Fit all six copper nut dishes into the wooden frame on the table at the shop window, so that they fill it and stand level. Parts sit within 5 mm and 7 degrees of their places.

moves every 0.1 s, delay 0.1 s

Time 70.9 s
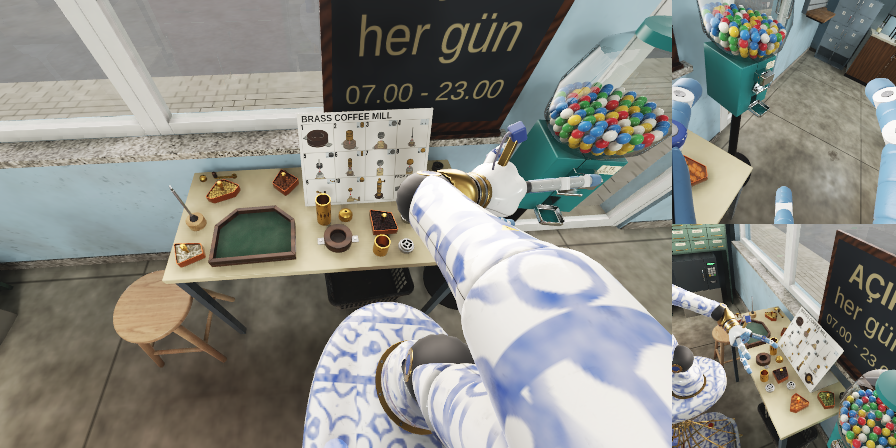C556 R584587332588529537533521408142t500418647i571541647m429541647e529532236

hold
Rt500506500i495497500m505497500
R500501500t500512500i490494500m510494500
R500502500t500511500i490494500m510494500
Rt500509499i491495499m509495499
Rt500506500i491495500m509495500
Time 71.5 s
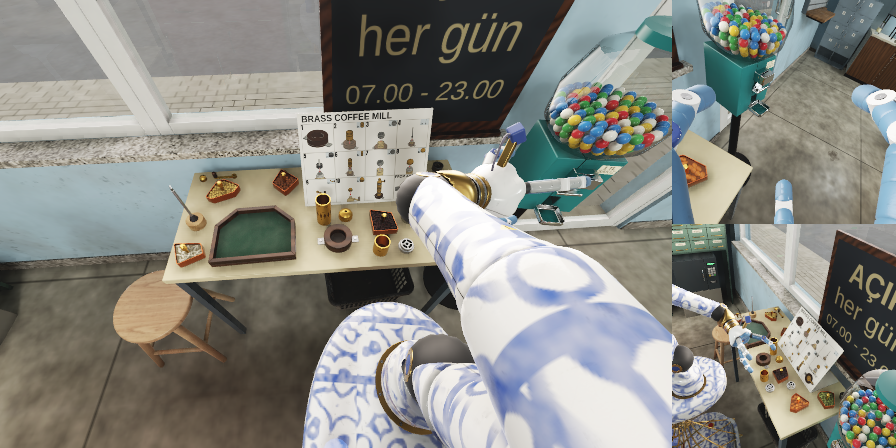C556 R584588332588529537533520408123t500430647i560535647m440535647e529532237

Rt500505500i490495500m510495500
Rt500506500i490494500m510494500
Rt500507500i490494500m510494500
Rt500508500i490494500m510494500
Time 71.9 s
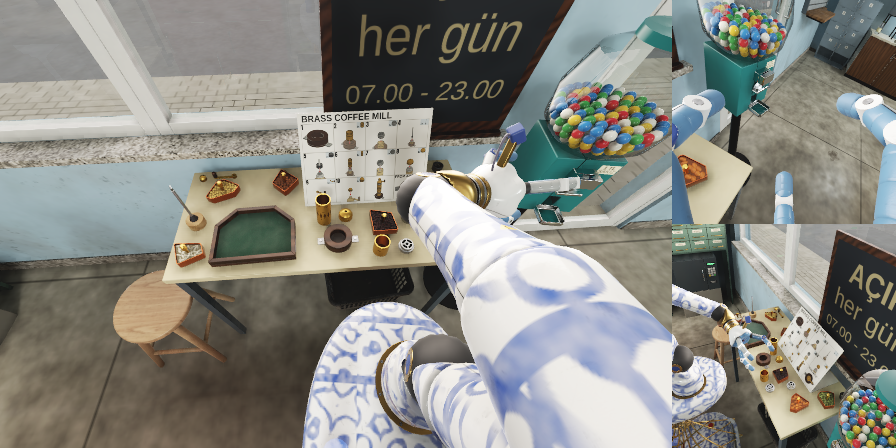C556 R584588332588529537533521408103t500437647i550529647m450529647e529532237

R500505501501501503500t500508500i490494500m510494500
R501517502503504509500t500508500i490494500m510494500
R500534503506509517500t500508500i490494500m510494500e499495520
R498551503509514526500t500508500i489494500m511494500e499493530
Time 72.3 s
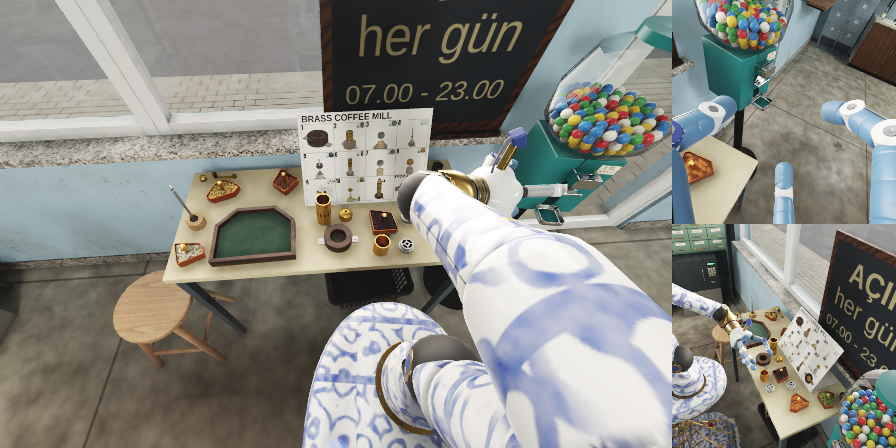C556 R584593333587535535527526407075t500448647i537521647m463521647e530531239

R493564503513521534500t500511500i489494500m511494500e503492539
R486574503517529541500t500512500i490494500m510494500e511493546
R478580505521539546500t500512500i495497500m505497500e520496551
R470580509524549550500t500512500i496498500m504498500
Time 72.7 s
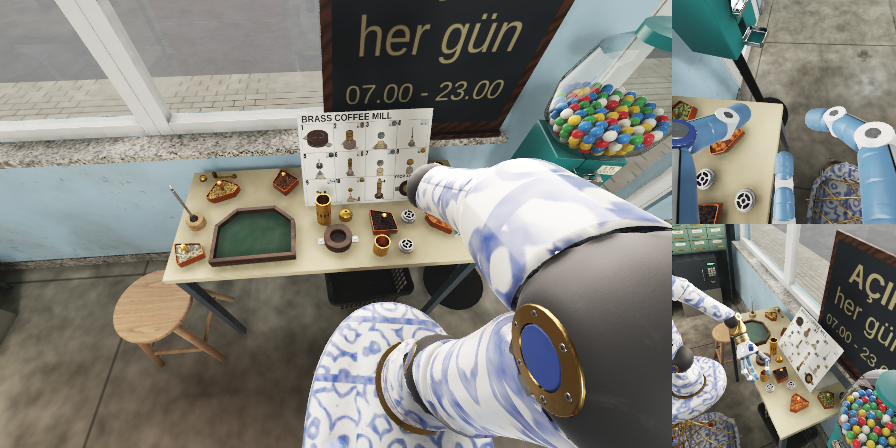C556 R580623333568571518475546415047t500461647i525514647m476514647e531528255

R464573516526560552500t500509500i499499500m501499500
R462561526526570552500t500504498i492495497m508495497e550509546
R467546538524579551500t500502500i499499500m501499500e562515537
R480530549522584550500t500502499i497499499m503499499e569521525
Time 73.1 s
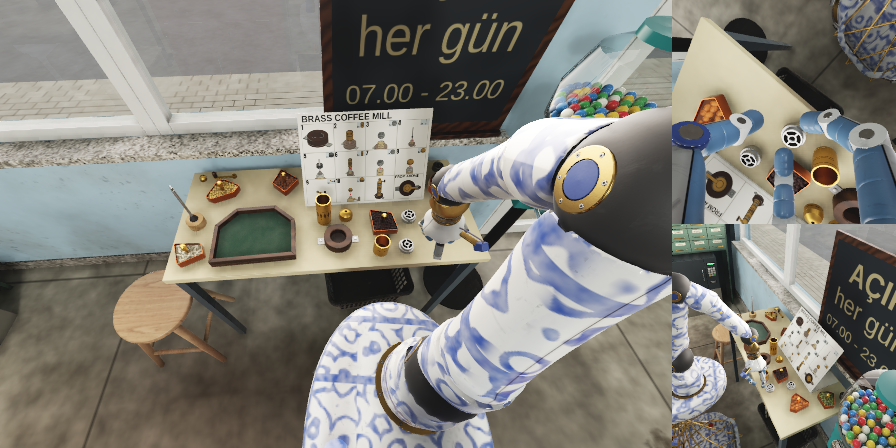C556 R563653341515598512401516495033t500471646i520511646m480511646e547530277

R498517554518586548500t500508498i492496497m507496497e570525514
R517507553515585546500t500501501i502501501m498501501e571529502
R535501547512581544500t500500501i501500500m500499500e568532491
R546499537509574541500i506503502m495503502
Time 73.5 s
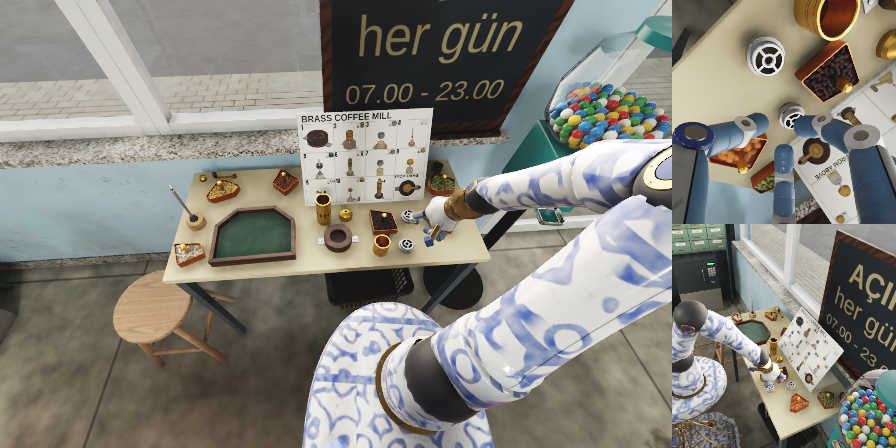C556 R563659364481589542474454585027t500475646i517510645m482510645e574539285

R550499526506564536500m497502501
R547500515505553530500
R539501507504540523500
R527501503502527515500
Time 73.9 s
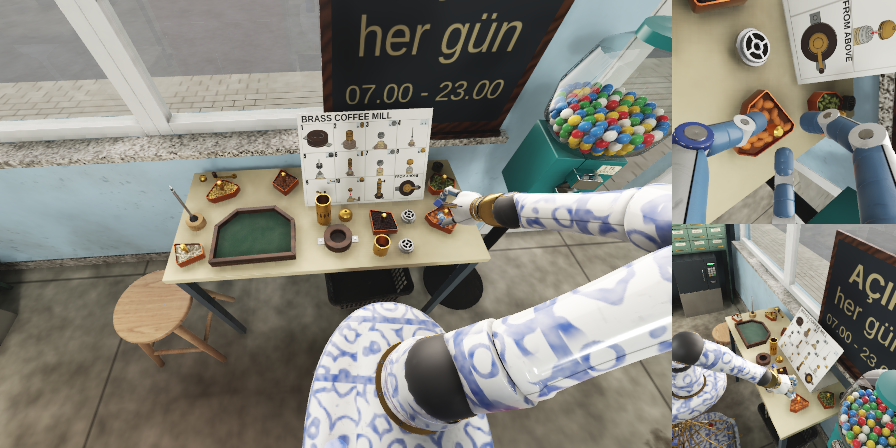C556 R583658374488576564568460561033t500474646i521512647m479512647e594551278

R514501501501513507500
R504501500501504502500
R501500500
hold
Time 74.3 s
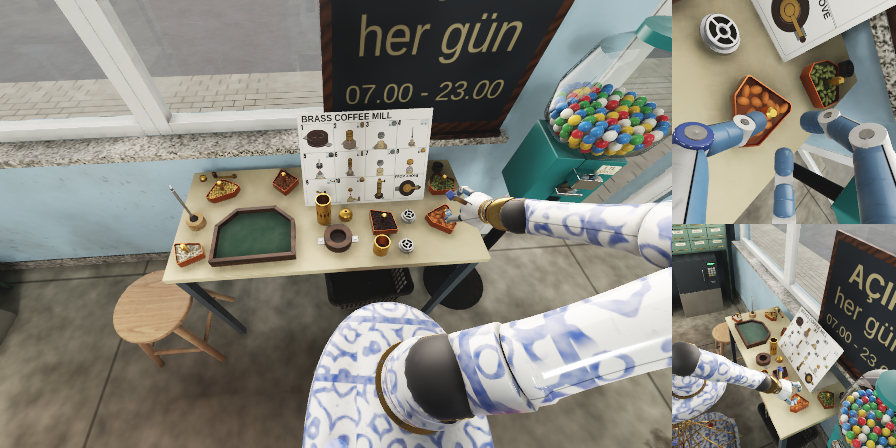C556 R589659374492574567582467547034t500474646i522512647m479512647e600555275

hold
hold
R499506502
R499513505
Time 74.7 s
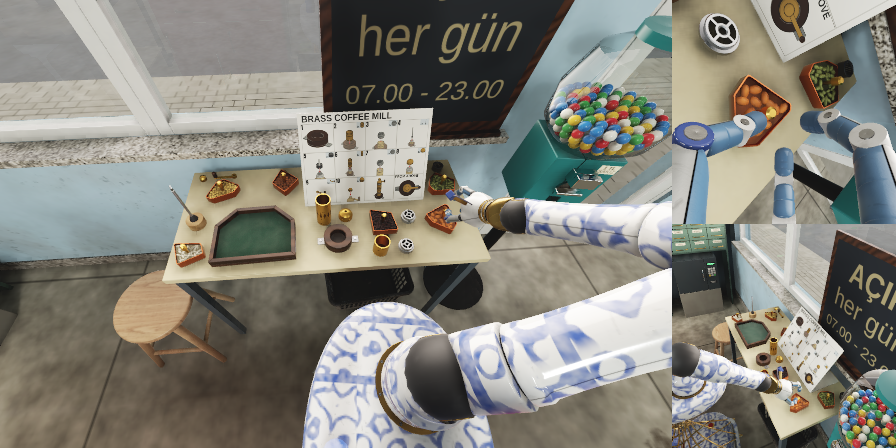C556 R589659375492574567582466547034t500474646i522512647m479512647e600556275

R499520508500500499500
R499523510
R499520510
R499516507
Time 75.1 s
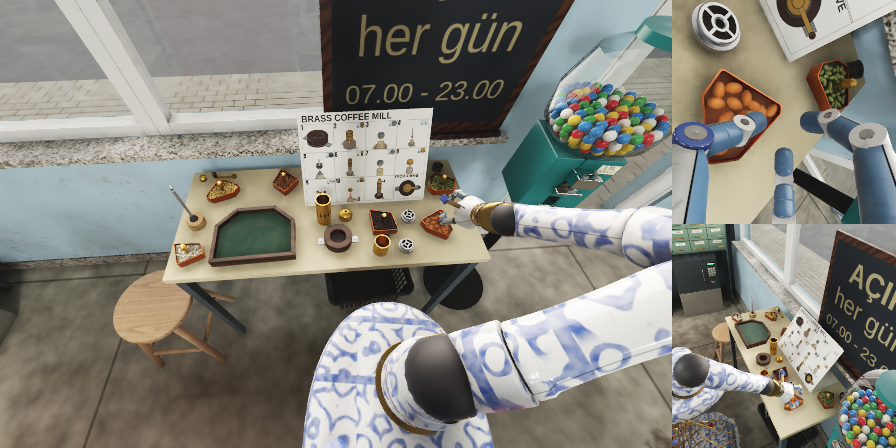C556 R588668378492574567581466547034t500474646i522512647m479512647e605563279

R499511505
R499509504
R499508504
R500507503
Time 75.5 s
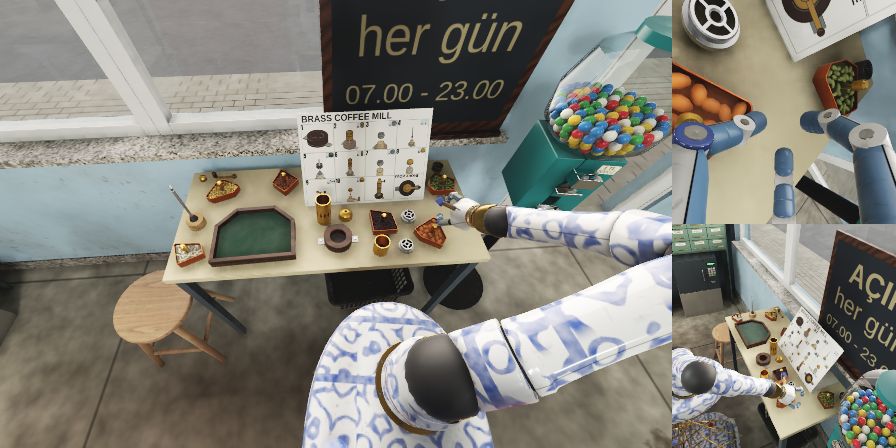C556 R588672380492574567581466547034t500474646i522512647m479512647e608568282

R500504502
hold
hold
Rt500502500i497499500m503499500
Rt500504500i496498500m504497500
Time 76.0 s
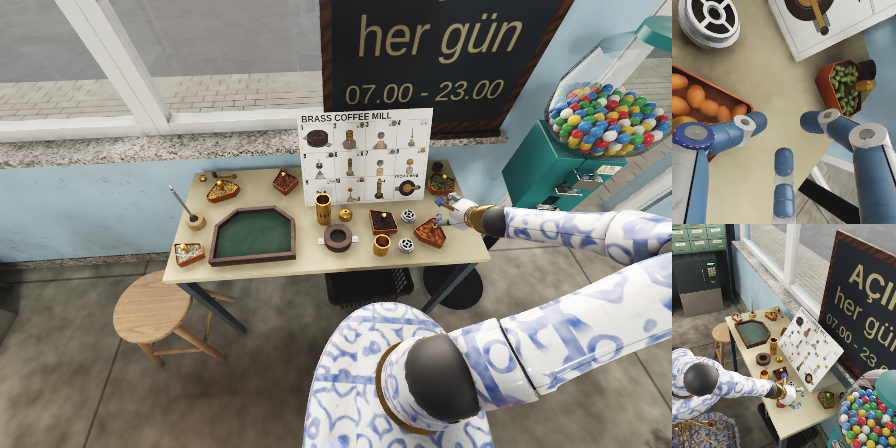C556 R588674381492574567581466547033t500475646i522512647m479512647e609570284

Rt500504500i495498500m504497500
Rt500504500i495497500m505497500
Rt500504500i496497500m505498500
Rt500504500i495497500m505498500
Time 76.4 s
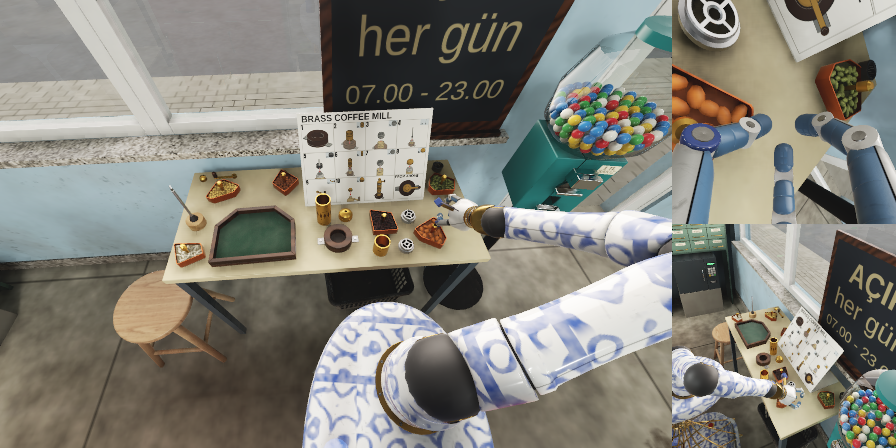C556 R588674381492574567581466547022t500480646i516509647m484509647e609570284

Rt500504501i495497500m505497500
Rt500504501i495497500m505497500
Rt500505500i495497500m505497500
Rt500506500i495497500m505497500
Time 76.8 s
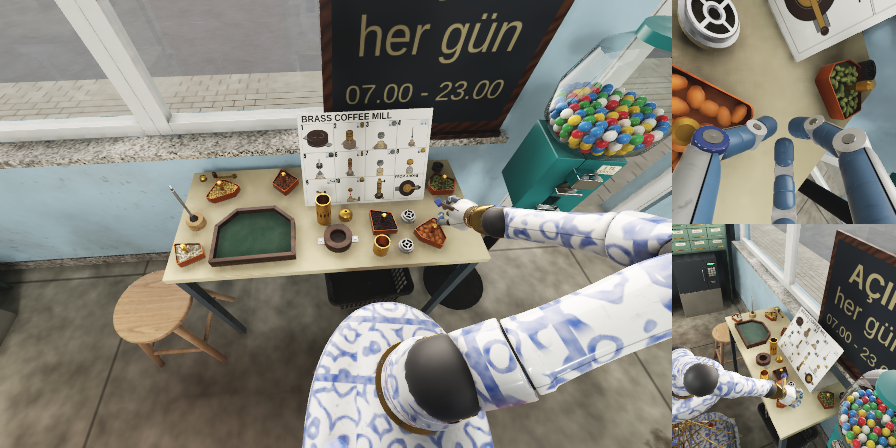C556 R588674381492574567581466547010t500485647i511506647m490506647e609570283

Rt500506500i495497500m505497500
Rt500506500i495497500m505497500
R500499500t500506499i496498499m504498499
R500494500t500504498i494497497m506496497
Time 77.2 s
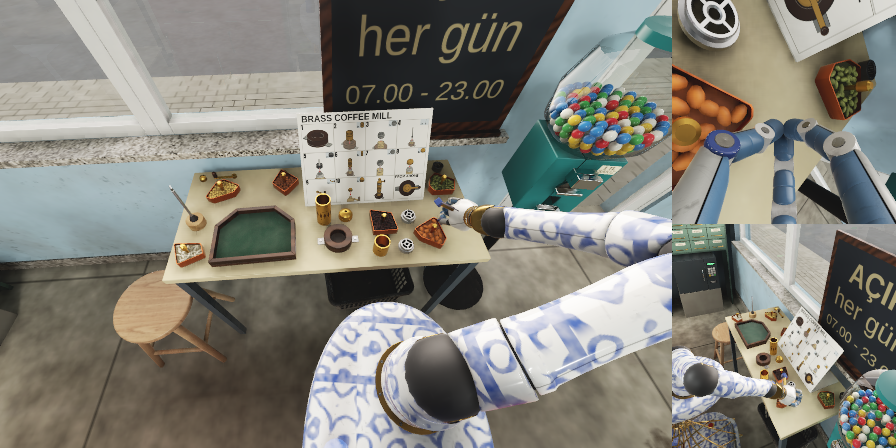C556 R588674381492574567581466547000t500491648i507504648m493504648e609570283

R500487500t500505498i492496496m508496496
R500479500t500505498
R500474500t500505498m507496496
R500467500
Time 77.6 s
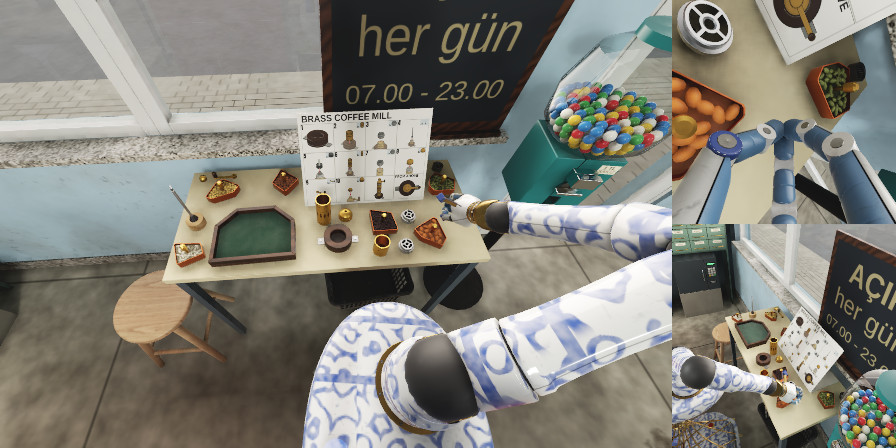C556 R588669381492574567581466547000t500492648i506503648m494503648e606565283

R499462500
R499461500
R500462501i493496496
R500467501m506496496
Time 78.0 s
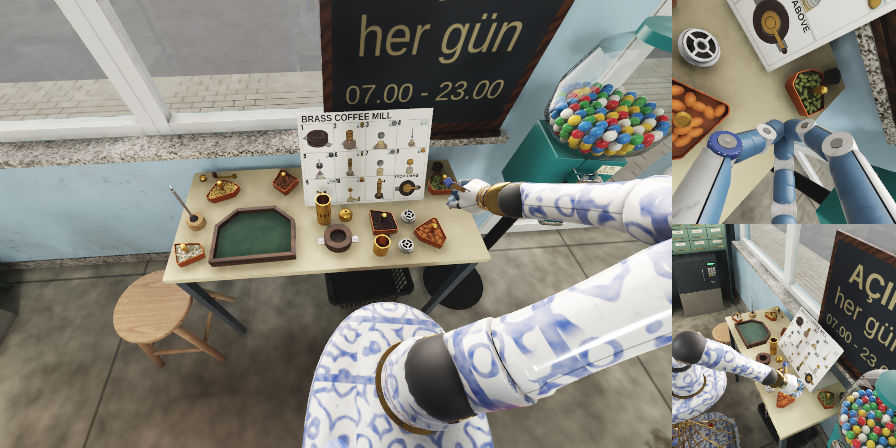C556 R588652381492574567581466547000t500492648i506503648m494503648e594551280

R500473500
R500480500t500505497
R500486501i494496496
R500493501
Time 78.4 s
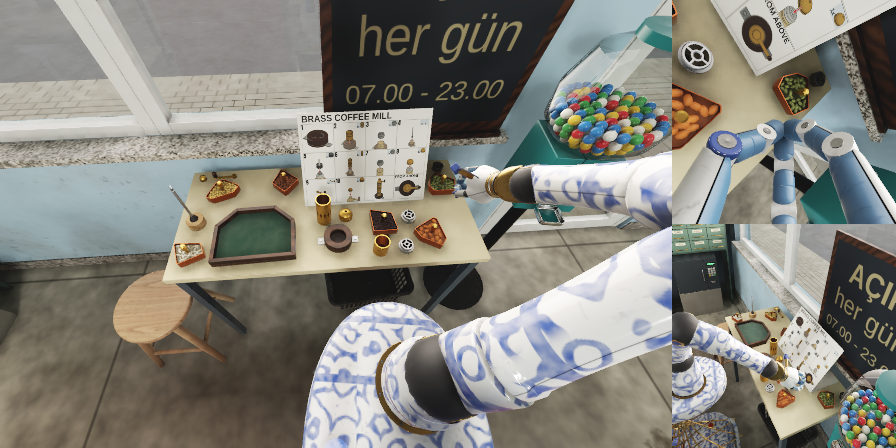C556 R588641381492574567581466547000t500492647i506503648m494503648e583542278

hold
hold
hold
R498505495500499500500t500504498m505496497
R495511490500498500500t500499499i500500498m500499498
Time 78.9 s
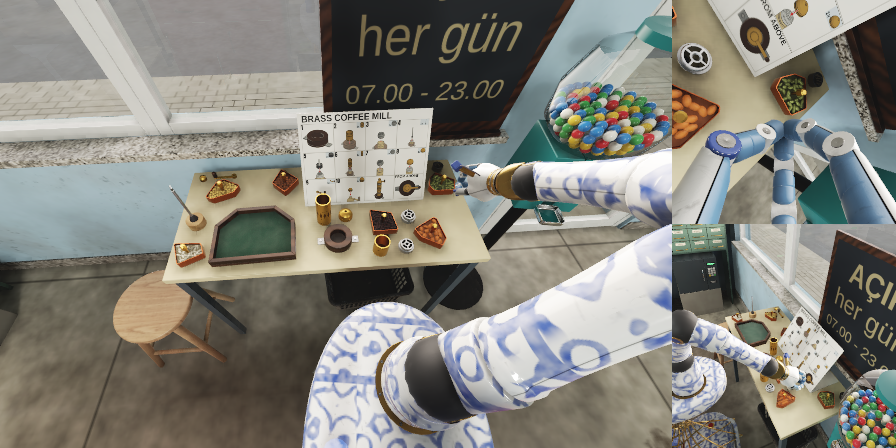C556 R588640381492574567581466547000t500492647i506503648m494503648e582542278

R492519485500497500500t500489499i509505499m490505499
R489526480500496499500t500484499i516509499m484509499
R487531475500495499500t500485500m485509500
R486533473500494500500t500492500
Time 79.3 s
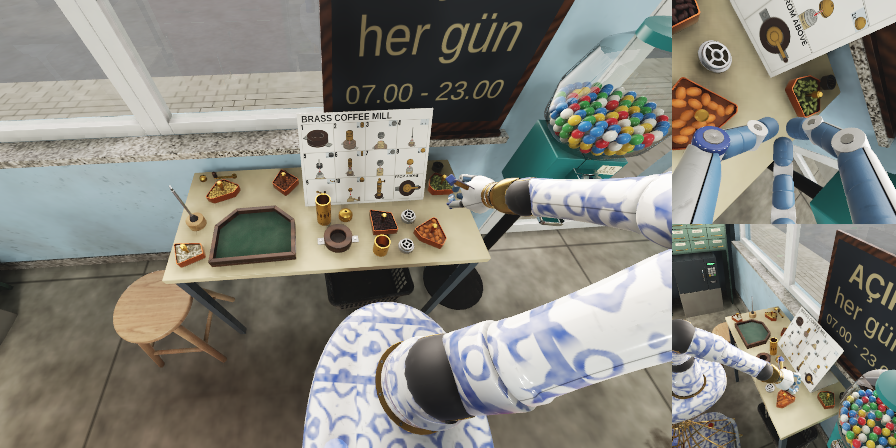C556 R585646377490574566579466550009t500486646i510505646m490505646e590546274

R487531475500494500500m496503500
R488526479500495500500m499501500
R491519484499497500500i500501500
R494513489499498500500m501500500
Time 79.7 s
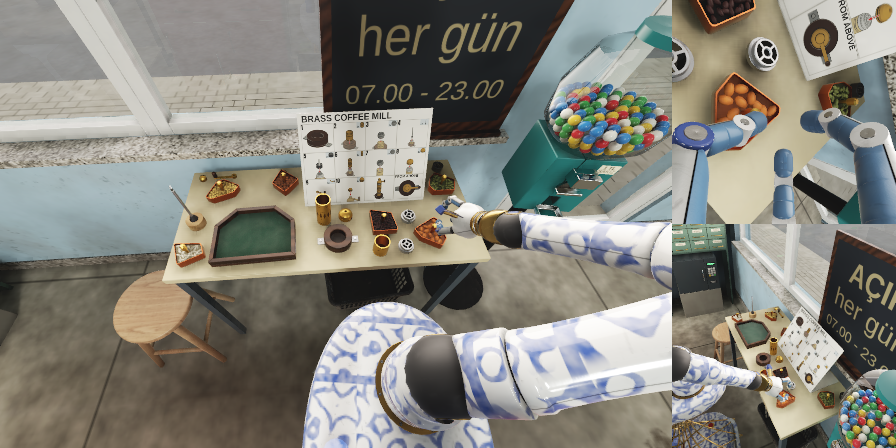C556 R579661365485574566575464556035t500475646i522512646m477513646e603557268

R497507495
hold
hold
hold
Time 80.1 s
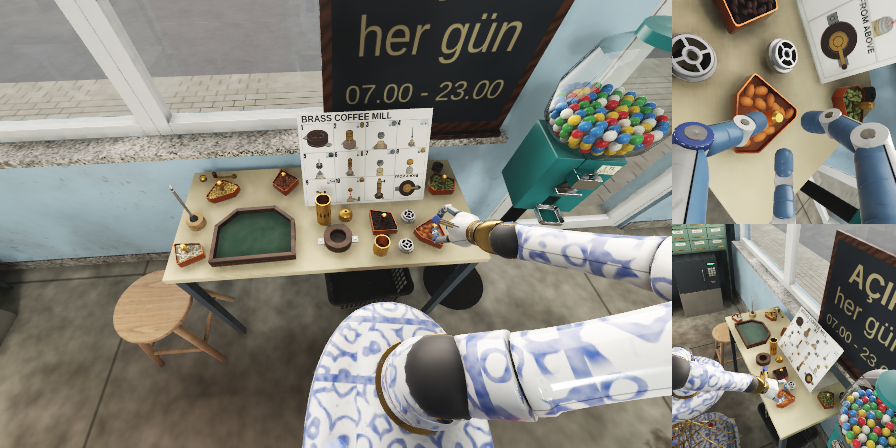C556 R578664362484574565574465558034t500475646i522513646m478513646e605560267

R499506503
R499512506499500501500
R499515508
R498514508
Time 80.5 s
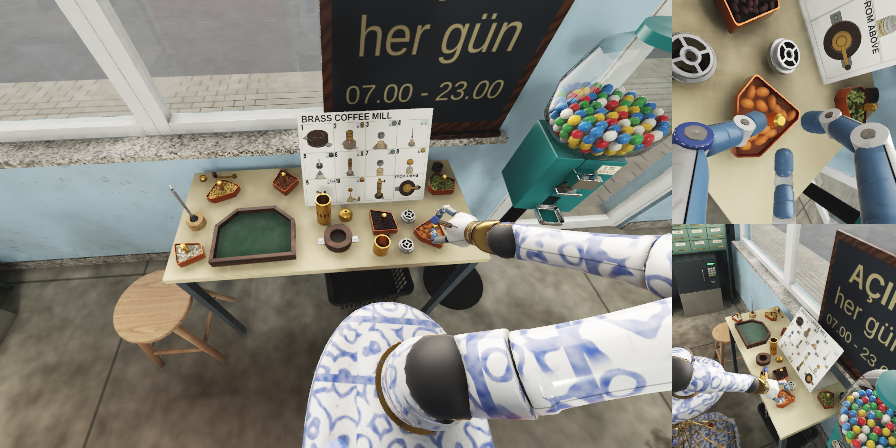C556 R577666363484574565574465558034t500475646i522513646m478512646e607562269

R498512506
R499509505
R499508504e506511504
R499507504
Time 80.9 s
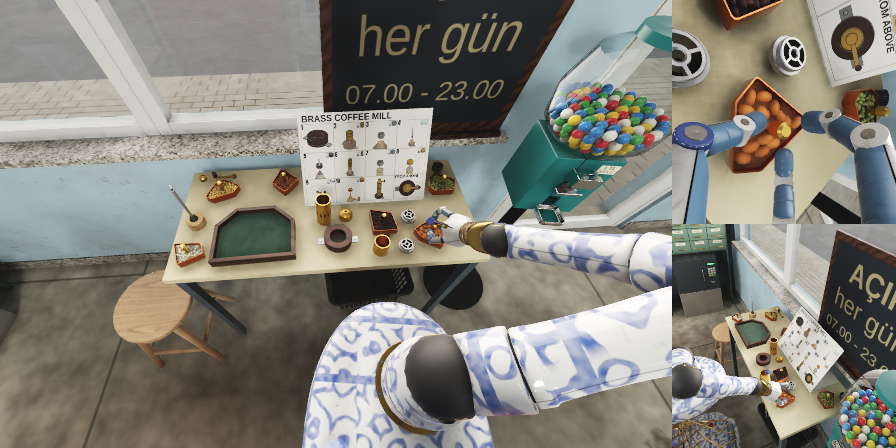C556 R577672366483575564574466558034t500475646i522513646m478512646e610567273

R499505502
hold
R500500500
Rt500502500i498499500m502499500
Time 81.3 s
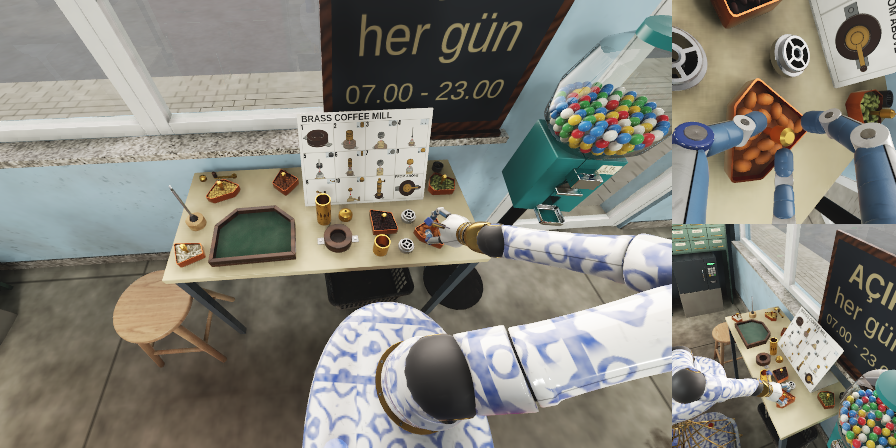C556 R576674367483575564574466558034t500475646i522513646m478512646e611570274

Rt500504500i496498500m504498500
Rm504498500
Rt500504500i496498500m504498500
Rt500504500i496498500m504498500
Rt500504500i496498500m504498500
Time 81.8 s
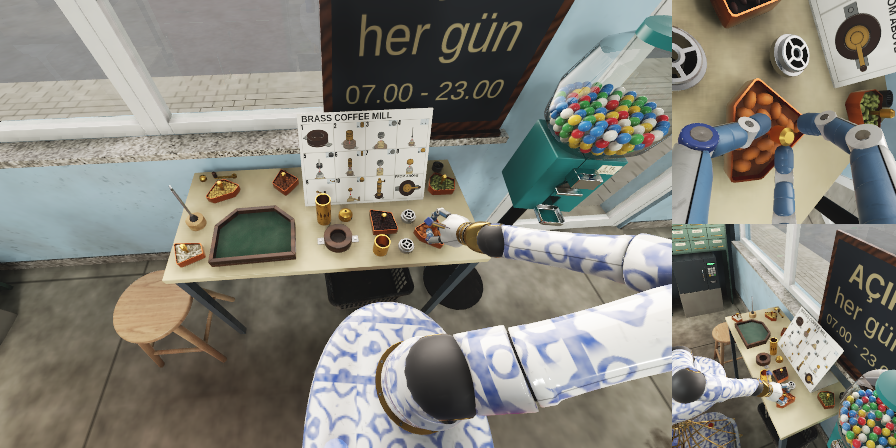C556 R576674367483575564574466558026t500479646i518511646m482510646e611570274

Rt500504500i496498500m504497500
Rt500504500i496498500m504497500
Rt500504500i496498500m504497500
Rt500499500i498499500m500500499
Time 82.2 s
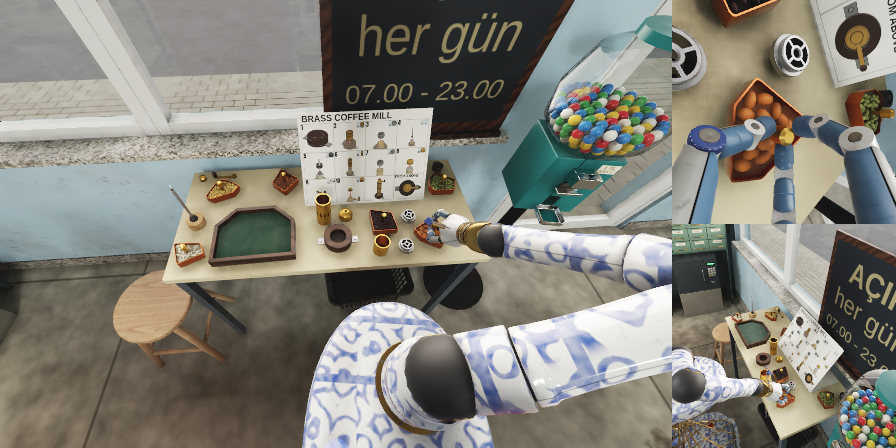C556 R576674367483575564574466558016t500484647i514508647m486508647e611570274

Rt500505497i493496496m508495495
Rt500511494i486491491m516491490
R500499500t500514493i483490489m518490489
R500493500t500510496i487493493m513492493
R500486500
R500479500t500510495
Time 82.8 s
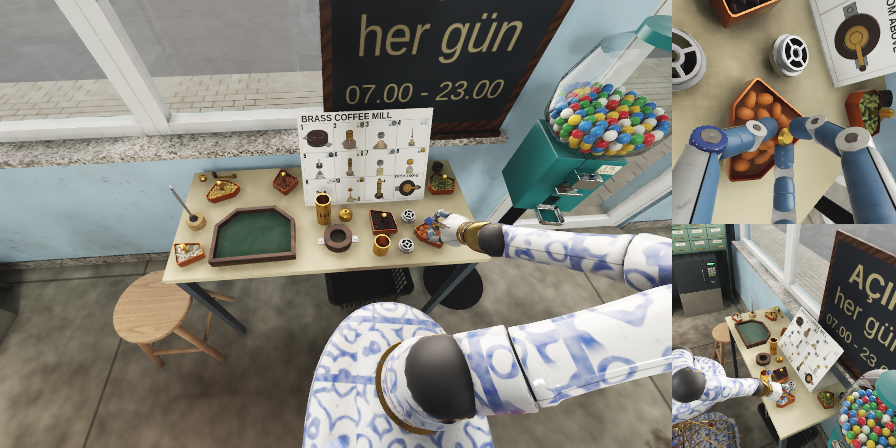C556 R576673367483575564574466558012t500485646i512507646m488507646e610569274

R500473499i489493494
R499466499t500512494i487492492m515491491
R499462500t500514493i485491490m517490489
R500461501t500515492i484490489m519489488
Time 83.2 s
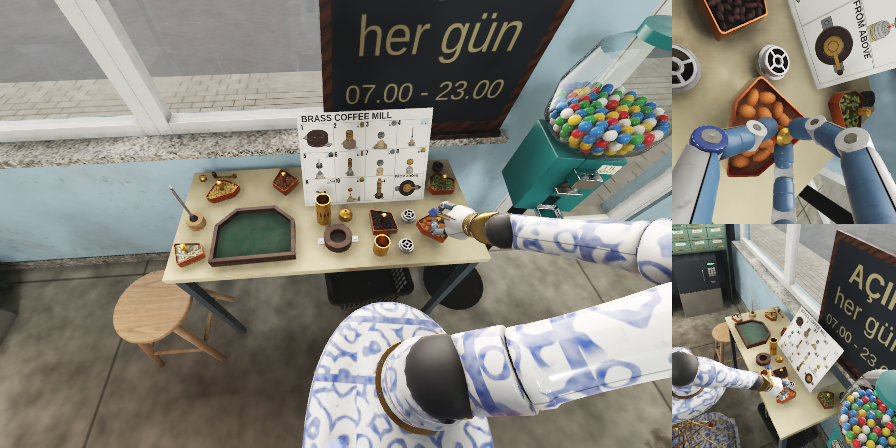C556 R576662367484575564574466558012t500485646i511507646m488507646e602557271

R501462501
R500466500
R500473500
R501480500
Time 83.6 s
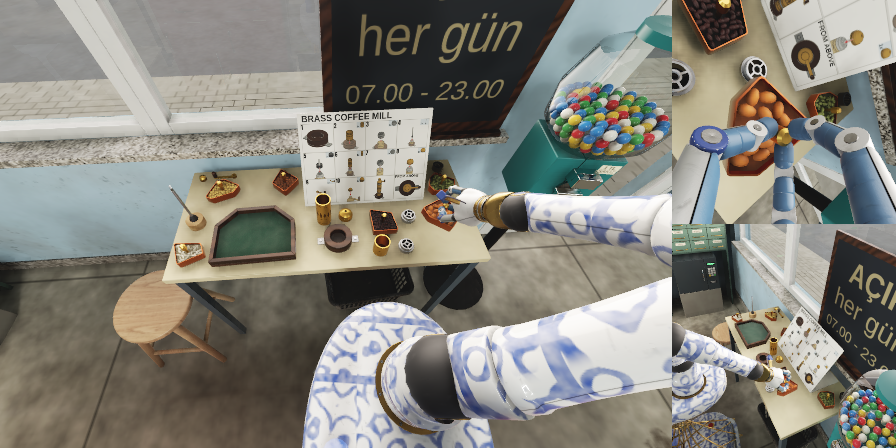C556 R576646367484575564574466558011t500485646i511507645m488507646e587543268

R500486501
R500492500
R500497500
hold
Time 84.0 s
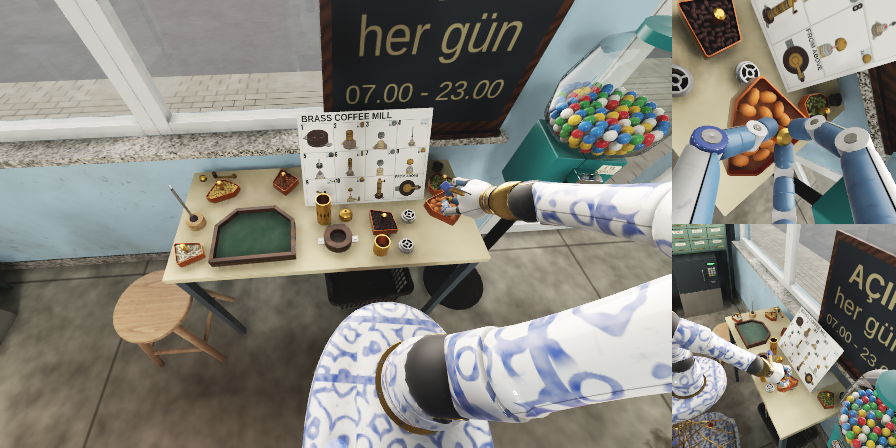C556 R576640367484575564574466558011t500485646i511507645m488507646e581539266

hold
R493499501500499500500
R484499501500497500500
R473500502500495500500
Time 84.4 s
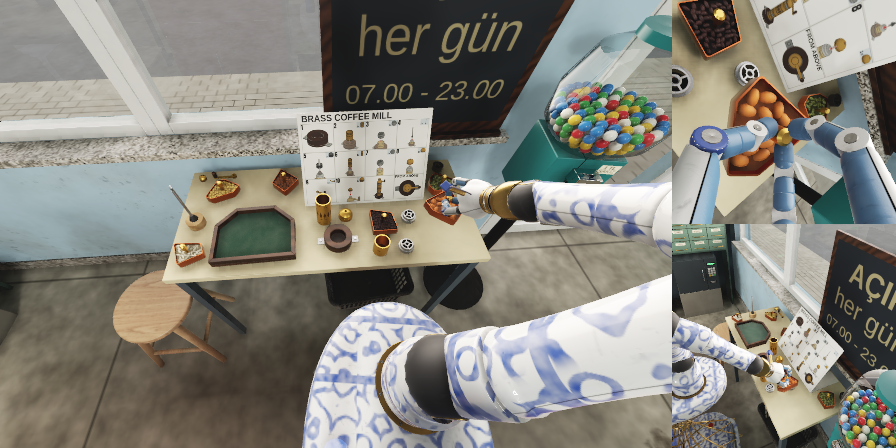C556 R576640367483575564574466558011t500485646i511507645m488507646e581539266

R466500502499494500500m518488488
R457500502499493500500
R450499503499491499500
R447499503499491499500
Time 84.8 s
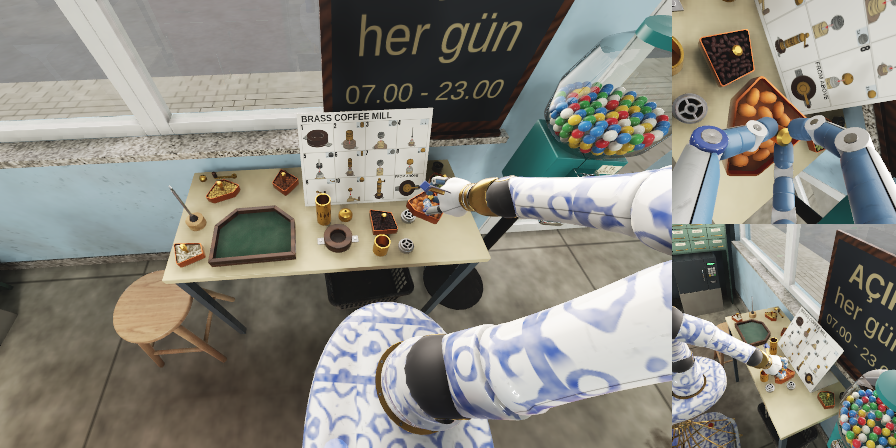C556 R561640368478575562568466565011t500485646i511506645m488506646e578538269

R446499504499491500500
R447500504499490500500
R447500503499490500500
R446499503499490500500
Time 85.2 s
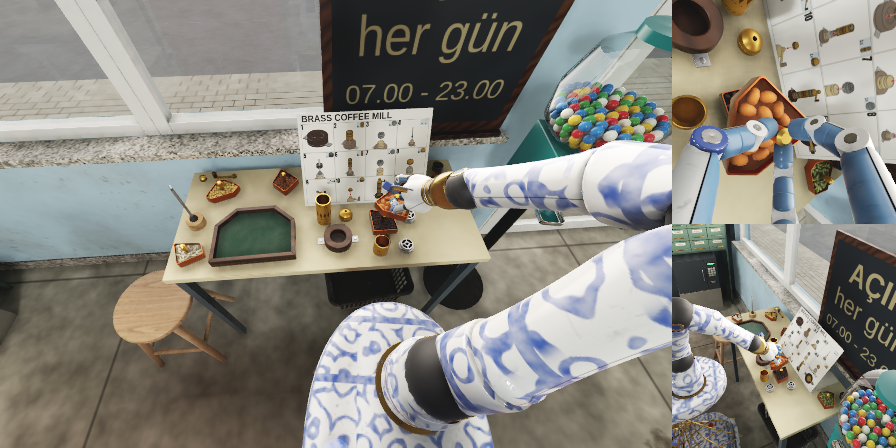C556 R541640370472576558560467573011t500485646i511506645m488506646e572536277

R446499504499490499500
R446499504499490499500
R446499504500491500500i485490490
R446498504500491500500
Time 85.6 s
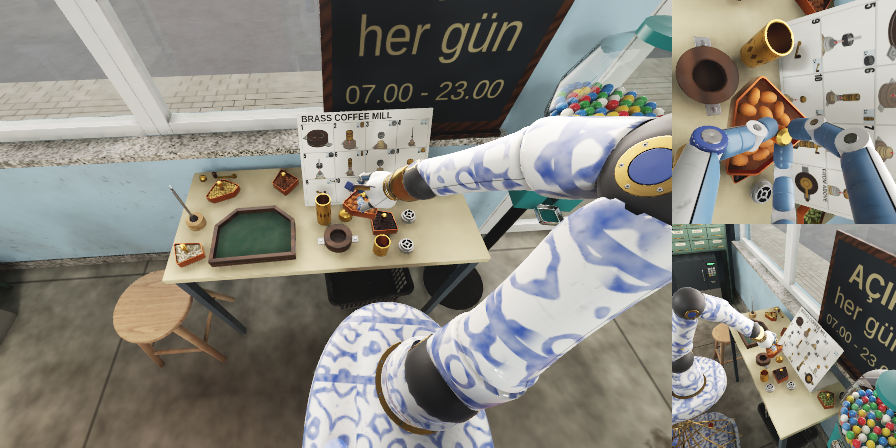C556 R515641371464578551547467582011t500485646i511506645m488506646e561535286

R446499504499490499500
R445499504499490499500
R445499504500491500500
R446498503500491500500
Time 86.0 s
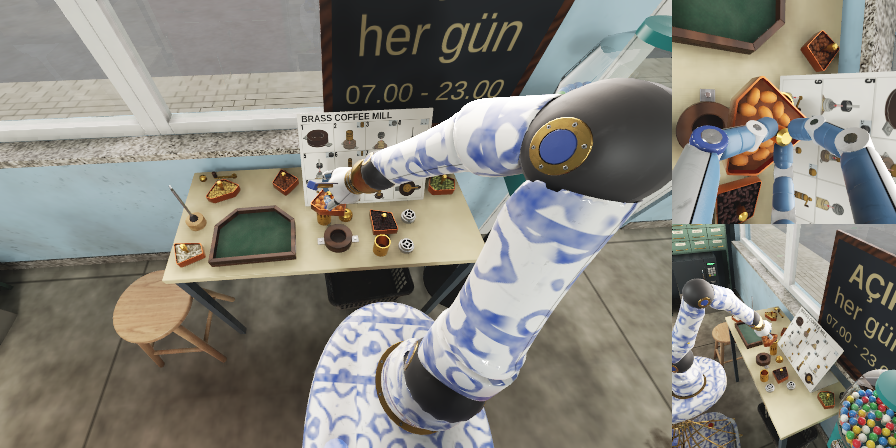C556 R492641373459579545535468588011t500485646i511506645m488506646e548535294

R445498503499490499500t499516491
R445499503499490499500
R446502504500491499500
R454508503500492499500
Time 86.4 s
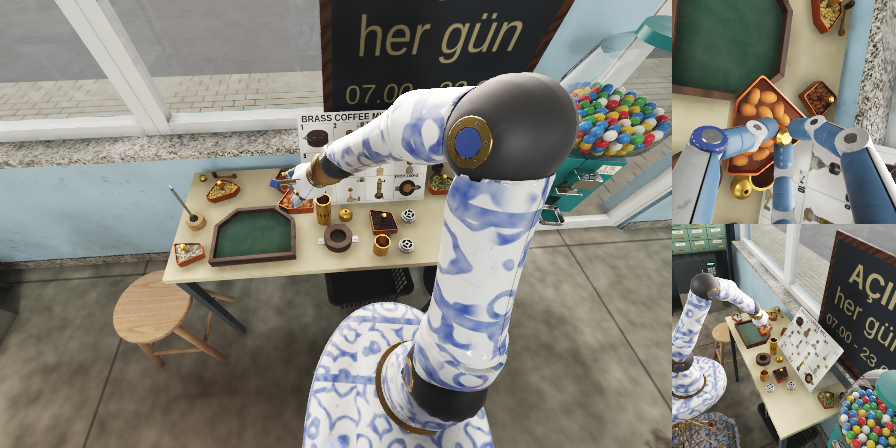C556 R472641374454580539523469592011t500485646i511506645m488506646e534538300

R462516502500493500500
R474523501500495500500
R484528501
R492530500t499516492i486489491m517488489
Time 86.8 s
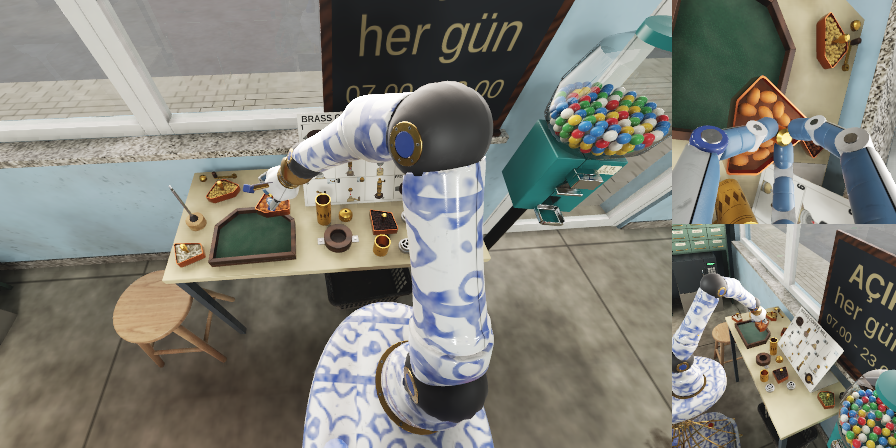C556 R453646375451581533513469594011t500485646i511506645m488506646e524544308

R497529500
R500524499
R501517499
R501508499
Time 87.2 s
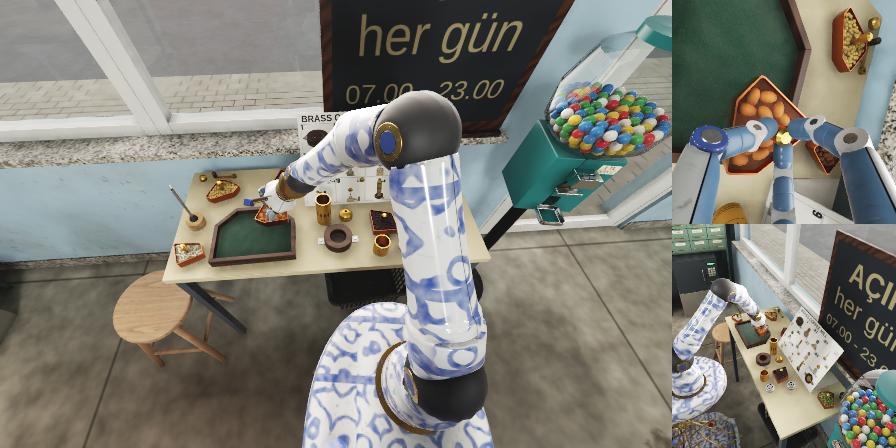C556 R450660375451581533512469594011t500485646i511506645m488506646e522551316

hold
hold
R500499500
R500500500500499500500
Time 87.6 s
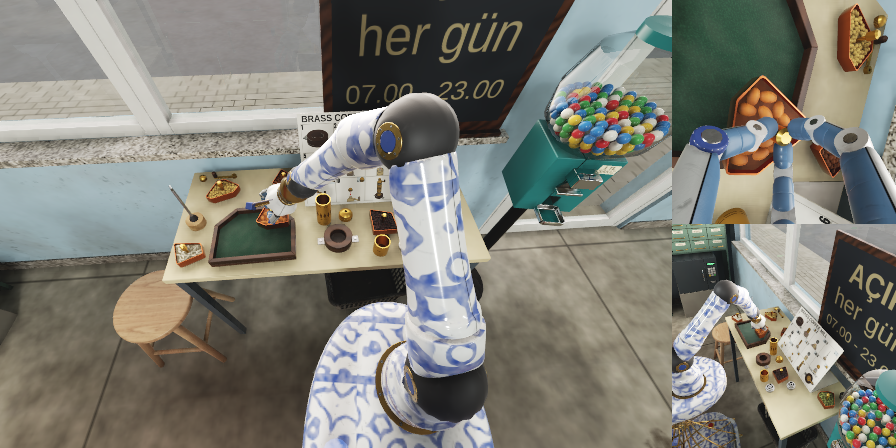C556 R450662375451581533512469594011t500485646i511506645m488506646e523552318

R499501500500498500500
R499503501500498500500t499516491
R499505501
R499507500499499500500
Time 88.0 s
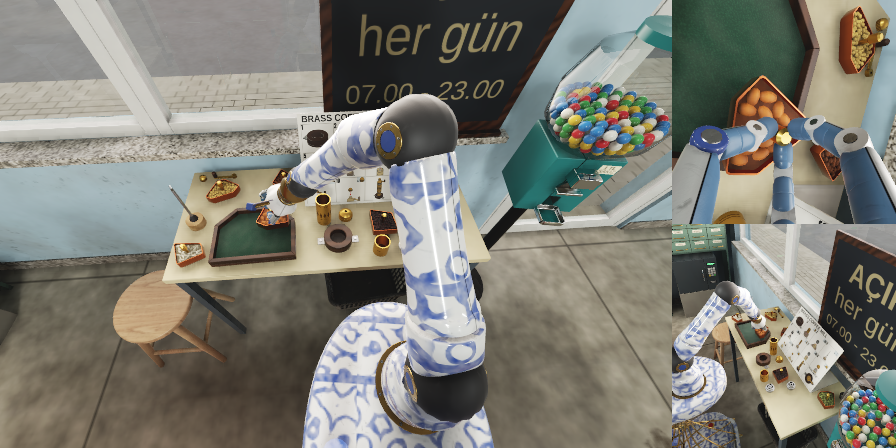C556 R450663376451581532510469595011t500485646i511506645m488506646e523553319

R499509499
R500511500
R501509500
R502508501
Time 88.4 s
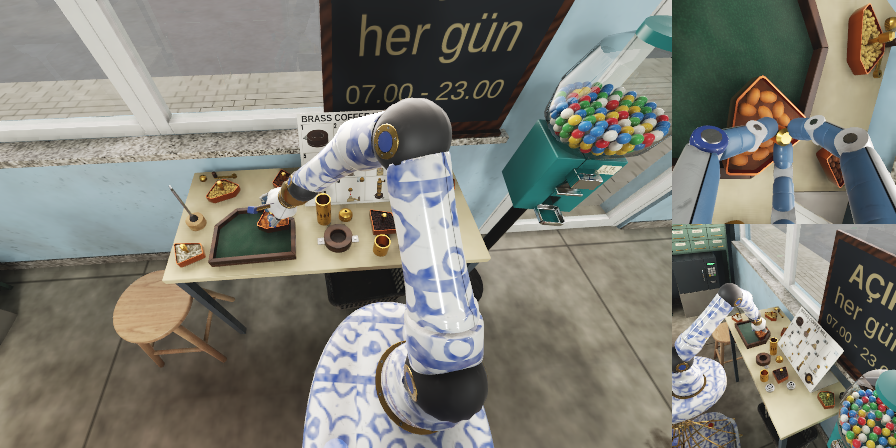C556 R449668376450581530509470595011t500485646i511506645m488506646e523556322

R502506500
R502505500t499517491m517487489
R501503500
hold
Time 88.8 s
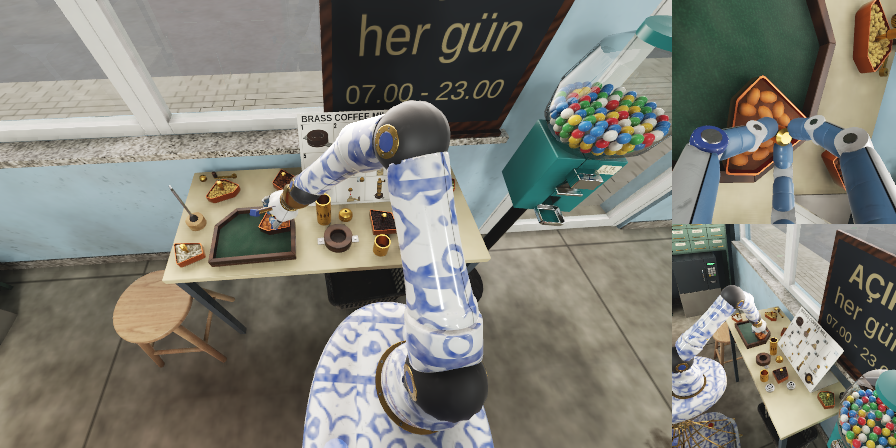C556 R450670376450581531509470595011t500485646i511506645m488506646e524558324

Rt499516491i486490491
hold
Rt499512494i490492494m513490492
Rt500504498i496497498m505497498
Rt500499500i501500500m499500500
Rt500499500i501501500m499501500
Rt500499500i501501500m498501500
Rt500498500i502501500m498501500
Rt500496500i503502500m497501500
hold
Rt500498500i503502500m497502500
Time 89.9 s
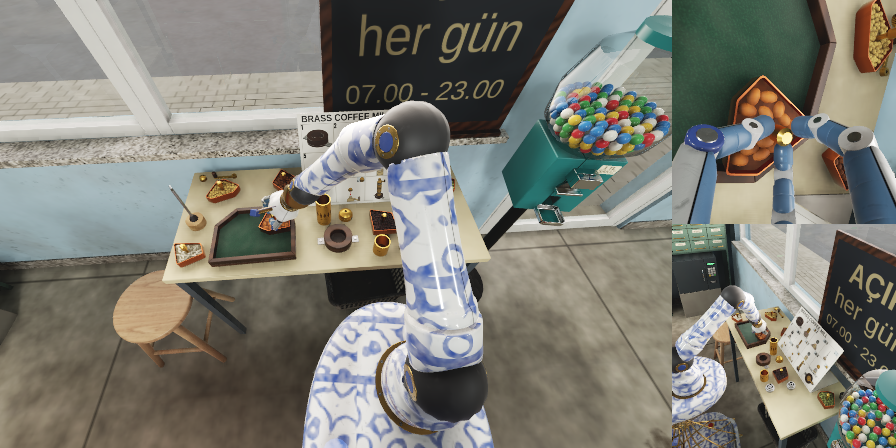C556 R450670376450581531509470595018t500482646i514508646m485508646e524558324

hold
R500499500t500498500i504502500m497503500
R501492500t500496500i505503500m496503500
R502483499
R506473497500501500500
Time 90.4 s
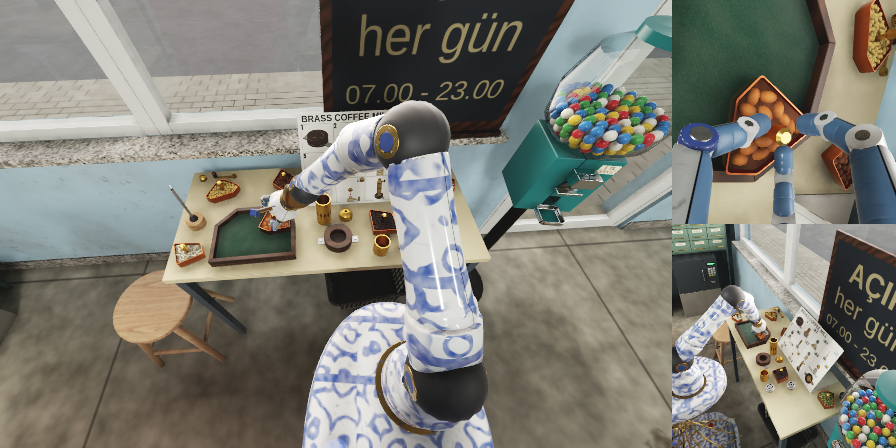C556 R450669376450581531509470595029t500477646i519511646m481511646e524557323

R511469495500503500500
R524475492501508500500
R536487489501514501500
R542495488501517501500
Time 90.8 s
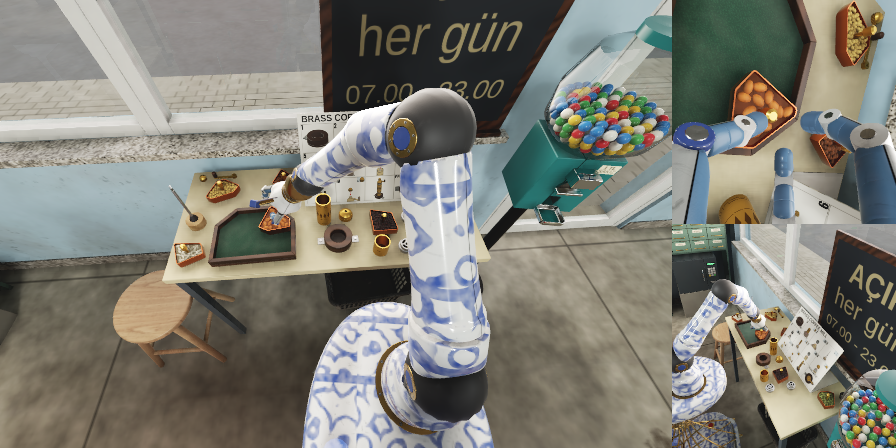C556 R456658374452581534514469594033t500475646i522513646m479512646e527548315

R544500488500518501500
R544502488501518501500e523490489
R544502489501518501500e522492490
R544502491501518501500
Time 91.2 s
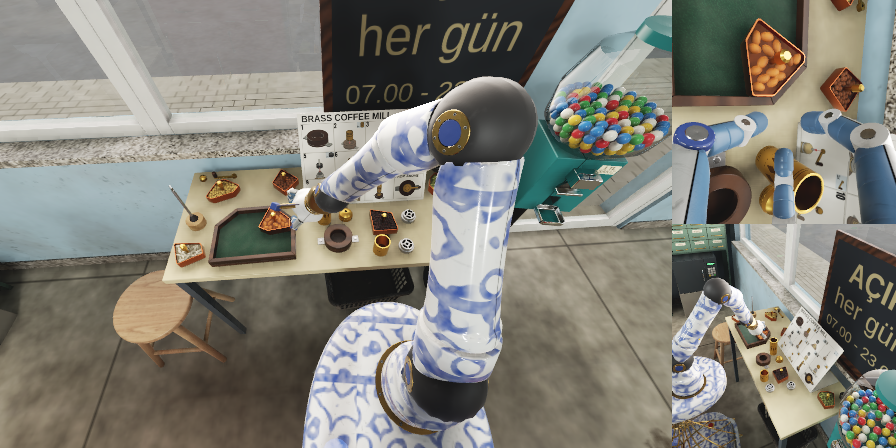C556 R472657370459579545535469588034t500475646i522513646m478512646e537543309

R544503493501518500500
R544503495501518500500
R543503498501519500500
R543503500501519500500
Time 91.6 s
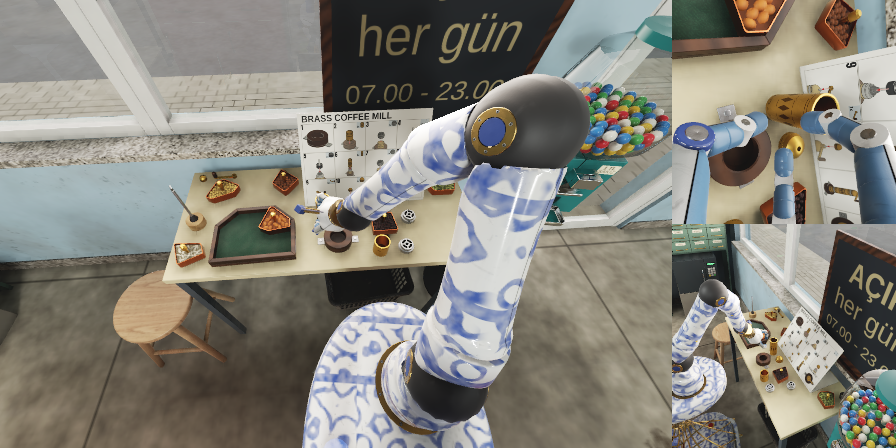C556 R490658367471578555558468575034t500475646i522513646m478512646e544540304

R543503503502518500500
R543503505502518500500
R543504507501519500500
R542504508501519500500
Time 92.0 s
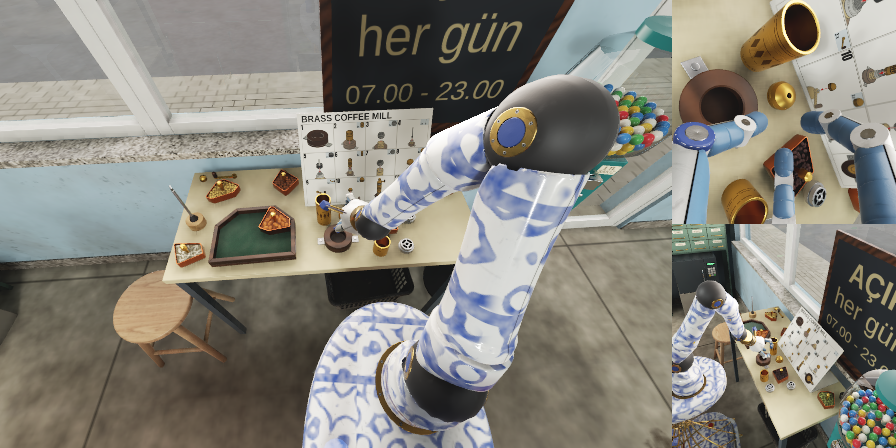C556 R511659368488576564578467554034t500475646i522513646m478512646e547539303

R541504509502518500500
R537505508502516500500
R532506507501514499500e510507508
R523507505501510499500e509507509
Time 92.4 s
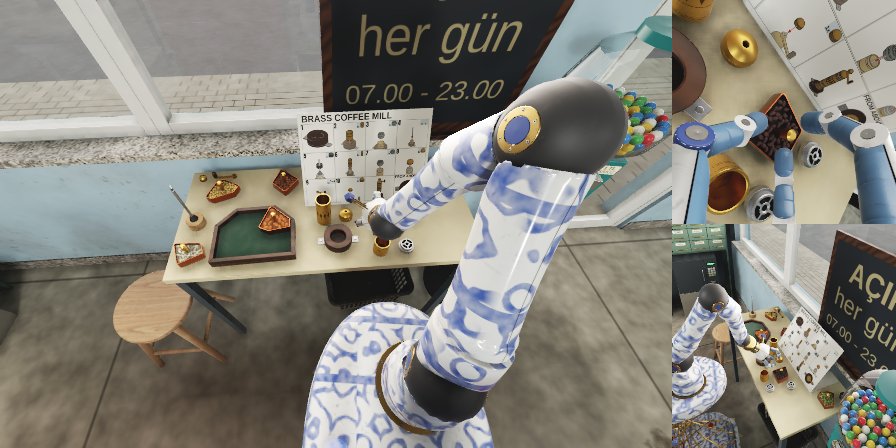C556 R529661371504575566589467532034t500475646i522513646m478512646e551541304

R515508503501506499500
R506505501501503500500
R502502500
hold
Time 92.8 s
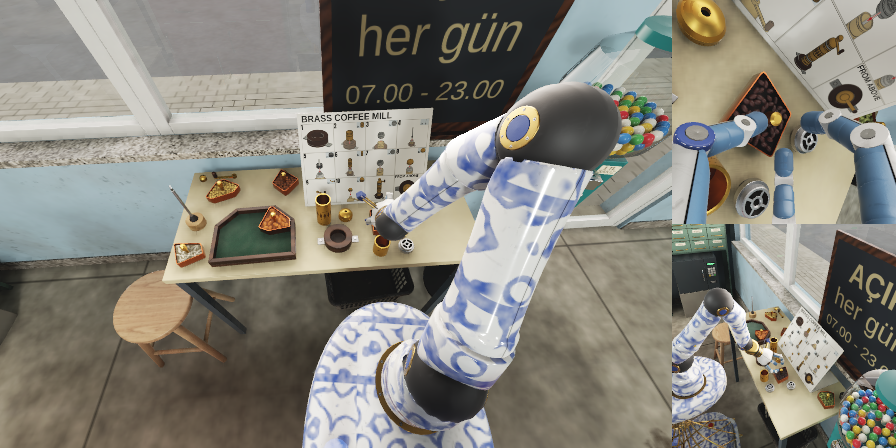C556 R536664373511574566592466522034t500475646i522513646m478512646e554543307

hold
R500506503499500499500
R500512506
R501515508
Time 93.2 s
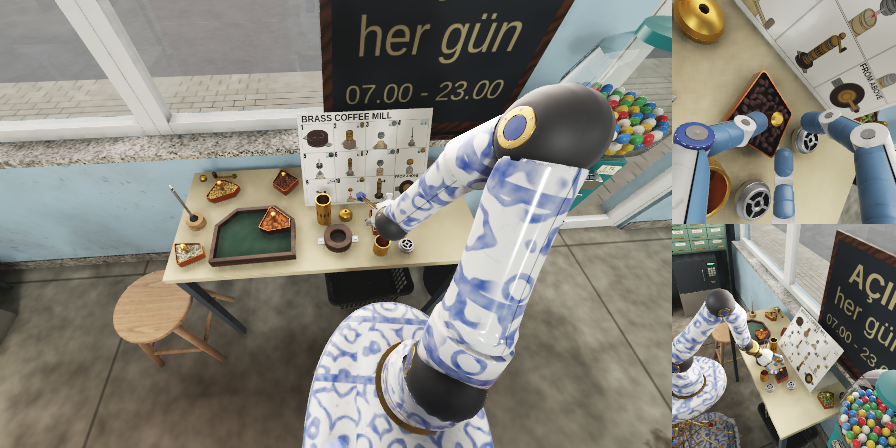C556 R536665373512574566592466522034t500475646i522513646m478512646e554544309

R501514507
R501512505
R501510504500501500500
R501508504
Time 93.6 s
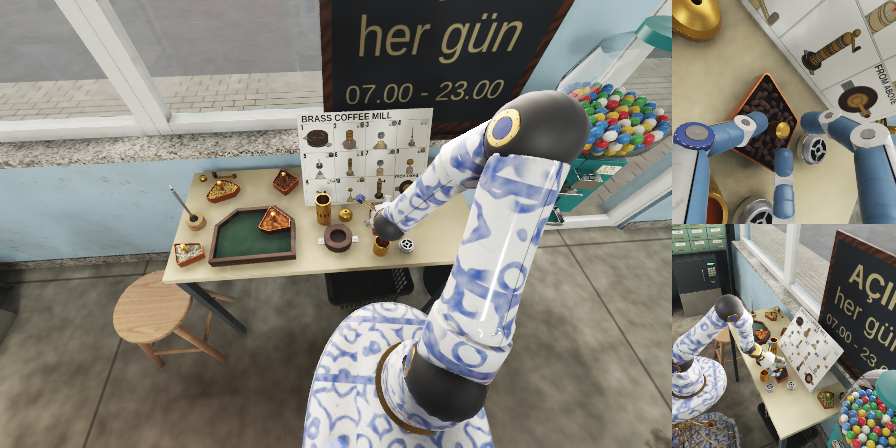C556 R537672376512575566591466522034t500475646i522513646m478512646e556550315

R500507504
R500504502
hold
hold
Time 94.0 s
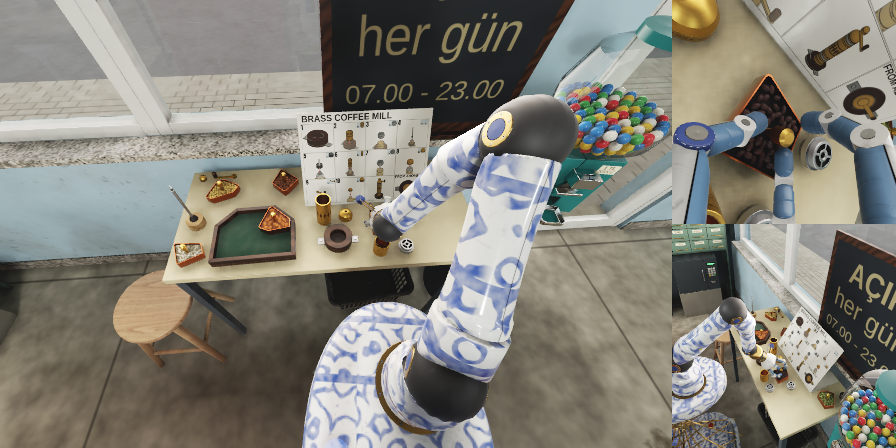C556 R537674378512575565592466521034t500475646i522513646m478512646e556553318

Rt500504500i497498500m504498500
R500500500
Rt500504500m504498500
Rt500504500i497498500m504498500
Rt500504500i497498500m504498500
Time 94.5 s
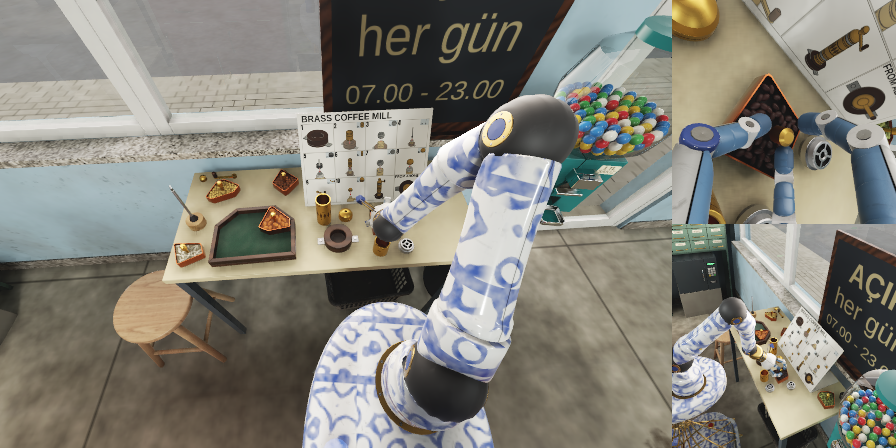C556 R537674378512575565592466521026t500479646i519511646m482510646e556553318

Rt500504500i497498500m504498500
Rt500504500i497498500m504497500
Rt500504500i497498500m504497500
Rt500499500i496498500m500500499
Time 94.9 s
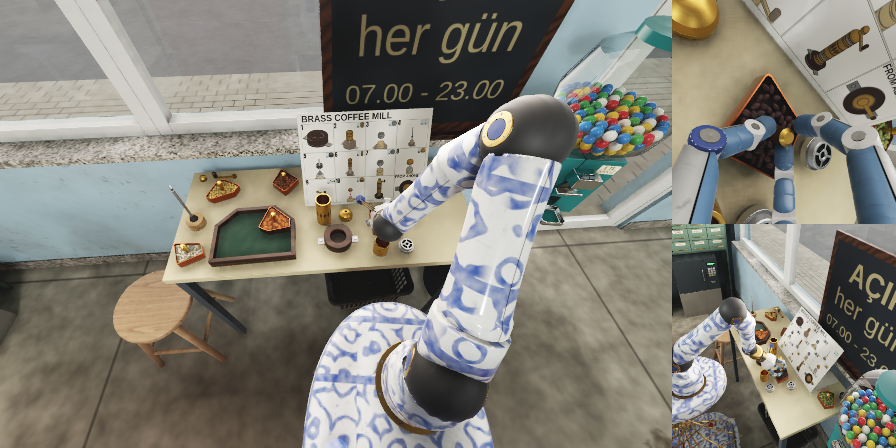C556 R537674378512575565592466521017t500484647i515509646m486508647e556553318

Rt500499500
Ri499499500m499500499
Rt500507498i494497497m509495497
Rt500511496i489494494m514492494
Rt500509496i490495495m512493495
R500497500t500509495i489494493m512492493
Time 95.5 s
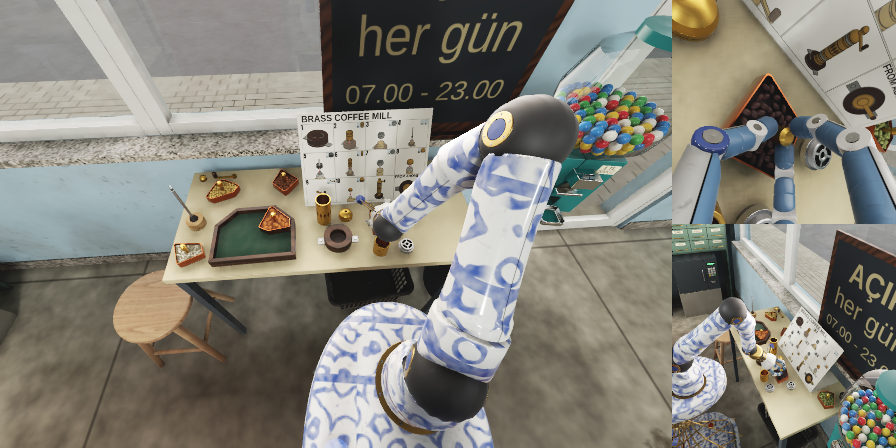C556 R537674378512575565592466521013t500485646i513507646m488508646e556553318

R500491500t500511495i487493492m514491492
R500484500t500512494i486492492m515490491
R500478500t500513493i485492491m518490489
R500473500t500514493i484491491m519489488
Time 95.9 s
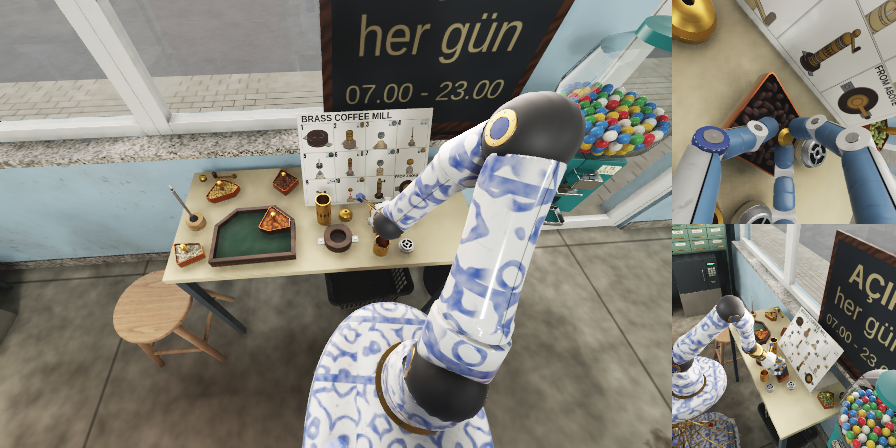C556 R537671378512575565592466521012t500486646i512507645m488507646e555550315

R499469500t500515492i483490490m520488487
R499469500
R500472500
R500478500
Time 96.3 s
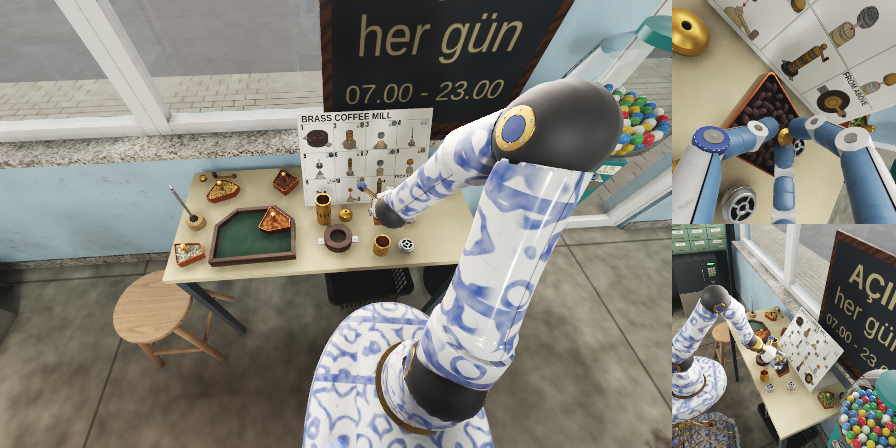C556 R537660378512575565592466521011t500486646i511506645m488507646e550540304

R500484501
R500490501
R500495500
hold
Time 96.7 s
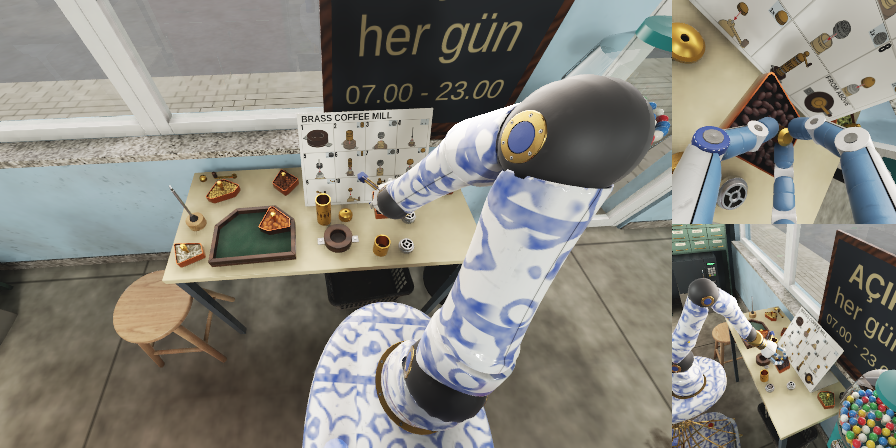C556 R537652378512575565592466521011t500486646i511506645m488507646e547536297

hold
Ri484491490m521489486
R498498499500498500500
R494496498500496500500
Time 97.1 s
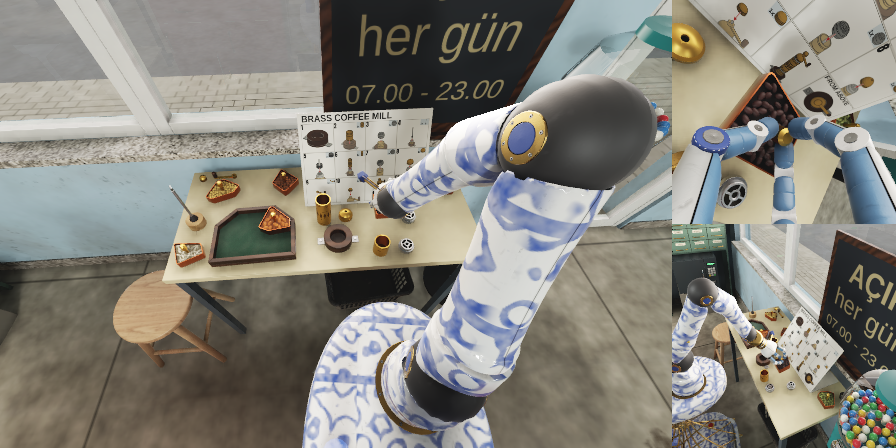C556 R537651378512575565591466522011t500486646i512506645m488507646e547536296

R488492496500493500500
R483489495499490500500
R478487494499487500500
R473485493499484500500
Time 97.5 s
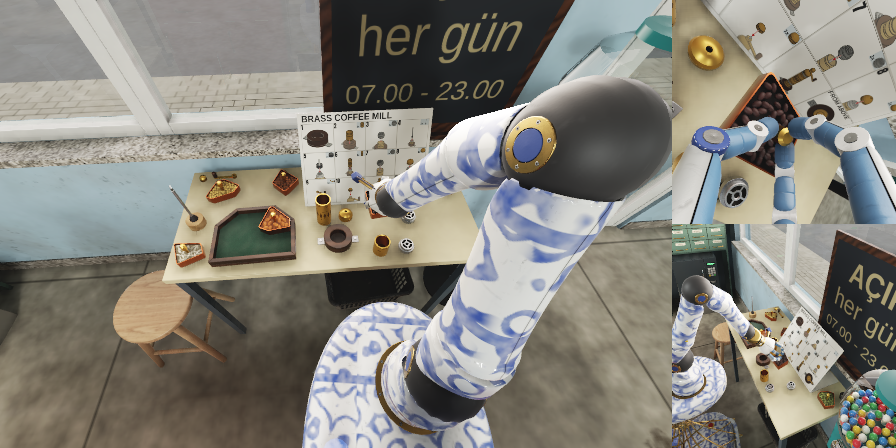C556 R531648376505575566588466533011t500486646i512506645m488507646e546534293

R470485492499482500500
R469485491499481500500
R468486491499481500500
R468487492499481500500
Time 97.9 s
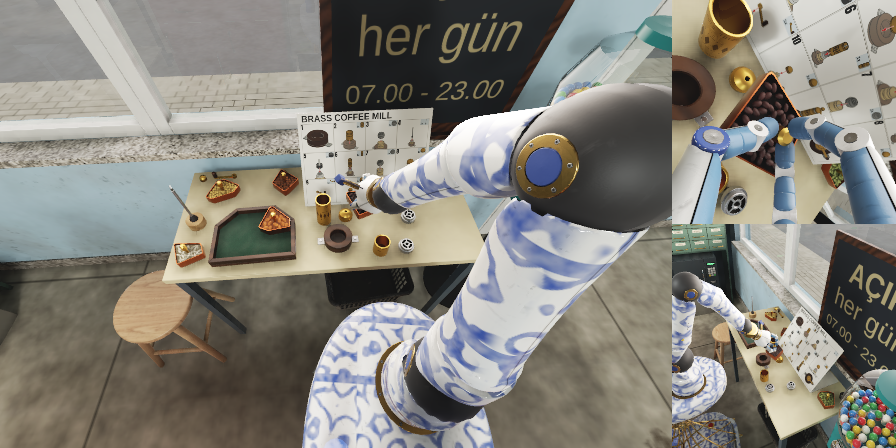C556 R518642372488576564577466554011t500486646i512506645m489508646e543531285

R467489493499481500500
R467491493499481500500m520487486
R467492493499481500500
R467494493499481500500
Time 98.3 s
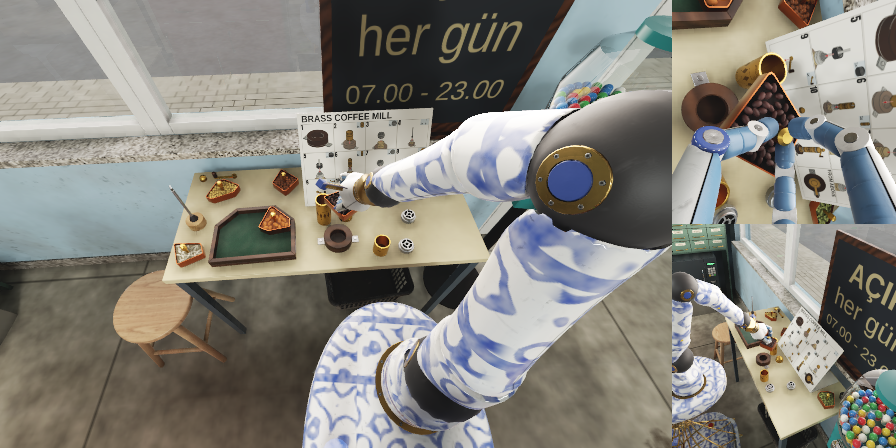C556 R504638369473577558559466573011t500486646i512506645m489507646e545531282

R467496493499480500500
R467499493499480500500
R467502493499481500500
R467505493499481500500
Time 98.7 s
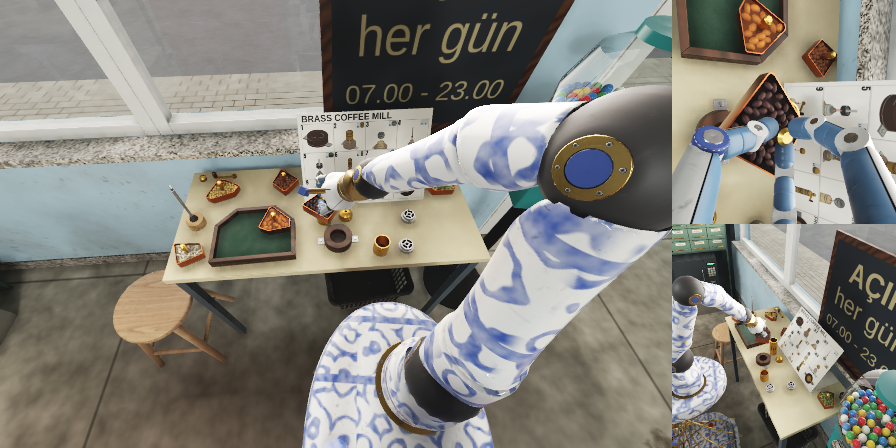C556 R489637365459578547536467587011t500486646i512506645m488507646e549532286

R467509493499481500500
R468514493499481500500
R467517493499481500500
R467519493500481500500
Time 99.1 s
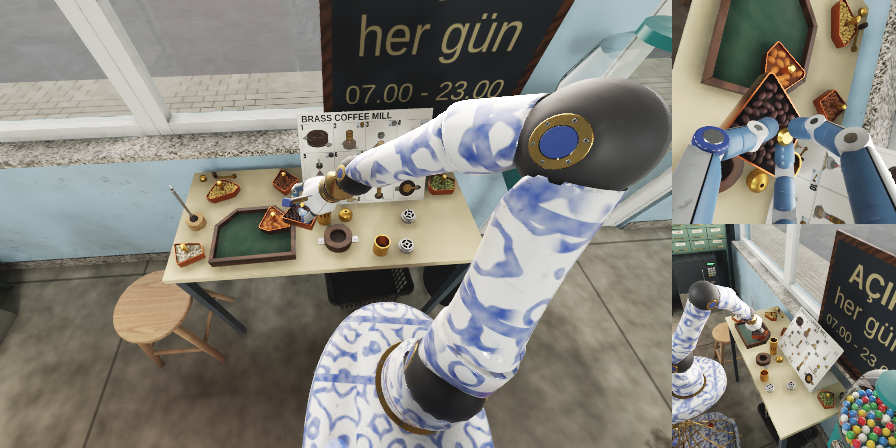C556 R475642362448579533510468594011t500486646i512506645m488507646e551537297

R468520493500482500500
R469520493500482499500
R471521493500484499500
R476521494499487500500
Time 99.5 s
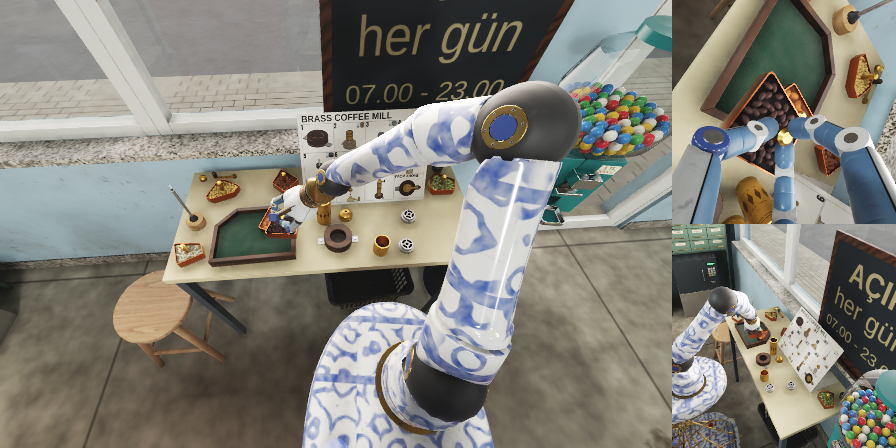C556 R461651358443580518484468593011t500486646i512506645m488507646e548545311

R484519496500490500500
R491516498500494500500
R496511499
Ri485492491m520486486
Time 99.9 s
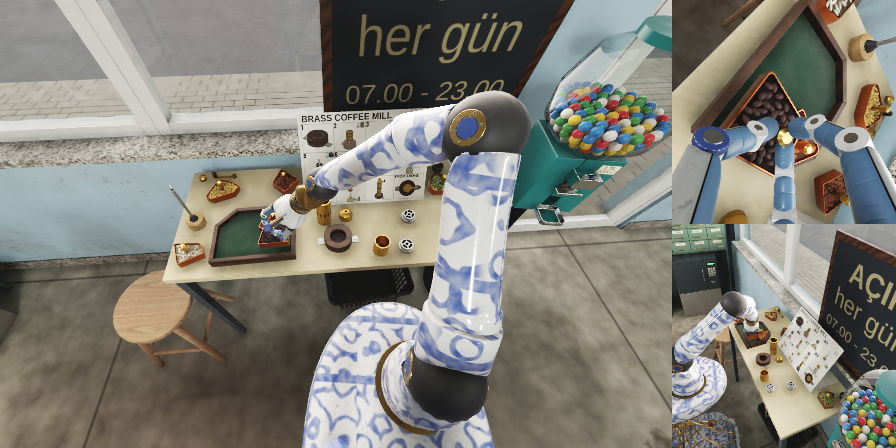C556 R455659357441580510473469591011t500486646i512506645m488507646e545553321

hold
hold
hold
R499503500
R499507501
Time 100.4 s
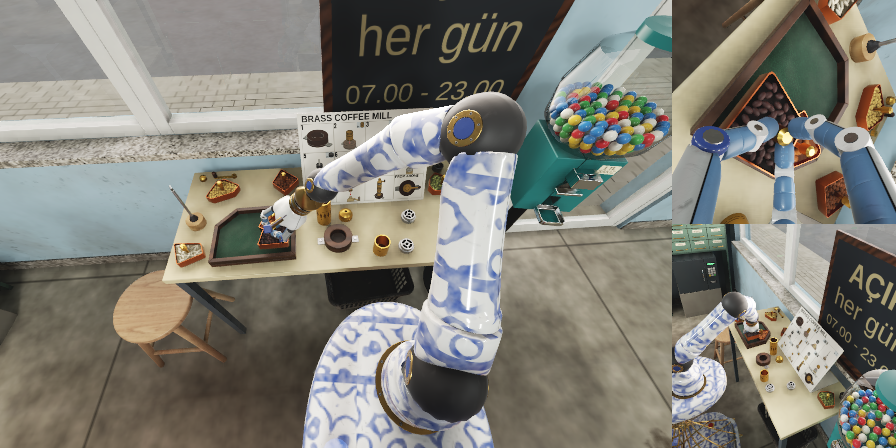C556 R455660357441580510473469591011t500486646i512506645m488507646e544554322

R499510501
R500511500
R500512499
R501512500
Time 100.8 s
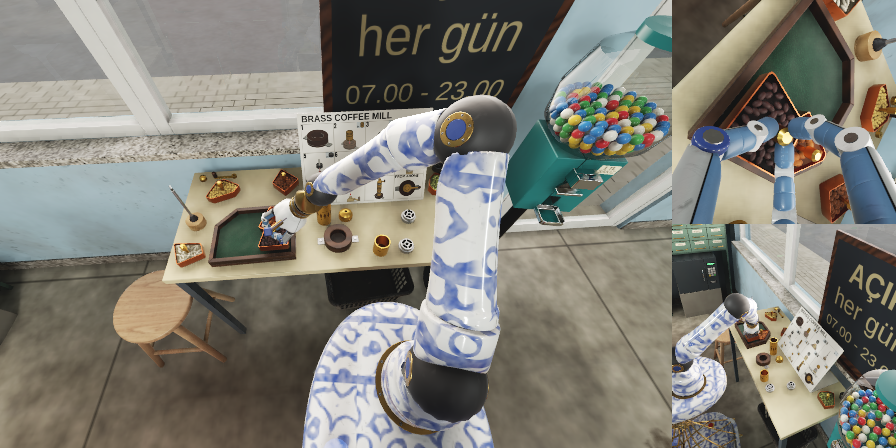C556 R454663357441580510473469591011t500486646i512506645m488507646e543557324

R501510500
R501509500
R501507500
R501506500
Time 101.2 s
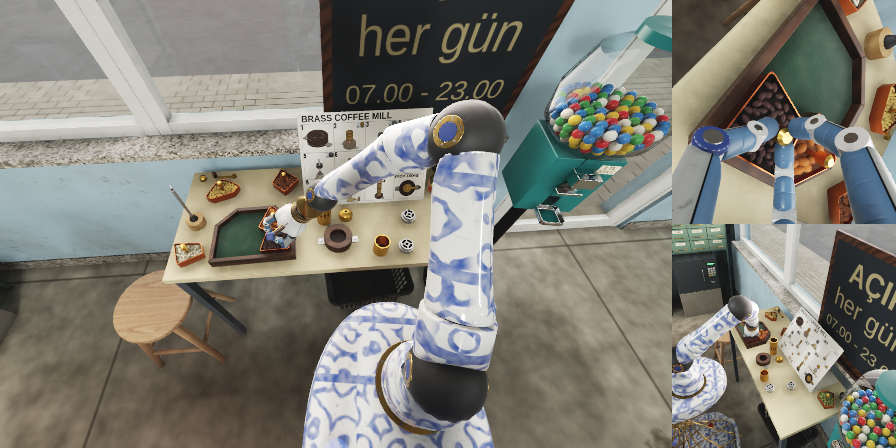C556 R455669357441580510473469591011t500486646i512506645m488507646e543560327

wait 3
R500500500t500512494i489494494m515489490
Rt500504498i496498498m505496497
Rt500499500i501500500m499500500
Rt500499500i501501500m499501500
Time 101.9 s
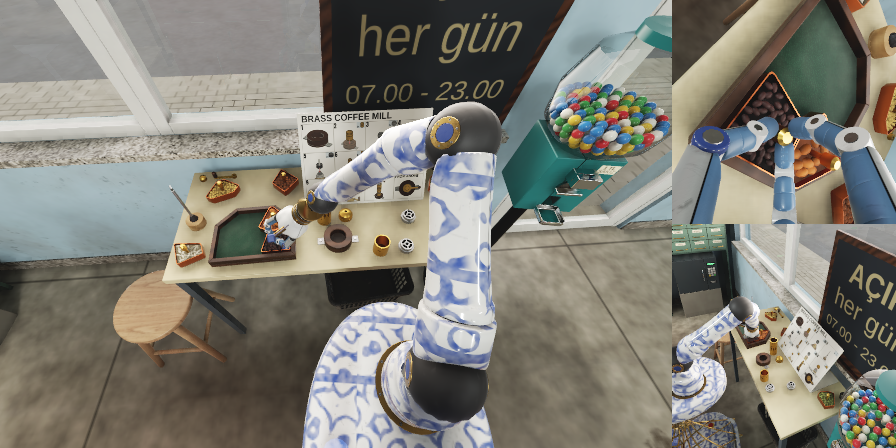C556 R455670357441580510473469591011t500486646i512506646m488507646e543561328

Rt500498500i501501500m499501500
Rt500498500i502501500m498501500
Rt500495500i504502500m496502500
Rt500496500i504503500m495502500
R500500500
hold
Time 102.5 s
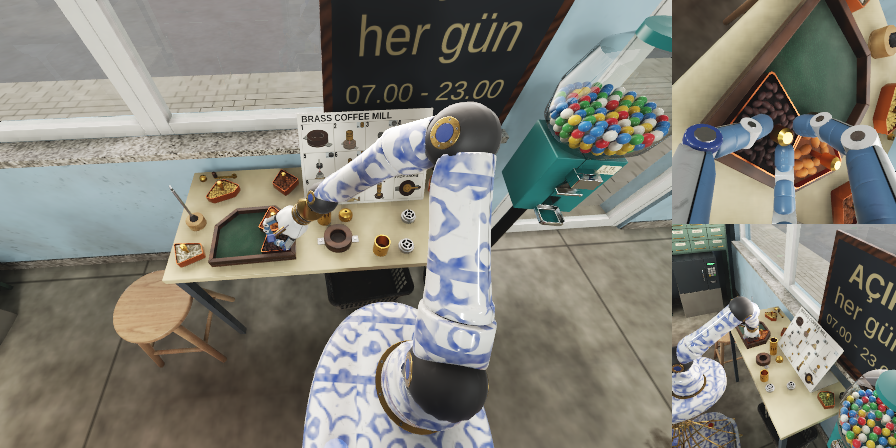C556 R455670357441580510473469591023t500480647i516509646m483510646e543561328

R500498500t500497500i503502501m497501500
R501491500t500496500i504502501m497502500
R502481500
R502469499i502501500
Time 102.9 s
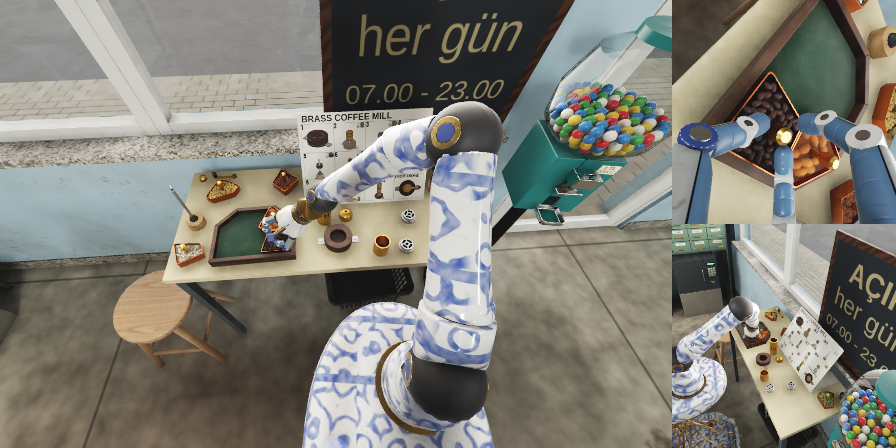C556 R455669357441580510473469591030t500477647i520511647m480511646e543560327

R503461500
R508458502499501500500
R515461505499502500500
R529474511500504501500
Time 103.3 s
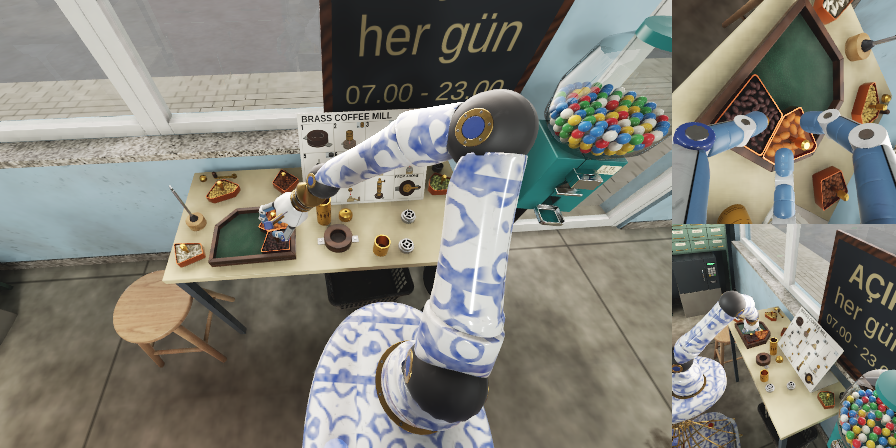C556 R457654357442580511474469591033t500475647i521512647m479513646e547551318

R543488517500507502500
R551498521500509502500
R553501521500510502500
R552502522500510501500
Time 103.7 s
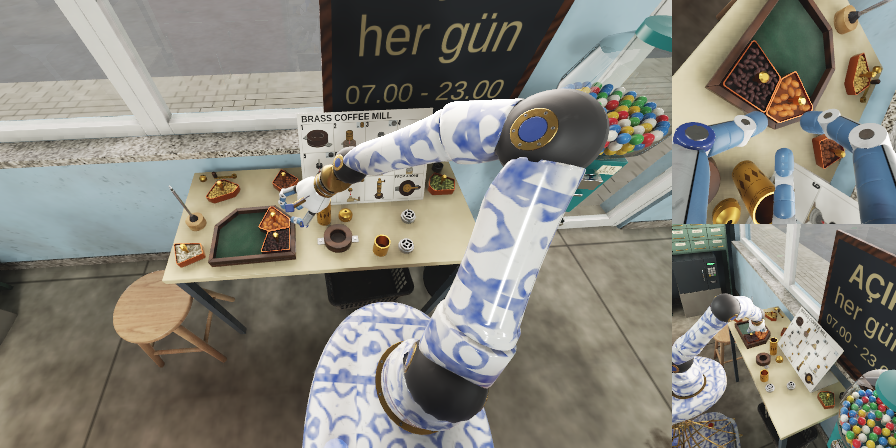C556 R473647364441579516483468593033t500475647i521512647m479513646e559548311

R553503522500510501500
R552503521501509501500
R553502521501509502500
R552502521501510501500
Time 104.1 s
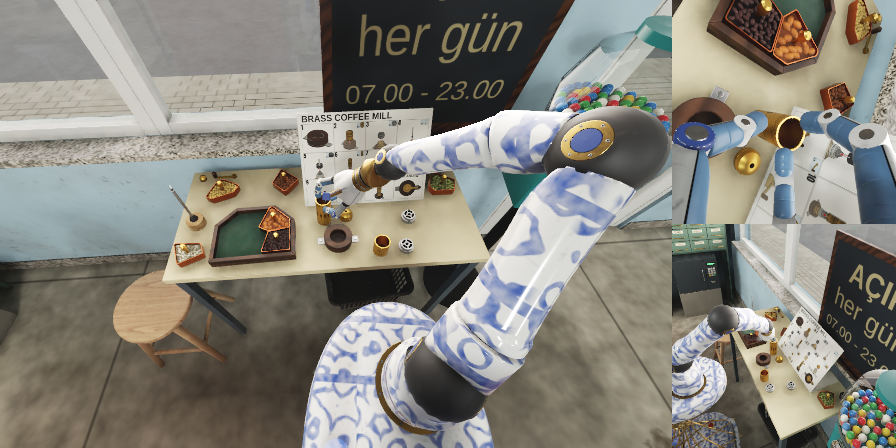C556 R495648373443578525497468595033t500475647i521512647m479513646e572550307

R552502522500510501500
R552502521500510501500
R553501521501510501500
R552502521501510501500
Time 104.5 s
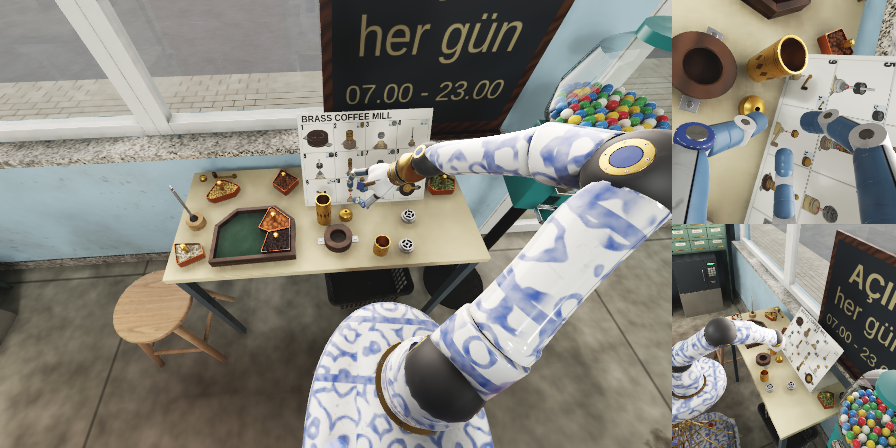C556 R515649381445577532509467594033t500475647i521512647m479513646e583554303

R552502521501510501500
R552502522501510501500
R552501521501510501500
R552502521502510501500
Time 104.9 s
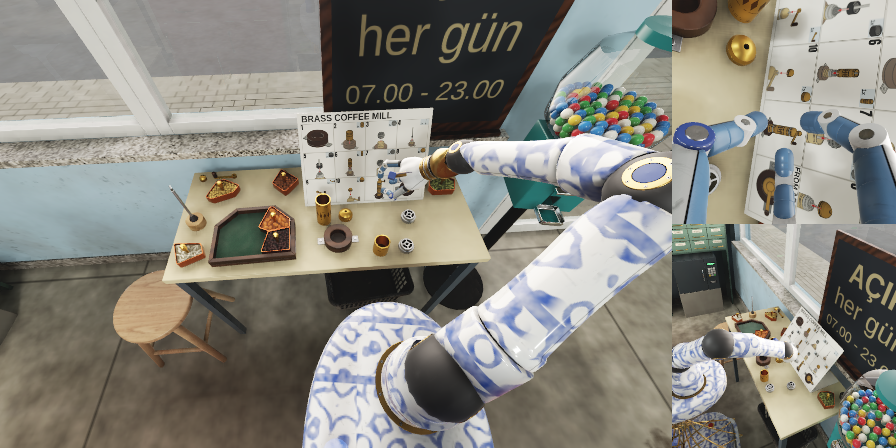C556 R540650392449575542525467591033t500475647i521512647m479513646e591558300

R552502522502510501500
R552502522501510501500
R551502521501510501500
R552502521502510501500
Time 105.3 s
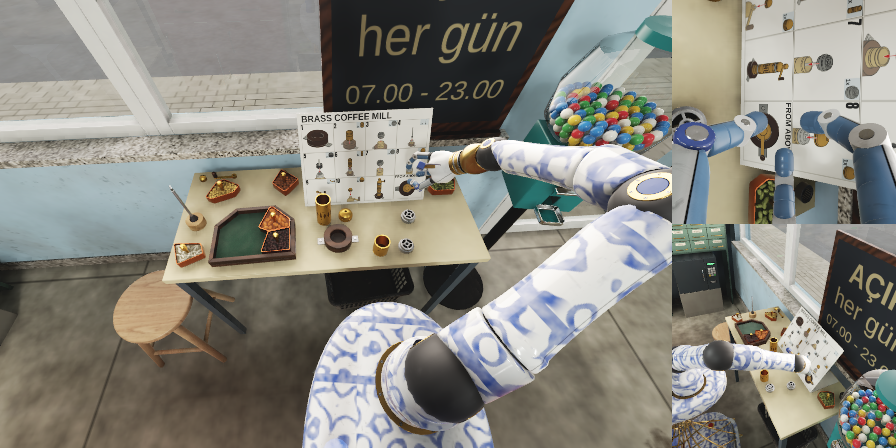C556 R559650400453574549537466587033t500475647i521512647m479513646e597564299

R552502522502510500500
R551504522501510500500
R548508521502510501500
R539519516502508501500
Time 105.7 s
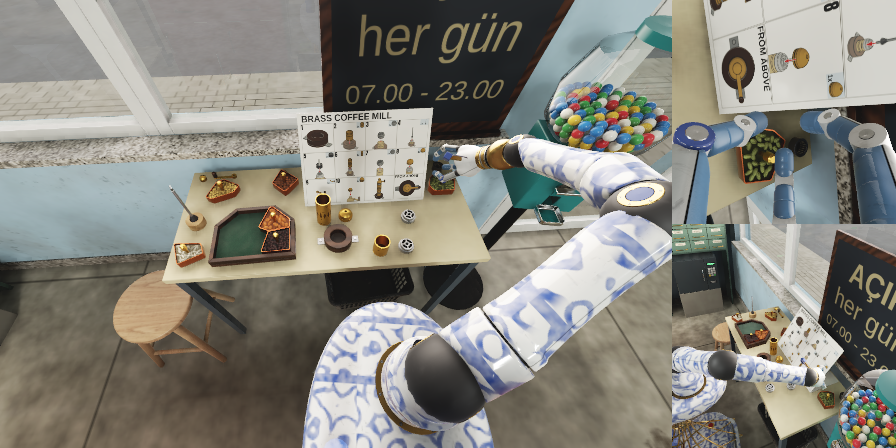C556 R584652410460572557550465579033t500475647i521512647m479513646e601571302

R527528511501506500500
R514527506
R505521502
R501511500
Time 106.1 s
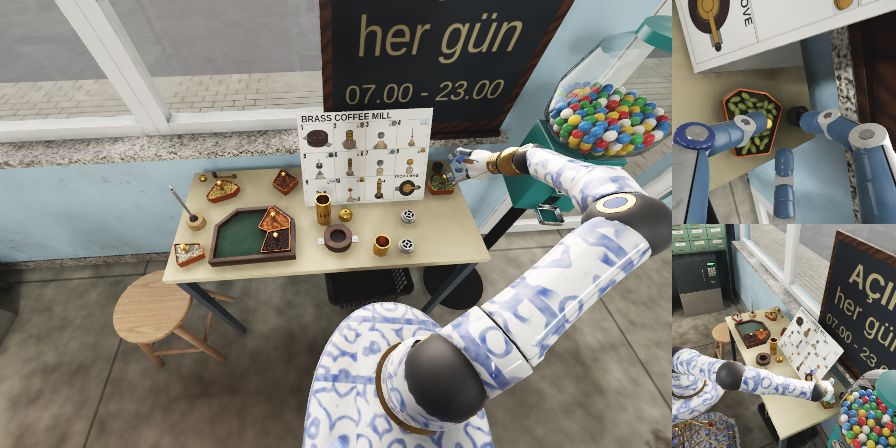C557 R597661415464571561557465575033t500475647i521512647m479513646e604582305

hold
hold
R500500500
R500501500
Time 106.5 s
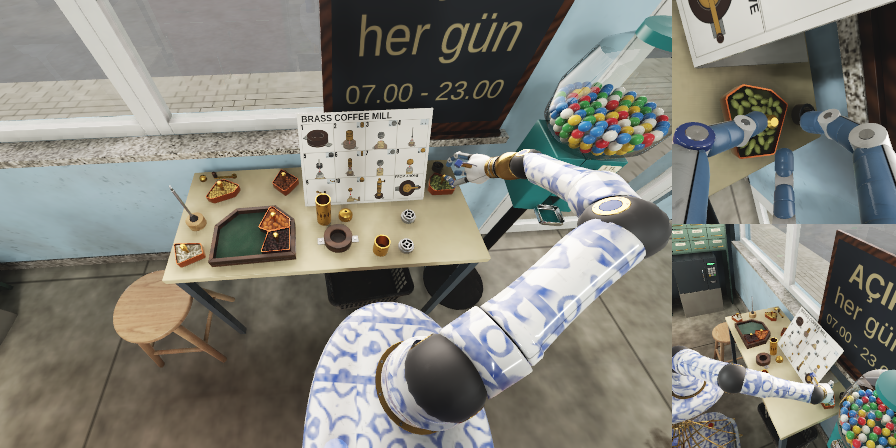C556 R597664416465571561557465574033t500475647i521512647m479513646e604583306

R499507502500501500500
R498513504
R497515505500501499500
R497514505
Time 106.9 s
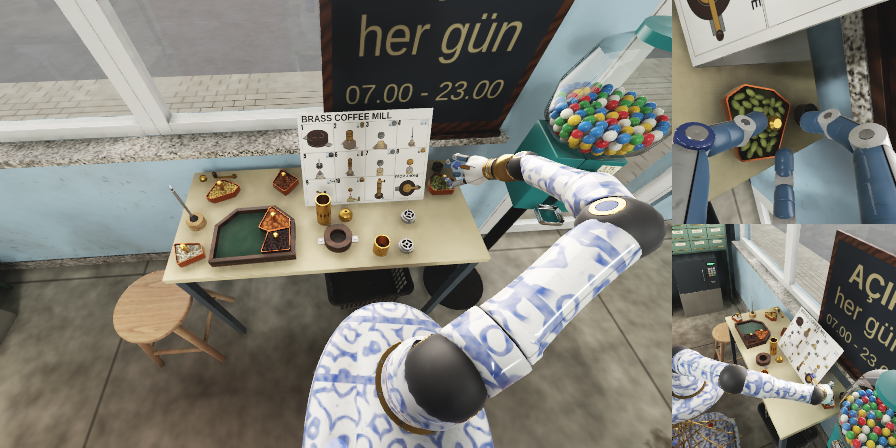C556 R597667416465571561558465574033t500475647i521512647m479513646e604585307

R497513504
R498511504
R498508504
R498507504
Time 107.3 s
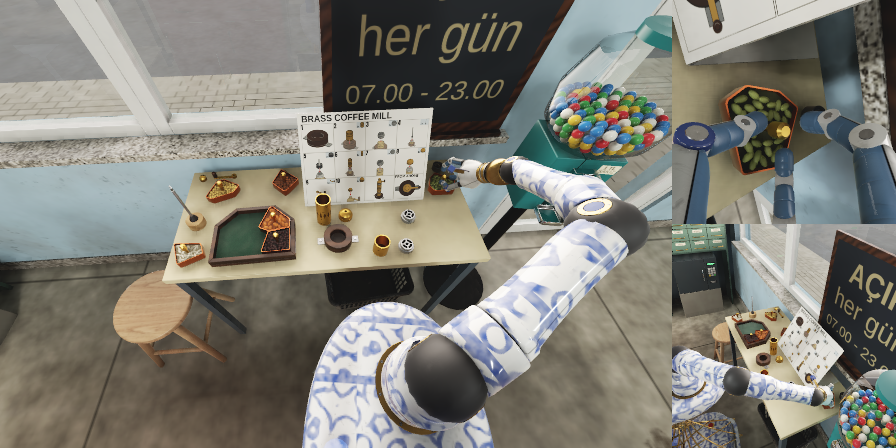C556 R596673418466571561558464574033t500475647i521512647m479513646e604589309

hold
hold
R500500499
Rt500505500i496498500m504498500
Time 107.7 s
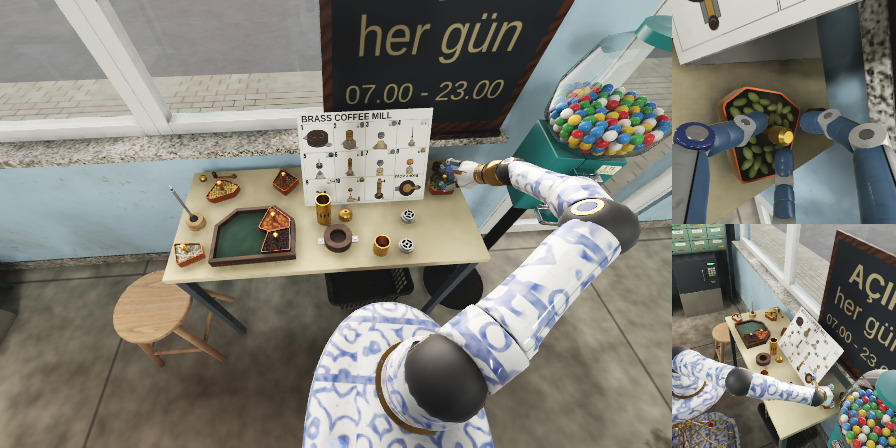C556 R595674419466571561558464574033t500475647i521512647m479513646e604591311

hold
Rt500505500i496498500m504497500
Rt500505500i496497500m504497500
Rt500505500i496497500m504497500
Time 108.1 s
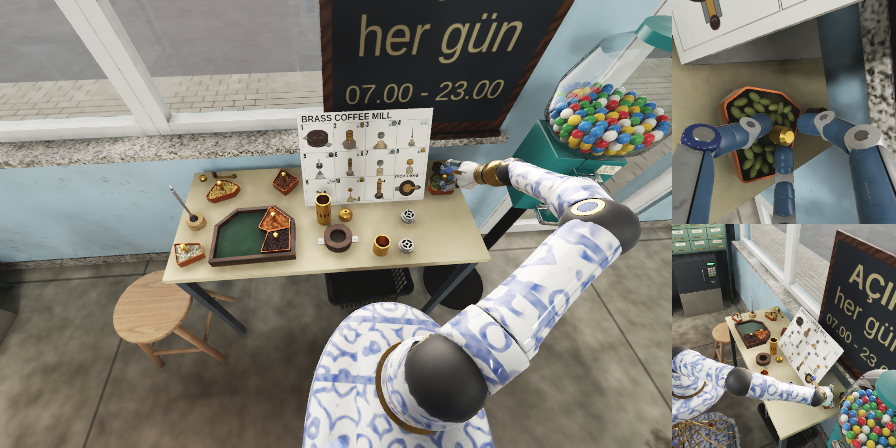C556 R595675419466571561558464573025t500480647i518511647m482511646e604591310

Rt500505500i496497500m504498500
Rt500505500i495498500m504498500
Rt500499500i495498500m502499500
Rt500504498i495497498m504497498
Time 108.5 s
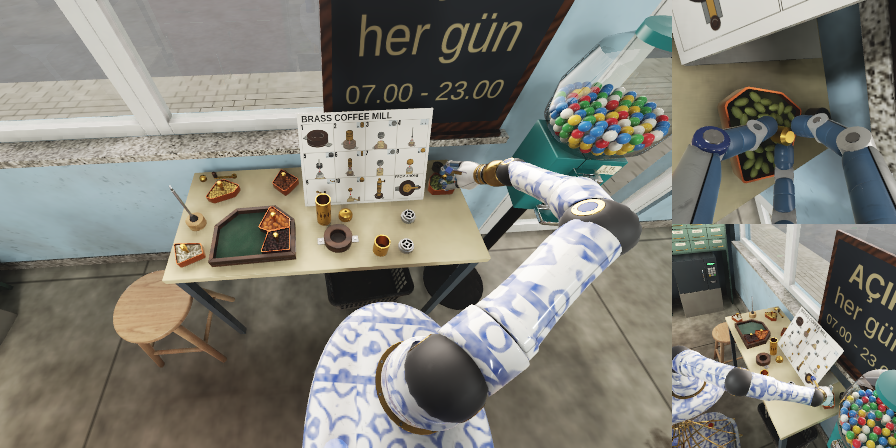C556 R595674419466571561558464573016t500484647i513508648m486508647e604591310

Rt500510495i488493493m512493493
Rt500516492i482489487m519489488
R500500500t500516492i480489487m520488487
R500497500i481489487
R500492500
R500485500
R500480500t500515492i483490488
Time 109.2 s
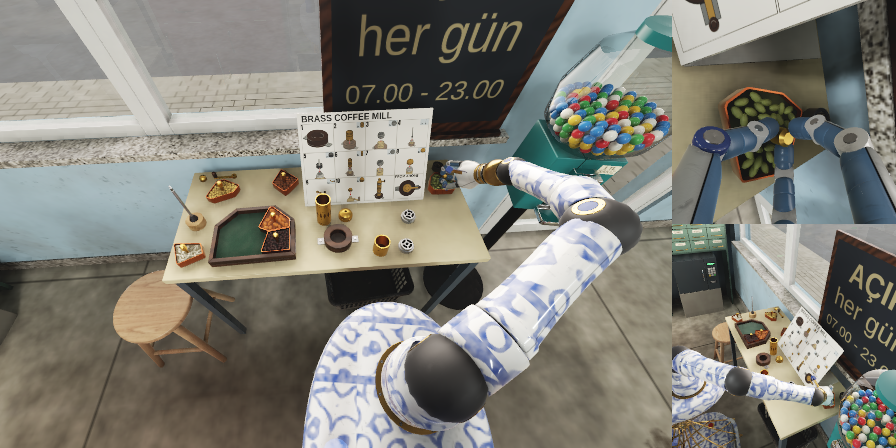C556 R595673419466572561558464574012t500486646i511506646m487508646e603590310

R500478500
R500477500
R500481499
R500485500
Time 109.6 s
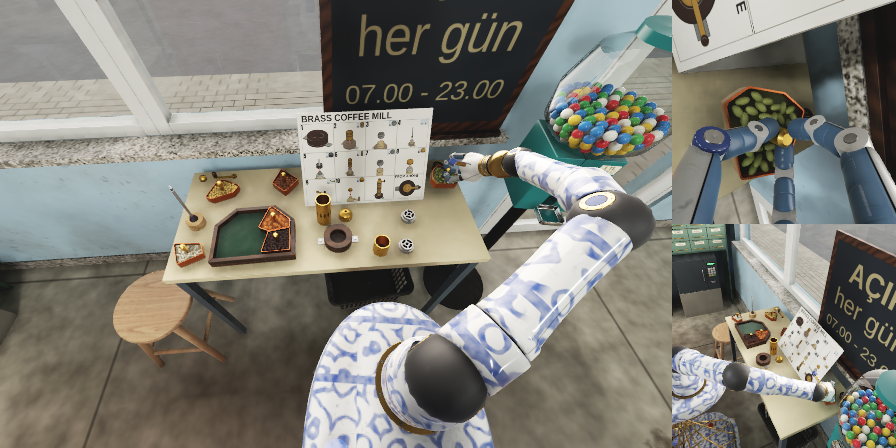C556 R595665419466571561558464573011t500486646i511506645m487508646e602584309

R500491500
R500495500i484490490m519487487
hold
hold
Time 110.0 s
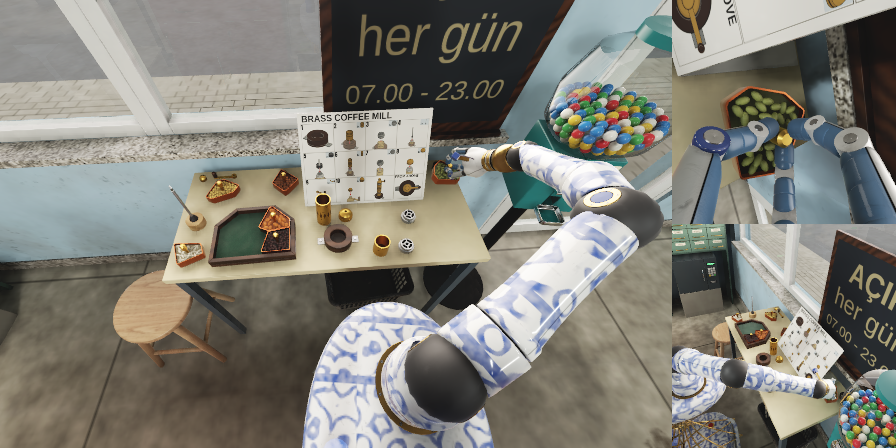C556 R595661419466571561558464573011t500486646i511506645m487508646e601581308

hold
R500496496500503500500
R501493491500506500500
R501490485500509499500
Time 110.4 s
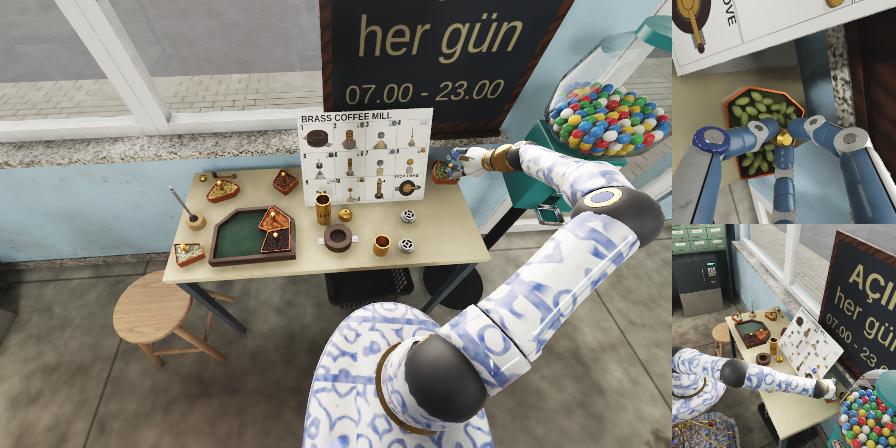C557 R595660419467571562559464573011t500486646i511506645m487508646e601580308

R501488480499512499500
R499485475498515499500
R496483472498517500500
R492484471498519500500
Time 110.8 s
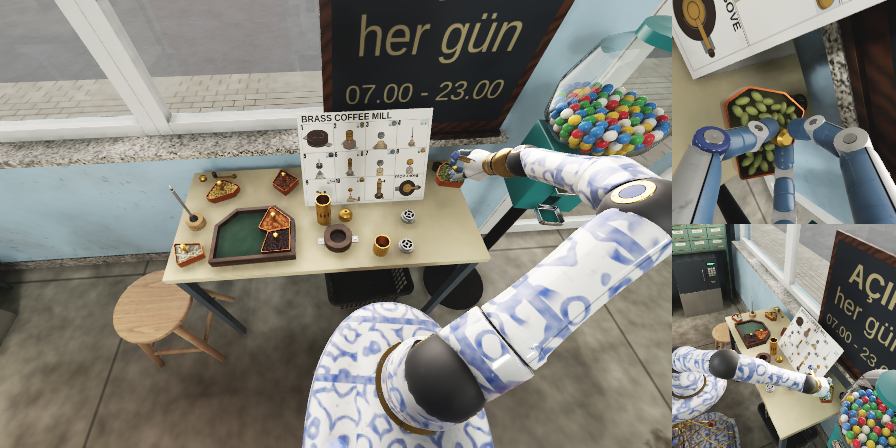C556 R596657413477572565568464564011t500486646i511506645m487508646e599568301

R489485470498519499500i484491490m519486487
R484486469498519499500
R481487469498519500500
R477488470497519500500
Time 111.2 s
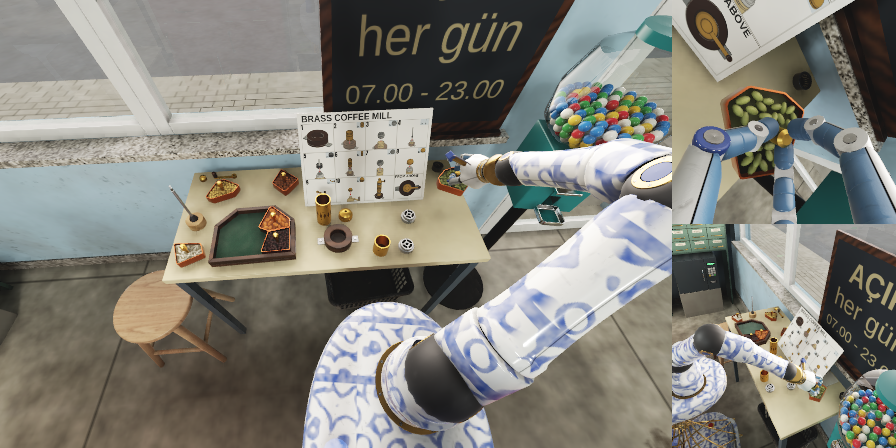C556 R592649399498573568584464541011t500486646i511506645m487507646e586551294

R474488470497519500500
R469489469498519500500
R466490469498519500500
R463491470498519500500e435482490
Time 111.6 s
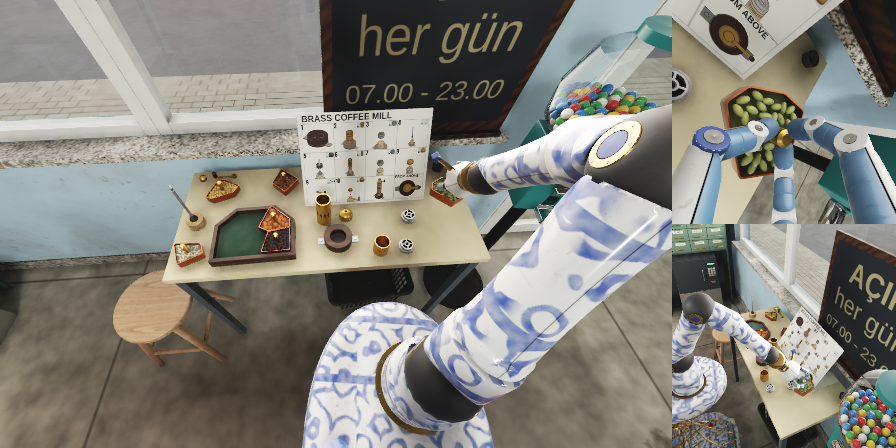C556 R582645386516575564592466517011t500486646i510506645m487507646e563537291

R459491470498519500500e449487484
R457495469498519501500t499516492i485490491m519485487e465492483
R456498470497518501500
R460499475497515500500
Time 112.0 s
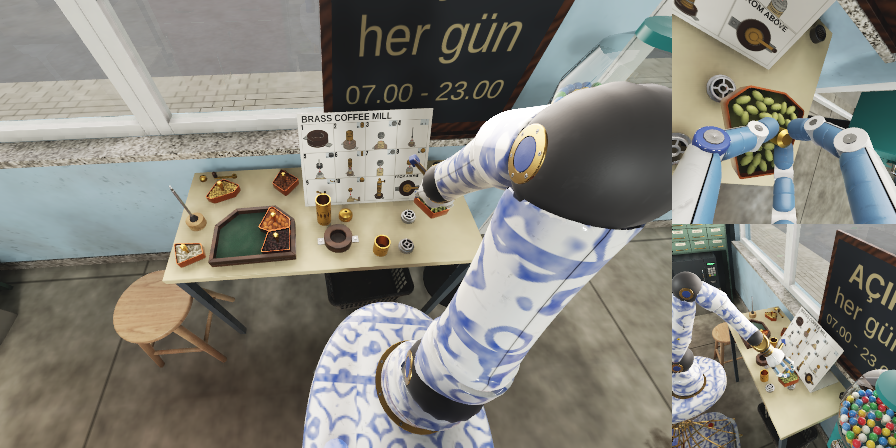C556 R568641374530576557594466495011t500486646i510506645m487507646e542531285

R466499480498512500500
R474499487499508501500
R481500492499505501500t499516491i486491491
R489500497499503500500
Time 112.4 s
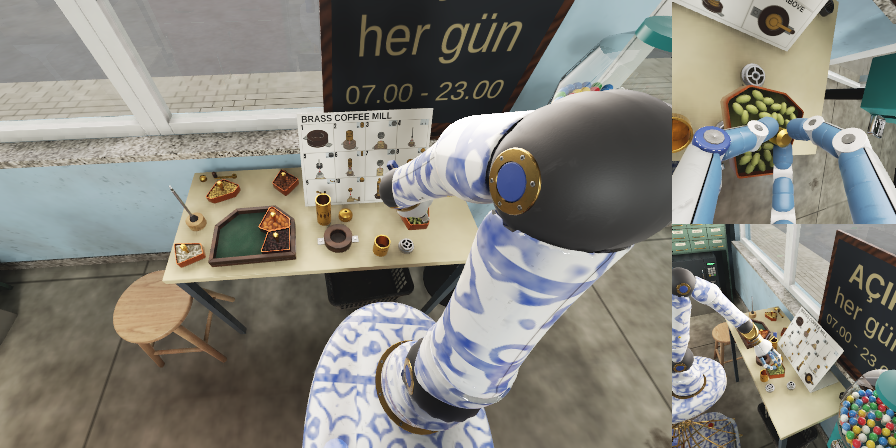C556 R553641363541577548591467475011t500486647i510506646m486507646e537530281

hold
Rt499516491m519486486
Rt499516491
Rt499517491i487491491
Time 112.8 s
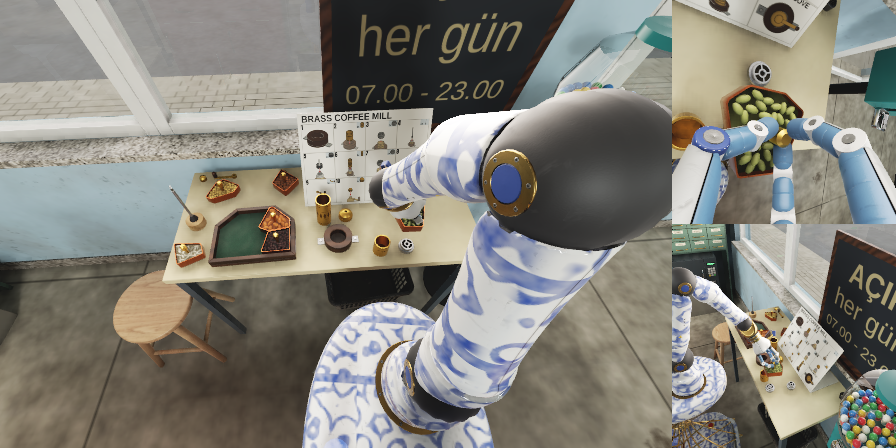C556 R550641362543578546590466473011t500486646i510506646m486507646e536530281

Rt499517491 B500502500
Rt499516491 B499507500
Rt499516491 B499512500
Rt499516491 B498517500
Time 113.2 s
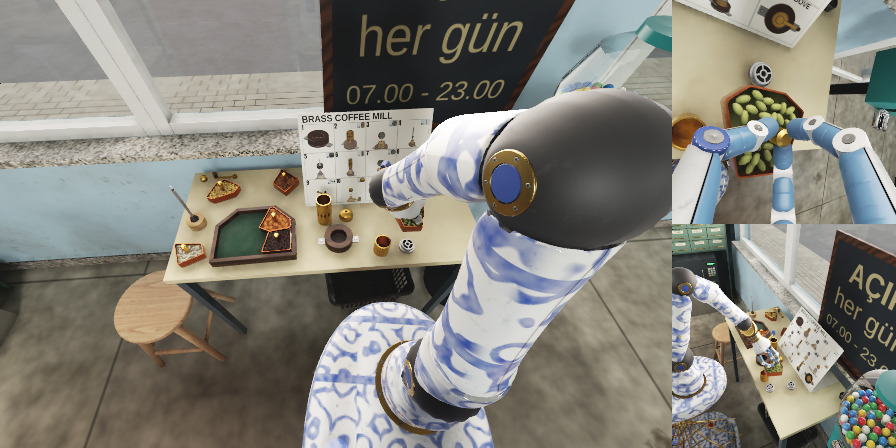C556 R550641362542578546590467473011t500486646i510506646m486506646e536530281

Rt499517491 B498522500
Rt499517491m520486486 B497526500
Rt498517491i488491492 B497530500
Rt498516491 B496535499
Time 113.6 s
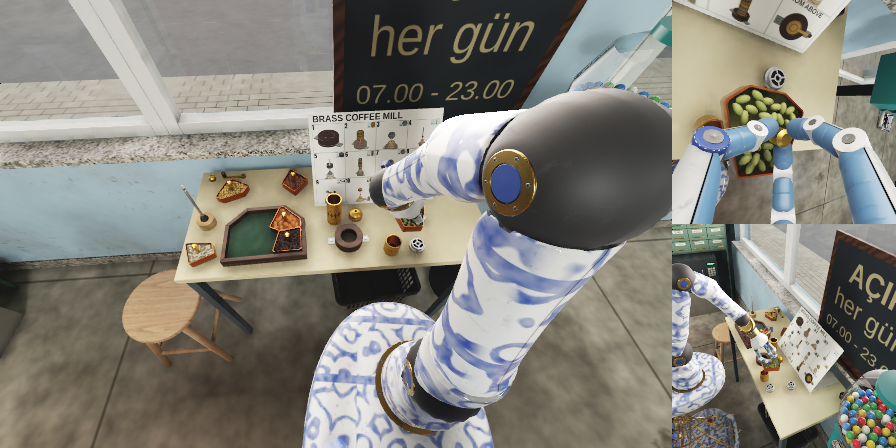C556 R550641362542578546590467473011t500486646i510506646m487506646e536530281

Rt498516491 B496539499
Rt498516491 B496542500
Rt498517491 B495545500
Rt498517491 B495547500
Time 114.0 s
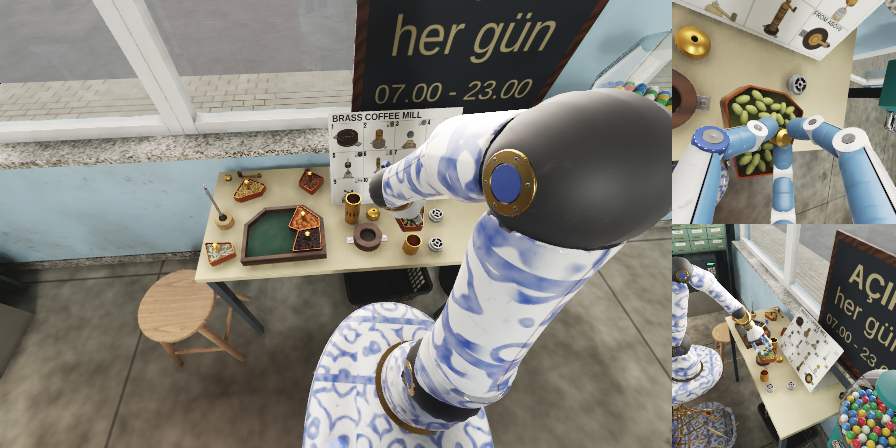C556 R550641362542578546590467473011t500485646i510505646m487506646e536530281

Rt498517491 B495549500
Rt498517491 B495551499
Rt498517491 B494553499
Rt498517491i489491492 B494553500
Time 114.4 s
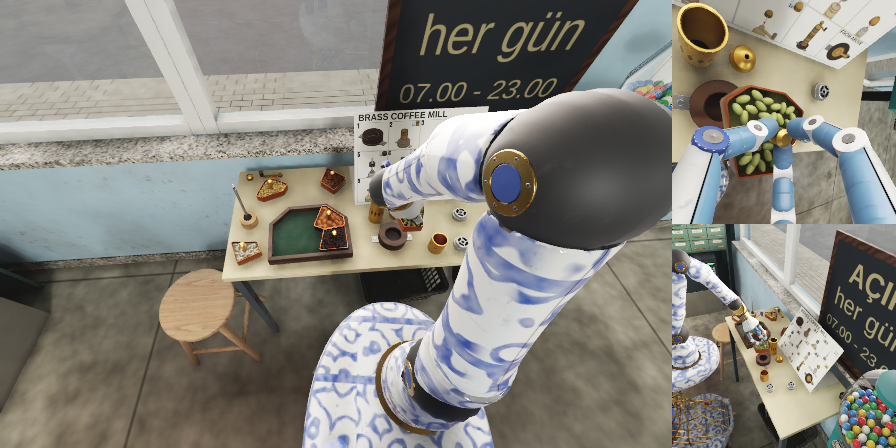C557 R550641362542578546590467473011t500486646i510505646m487506646e536530281

Rt498517491 B495553500
Rt498517491 B495552500
Rt498517491i489492493 B495552499
Rt498517491 B495550499
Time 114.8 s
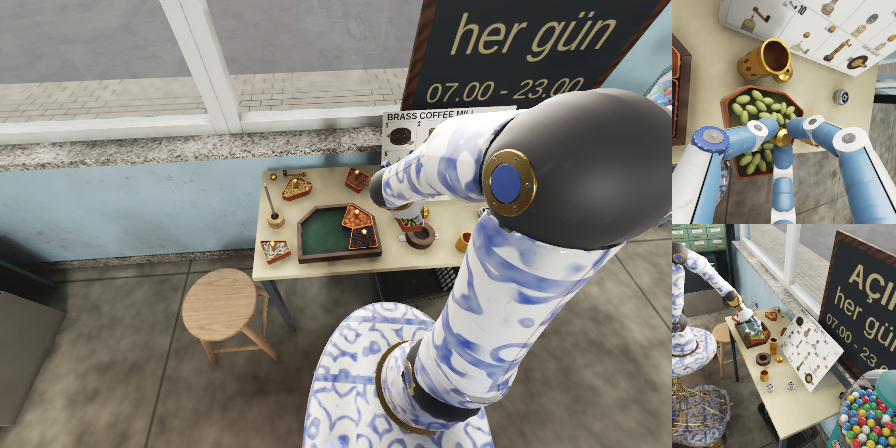C557 R550641362542578546590467473011t500486646i511505646m487507646e536530281

Rt498517491 B495548500
Rt498517491 B495546500
Rt498517491 B495543500
Rt498517491 B496540500
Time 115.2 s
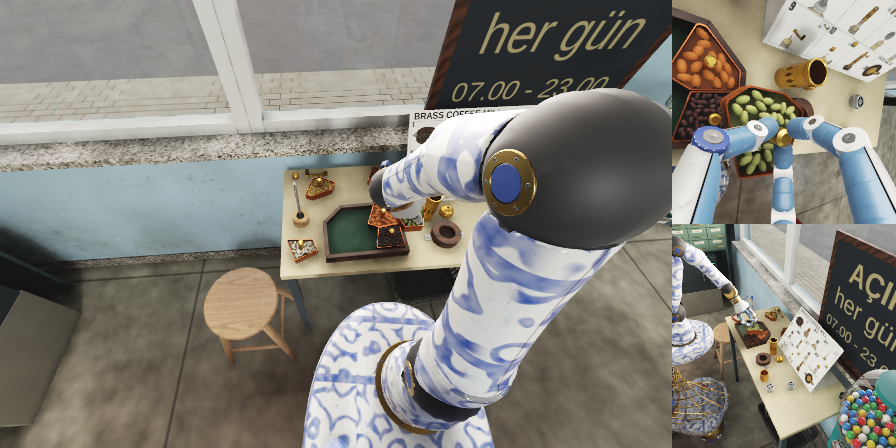C556 R550641362542578546590467473011t500486646i511505646m487507646e534530281

Rt498517491 B496537500
Rt498517491m520486485 B496533499
Rt498517491 B497528499
Rt498517491 B498523500
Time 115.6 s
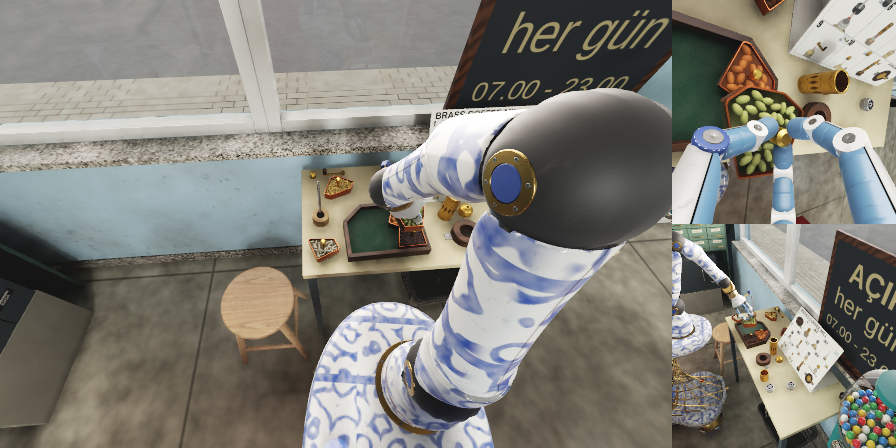C556 R550641362543578546590466473011t500486646i511505646m487507646e537530281

Rt498517491i490492494m519486487 B498519500
Rt498517491 B498514500
Rt498517491m520486486 B499509500
Rt498517491
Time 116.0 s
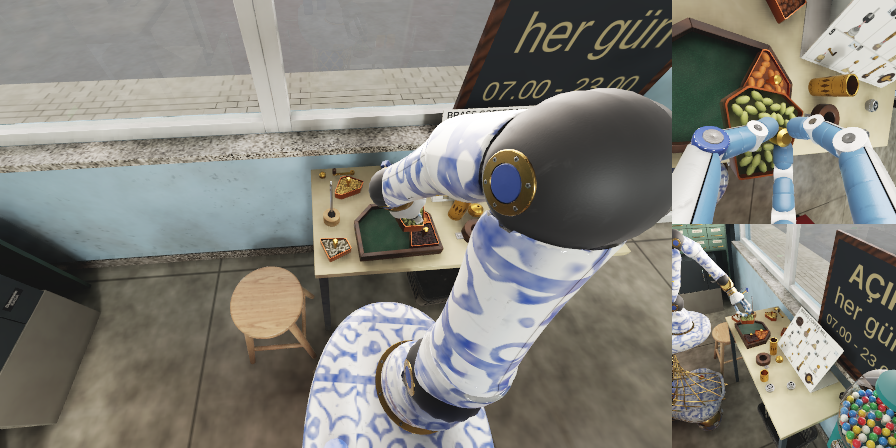C556 R550641362543578546590466473011t500486646i511505646m487507646e537530282

Rt498517490
Rt498517490m520485485
Rt498517491
Rt498517491m519485486
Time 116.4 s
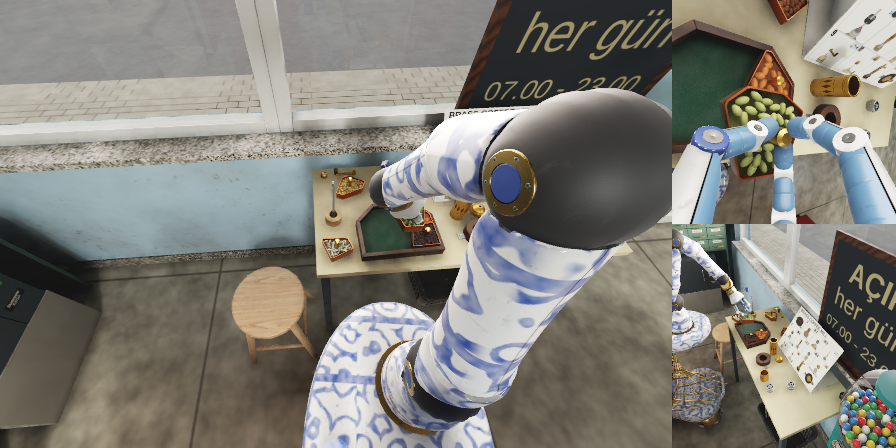C556 R550641362542578546590467473011t500486646i511505646m487507646e536530281

Rt498517491
Rt498517491
Rt498517491i489493493
Rt498517491
Rt498517491
Rt498517491
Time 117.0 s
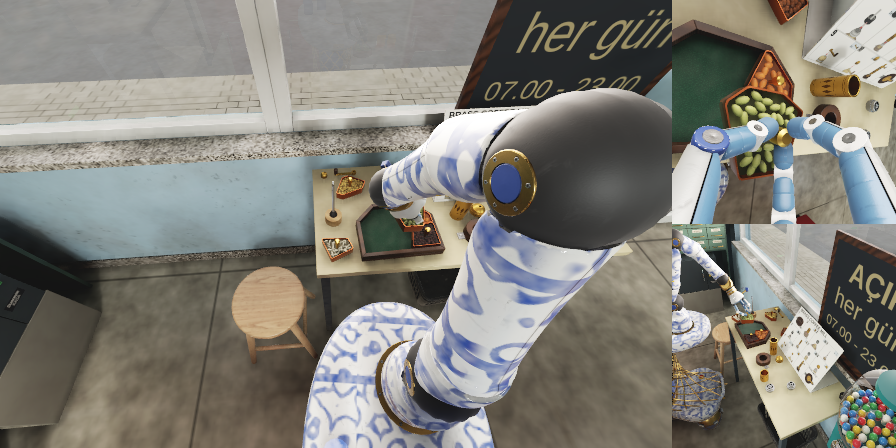C556 R550641362542578546590467473011t500486646i511505646m487507646e536530281

R500502500t498517491
R499508500501499500500t498517491
R497516500t498517491
R496524500501498500500t498517491i490493494
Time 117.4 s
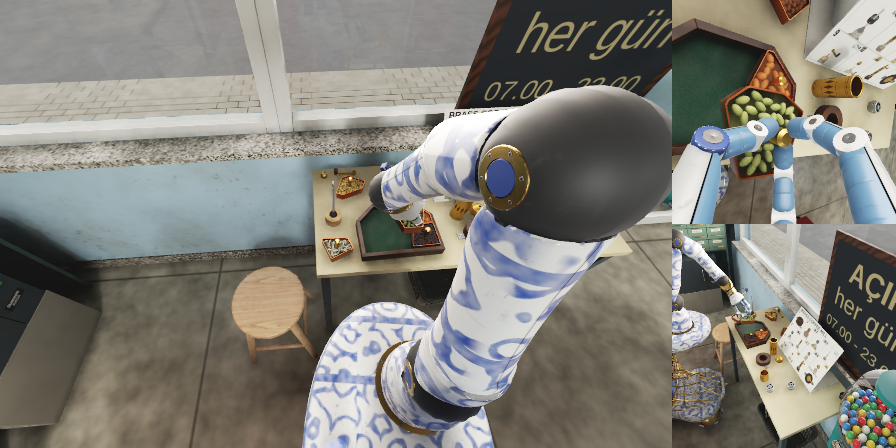C556 R550643362542578547590467474011t500486646i511505646m487507646e536531283

R496529500502497499500t498517491
R497529500t498517491
R497525500502498500500t498517491
R498519500t498517491m518485486
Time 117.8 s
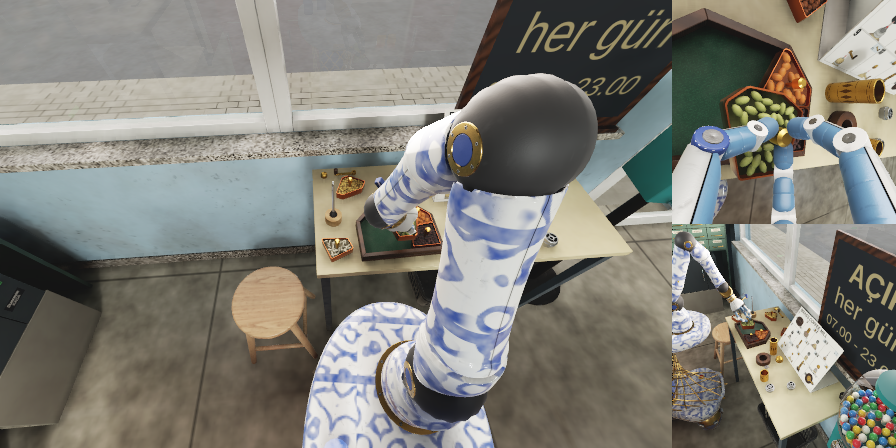C556 R548655363542576550591466476011t500486646i511505646m487507646e534535294

R499512499t498517491
Rt498517491
R500500500t498517491
Rt498517491
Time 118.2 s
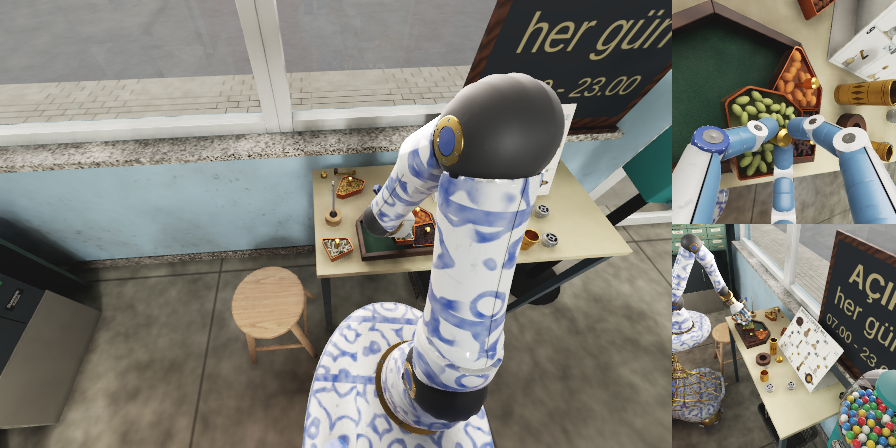C556 R548660363541576551591467476011t500486646i511505646m487507646e534538300

Rt498517491
R500501500t498517491
R500505500500499500500t498517491
R500508500500499499500t498517491
R500511500t498517491m518484486
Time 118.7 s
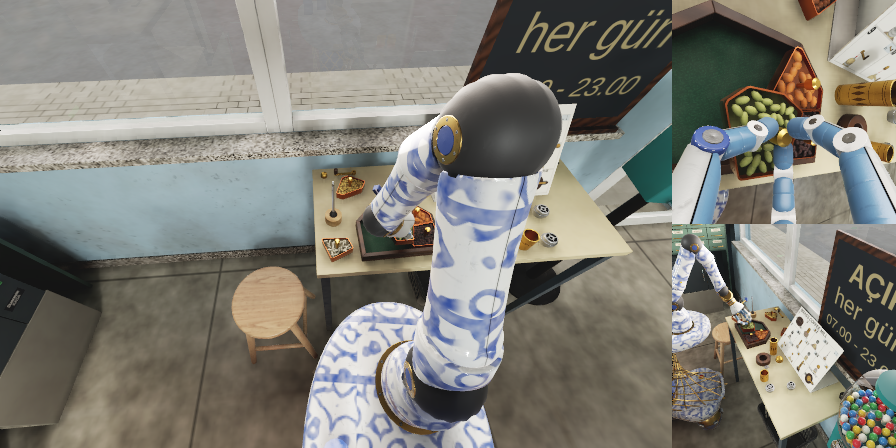C556 R547661363540576551591467477011t500486646i511505646m487507646e534538301

R499512500t498517491
R500513500t498517491
R501511499t498517491m518485487
R502509499t498517491
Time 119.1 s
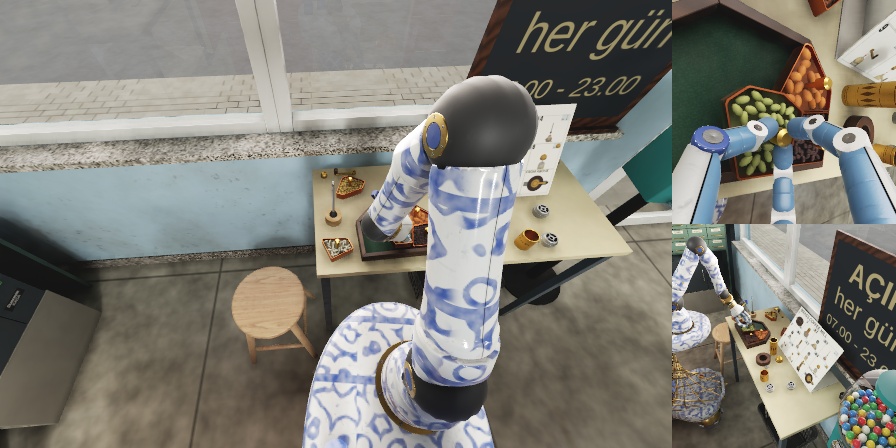C556 R547665363541575551591466477011t500486646i511505646m487506646e533542307

R503508499t498517491
R503507500t498517491
R502505499t498517491
R501502499t498517491
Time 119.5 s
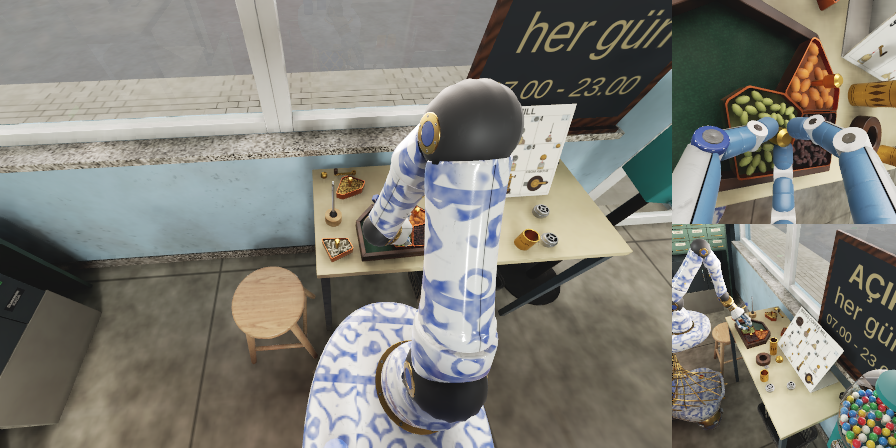C556 R548670363541575551591466477011t500486646i511505646m487507646e533544311

Rt498517491
Rt498517491
Rt498517491
Rt499510496i495496497m510491494
Rt500501500i499500500m501499500
Rt500499500i501500500m499500500
Rt500499500i501501500m499500500
Rt500498499i502501499m498500499
Rt500498499m498501499
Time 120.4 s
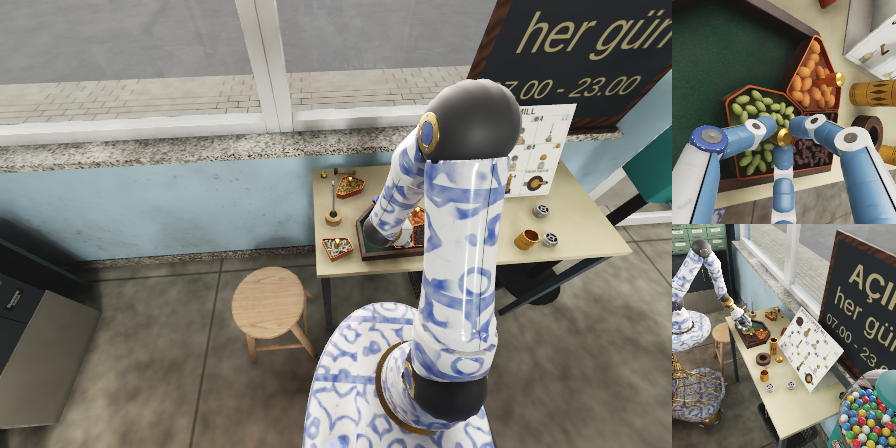C556 R549670363541575551591466477016t500483647i513507646m485508646e534545311

Rt500495500i505503500m496503500
Rt500496500i505503501
Ri504503501m498502501
hold
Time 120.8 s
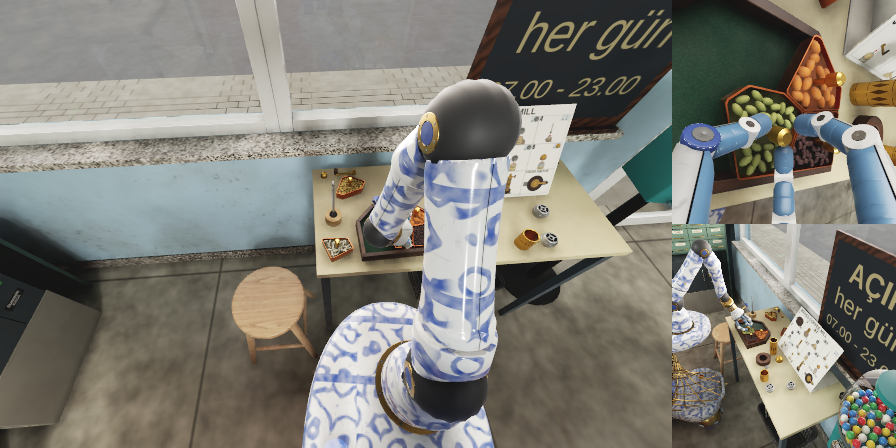C556 R549671363541575551591466477026t500478646i518510646m482510646e534545311

R500496500t500497500i504503500m497502500
R499488499m497502500
R499480502500498500500
R502474510500496500500t500499500
R506478523500492500500
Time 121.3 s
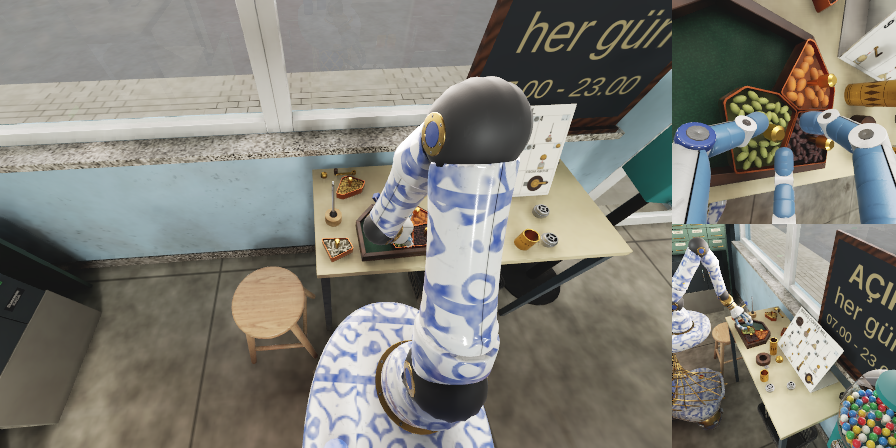C556 R548666363540575552592466478033t500476646i521512646m479512646e534541307

R511489539500488500500
R515499549500486500500
R516504552501485501500
R516504552501484501500
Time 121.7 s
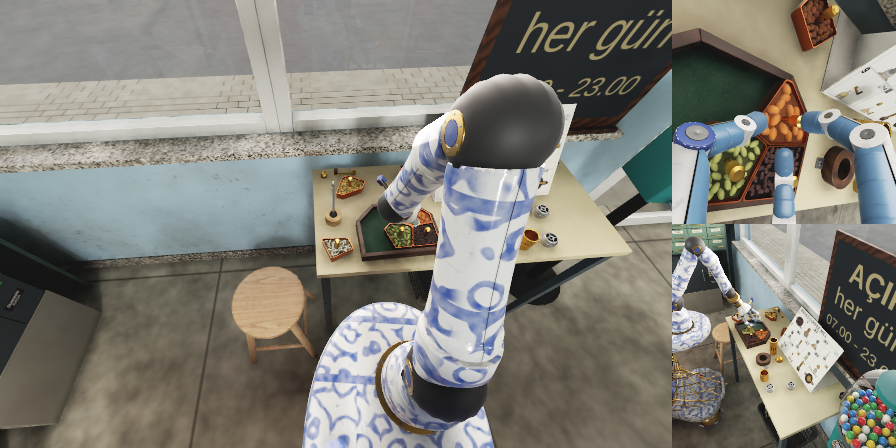C556 R552661378532576557594466492034t500475646i522513646m478513647e538541305

R516504552501484501500
R516504552501484501500
R516504552501484501500
R515503550501485500500
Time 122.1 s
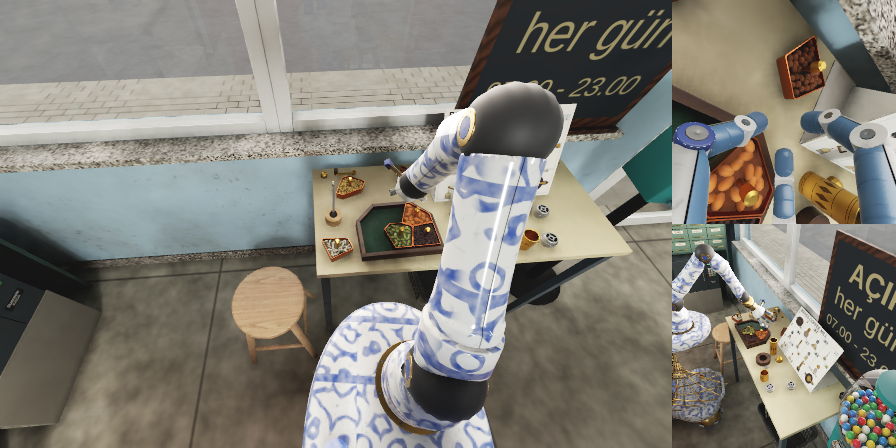C556 R558662397520576562594466510034t500475646i522513646m478513647e547548314

R514503545501487500500
R511503537501489501500
R509502527501492501500
R505501516502494501500
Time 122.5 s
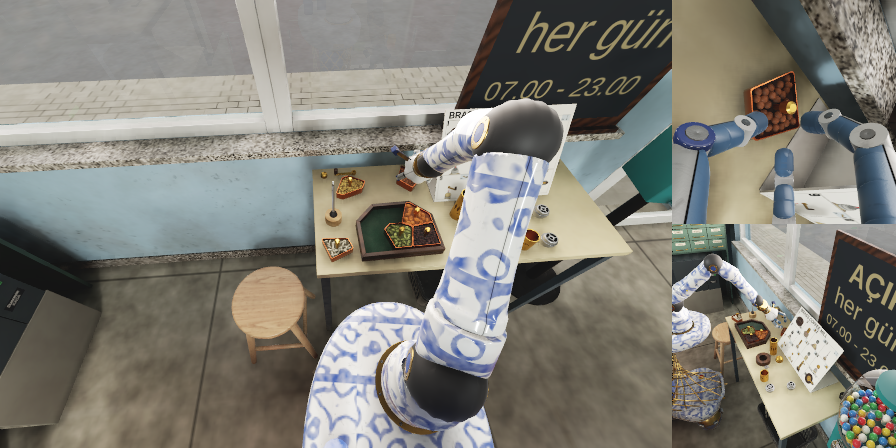C556 R564664418506576565589467530034t500475646i522513646m478513647e557557322

R501501507
hold
R499500500500500500500
hold
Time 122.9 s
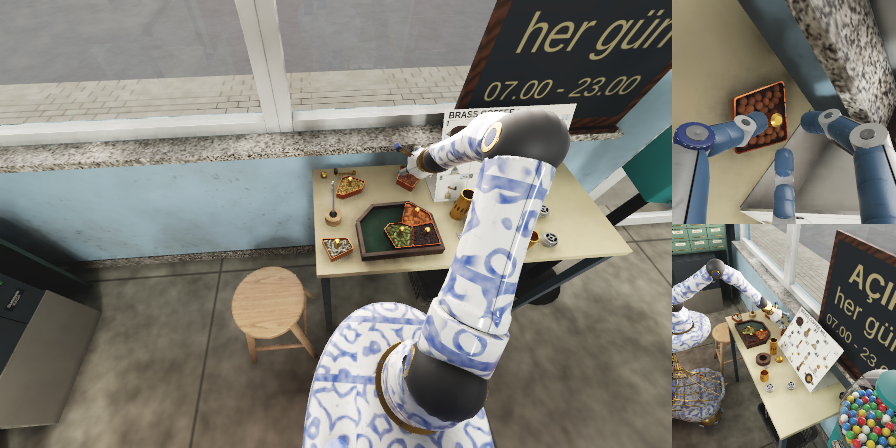C556 R565664423502575566588467534034t500475646i522513646m478513647e562560323

hold
R501506503
R501512506
R502515507
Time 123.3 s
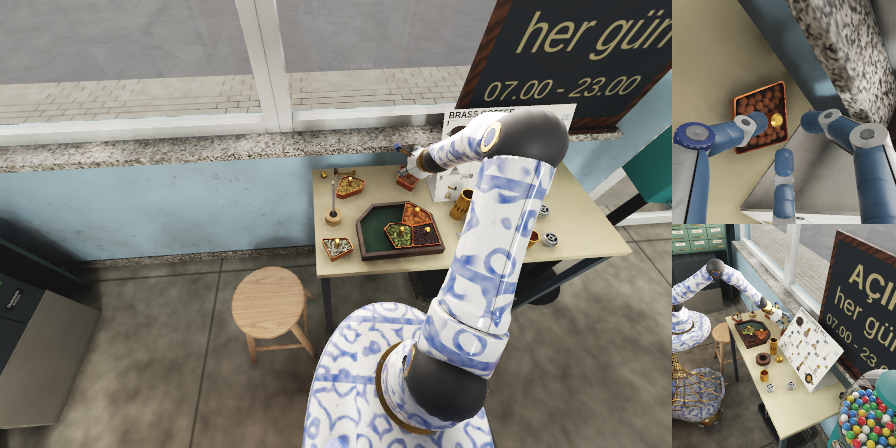C556 R565665423503575566588467534034t500475646i522513646m478513647e562561324

R501514506500501500500
R501511506
R500510505
R501508504
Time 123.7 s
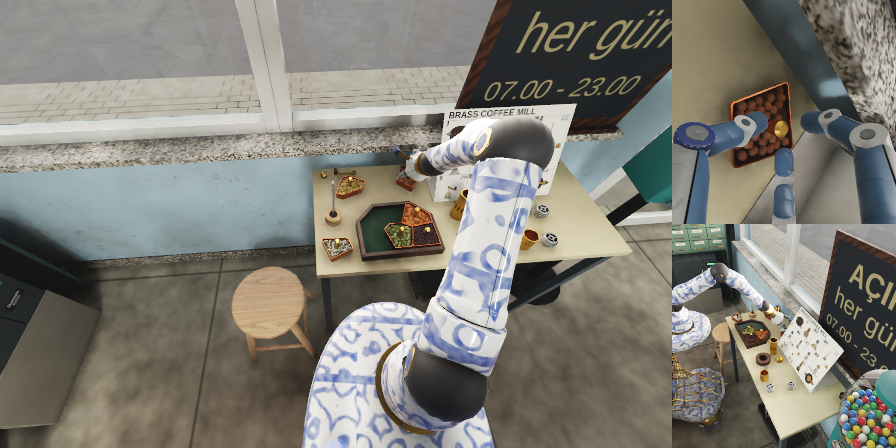C556 R566671426503575566588467534034t500475646i522513646m478513647e562566327

R500507503
R500504502
hold
R500500500
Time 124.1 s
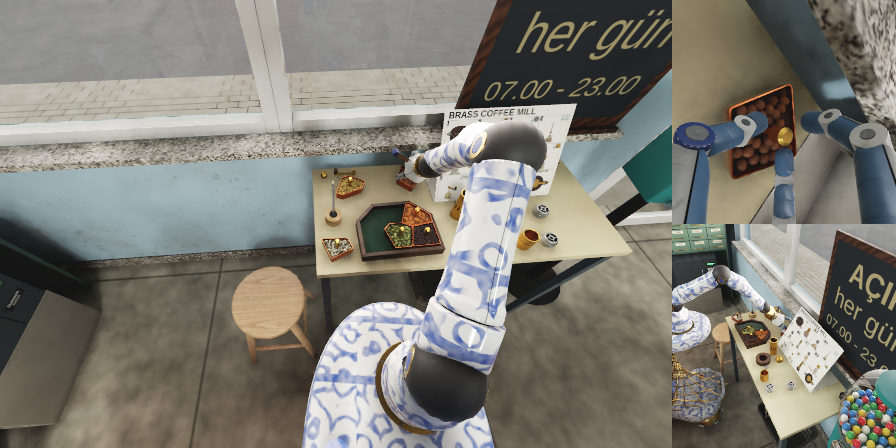C556 R566674427503575566588467534034t500475646i522513646m478513647e562568329

Rt500502500i498499500m502499500
Rt500504500i496498500m504498500
Rt500504500m504498500
Rt500504500i496498500m504497500
Rt500504500i496498500m504497500
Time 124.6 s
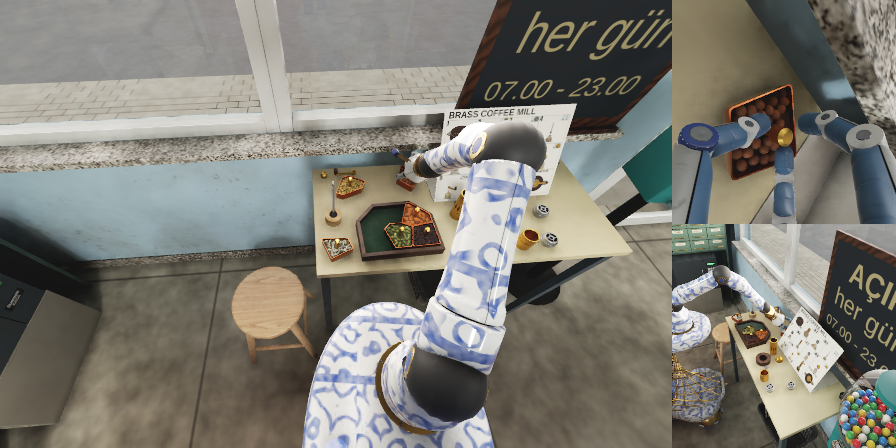C556 R566674427503575566588467533027t500479646i519511646m481511647e562569329

Rt500504500i496498500m504497500
Rt500504500i496497500m505498500
Rt500504500i496497500m505498500
Rt500499500i496497500m501500500
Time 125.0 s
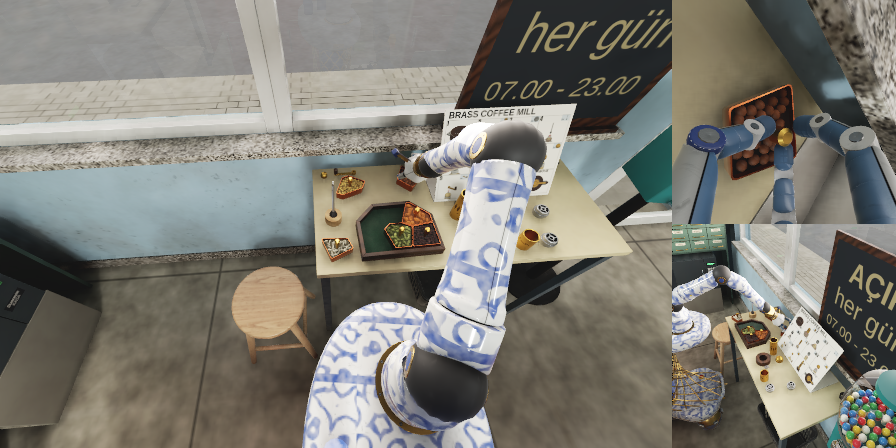C556 R566674427503575566588467533017t500483646i515509647m486508647e562569329

Ri495497500
Rt500506497i493496496m509495495
Rt500512495i487493492m515491492
R500499499
R500494500t500511495i486492491m515491491
R500487500
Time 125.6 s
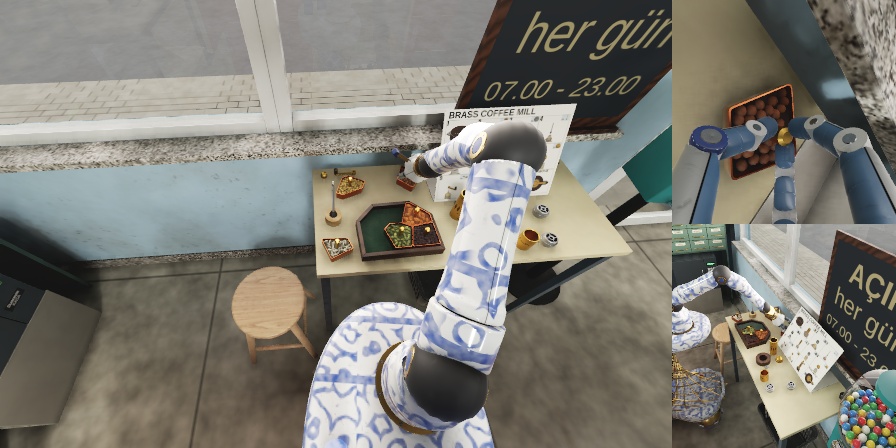C556 R566674427503575566588467534012t500485646i511506646m488508646e562568329

R500479500t500512495m515490491
R500476500t500514493i485492490m517489489
R500479500t500515493i483491489m519488488
R500485499t500516492i482490488m520488487
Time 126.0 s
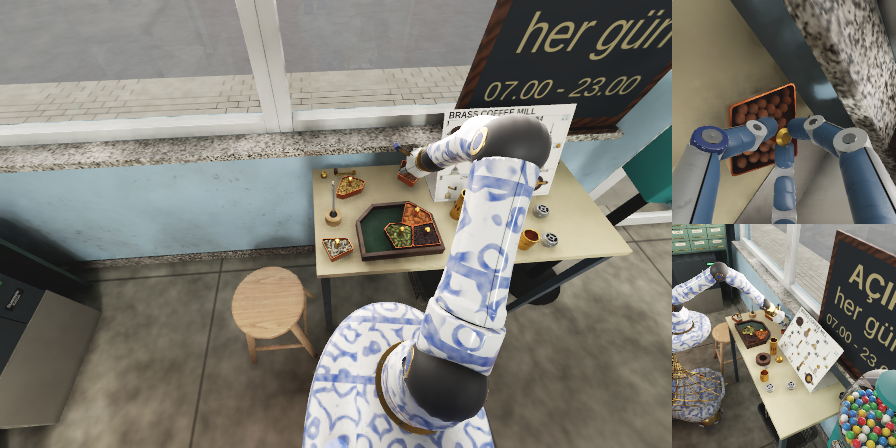C556 R566667427503575566588467534011t500485646i511506646m488507646e560564327

R500491499
hold
hold
hold
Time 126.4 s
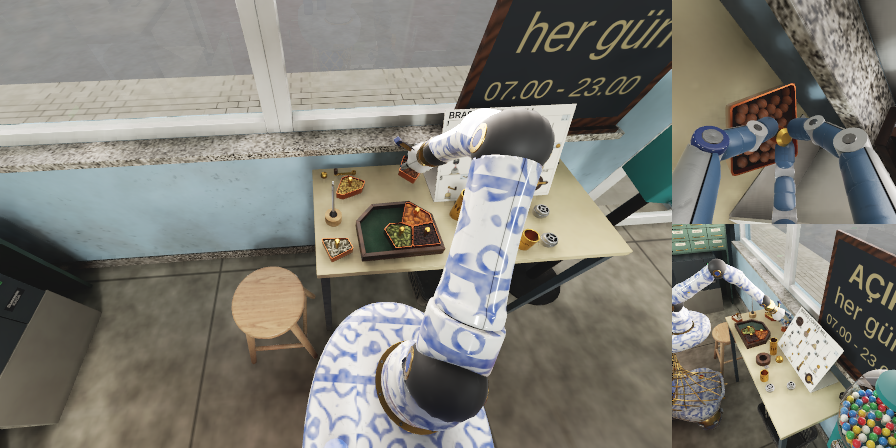C556 R566663427503575566588467534011t500485646i511506646m488508646e559561325

R499499497500502500500
R497498494500506500500
R494496490500510500500
R492497487499513500500
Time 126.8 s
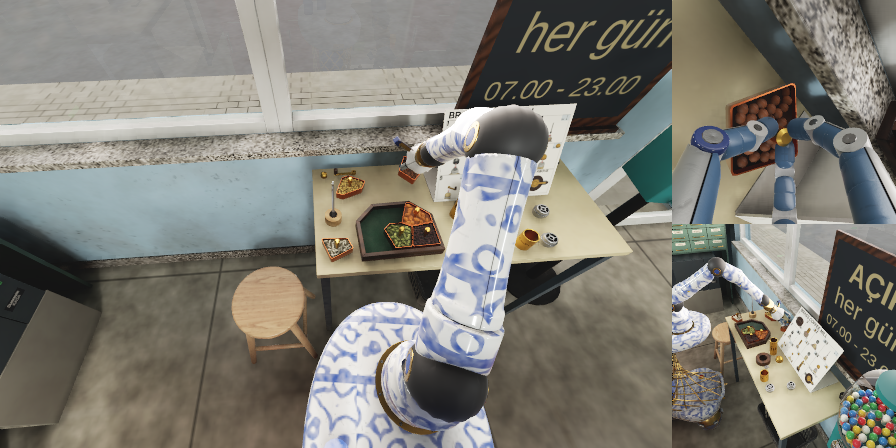C556 R565662426507575566590467528011t500485646i511506646m488508646e556560325

R491496485499515500500i483491489
R490495482499518500500
R489494481499519500500
R488494481499520500500
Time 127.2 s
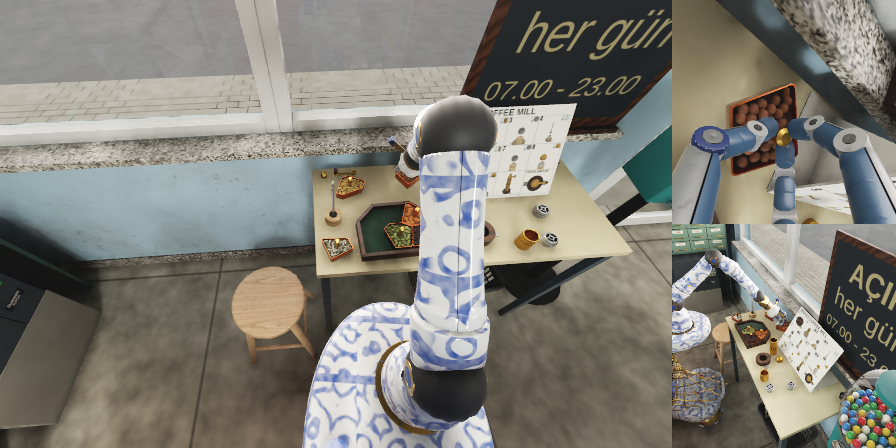C556 R562661420518576563594468511011t500486646i511506646m488508646e537556324

R489495481499521500500
R489493481500520499500
R489493482500520499500
R489493482499520499500
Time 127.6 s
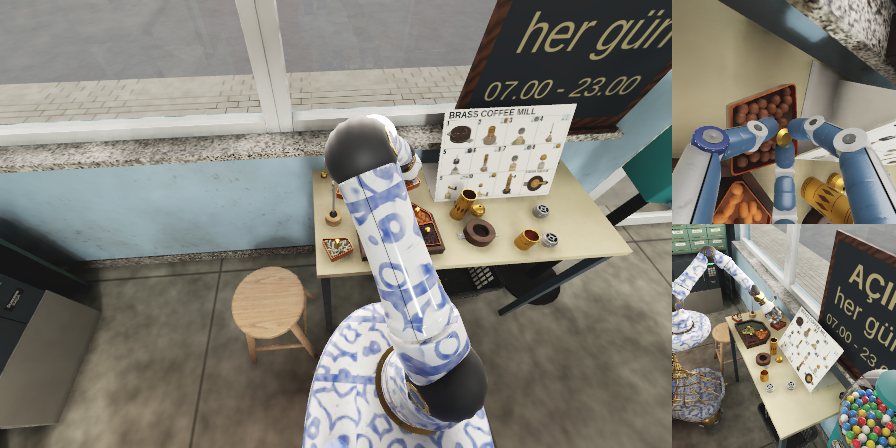C556 R558659411536577553593469482011t500486646i511506646m488508646e507561320

R488493482499520500500
R488494482500520500500
R489494482500521499500
R489494482499521499500
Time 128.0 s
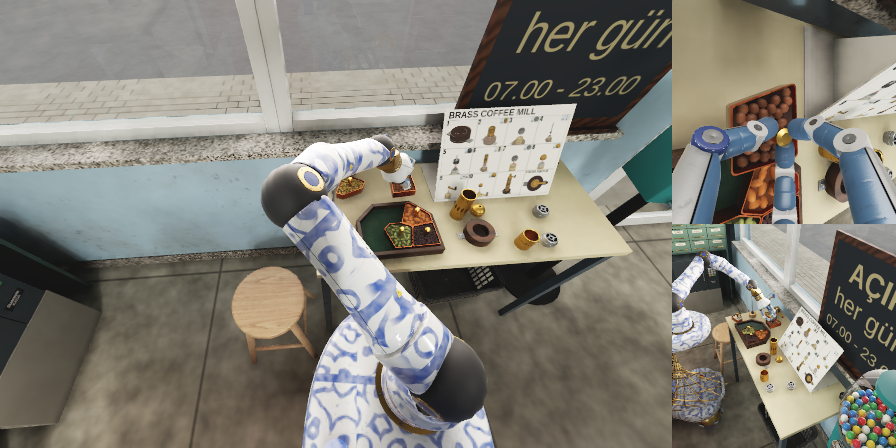C556 R553656403548577541585470457011t500486646i511506646m488508646e484575314

R489494482499520500500
R490495482499520500500t500516491i484491490m520487486
R490496481499520500500
R490495481499520500500
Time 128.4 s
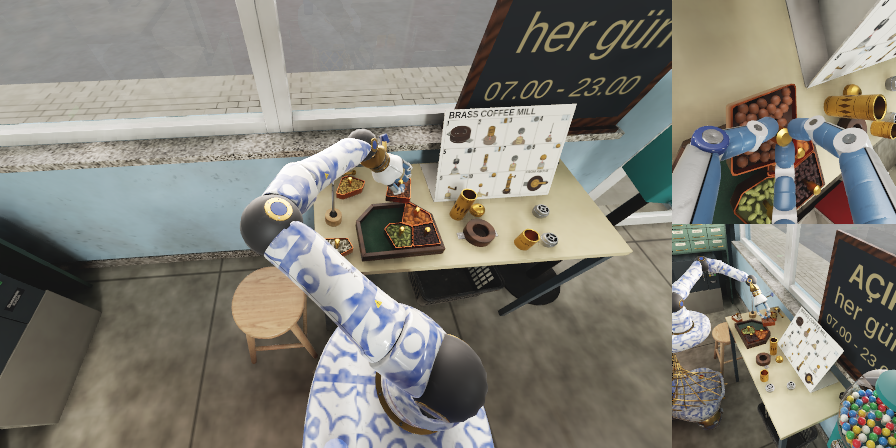C556 R549654396557578527572470437011t500486646i511506646m488508646e474587309

R490495482499520501500
R491495482499520501500e496516501
R491495482499520500500e497514501
R490495482499520500500e499510502
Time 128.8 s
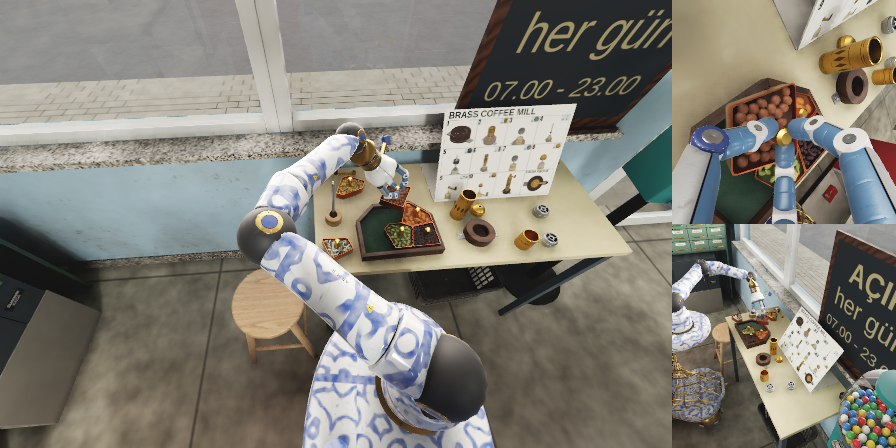C556 R545652387561579508549471418011t500486646i511506646m488508646e471594308

R490494482499520501500
R491494482499520501500
R492495481499520501500
R492495481499520501500
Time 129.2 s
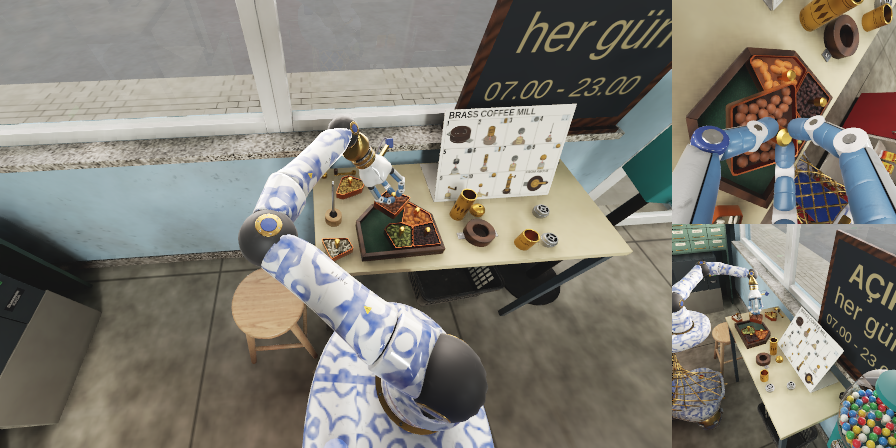C556 R540650379560579491524471407011t500486646i511506646m488508646e471596309

R492494481499520501500
R491494482499520500500
R491494482500520500500
R491495481500520501500
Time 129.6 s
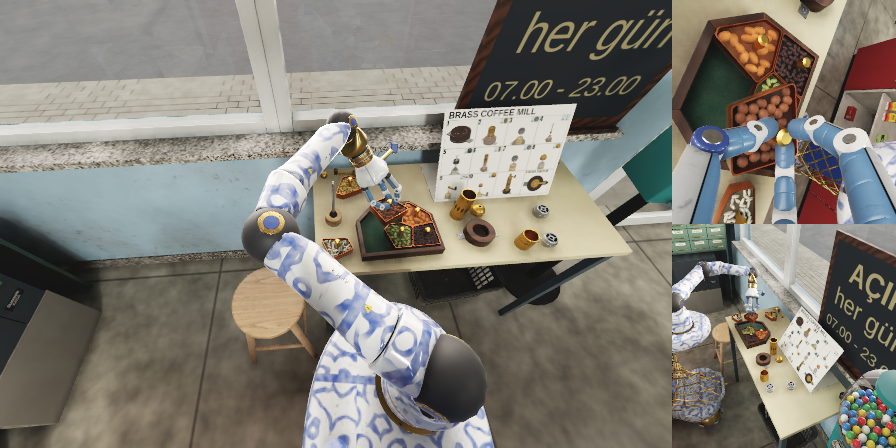C556 R537648371555580475498472404011t500486646i511506646m488508646e472597310

R492495481499520501500
R492496482499519501500e503503505
R493504484499518501500i485492491m521487486e502506504
R494513485500516501500
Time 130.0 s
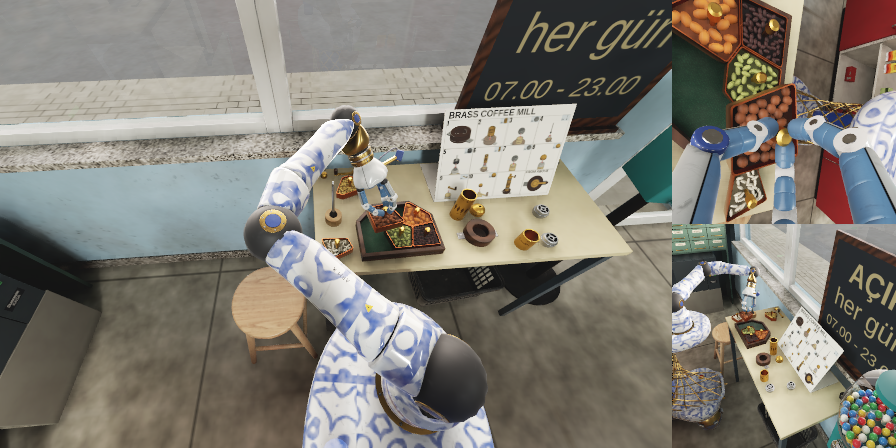C556 R533647363547580463475472407011t500486646i511506646m488508646e473596311

R496522489500511500500
R497527494500507500500
R498524497
R500517499
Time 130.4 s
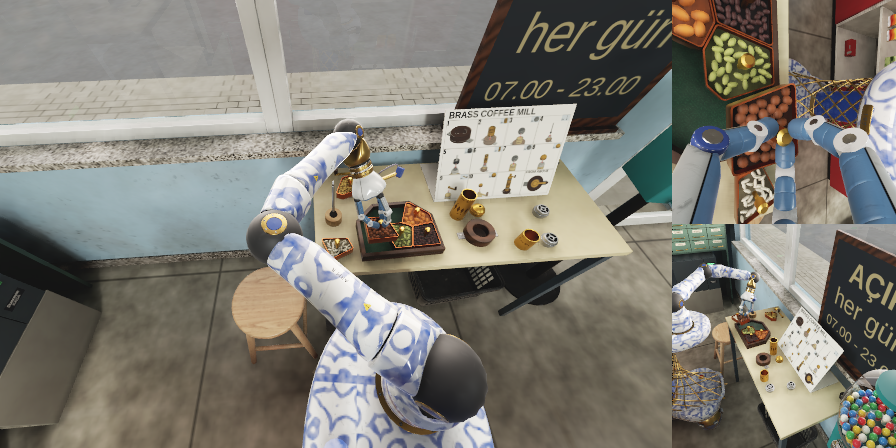C556 R531656358539581456459472413011t500486646i511506646m488508646e473601312

R500509499
hold
hold
hold
hold
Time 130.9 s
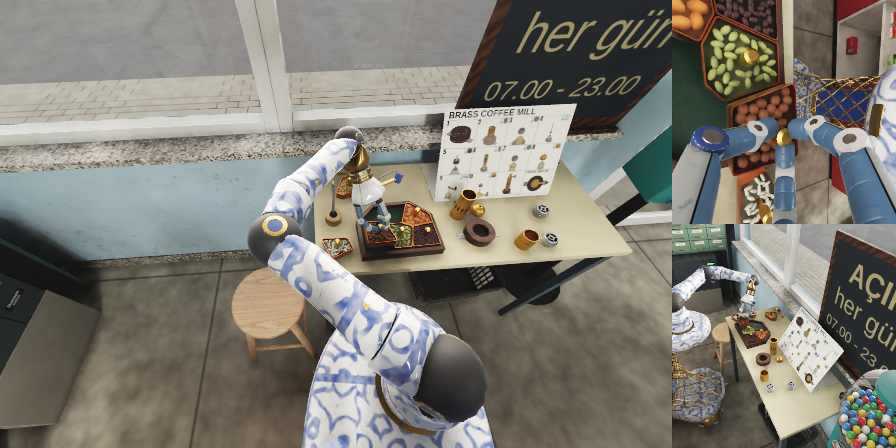C556 R531660358539581456459472413011t500486646i511506646m488508646e473603312

R500502500499501500500
R500506499
R500509499499501500500
R499511499
R500512500
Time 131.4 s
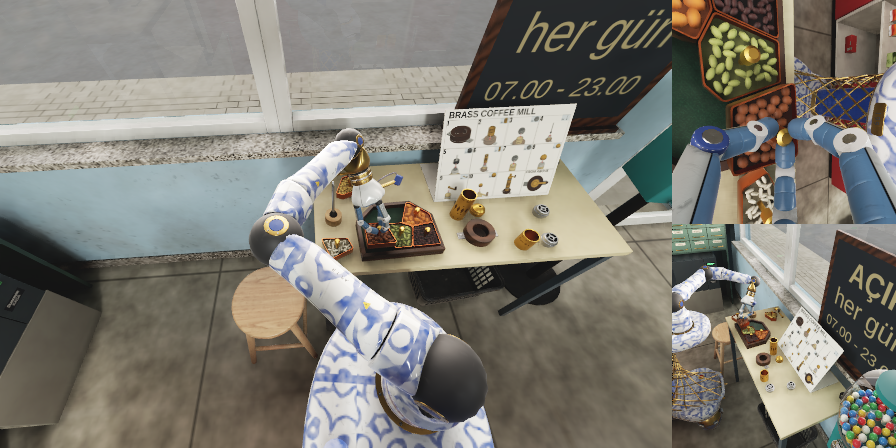C556 R531662358538580454458471414011t500486646i511506646m488508646e473604313

R500512501t500517491
R500510500500500500500
R500509499
R500508499
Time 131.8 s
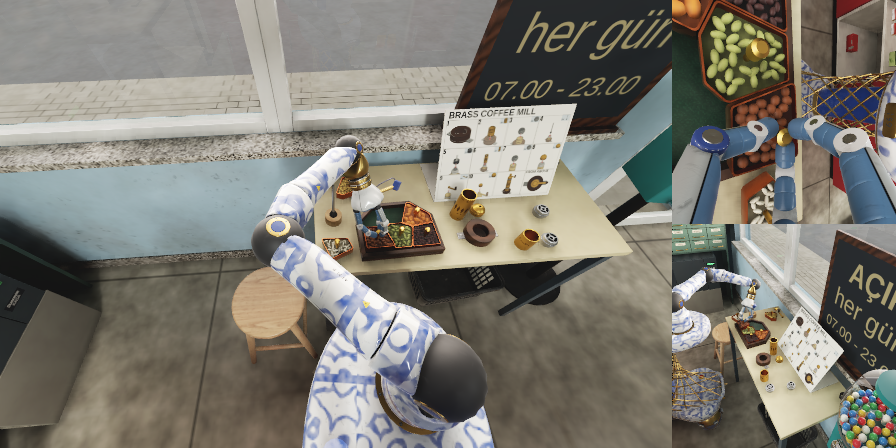C556 R531667358538580454458471414011t500486646i511506646m489508646e473607313

R500506500e500508501
R500503500e499506499
hold
hold
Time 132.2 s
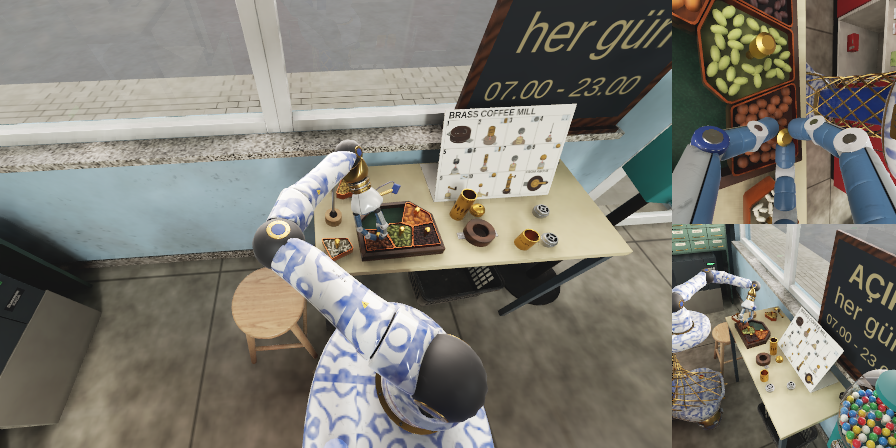C556 R531670358538580454458471414011t500486646i511507646m489508646e473609313

hold
R500500500t500513493i489494494m516490490
Rt500504498i496498498m506496497
Rt500499500i501500500m499500500
Rt500499500i501500500m499500500
Rt500498500i501501500m499501500
Rt500498500i501501500m498501500
Rt500495500i505503500m495502500
hold
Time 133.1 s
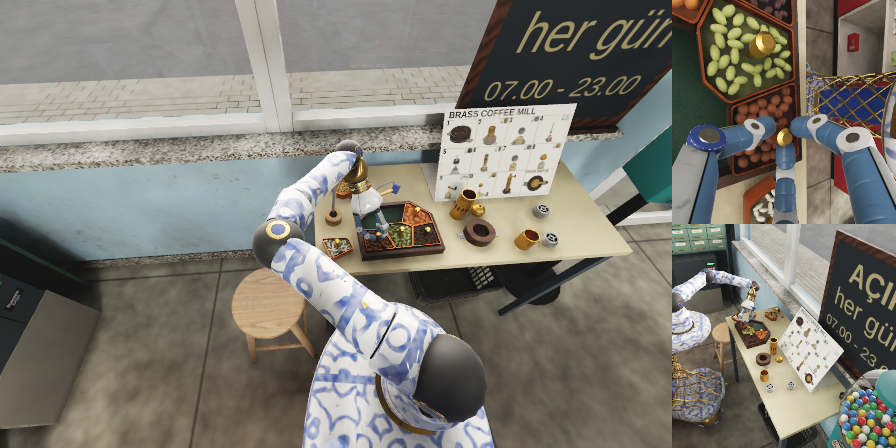C556 R531670358538580454458471414016t500483646i513508647m487510647e473609313

Ri504502500
Rm498500500
R500498500t500497500i503501500m497501500
R500491501t500496500i504502500m496501500
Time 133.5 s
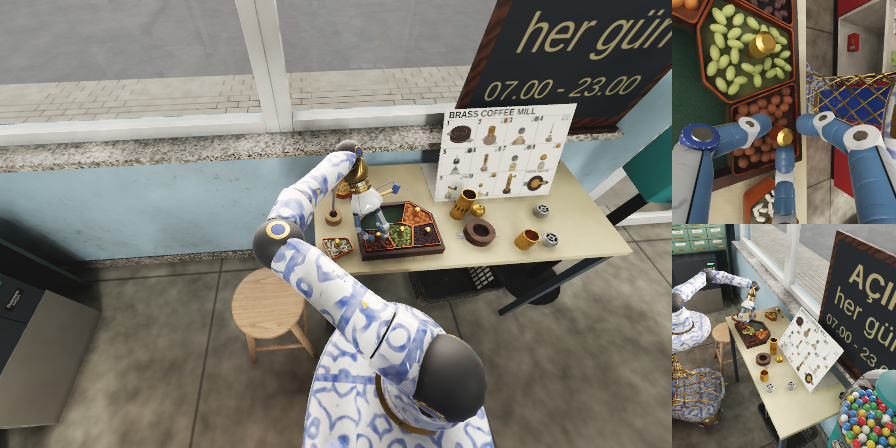C556 R531670358538580454458471414026t500479646i518510646m482511647e473609313

R499482502
R497471503500499500500
R496464503500496500500
R495473503500490500500
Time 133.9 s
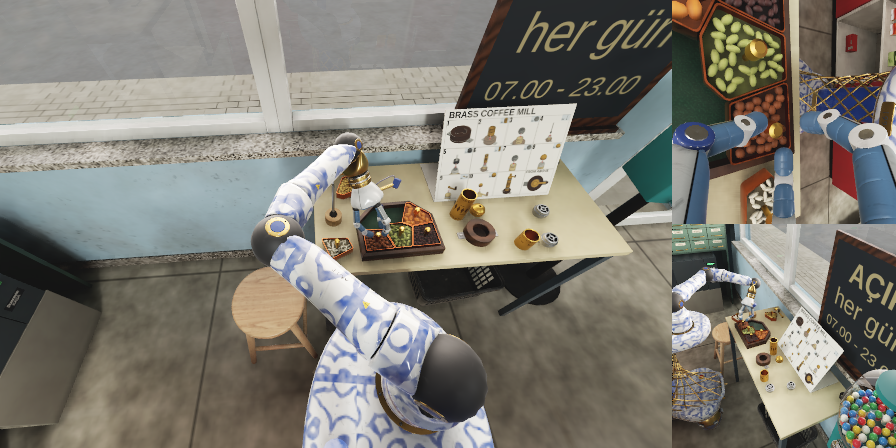C556 R530665358538580454458471414033t500475646i521512646m479512647e473605313

R495487502500484500500
R495496502500482500500
R495500502501481501500e487500481
R495501501501481501500
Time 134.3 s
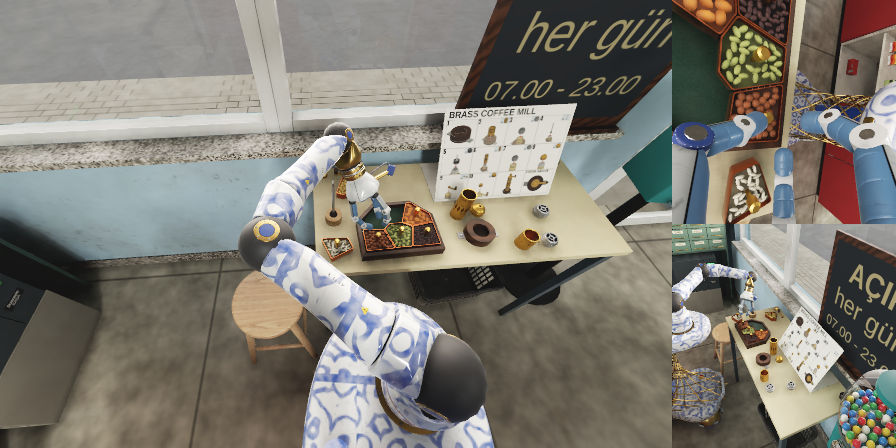C556 R528656360546581463476471407034t500475646i522512647m478512647e470600308

R495501501501481500500
R495501501500480500500
R495502501500480501500
R495501501500481501500
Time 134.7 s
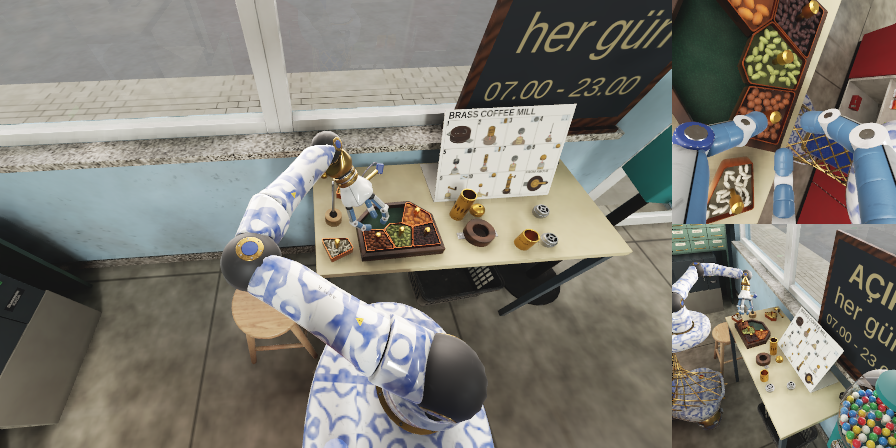C556 R526656361554581478503471404034t500475646i522512647m478512647e465600299

R496501501501481501500
R496501501501481501500
R496501501500481501500
R496501501500481501500
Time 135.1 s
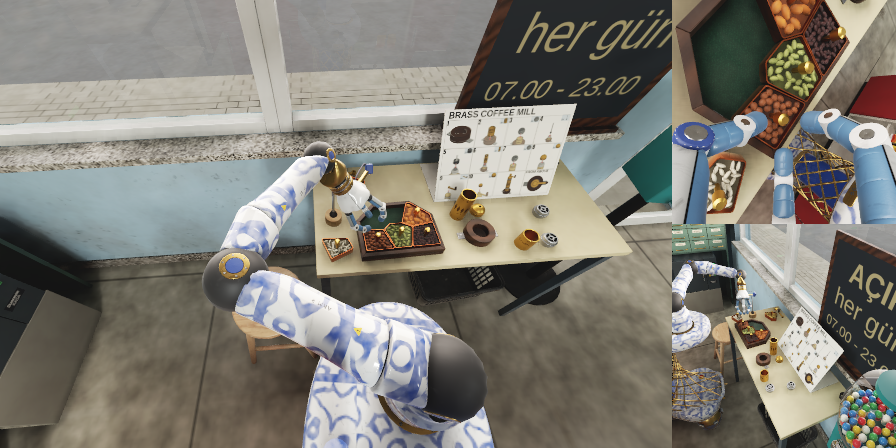C556 R525657362556582494531472409034t500475646i522512647m478512647e461597290

R496501501500481501500
R496501501500481501500e496492480
R496501501500480500500
R497501501500481501500
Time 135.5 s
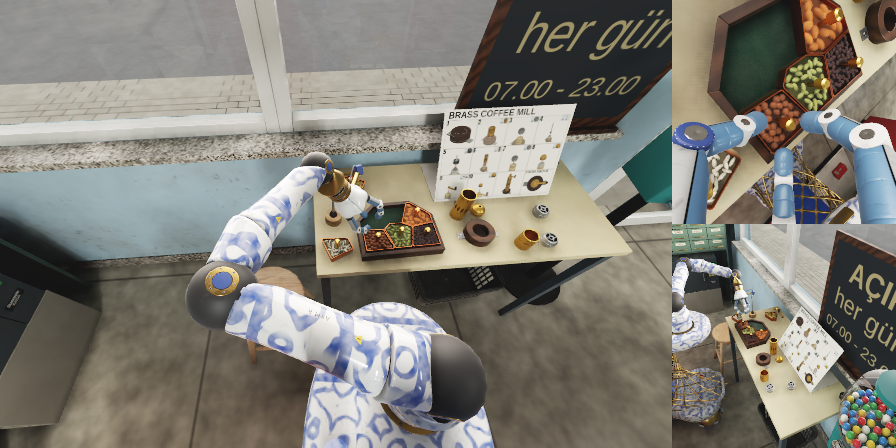C556 R523658363555583509555472421034t500475646i522512647m478512647e460592283

R497501501500481501500
R497501502500481501500
R496500501500481501500
R497500501500481501500
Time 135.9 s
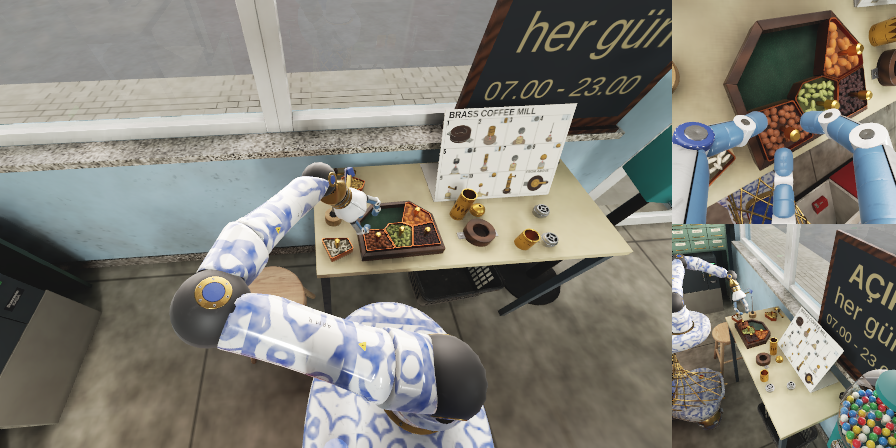C556 R521658364549584523575472440034t500475646i522512647m478512647e460585277

R497501501500481501500
R497501501499481501500
R497501502499481501500
R497501502500480500500
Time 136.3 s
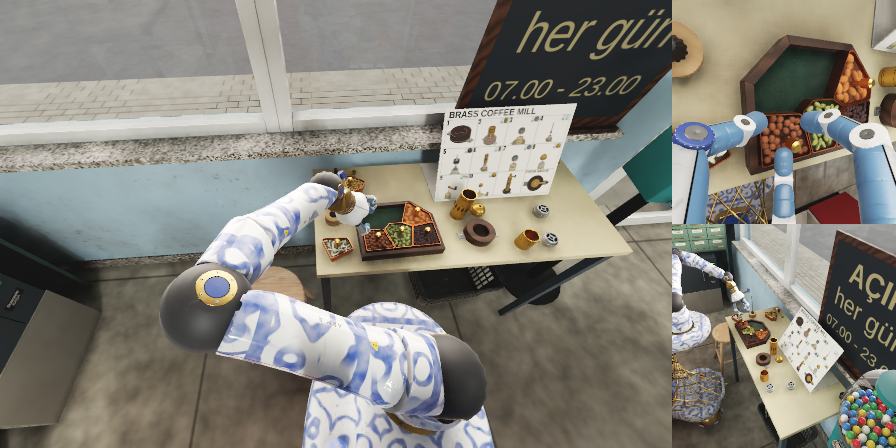C556 R519659365540585535589473464034t500475646i522512647m478512647e465574274

R497501501500481500500
R498501500500481501500
R498501500499481501500
R498501500499481500500
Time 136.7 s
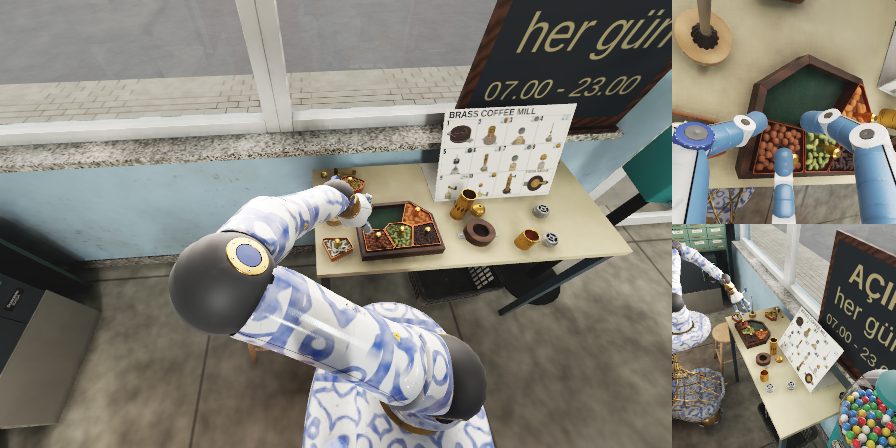C556 R518659366528585544596473490034t500475646i522512647m478512647e475559277

R497502500499481500500
R497502499500480500500
R498500499500480501500
R498499499500481501500
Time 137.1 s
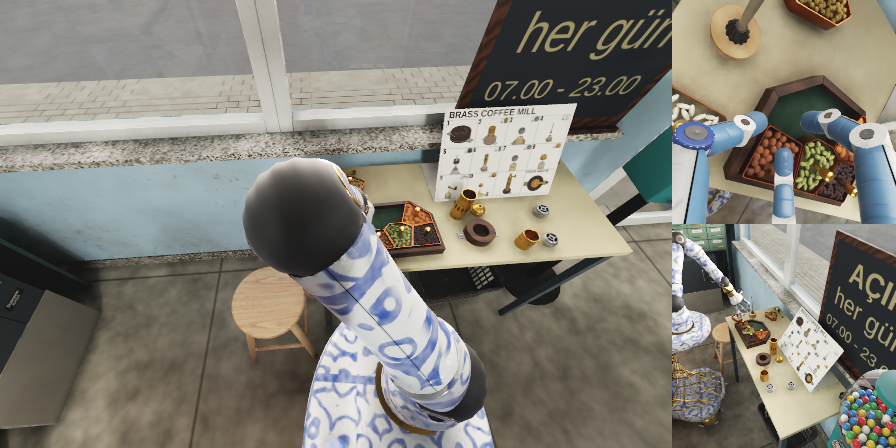C556 R516660366517586549595473514034t500475646i522512647m478512647e497543285

R497499500500481501500
R496499500500480501500
R497500499500480501500
R497501498500480501500
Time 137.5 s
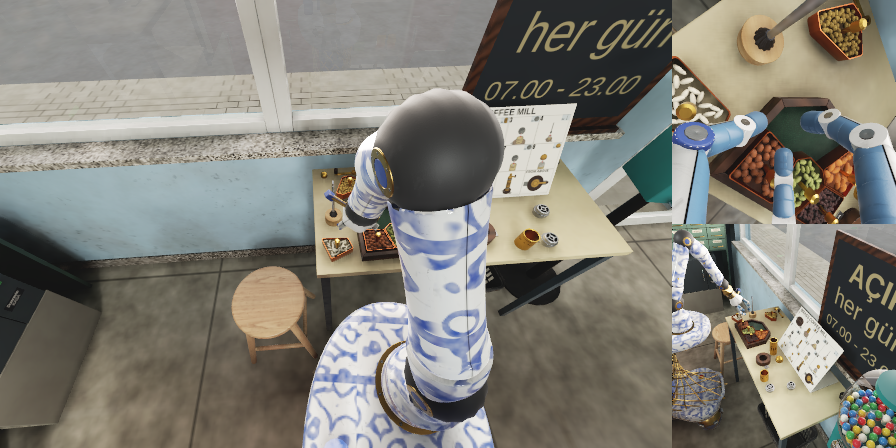C556 R515660366501585552586473543034t500475646i522512647m478512647e521536293

R497502498500480501500
R497502497500481501500
R497503497500481501500
R497503496499480501500
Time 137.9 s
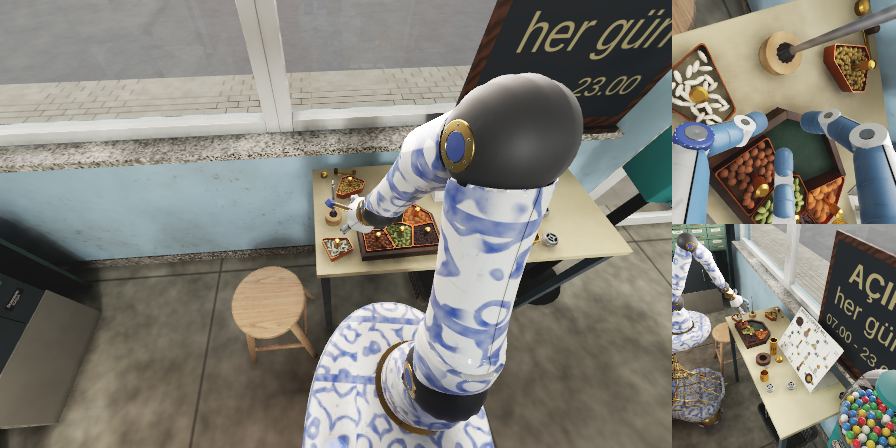C556 R513660365486585552571472565034t500475646i522512647m478512647e535536296

R498503496499480501500
R498503496500481502500
R497504496500481502500
R498504496500480502500
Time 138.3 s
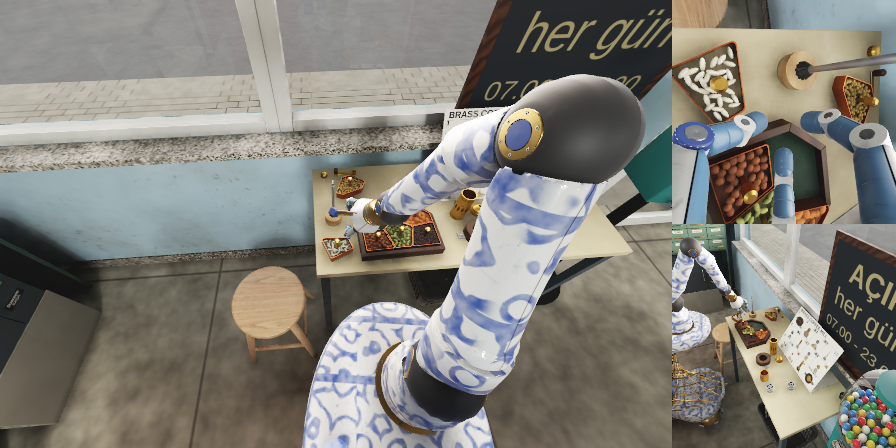C556 R512661364472584546550472582034t500475646i522512647m478512647e550538299

R498504495500480502500
R498503496501481502500
R497502496501481503500
R497502495500480503500
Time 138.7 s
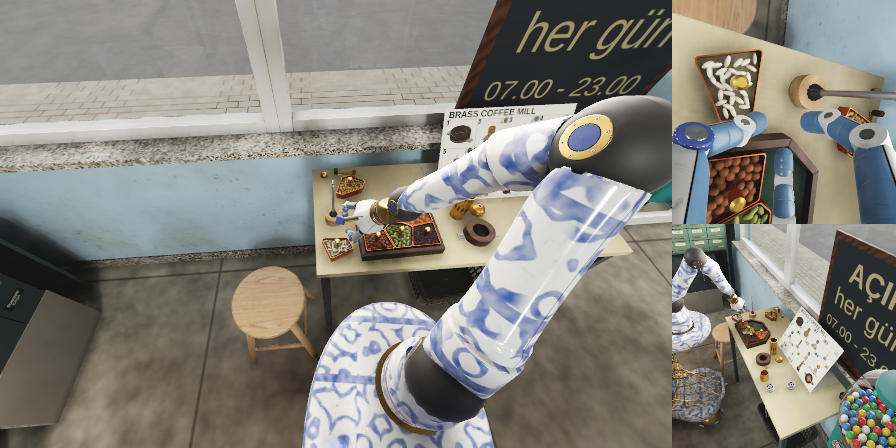C556 R510662362459583538526471592034t500475646i522512647m478512647e567544302

R498502495501480503500
R497502495501481503500
R497502495501481503500
R498502495500481503500
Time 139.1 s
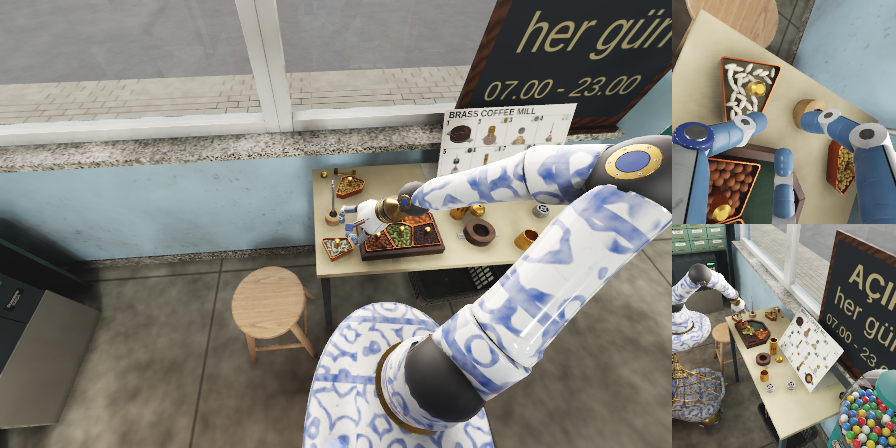C556 R509663360447581526500470595034t500475646i522512647m478512647e586557303

R498502494500481503500
R497501494500481504500
R497501494500481504500
R497501494500483503500
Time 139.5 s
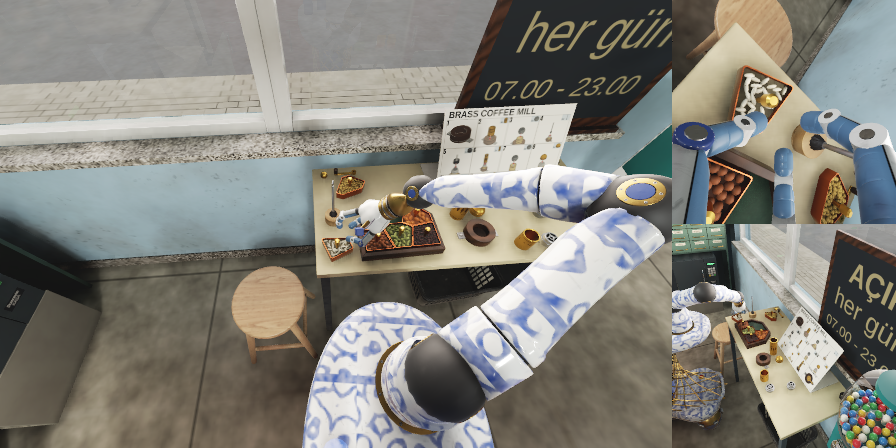C556 R508663357439578510475468591034t500475646i522512647m478512647e599573305

R497501495500485503500
R497501496500489502500e505522507
R499501498499492501500
R499500499
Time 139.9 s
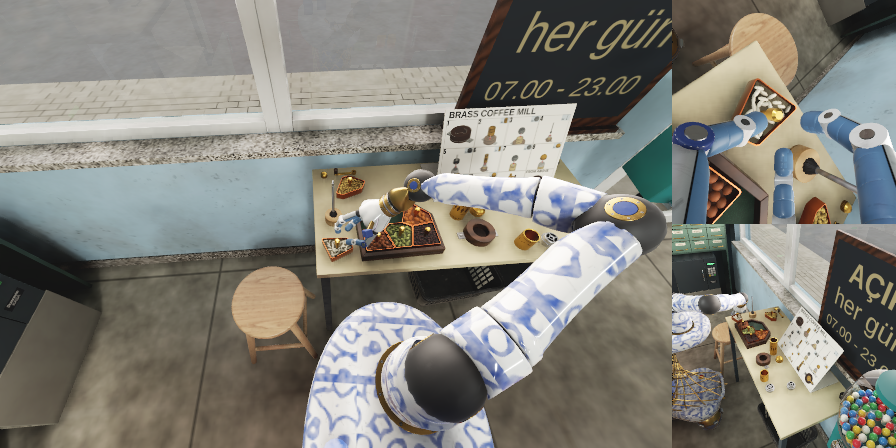C556 R507664355435576497457467584034t500475646i522512647m478512647e604585307

hold
R500500499500500500500
hold
R500501500
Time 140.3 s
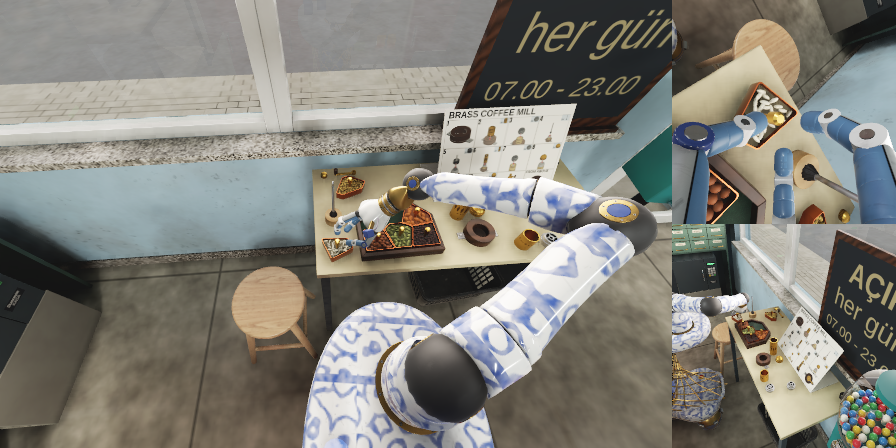C556 R506664354435576494454467583034t500475646i522512647m478512647e604586308

R496506500
R493512501
R492515501
R492515501501501501500
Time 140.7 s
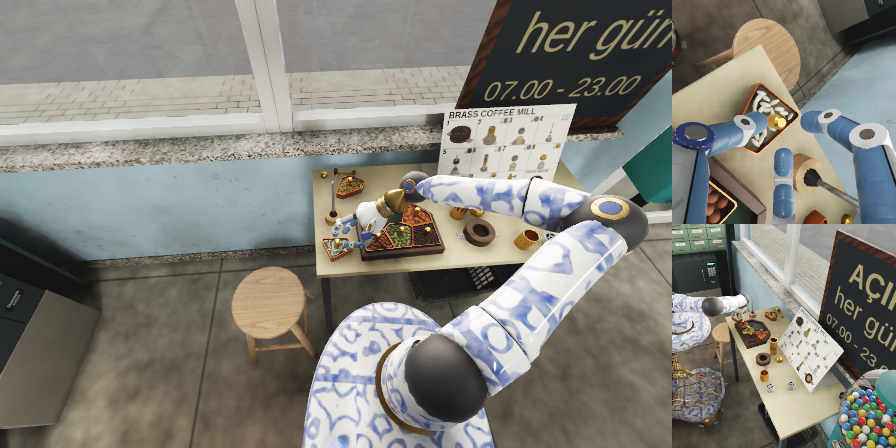C556 R505667354435575494454467583034t500475646i522512647m478512647e603587310

R493513500
R495510500
R496508500
R496507500
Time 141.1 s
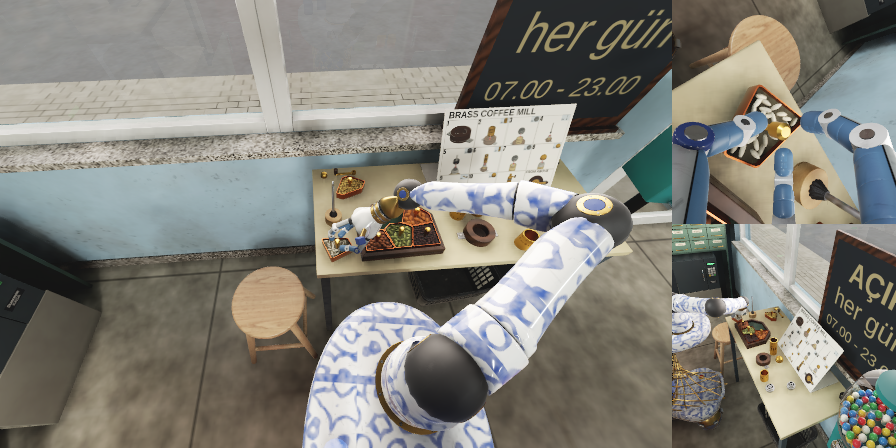C556 R502673355434575495455466583034t500475646i522512647m478512647e602590313

R497505499
hold
hold
Rt500502500i498499500m503499500
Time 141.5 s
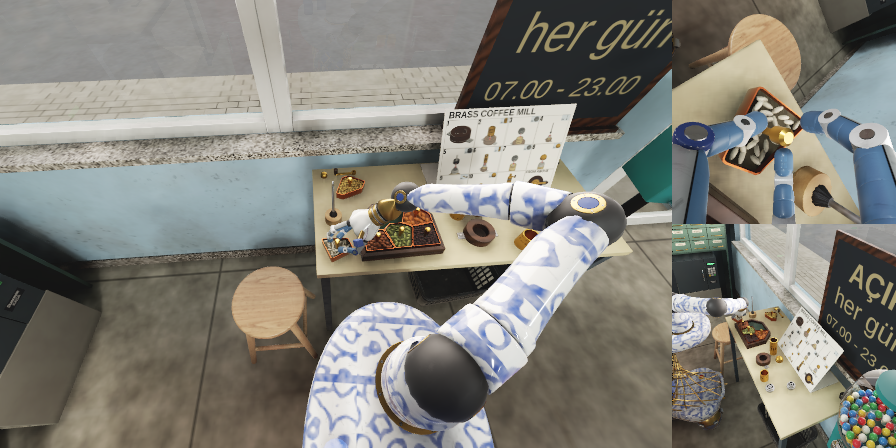C556 R501674354434575495455466583034t500475646i522512647m478512647e601591314

Rt500504500i496498500m505497500
hold
Rt500504500i496498500m505497499
Rt500504500i496497500m505497499
Rt500504500i496497500m505498500
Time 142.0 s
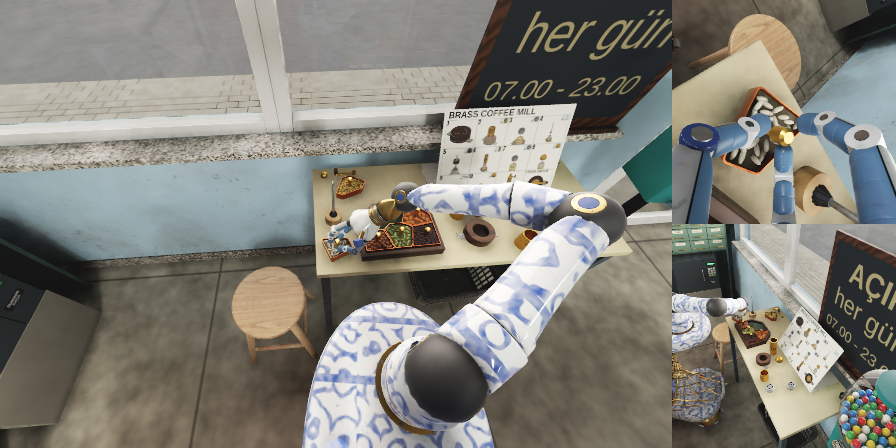C556 R501674354434575495455466583025t500479646i518510647m483510647e601591314

Rt500504500i496497500m504498500
Rt500504500i495498500m499500500
Rt500504500i495498500
Rt500502499i495498498m506497498
R500500501t500507496i490494493m513493494
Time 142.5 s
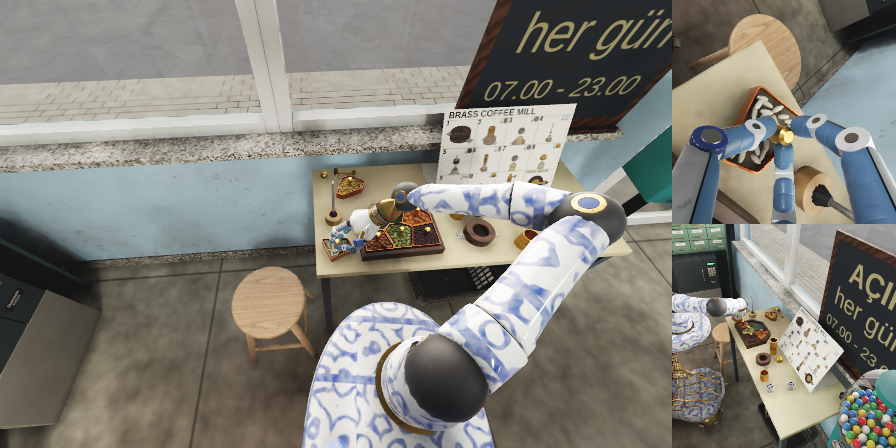C556 R501674354434575495455466583016t500484647i513508648m485508647e601591314

Rt500509495i488492492m514492493
R500499500t500510494i486492491m514492492
R500494500t500510495i487492492m513492493
R500488500
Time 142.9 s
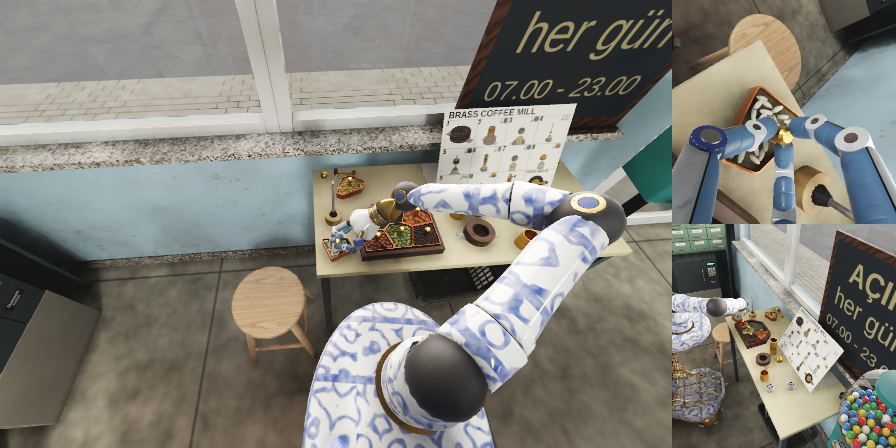C556 R501674354434575495455466583012t500485646i512506646m488507646e601591314

R500481499m514492492
R500475500
R500471500t500512494i485491491m516490490
R501469500t500514493i483490490m518489489e502488491
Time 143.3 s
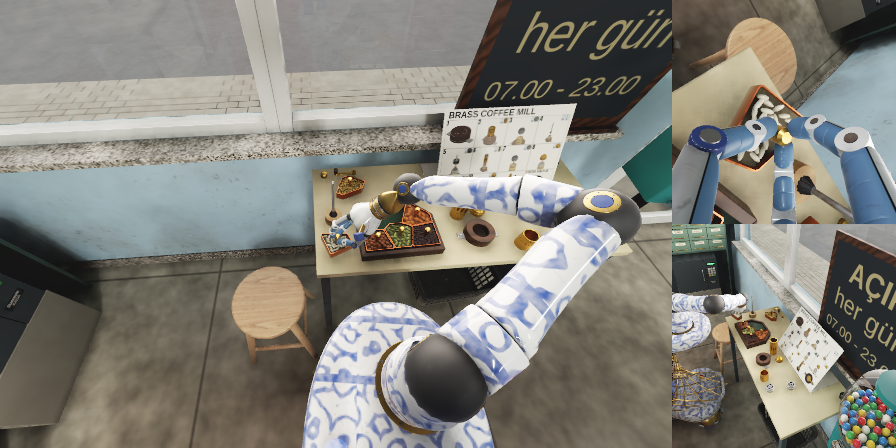C556 R501667354434575495455466583012t500485646i512506646m488507646e601586312

R500471500t500515493i483490489m519489488e502491492
R500475500t500515492
R500481500
R500487500500499500500i484490489
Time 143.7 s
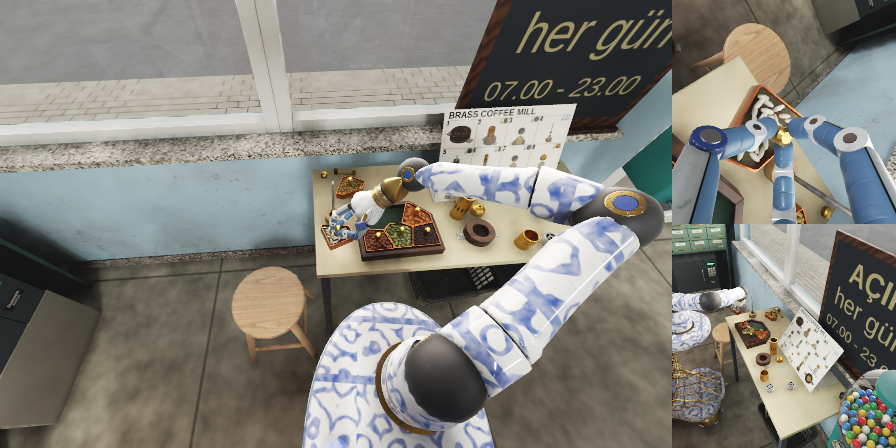C556 R501654354434575495455466583011t500485646i511506646m488507646e601581308

R500493500
hold
hold
Ri484489489m518488488
R500499500
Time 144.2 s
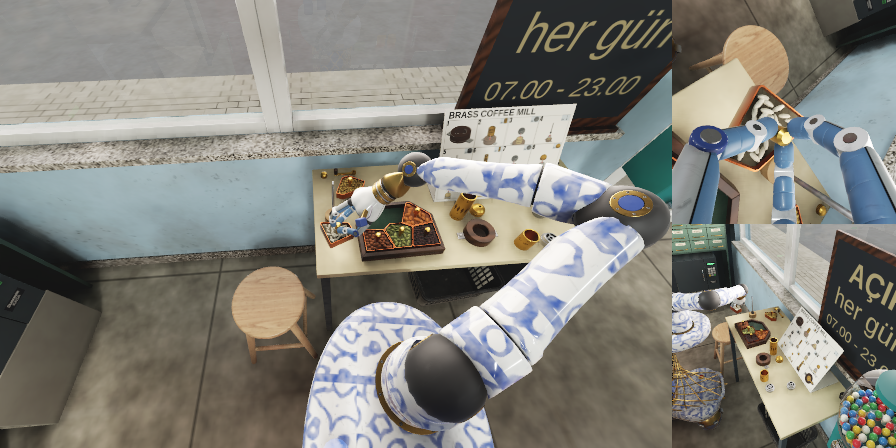C556 R501652354434575495455466583011t500485646i511506646m488507646e601580307

R502495501500502500500
R504490502500505500500
R507491503500509500500
R510494505500512500500
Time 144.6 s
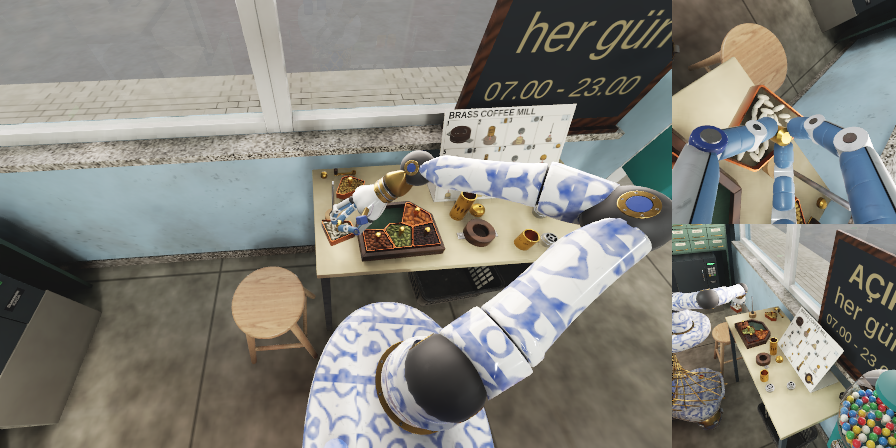C556 R502650355434575497457466584011t500485646i511505646m488507646e602578306

R513498507500515500500
R515500508500517500500
R516501508499518499500
R516501509499519499500
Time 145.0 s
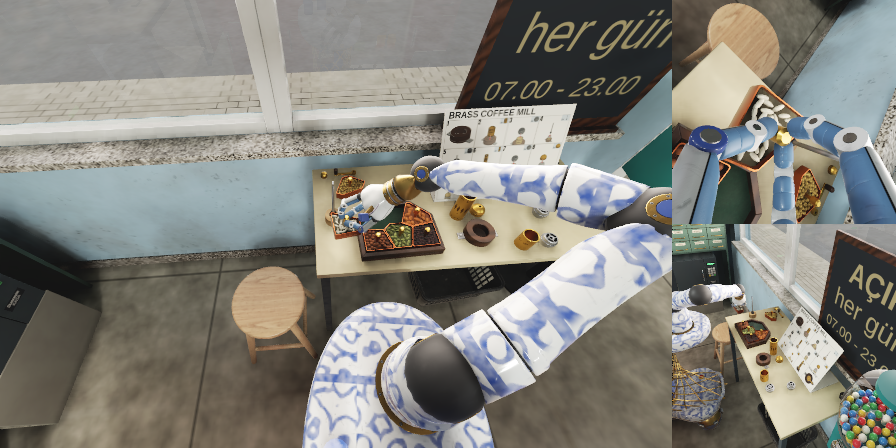C556 R508649359435575512479467592011t500485646i511505646m488507646e602571299

R516501509500519499500
R516502509500519499500i485489489m518487487
R515501509500519499500
R515501509500520500500
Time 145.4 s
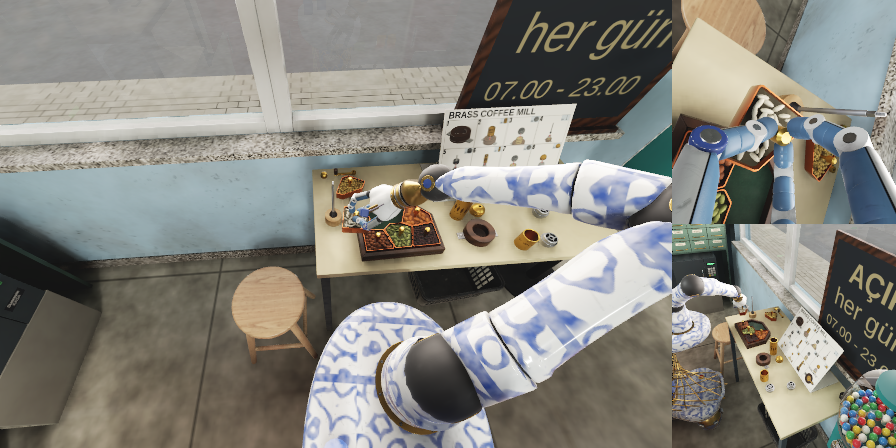C556 R514650363442576529504468594011t500485646i511505645m488506646e598561293

R516501509500520500500
R516502509500519499500
R515502509499519499500
R514501509499519499500
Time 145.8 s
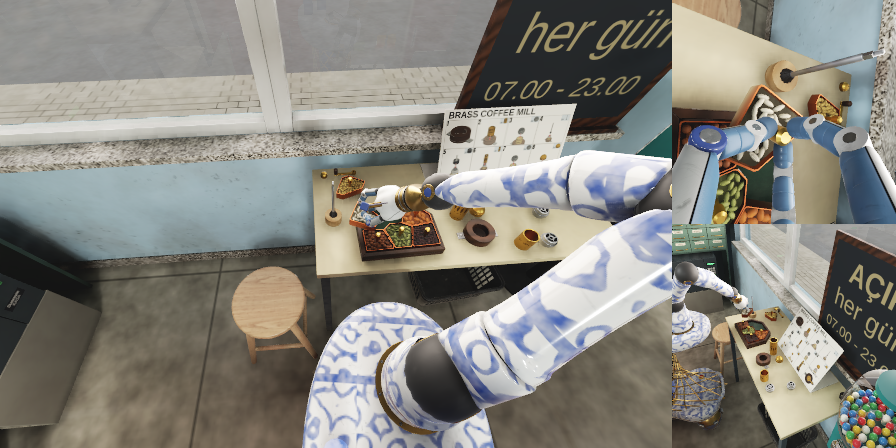C556 R521651367453577543530468590011t500485646i511505645m488506646e589551290

R515500509500519499500
R515501509500519499500
R515501509499519499500
R515501510499519499500
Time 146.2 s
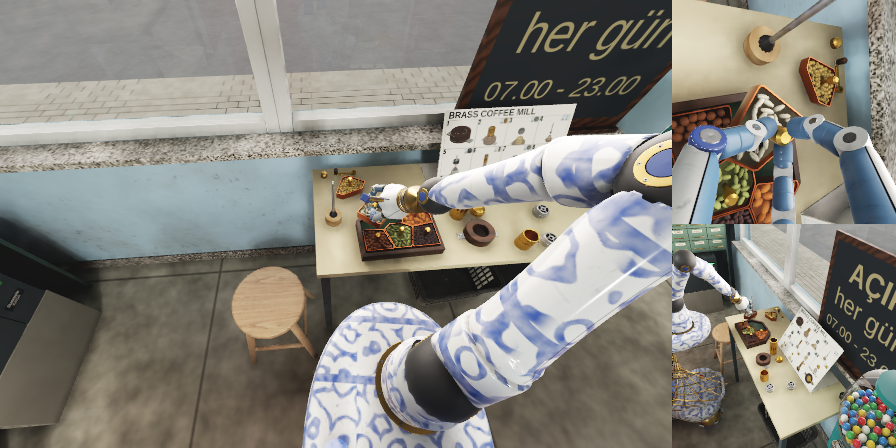C556 R528651372466577554554469578011t500485646i511505645m488506646e575542290

R515500510500519499500i486489491m517487488
R515500510500520499500
R515500509499520499500
R514500510499519500500
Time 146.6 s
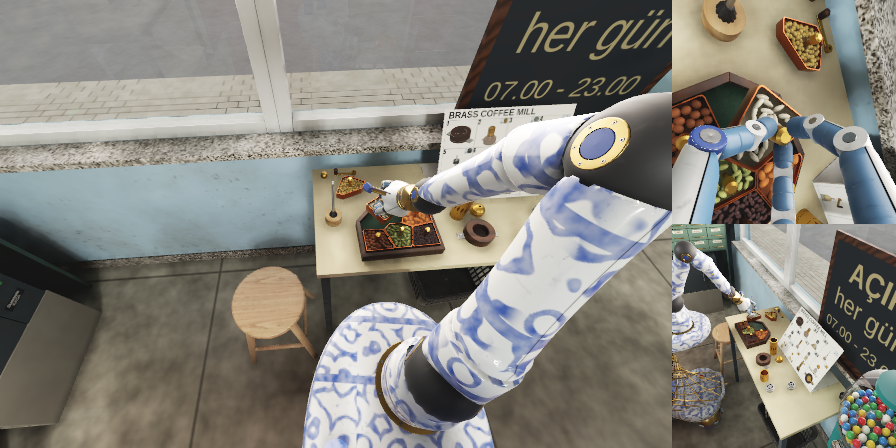C556 R534652376480578560571469563011t500484646i512505646m488506646e561537293

R514500510499519500500
R515501510499519499500
R514502509499519499500
R513504509499518499500
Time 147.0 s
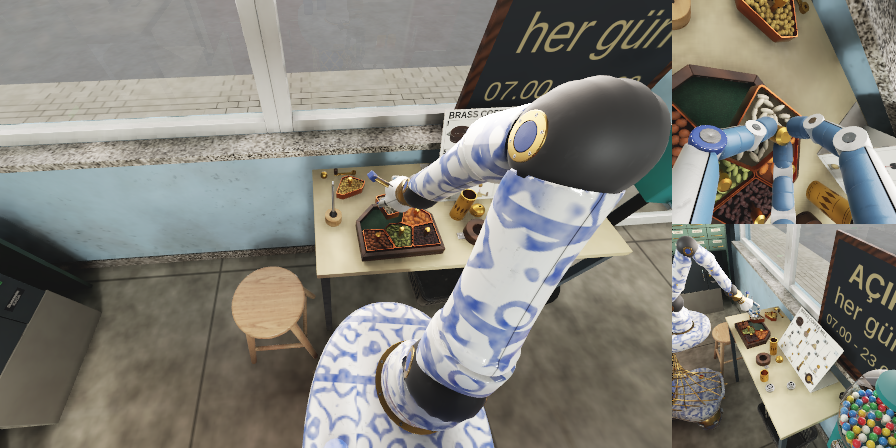C556 R541652381499579562587470539011t500484646i512505646m488506646e549536295

R512510508499516499500
R509515507500513499500
R506518503499508500500
R503516501
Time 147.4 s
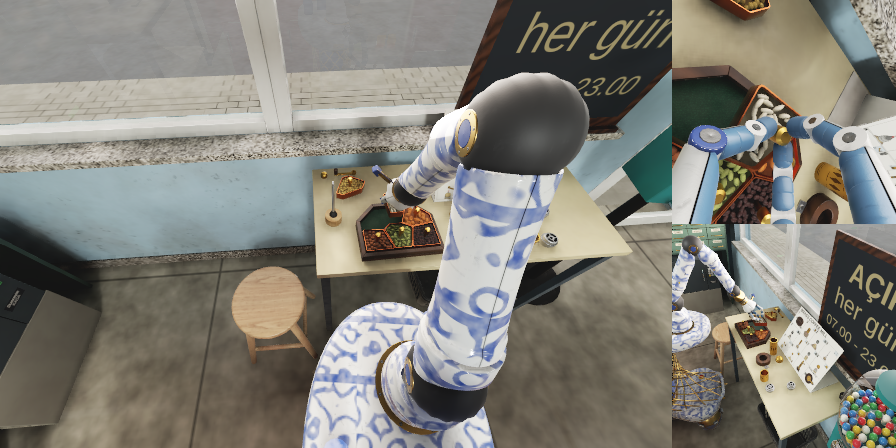C556 R546657384512579560593470520011t500484646i512505646m488506646e539538301

R500509500500501500500
hold
hold
R501500499
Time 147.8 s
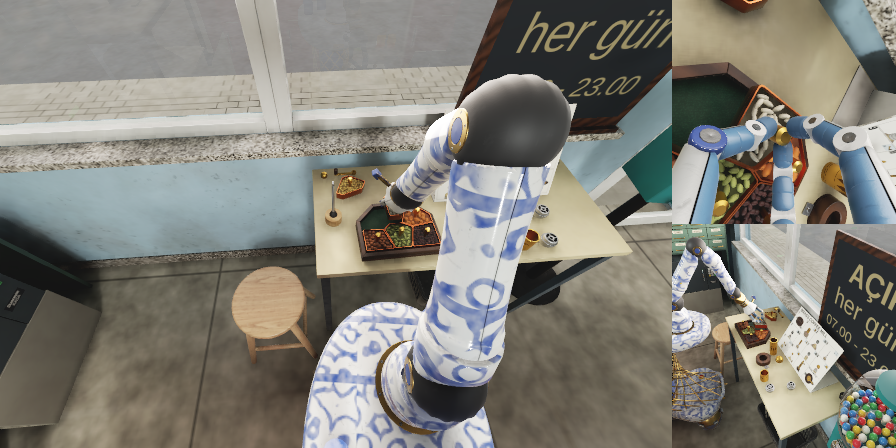C556 R547660384513579560594470518011t500484646i512505646m488506646e539540305

hold
hold
R500501500500499500500
R500503500499498500500
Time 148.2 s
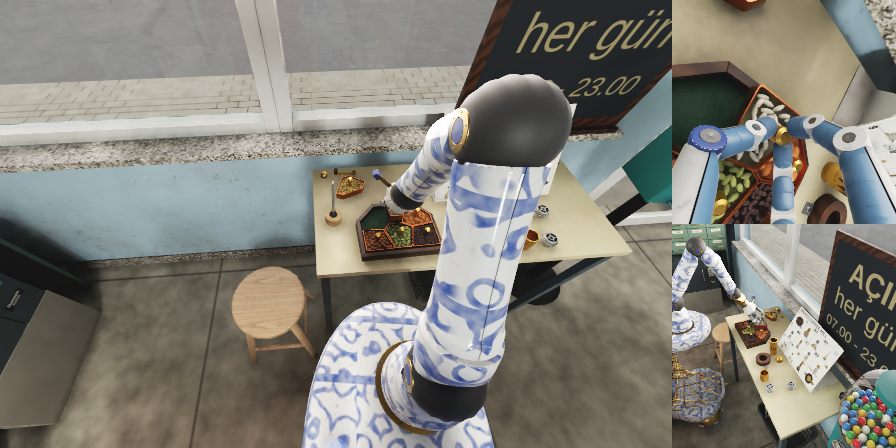C556 R547661384513579560594470519011t500484646i512505646m488506646e540540305

R500507500499498500500m516486488
R500510500500498500500
R500512500
R500512500
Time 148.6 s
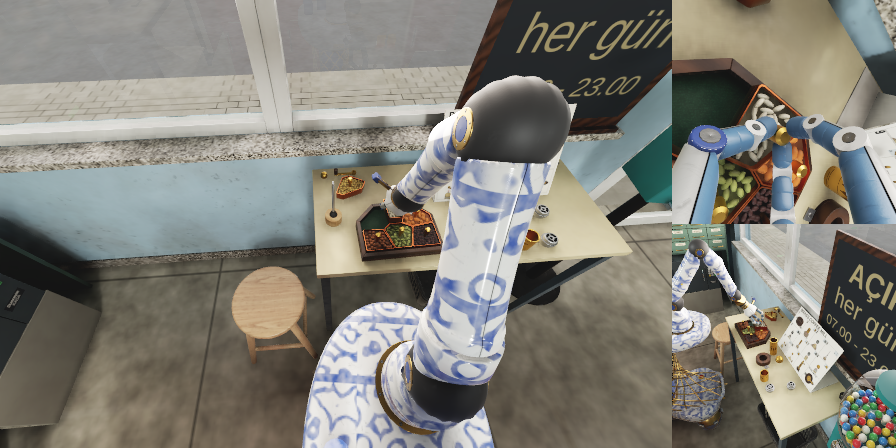C556 R547664384512580559593470521012t500484646i511505646m488505646e542542308

R501511500
R501510499
R502509500
R502507500
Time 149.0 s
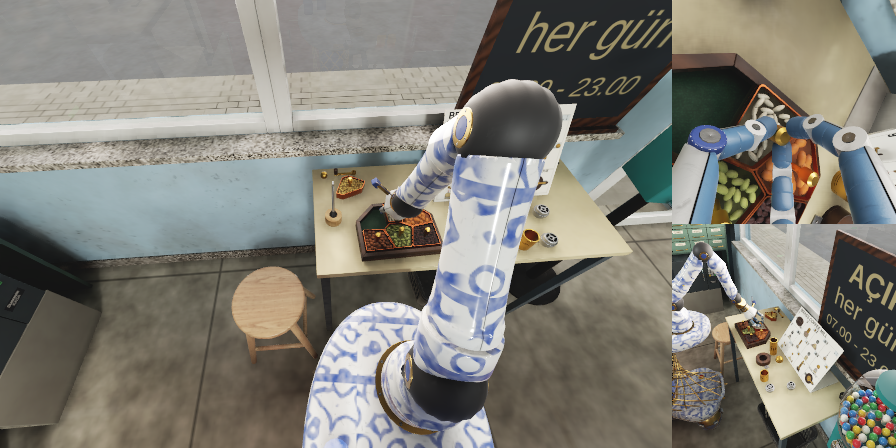C556 R547668384511580560593470522012t500484646i511504646m487505646e544545312

R501504500t501516491i487489491
hold
hold
Rt501512494i490492494m513490492
Rt500504498i497497498m504496498
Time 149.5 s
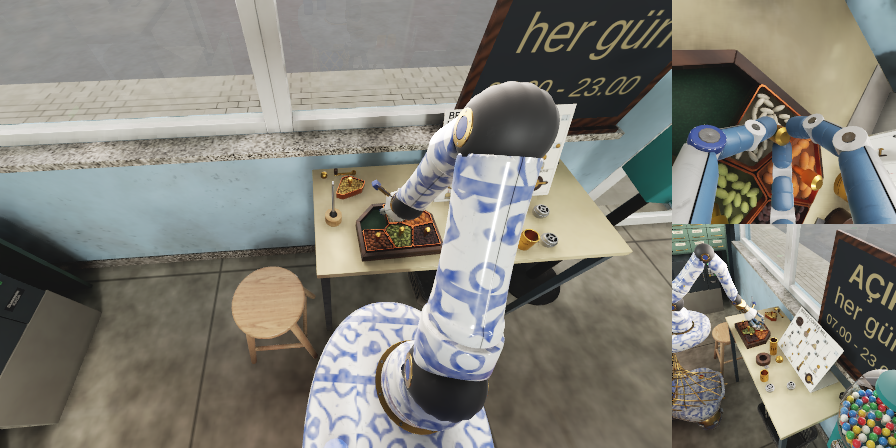C556 R547670384511579560593470522013t500483646i512505646m487505646e545546313

Rt500499500i501500500m499500500
Rt500499500i501501500m499501500
Rt500499500i501501500m498501500
Rt500498500i501501500m498501500
Rt500497500i503501500m497501500
R500500500t500497500
Rt500499500i503502500m497502500
Ri503503500m498502500
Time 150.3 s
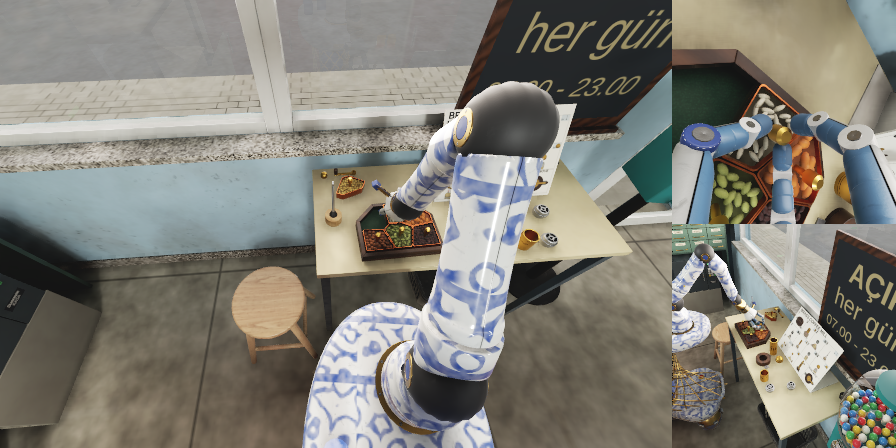C556 R547671384511580560593470522022t500479646i516507646m484508646e545546313

R500498500t500499500i503504500m497503500
R500491499t500496500i504504500m496504500
R499483498500499500500
R497475498500496500500
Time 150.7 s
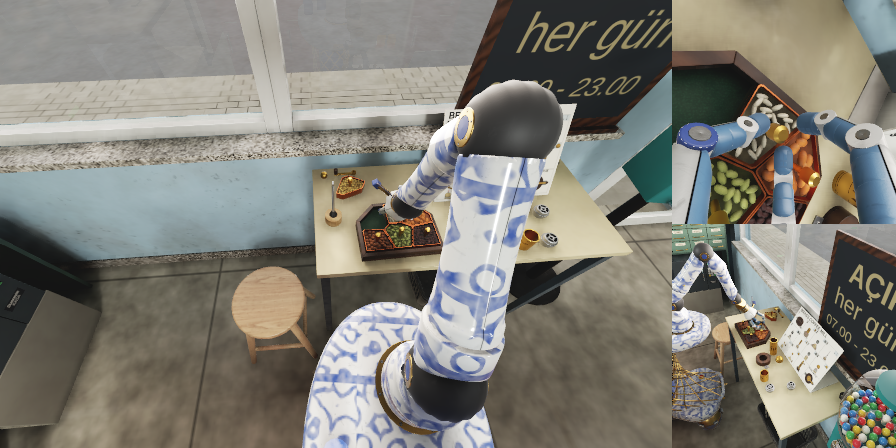C556 R547668384511579560593470522030t500477646i520511646m480511646e544545312

R495473501500492500500i501501500
R493482506501486500500
R491494511501482500500
R491501514501481501500
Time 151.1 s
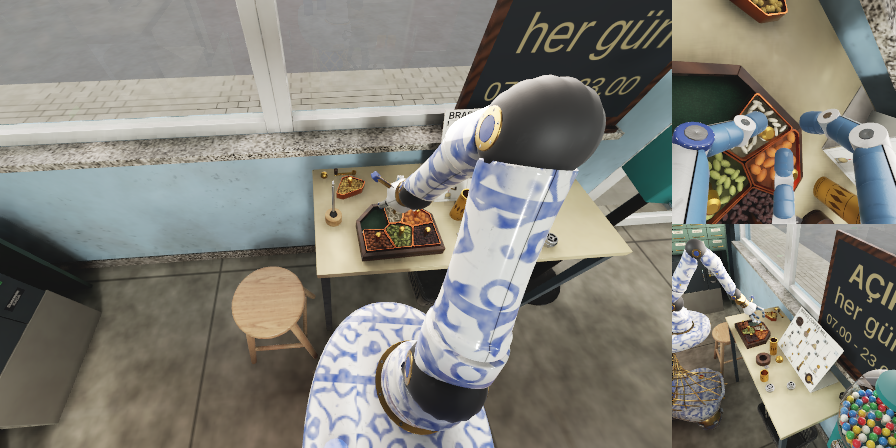C556 R545660385505579561590470532033t500475646i521512646m479512646e546540305

R490503513501481501500
R490502513502480501500
R489502513502480501500
R490502514501480501500
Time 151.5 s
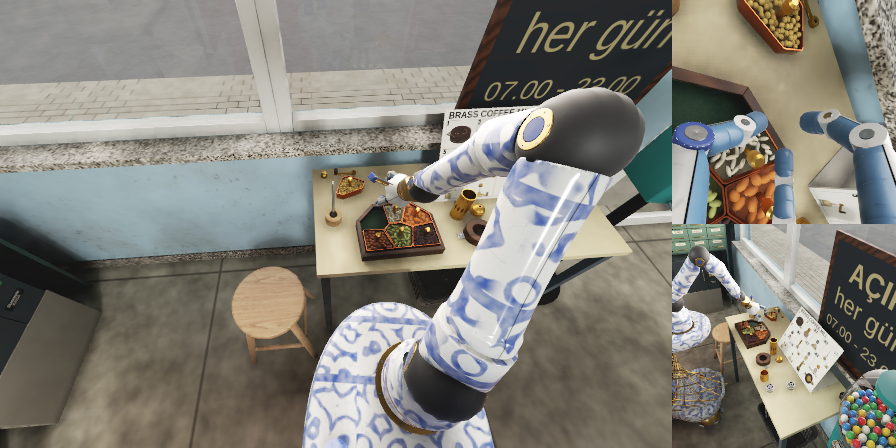C556 R540661391486578561576469558033t500475646i521512646m478512646e559544307

R490502514501480501500
R490502514502480502500
R490502514502480502500
R490502514502480502500
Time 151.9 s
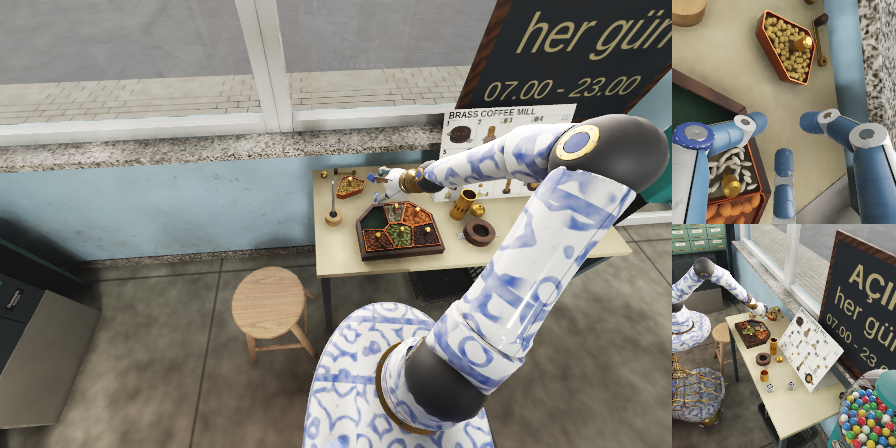C556 R535661396469577555557469576033t500475646i521512646m478512646e575553309

R489502514501480502500
R489501514501480502500
R490501515502481502500
R490502514502481502500e522544511
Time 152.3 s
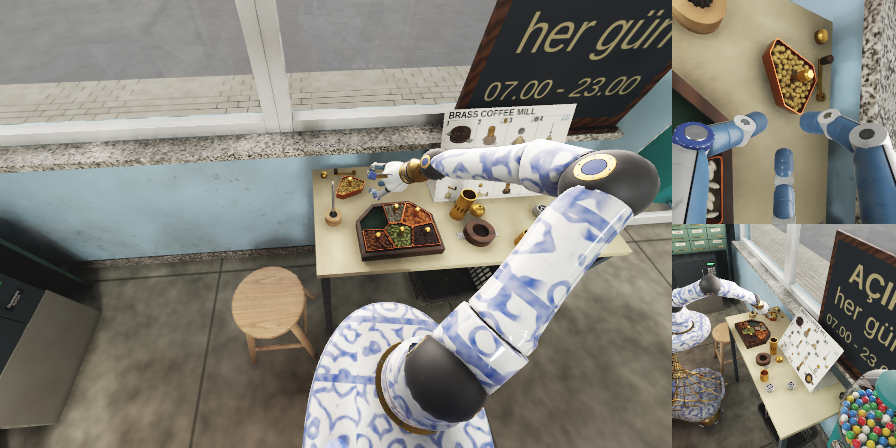C556 R530662402453576545533468589033t500475646i521512646m478512646e589567312

R490502514501481502500
R490502514501481502500
R489502514501481502500
R488502515501481501500
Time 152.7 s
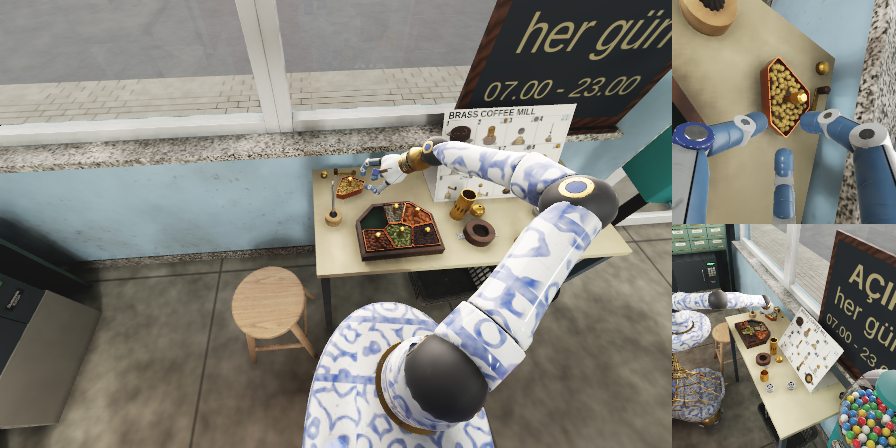C556 R526663407441574531508467594033t500475646i521512646m479512646e595585318

R489501516501481501500
R489501515501481501500
R489502514501481502500
R489502513501483502500
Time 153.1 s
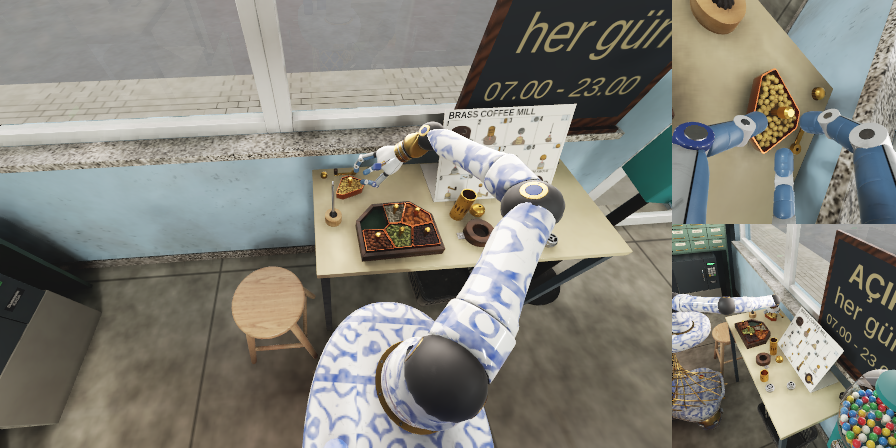C556 R521664413433573514482466593033t500475646i521512646m479512646e589598327

R490502512500485501500
R493500509500489500500
R495500506501493500500
R498500503501497500500
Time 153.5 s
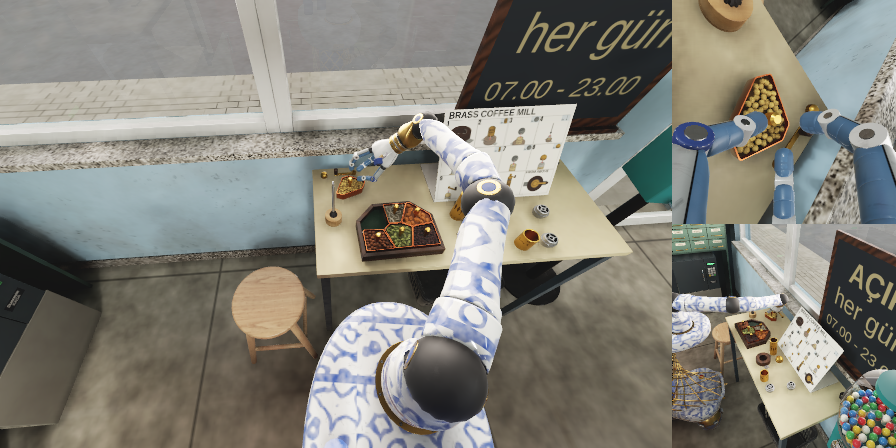C556 R518665416431572501466466588033t500475646i521512646m479512646e576607337

R499500501500499500500
hold
hold
R498506500
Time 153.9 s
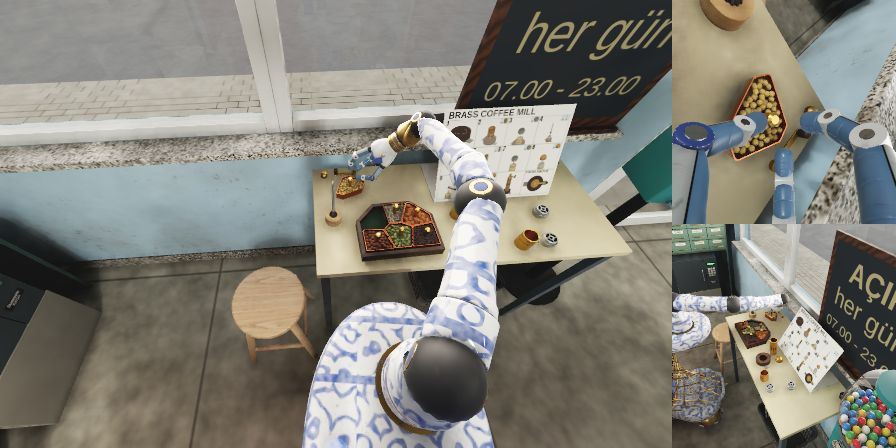C556 R517665417430572499463466586033t500475646i521512646m479512646e573608338

R495512499501501499500
R493516499
R493515499501501500500
R494512500
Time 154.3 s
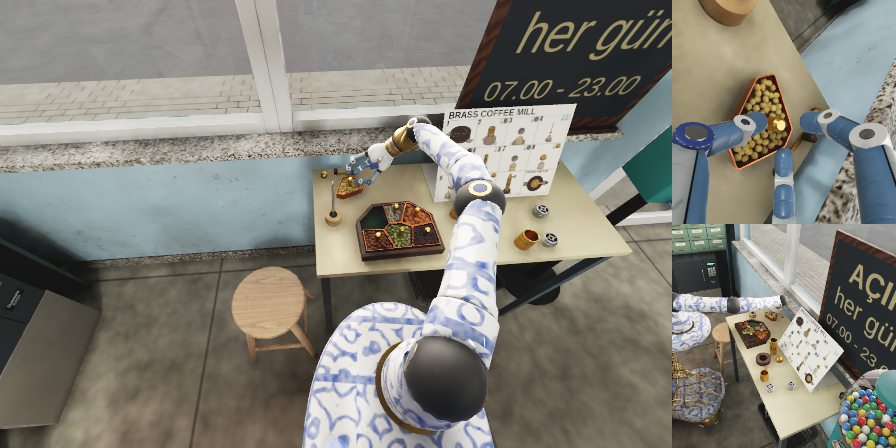C556 R515670417431572500464465586033t500475646i521512646m479512646e573609338

R495509500
R496508500
R496508500
R498505499
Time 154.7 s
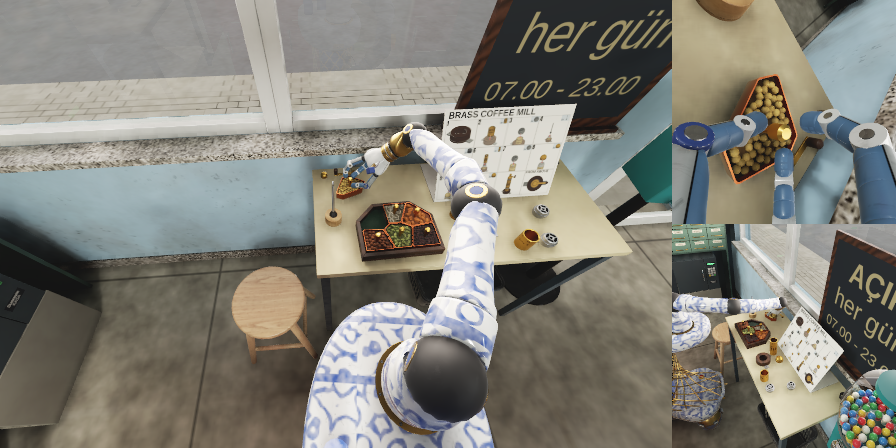C556 R513674417431572501464465586033t500475646i521512646m479512646e572612338

hold
R500500500
Rt500502500i498499500m502499500
Rt500504500i496498500m504498500
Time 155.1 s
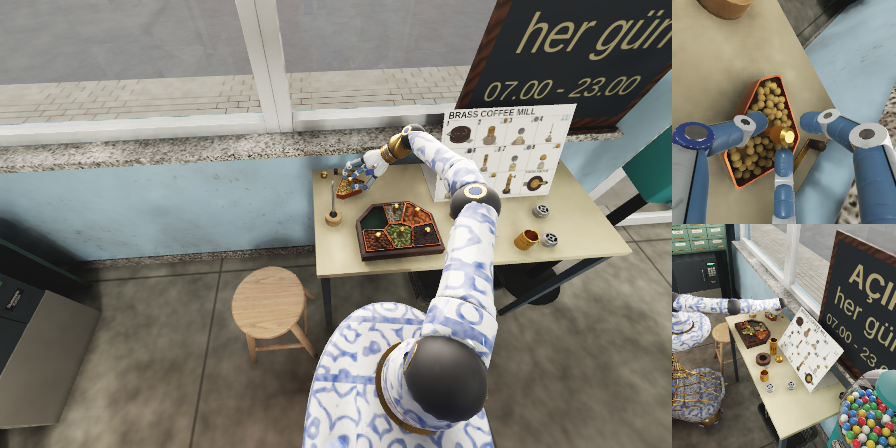C556 R513675417431572501464465586033t500475646i521512646m479512646e572612338

hold
Rt500504500i496498500m504498500
Rt500504500i496498500m504498500
Rt500504500m504498500
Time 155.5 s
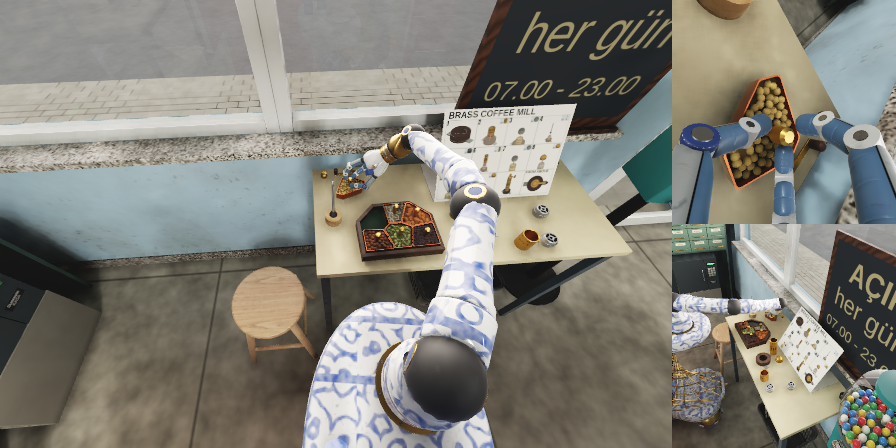C556 R513675417431572501464465586024t500480646i517510646m483510646e572612338

Rt500504500i496498500m504498500
Rt500504500i496498500m504498500
Rt500504500i496498500m504497500
Rt500502499i497498498m503498498
Rt500507496i490494494m510493494
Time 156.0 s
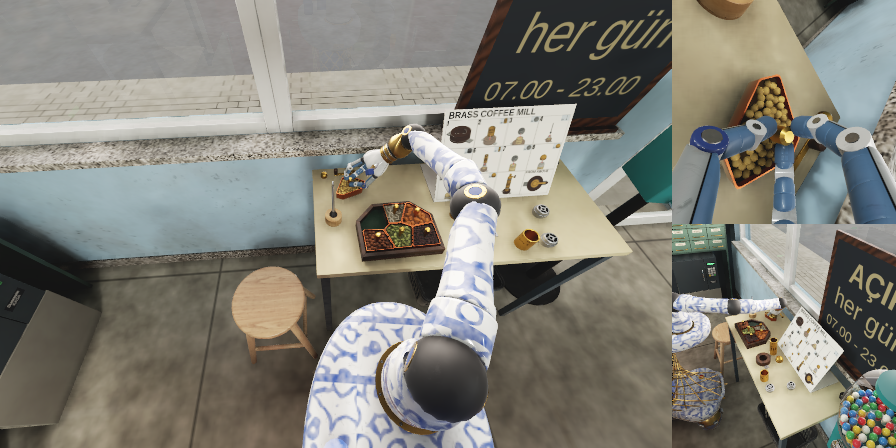C556 R513675417431572501464465586015t500484647i513508647m487508647e572612339

Rt500513493i483490489m517490489
R500498500t500515492i481489488m519489487
R500493500
R500486500i483490489m518489488
R500480499i485491490m517488489e504491498
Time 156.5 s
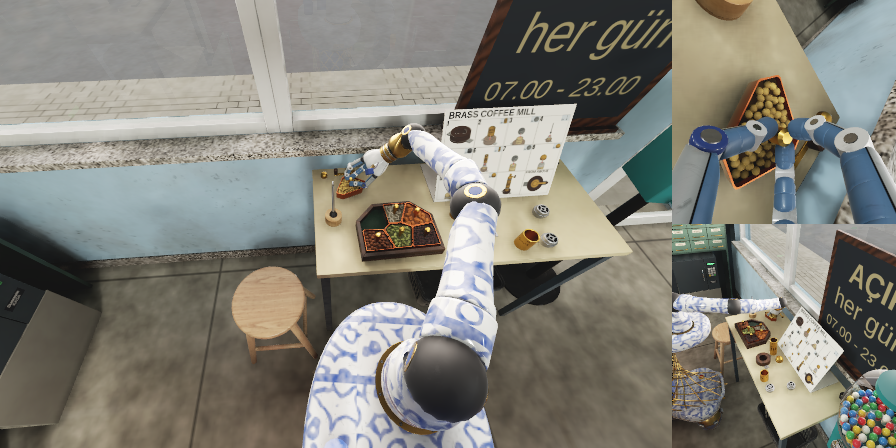C556 R513674417431572501464465586011t500485646i511506645m489508645e572612338

R501477499t500515492i487493491e504490498
R501479500m515486489e502490498
R500484500e501492498
R500491500
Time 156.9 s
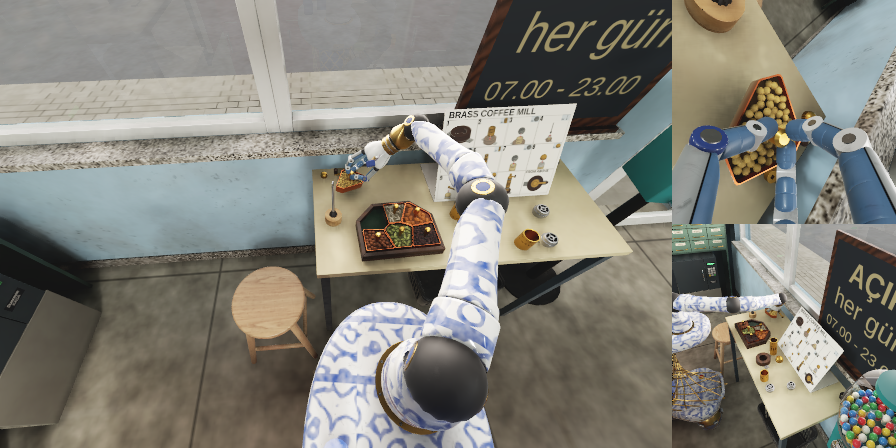C556 R513666417431572501464465586010t500485646i509505644m489509645e573607338

hold
hold
Ri487493492m515485489
R500499499500501500500
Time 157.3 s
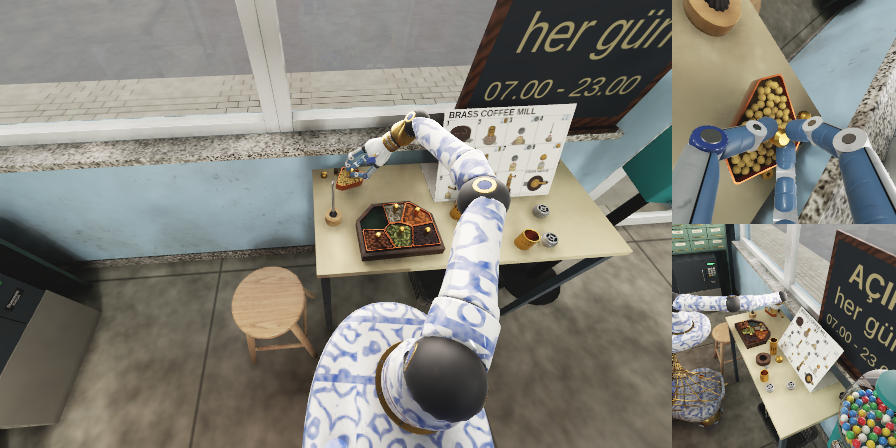C556 R513664417431572501464465586010t500485646i509505644m489508645e573606338

R501499498500503500500
R502499497500506499500m514484489
R503499494500509499500
R504498492500512500500
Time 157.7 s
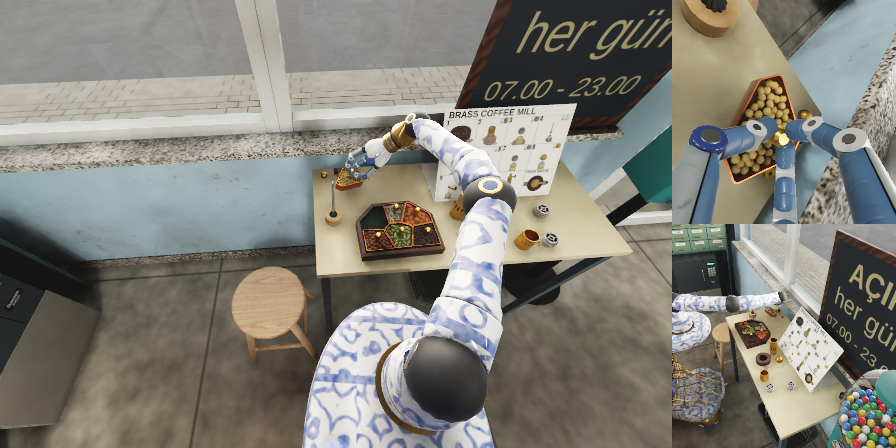C556 R513664416431572503467465588010t500485646i509505644m489508645e576605336

R504497490499516500500
R504497488499518499500t500516491i489493493m514484489
R505498487499519499500
R506498487499519500500
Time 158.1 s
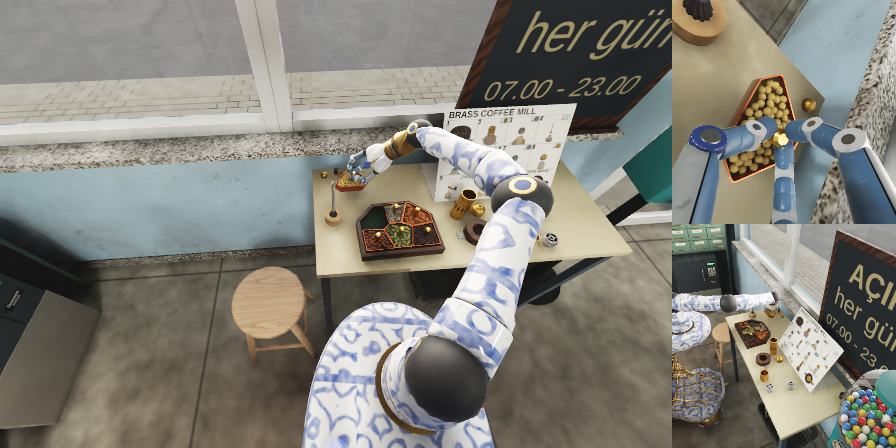C556 R514663413435573518487466593010t500485646i508505644m488507645e586596329

R505498488499519500500
R504498488499519499500
R504498488499519499500
R504498489499519499500i490494494m514484489
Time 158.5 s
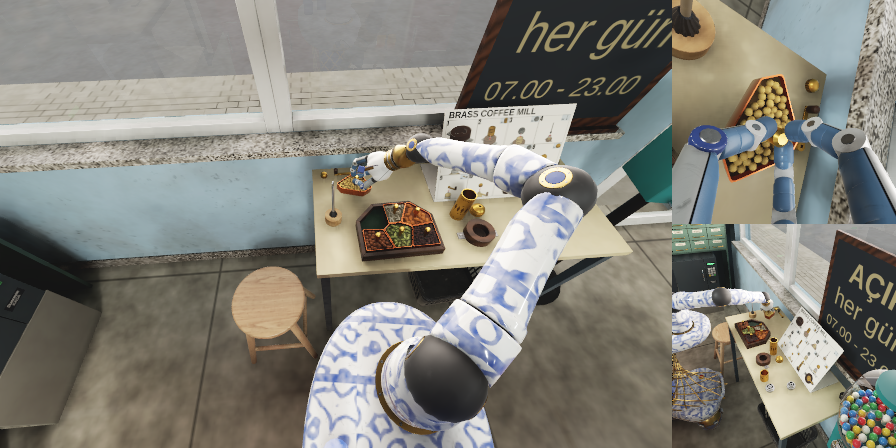C556 R516662409442574535514467593010t500484646i508505644m488507645e589582322

R504498489499519500500
R504498488499519499500
R504498488499520499500
R503498489499520499500t499517491i491494495
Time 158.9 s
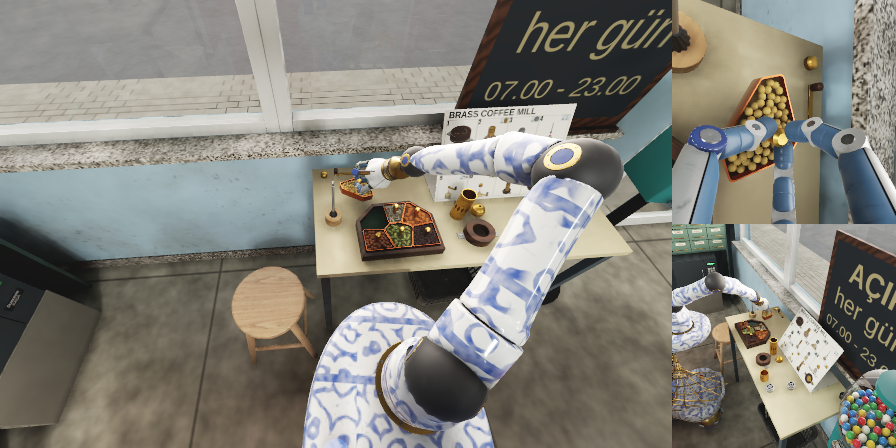C556 R518662404454575548539468586010t500484646i508505644m488507645e580566318

R503498490499519499500
R504497490499519499500
R504497489499520500500t499517490i492494494m515483488
R503497489498520500500
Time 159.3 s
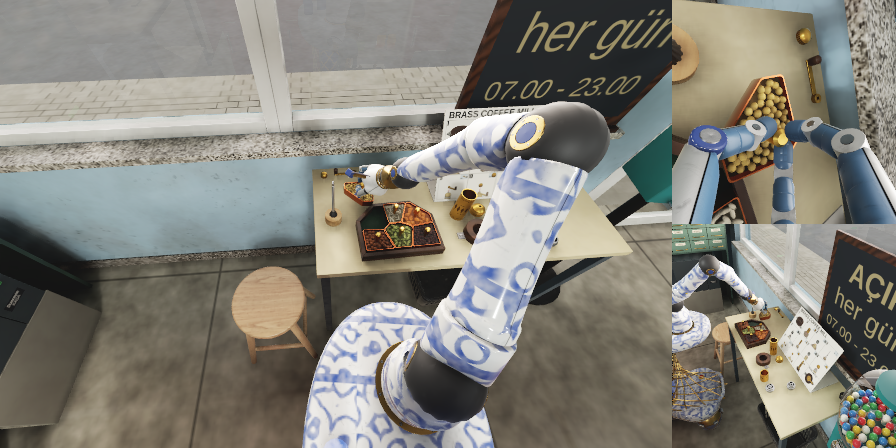C556 R520662401468575557559468574010t500484646i508505645m488506645e562552315

R503497490498520499500
R503498490499520499500t499517491i493494495
R503498489499519499500
R503498489498519499500
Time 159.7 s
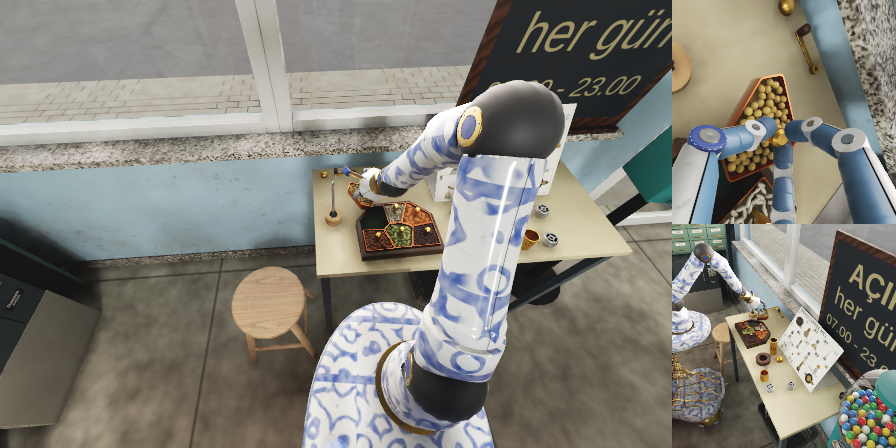C556 R522660396487576564580470552010t500484646i508505644m488506645e543545312

R502498490498520499500t499517491i494495496
R502499490498520500500
R502499490499520500500
R503500490498519500500
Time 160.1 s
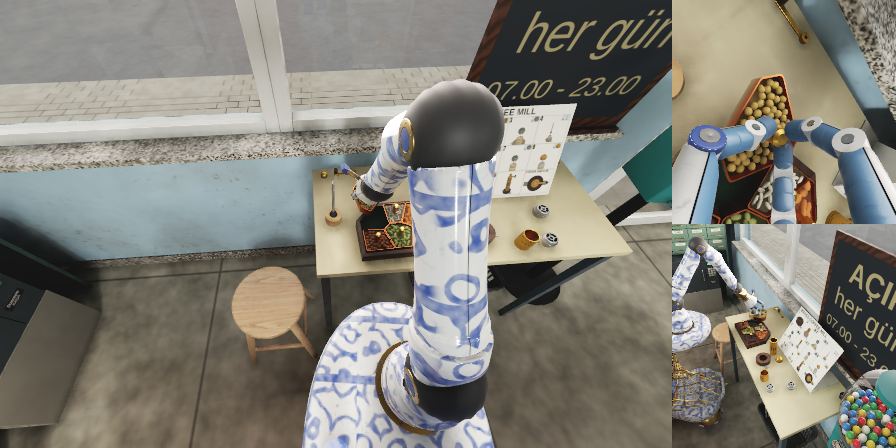C556 R525660392505577563592471528010t500484646i509504644m488506645e526543307

R502500490498519499500t499518491m515483488
R502501490498520500500
R501500491499520500500t499518490i495495497e411538473
R500498492500519500500e411553471
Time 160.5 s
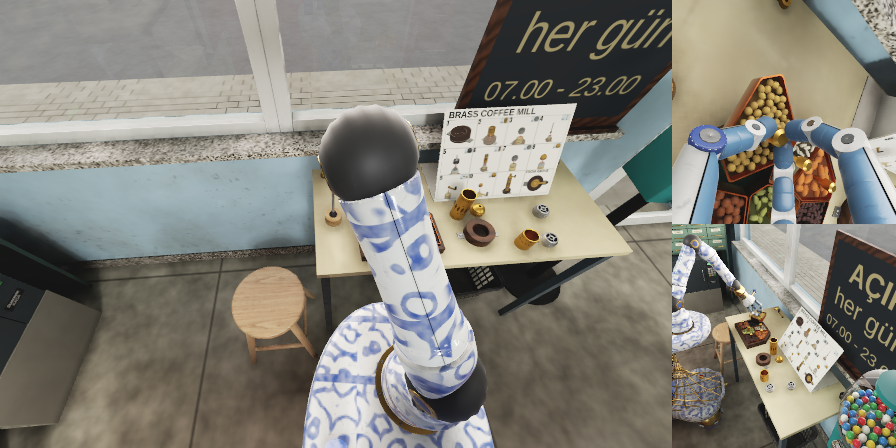C556 R527660387522579557596473502010t500484646i509504644m488506645e503547301

R500496493500519499500e424559473
R501496492499519500500e442558479
R503498492499519500500
R503499491499519500500
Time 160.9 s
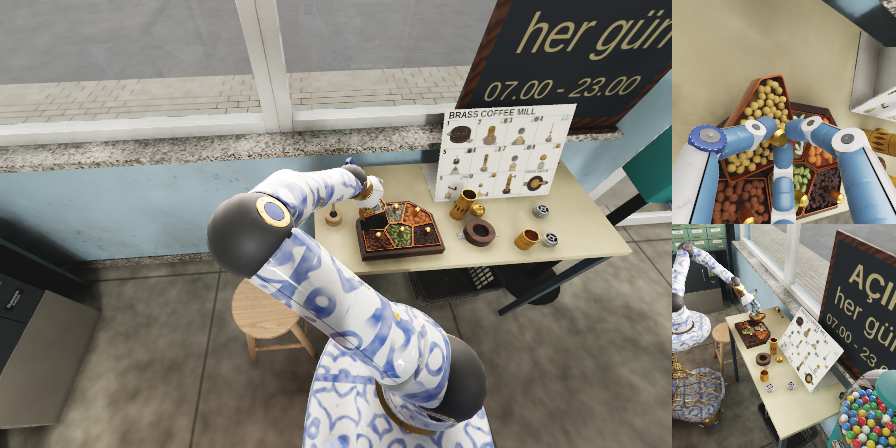C556 R528658384535580549593474475010t500484646i509504645m488506645e474568290

R503499491499519500500
R504499492499519500500
R504500493499516500500t499518490i496495497
R503502495500513500500t499518490
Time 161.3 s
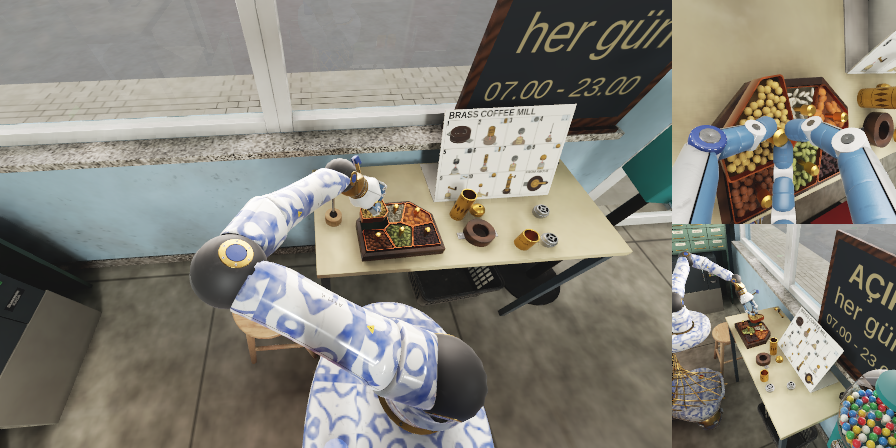C556 R530658380546580538585474454010t500484646i509504645m488506645e464584288

R503504496500510500500t499518490
R502506497500507500500t499518490
Rt499518490
Rt499518490
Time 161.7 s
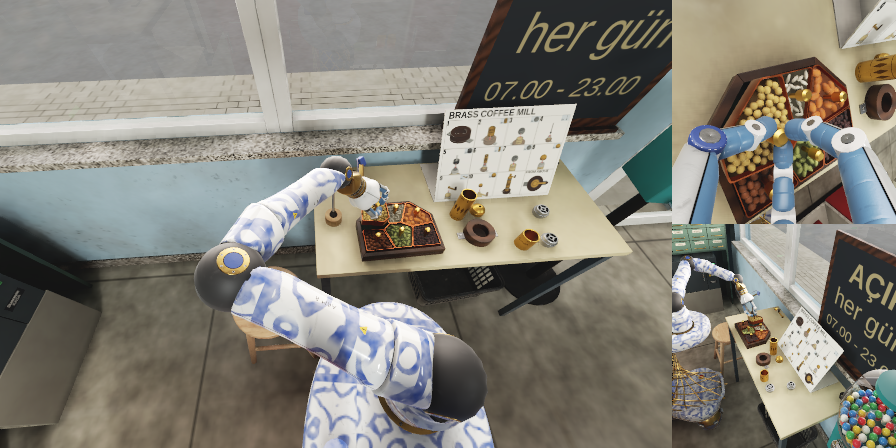C556 R531660377552581529575474439010t500484646i509504645m488506645e462590289

R500500500t499518490
R500500500t499518490
Rt499518490
R500500500499498499500t499518490
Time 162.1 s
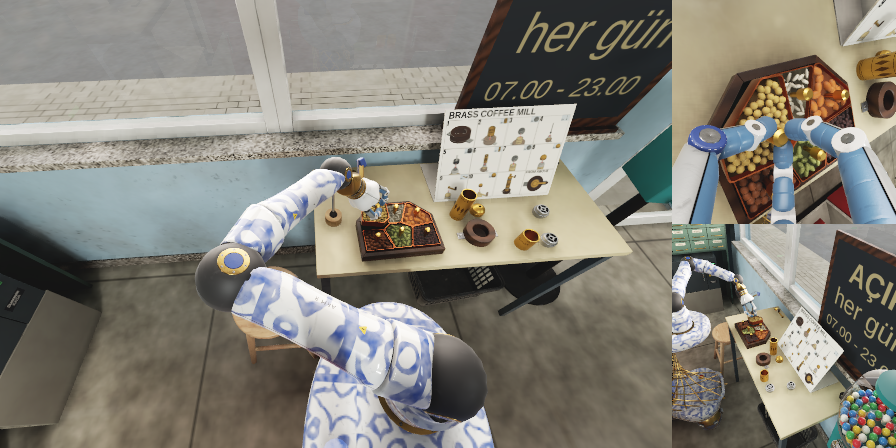C556 R531660377552581529574474438010t500484646i509504645m488506645e462590289

R499501500498497498500t499518490
R499501500498496498500t499518490
R500501500499496497500t499518490
R500501500499497497500t499518490i496496498
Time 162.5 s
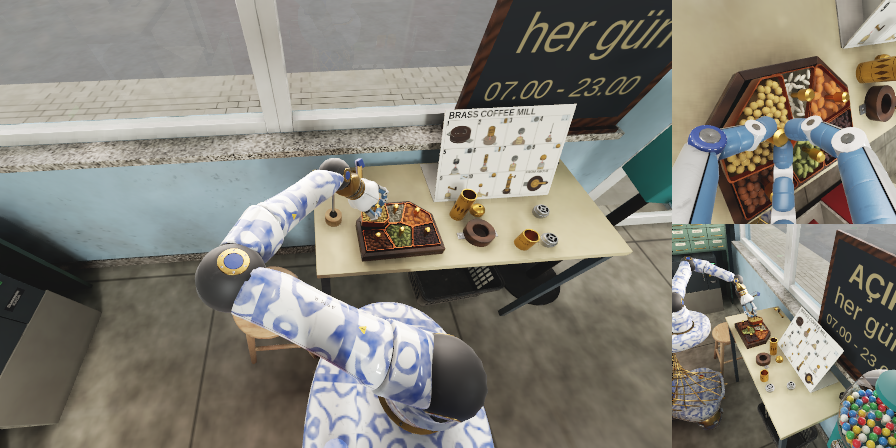C556 R531661378553580529576472441010t500484646i509504645m488506645e462591289

R500502500499497498500t499518490
R500501500499498499500t499518490
Rt499518490m515483487
Rt499518490
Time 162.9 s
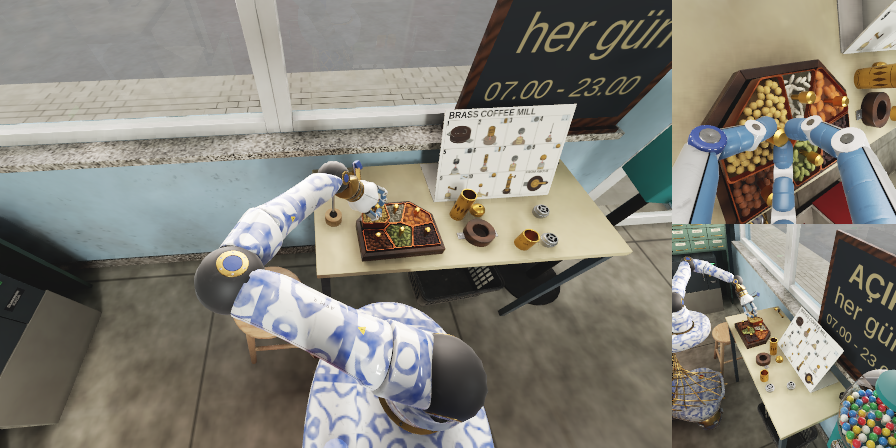C556 R531662378554579530577468445010t500484646i509504645m488506645e462592289

Rt499518490
Rt499518490
R500500499501500499500t499518490
R500501499501500498500t499518490
R500504500t499518490
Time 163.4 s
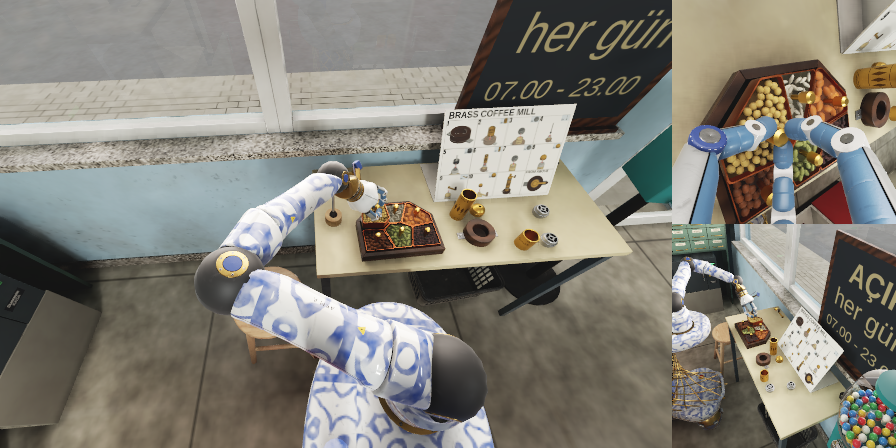C556 R531662378554578530577468445010t500484646i509504645m488506645e462592288

R500508500500500499500t499518490
R500510500500500499500t499518490
R500510499t499518490
R500509500t499518490
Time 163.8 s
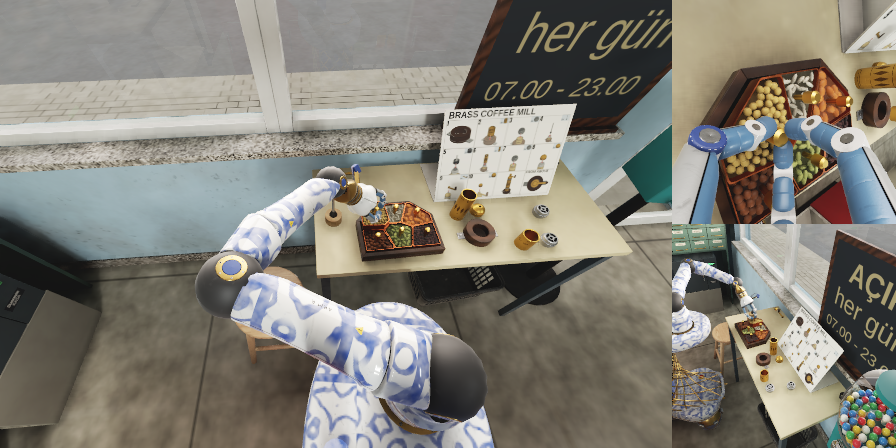C556 R531664378556577530576466445010t500484646i509504645m488506645e461595288

R500508500t499518490
R500507500t499518490
R500506500t499518490
R500504500t499518490
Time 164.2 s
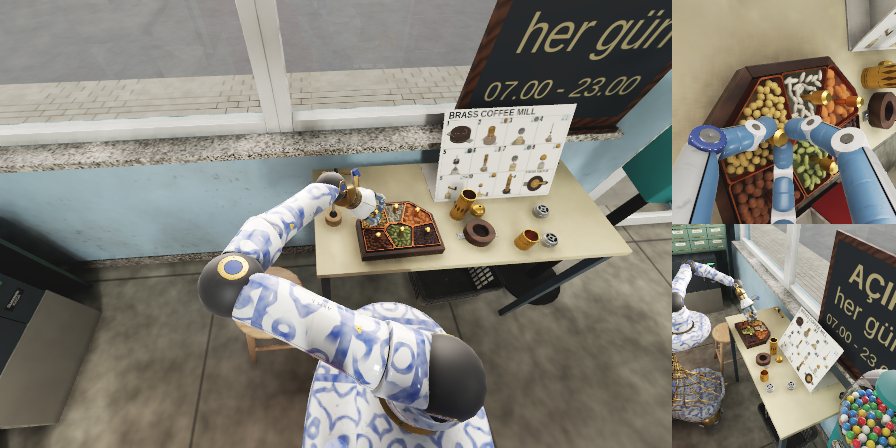C556 R531669378556577530576466445010t500484646i509504645m488506645e461597289

Rt499518490
R500500499t499518490m514483489
Rt499518490i496497497m514483488
Rt499514493i497498498m511487492
Rt500505498i499499500m504495498
Rt500499500i501500500m499500500
Rt500499500i501500500m499500500
Rt500498500i502501500m498500500
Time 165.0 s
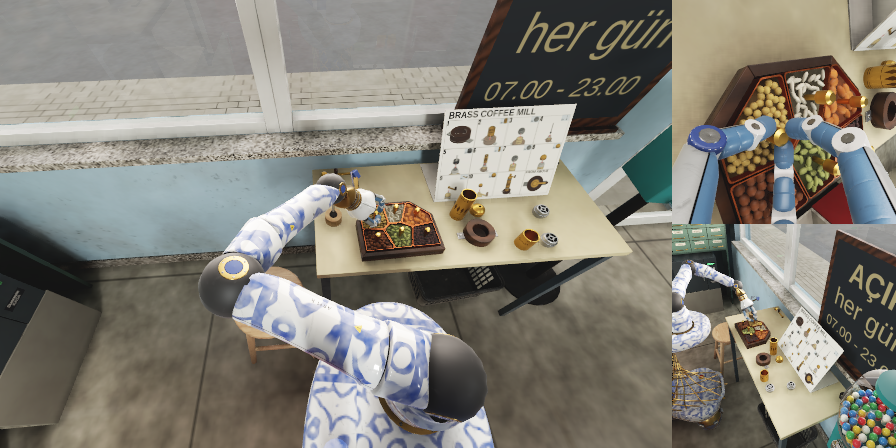C556 R531670378556577531576466445013t500482646i511504645m487507646e461597289

Rt500498500i502501500m498501500
Rt500497499i503502500m497501499
hold
Rt500499500i505503500m498501500
Ri504504501m498502501
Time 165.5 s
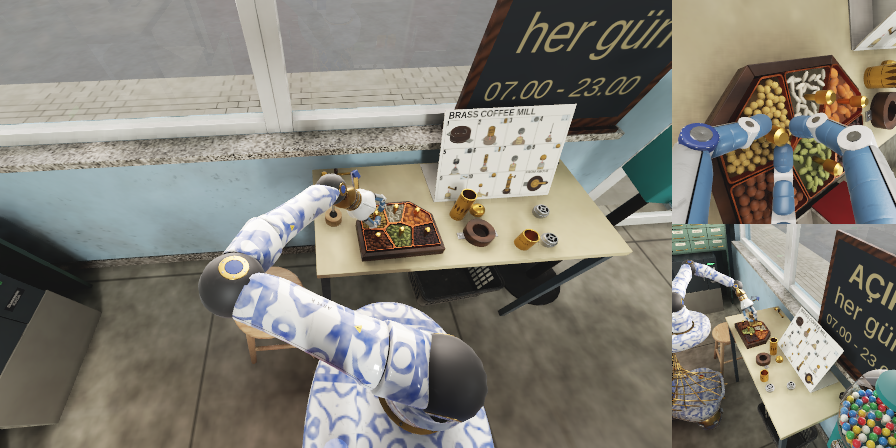C556 R531670378556577530576466445020t500479646i514506645m484508645e461597289

R500499500t500497501i506505501m496503501
R499492500t500496501i505504501m495503501
R498483499e499495494
R497472497e499491491
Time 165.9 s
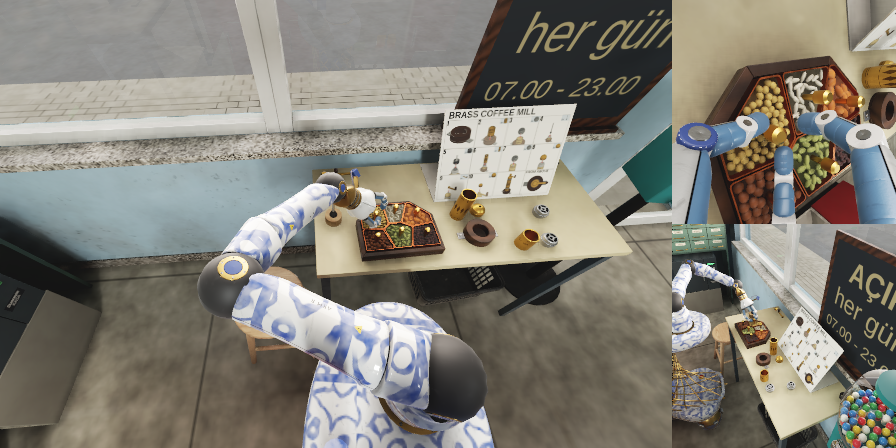C556 R531669377556577530576466445029t500477647i519511646m481511646e461597289

R495463495t500498500i502502500m498502500
R495456492t500493500i507504500m493504500
R495453489t500490500i510506500m491505500
R495455488
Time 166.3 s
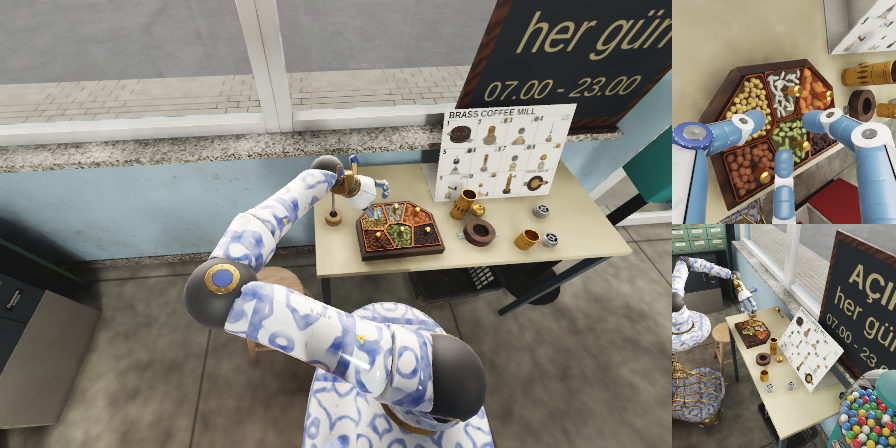C556 R529654375556577531577467445037t500473647i523513646m477513646e461590283

R496461489
R497471492m498501500
R498480495
R499490498
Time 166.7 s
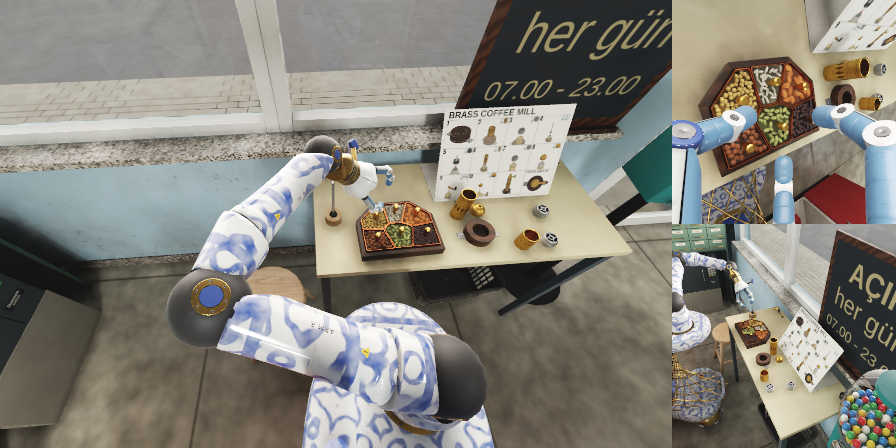C556 R527637371556577531577467445054t500465647i531518647m470517647e461583276

hold
hold
hold
hold
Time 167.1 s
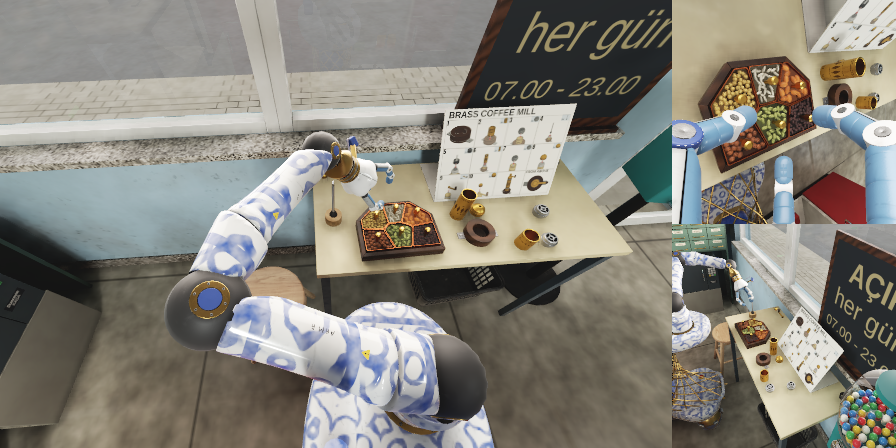C556 R527635370556577531576466445055t500465647i531518647m469517647e461582276

hold
hold
hold
hold
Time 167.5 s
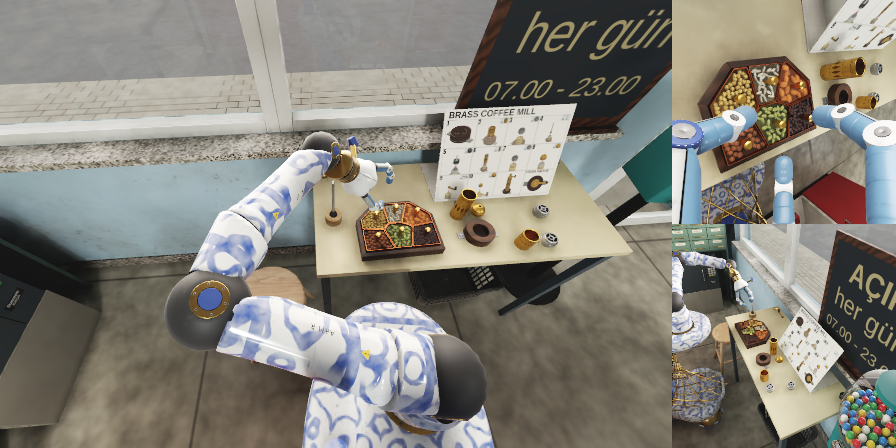C556 R527635370556577531576466445055t500465647i531518647m469517647e461582276

hold
hold
hold
hold
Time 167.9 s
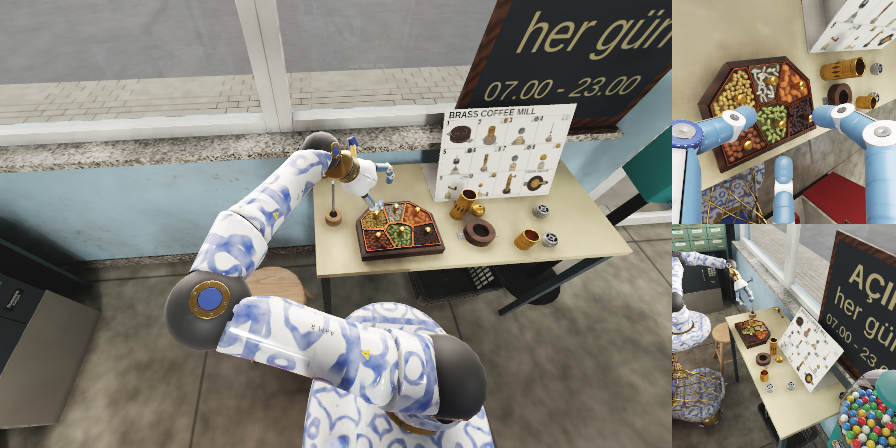C556 R527635370556577531576466445055t500465647i531518647m469517647e461582276

done
